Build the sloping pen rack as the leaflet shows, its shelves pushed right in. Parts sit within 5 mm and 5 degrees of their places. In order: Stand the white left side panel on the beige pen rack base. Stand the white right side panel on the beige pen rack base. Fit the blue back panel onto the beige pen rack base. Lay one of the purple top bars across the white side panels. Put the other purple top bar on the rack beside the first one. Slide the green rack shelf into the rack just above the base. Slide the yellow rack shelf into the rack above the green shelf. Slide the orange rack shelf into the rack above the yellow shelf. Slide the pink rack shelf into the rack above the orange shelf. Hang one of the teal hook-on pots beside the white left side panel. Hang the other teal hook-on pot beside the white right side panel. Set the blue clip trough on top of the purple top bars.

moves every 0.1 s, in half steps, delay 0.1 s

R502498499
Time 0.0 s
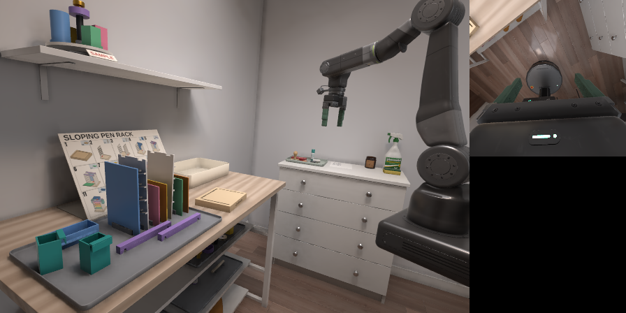C510 R606508526500600500580500560110e639421444

B501503502
B503510507
R498500497 B507520514
B510531520
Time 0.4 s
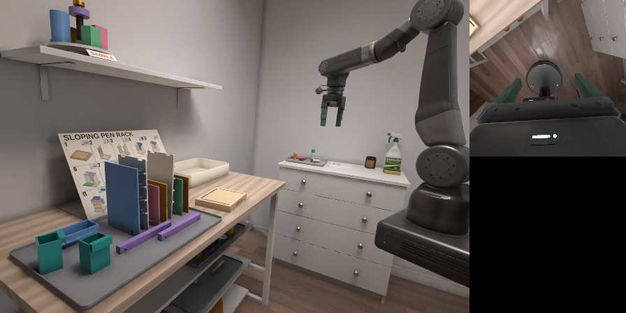C510 R603507524500600500579500561110e637421443

B513541526
B515549532
B517555537
B518559540
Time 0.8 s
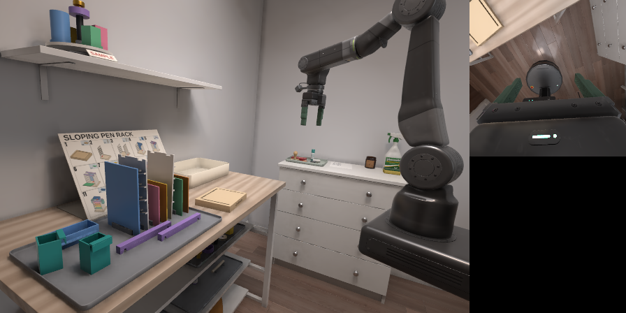C510 R575508512500600500574500567110e619421435

B519563542
B519565544
B519566544
B519564542
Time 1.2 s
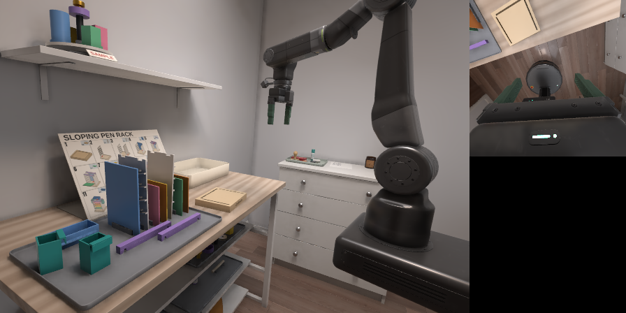C510 R536508490500600500565500576110e590421420

B518560540
B516555537
B515549533
B513541527
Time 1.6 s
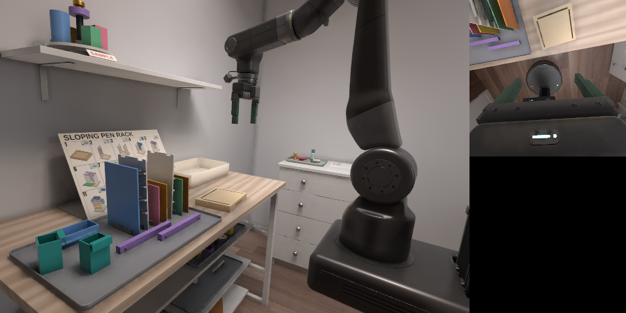C510 R504508465500600500555500583110e565421401

B510532522
B507522515
B504511508
hold
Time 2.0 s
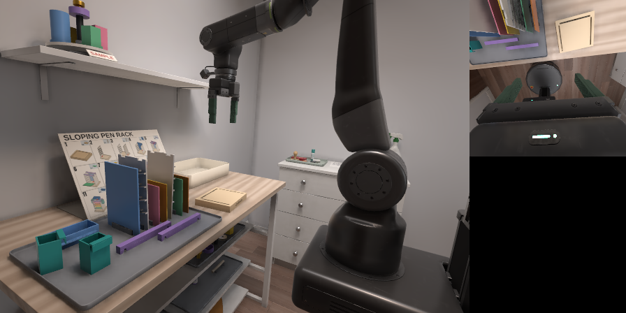C510 R488508451500600500550500586110e551421389

hold
hold
hold
hold
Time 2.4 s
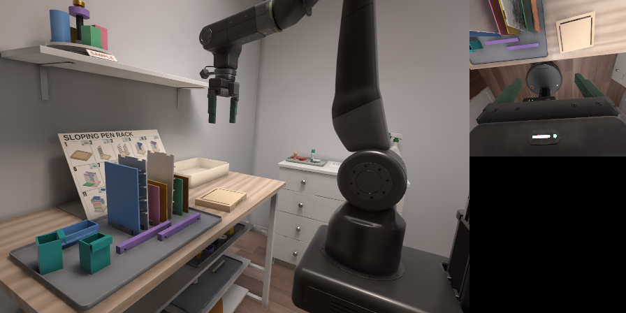C510 R489508451500600500550500586110e551421389

R499480498500500500478
R493464500500500500460
R468474500500500500460
R440496500498500501460
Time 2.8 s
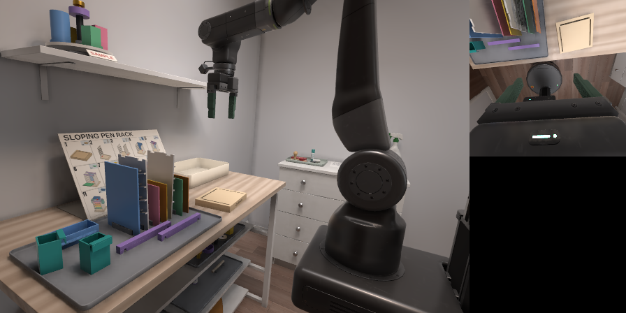C510 R487503451500600500550500586094e551421388

R415516502498498501461
R406526504498498501460
R403532503498498501477
R405534502
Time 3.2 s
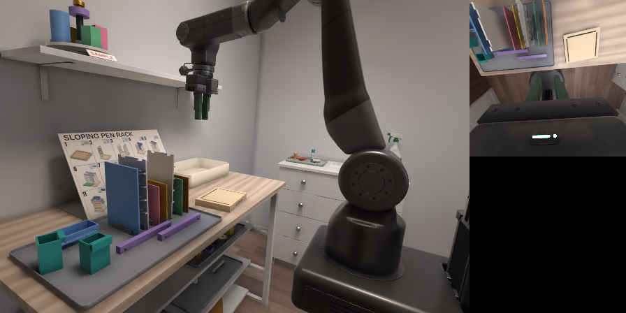C510 R469507452500600499550501587022e539425394

R405536502498500501500
R406538501
R411542500499500503500
R421544498
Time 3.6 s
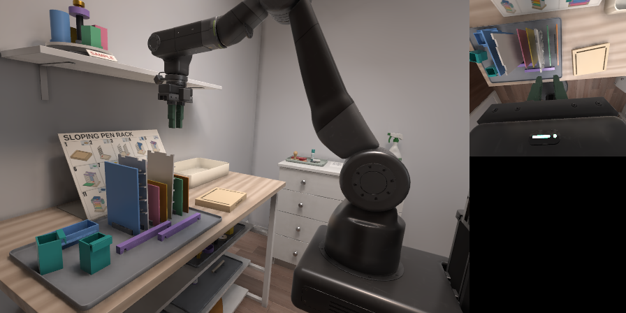C510 R448515453500600497549502587022e522433400

R447544497
R476540497
R494524499
hold
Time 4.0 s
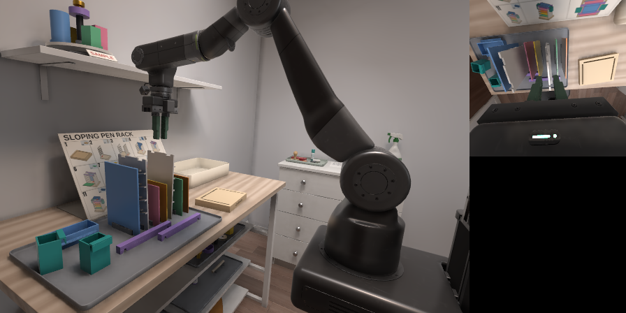C510 R438524453499600498549503587022e512440402

hold
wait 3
R504498499
hold
R504496499
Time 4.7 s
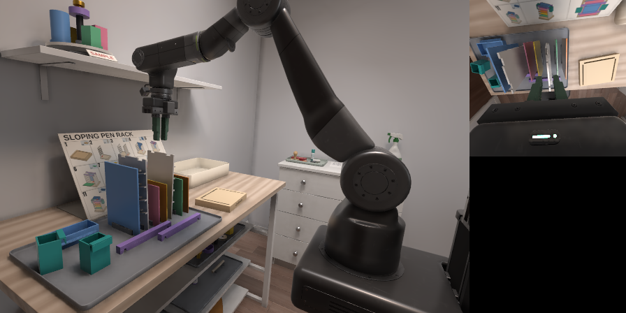C510 R438525453499600498549503587022e511440402

hold
R502498499
R502502499
R502516499
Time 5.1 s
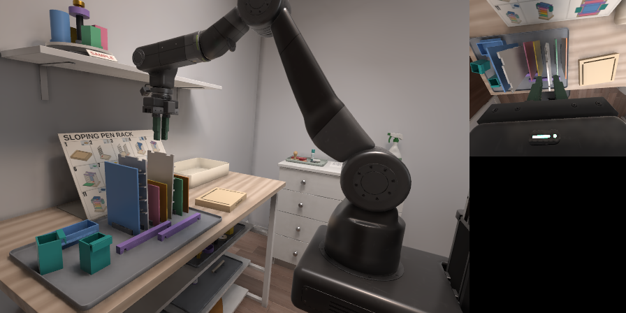C510 R438524453499600498549503587022e512440402

R503536498
R503558498498498501500
R502570496
R501562497
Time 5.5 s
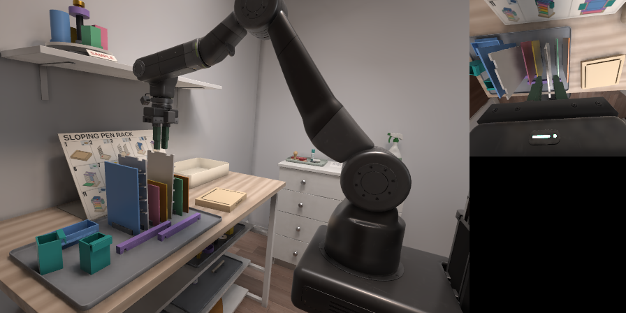C510 R438534452498600497549504587022e510441403

R501544497
R502522499
hold
hold
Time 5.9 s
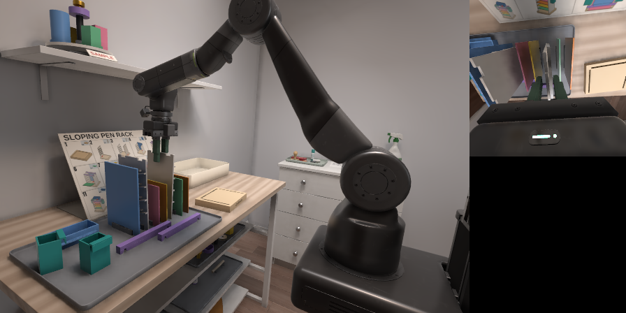C510 R438542452498600497548504587022e507444404

R502496499501500502478
hold
R502498499
hold
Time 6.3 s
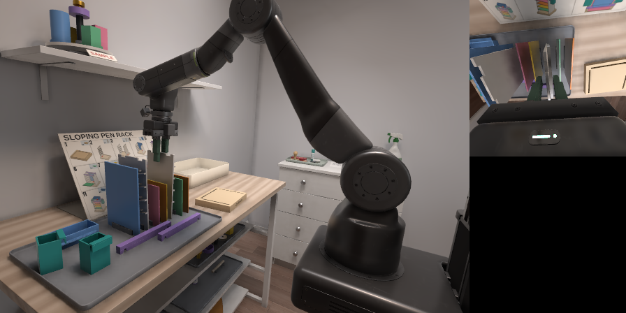C510 R438542452498600497548503587017e508444404

hold
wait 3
R503478501
R503454501
R504424499
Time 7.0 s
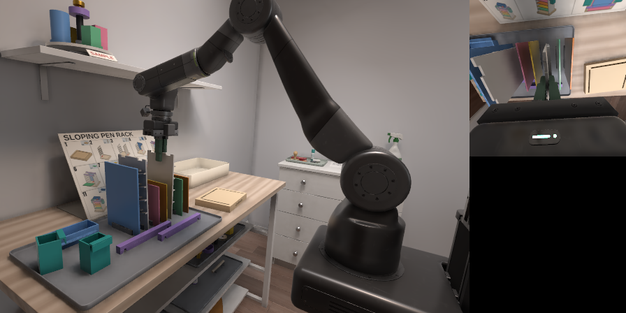C510 R438541452498600497548503587005e508443404

R511406498
R515394497498500504500
R524394496
R534396501498498504500
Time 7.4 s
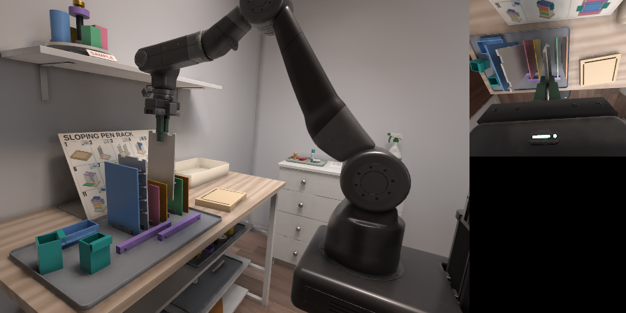C510 R440522452497600497548505587005e514438402

R544404511
R557428527501498502500
R565456538503498501500
R575492550504496499500
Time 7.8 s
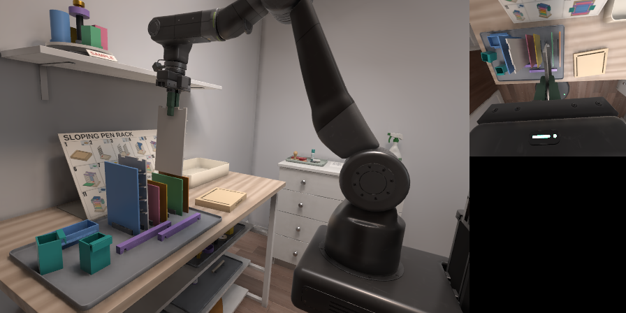C510 R449503454495600496547506588005e524432400

R581524556505496497500
R580546554505494497500
R577558547505494497500
R573566540502494496500
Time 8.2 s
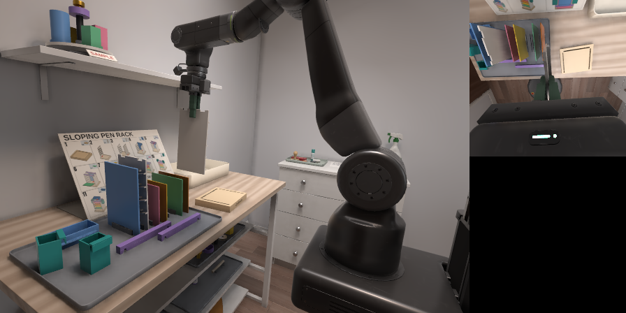C510 R465507466496600499544503590005e531429402

R570572535501494497500
R563576532501494497500
R553572525501494497500
R533560514501496497500
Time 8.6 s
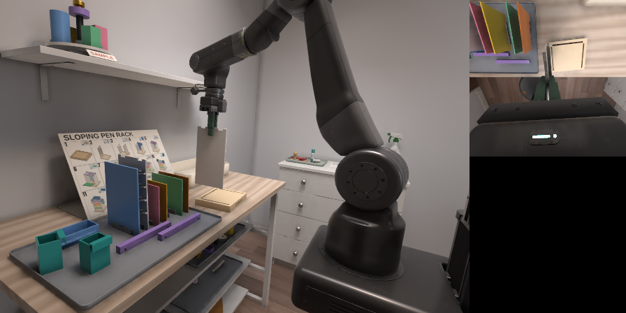C510 R480522474498600500540501592005e534430406

R514544503
R503522498
hold
hold
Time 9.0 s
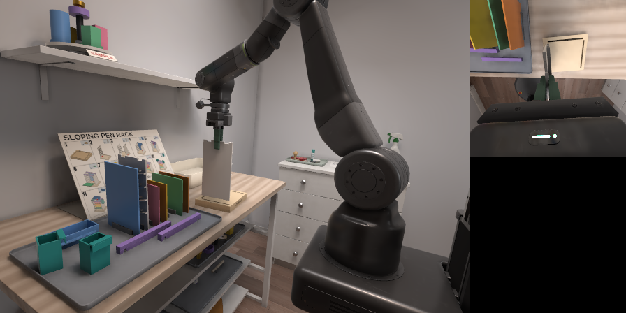C510 R484533476500600500538500592005e533431409

hold
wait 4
R502504499
R503512498
R503516498
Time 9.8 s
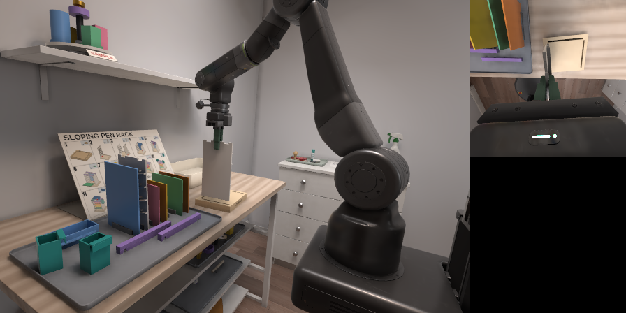C510 R484533476499600500539500592005e533431410

R502512499
R502512499
R501514497
R501516497
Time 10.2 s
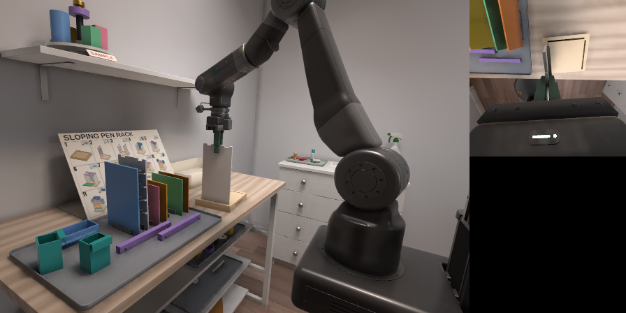C510 R484537476500600500539500592005e532432411

R501518497
R502516499
R502510499
R502504499
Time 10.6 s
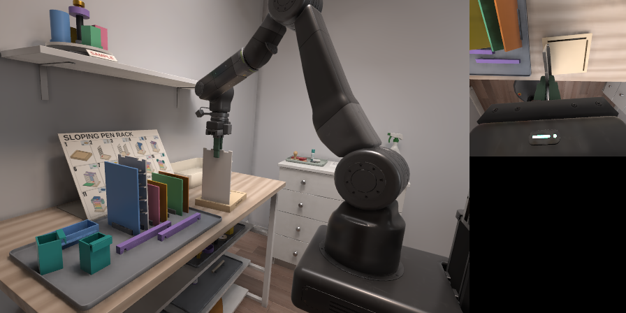C510 R484541476500600500539500592005e530433412

hold
hold
R501500497500500500519
hold
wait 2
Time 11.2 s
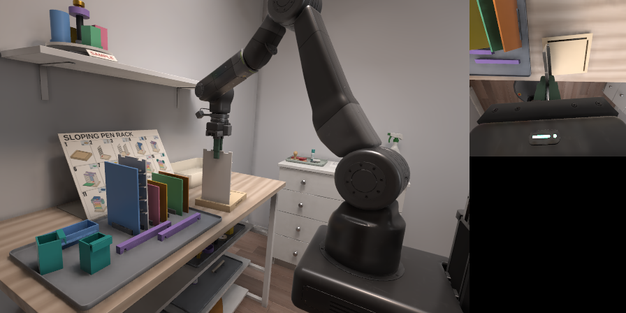C510 R484541476499600500539500592005e530433412

hold
hold
hold
hold
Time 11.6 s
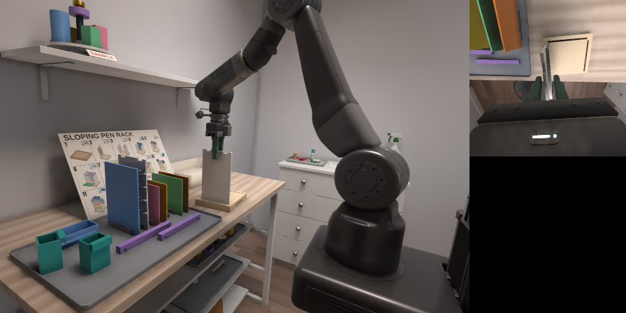C510 R484542476499600500539500592024e530433412

hold
R502478499
R502456499
R499436496
R490432490
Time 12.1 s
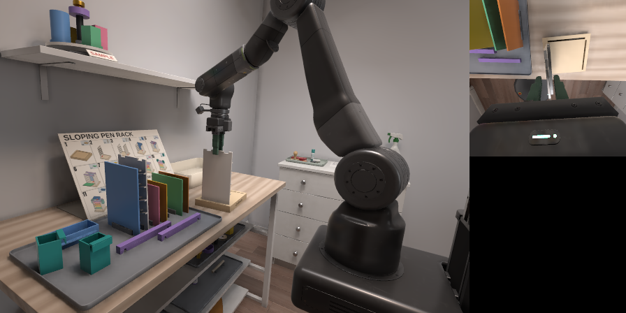C510 R484537476499600500539500592024e531432411

R466446472500502500500
R444466456501504497500
R427480443501504497500
R423486436500504500497
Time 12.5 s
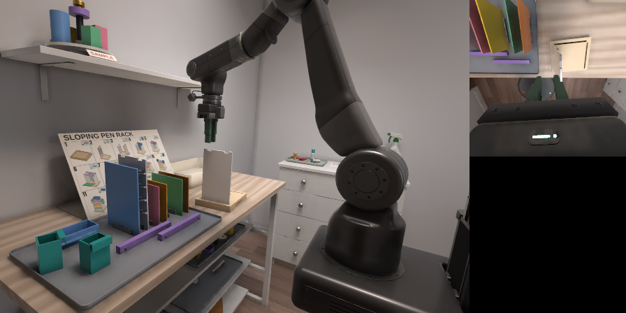C510 R475526469501600500540500592024e532430406

R422490435500504500497
R422492435500504500500
R422494435500504500500
R422494435502504499500
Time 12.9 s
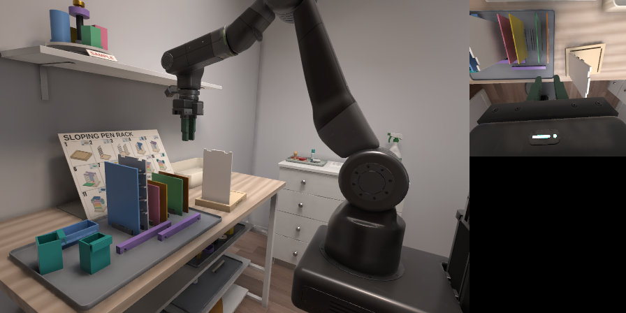C510 R458524456501600501543499590022e525432401

R423492434502504499500
R423494434501504502500
R425496432501504502500
R425498432501504502500
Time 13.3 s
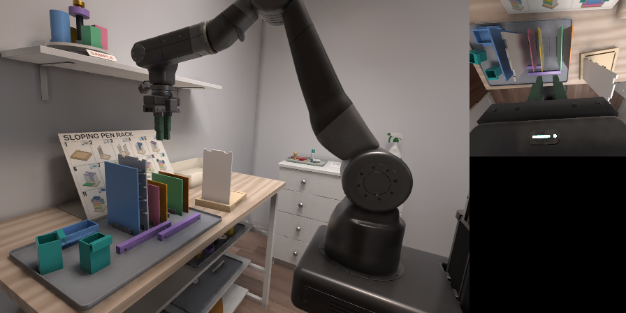C510 R441523442502600502546498589021e517435396

R427502436501504502500
R437510443501504502500
R459522460
R479528480500502500500
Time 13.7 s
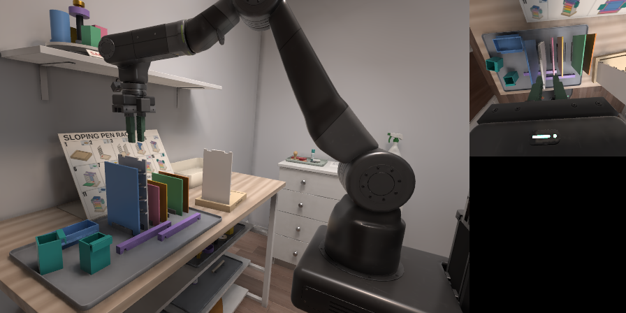C510 R426524429502600503548497587021e508440391

R496520493
hold
hold
hold
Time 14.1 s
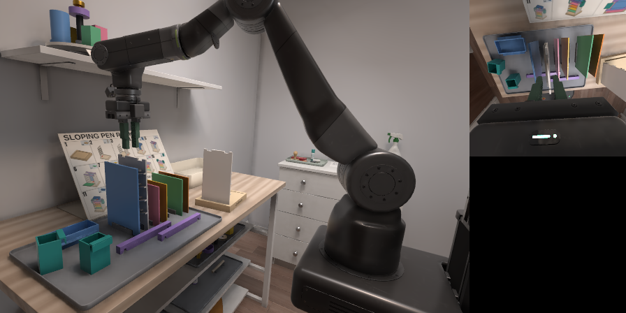C510 R424528427502600503549497587021e505442390

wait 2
R504498502
hold
R504500502
hold
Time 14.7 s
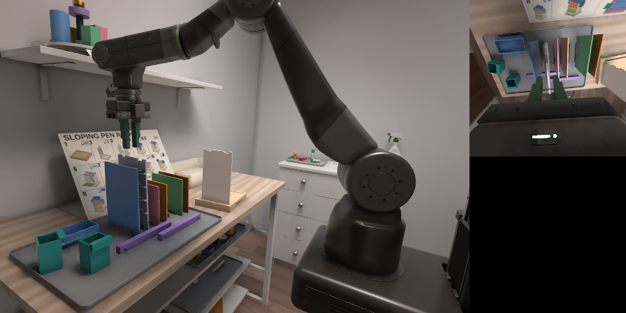C510 R425528428502600503549497587021e505442390

R503498501
hold
R503506501
R503518501503500501500
R501536502
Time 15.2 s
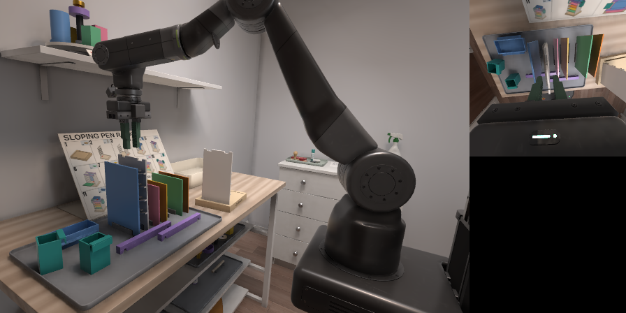C510 R425529428502600503549497587021e505442390

R501550502
R501554502
R503542501
R503524501
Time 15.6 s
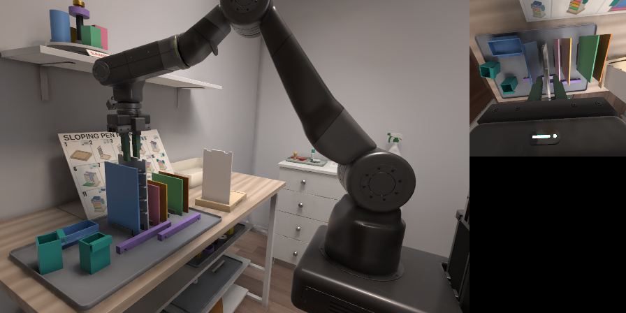C510 R425538428502600504549496587021e502444391

R503510501
hold
R503498501
R503496501500500500479
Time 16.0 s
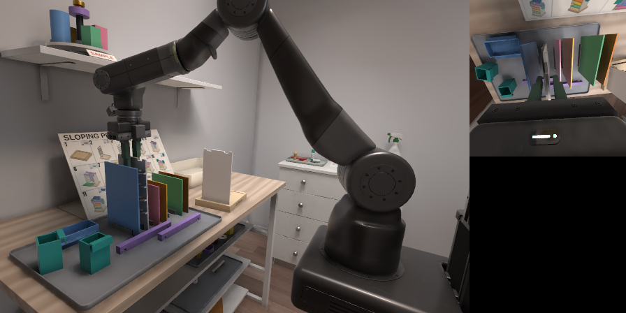C510 R425542428502600504549496587021e501445391

hold
R503498501
hold
hold
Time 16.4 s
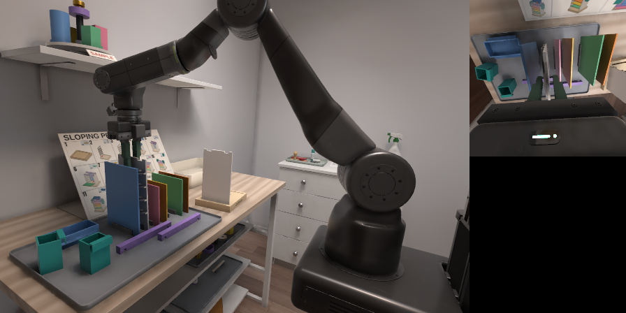C510 R425542428502600504549496587013e501445391

hold
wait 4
R502478499
R502454499
R503424498
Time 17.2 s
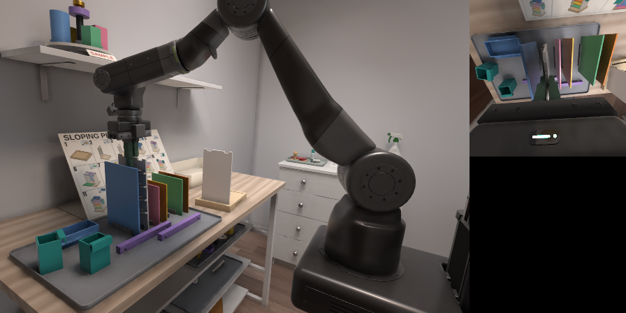C510 R425541428502600504549496587005e501445391

R506406498
R509392499499498503500
R514392503498498504500
R521394510495498503500
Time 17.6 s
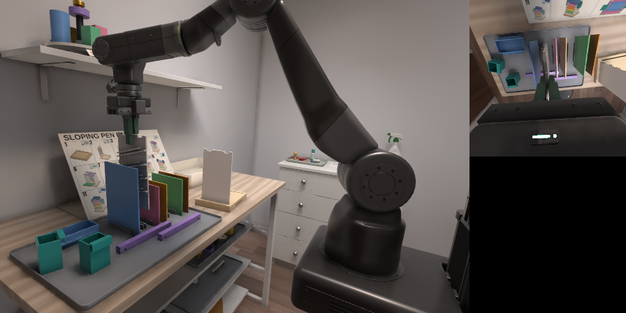C510 R425522428501600504549496587005e507440390

R528396517495498503500
R539404529497498502500
R549412540498498501500
R557428556
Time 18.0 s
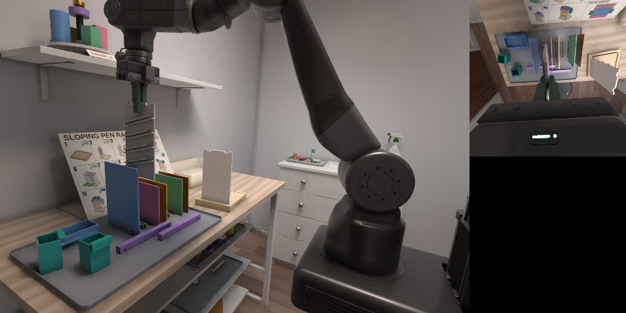C510 R431501431499600501547500588005e515435391

R562444567502496499500
R568458575
R570466578502496496500
R573468579504496495500
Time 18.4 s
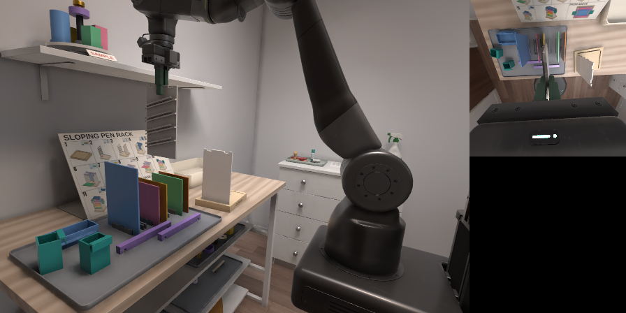C510 R444488445499600501545499589005e522432395

R570472578505496497500
R572474577503498498500
R573478579503498498500
R574486580505496497500
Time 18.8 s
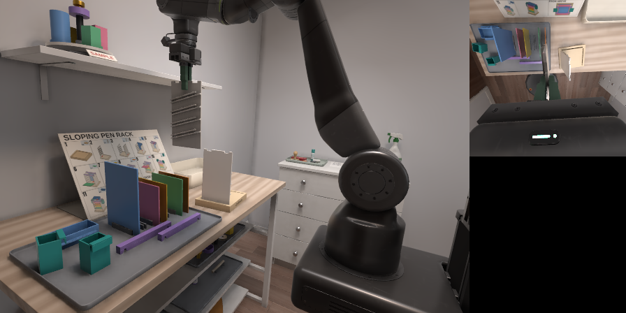C510 R459482462502600503543496590005e528430400

R574494580504496495500
R571506580
R567520578502498499500
R564538573500498500500
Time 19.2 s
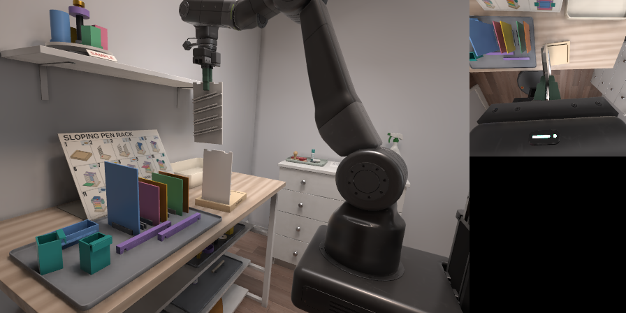C510 R474481479504600505541494591005e532431406

R558552567
R549566561498498501500
R541576554497498502500
R540582548497500502500
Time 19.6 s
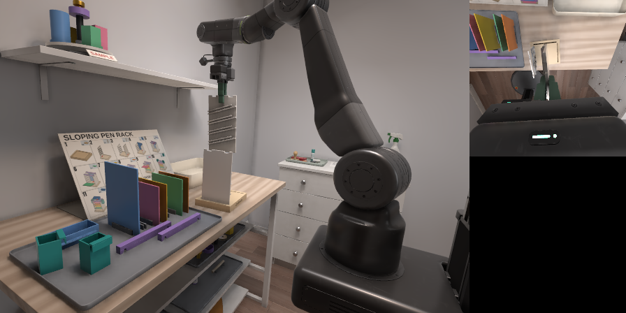C510 R486493495504600504539495592005e534432414

R538584545498500504500
R535586541498500504500
R533588538498500504500
R527590533
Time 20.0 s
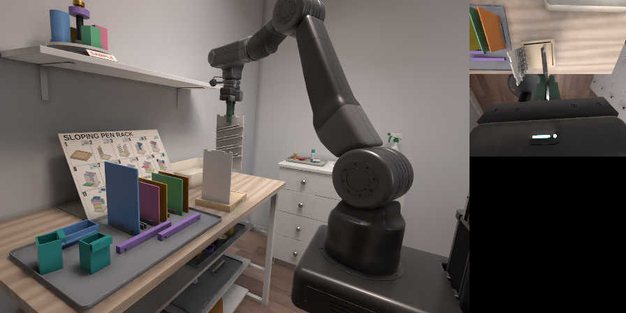C510 R494511505501600502539498592005e535436422

R520586523498500501500
R511568509
R503546501
R501520497
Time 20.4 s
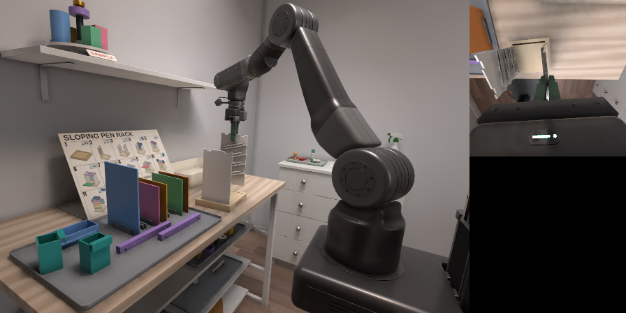C510 R499530511500600500539500592005e534441430

R501504497
hold
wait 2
R499496496
R498496494
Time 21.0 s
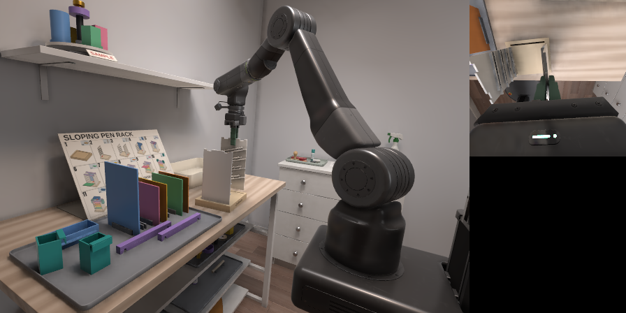C510 R499533511500600500539500592005e533442431

hold
R499496496
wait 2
R502504496
R504510495
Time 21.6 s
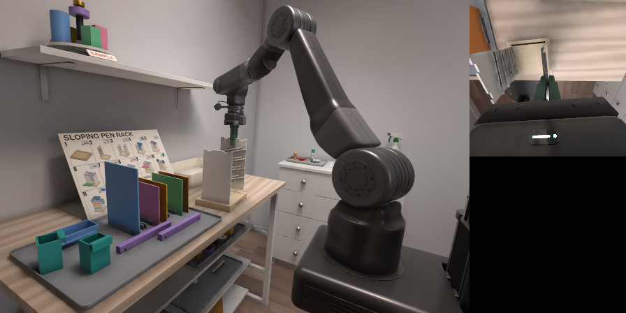C510 R498533510500600500539500592005e533441430

R502512496
R501510497
R501512497
R501514497
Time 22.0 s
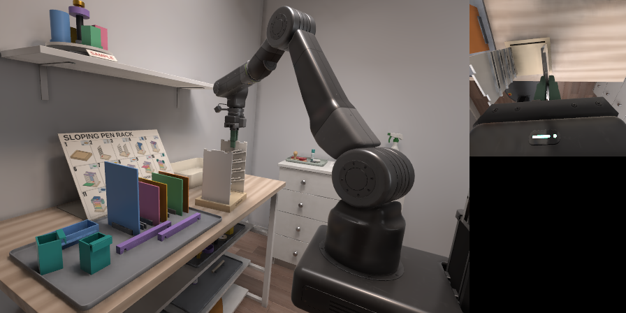C510 R499536510500600500539500592005e533442431

R501516497
R501518497
R501516497
R501510497
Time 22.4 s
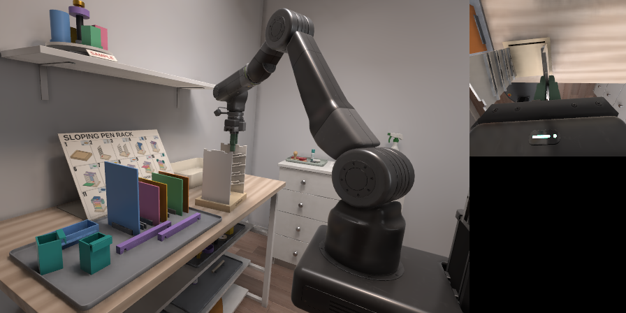C510 R498539510500600501539500592005e532443432

hold
R501498497
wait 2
R501500497500500500519
hold
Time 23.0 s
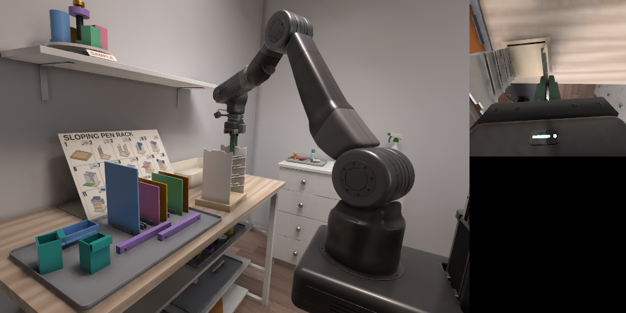C510 R498541510500600500539500592005e532444432

hold
R501498497
hold
hold
hold
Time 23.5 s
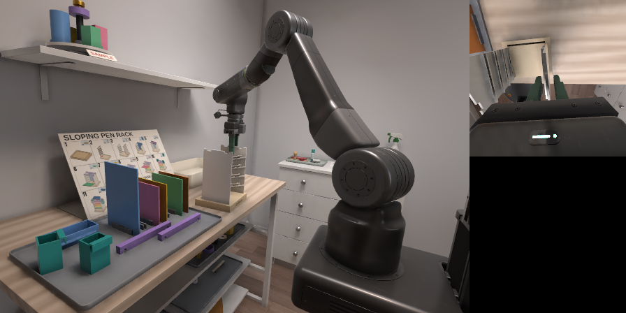C510 R498541510500600500539500592024e531444432

hold
R501476497
R499450496
R496432491
R486432483501500502500
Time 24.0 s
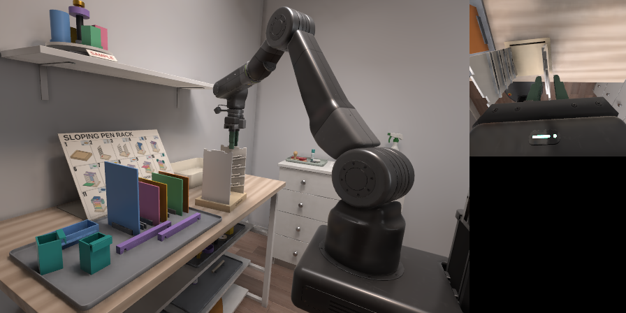C510 R498535510500600501539500592024e532442431

R459450468501502502500
R435476447501502502500
R419494434503502501500
R416502429504504502497
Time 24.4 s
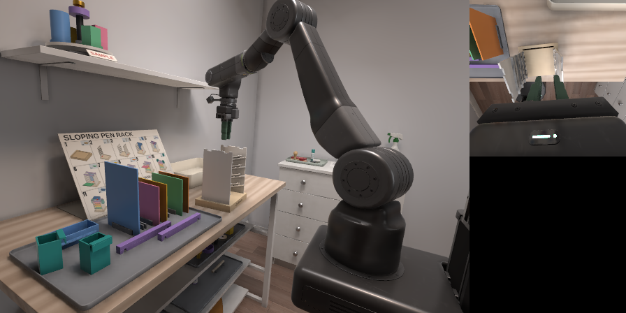C510 R488526502499600502540499592024e531439425

R416504426
R419506424502502503500
R421504423503502505500
R423504419503504505500
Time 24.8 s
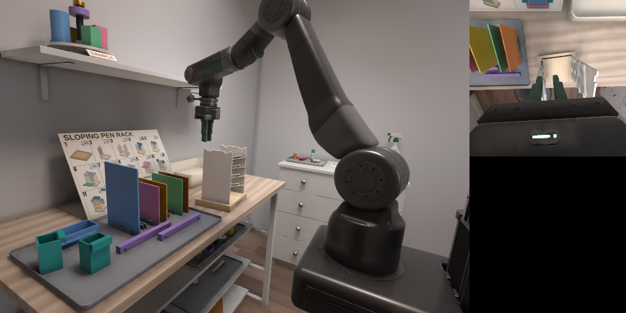C510 R470528487497600504542497591021e525437416

R427502417
R430502415502502503500
R432502413503502505500
R434500410502502506500
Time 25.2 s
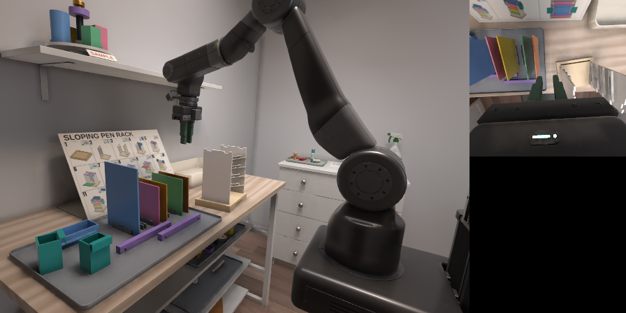C510 R454529469495600507544496590021e520436408

R437496410502502506500
R440496408502502506500
R443494406501504504500
R443492406501504504500
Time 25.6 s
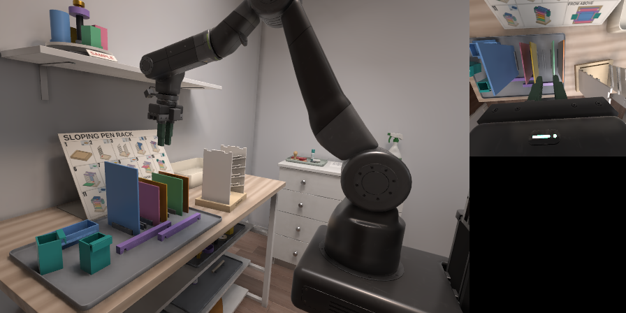C510 R440528450492599508546497589021e517436399

R445492404502502506500
R449496404502502506500
R453502406502502506500
R456510414502502506500
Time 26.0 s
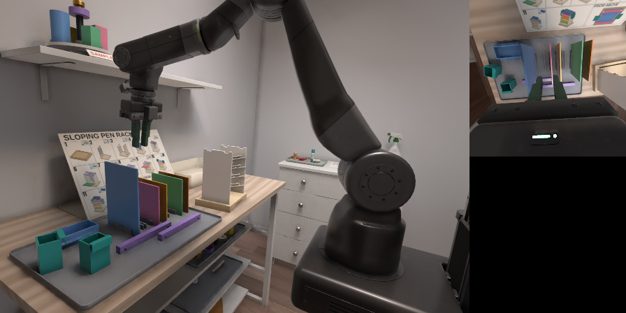C510 R428527429488599510548497588021e514435389

R467522440
R480530470499500503500
R493522493
R502508499
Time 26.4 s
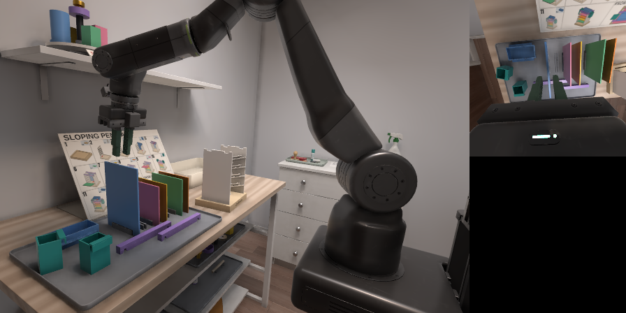C510 R421533419486598511549497587021e510437384

R503498501
hold
R501500502
R502512503
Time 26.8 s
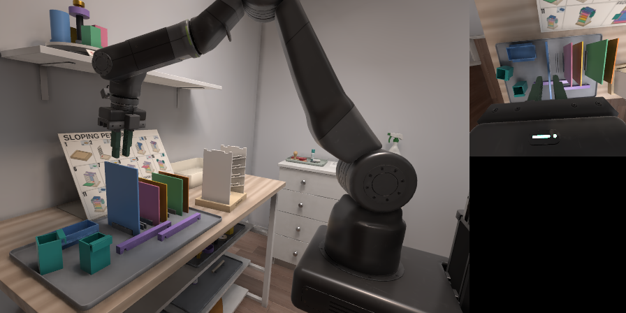C510 R421533419486598511549498587021e509438384

R500526507
R496544508
R496554508
R496548505
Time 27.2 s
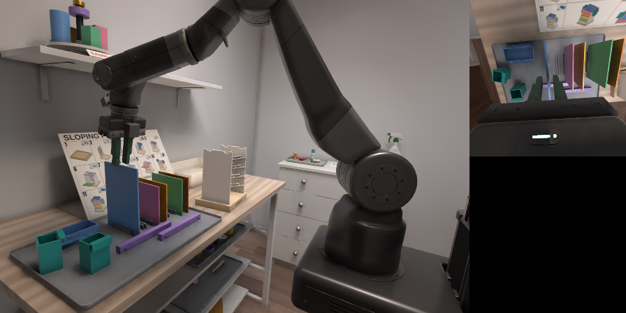C510 R420540420486598511549498587021e507440385

R498534504
R501516502
hold
R503498501
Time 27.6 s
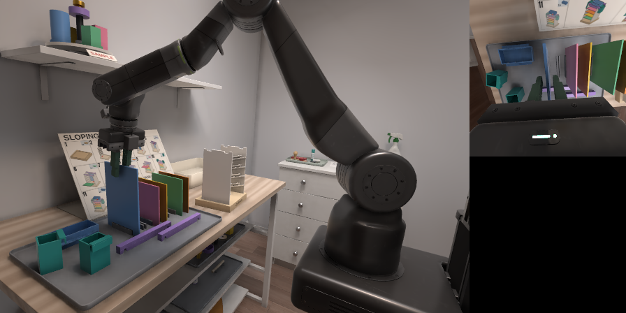C510 R419547421486598511549498587021e503443386

R501498502500500500479
hold
R502498499
hold
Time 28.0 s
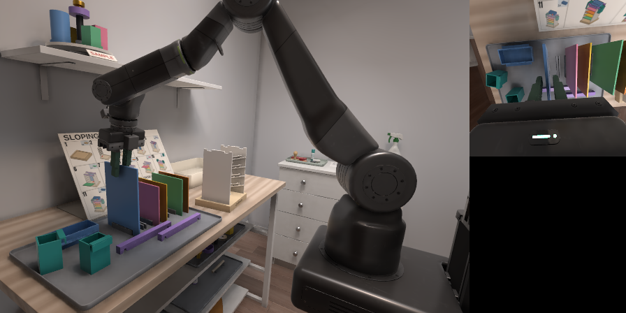C510 R419547421486598511549498587020e503443386

hold
R503498501
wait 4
R504498502
hold
hold
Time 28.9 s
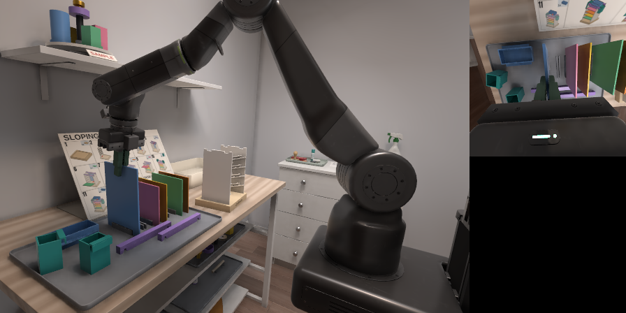C510 R419547421486598511549498587005e503443386

hold
R503478501
R503452501
R505420504501502502500
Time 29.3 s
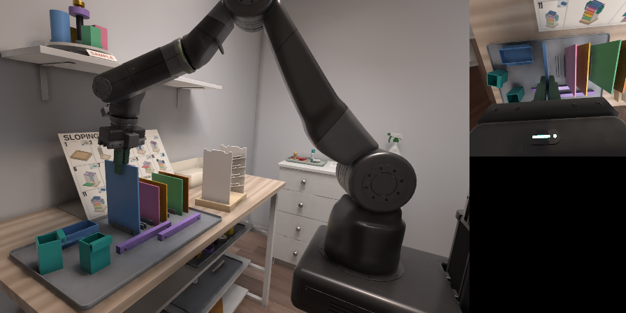C510 R419544421486598511549498587005e503442386

R506400508501506504500
R512390521500514510500
R518392534499522513500
R525402548498528511500
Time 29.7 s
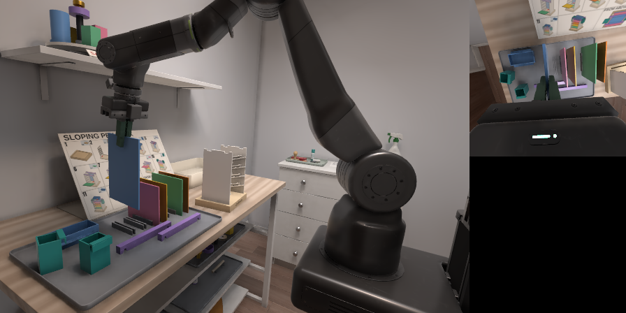C510 R421523424482598512555500583005e512436385

R533416560497534509500
R538434571498536508500
R544452576499538506500
R549472580497538502500
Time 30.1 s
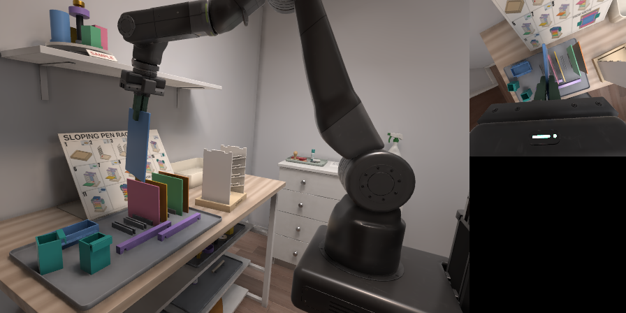C510 R428507437479597515574506567005e521431388

R551484582497538499500
R553492582497538499500
R552494581497538499500
R555496581497540499500
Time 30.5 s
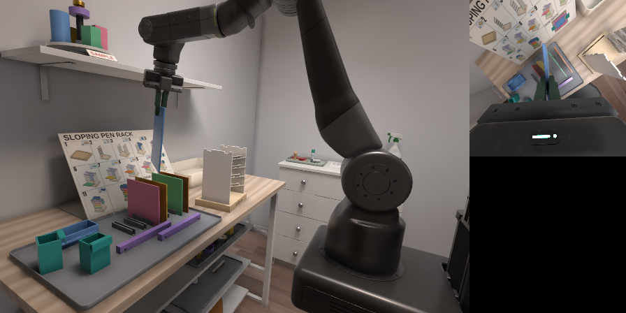C510 R439504455484597518590507543005e524431394

R554498579499540498500
R554502579499538498500
R554506579497538499500
R554516579497538499500
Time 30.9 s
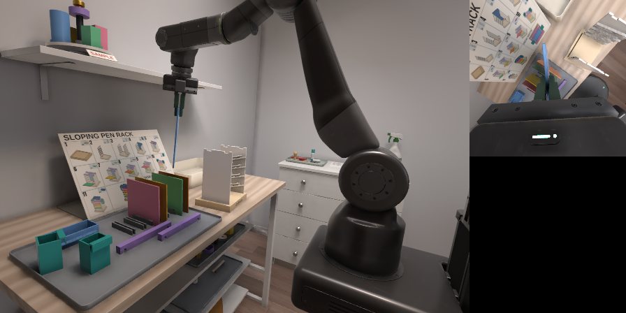C510 R450505472490598520599507516005e525432400

R554526577499538498500
R552542573498538497500
R552556569498538497500
R551568564498536497500
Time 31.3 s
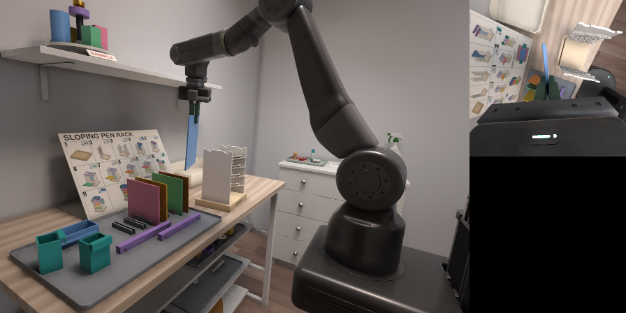C510 R461512489497598519599505487005e524435409

R553574556498532497500
R549578544497528495500
R543576531498522497500
R531562513499512498500
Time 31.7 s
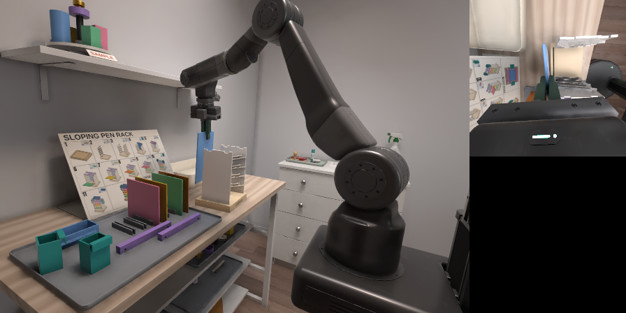C510 R472529500504598517593502464005e522441419

R517544500
R507522496
hold
hold
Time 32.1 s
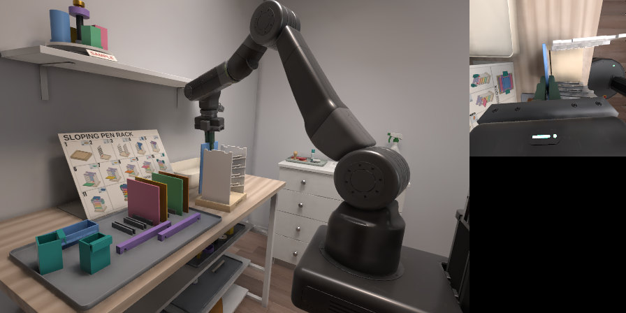C510 R475537501505598516592502461005e521443422

hold
hold
hold
R499496496
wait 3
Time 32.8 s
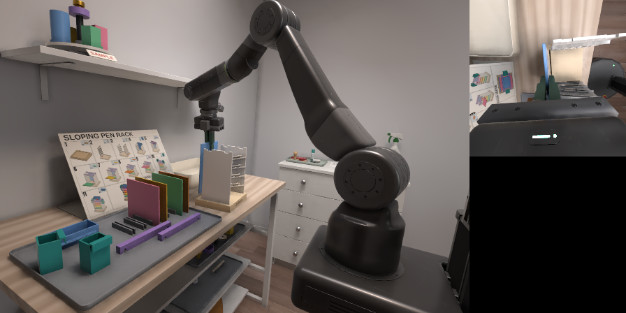C510 R475537501505599516592502461005e521443422

R503498498503500498500
R504498499504500495500
R502498499
hold
hold
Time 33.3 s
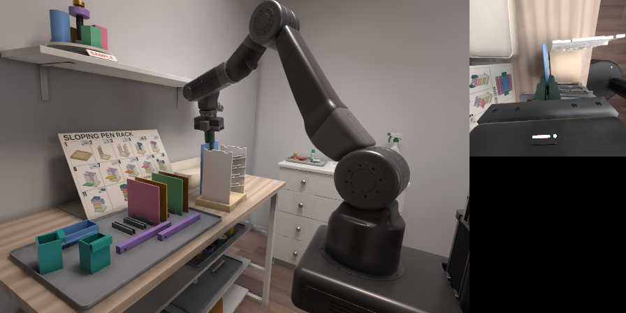C510 R475537501507598518592500462005e520443422

hold
R509504496
R515512494
R513512494
R505510497
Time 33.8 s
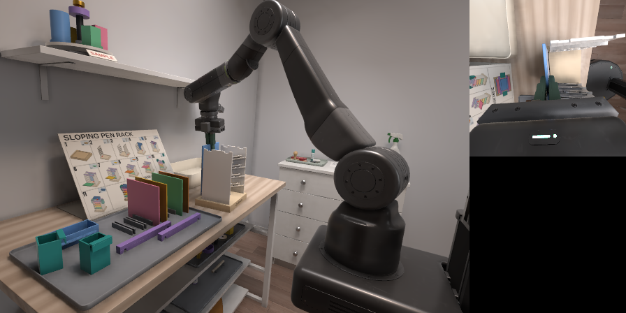C510 R476539501507598518592500461005e521443422

R502512499
R502516499
R502518499
R502524499
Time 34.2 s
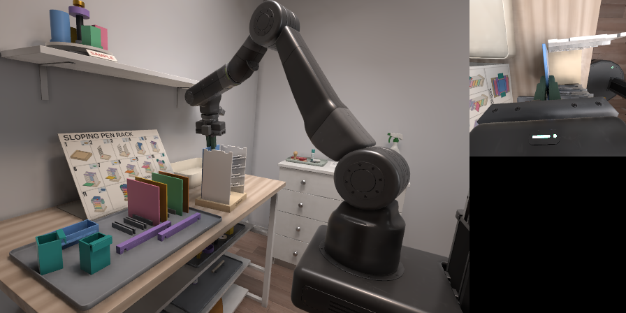C510 R477541501507598518592500461005e520443422

R503528501
R503524501
R504518502
hold
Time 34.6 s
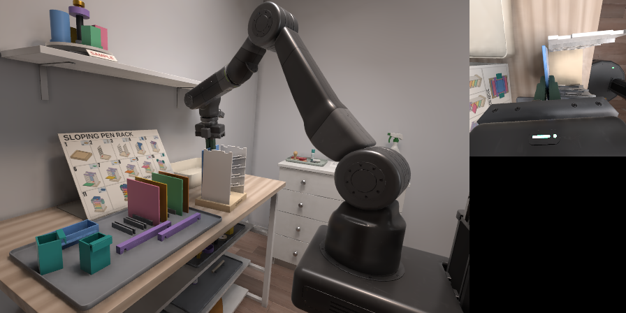C510 R476544500507598518592500461005e519444423

hold
hold
R504494502
R504476502
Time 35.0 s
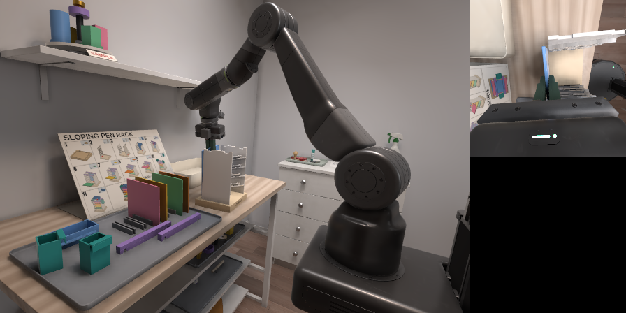C510 R476545500507598518592500461005e519444423

R504460499
R502456496
R502472496
R501490497
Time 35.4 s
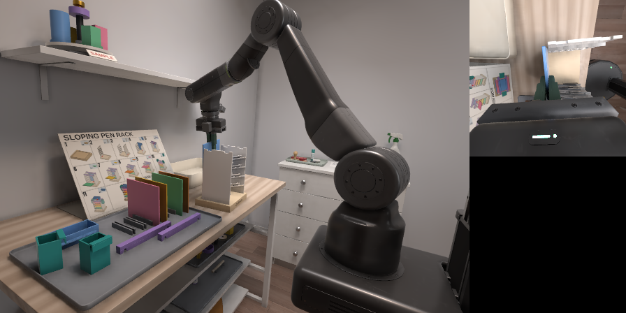C510 R477538501507598518592500461005e521442422

hold
hold
R494498502498500501500
R487498506497498502500
R489498505
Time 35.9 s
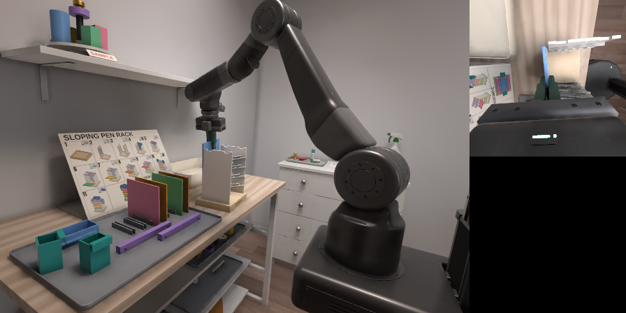C510 R476537501507598517592500462005e521442422

hold
hold
hold
R513504494
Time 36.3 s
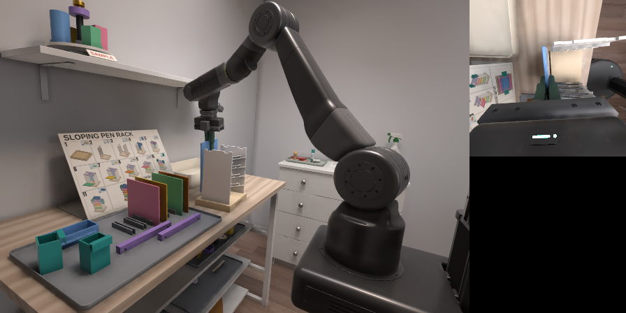C510 R475538502506598516593500462005e520443423

R520512491
R517514493
R508512497
R502512499
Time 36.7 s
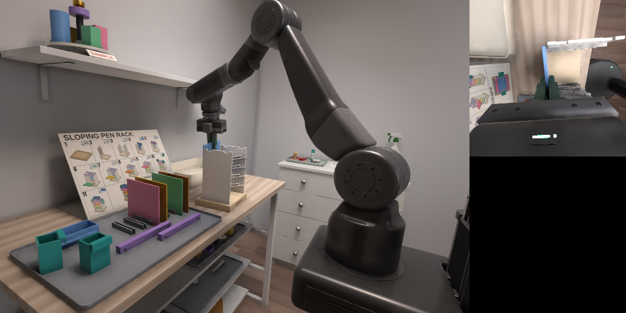C510 R477540501506598517593501462005e522443422

R501514497
R501516497
R501518497
R502522496
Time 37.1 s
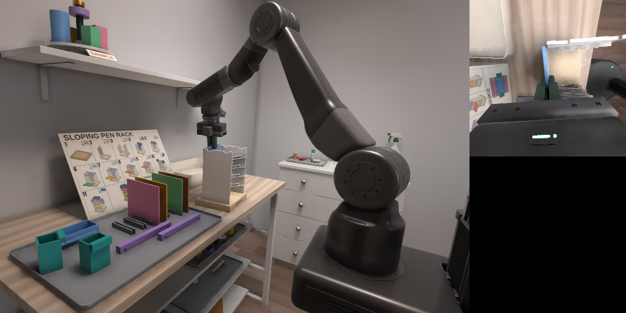C510 R478543501506598516593500462005e521443423

R499524496
hold
hold
R502512496
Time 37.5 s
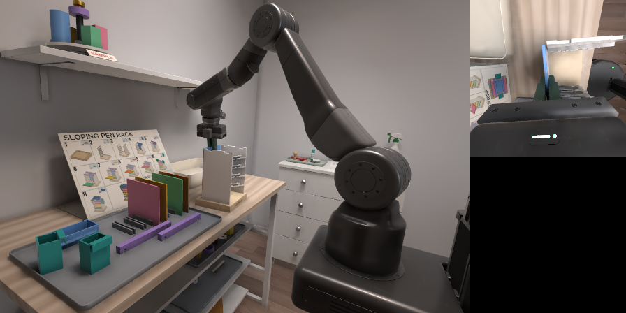C510 R478545501507598517593500462005e520444424

hold
R502510496
R501494494
R501476494
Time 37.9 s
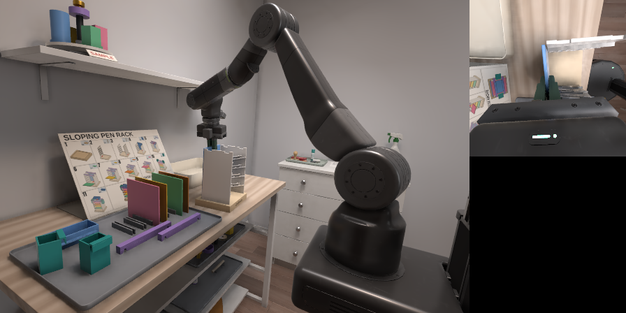C510 R478545501506598517593500462005e520444424

R501460497
R502458499500500500500
R502474499
hold
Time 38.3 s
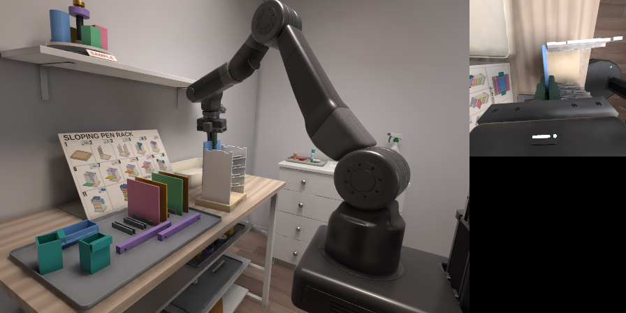C510 R478539501507598516593500462005e522442422

hold
R497496499
R492498503501500497500
R488498503
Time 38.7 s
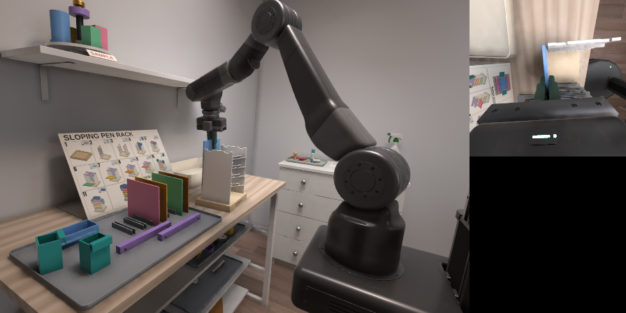C510 R477538501507598516593500462005e522442422

R488500503
R494498502
hold
hold
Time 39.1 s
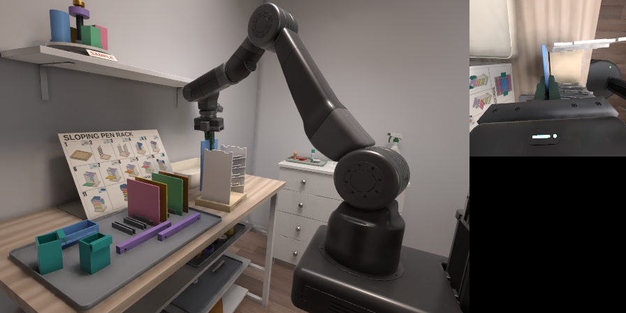C510 R475538502508598516593499462005e520444423

hold
R501498497503500498500
R503498498507500496500
R503498498508498494500
R502498499509498496500
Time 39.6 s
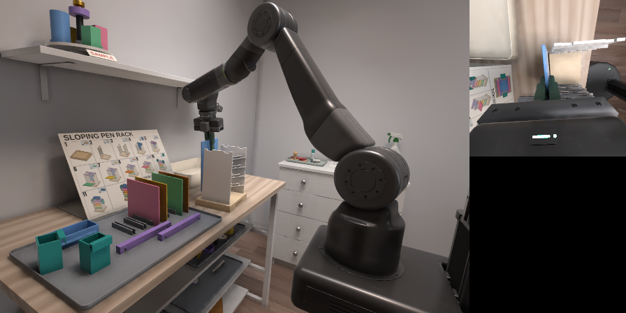C510 R475538502510598519593498462005e519444423

hold
hold
hold
hold
R501504497497502502500
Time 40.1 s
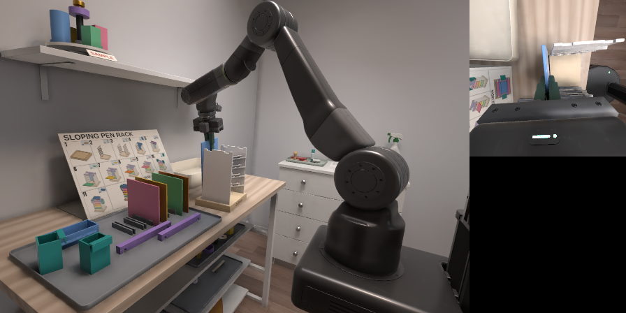C510 R475538502511597523593498463005e519444422

R499510496495502506500
R501512494494502509500
R501508494494502509500
hold
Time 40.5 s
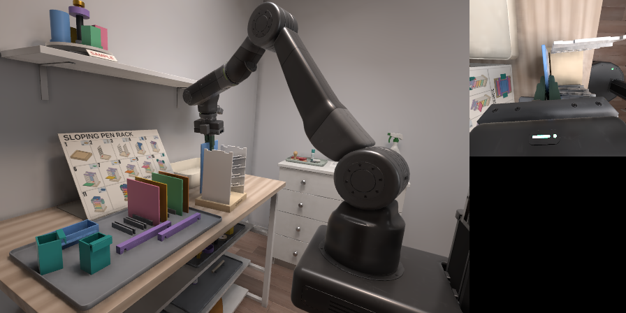C510 R475541502507598519592501462005e520444423

R501500497498500501500
hold
R502498499
hold
hold
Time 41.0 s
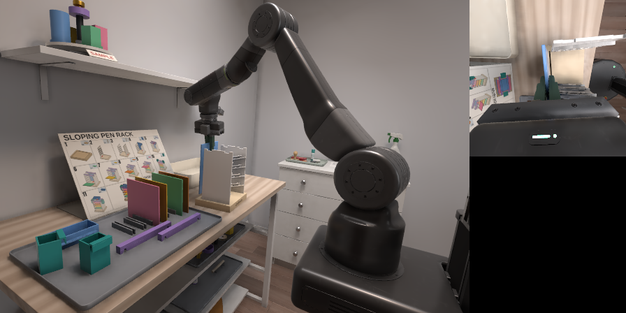C510 R475541502506598517592501461005e520444423

hold
R503498498
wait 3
R508504494
R513510491
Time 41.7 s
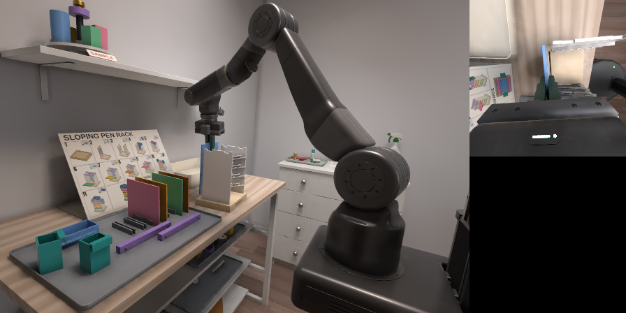C510 R475541502506598517592501462005e520444423

R512512492
R505510497
R502514499
R502516499
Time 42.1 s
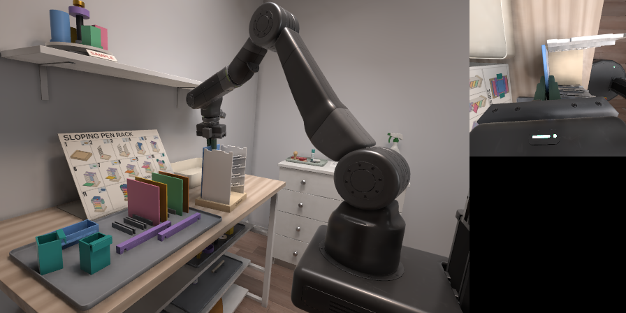C510 R477544501506598517592501462005e520444423

R501516497
R501518497
R501516497
R502510499
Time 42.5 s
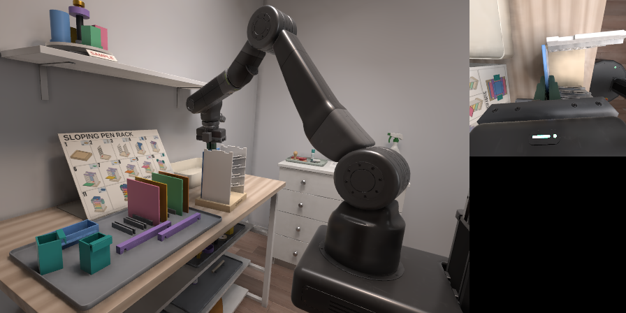C510 R477549501506598517592501461005e519445424

R502504499
hold
R501500497
hold
R501500497500500500517
hold
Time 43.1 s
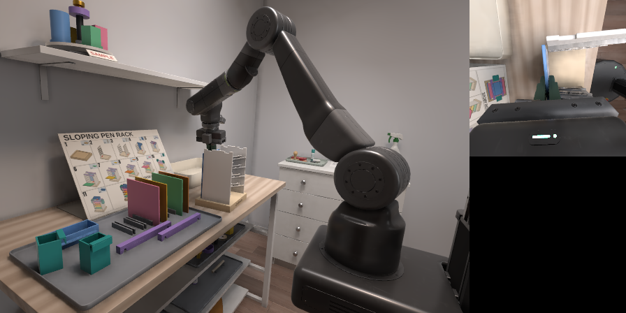C510 R477550501506598517592501461005e519446425

hold
R502500499
hold
hold
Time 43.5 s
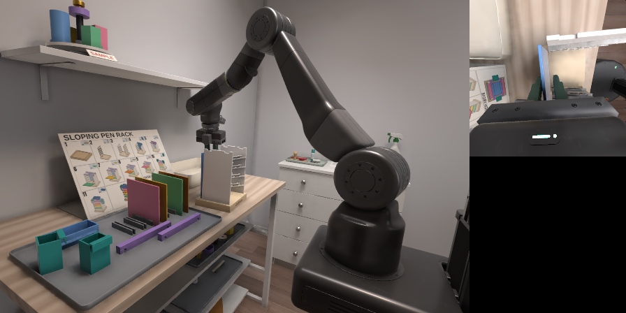C510 R477550501506598517592501461022e519446425

hold
R500476493
R498450489500500500503
R496424483
R493412476500500500504
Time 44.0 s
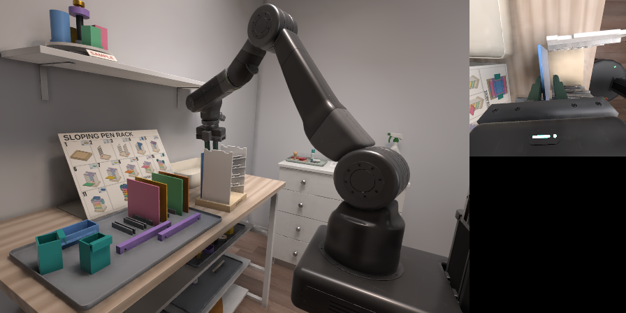C510 R477545500506598517592501461022e520444423

R482420456502502499500
R471440435502502496506
R460470416502502496500
R456494407502504496500
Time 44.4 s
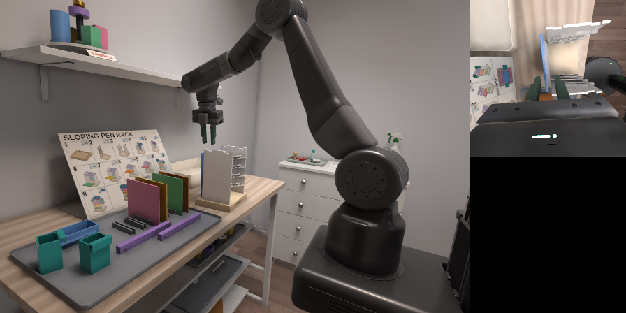C510 R473529492507598518592501461028e523438415

R456514404502504496500
R458524405502504496500
R459530407503504498500
R459534407503502498503
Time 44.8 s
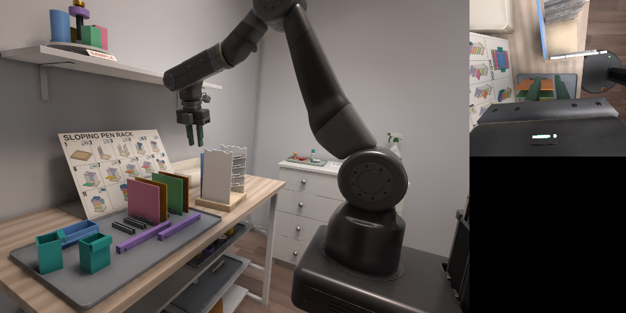C510 R463531472511597520591499458028e520436405

R460536406501502497500
R463538407502504499500
R464538408503504498500
R463538407503502498500
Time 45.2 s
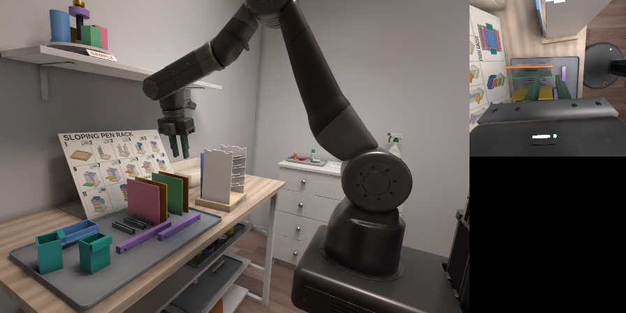C510 R454539452513597522590498456031e514437396

R463538407502502499500
R466538407503502501500
R467542409504502499500
R468544410504502499500
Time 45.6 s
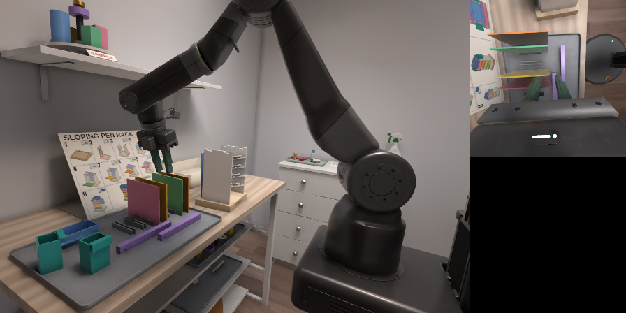C510 R446547432515596524589498454031e507440388

R471548411503504501500
R472550413503504501500
R475556418503502501500
R479558427503502501500
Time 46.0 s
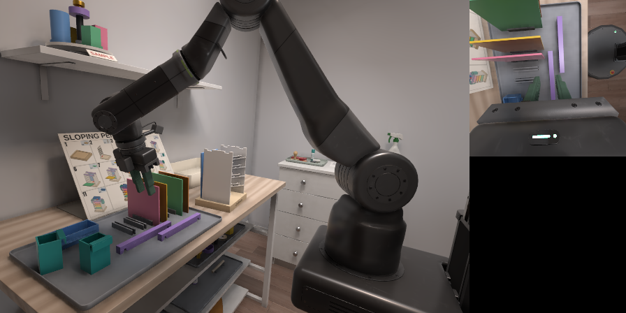C510 R439558413516595527588499452031e499445378

R490554453
R498546479501500502500
R502526496
hold
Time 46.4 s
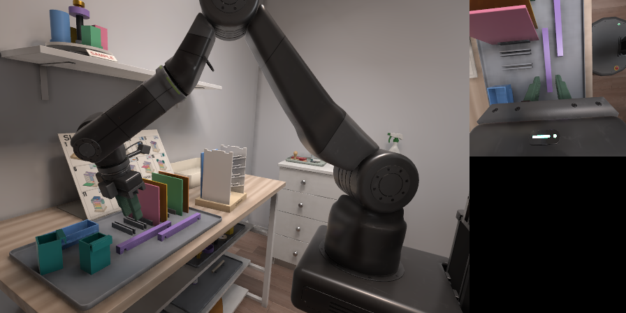C510 R436570402516594529587500451031e493452372

hold
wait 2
R502498503
hold
R502498503
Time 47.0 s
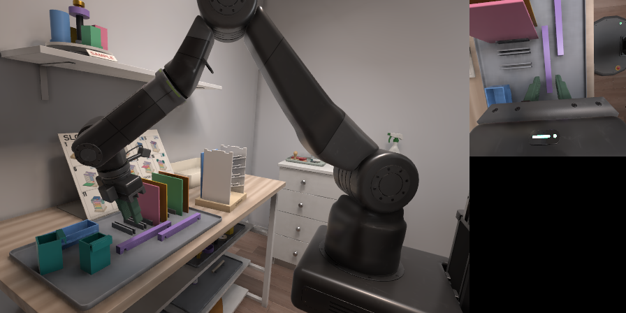C510 R436571402516595529587500451031e492452372

hold
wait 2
R506516505
R510536510
R514556517
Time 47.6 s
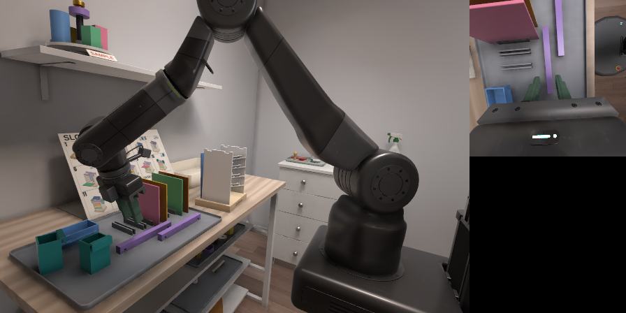C510 R436571403516595529587500451031e492452373

R516566520
R515560519
R509542513
R504520507
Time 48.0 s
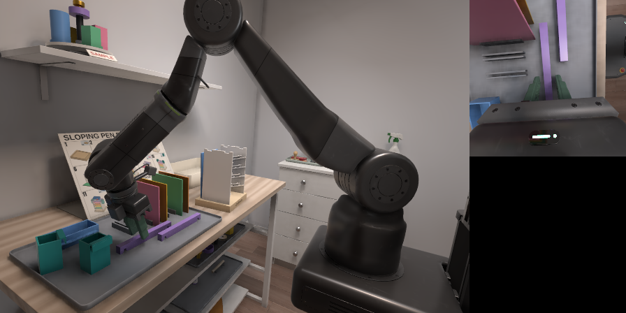C510 R439585407516594529587500451031e486459375

R504506502
hold
R503498501500502500469
hold
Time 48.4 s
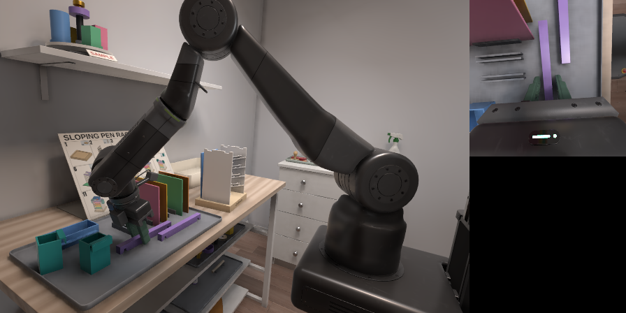C510 R439588407516595529587500451031e485460375

R503498501500500500500
hold
hold
hold
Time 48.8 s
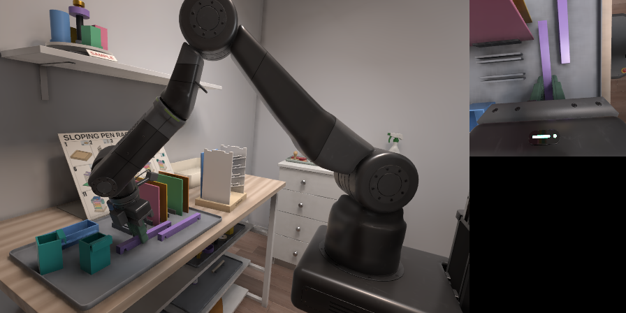C510 R439588407516594529587500451016e485460375

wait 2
R501478502
R504456502
R516430506
R529414511499502498500
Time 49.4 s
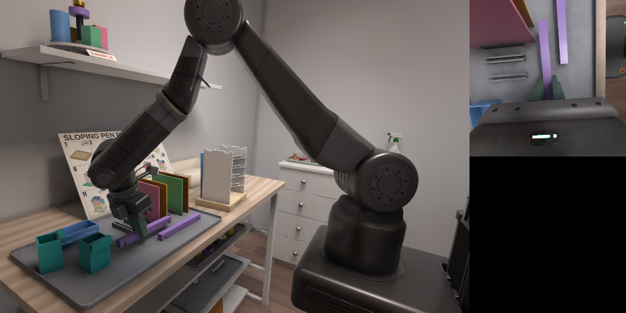C510 R439582408516595529587500451016e487458375

R546408522501502497500
R556414532502502496500
R556418544
R550420556502498499500
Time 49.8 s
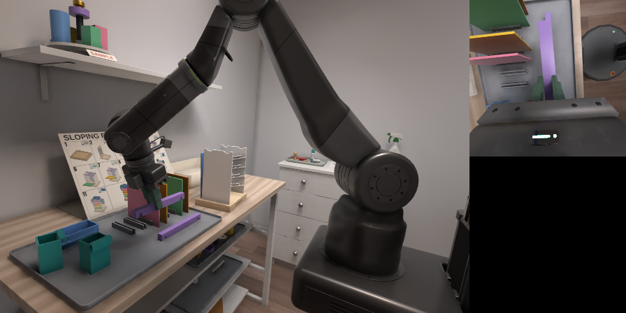C510 R449563413518594529587499450016e500445377

R545424566503496501500
R543426570503496501500
R543428570504496499500
R544430572504496499500
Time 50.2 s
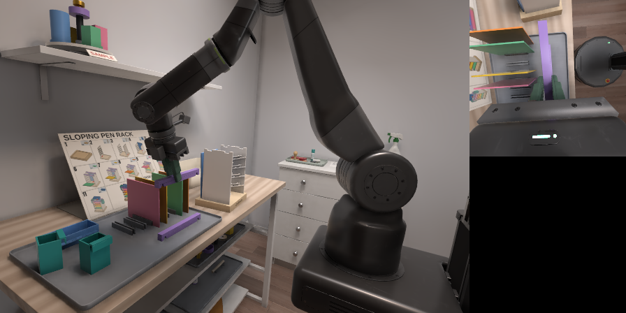C510 R458547427516594530588500452016e513435383

R547432572503496501500
R549434573503496501500
R551440574503496501500
R550446577503496501500
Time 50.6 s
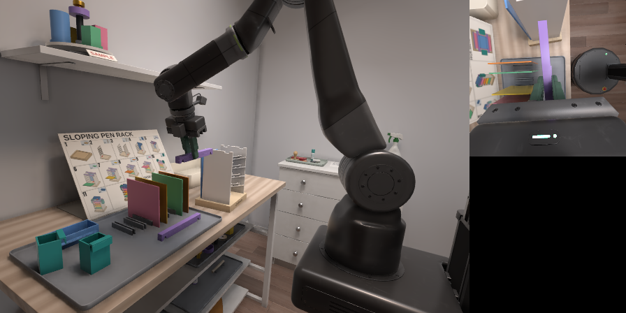C510 R468533442515593533589501455016e526429387

R553456582503496501500
R557466584500496500500
R558478586497496499500
R561486587497496499500
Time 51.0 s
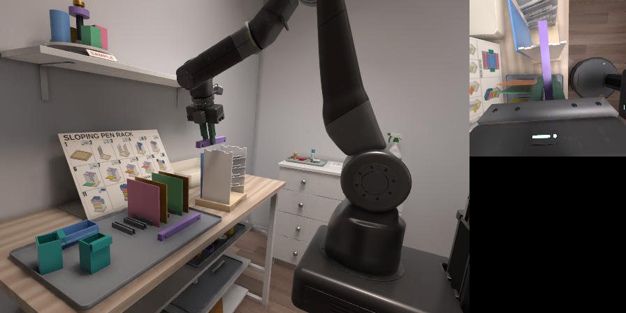C510 R480525460514593533591501458016e535426392

R561492587
R560494585499498498500
R556502578497496499500
R550512567
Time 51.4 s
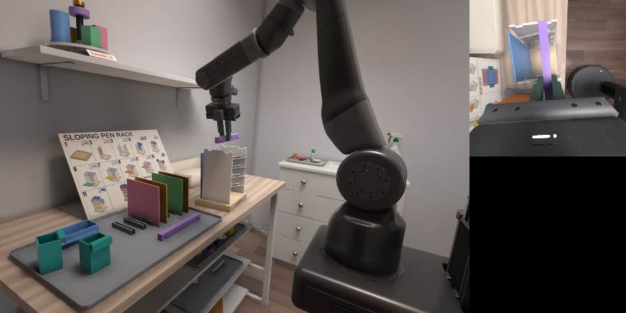C510 R492524479513594531592500460016e538426398

R533524541
R514530517
R503520501
R501506497500500500500
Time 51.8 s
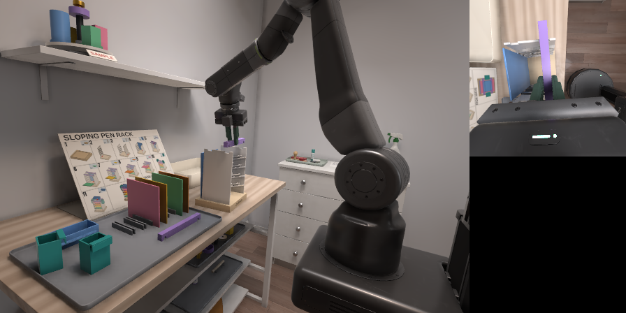C510 R498529487513594531592500461016e538428404

hold
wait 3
R502498496
R501498494
hold
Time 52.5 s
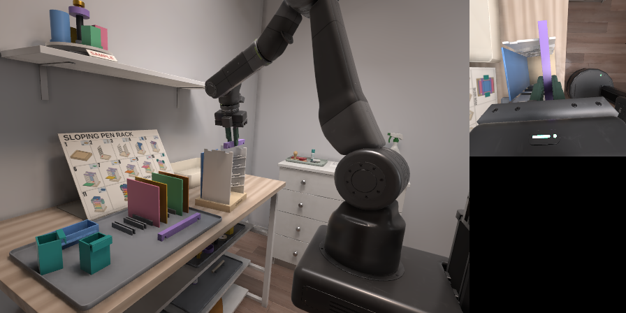C510 R498529486513594530592500461016e538428405

hold
hold
R503504501506500498500
R504510502509500496500
R504514502508500497500
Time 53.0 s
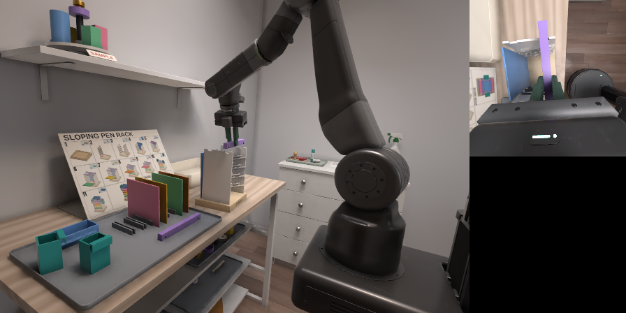C510 R498530486513594532592500461016e538428405

R503516501506500498500
R502516499
R502514496
R500506493502500499500
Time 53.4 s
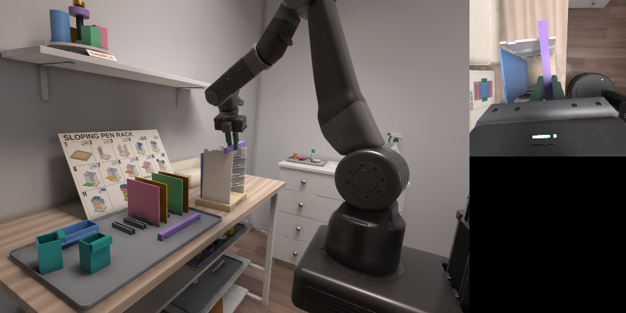C510 R498533487515592536592500461016e536429405

R498500489
R497502492497500502500
R499504496493500504500
R502506499491500504500
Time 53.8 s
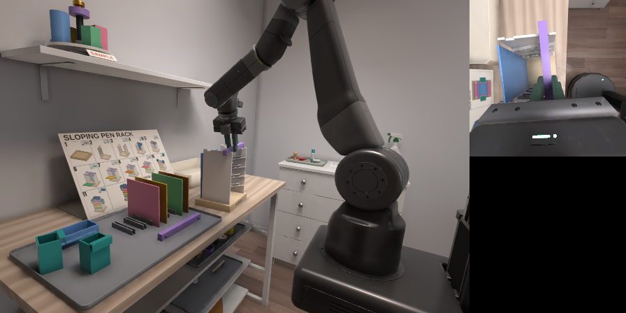C510 R498535486515592536592500461016e535429405

R502504499
R502502499497500502500
R503502498
R503500498498500501500
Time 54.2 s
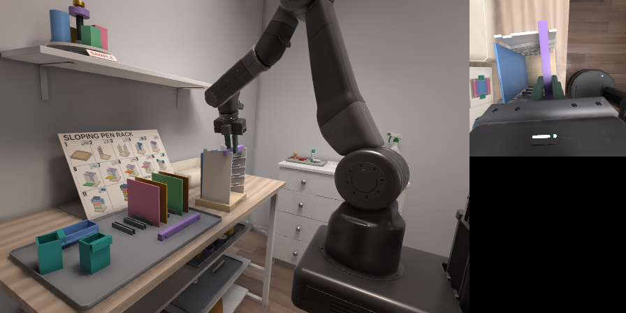C510 R498536486513594532592500461016e535429406

hold
hold
R502498499500500500513
hold
hold
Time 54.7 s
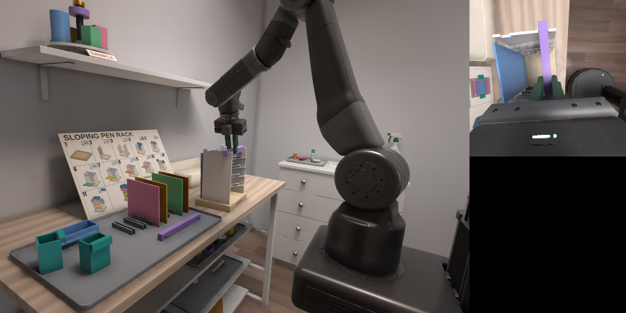C510 R498536486513594530592500461016e535429407

hold
hold
hold
R499478491
R495456482
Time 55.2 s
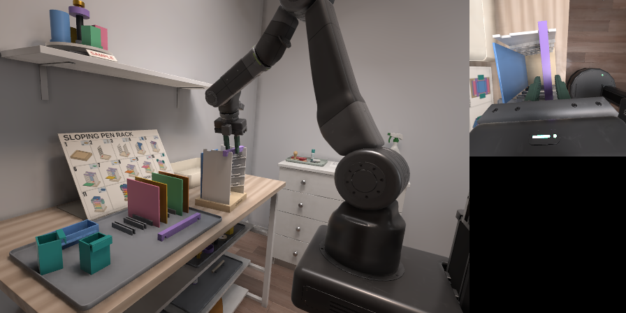C510 R498536486513594530592500461029e535429407

R491440472
R483442464502500499500
R467470445502502499500
R453502428502504496500
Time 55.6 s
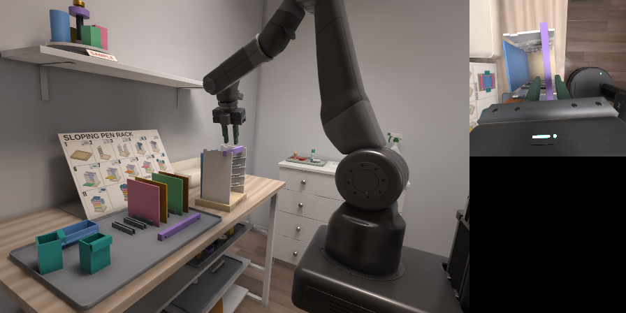C510 R496526481513594531592500461029e539426401

R447526418502504496500
R444536417502504496500
R447544418503504498500
R448548419503502498500
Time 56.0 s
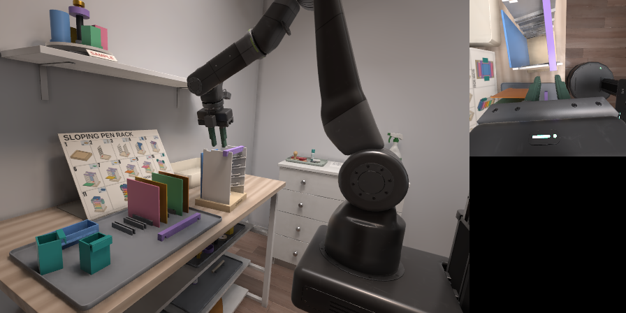C510 R485530464516593532591498458029e534427395

R451552420503502498500
R452552422503504498500
R452554422503504498500
R452554422503504498500
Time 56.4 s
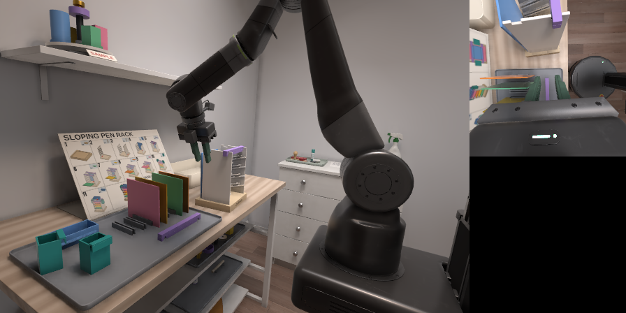C510 R473540448519592535590498456029e524430391

R454554422504502499500
R454556422504502499500
R457558423503504501500
R458558424506504501500
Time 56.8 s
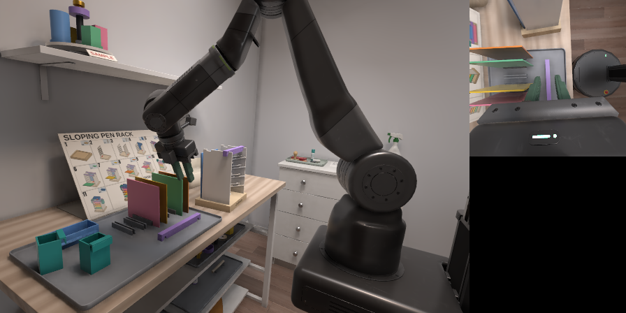C510 R463553431522590538589498454029e511436384

R461558428506502501500
R466560436504502499500
R481554462503502501500
R495546486
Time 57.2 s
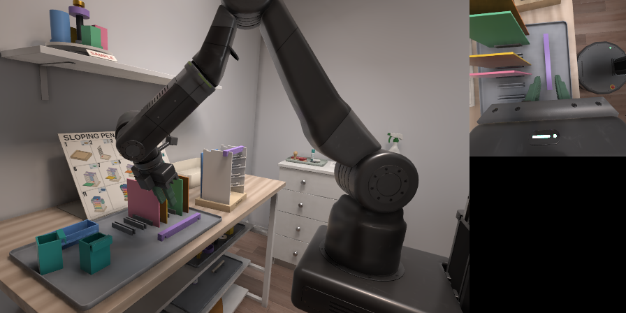C510 R454566415523588541588499452029e499445376

R503524501
hold
R503498501
hold
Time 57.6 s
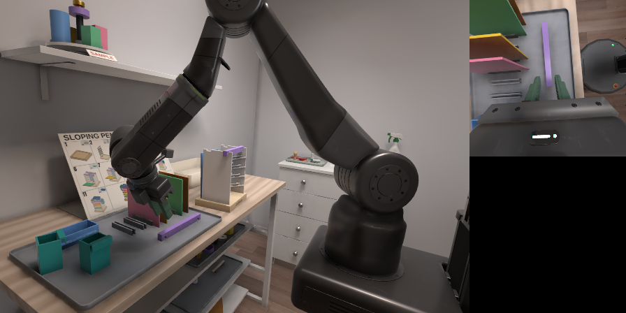C510 R453572414523588541587500451029e495449375

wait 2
R502498503
hold
R502500503
hold
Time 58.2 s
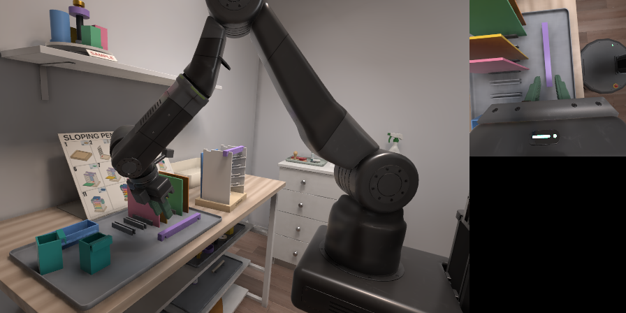C510 R453572414523588541587500451029e495449375

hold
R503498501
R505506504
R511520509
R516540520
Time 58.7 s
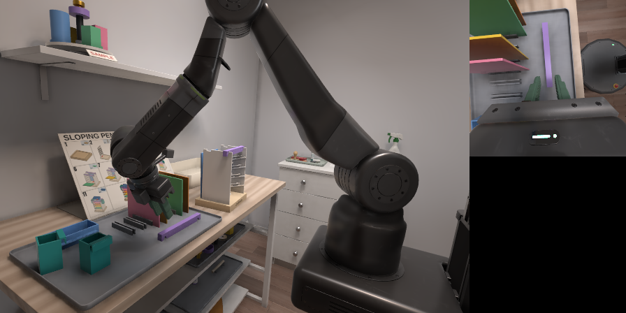C510 R453573414523588541587500451029e495449376

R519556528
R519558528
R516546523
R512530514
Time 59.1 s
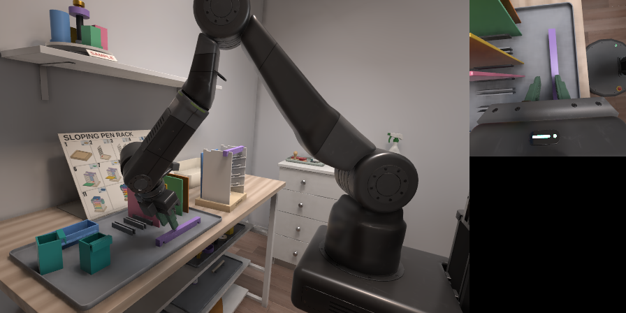C510 R456583419523588541587500451029e490455379

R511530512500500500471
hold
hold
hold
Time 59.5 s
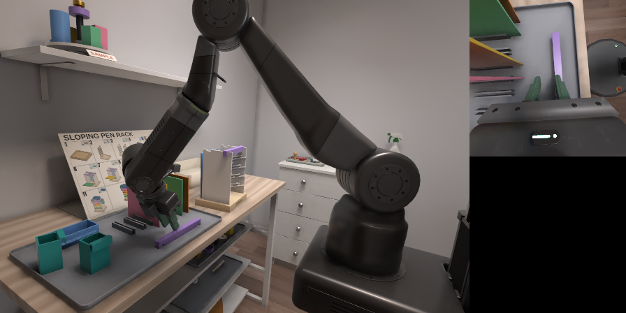C510 R456583420523589540587499452028e489455380

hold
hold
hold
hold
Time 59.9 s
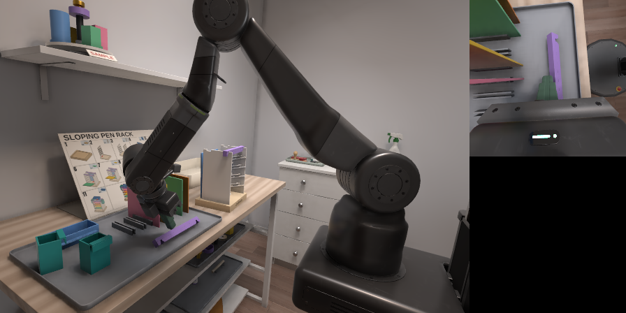C510 R457585421524589540587498451000e489456380

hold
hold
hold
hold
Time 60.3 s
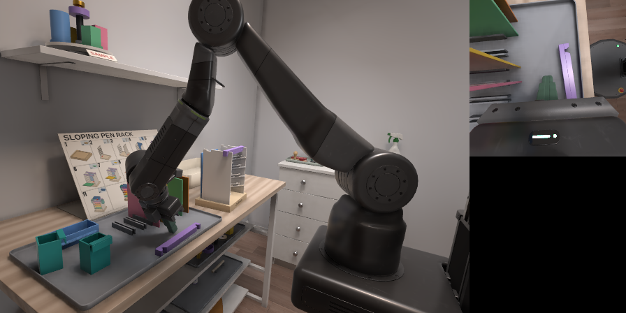C510 R457587421523588541587500451000e488457381

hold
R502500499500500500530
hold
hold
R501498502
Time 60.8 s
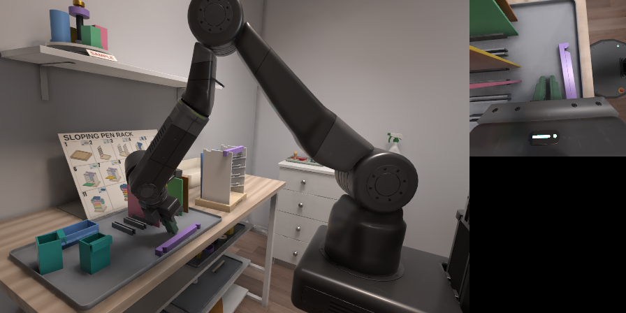C510 R457587421523588541587500452019e488457381

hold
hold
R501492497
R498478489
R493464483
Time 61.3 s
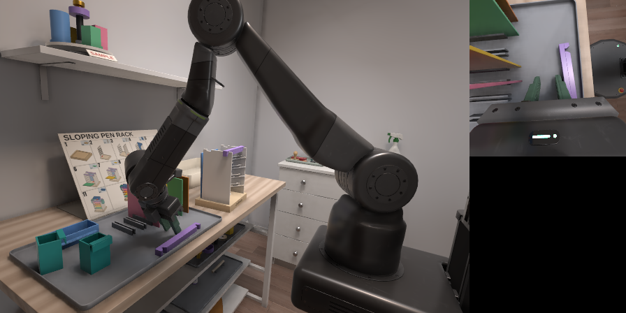C510 R457587421523588541587500452030e488457380

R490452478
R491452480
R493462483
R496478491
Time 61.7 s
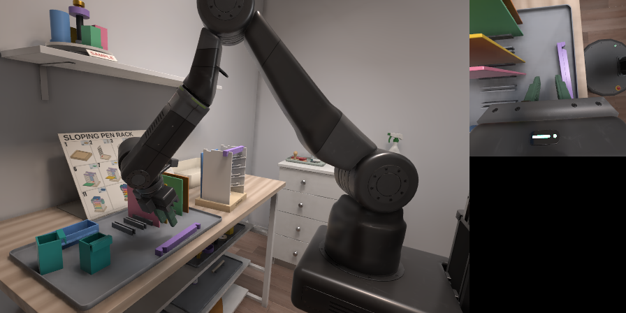C510 R455579417523588541588500452030e493451377

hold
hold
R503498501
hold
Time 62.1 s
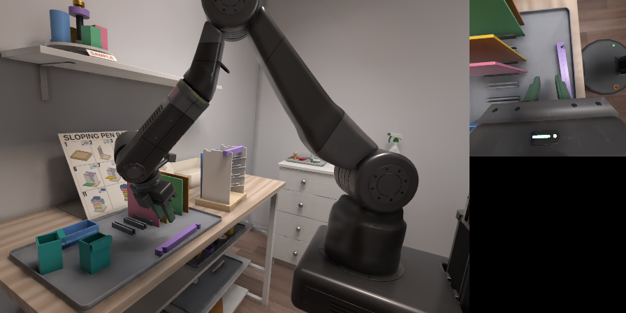C510 R454575416523588541587500452030e494450376

hold
R500482493
R498466487497500502500
R504462485487498506500
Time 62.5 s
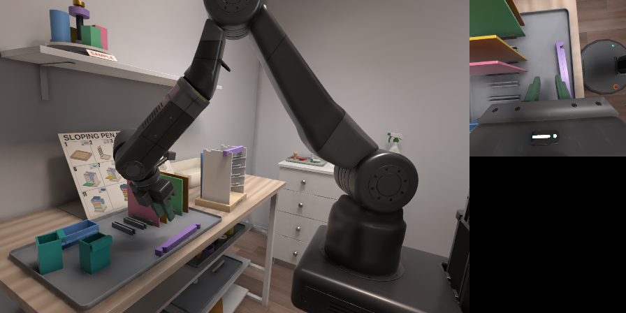C510 R454574415523588541587500452030e495449376

R513466491478496510500
R522472497473496514500
R528476498468496514500
R530480499468496514500
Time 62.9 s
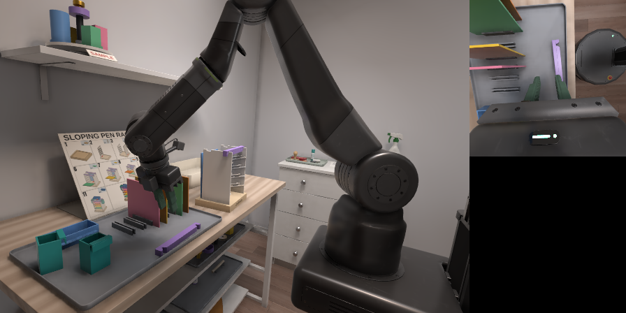C510 R457566413514595526589499454030e504441378

R530482499470496516500
R528486498472496516500
R525496498477498513500
R518514498484498508500
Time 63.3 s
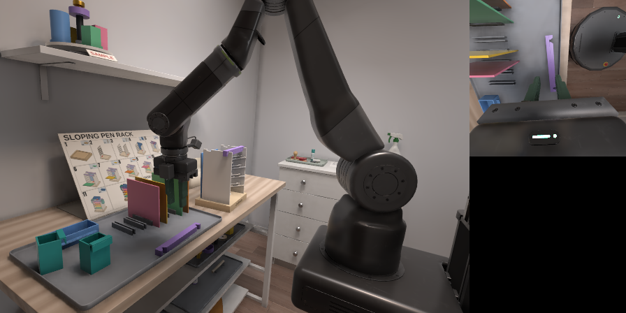C510 R462563412503600506590500457030e514434383

R511528498
R504522499
hold
hold
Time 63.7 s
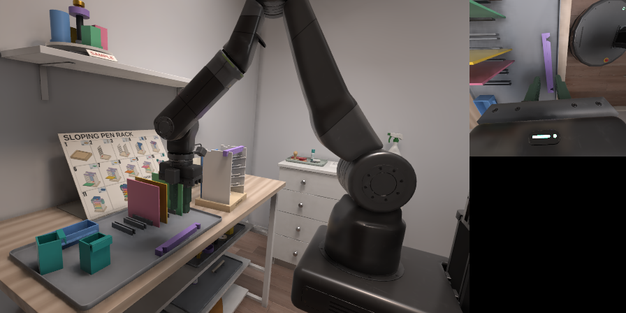C510 R464567412500600501591500457030e514435386

R503498501498500501500
hold
R502498499500500500500
hold
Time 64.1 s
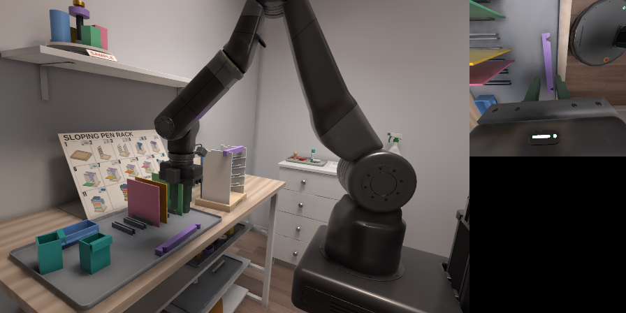C510 R464567412500600500591500458030e514435386

hold
R504482502498500501497
R504468507497500502495
R510474518491500504500
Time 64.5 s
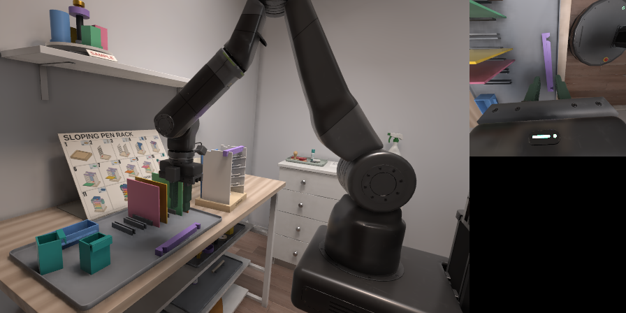C510 R464565412500600499591500458030e515434386

R514490532485500506500
R520508544477500509496
R526518550472500512500
R529524553470500513500
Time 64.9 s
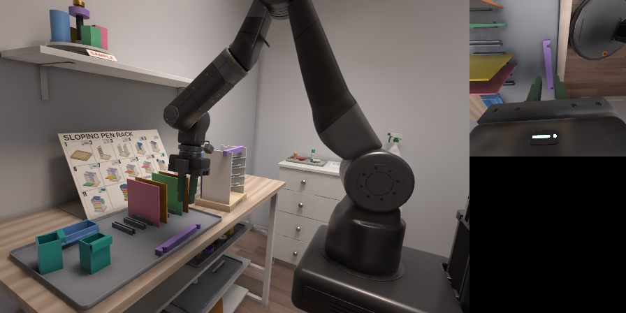C510 R467564420494599486591499458023e518433392

R528526551471500515500
R524530542476500514500
R519530531479500512500
R511534512487500506500
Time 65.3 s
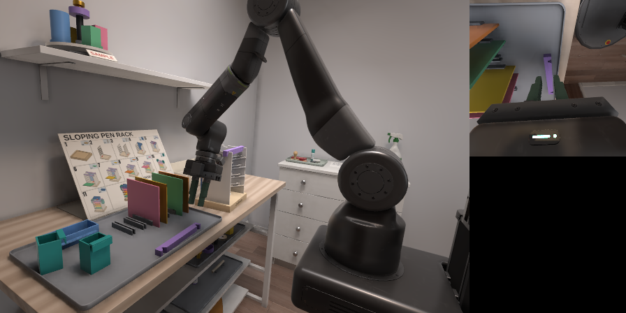C510 R472570430484593467591500458023e517438407

R502534499495500503500
R499520491
R501506494
hold
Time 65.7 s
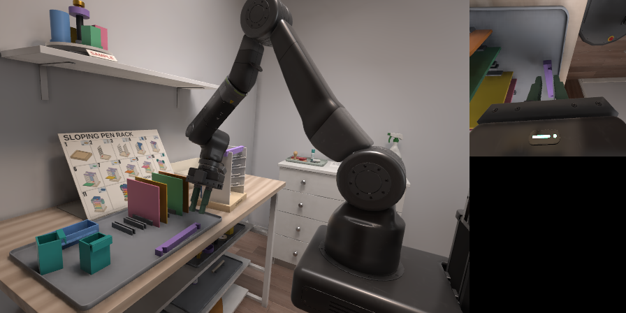C510 R473576430482591463591501458023e514442414

hold
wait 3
R499498498
hold
hold
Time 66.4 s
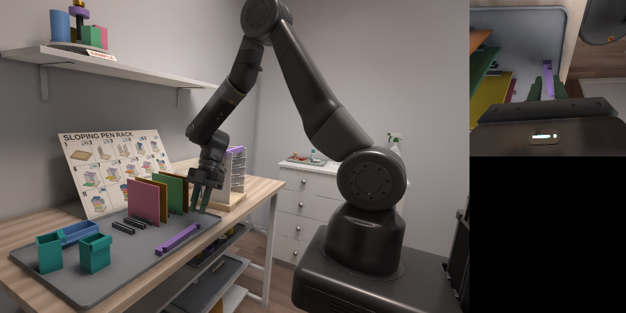C510 R473576430482591463591501457023e514442413

hold
R500512493
R498524487
R495538482
R494544480
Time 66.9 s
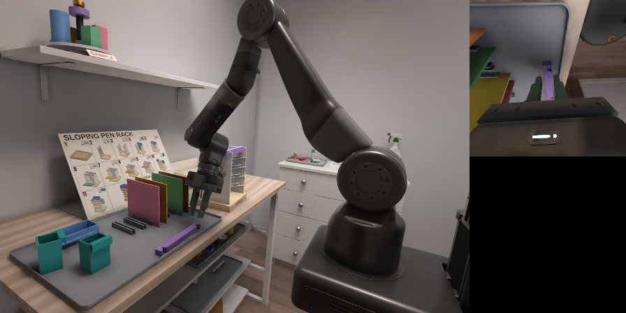C510 R472580428482591463591500458023e512444414

R493540483
R497528488
R498512494
R501502497
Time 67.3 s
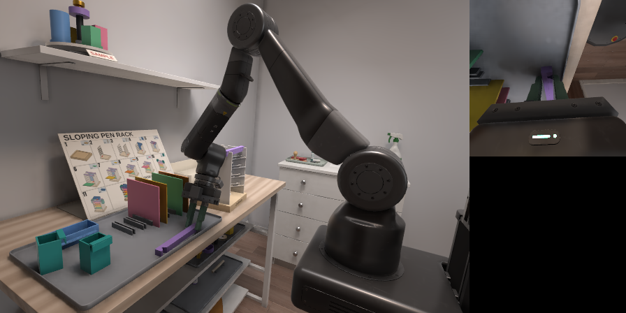C510 R471587425482591463591500458023e507449415

hold
R502500499500500500477
hold
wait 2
R502498499
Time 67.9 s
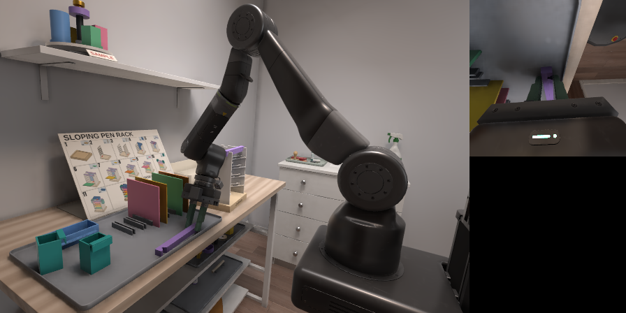C510 R471587425482591463591500458020e506449415

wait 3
R502478499
R504458502501500502500
R519454514504502507500
R539464529507506514500
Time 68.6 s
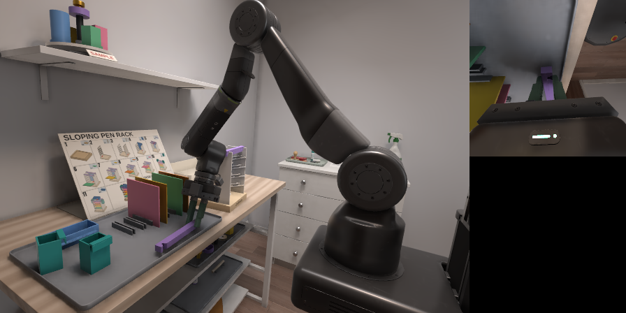C510 R471583425482591464591501458019e509446413

R560474546510508522500
R575480560515510526500
R579484570518512526500
R578486573518514526500
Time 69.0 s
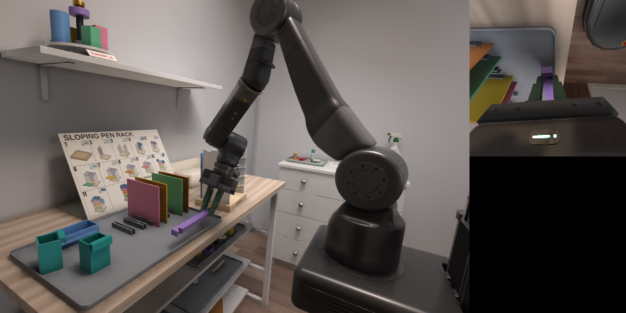C510 R482577434467590472587517453019e522439417

R577488574518514524500
R576488576520512523500
R576488576521512524500
R576488579521514524500
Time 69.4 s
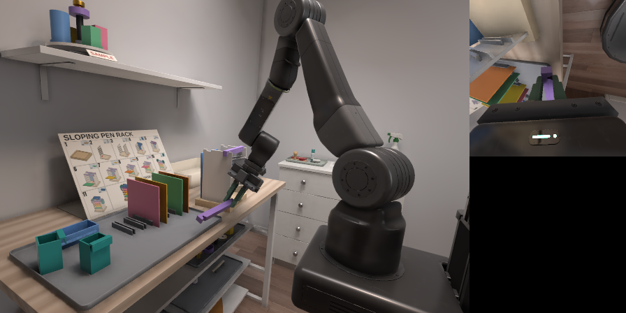C510 R499575450449585489577539449019e538436425

R574488580521514524500
R574490580523514523500
R574490580525516522500
R571490580525516522500
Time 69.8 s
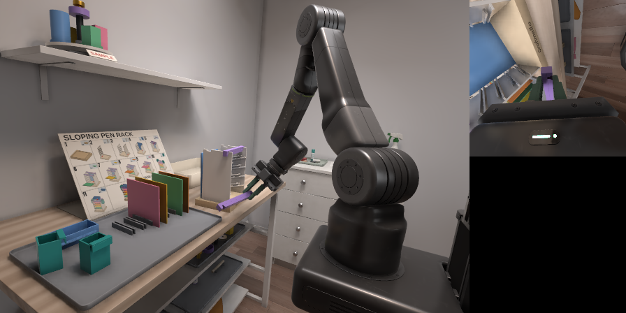C510 R515573468434575508562560450019e555438435

R569490577526516524500
R568492575526516524500
R564492573526518521500
R562494569526518521500
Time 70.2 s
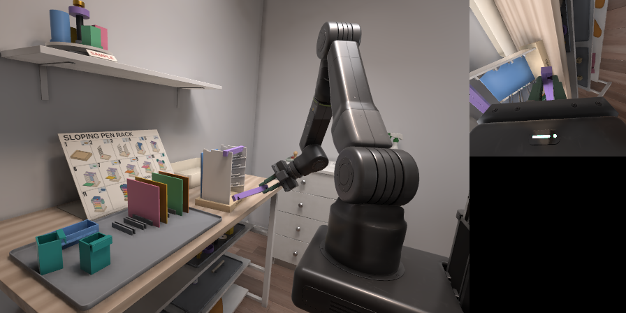C510 R530571485425559529545578456019e572444445

R559496566526518521500
R559496566528518520500
R555498564528518520500
R551500564526518521500
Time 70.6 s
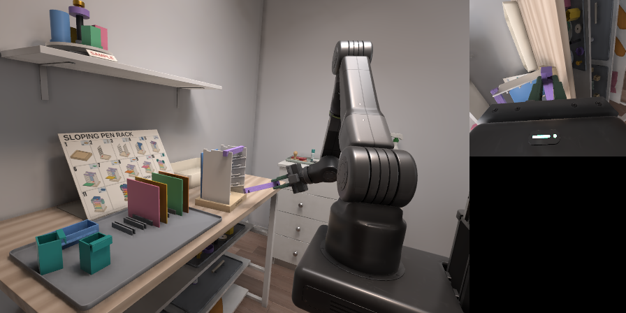C510 R543570500423540549527591468019e587453453

R540504567528518520500
R526508570528518520500
R504520577527520518500
R488532578526520516500
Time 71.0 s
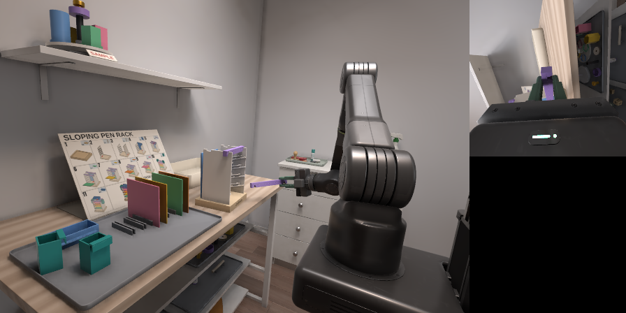C510 R552571515426518565510598485019e596467462

R479552562520516511500
R482564541512510507500
R488560518507506503500
R493544504
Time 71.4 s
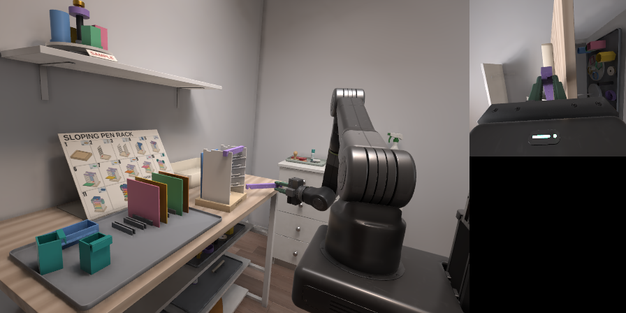C510 R550579528433502574501600498019e595487473

R498524497
hold
hold
hold
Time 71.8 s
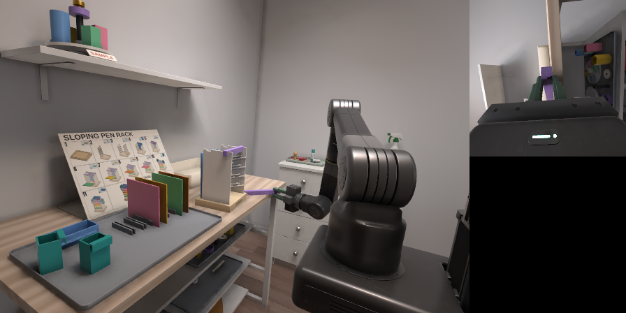C510 R549588529434500575500600500019e595494475

R499498498500498500514
hold
R500500500
hold
hold
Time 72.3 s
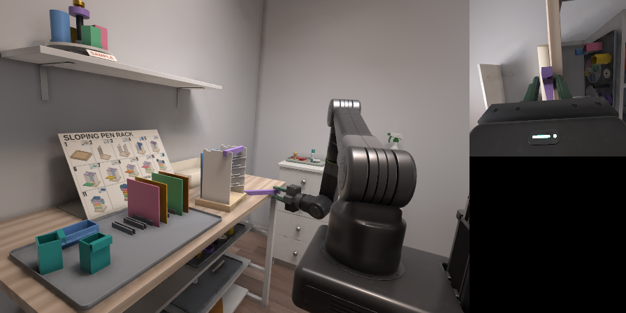C510 R549588529434500575501600500033e595494475

hold
hold
hold
R498498497
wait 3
R514498481
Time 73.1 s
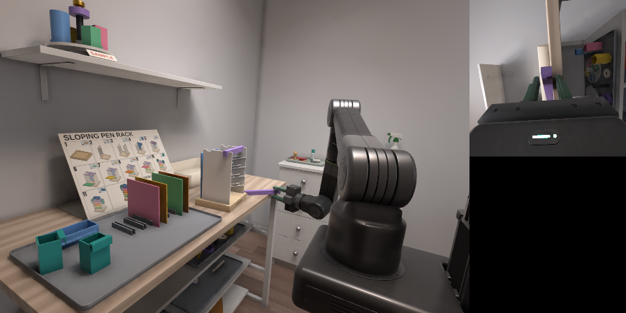C510 R549588529434500575500600500033e595494475

R528498466498500501500
R536494464492500498500
R530490470485496496500
R518484483476494492500
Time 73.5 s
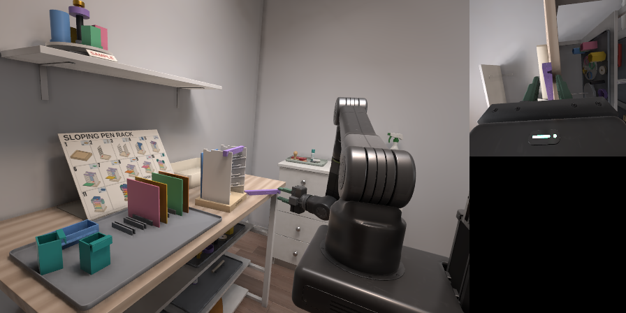C510 R555587523434504575501600496033e599492473

R508482497469492490500
R501480504466492489500
R499482506463494489497
R498482504463494489500
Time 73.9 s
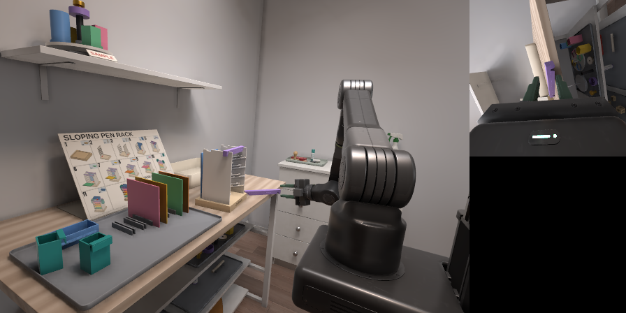C510 R557584523431525568508596473033e598478467

R496480505465494488500
R495482506465496485500
R492482506465498485500
R490482507465500485500
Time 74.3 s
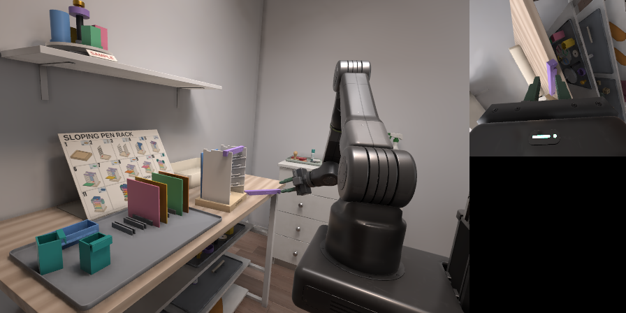C510 R556580524432548555519585450030e591464461

R488482508466502482500
R487482506466502482500
R487480506466502482500
R486482505468504481500
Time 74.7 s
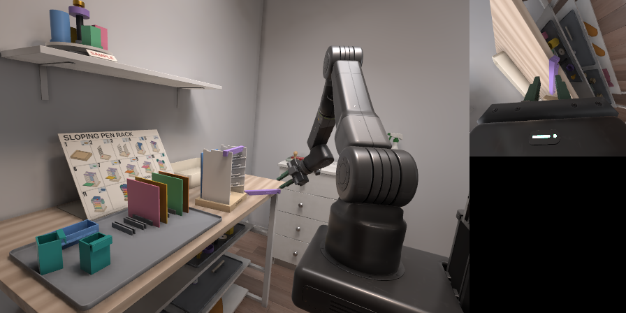C510 R554576526439568541527567431030e580455456

R485482503469506480500
R483482504469506480500
R485484503468506478500
R485484503470508477500
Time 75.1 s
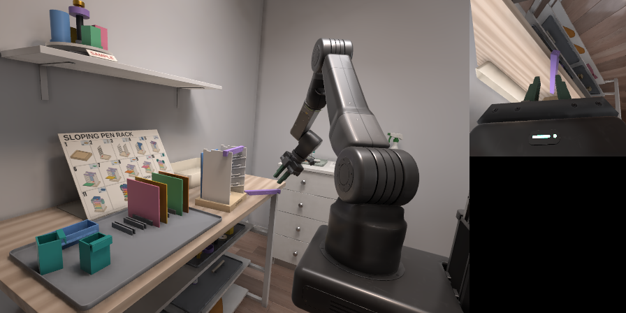C510 R550572527451584525533544417030e570451453

R484482501472508476500
R483484500473508475500
R483486497473510475500
R483490497474510476500
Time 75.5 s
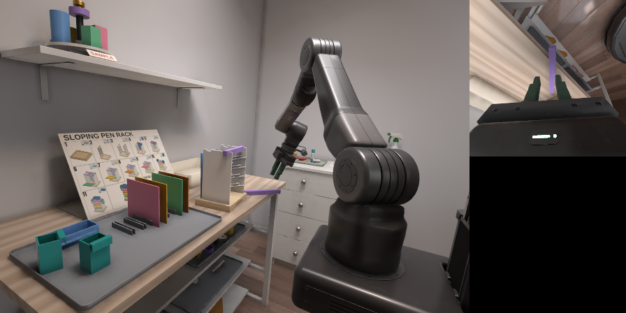C510 R547569528468594508534519408030e561452453

R483494497477510477500
R485508496484506484500
R489520495492504491500
R495516496497502495500
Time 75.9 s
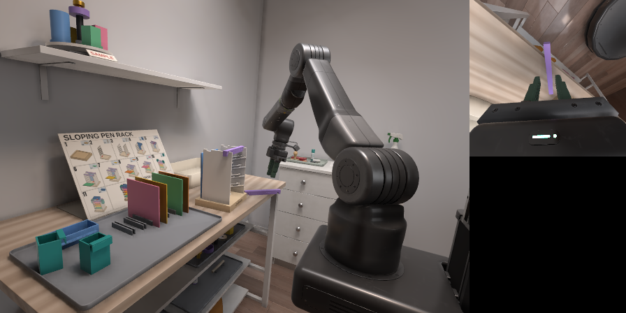C510 R543570528482598496530501404030e554456455

hold
R501500497
hold
hold
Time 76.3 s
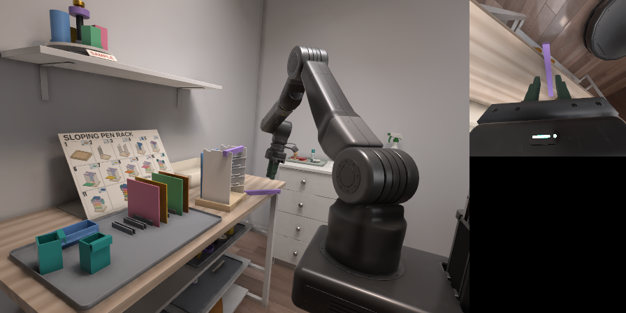C510 R543571528484599495529500404030e553457456

hold
R497514495
R496534493
R490556492
R488566493
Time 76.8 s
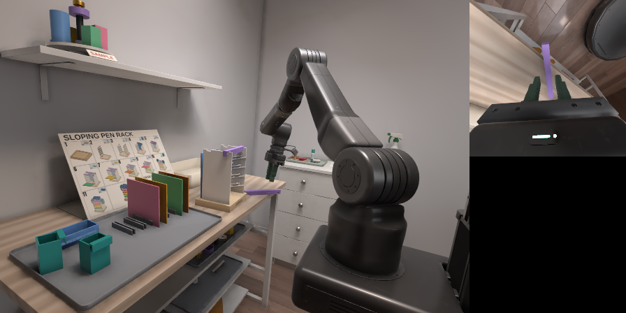C510 R542575527483598495529500404030e552459457

R490560492500498500500
R494542495
R498520497
hold
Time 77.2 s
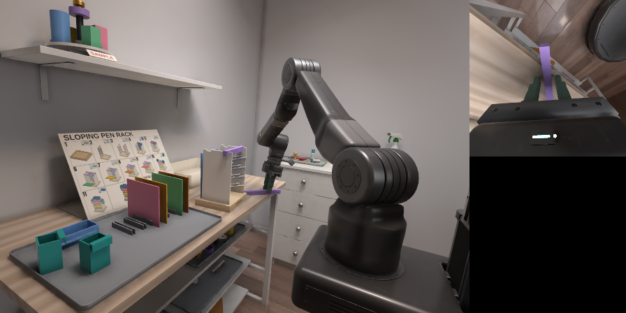C510 R540588526484598494530500405030e550465462

hold
R501498497500500500470
hold
hold
hold
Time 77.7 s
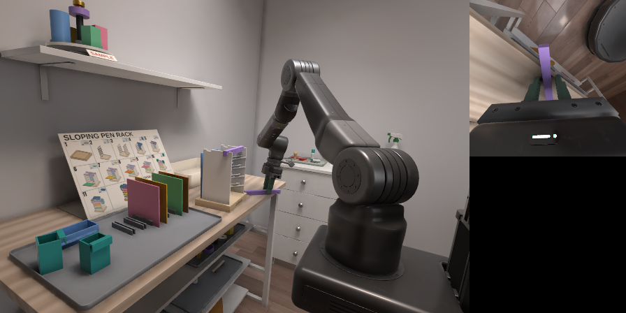C510 R540589526484598494530499405030e549466462

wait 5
R502496499
hold
hold
hold
R502476496
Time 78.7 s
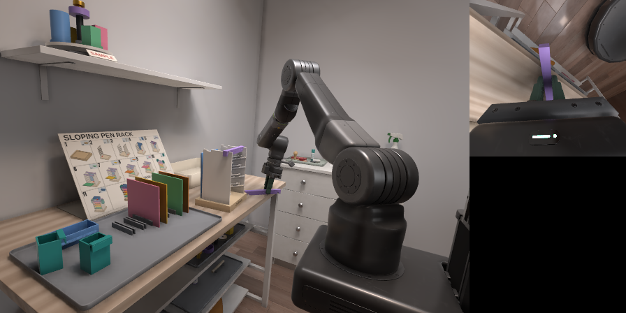C510 R540588526484598494530500405016e550466462

R503452493
R509428477498492501500
R515416458496484501500
R515408444493476500500
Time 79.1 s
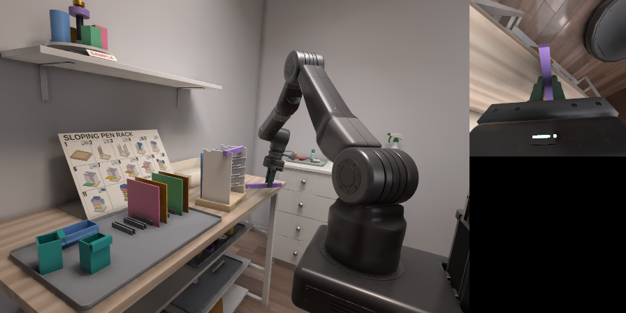C510 R541578523483598493534499406016e551460458

R509406438493472500500
R492402445494470502500
R476400454495468503500
R461402461495468503500
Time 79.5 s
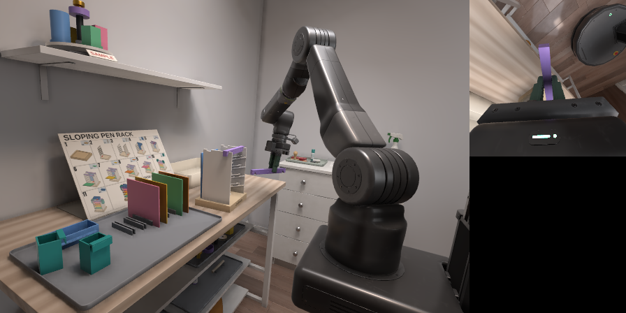C510 R541557512485598486552496415016e553447446

R450404466495470503500
R443406469497470502500
R438410469498470504500
R427420475501472504500
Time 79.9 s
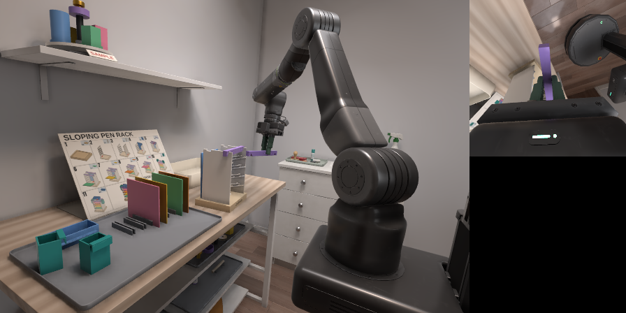C510 R532540506487597481568495427016e550439435

R416436480502472503500
R403454486503474501500
R397472490504476499500
R392484494506476501500
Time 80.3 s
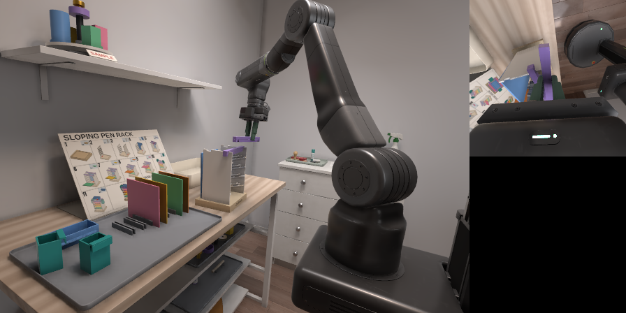C510 R512525502490597480583497444016e544437430

R393490495507476503500
R402498494508480502500
R418508493507484500500
R451522495503490501500
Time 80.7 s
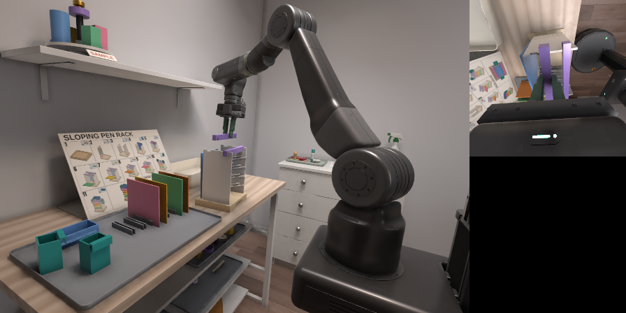C510 R490524501493598483591499459016e533441430

R479530497501496502500
R496520498
R501506497
hold
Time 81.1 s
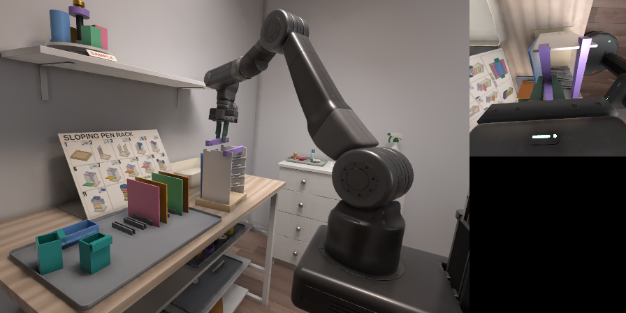C510 R485529501493598484592500462016e529444431

hold
R503506498
R503514498498500501500
R501516497
R501514497
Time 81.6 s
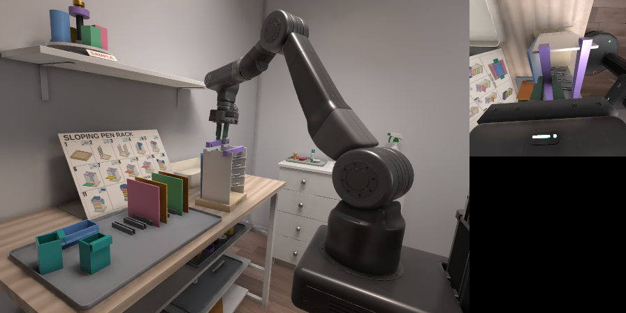C510 R485531501493598483592500461016e528444431

R501514497
R501514497
R501512497
R501510497
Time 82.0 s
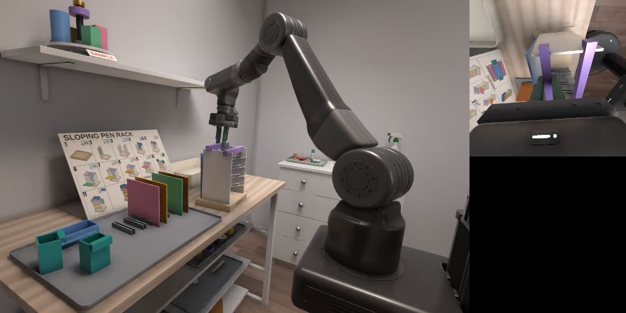C510 R485534501493598483592500461016e528445432

R501506497
hold
hold
R501498497500500500513
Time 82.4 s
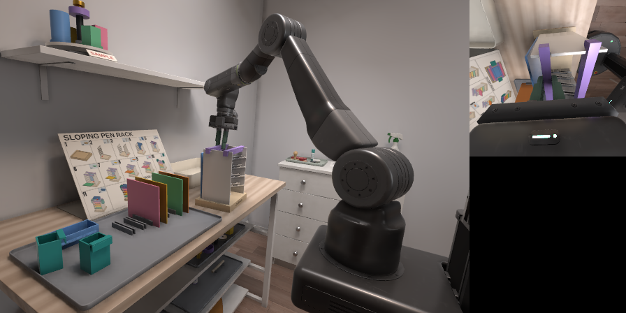C510 R485536501493598483592500461016e528446433

hold
hold
hold
hold
hold
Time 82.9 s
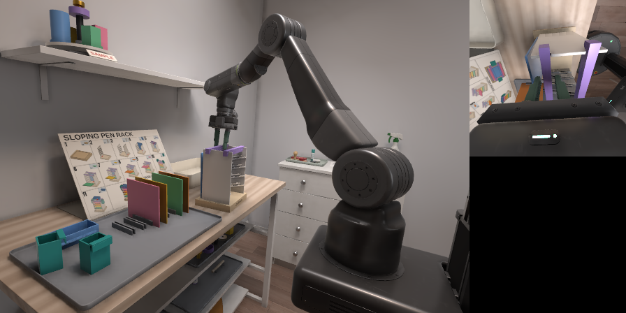C510 R485536501493598483592500461029e527446433

hold
hold
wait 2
R503474501
R503450505500500500497
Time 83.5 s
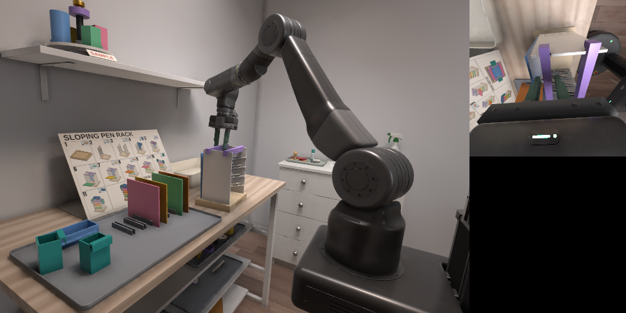C510 R485536501493598483592500461029e527446433

R502436503501496502500
R496438498503490501500
R482458484503480501500
R467482469504472499493
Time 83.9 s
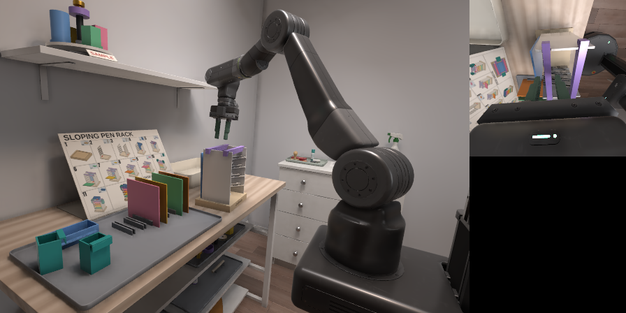C510 R485525502493598484594501465028e529444431

R461498461506466501500
R458504456506462501500
R458506456506462501500
R458508456506462501500
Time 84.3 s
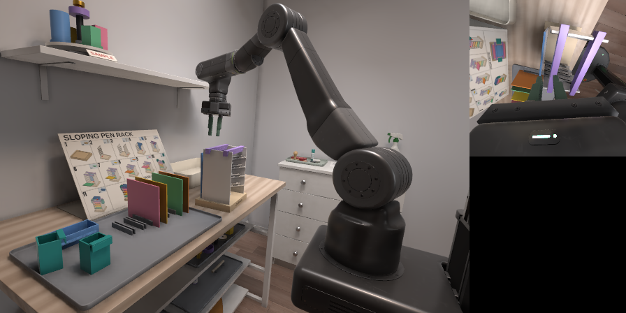C510 R477523495496599486599502488021e526442426

R458508456506462501500
R460510455506462501500
R460510455506462501500
R459512458506462501500
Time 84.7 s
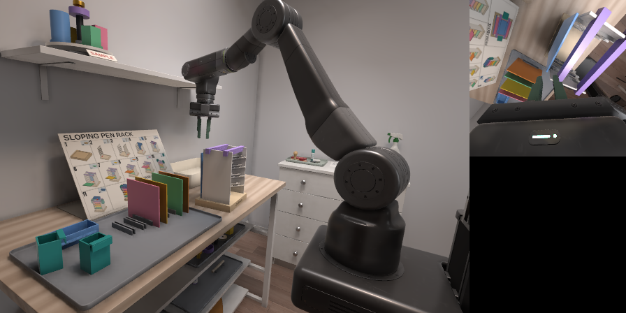C510 R468525486499599489599502517021e521442421

R459516458506462501500
R461520456504462502500
R462524455504462502500
R462528458506462501500
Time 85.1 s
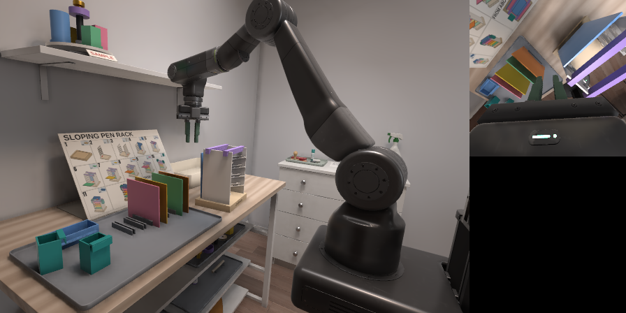C510 R459529477501600493590502544021e517442416

R462530458506462501500
R464534457506462501500
R465536459507462503500
R465538459506462501500
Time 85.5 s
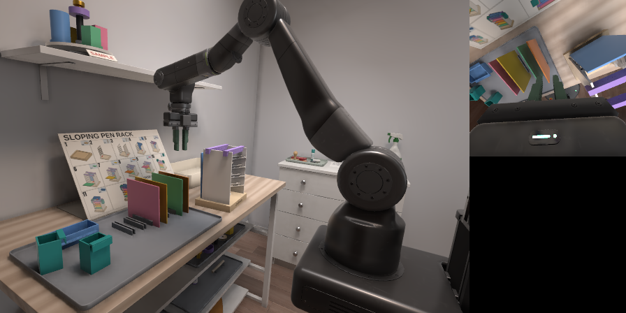C510 R450536469502600497574500568021e512443411

R467538462504464502500
R471540464504468502500
R482540476504478502500
R491538487503490501500
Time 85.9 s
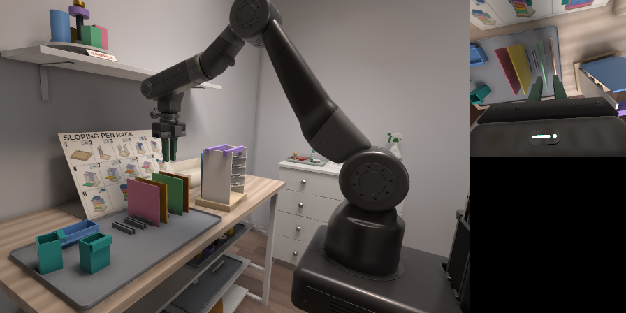C510 R443545461501600501553498585021e507445408

R497524495500496500500
hold
R503498501
hold
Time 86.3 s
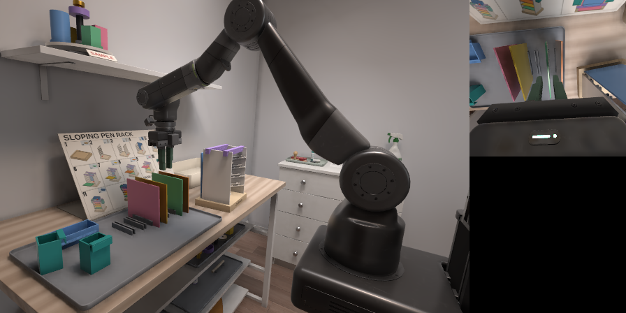C510 R441550459501600502549498587021e505447408

hold
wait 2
R503500501
hold
hold
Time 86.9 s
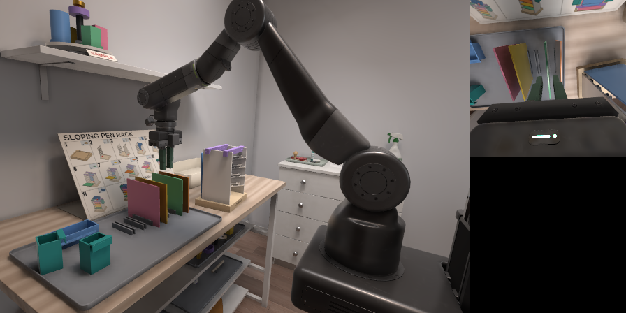C510 R441550459501600502549498587021e505447408

hold
R502512499
R502528499
R503546501
R503552501
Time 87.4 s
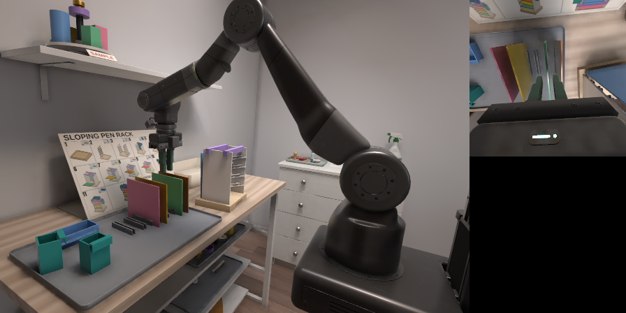C510 R441553459501600502549498587021e504448408

R504548499
R502534499
R502516499
hold
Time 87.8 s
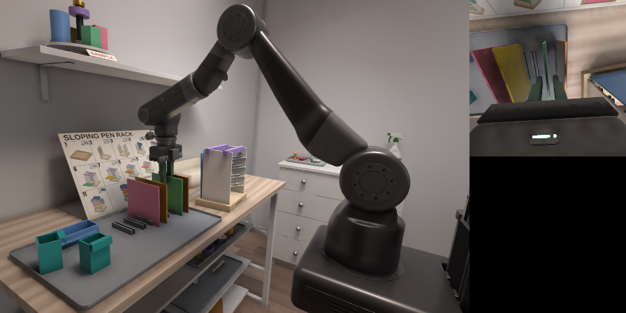C510 R442563459501600502549498587021e501452410

hold
R502498499500500500479
hold
hold
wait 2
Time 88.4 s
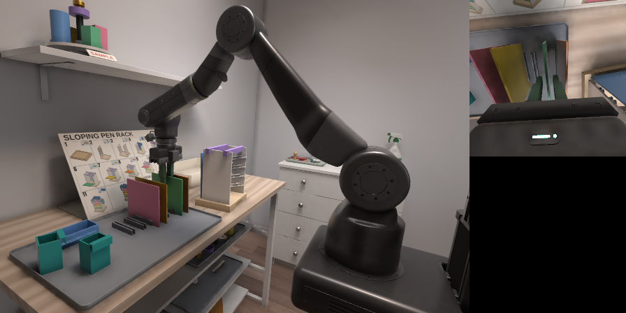C510 R442564459501600502549498587021e500452410

hold
hold
hold
R502476499
R503452498499500503500
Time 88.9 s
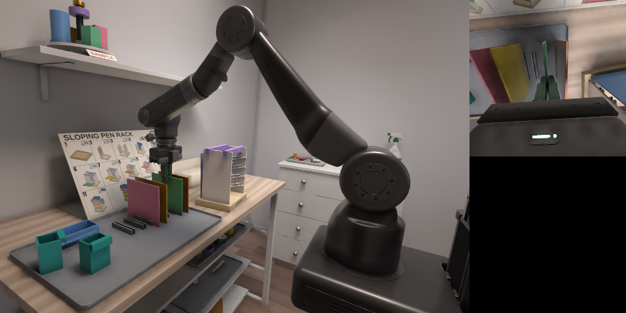C510 R442564459501600502549498587004e500452410

R513430491497502507500
R528420484491506511500
R548424477486510519500
R564436473481514525500
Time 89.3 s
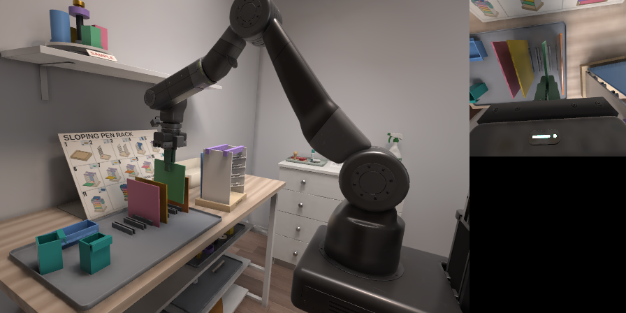C510 R445549457495600498551505586004e508444407

R576446473477516527500
R580454475477518527500
R582460478480518528500
R586466480480518528500
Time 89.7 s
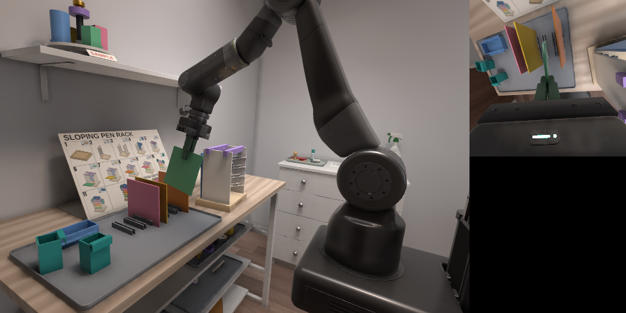C510 R461538451473595485558528576004e528432404

R587472482480520528500
R588480484482522527500
R590488483481522525500
R594498485482524524500
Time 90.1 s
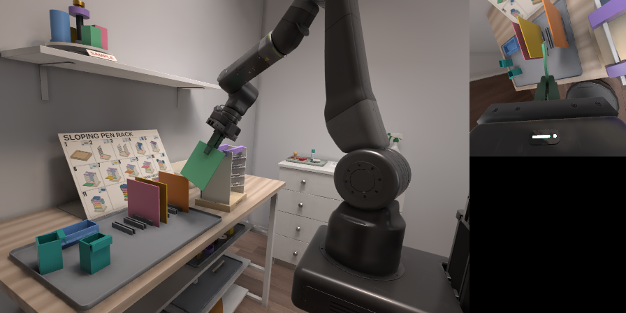C510 R480533448451585479560550562004e546424400

R596512488482526524500
R598522491483526521500
R596530495483526521500
R594536499485528520500
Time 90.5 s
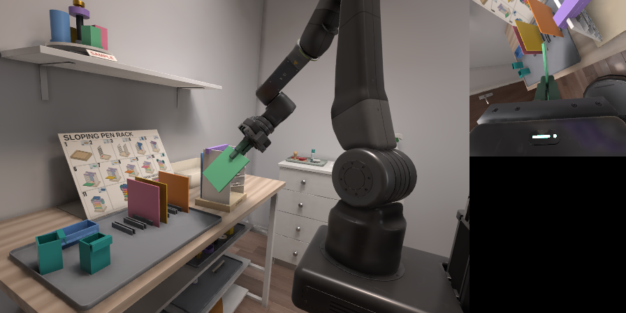C510 R500536446433572480560568542004e557422399

R590540504486530519500
R585542508486530519500
R574540513489532520500
R562536521489532520500
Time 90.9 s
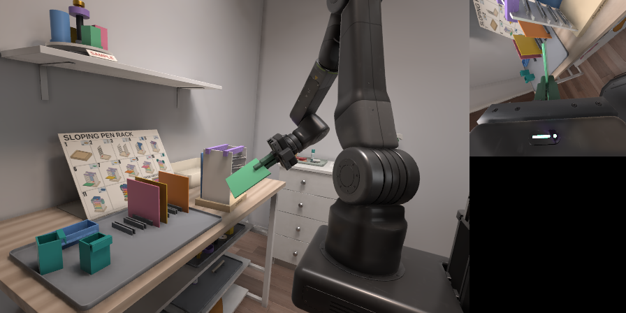C510 R519545447420559490556580522004e564424410

R551534533492532520500
R541534542495532521500
R532536551495532521500
R527536557496532522500
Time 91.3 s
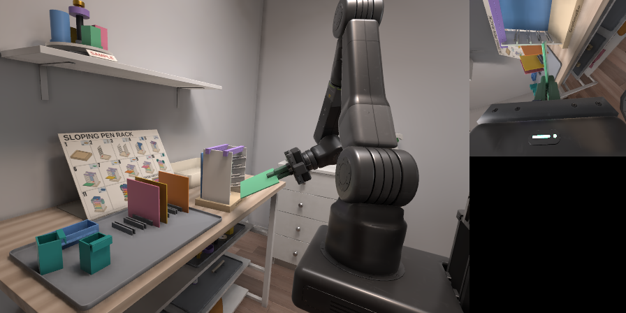C510 R530553455411545508546589505004e574432428

R521534563497532521500
R517534564497532521500
R510532561499530520500
R503530554500526517500
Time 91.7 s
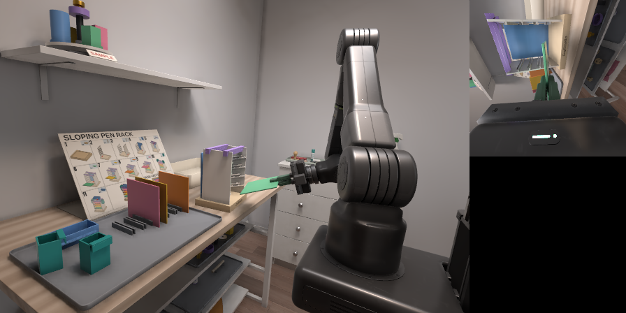C510 R534560468409531528531595493004e585446445

R488522539501518512500
R475516524
R481508511
R492502503500502500500
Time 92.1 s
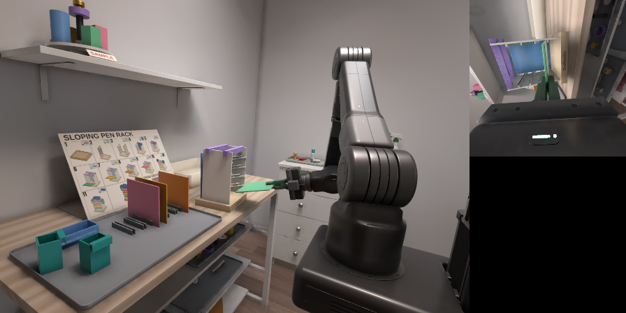C510 R531565476411525538523597490004e586455455

hold
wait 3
R498498497
hold
hold
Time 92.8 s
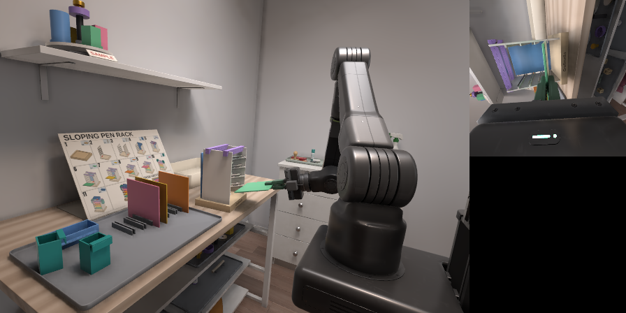C510 R531565477411525538523597490004e586456455

hold
R493500500500498500500
R485502503
R482502505
R480504506
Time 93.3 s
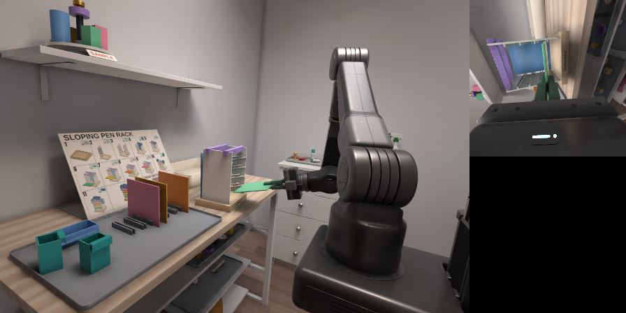C510 R529565477411525537523597490004e584456456

R475506510
R467508512
R455512516
R444514521
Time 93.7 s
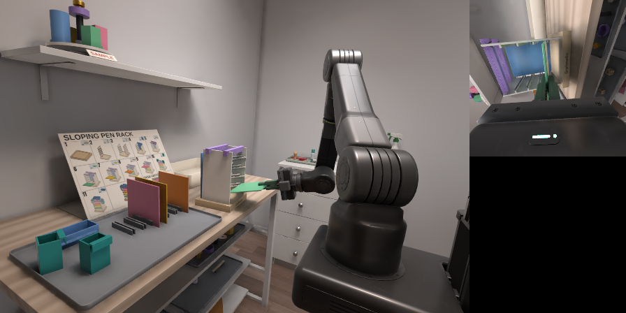C510 R524567479411525538523597490004e580457458

R436516527
R435516525
R436516524
R442514522
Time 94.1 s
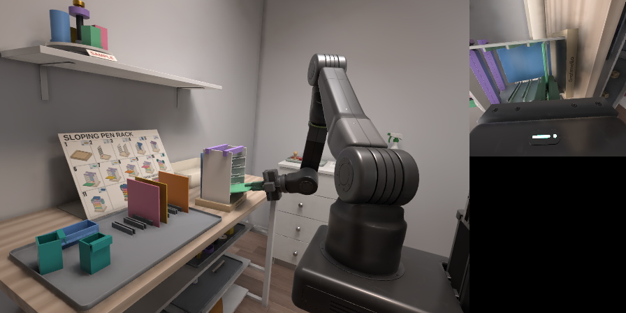C510 R511571485411526537524597490004e569461461

R455512516
R469508511
R480504506
R488502503
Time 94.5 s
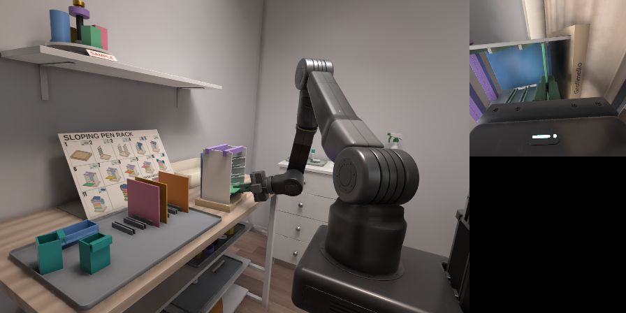C510 R502573489411526537524597490004e560465463

hold
hold
hold
hold
R501498497500500500512
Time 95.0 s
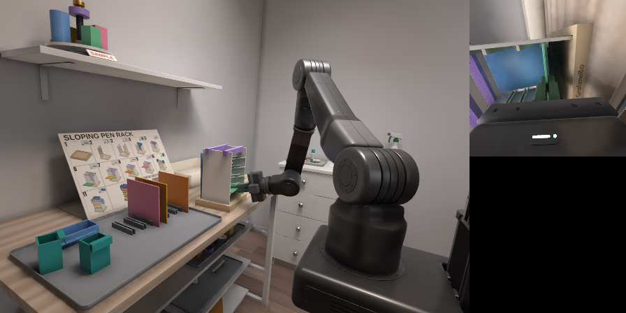C510 R499574490411526538524597490004e559465463

hold
hold
hold
hold
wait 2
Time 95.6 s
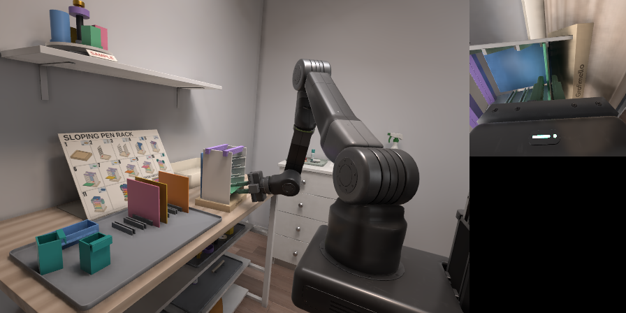C510 R499574490411526538523597490016e559465463

hold
R520494491
R541486479
R556478469500496500500
R554474459501492497503
R529472447501482494500
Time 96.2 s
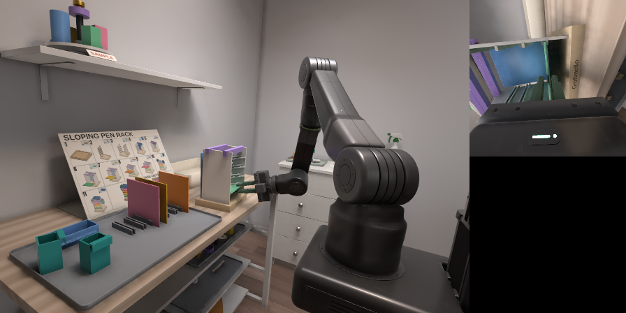C510 R507572486411526537524597490016e565462462

R498472436500472493500
R477474431499466491500
R470478431498464489500
R471482433498464487500
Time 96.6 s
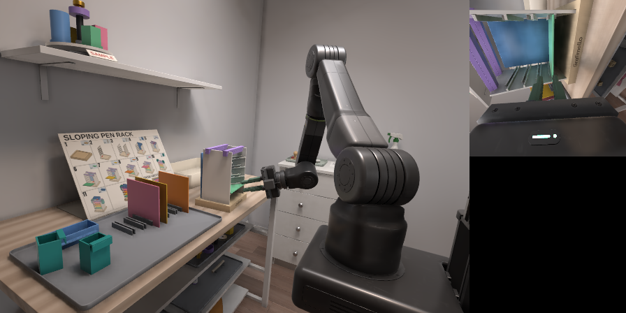C510 R508566474407530520530595495019e566454455

R471484435499464484500
R472486437499464484500
R473488439499466484500
R475488442500466483500
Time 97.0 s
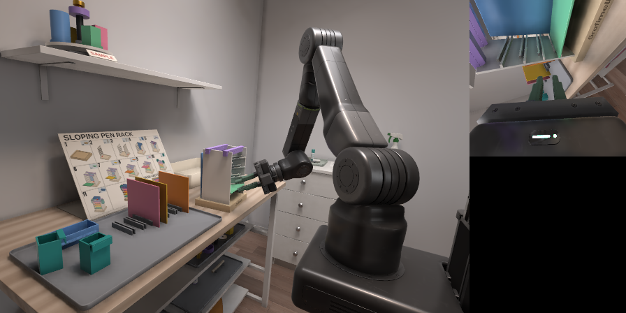C510 R502563460409540495540592503019e557446446

R476488444501466480500
R478490447503468479500
R479492451503470479500
R478492457503470476500
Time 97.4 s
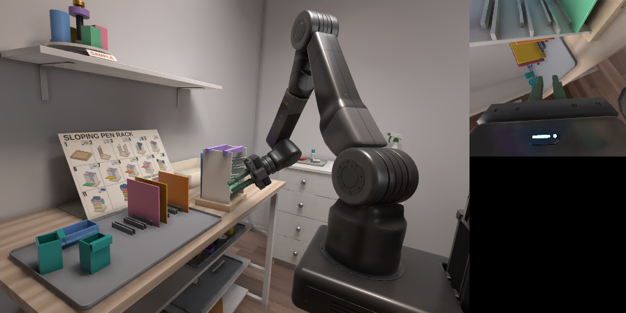C510 R497561448419553474551585515019e549439436

R476492461505470475500
R472490466508472476500
R471490471510474476500
R468490478512474475500
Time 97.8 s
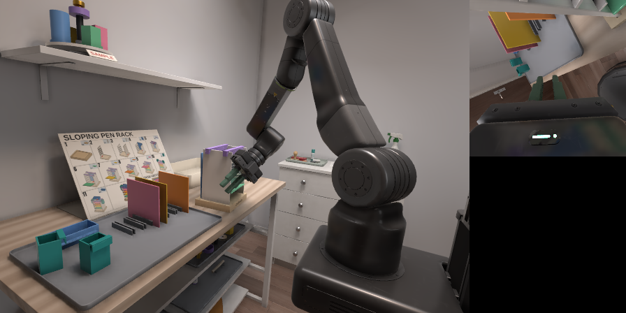C510 R492559440437567460560574529019e541435425

R463490481513474477500
R456486489516476477500
R452484494518476476500
R444482499520478477500
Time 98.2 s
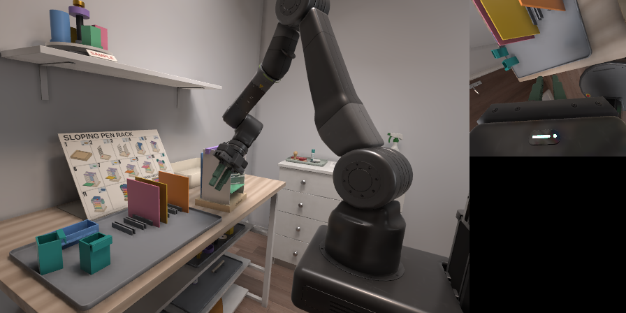C510 R484557437458580458565559548019e535433415

R437480504521478478500
R431476508523478480500
R425472510525480480500
R416472511528482484500
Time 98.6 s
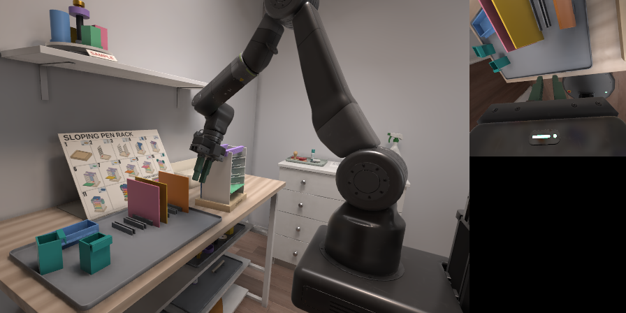C510 R470553438480592466564539566019e526433408

R411470512529482485500
R407474512530482487500
R401478511531484489500
R407490510529486493500
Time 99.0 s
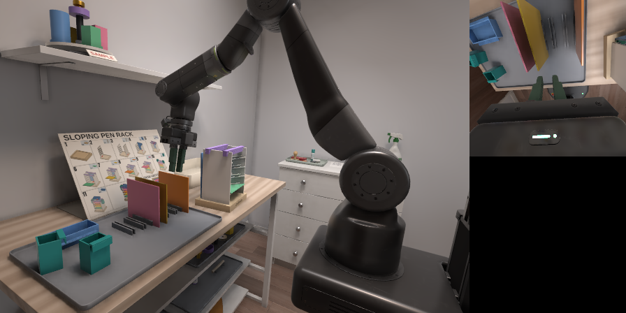C510 R451547441495599484557516581019e515438402

R421502508524486493500
R447518504517490496500
R472528502509494499500
R491520501
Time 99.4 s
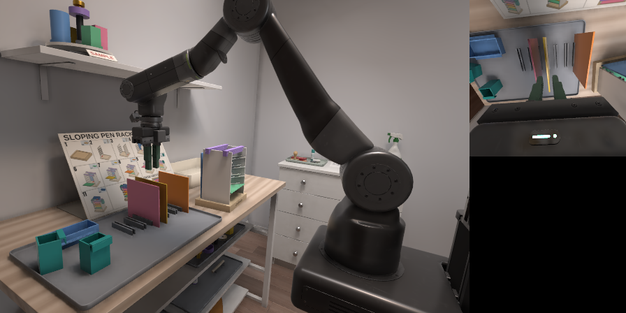C510 R434547443502600501549498587019e503445399

R500506500501500502500
hold
hold
hold
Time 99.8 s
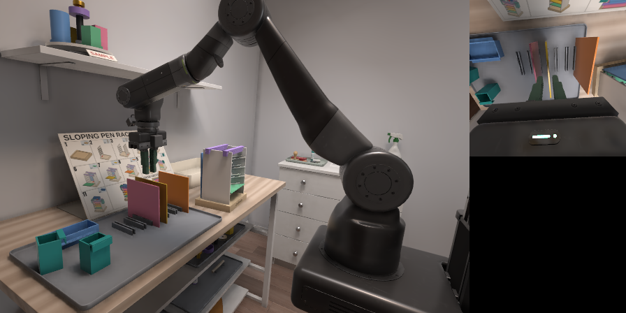C510 R432550443501600503549497587019e502447399

hold
R503498501
R504498502
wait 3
R503512501
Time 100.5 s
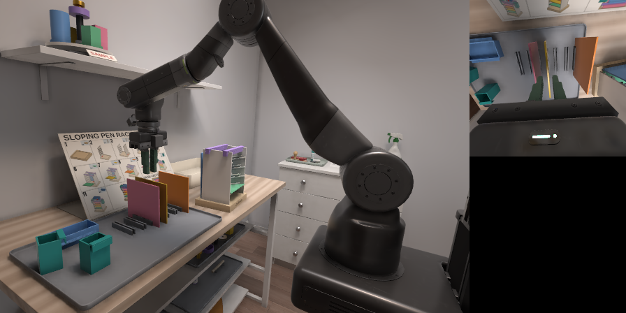C510 R433550443501600503549497587019e502447399

R503528501
R503546501
R504554502
R504548502
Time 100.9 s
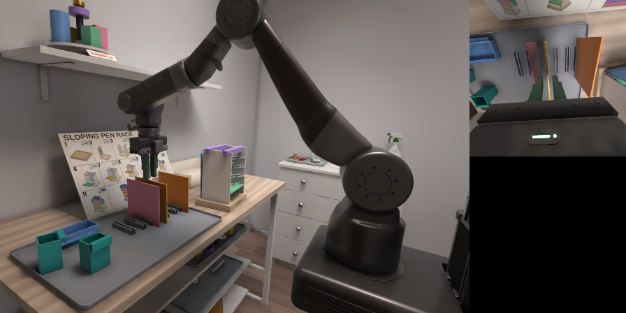C510 R433556443501600503549497587019e500449400

R503534501
R502516499
hold
hold
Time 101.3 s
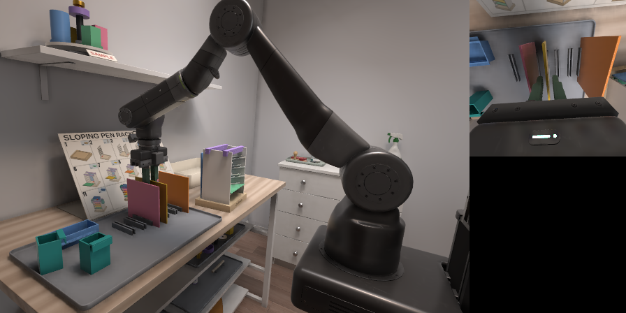C510 R433564444501600503549497587019e497452401

R503498501500500500481
hold
hold
hold
hold
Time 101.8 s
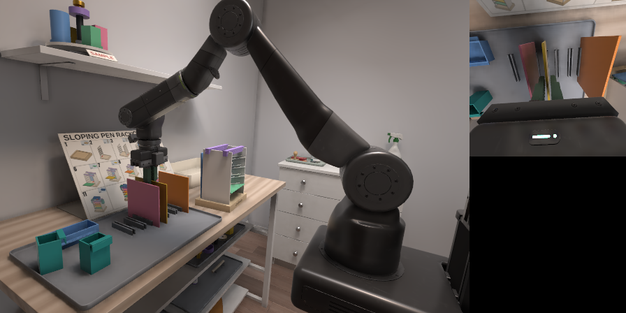C510 R433564444501600503549497587004e497452401

hold
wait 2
R502476499
R504456499
R521448495497502502500
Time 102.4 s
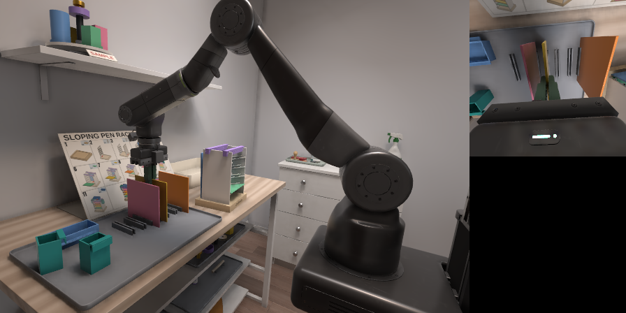C510 R433562444501600503549497587004e497451401

R543456492491506504500
R573472489483512507500
R596488488478514510500
R608496487476516511500
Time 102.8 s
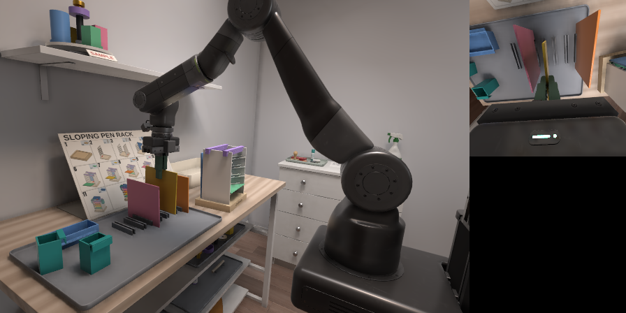C510 R444554442497600494554506584004e507443401

R610498488476518511500
R610502491475520512500
R610504495476520514500
R610504498477522516500
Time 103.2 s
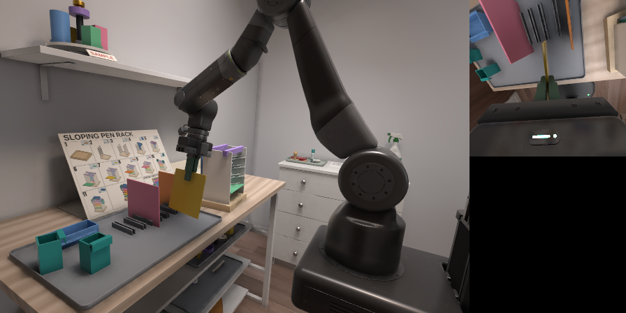C510 R467554440485596478563527573004e522434404

R607504500480524516500
R599504508482526520500
R590504511483528521500
R586504512486528522500
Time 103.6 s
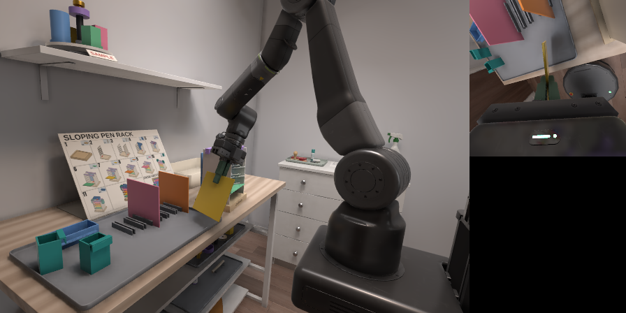C510 R489555440467589469570546555004e536429408

R580502511489528522500
R573498511489528522500
R567498510490528524500
R564498509491530523500
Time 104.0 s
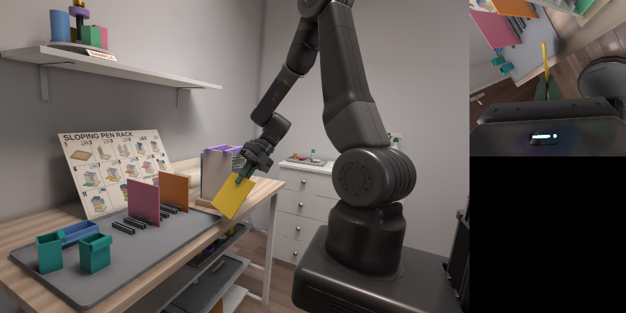C510 R506555443445578470570562535004e548428414

R563496511493530522500
R558496514494530523500
R554498519495530525500
R549498522497530524500
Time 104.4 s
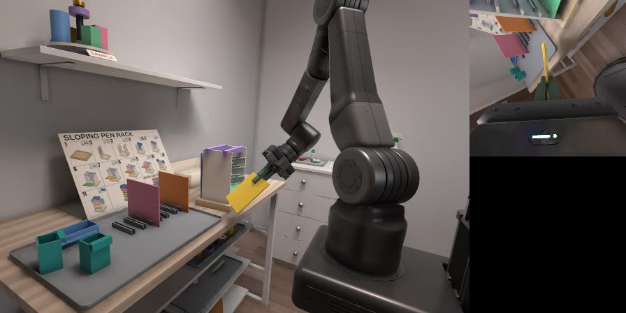C510 R517555446429568480565574519004e559429420

R544496528499530523500
R538496535500532522500
R531496542501532523500
R525496548503532522500
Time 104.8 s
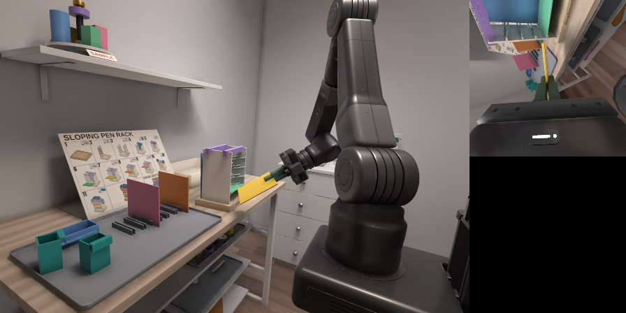C510 R528554453415552500552585503004e571432428

R524496554503532522500
R521496556503532522500
R519496557503532522500
R514498556503530522500
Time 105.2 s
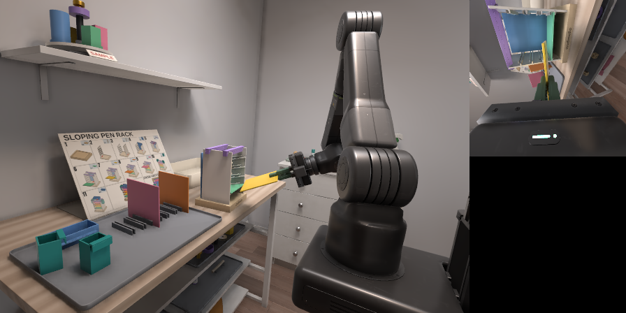C510 R532554464410539519539592495004e580438436

R507500553503528519500
R491504540502518513500
R478506525502508506500
R481504511
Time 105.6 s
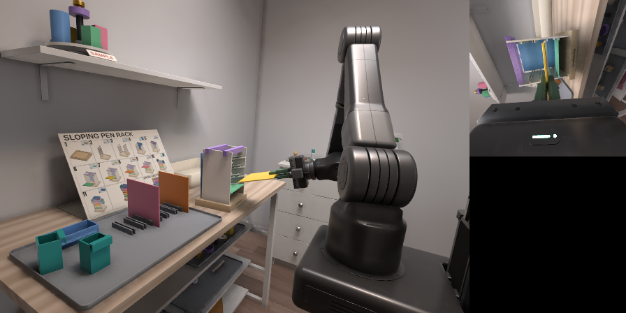C510 R533554475411526537524597490004e585444444

hold
R499498498
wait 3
R498500497
R495500496
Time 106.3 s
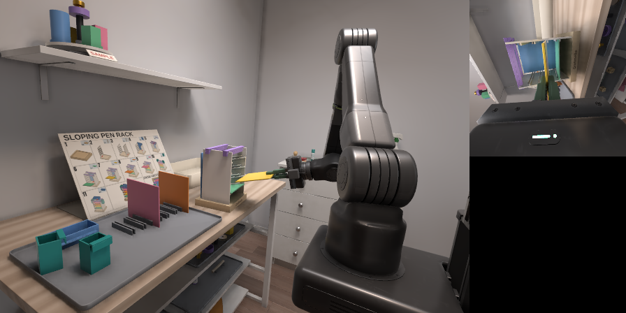C510 R531555476411526538524597491004e584445445

hold
hold
hold
R496500501
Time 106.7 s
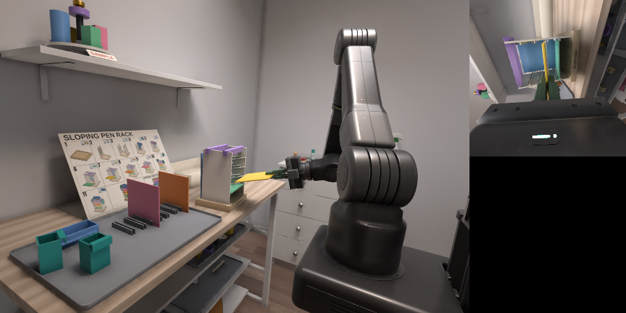C510 R531555476411526538524597491004e583446446

R488502503
R483502507
R480504506
R474506508
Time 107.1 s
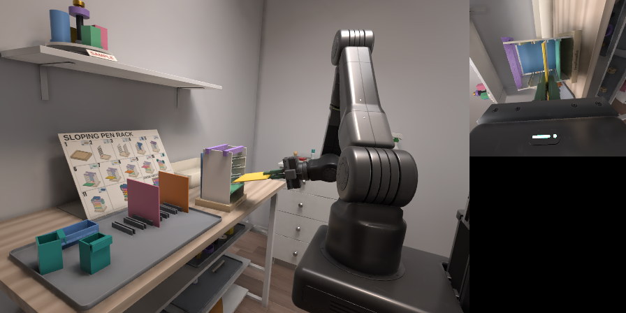C510 R528556478411526537524597491004e582446446

R467508512
R455512516
R444514521
R436516524
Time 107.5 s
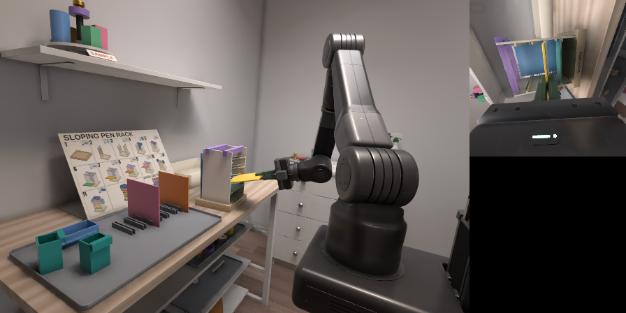C510 R520558481411526537524597490004e576448449

R435516525
R438516525501502502500
R442514522
R455510516
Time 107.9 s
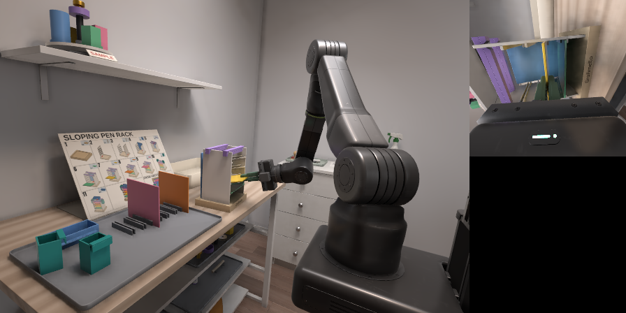C510 R506562487411526538524597490004e566452454

R469508511
R480504506
R488502503
R496500501
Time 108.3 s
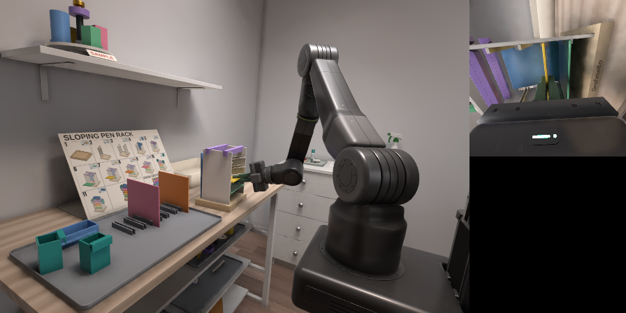C510 R500564489411525538524597490004e560455456

R499500498
hold
hold
R501498497500500500512
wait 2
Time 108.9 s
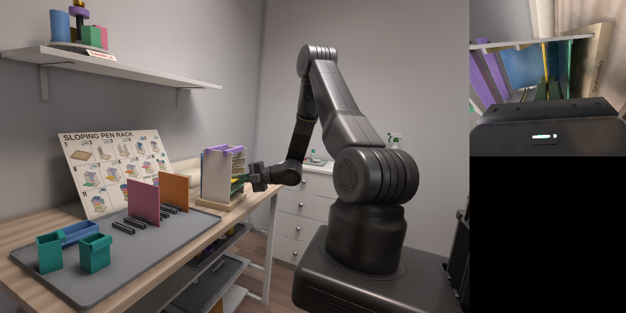C510 R500564490411526538524597490004e560456456

hold
hold
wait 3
R522492490
R541486479
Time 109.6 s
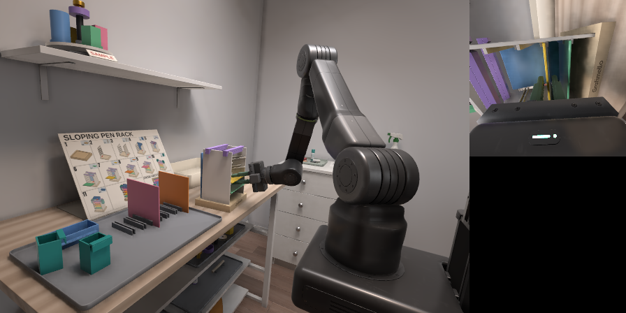C510 R500564490411525538524597490016e560456456

R552478467501496497500
R548476457501490494503
R525474452504482488500
R499474445505474482500
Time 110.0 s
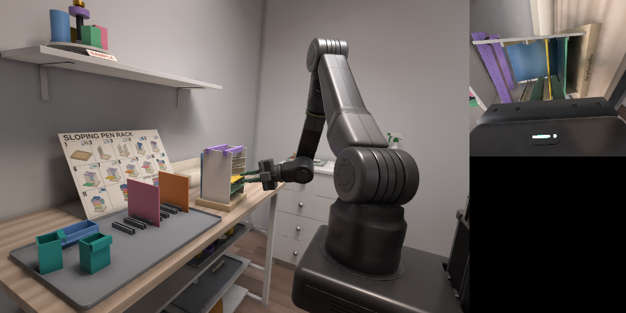C510 R509560484410527535526596491016e567451452

R483476439505470479500
R480476441506468477500
R480476446506468477500
R481476447506470477500
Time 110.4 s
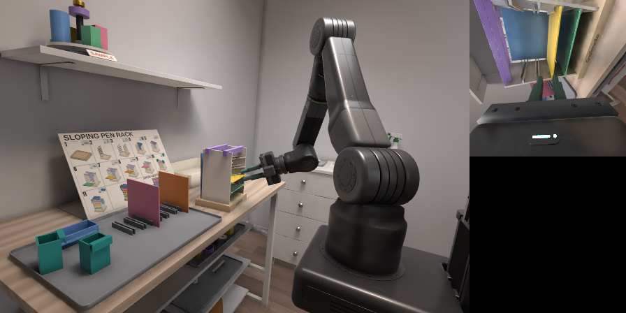C510 R508555472410539518540592502019e563440440

R479478451506470477500
R476476458508470476500
R472478466509470474500
R468478471509472474500
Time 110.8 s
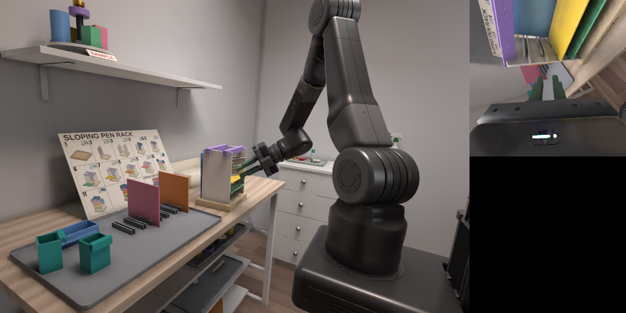C510 R503550462416554501554583517019e558431425

R464476476509472474500
R462476480509472474500
R459476482511474473500
R458478485511474473500
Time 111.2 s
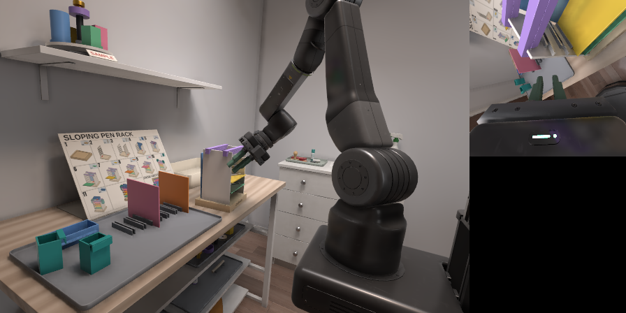C510 R496546457429570488563570534019e552427413

R456480489513474472500
R453484495513476472500
R447486500514476474500
R441490506514476474500
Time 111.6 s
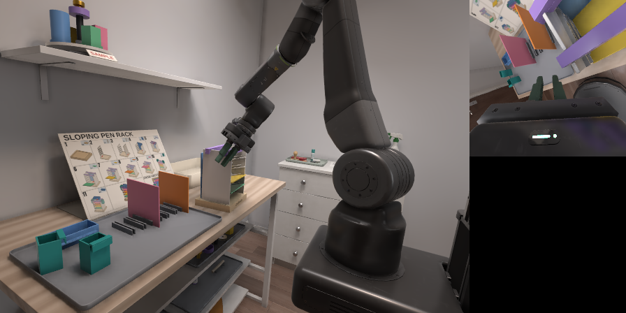C510 R486541455448584483567552552019e547426406

R437496511515478473500
R434502516516478474500
R427506518516476474500
R423508521518478473500
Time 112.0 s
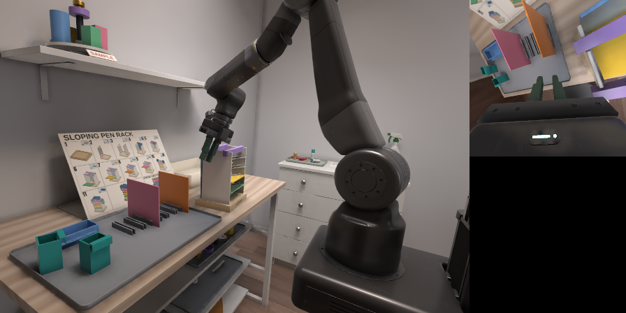C510 R473540458468594486566532568019e535429406

R421512522519478475500
R424514523519478475500
R428516522518480476500
R436520517515482480500
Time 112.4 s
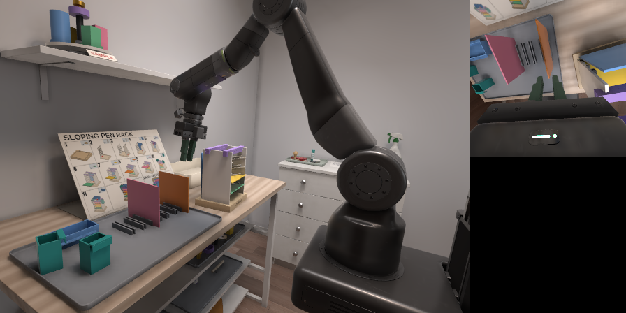C510 R456543463490599495557510581019e519438409

R456528510511486488500
R477530506508492494500
R493520504
hold
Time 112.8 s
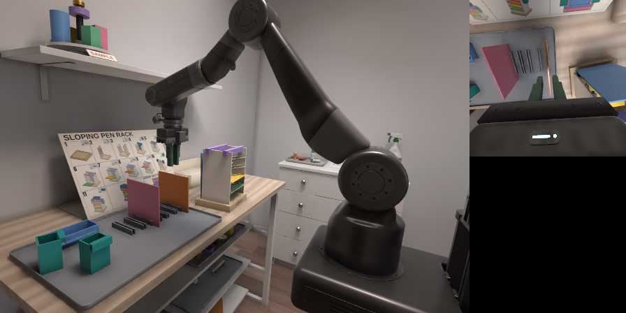C510 R445549466501600503549497587019e507446410

hold
R502498499
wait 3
R503498501
hold
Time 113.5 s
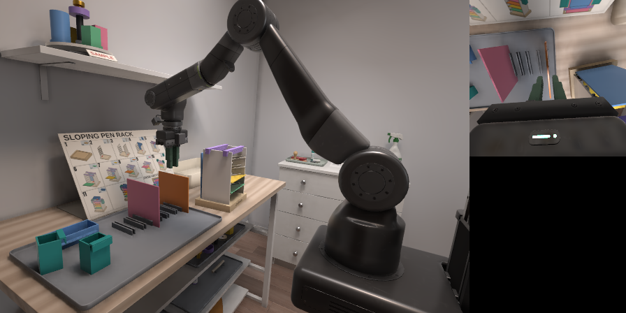C510 R445550466501600504549497587019e507447411

hold
hold
R504512499
R504528499497500499500
R503546501
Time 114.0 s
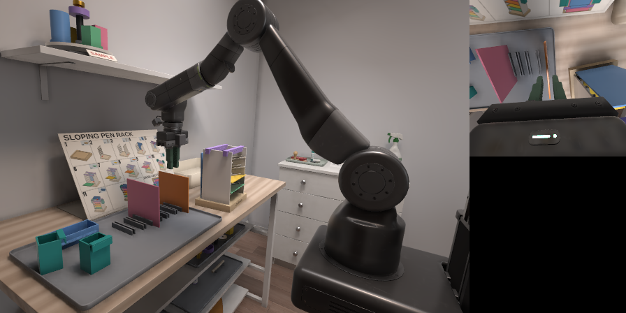C510 R446552466501600503549497587019e506447411

R503554501
R503548501
R502536499
R502518499
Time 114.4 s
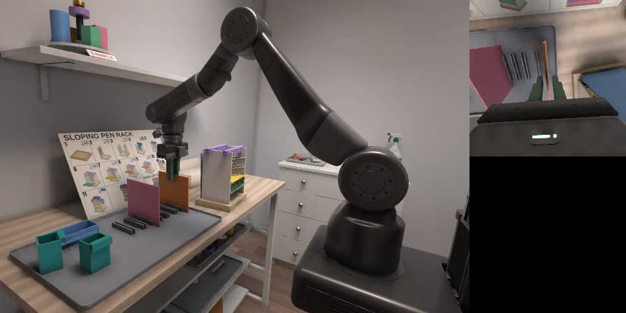C510 R446562466501600502549498587019e503451413

hold
hold
R502498499501500502481
hold
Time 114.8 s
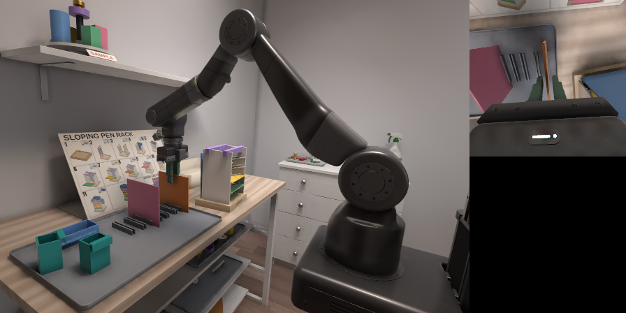C510 R446564466501600502549498587019e502452414

hold
hold
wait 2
R502478499
R503456498
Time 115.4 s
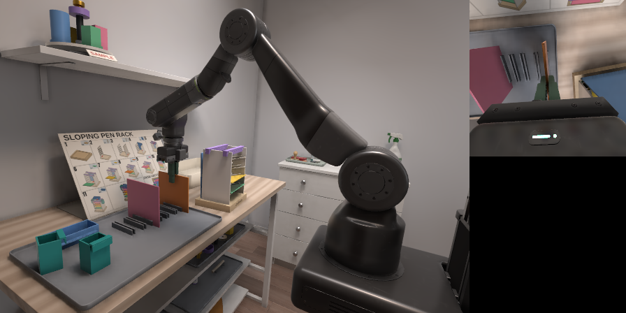C510 R446564466500600503549498587004e502452414

R517438493497504502500
R536436485493508507500
R564444476489512512500
R584456467484516516500
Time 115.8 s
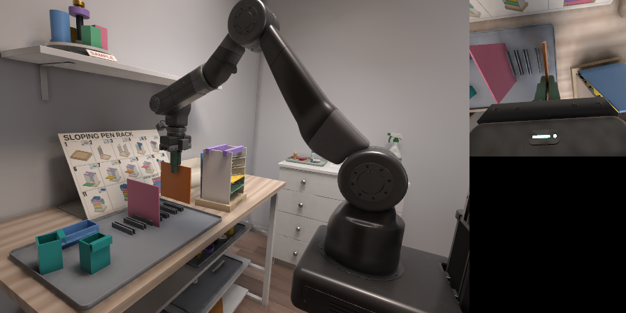C510 R449553465498600500551501586004e509445411

R595468465482518517500
R598476463482518517500
R600484461482520517500
R601488463482520517500
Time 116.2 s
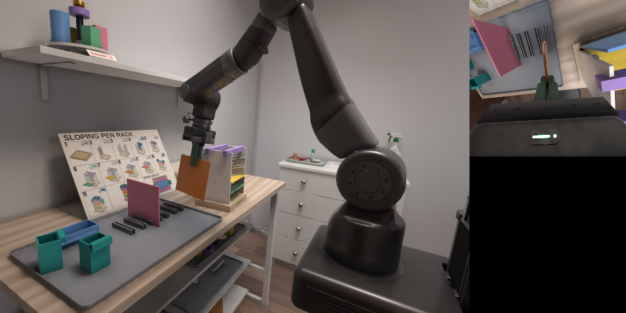C510 R468546458485598490560518578004e527433407

R601492463484522518500
R599494464485522520500
R597494465483524521500
R595494469483524521500
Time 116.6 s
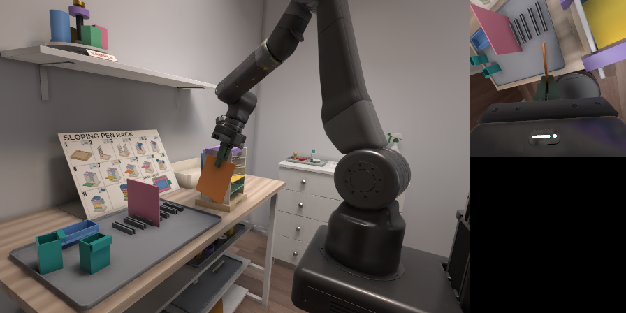C510 R489544450468593482568536564004e544425403

R585494476486526522500
R576496480487526523500
R565498489487526523500
R559498498489526522500
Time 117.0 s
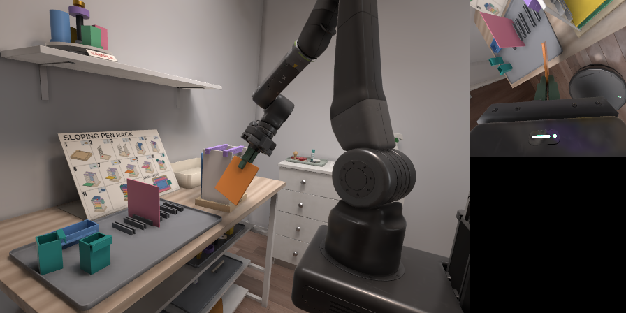C510 R506543445452585480571552548004e557422399

R551498507490526524500
R546500510491526526500
R540500516492528524500
R536498521494528523500
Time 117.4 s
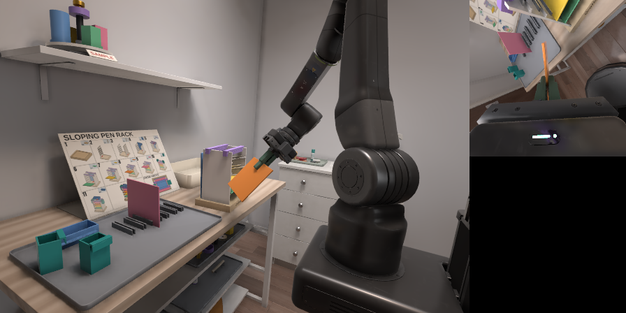C510 R519543445431571486567569527004e563422403

R531498525494528523500
R529498531495528525500
R525500536497528524500
R524500542497528524500
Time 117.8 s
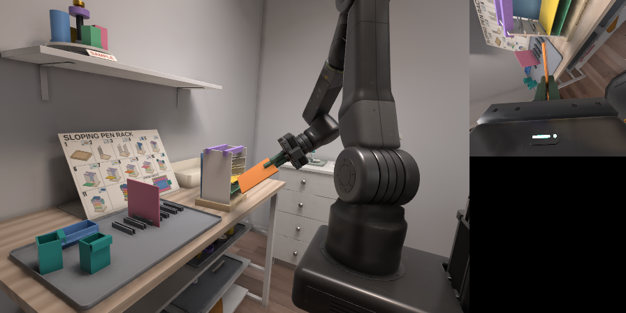C510 R526543451418557499557582511004e569424410

R520500547500528524500
R520500551500530524500
R520500554499530523500
R518500555499530523500
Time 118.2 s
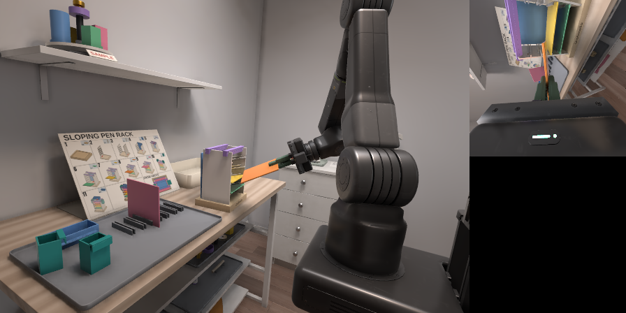C510 R531543461411542517542591499004e576429421

R513502551500528522500
R505504547499526520500
R490506536499516513500
R477508523502508506500
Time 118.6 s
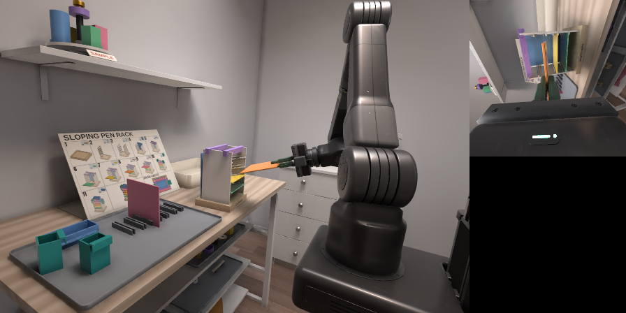C510 R534544473411528535526596491004e582435431

R481504511501502502500
hold
hold
hold
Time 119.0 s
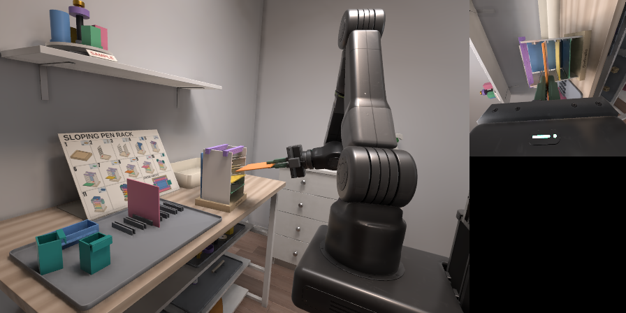C510 R531545477411526538524597490004e581437435

hold
hold
R498500497
hold
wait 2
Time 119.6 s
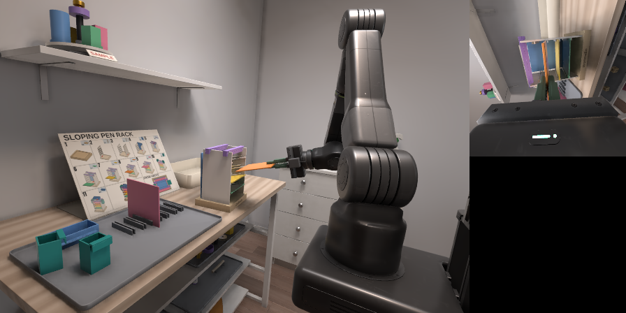C510 R531545476411526538524597490004e581437435

R491500501
R483502504
R480504506
R480504506
R477506509
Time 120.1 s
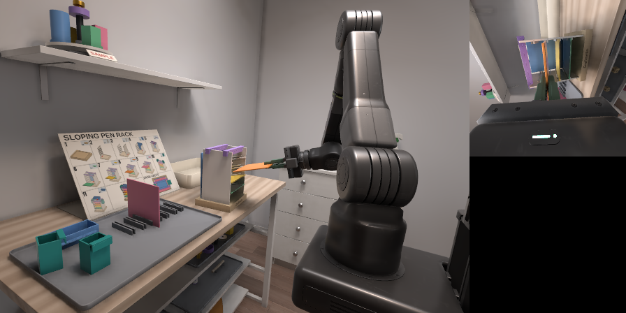C510 R528546477411526538524597490004e579438436

R469508511
R454512517
R442514522
R435516525
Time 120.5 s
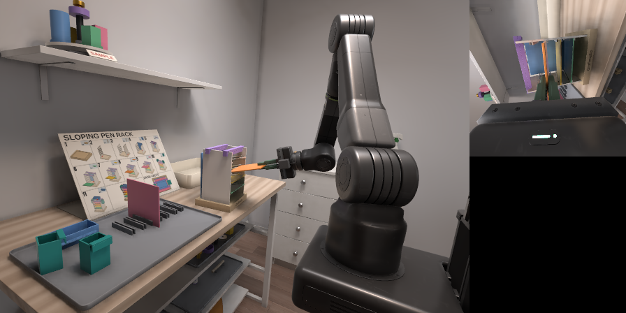C510 R522548480411526538524597490004e575440439

R435518525
R438516523
R444514521
R455512516
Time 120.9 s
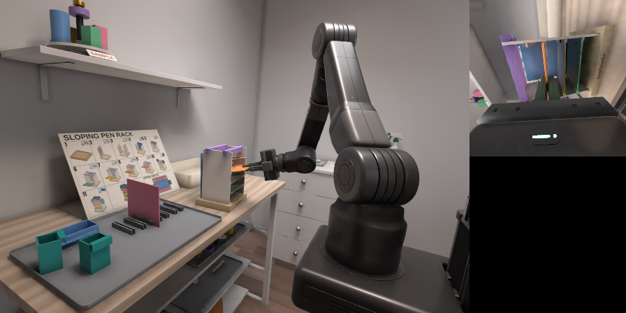C510 R508552486411526538524597490004e566444445

R467508512
R480504506
R488502503
hold
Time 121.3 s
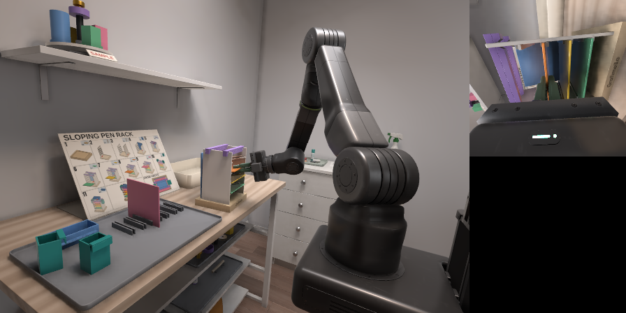C510 R500554489411526538524597490004e561447447

hold
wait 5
R501498497500500500512
hold
hold
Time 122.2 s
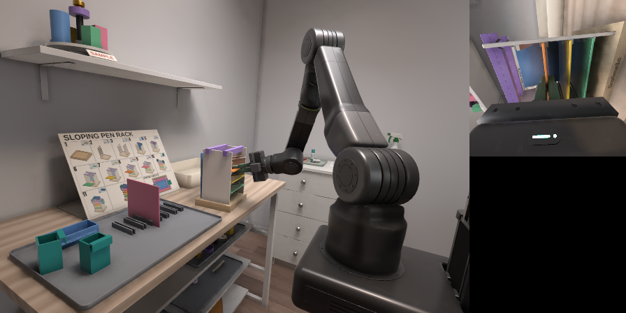C510 R499554490411526538524597490004e560447447

hold
hold
hold
hold
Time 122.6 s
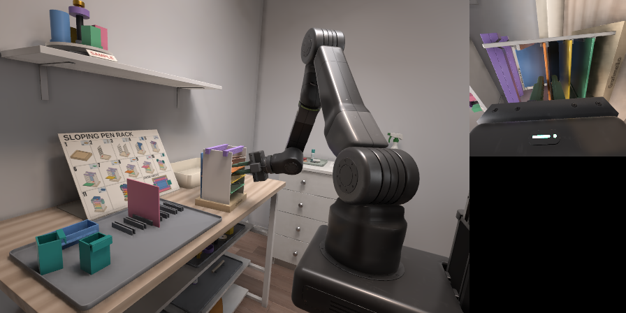C510 R499554490411526538524597490016e560447447

hold
R521494488
R543486478
R554480466502498499500
R550480456501492494503
R528484445503484486500
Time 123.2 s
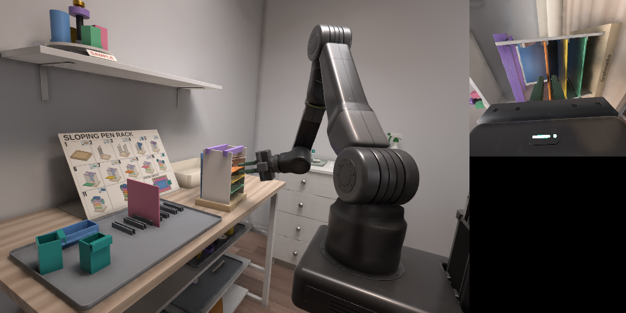C510 R507552486411526538524597490016e565444445

R499488435503476479500
R481492433503472476500
R475492435503470476500
R470492438505470475500
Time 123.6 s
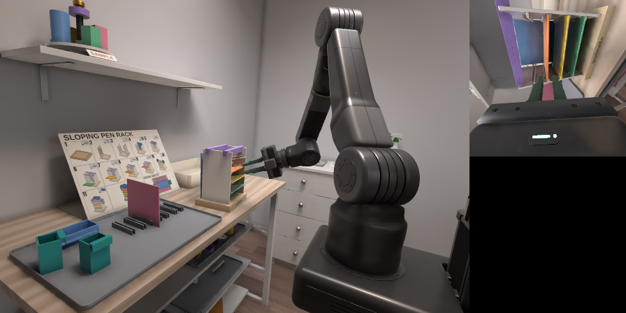C510 R509549473411537525538593497019e565436434

R467494440504470473500
R459496443504470473500
R455496448505470475500
R449496453506470477500
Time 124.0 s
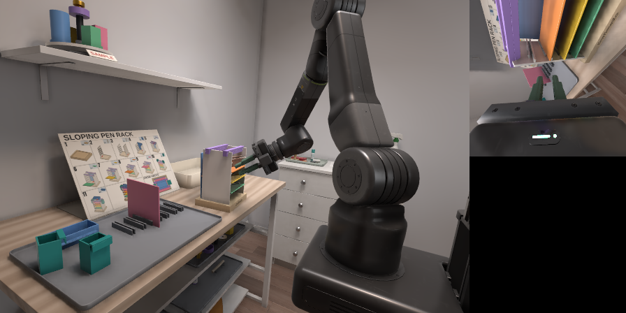C510 R502548461416553506554584510019e558430421

R445496455508472476500
R442496457508472476500
R440496461508470476500
R438496465509470477500
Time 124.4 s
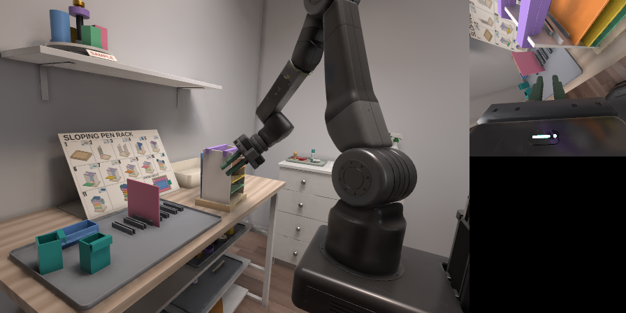C510 R490548451427568492564572526019e550426411

R434498467510472476500
R432496471510472476500
R431496477513472477500
R429496481513472477500
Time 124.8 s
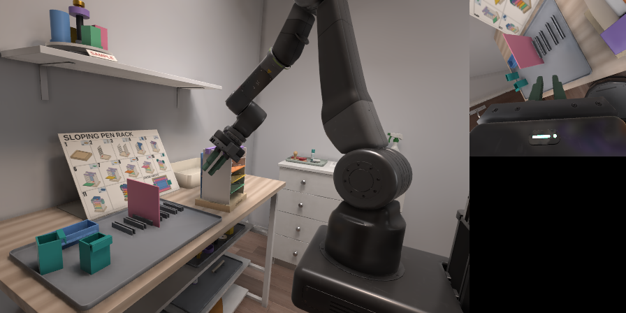C510 R476547445443581483568558545019e542427405

R426496483513474477500
R425494486515474475500
R425494486515476475500
R423494487516476474500
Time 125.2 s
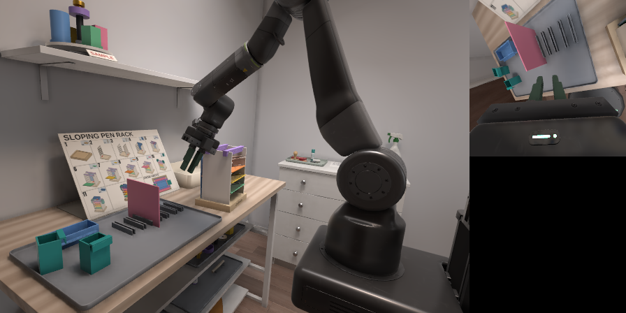C510 R460546441463591482566540564019e530430402

R424496488518476476500
R426496487518478476500
R428496486519478478500
R432500486519480478500
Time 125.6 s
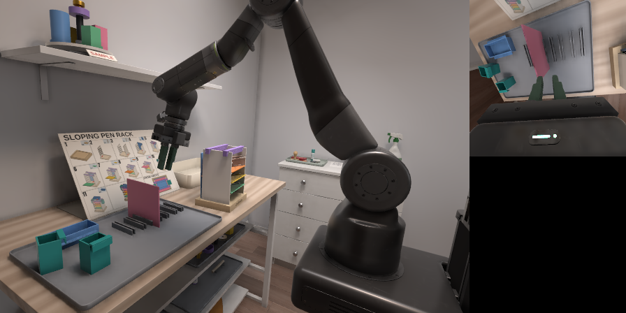C510 R443545439483598489559519578019e516437400

R439506488517482479500
R457518490513488487500
R477526494507492493500
R493516497
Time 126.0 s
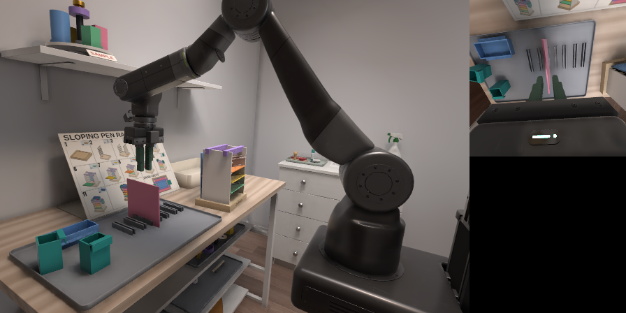C510 R430547436499600500550501587019e502445397

R500504500
hold
hold
hold
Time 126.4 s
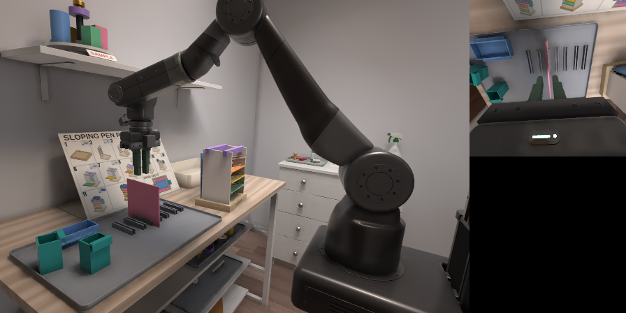C510 R429550436500600501549499587019e500447397

hold
R503500501
R504500502
hold
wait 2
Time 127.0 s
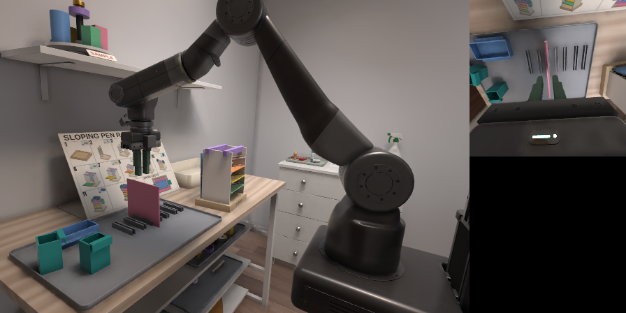C510 R429550437500600501549499587019e500447397

R502512499502500499500
R502528499
R503544501502500499500
R503552501
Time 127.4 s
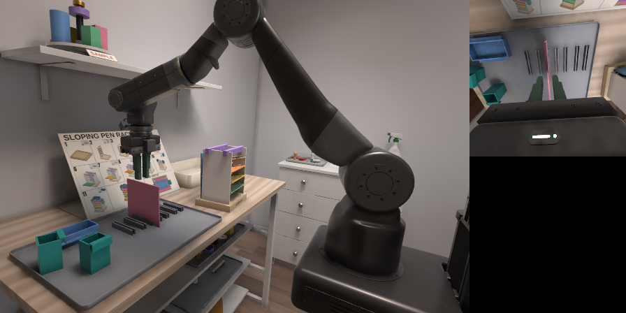C510 R429554436501600501549498587019e499448397

R503548501
R503536501
R503518501
hold
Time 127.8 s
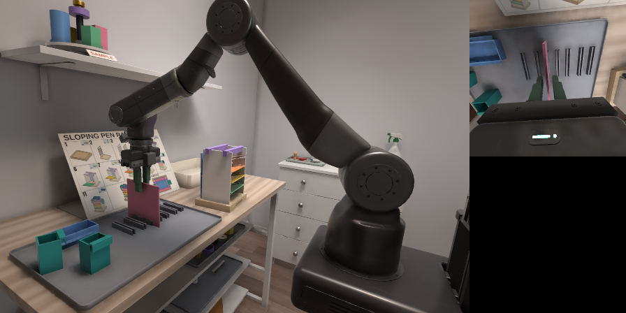C510 R429563437501600502549498587019e495452398

hold
R500496500501500502481
hold
R503498501
hold
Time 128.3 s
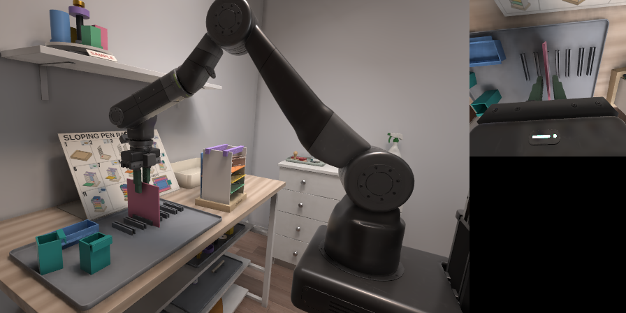C510 R429563437500600502549498587019e495452398

hold
hold
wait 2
R502476499
R504454499500502500500
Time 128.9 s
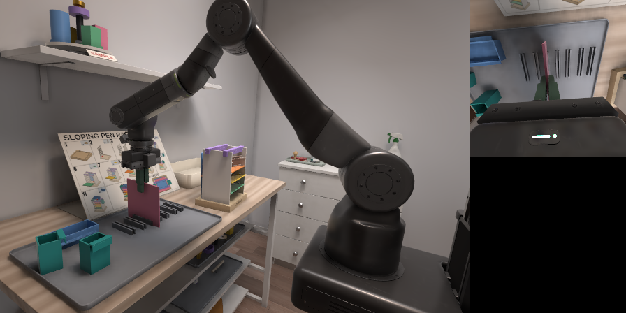C510 R429564437500600502549498587004e495452398

R520444501497504502500
R539448505491508508500
R564458509486514515500
R586470512481520518500
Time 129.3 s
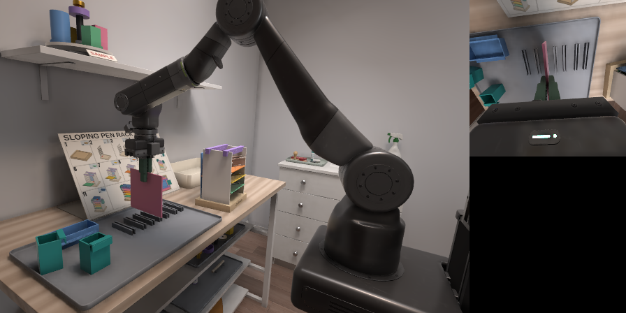C510 R433554437498600500551502586004e502446398

R600476512480524521500
R604478511480526521500
R606480510480526521500
R603482510481526522500
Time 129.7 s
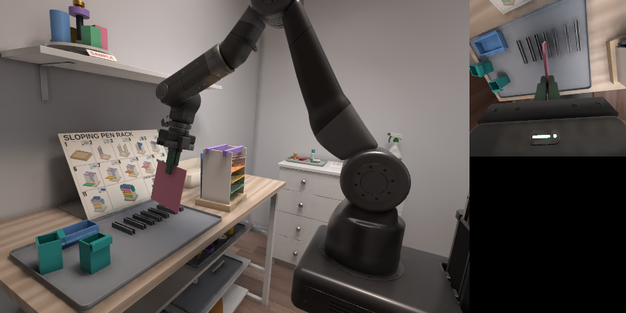C510 R453548440481597487563522574004e520434400

R603482510484526523500
R605482509484526523500
R604484507484526523500
R601484506486528522500
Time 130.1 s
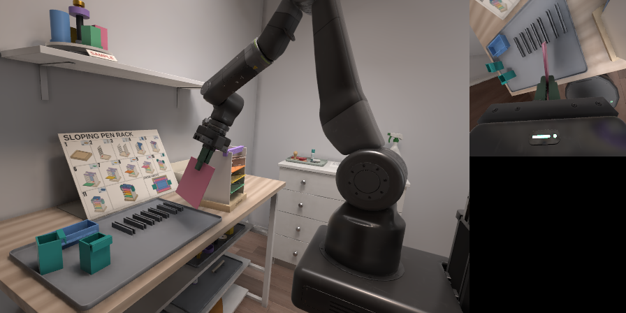C510 R475545442462590481571542557004e539426401

R600484505486528522500
R599484503487528521500
R595486505489528522500
R594488506489530522500
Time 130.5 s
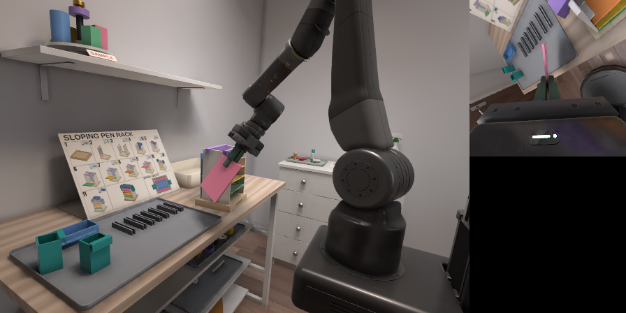C510 R496542443443580482572559537004e554422398

R589488510491530523500
R581488513493530522500
R571488519494530523500
R563488525495530525500
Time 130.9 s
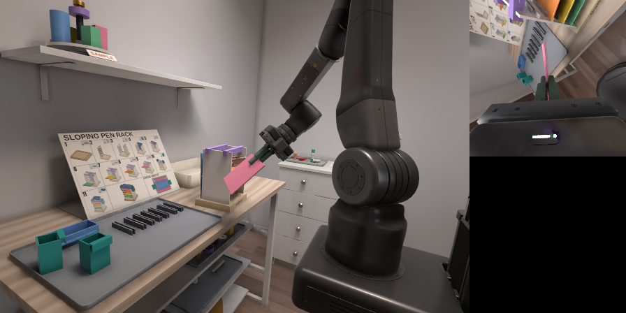C510 R515539445427568492566573517004e564421397

R552488535497530524500
R544488543500528524500
R536490553501528526500
R532490561501530526500
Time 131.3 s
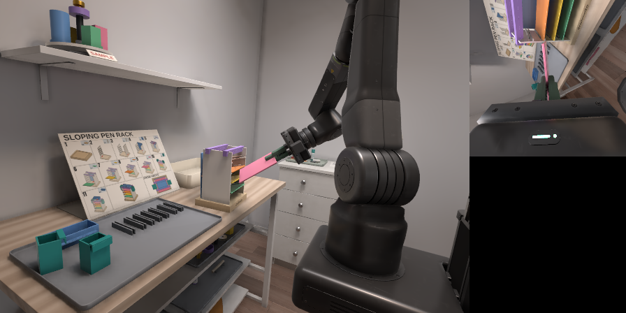C510 R527536452416554508554584502004e571422403

R527488564501530526500
R522488565502528525500
R514492563502526525500
R506494559503524522500
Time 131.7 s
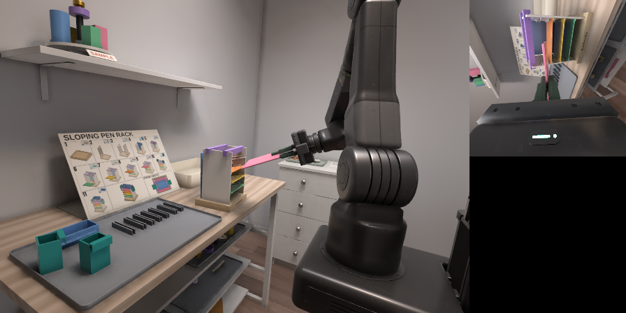C510 R533534466411537527536593493004e577426414

R490500543501516516500
R478504525500508507500
R481504511
hold
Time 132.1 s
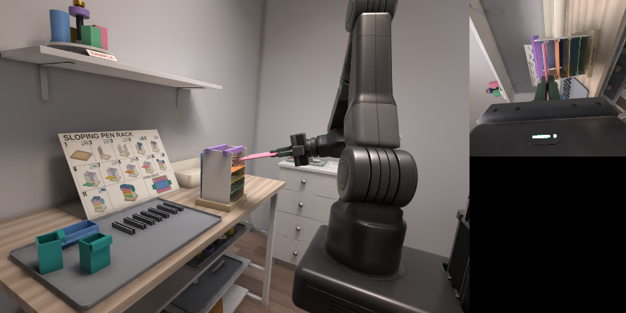C510 R532534476412526539524597490004e579430422

hold
hold
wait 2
R498500497
R495500496
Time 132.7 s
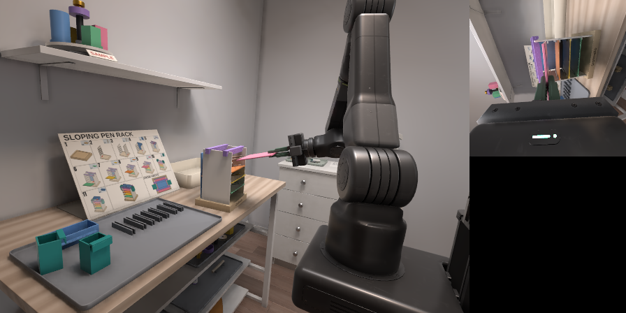C510 R531535477412526539524597490004e579430423

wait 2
R501498497
hold
R497500499
R491502504501500502500
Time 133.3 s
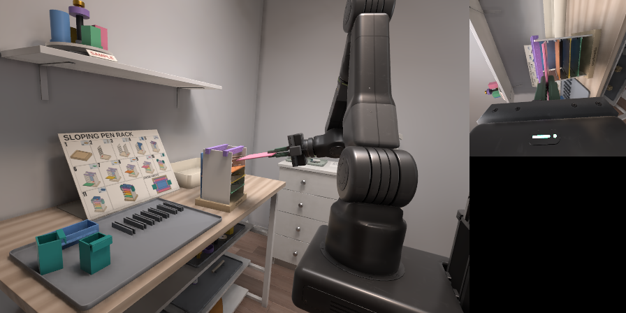C510 R531535476412526539524597490004e578430423

R485504506
R482504505
R478504507
R473506511
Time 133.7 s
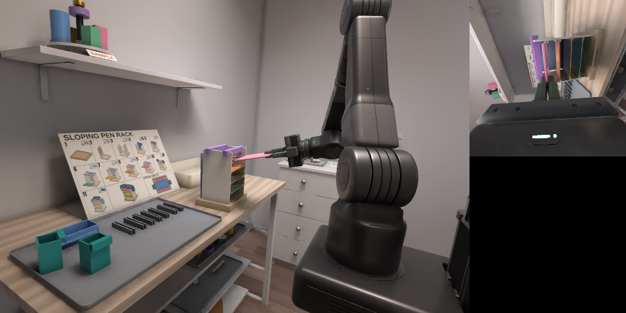C510 R528536478411525539523597490004e577431425

R461510514500498500500
R447514519
R438516523
R433516526
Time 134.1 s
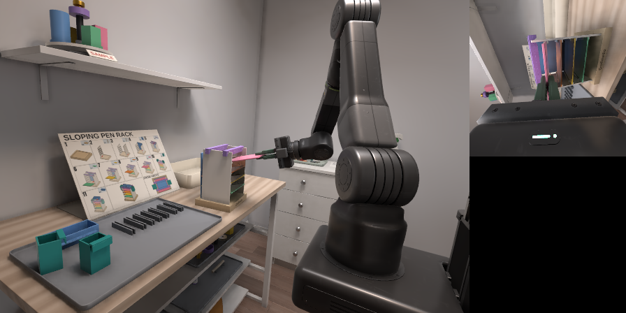C510 R519538482411526538524597490004e573433429

R435516525
R438516523
R450512519
R464508515
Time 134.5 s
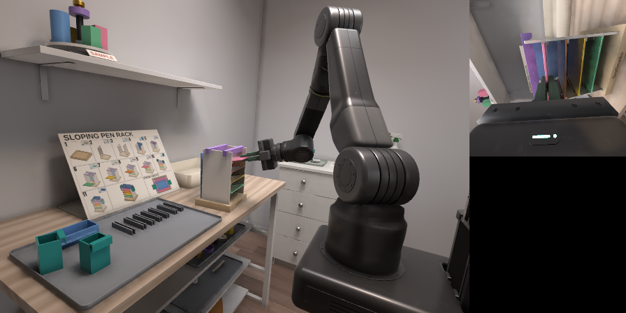C510 R505542488411526538524597490004e565437435

R474506508
R483504504
R491502501
hold
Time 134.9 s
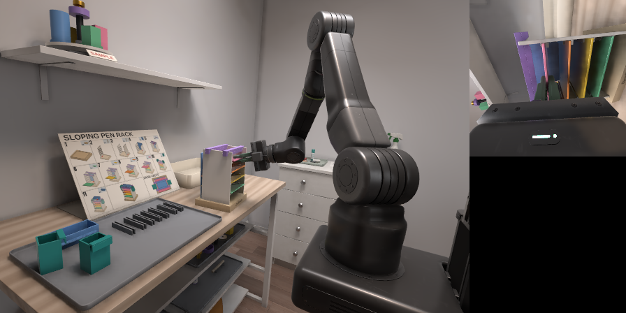C510 R500544490411526538524597490004e561439438

hold
R501498497
hold
R501498497500500500512
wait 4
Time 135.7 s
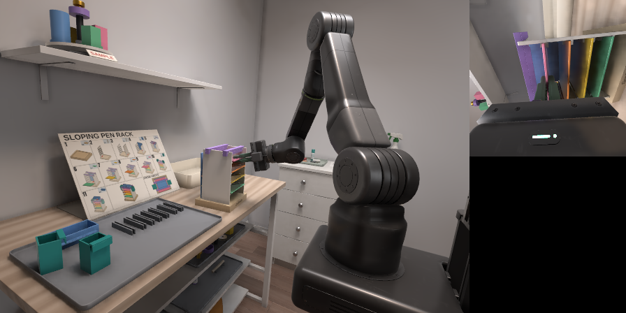C510 R500544490411526538524597490011e561439438

hold
R499500498
hold
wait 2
R521492488
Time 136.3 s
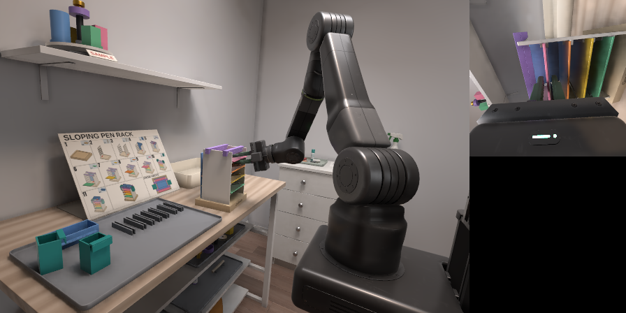C510 R500544490411526538524597490016e561439438

R543486478502500499512
R552478467501498497500
R546476457499494496525
R517474443499486488500
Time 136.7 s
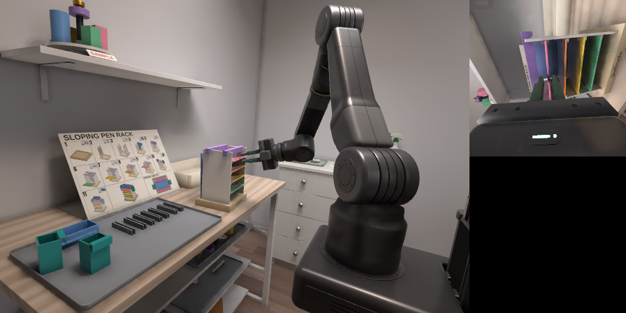C510 R508541485411527537525596490026e565436434

R486474432499480481516
R461478425500474476500
R452482422499472474512
R443488423498472472500
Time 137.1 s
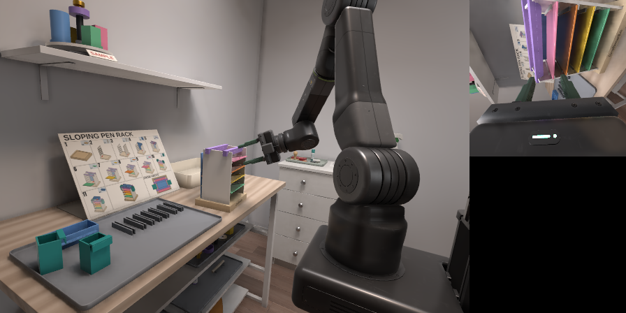C510 R505536471411540523540592495062e564428420

R438492423498472472500
R431498426499470474500
R425504428499470474500
R418512430501472473500
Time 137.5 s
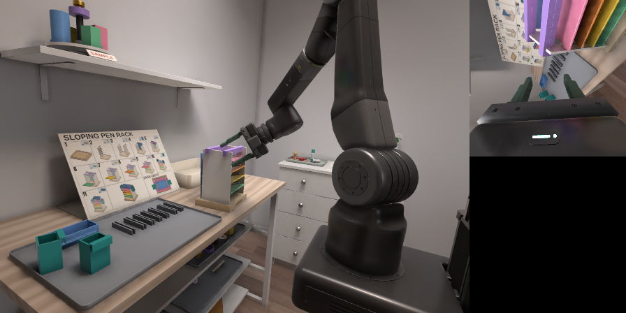C510 R491535455418557504557582505064e558423404

R414512430502474474500
R414514430502474474500
R415516432503476476500
R415518432503476476500
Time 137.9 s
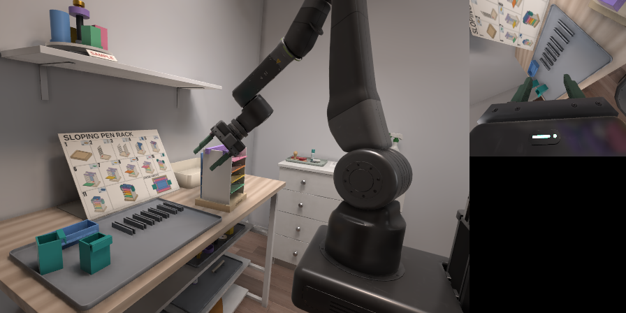C510 R472538440431572490570569518064e549423398

R417518431504476478500
R418518432504478478500
R418518432504480478500
R420520431507480478500
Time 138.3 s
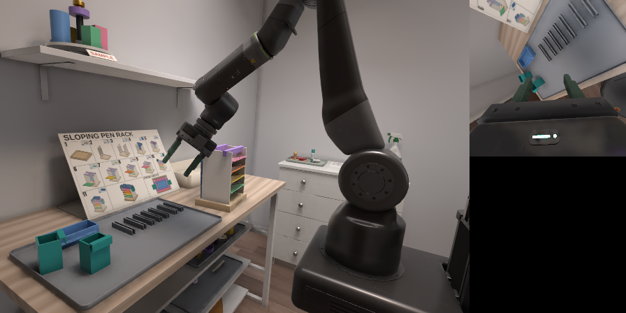C510 R454542426447583482576556532064e537426395

R420518431508480480500
R421518430508482480500
R424518431510484479500
R424518431510484479500
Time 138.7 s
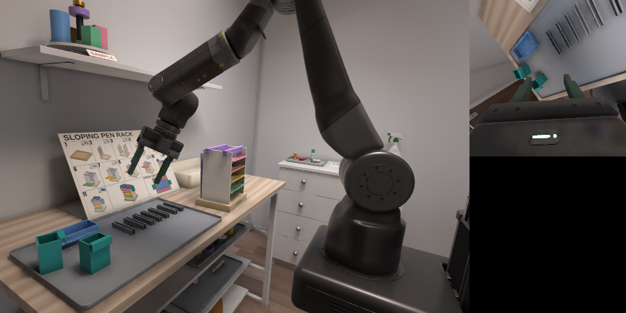C510 R438546413462590481579543545064e522431390

R425518428511484480500
R426520427514484481500
R429520427514486481500
R429520427514488481500
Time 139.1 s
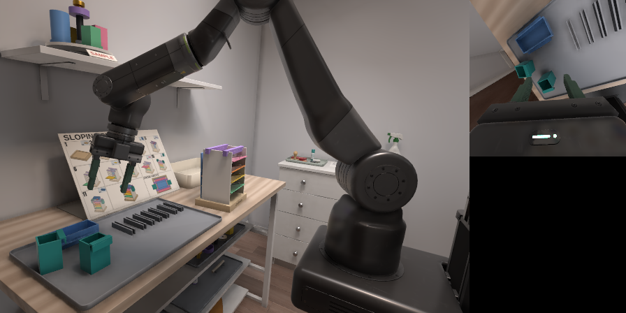C510 R420551396481597487578523559064e506440382

R430522429515488483500
R435526433515488483500
R444528439514490485500
R464532457510492490500
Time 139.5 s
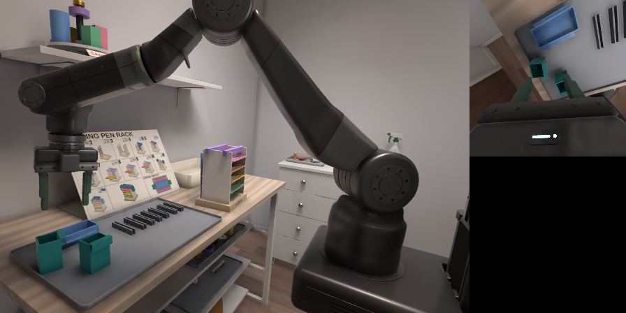C510 R404557381496600496574505567064e491454372

R482532476505496497500
R494520492502498499500
hold
hold
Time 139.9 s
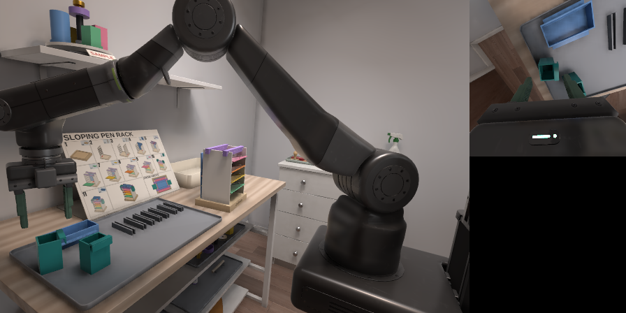C510 R400562376500600501572500569064e484463367

hold
hold
hold
R505496504
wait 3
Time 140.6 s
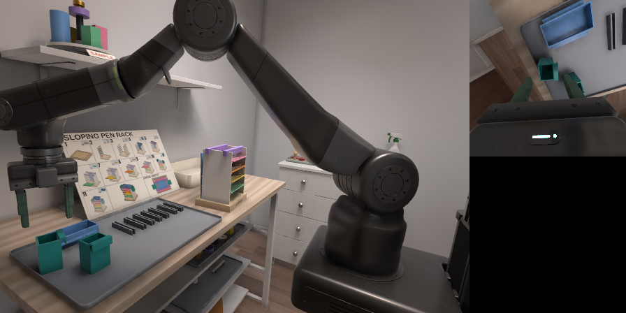C510 R401562377500600500572500569064e484462367

R504512502
R504528502
R502546503
R502554503
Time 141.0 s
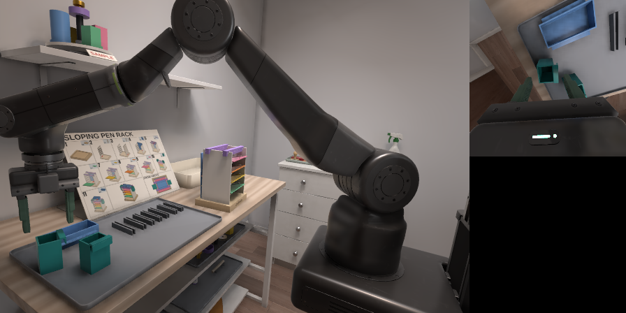C510 R401566377500600500572500569064e483463367

R504548502
R503534501
R503516501
hold
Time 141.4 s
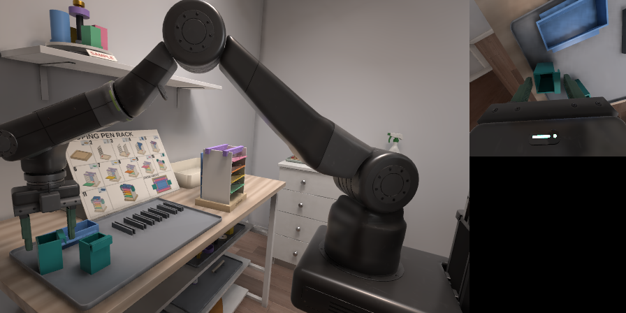C510 R401576377500600500572500569064e480468367

hold
R503498501500500500460
R503498501500500500460
R503498501500500500460
hold
R501498502500500500460
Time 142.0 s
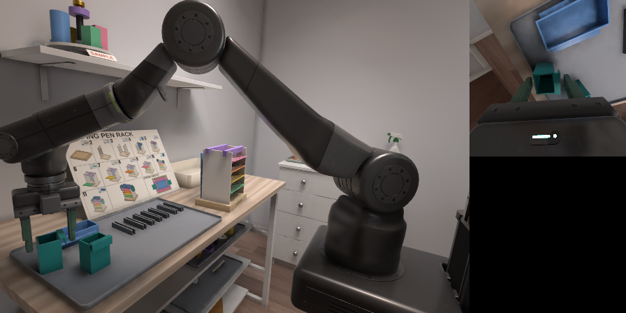C510 R401576377500600500572500569057e480468367

R501498502498500501490
R503498501498500501490
R502498499500500500490
hold
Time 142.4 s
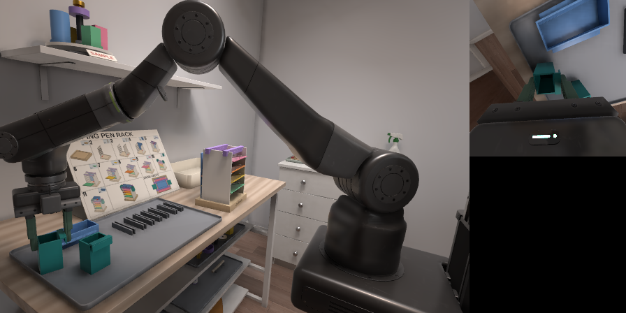C510 R401576377500600500572500569048e480468367

hold
hold
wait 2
R504476502
R507456507
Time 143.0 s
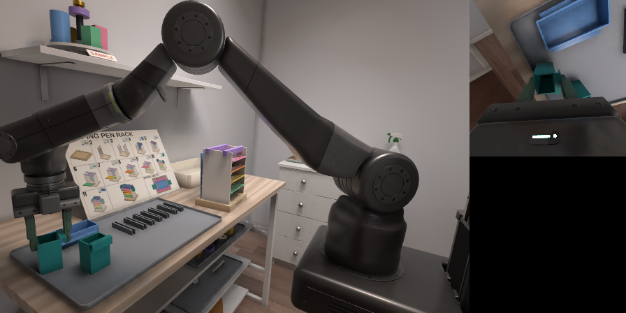C510 R401576377500600500572500569048e479469367

R522440529500498500500
R539438553500494500500
R551440572499490498500
R560446578499490498500
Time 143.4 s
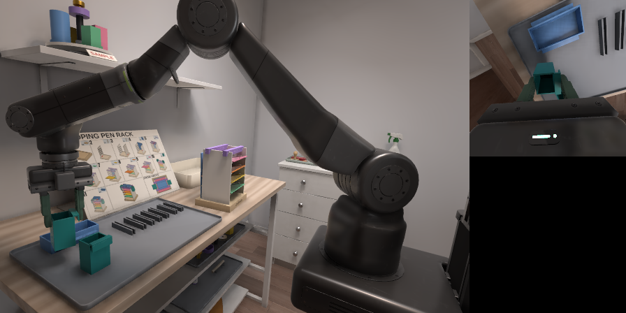C510 R406564385500600500570500571048e485461371

R564452580499490498500
R564456580499488498500
R565458582501488497500
R568458579501490497500
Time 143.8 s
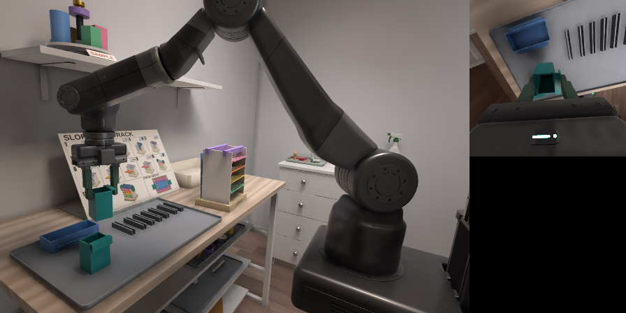C510 R419554402501600499564500577048e495450379

R570458578500490500500
R570458578500490500500
R571460580502490499500
R572462577502490499500
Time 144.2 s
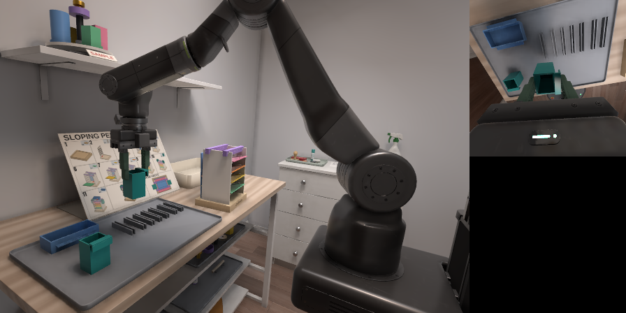C510 R434545419501600499558500582048e505441387

R572462577500490500500
R573460576500490500500
R573462576502490499500
R573462576502490499500
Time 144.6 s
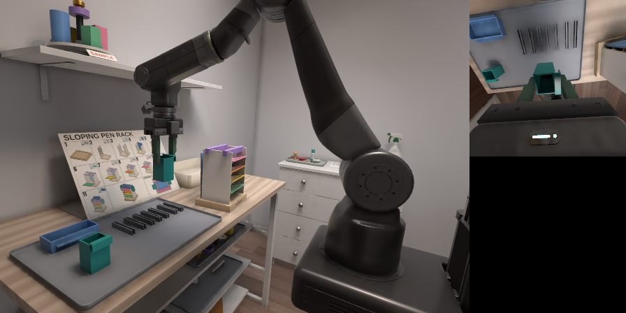C510 R449538435501600499551500586048e517434393

R573464576502490499500
R575464575501490502500
R577468574501490502500
R577472574503490501500
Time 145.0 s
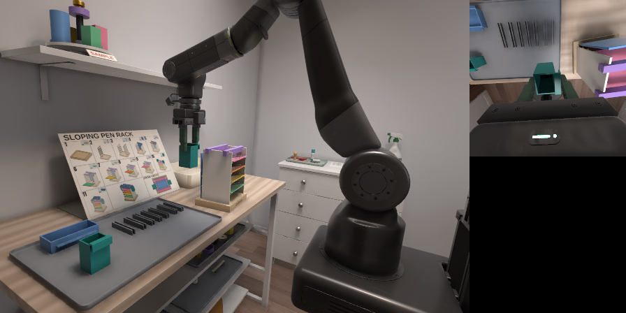C510 R463531449501600500546500589048e527430398

R573486572502492499500
R565500567500492500500
R545516549
R524524528
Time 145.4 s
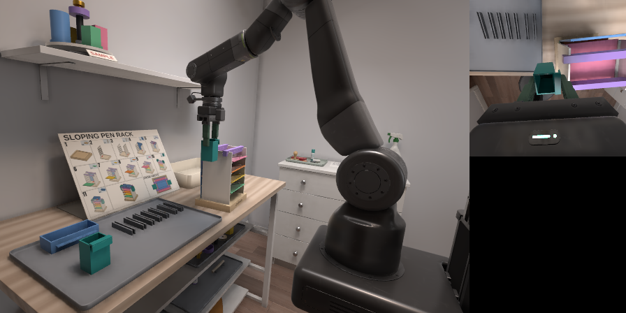C510 R479529466500600500539500592048e533429403

R508518512
hold
hold
hold
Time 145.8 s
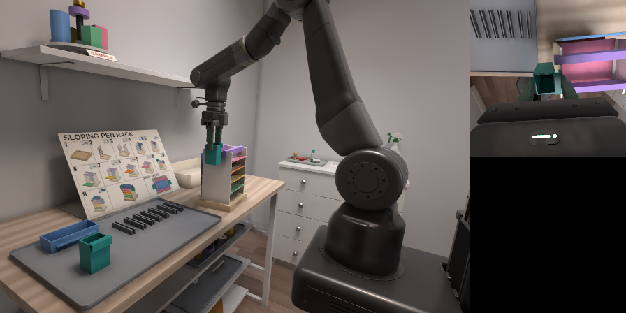C510 R481532469500600500539500592048e533430405

hold
hold
R499500496
hold
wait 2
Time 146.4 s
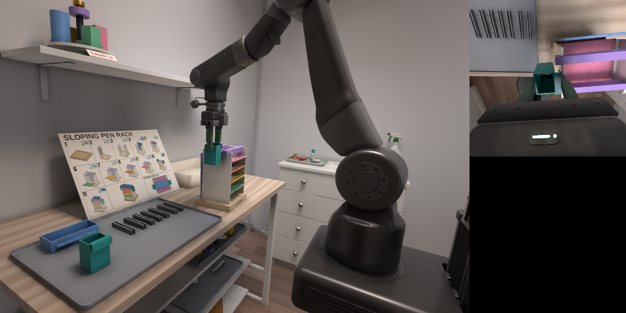C510 R481532469500600500539500592048e533430405

R506498505
R509500513
R509502513
R506504508
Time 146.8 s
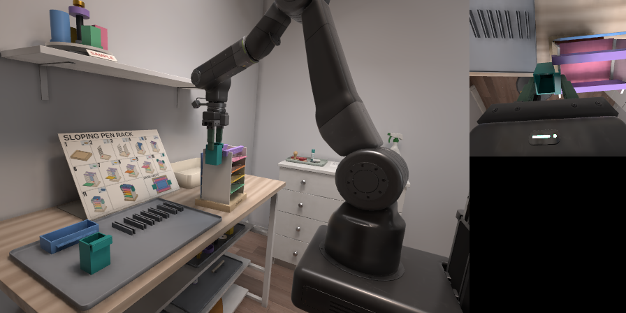C510 R482532470500600500539500592048e533430406

R502508503
R503514501
R502516499
R502516499
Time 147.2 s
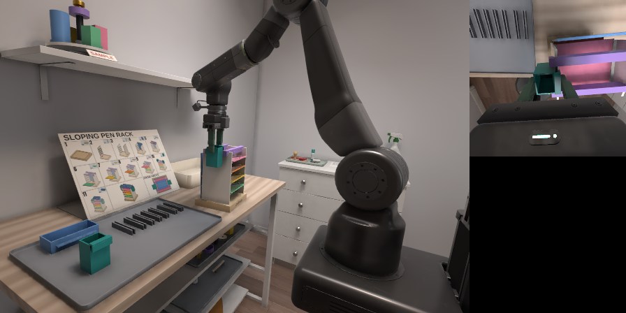C510 R482534471500600500539500592048e532431407

R502514499
R502512499
R502506499
hold
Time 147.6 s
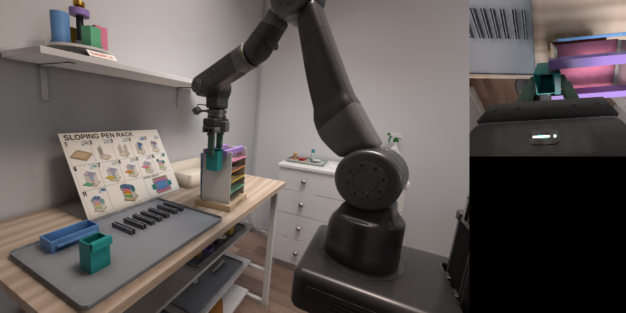C510 R482538472500600500539500592048e531432409

hold
R502500499500500500510
hold
R502498499
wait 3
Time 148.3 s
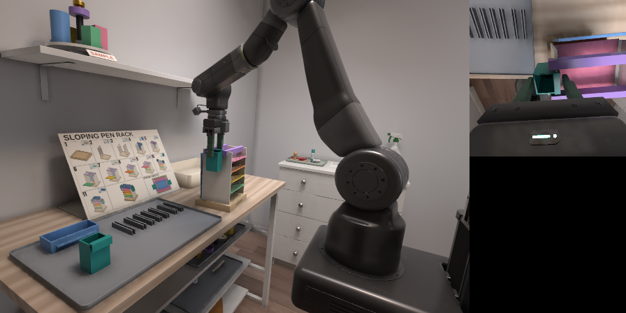C510 R482538472500600500539500592058e531432409

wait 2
R501476497
R501454497
R499438491
R492440484
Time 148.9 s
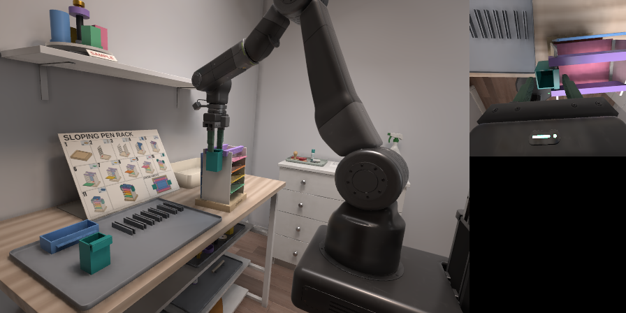C510 R482532471500600500539500592058e532431407

R473462460
R456492435
R446510421499502498500
R443520416499504498503
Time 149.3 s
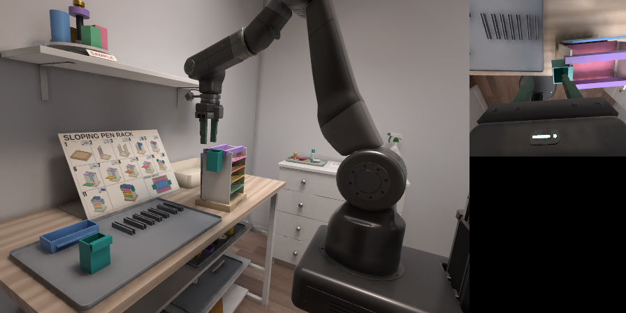C510 R475526462501600500539499592058e533428402

R442526414
R443528413500502500500
R444530414
R446532413498502501500
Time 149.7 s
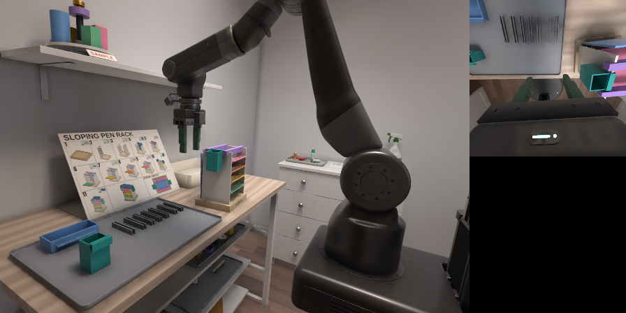C510 R464531446502600500541499591061e528429396

R447532415
R447532415500502500500
R447534415500502500500
R448534412498502501500
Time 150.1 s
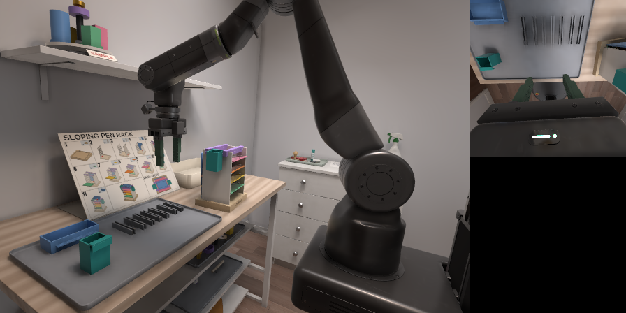C510 R450539425502600500542499591061e520432390

R449534414498502501500
R450534413498502501500
R449536414499504503500
R452536414
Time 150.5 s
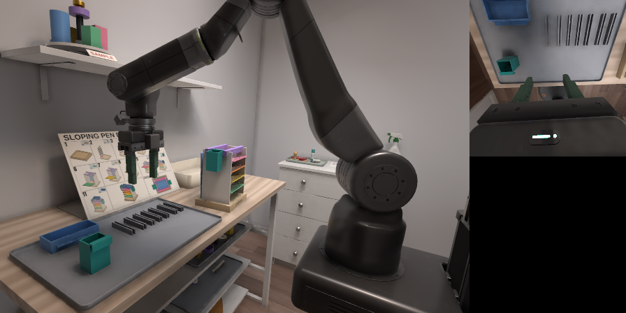C510 R440546409502600500544499590061e511436383

R453536416
R453538416499502503500
R454542418499504503500
R459542426
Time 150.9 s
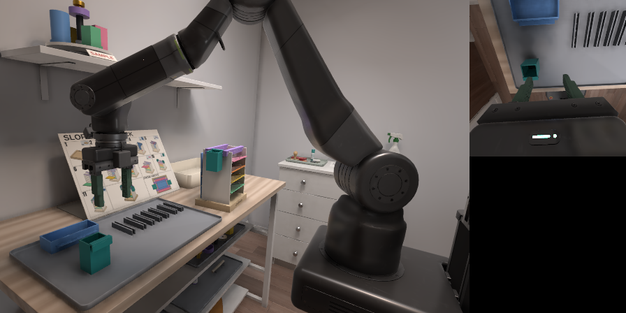C510 R428556389501600500546500589061e503442375

R472542449
R488540475499500503500
R499524491
R502506499
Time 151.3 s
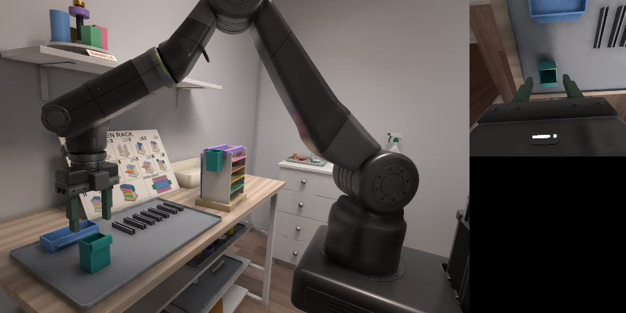C510 R422564379500600500547500589061e495449369

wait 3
R503498501
R504498502
hold
hold
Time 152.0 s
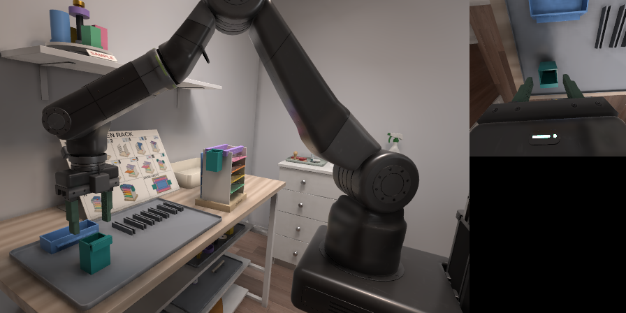C510 R422565379500600500546500589061e495449369

hold
R504512502
R504528502
R501544502
R501552502
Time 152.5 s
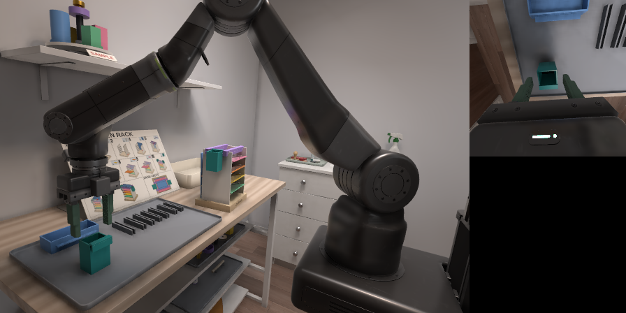C510 R422568379500600500546500589061e494451369

R503548501
R503534501
R503516501
hold
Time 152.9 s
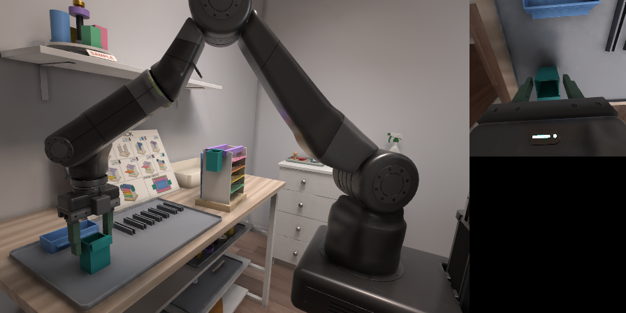C510 R422578379500600500547500589061e489456368

R503498501
R503498501500500500460
R503498501500500500460
R503498501500500500460
hold
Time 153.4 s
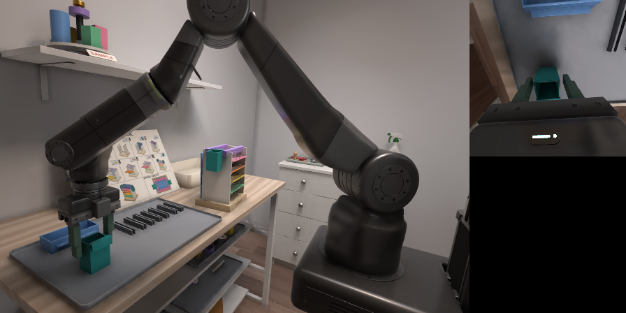C510 R422579379500600500546500589061e489456368

R503498501501500502460
R501498502501500502490
R500498500500500500490
R500498500500500500490
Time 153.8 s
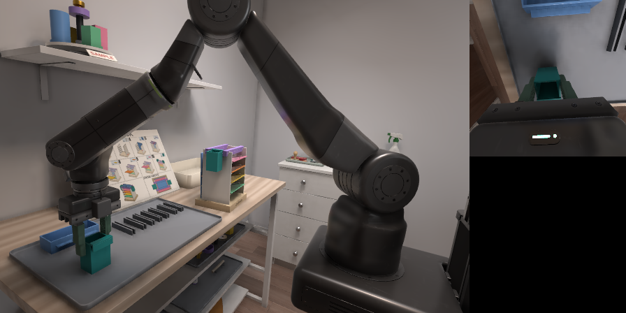C510 R422579379499600500547500589045e489456368

R503498501
hold
hold
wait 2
R503478501
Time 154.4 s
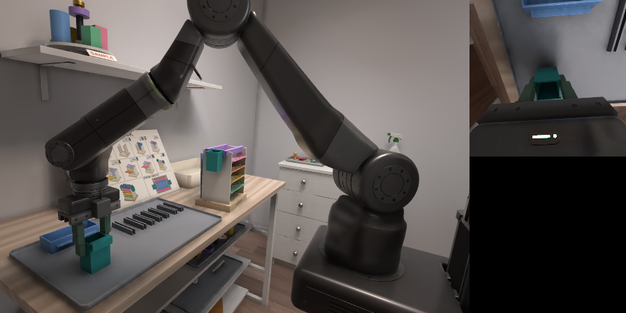C510 R422579379500600500547500589046e489456368

R504454507500502500500
R512436525500508500500
R519430550499512498500
R528430570499518498500
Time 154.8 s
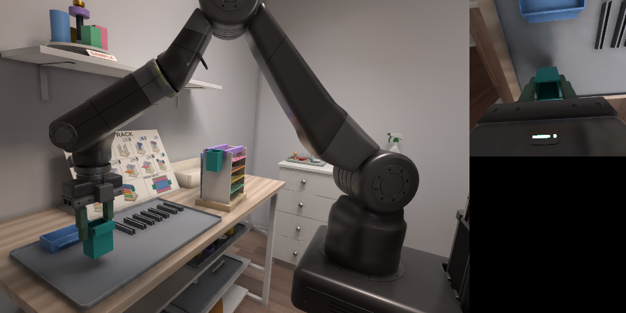C510 R424569383500600500550500587046e493451370

R533434581500522500500
R537440586500522500500
R537442586502522499500
R535444587502524499500
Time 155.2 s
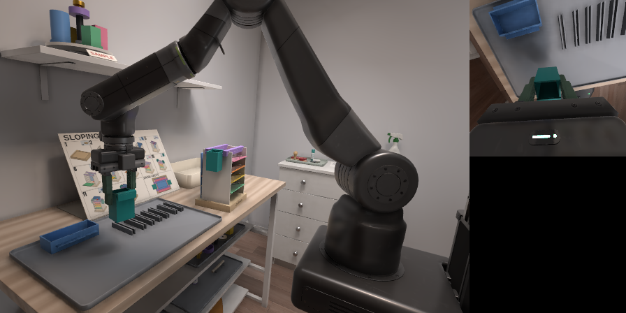C510 R430556400500600500562500578046e502443378

R538444588500524500500
R539446590500522500500
R539446590500522500500
R540448587503524501500
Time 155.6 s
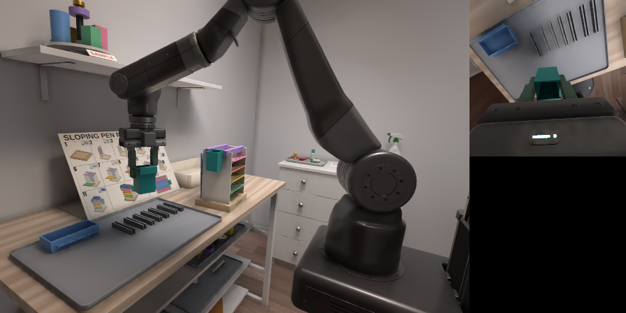C510 R438544419500600500575500566046e510438386

R542448587503524501500
R542448587501524502500
R543450589501524502500
R543452589503524501500
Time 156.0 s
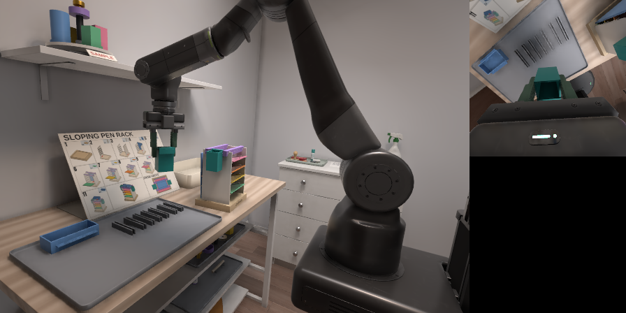C510 R447533438499600501586500552046e518434393

R543452589503524501500
R545454588501524502500
R545454588501524502500
R548456588501524502500
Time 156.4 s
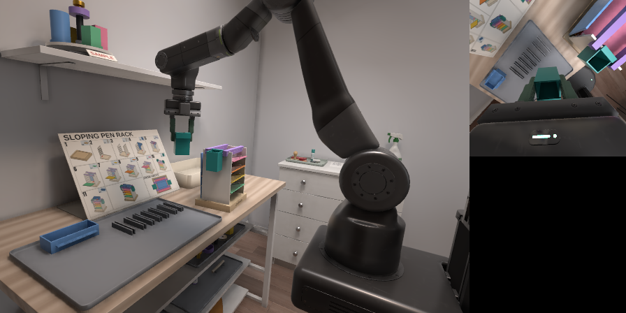C510 R456523457498600502593501535046e523432400

R549460590501526502500
R552466591502526503500
R552472591504524502500
R553478589503524501500
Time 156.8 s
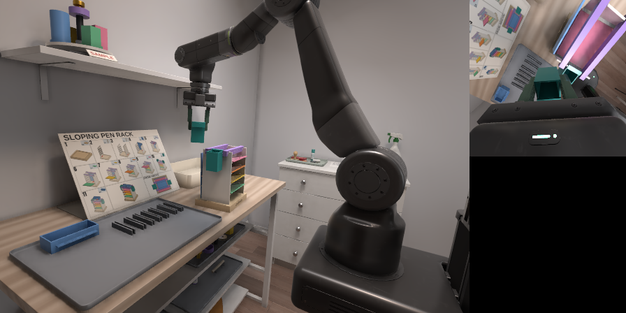C510 R465516474497600503598502520046e528433407

R555482591501526502500
R557486592501526502500
R557488592501526502500
R556492590502526503500
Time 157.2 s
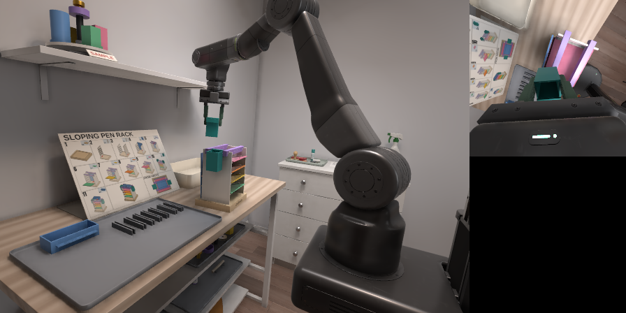C510 R479512497497600504600503499046e530435416

R558494589502528503500
R563502585502528503500
R565514582501528502500
R565536564496526498500
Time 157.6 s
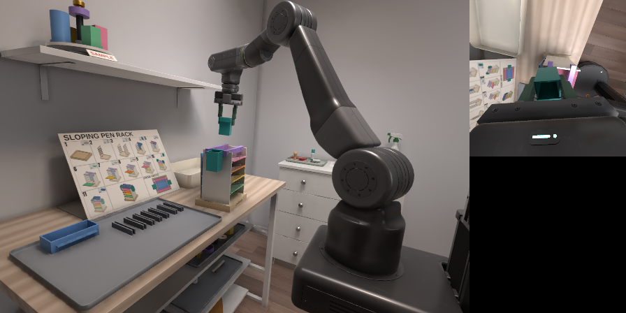C510 R491512516495600506597506478046e532440428

R564558544494524495500
R548576513494518495500
R529580490495512496500
R510564479496506498500
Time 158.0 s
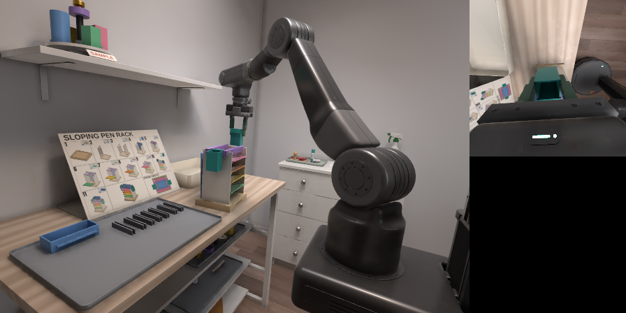C510 R503526524499600501593502463046e534446437

R498542479
R495520486
hold
hold
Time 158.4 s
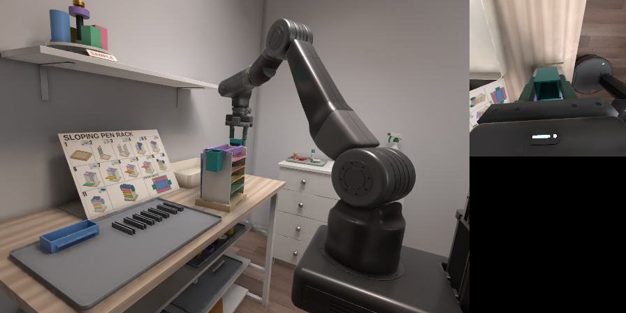C510 R503534521500600500592501461046e533446438

hold
hold
R499498496
R498498494
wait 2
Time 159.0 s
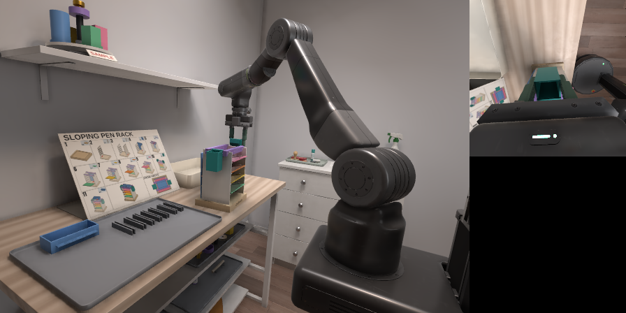C510 R503534520499600500592501461046e533446437

hold
R498500489
R495502482
R494504480499500498500
R495506486
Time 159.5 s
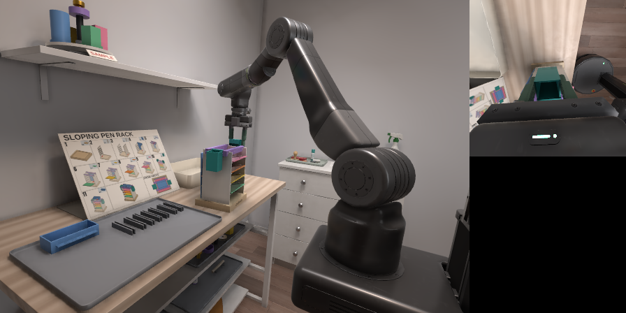C510 R502535519499600500592501461046e533446436

R497510492
R499514496
R501516497
R501516497
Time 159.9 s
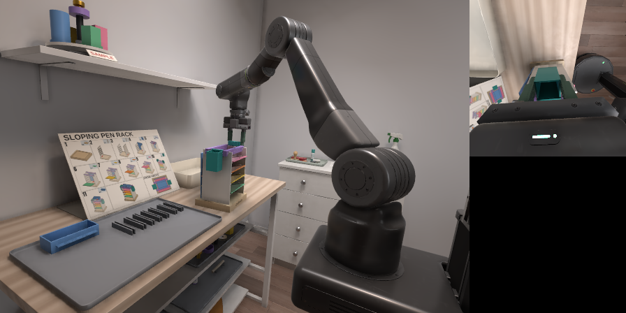C510 R501537517500600500592500461046e532446436

R502514496
R502512496
hold
R501500497
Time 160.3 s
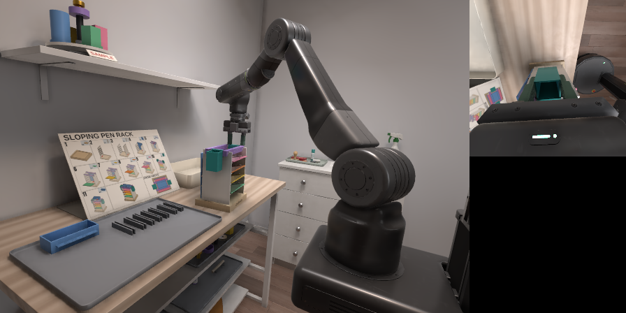C510 R501541517500600500592500461046e532447437

hold
hold
R501498497500500500511
hold
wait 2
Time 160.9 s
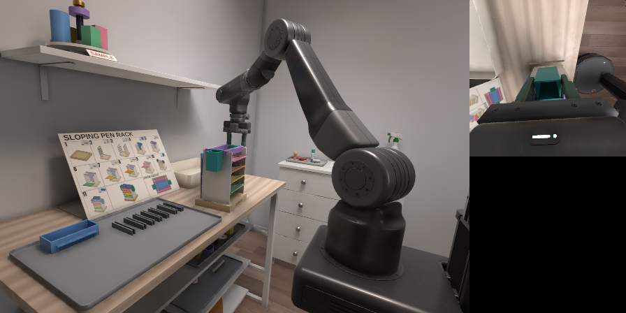C510 R501541517500600500592500461056e532447437

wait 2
R501476497
R499452496501500502503
R494436492
R486434483500500500506
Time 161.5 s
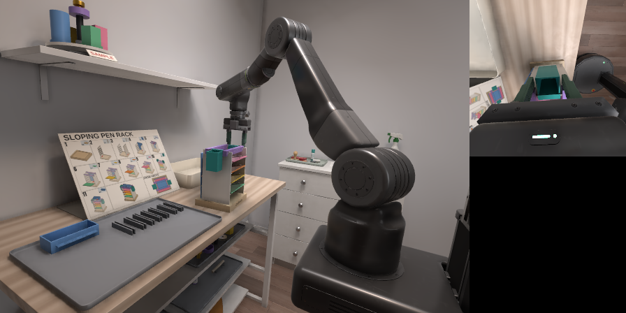C510 R501537517500600500592500461057e533445436

R463452463
R439472442500502500504
R427486428
R422490425498502501500
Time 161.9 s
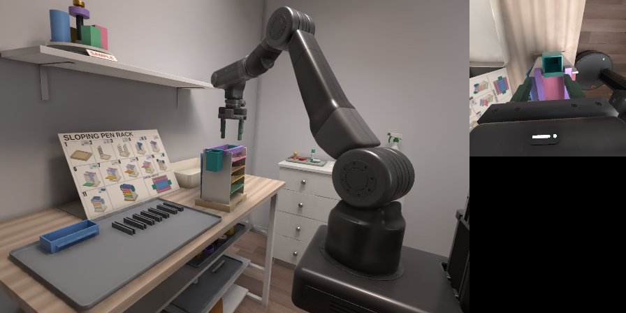C510 R493527510500600500592500461067e531442429

R422494425498504501500
R422496425
R423498422
R424502421499502503503
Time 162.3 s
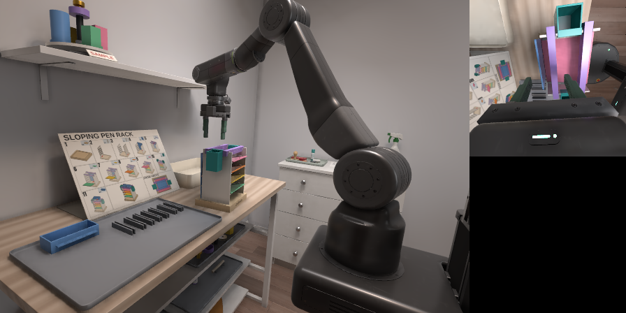C510 R476525495499600499591500459067e526439421

R426506422
R427510424
R426516422500502500500
R428522423
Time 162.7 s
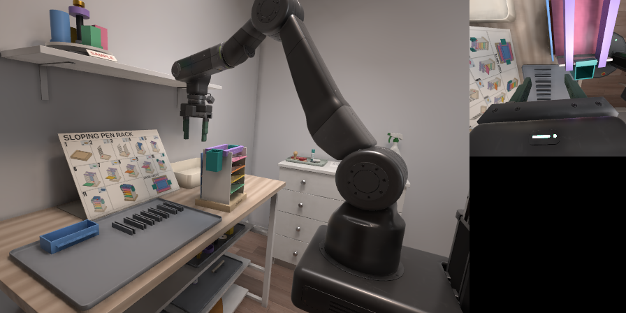C510 R460527478499600499591501458070e520439413

R428526423499502498500
R429528425
R431534426
R433534427498502501500
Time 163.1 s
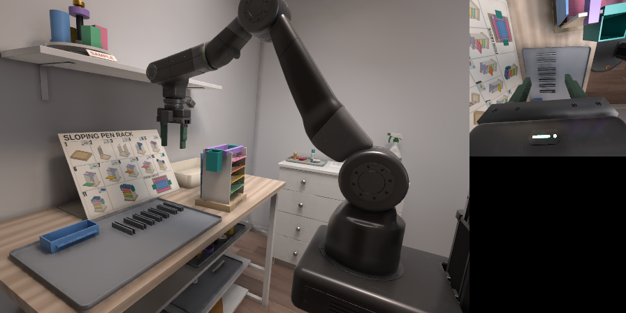C510 R444533462500600499590499457070e511442407

R433536427
R433536427500502500500
R434538424
R434538424500502500500
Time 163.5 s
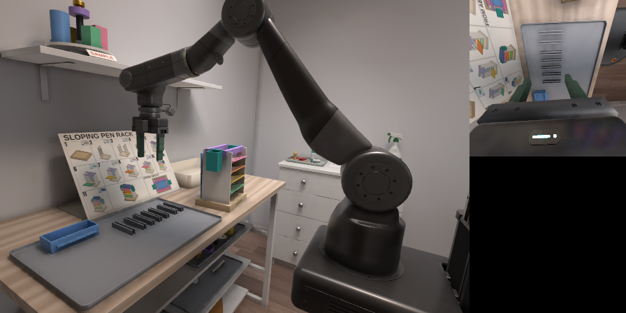C510 R429541447500600498590499456070e502447402

R435540426500504500500
R438540426
R438540426
R439542425501502502500
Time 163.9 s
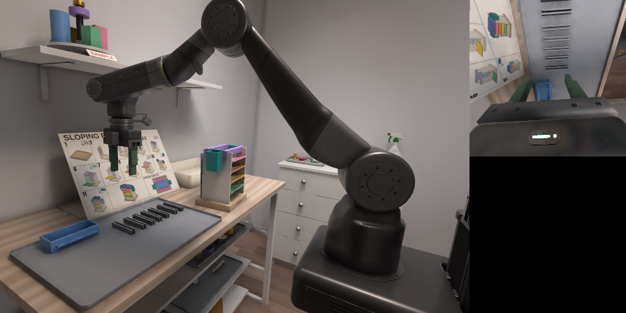C510 R415549431501600499589499454070e492455395

R439544425
R441544424501502502500
R445548429501502502500
R451550434
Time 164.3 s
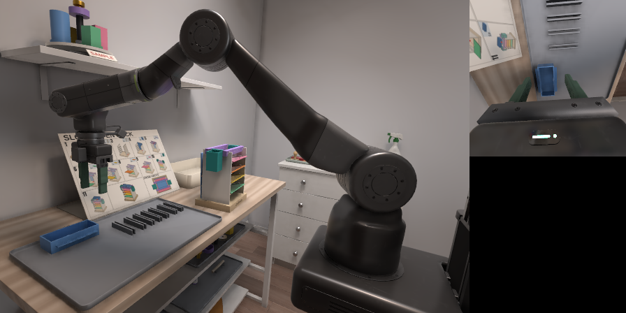C510 R401559414501600500588499452070e482465387

R467548455499502503500
R484542477
R497522495
R500506500
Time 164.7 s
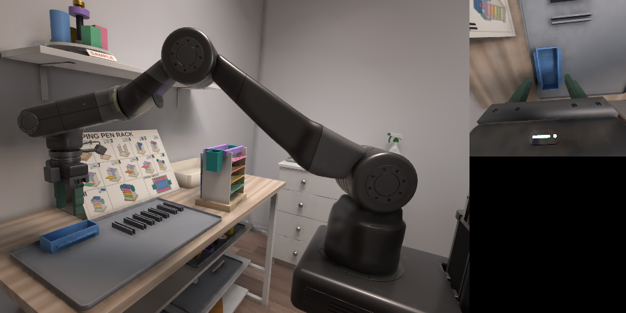C510 R393569404500600500587500451070e476475382

hold
R503498501
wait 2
R504498502
R505498504
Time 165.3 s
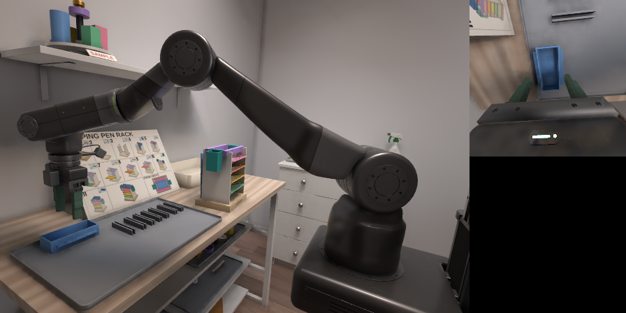C510 R393571404500600500587500451070e475475382

hold
hold
hold
R506510498
R507526496
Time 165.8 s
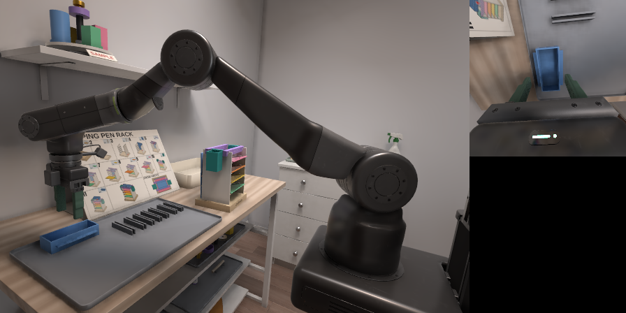C510 R393571405499600500587500451070e476475382

R505544497
R503552498
R504548499
R503532501
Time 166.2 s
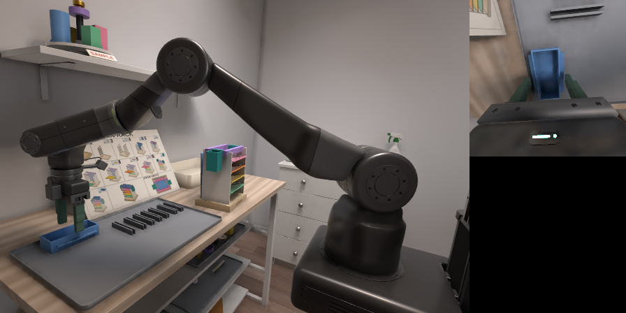C510 R394581404500600500587500451070e474478382

R503516501
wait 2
R503496501500500500460
R501498502500500500460
R501498502500500500460
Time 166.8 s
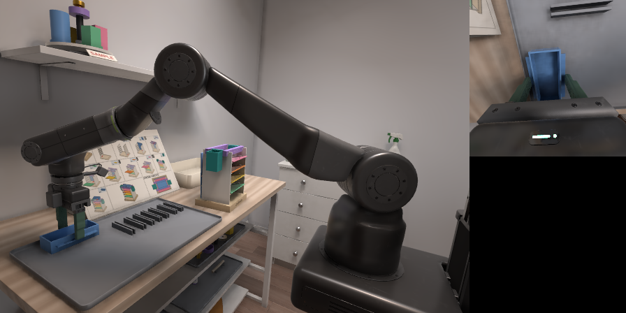C510 R394584404500600500587500451070e473481382

hold
hold
R503498501501500502460
R503498501501500502490
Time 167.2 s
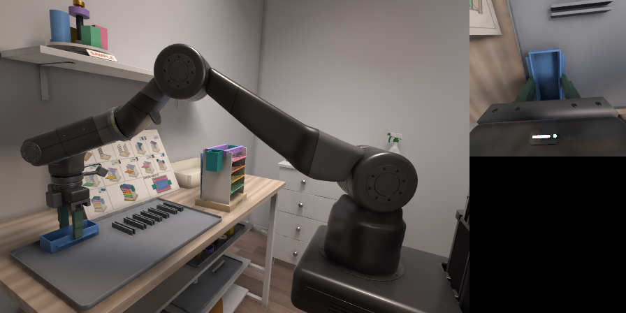C510 R394584404500600500587500451053e473481382

R503498501500500500490
R503498501500500500490
R503498501500500500500
hold
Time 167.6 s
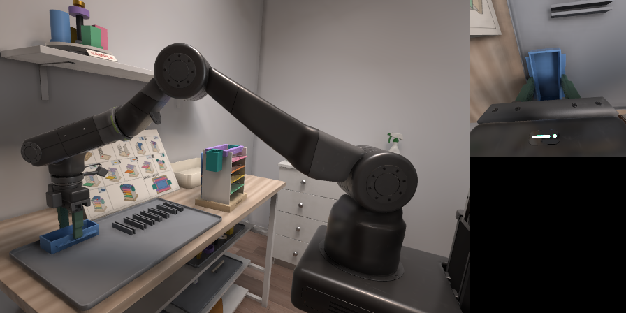C510 R394584404499600500587501451053e473481382

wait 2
R503476501
R506454505
R521434520
R539426539501498497500
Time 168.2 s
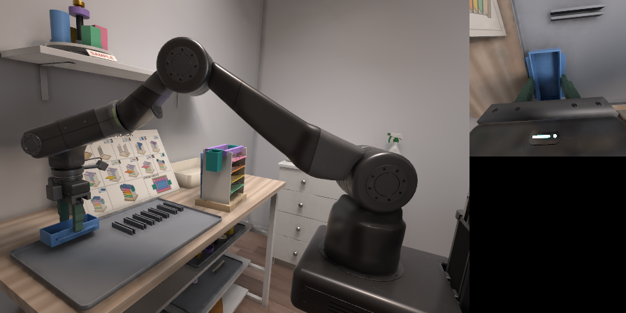C510 R394578405499600500587501451053e474478382

R551422554499498496500
R559430562499498496500
R564434565499498496500
R564436565
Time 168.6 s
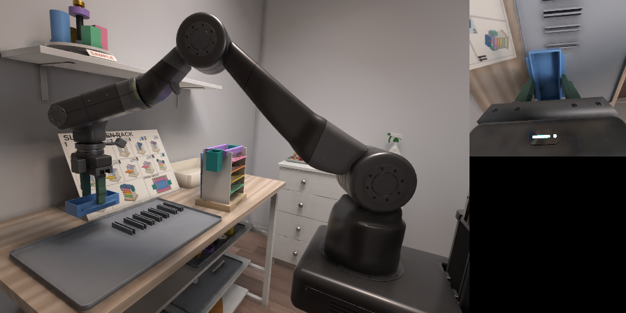C510 R405563416502600500588498453053e482466387

R567436566501498497500
R567438566501496497500
R568440565
R568442565501498497500
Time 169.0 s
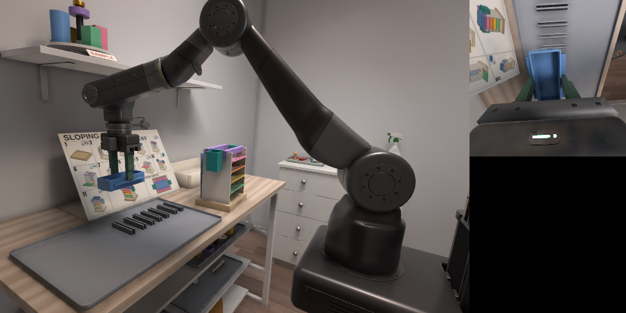C510 R419550430503600500589497455053e492454393

R569442567501498497500
R569442567502498499500
R570442564502498499500
R572444563502496499500
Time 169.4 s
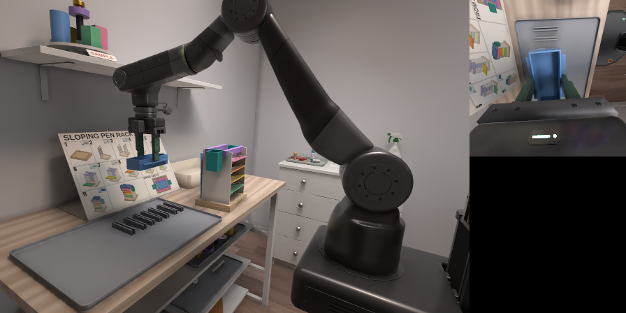C510 R432539442504600501590496456053e503445399

R573446564
R573448564
R575454565502498499500
R577460566
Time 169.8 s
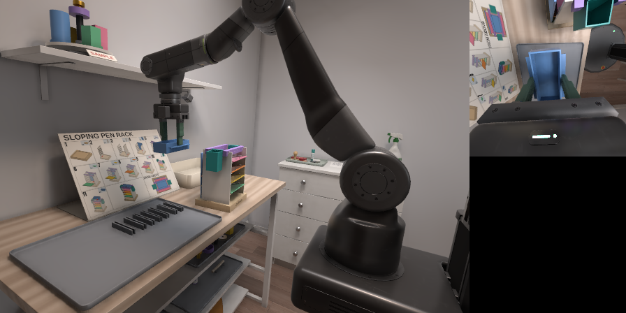C510 R449527458504600501590497457053e514438403

R579464567500498500500
R582472568499498503500
R582478568499498503500
R582486568
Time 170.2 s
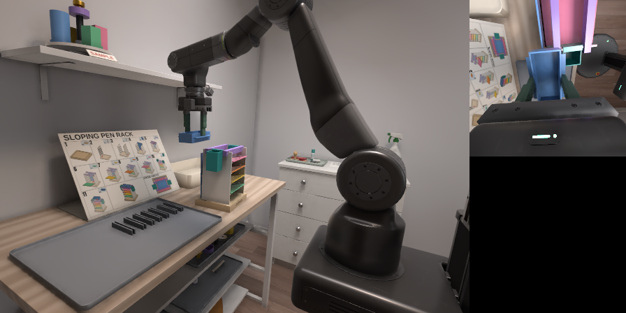C510 R466520473503600501591498459053e524434407

R582490568499498503500
R582496568
R579502563499498503500
R569512555
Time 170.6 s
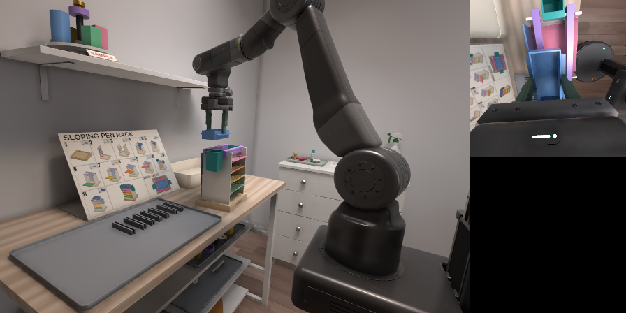C510 R483519487501600501592499460053e532433413

R544522533501498502500
R521530513
R506520501
hold
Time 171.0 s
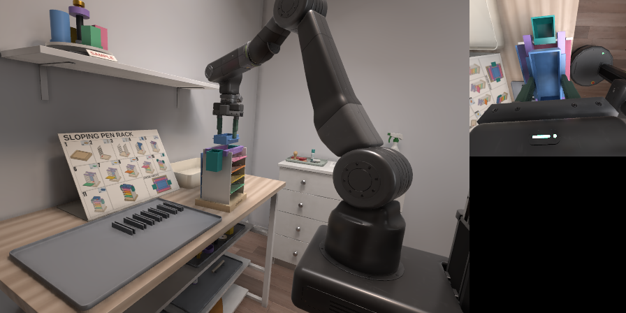C510 R491524494500600501592500461053e534434417

hold
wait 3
R498498494
hold
hold
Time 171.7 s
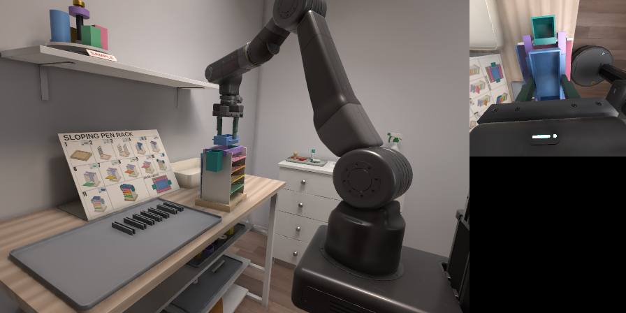C510 R491524494500600501592500461053e534434417

hold
R503506498505500511500
R503512498506500520500
R503512498506500515500
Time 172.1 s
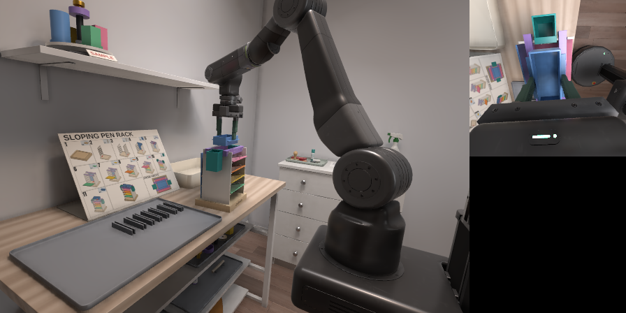C510 R491525493499600501592501461053e535433417

R501514497
R501510497
R503504498499500498500
R505502497498500494500
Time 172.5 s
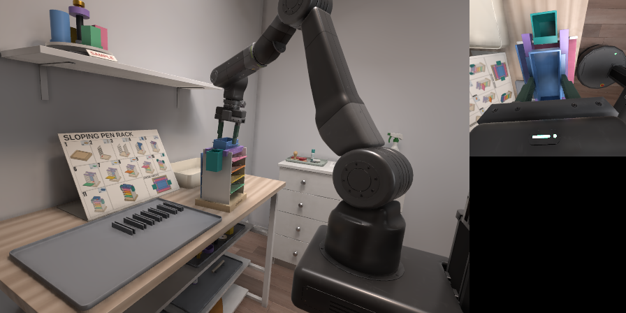C510 R491528493491599504592510461053e537432416

R502506499496500491500
R499510498495500489500
R499512498496500491500
R499510498498500494500
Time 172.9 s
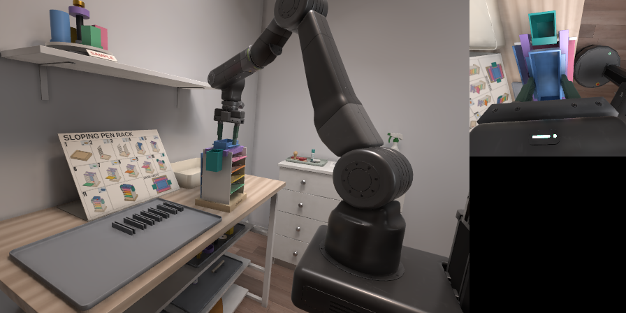C510 R491530493497600501592504461053e534434418

R499508498499500496500
R501506497
hold
hold
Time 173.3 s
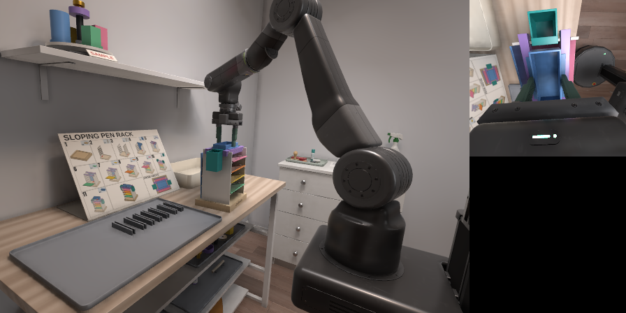C510 R491532494500600501592500461053e533435419

R501500497500500500513
hold
hold
hold
hold
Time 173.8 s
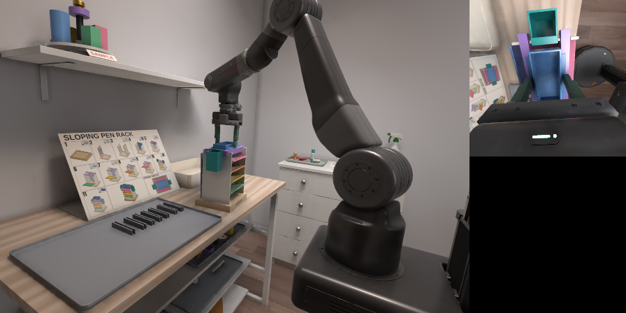C510 R491532493500600500592500461066e532436419

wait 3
R503476498
R502452499500500500467
R497432499
R487430502500500500460
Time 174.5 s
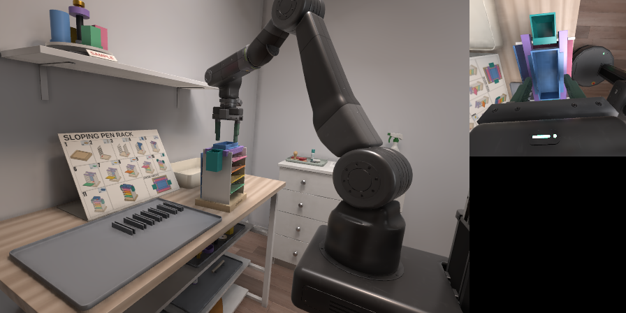C510 R491526494500600500592500461066e534434418

R459454514500500500460
R430488526501500502460
R413516532501500502472
R415528531
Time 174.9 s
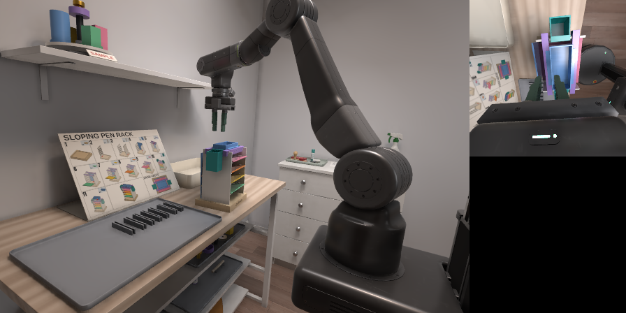C510 R480519498500600501592501461026e530437420

R444548521
R475562510500500500500
R498562501
R503552498500500500500
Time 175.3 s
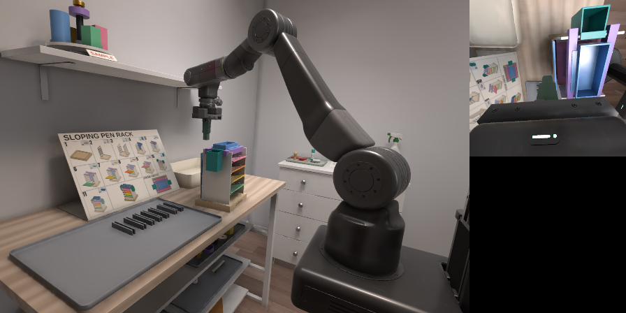C510 R470530502500600500592500461000e520446427

R505528497
hold
hold
R501508497
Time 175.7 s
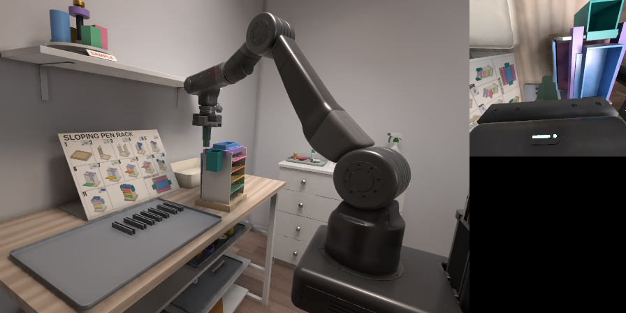C510 R471535502500600500592500461000e519447428

R501520497
R501528497
R502524499
R505514497
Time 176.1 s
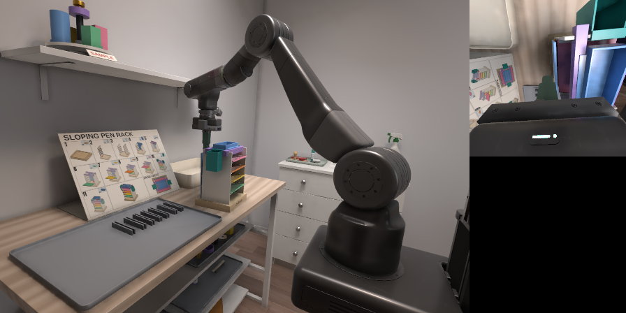C510 R470540502500600500592500461000e518448429

R508504494
R510498493
R509498496
R509498496
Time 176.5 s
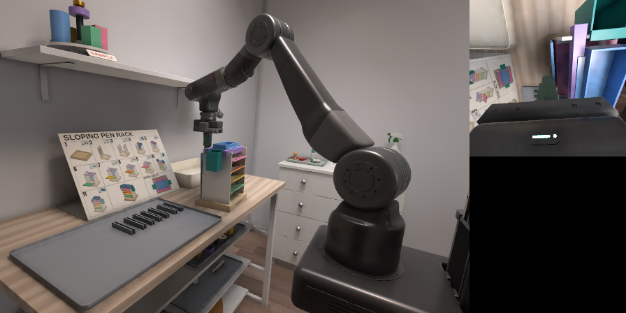C510 R472541501500600500592500461000e519448429

R508498494
hold
R504498495
R501498497
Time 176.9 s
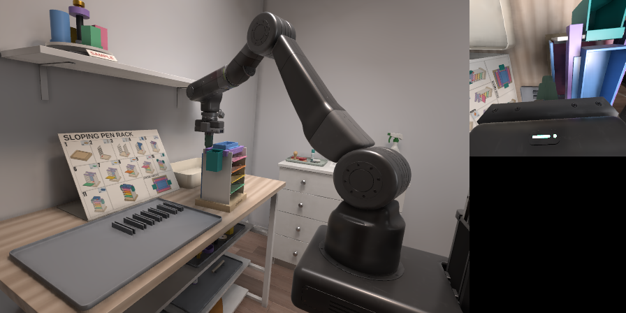C510 R473541501500600500592500461000e520447428

hold
R496494501
R496490501
R496480501
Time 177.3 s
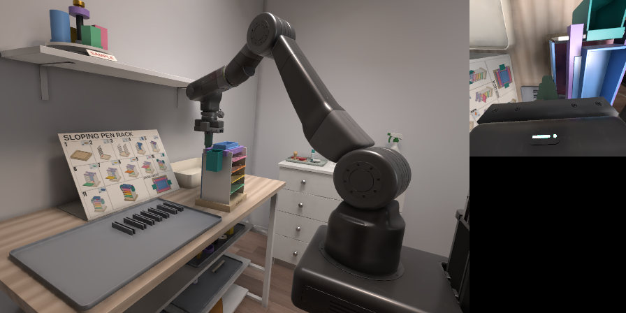C510 R473540501500600500592500461000e519447428

R497470499
R499476498
hold
hold
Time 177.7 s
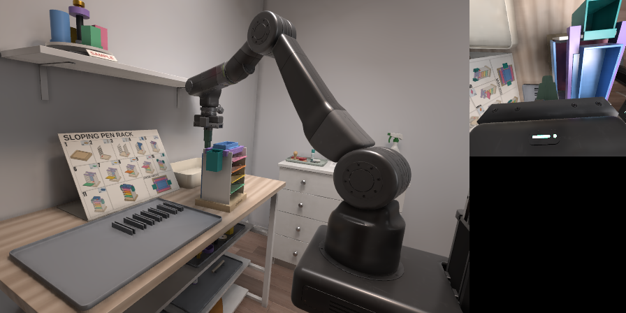C510 R472536501500600500592500461000e520447428

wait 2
R501476497500500500540
R499450498500500500540
R491424497501500502540
R487414495501500502540
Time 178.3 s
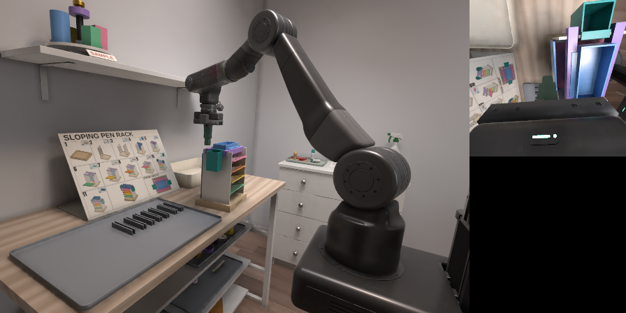C510 R472531501500600500592500461000e520446427

R502422482501500502540
R526440468500500500540
R551450451500500500540
R564456442499500498536
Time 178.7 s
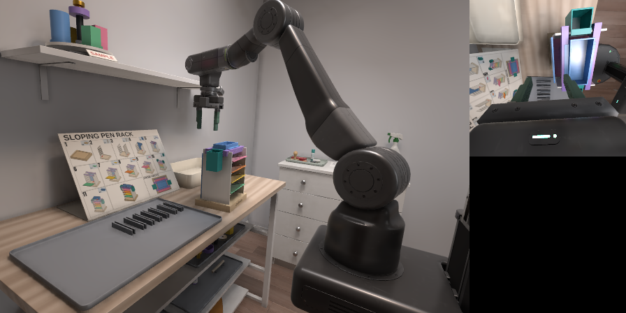C510 R472516498499600501592501461074e524441422

R553458450
R532462466
R513478484
hold
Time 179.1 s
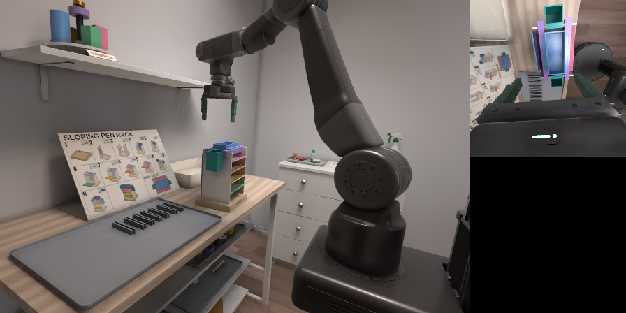C510 R483507488500600500592500461110e534432412

hold
hold
hold
hold
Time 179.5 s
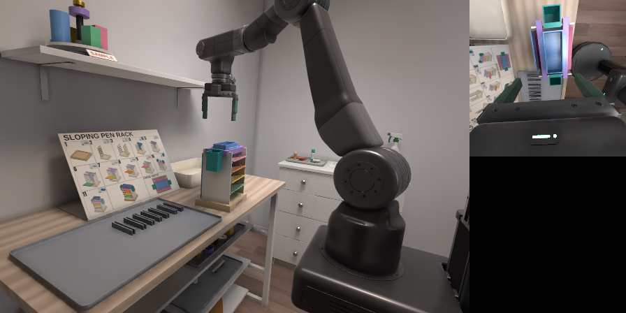C510 R483506488500600500592500461110e534432412

hold
hold
hold
hold
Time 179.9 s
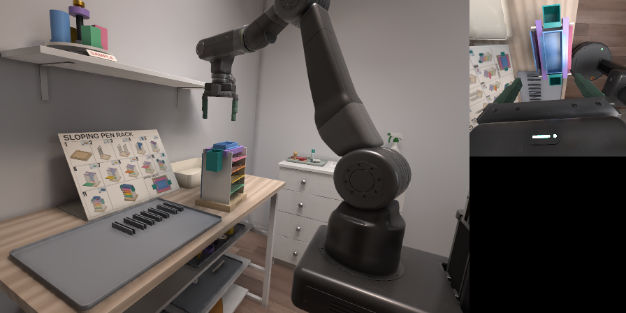C510 R483506488500600500592500461110e534432412

hold
hold
hold
hold
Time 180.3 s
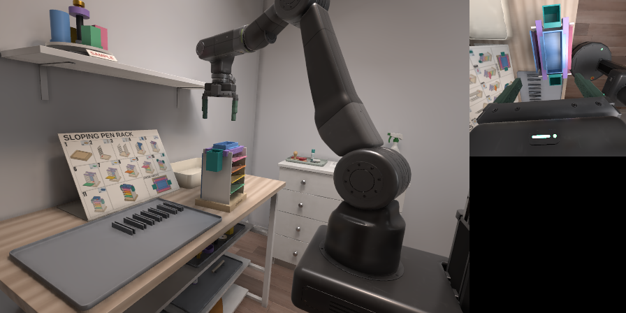C510 R483506488500600500592500461110e534432412

done
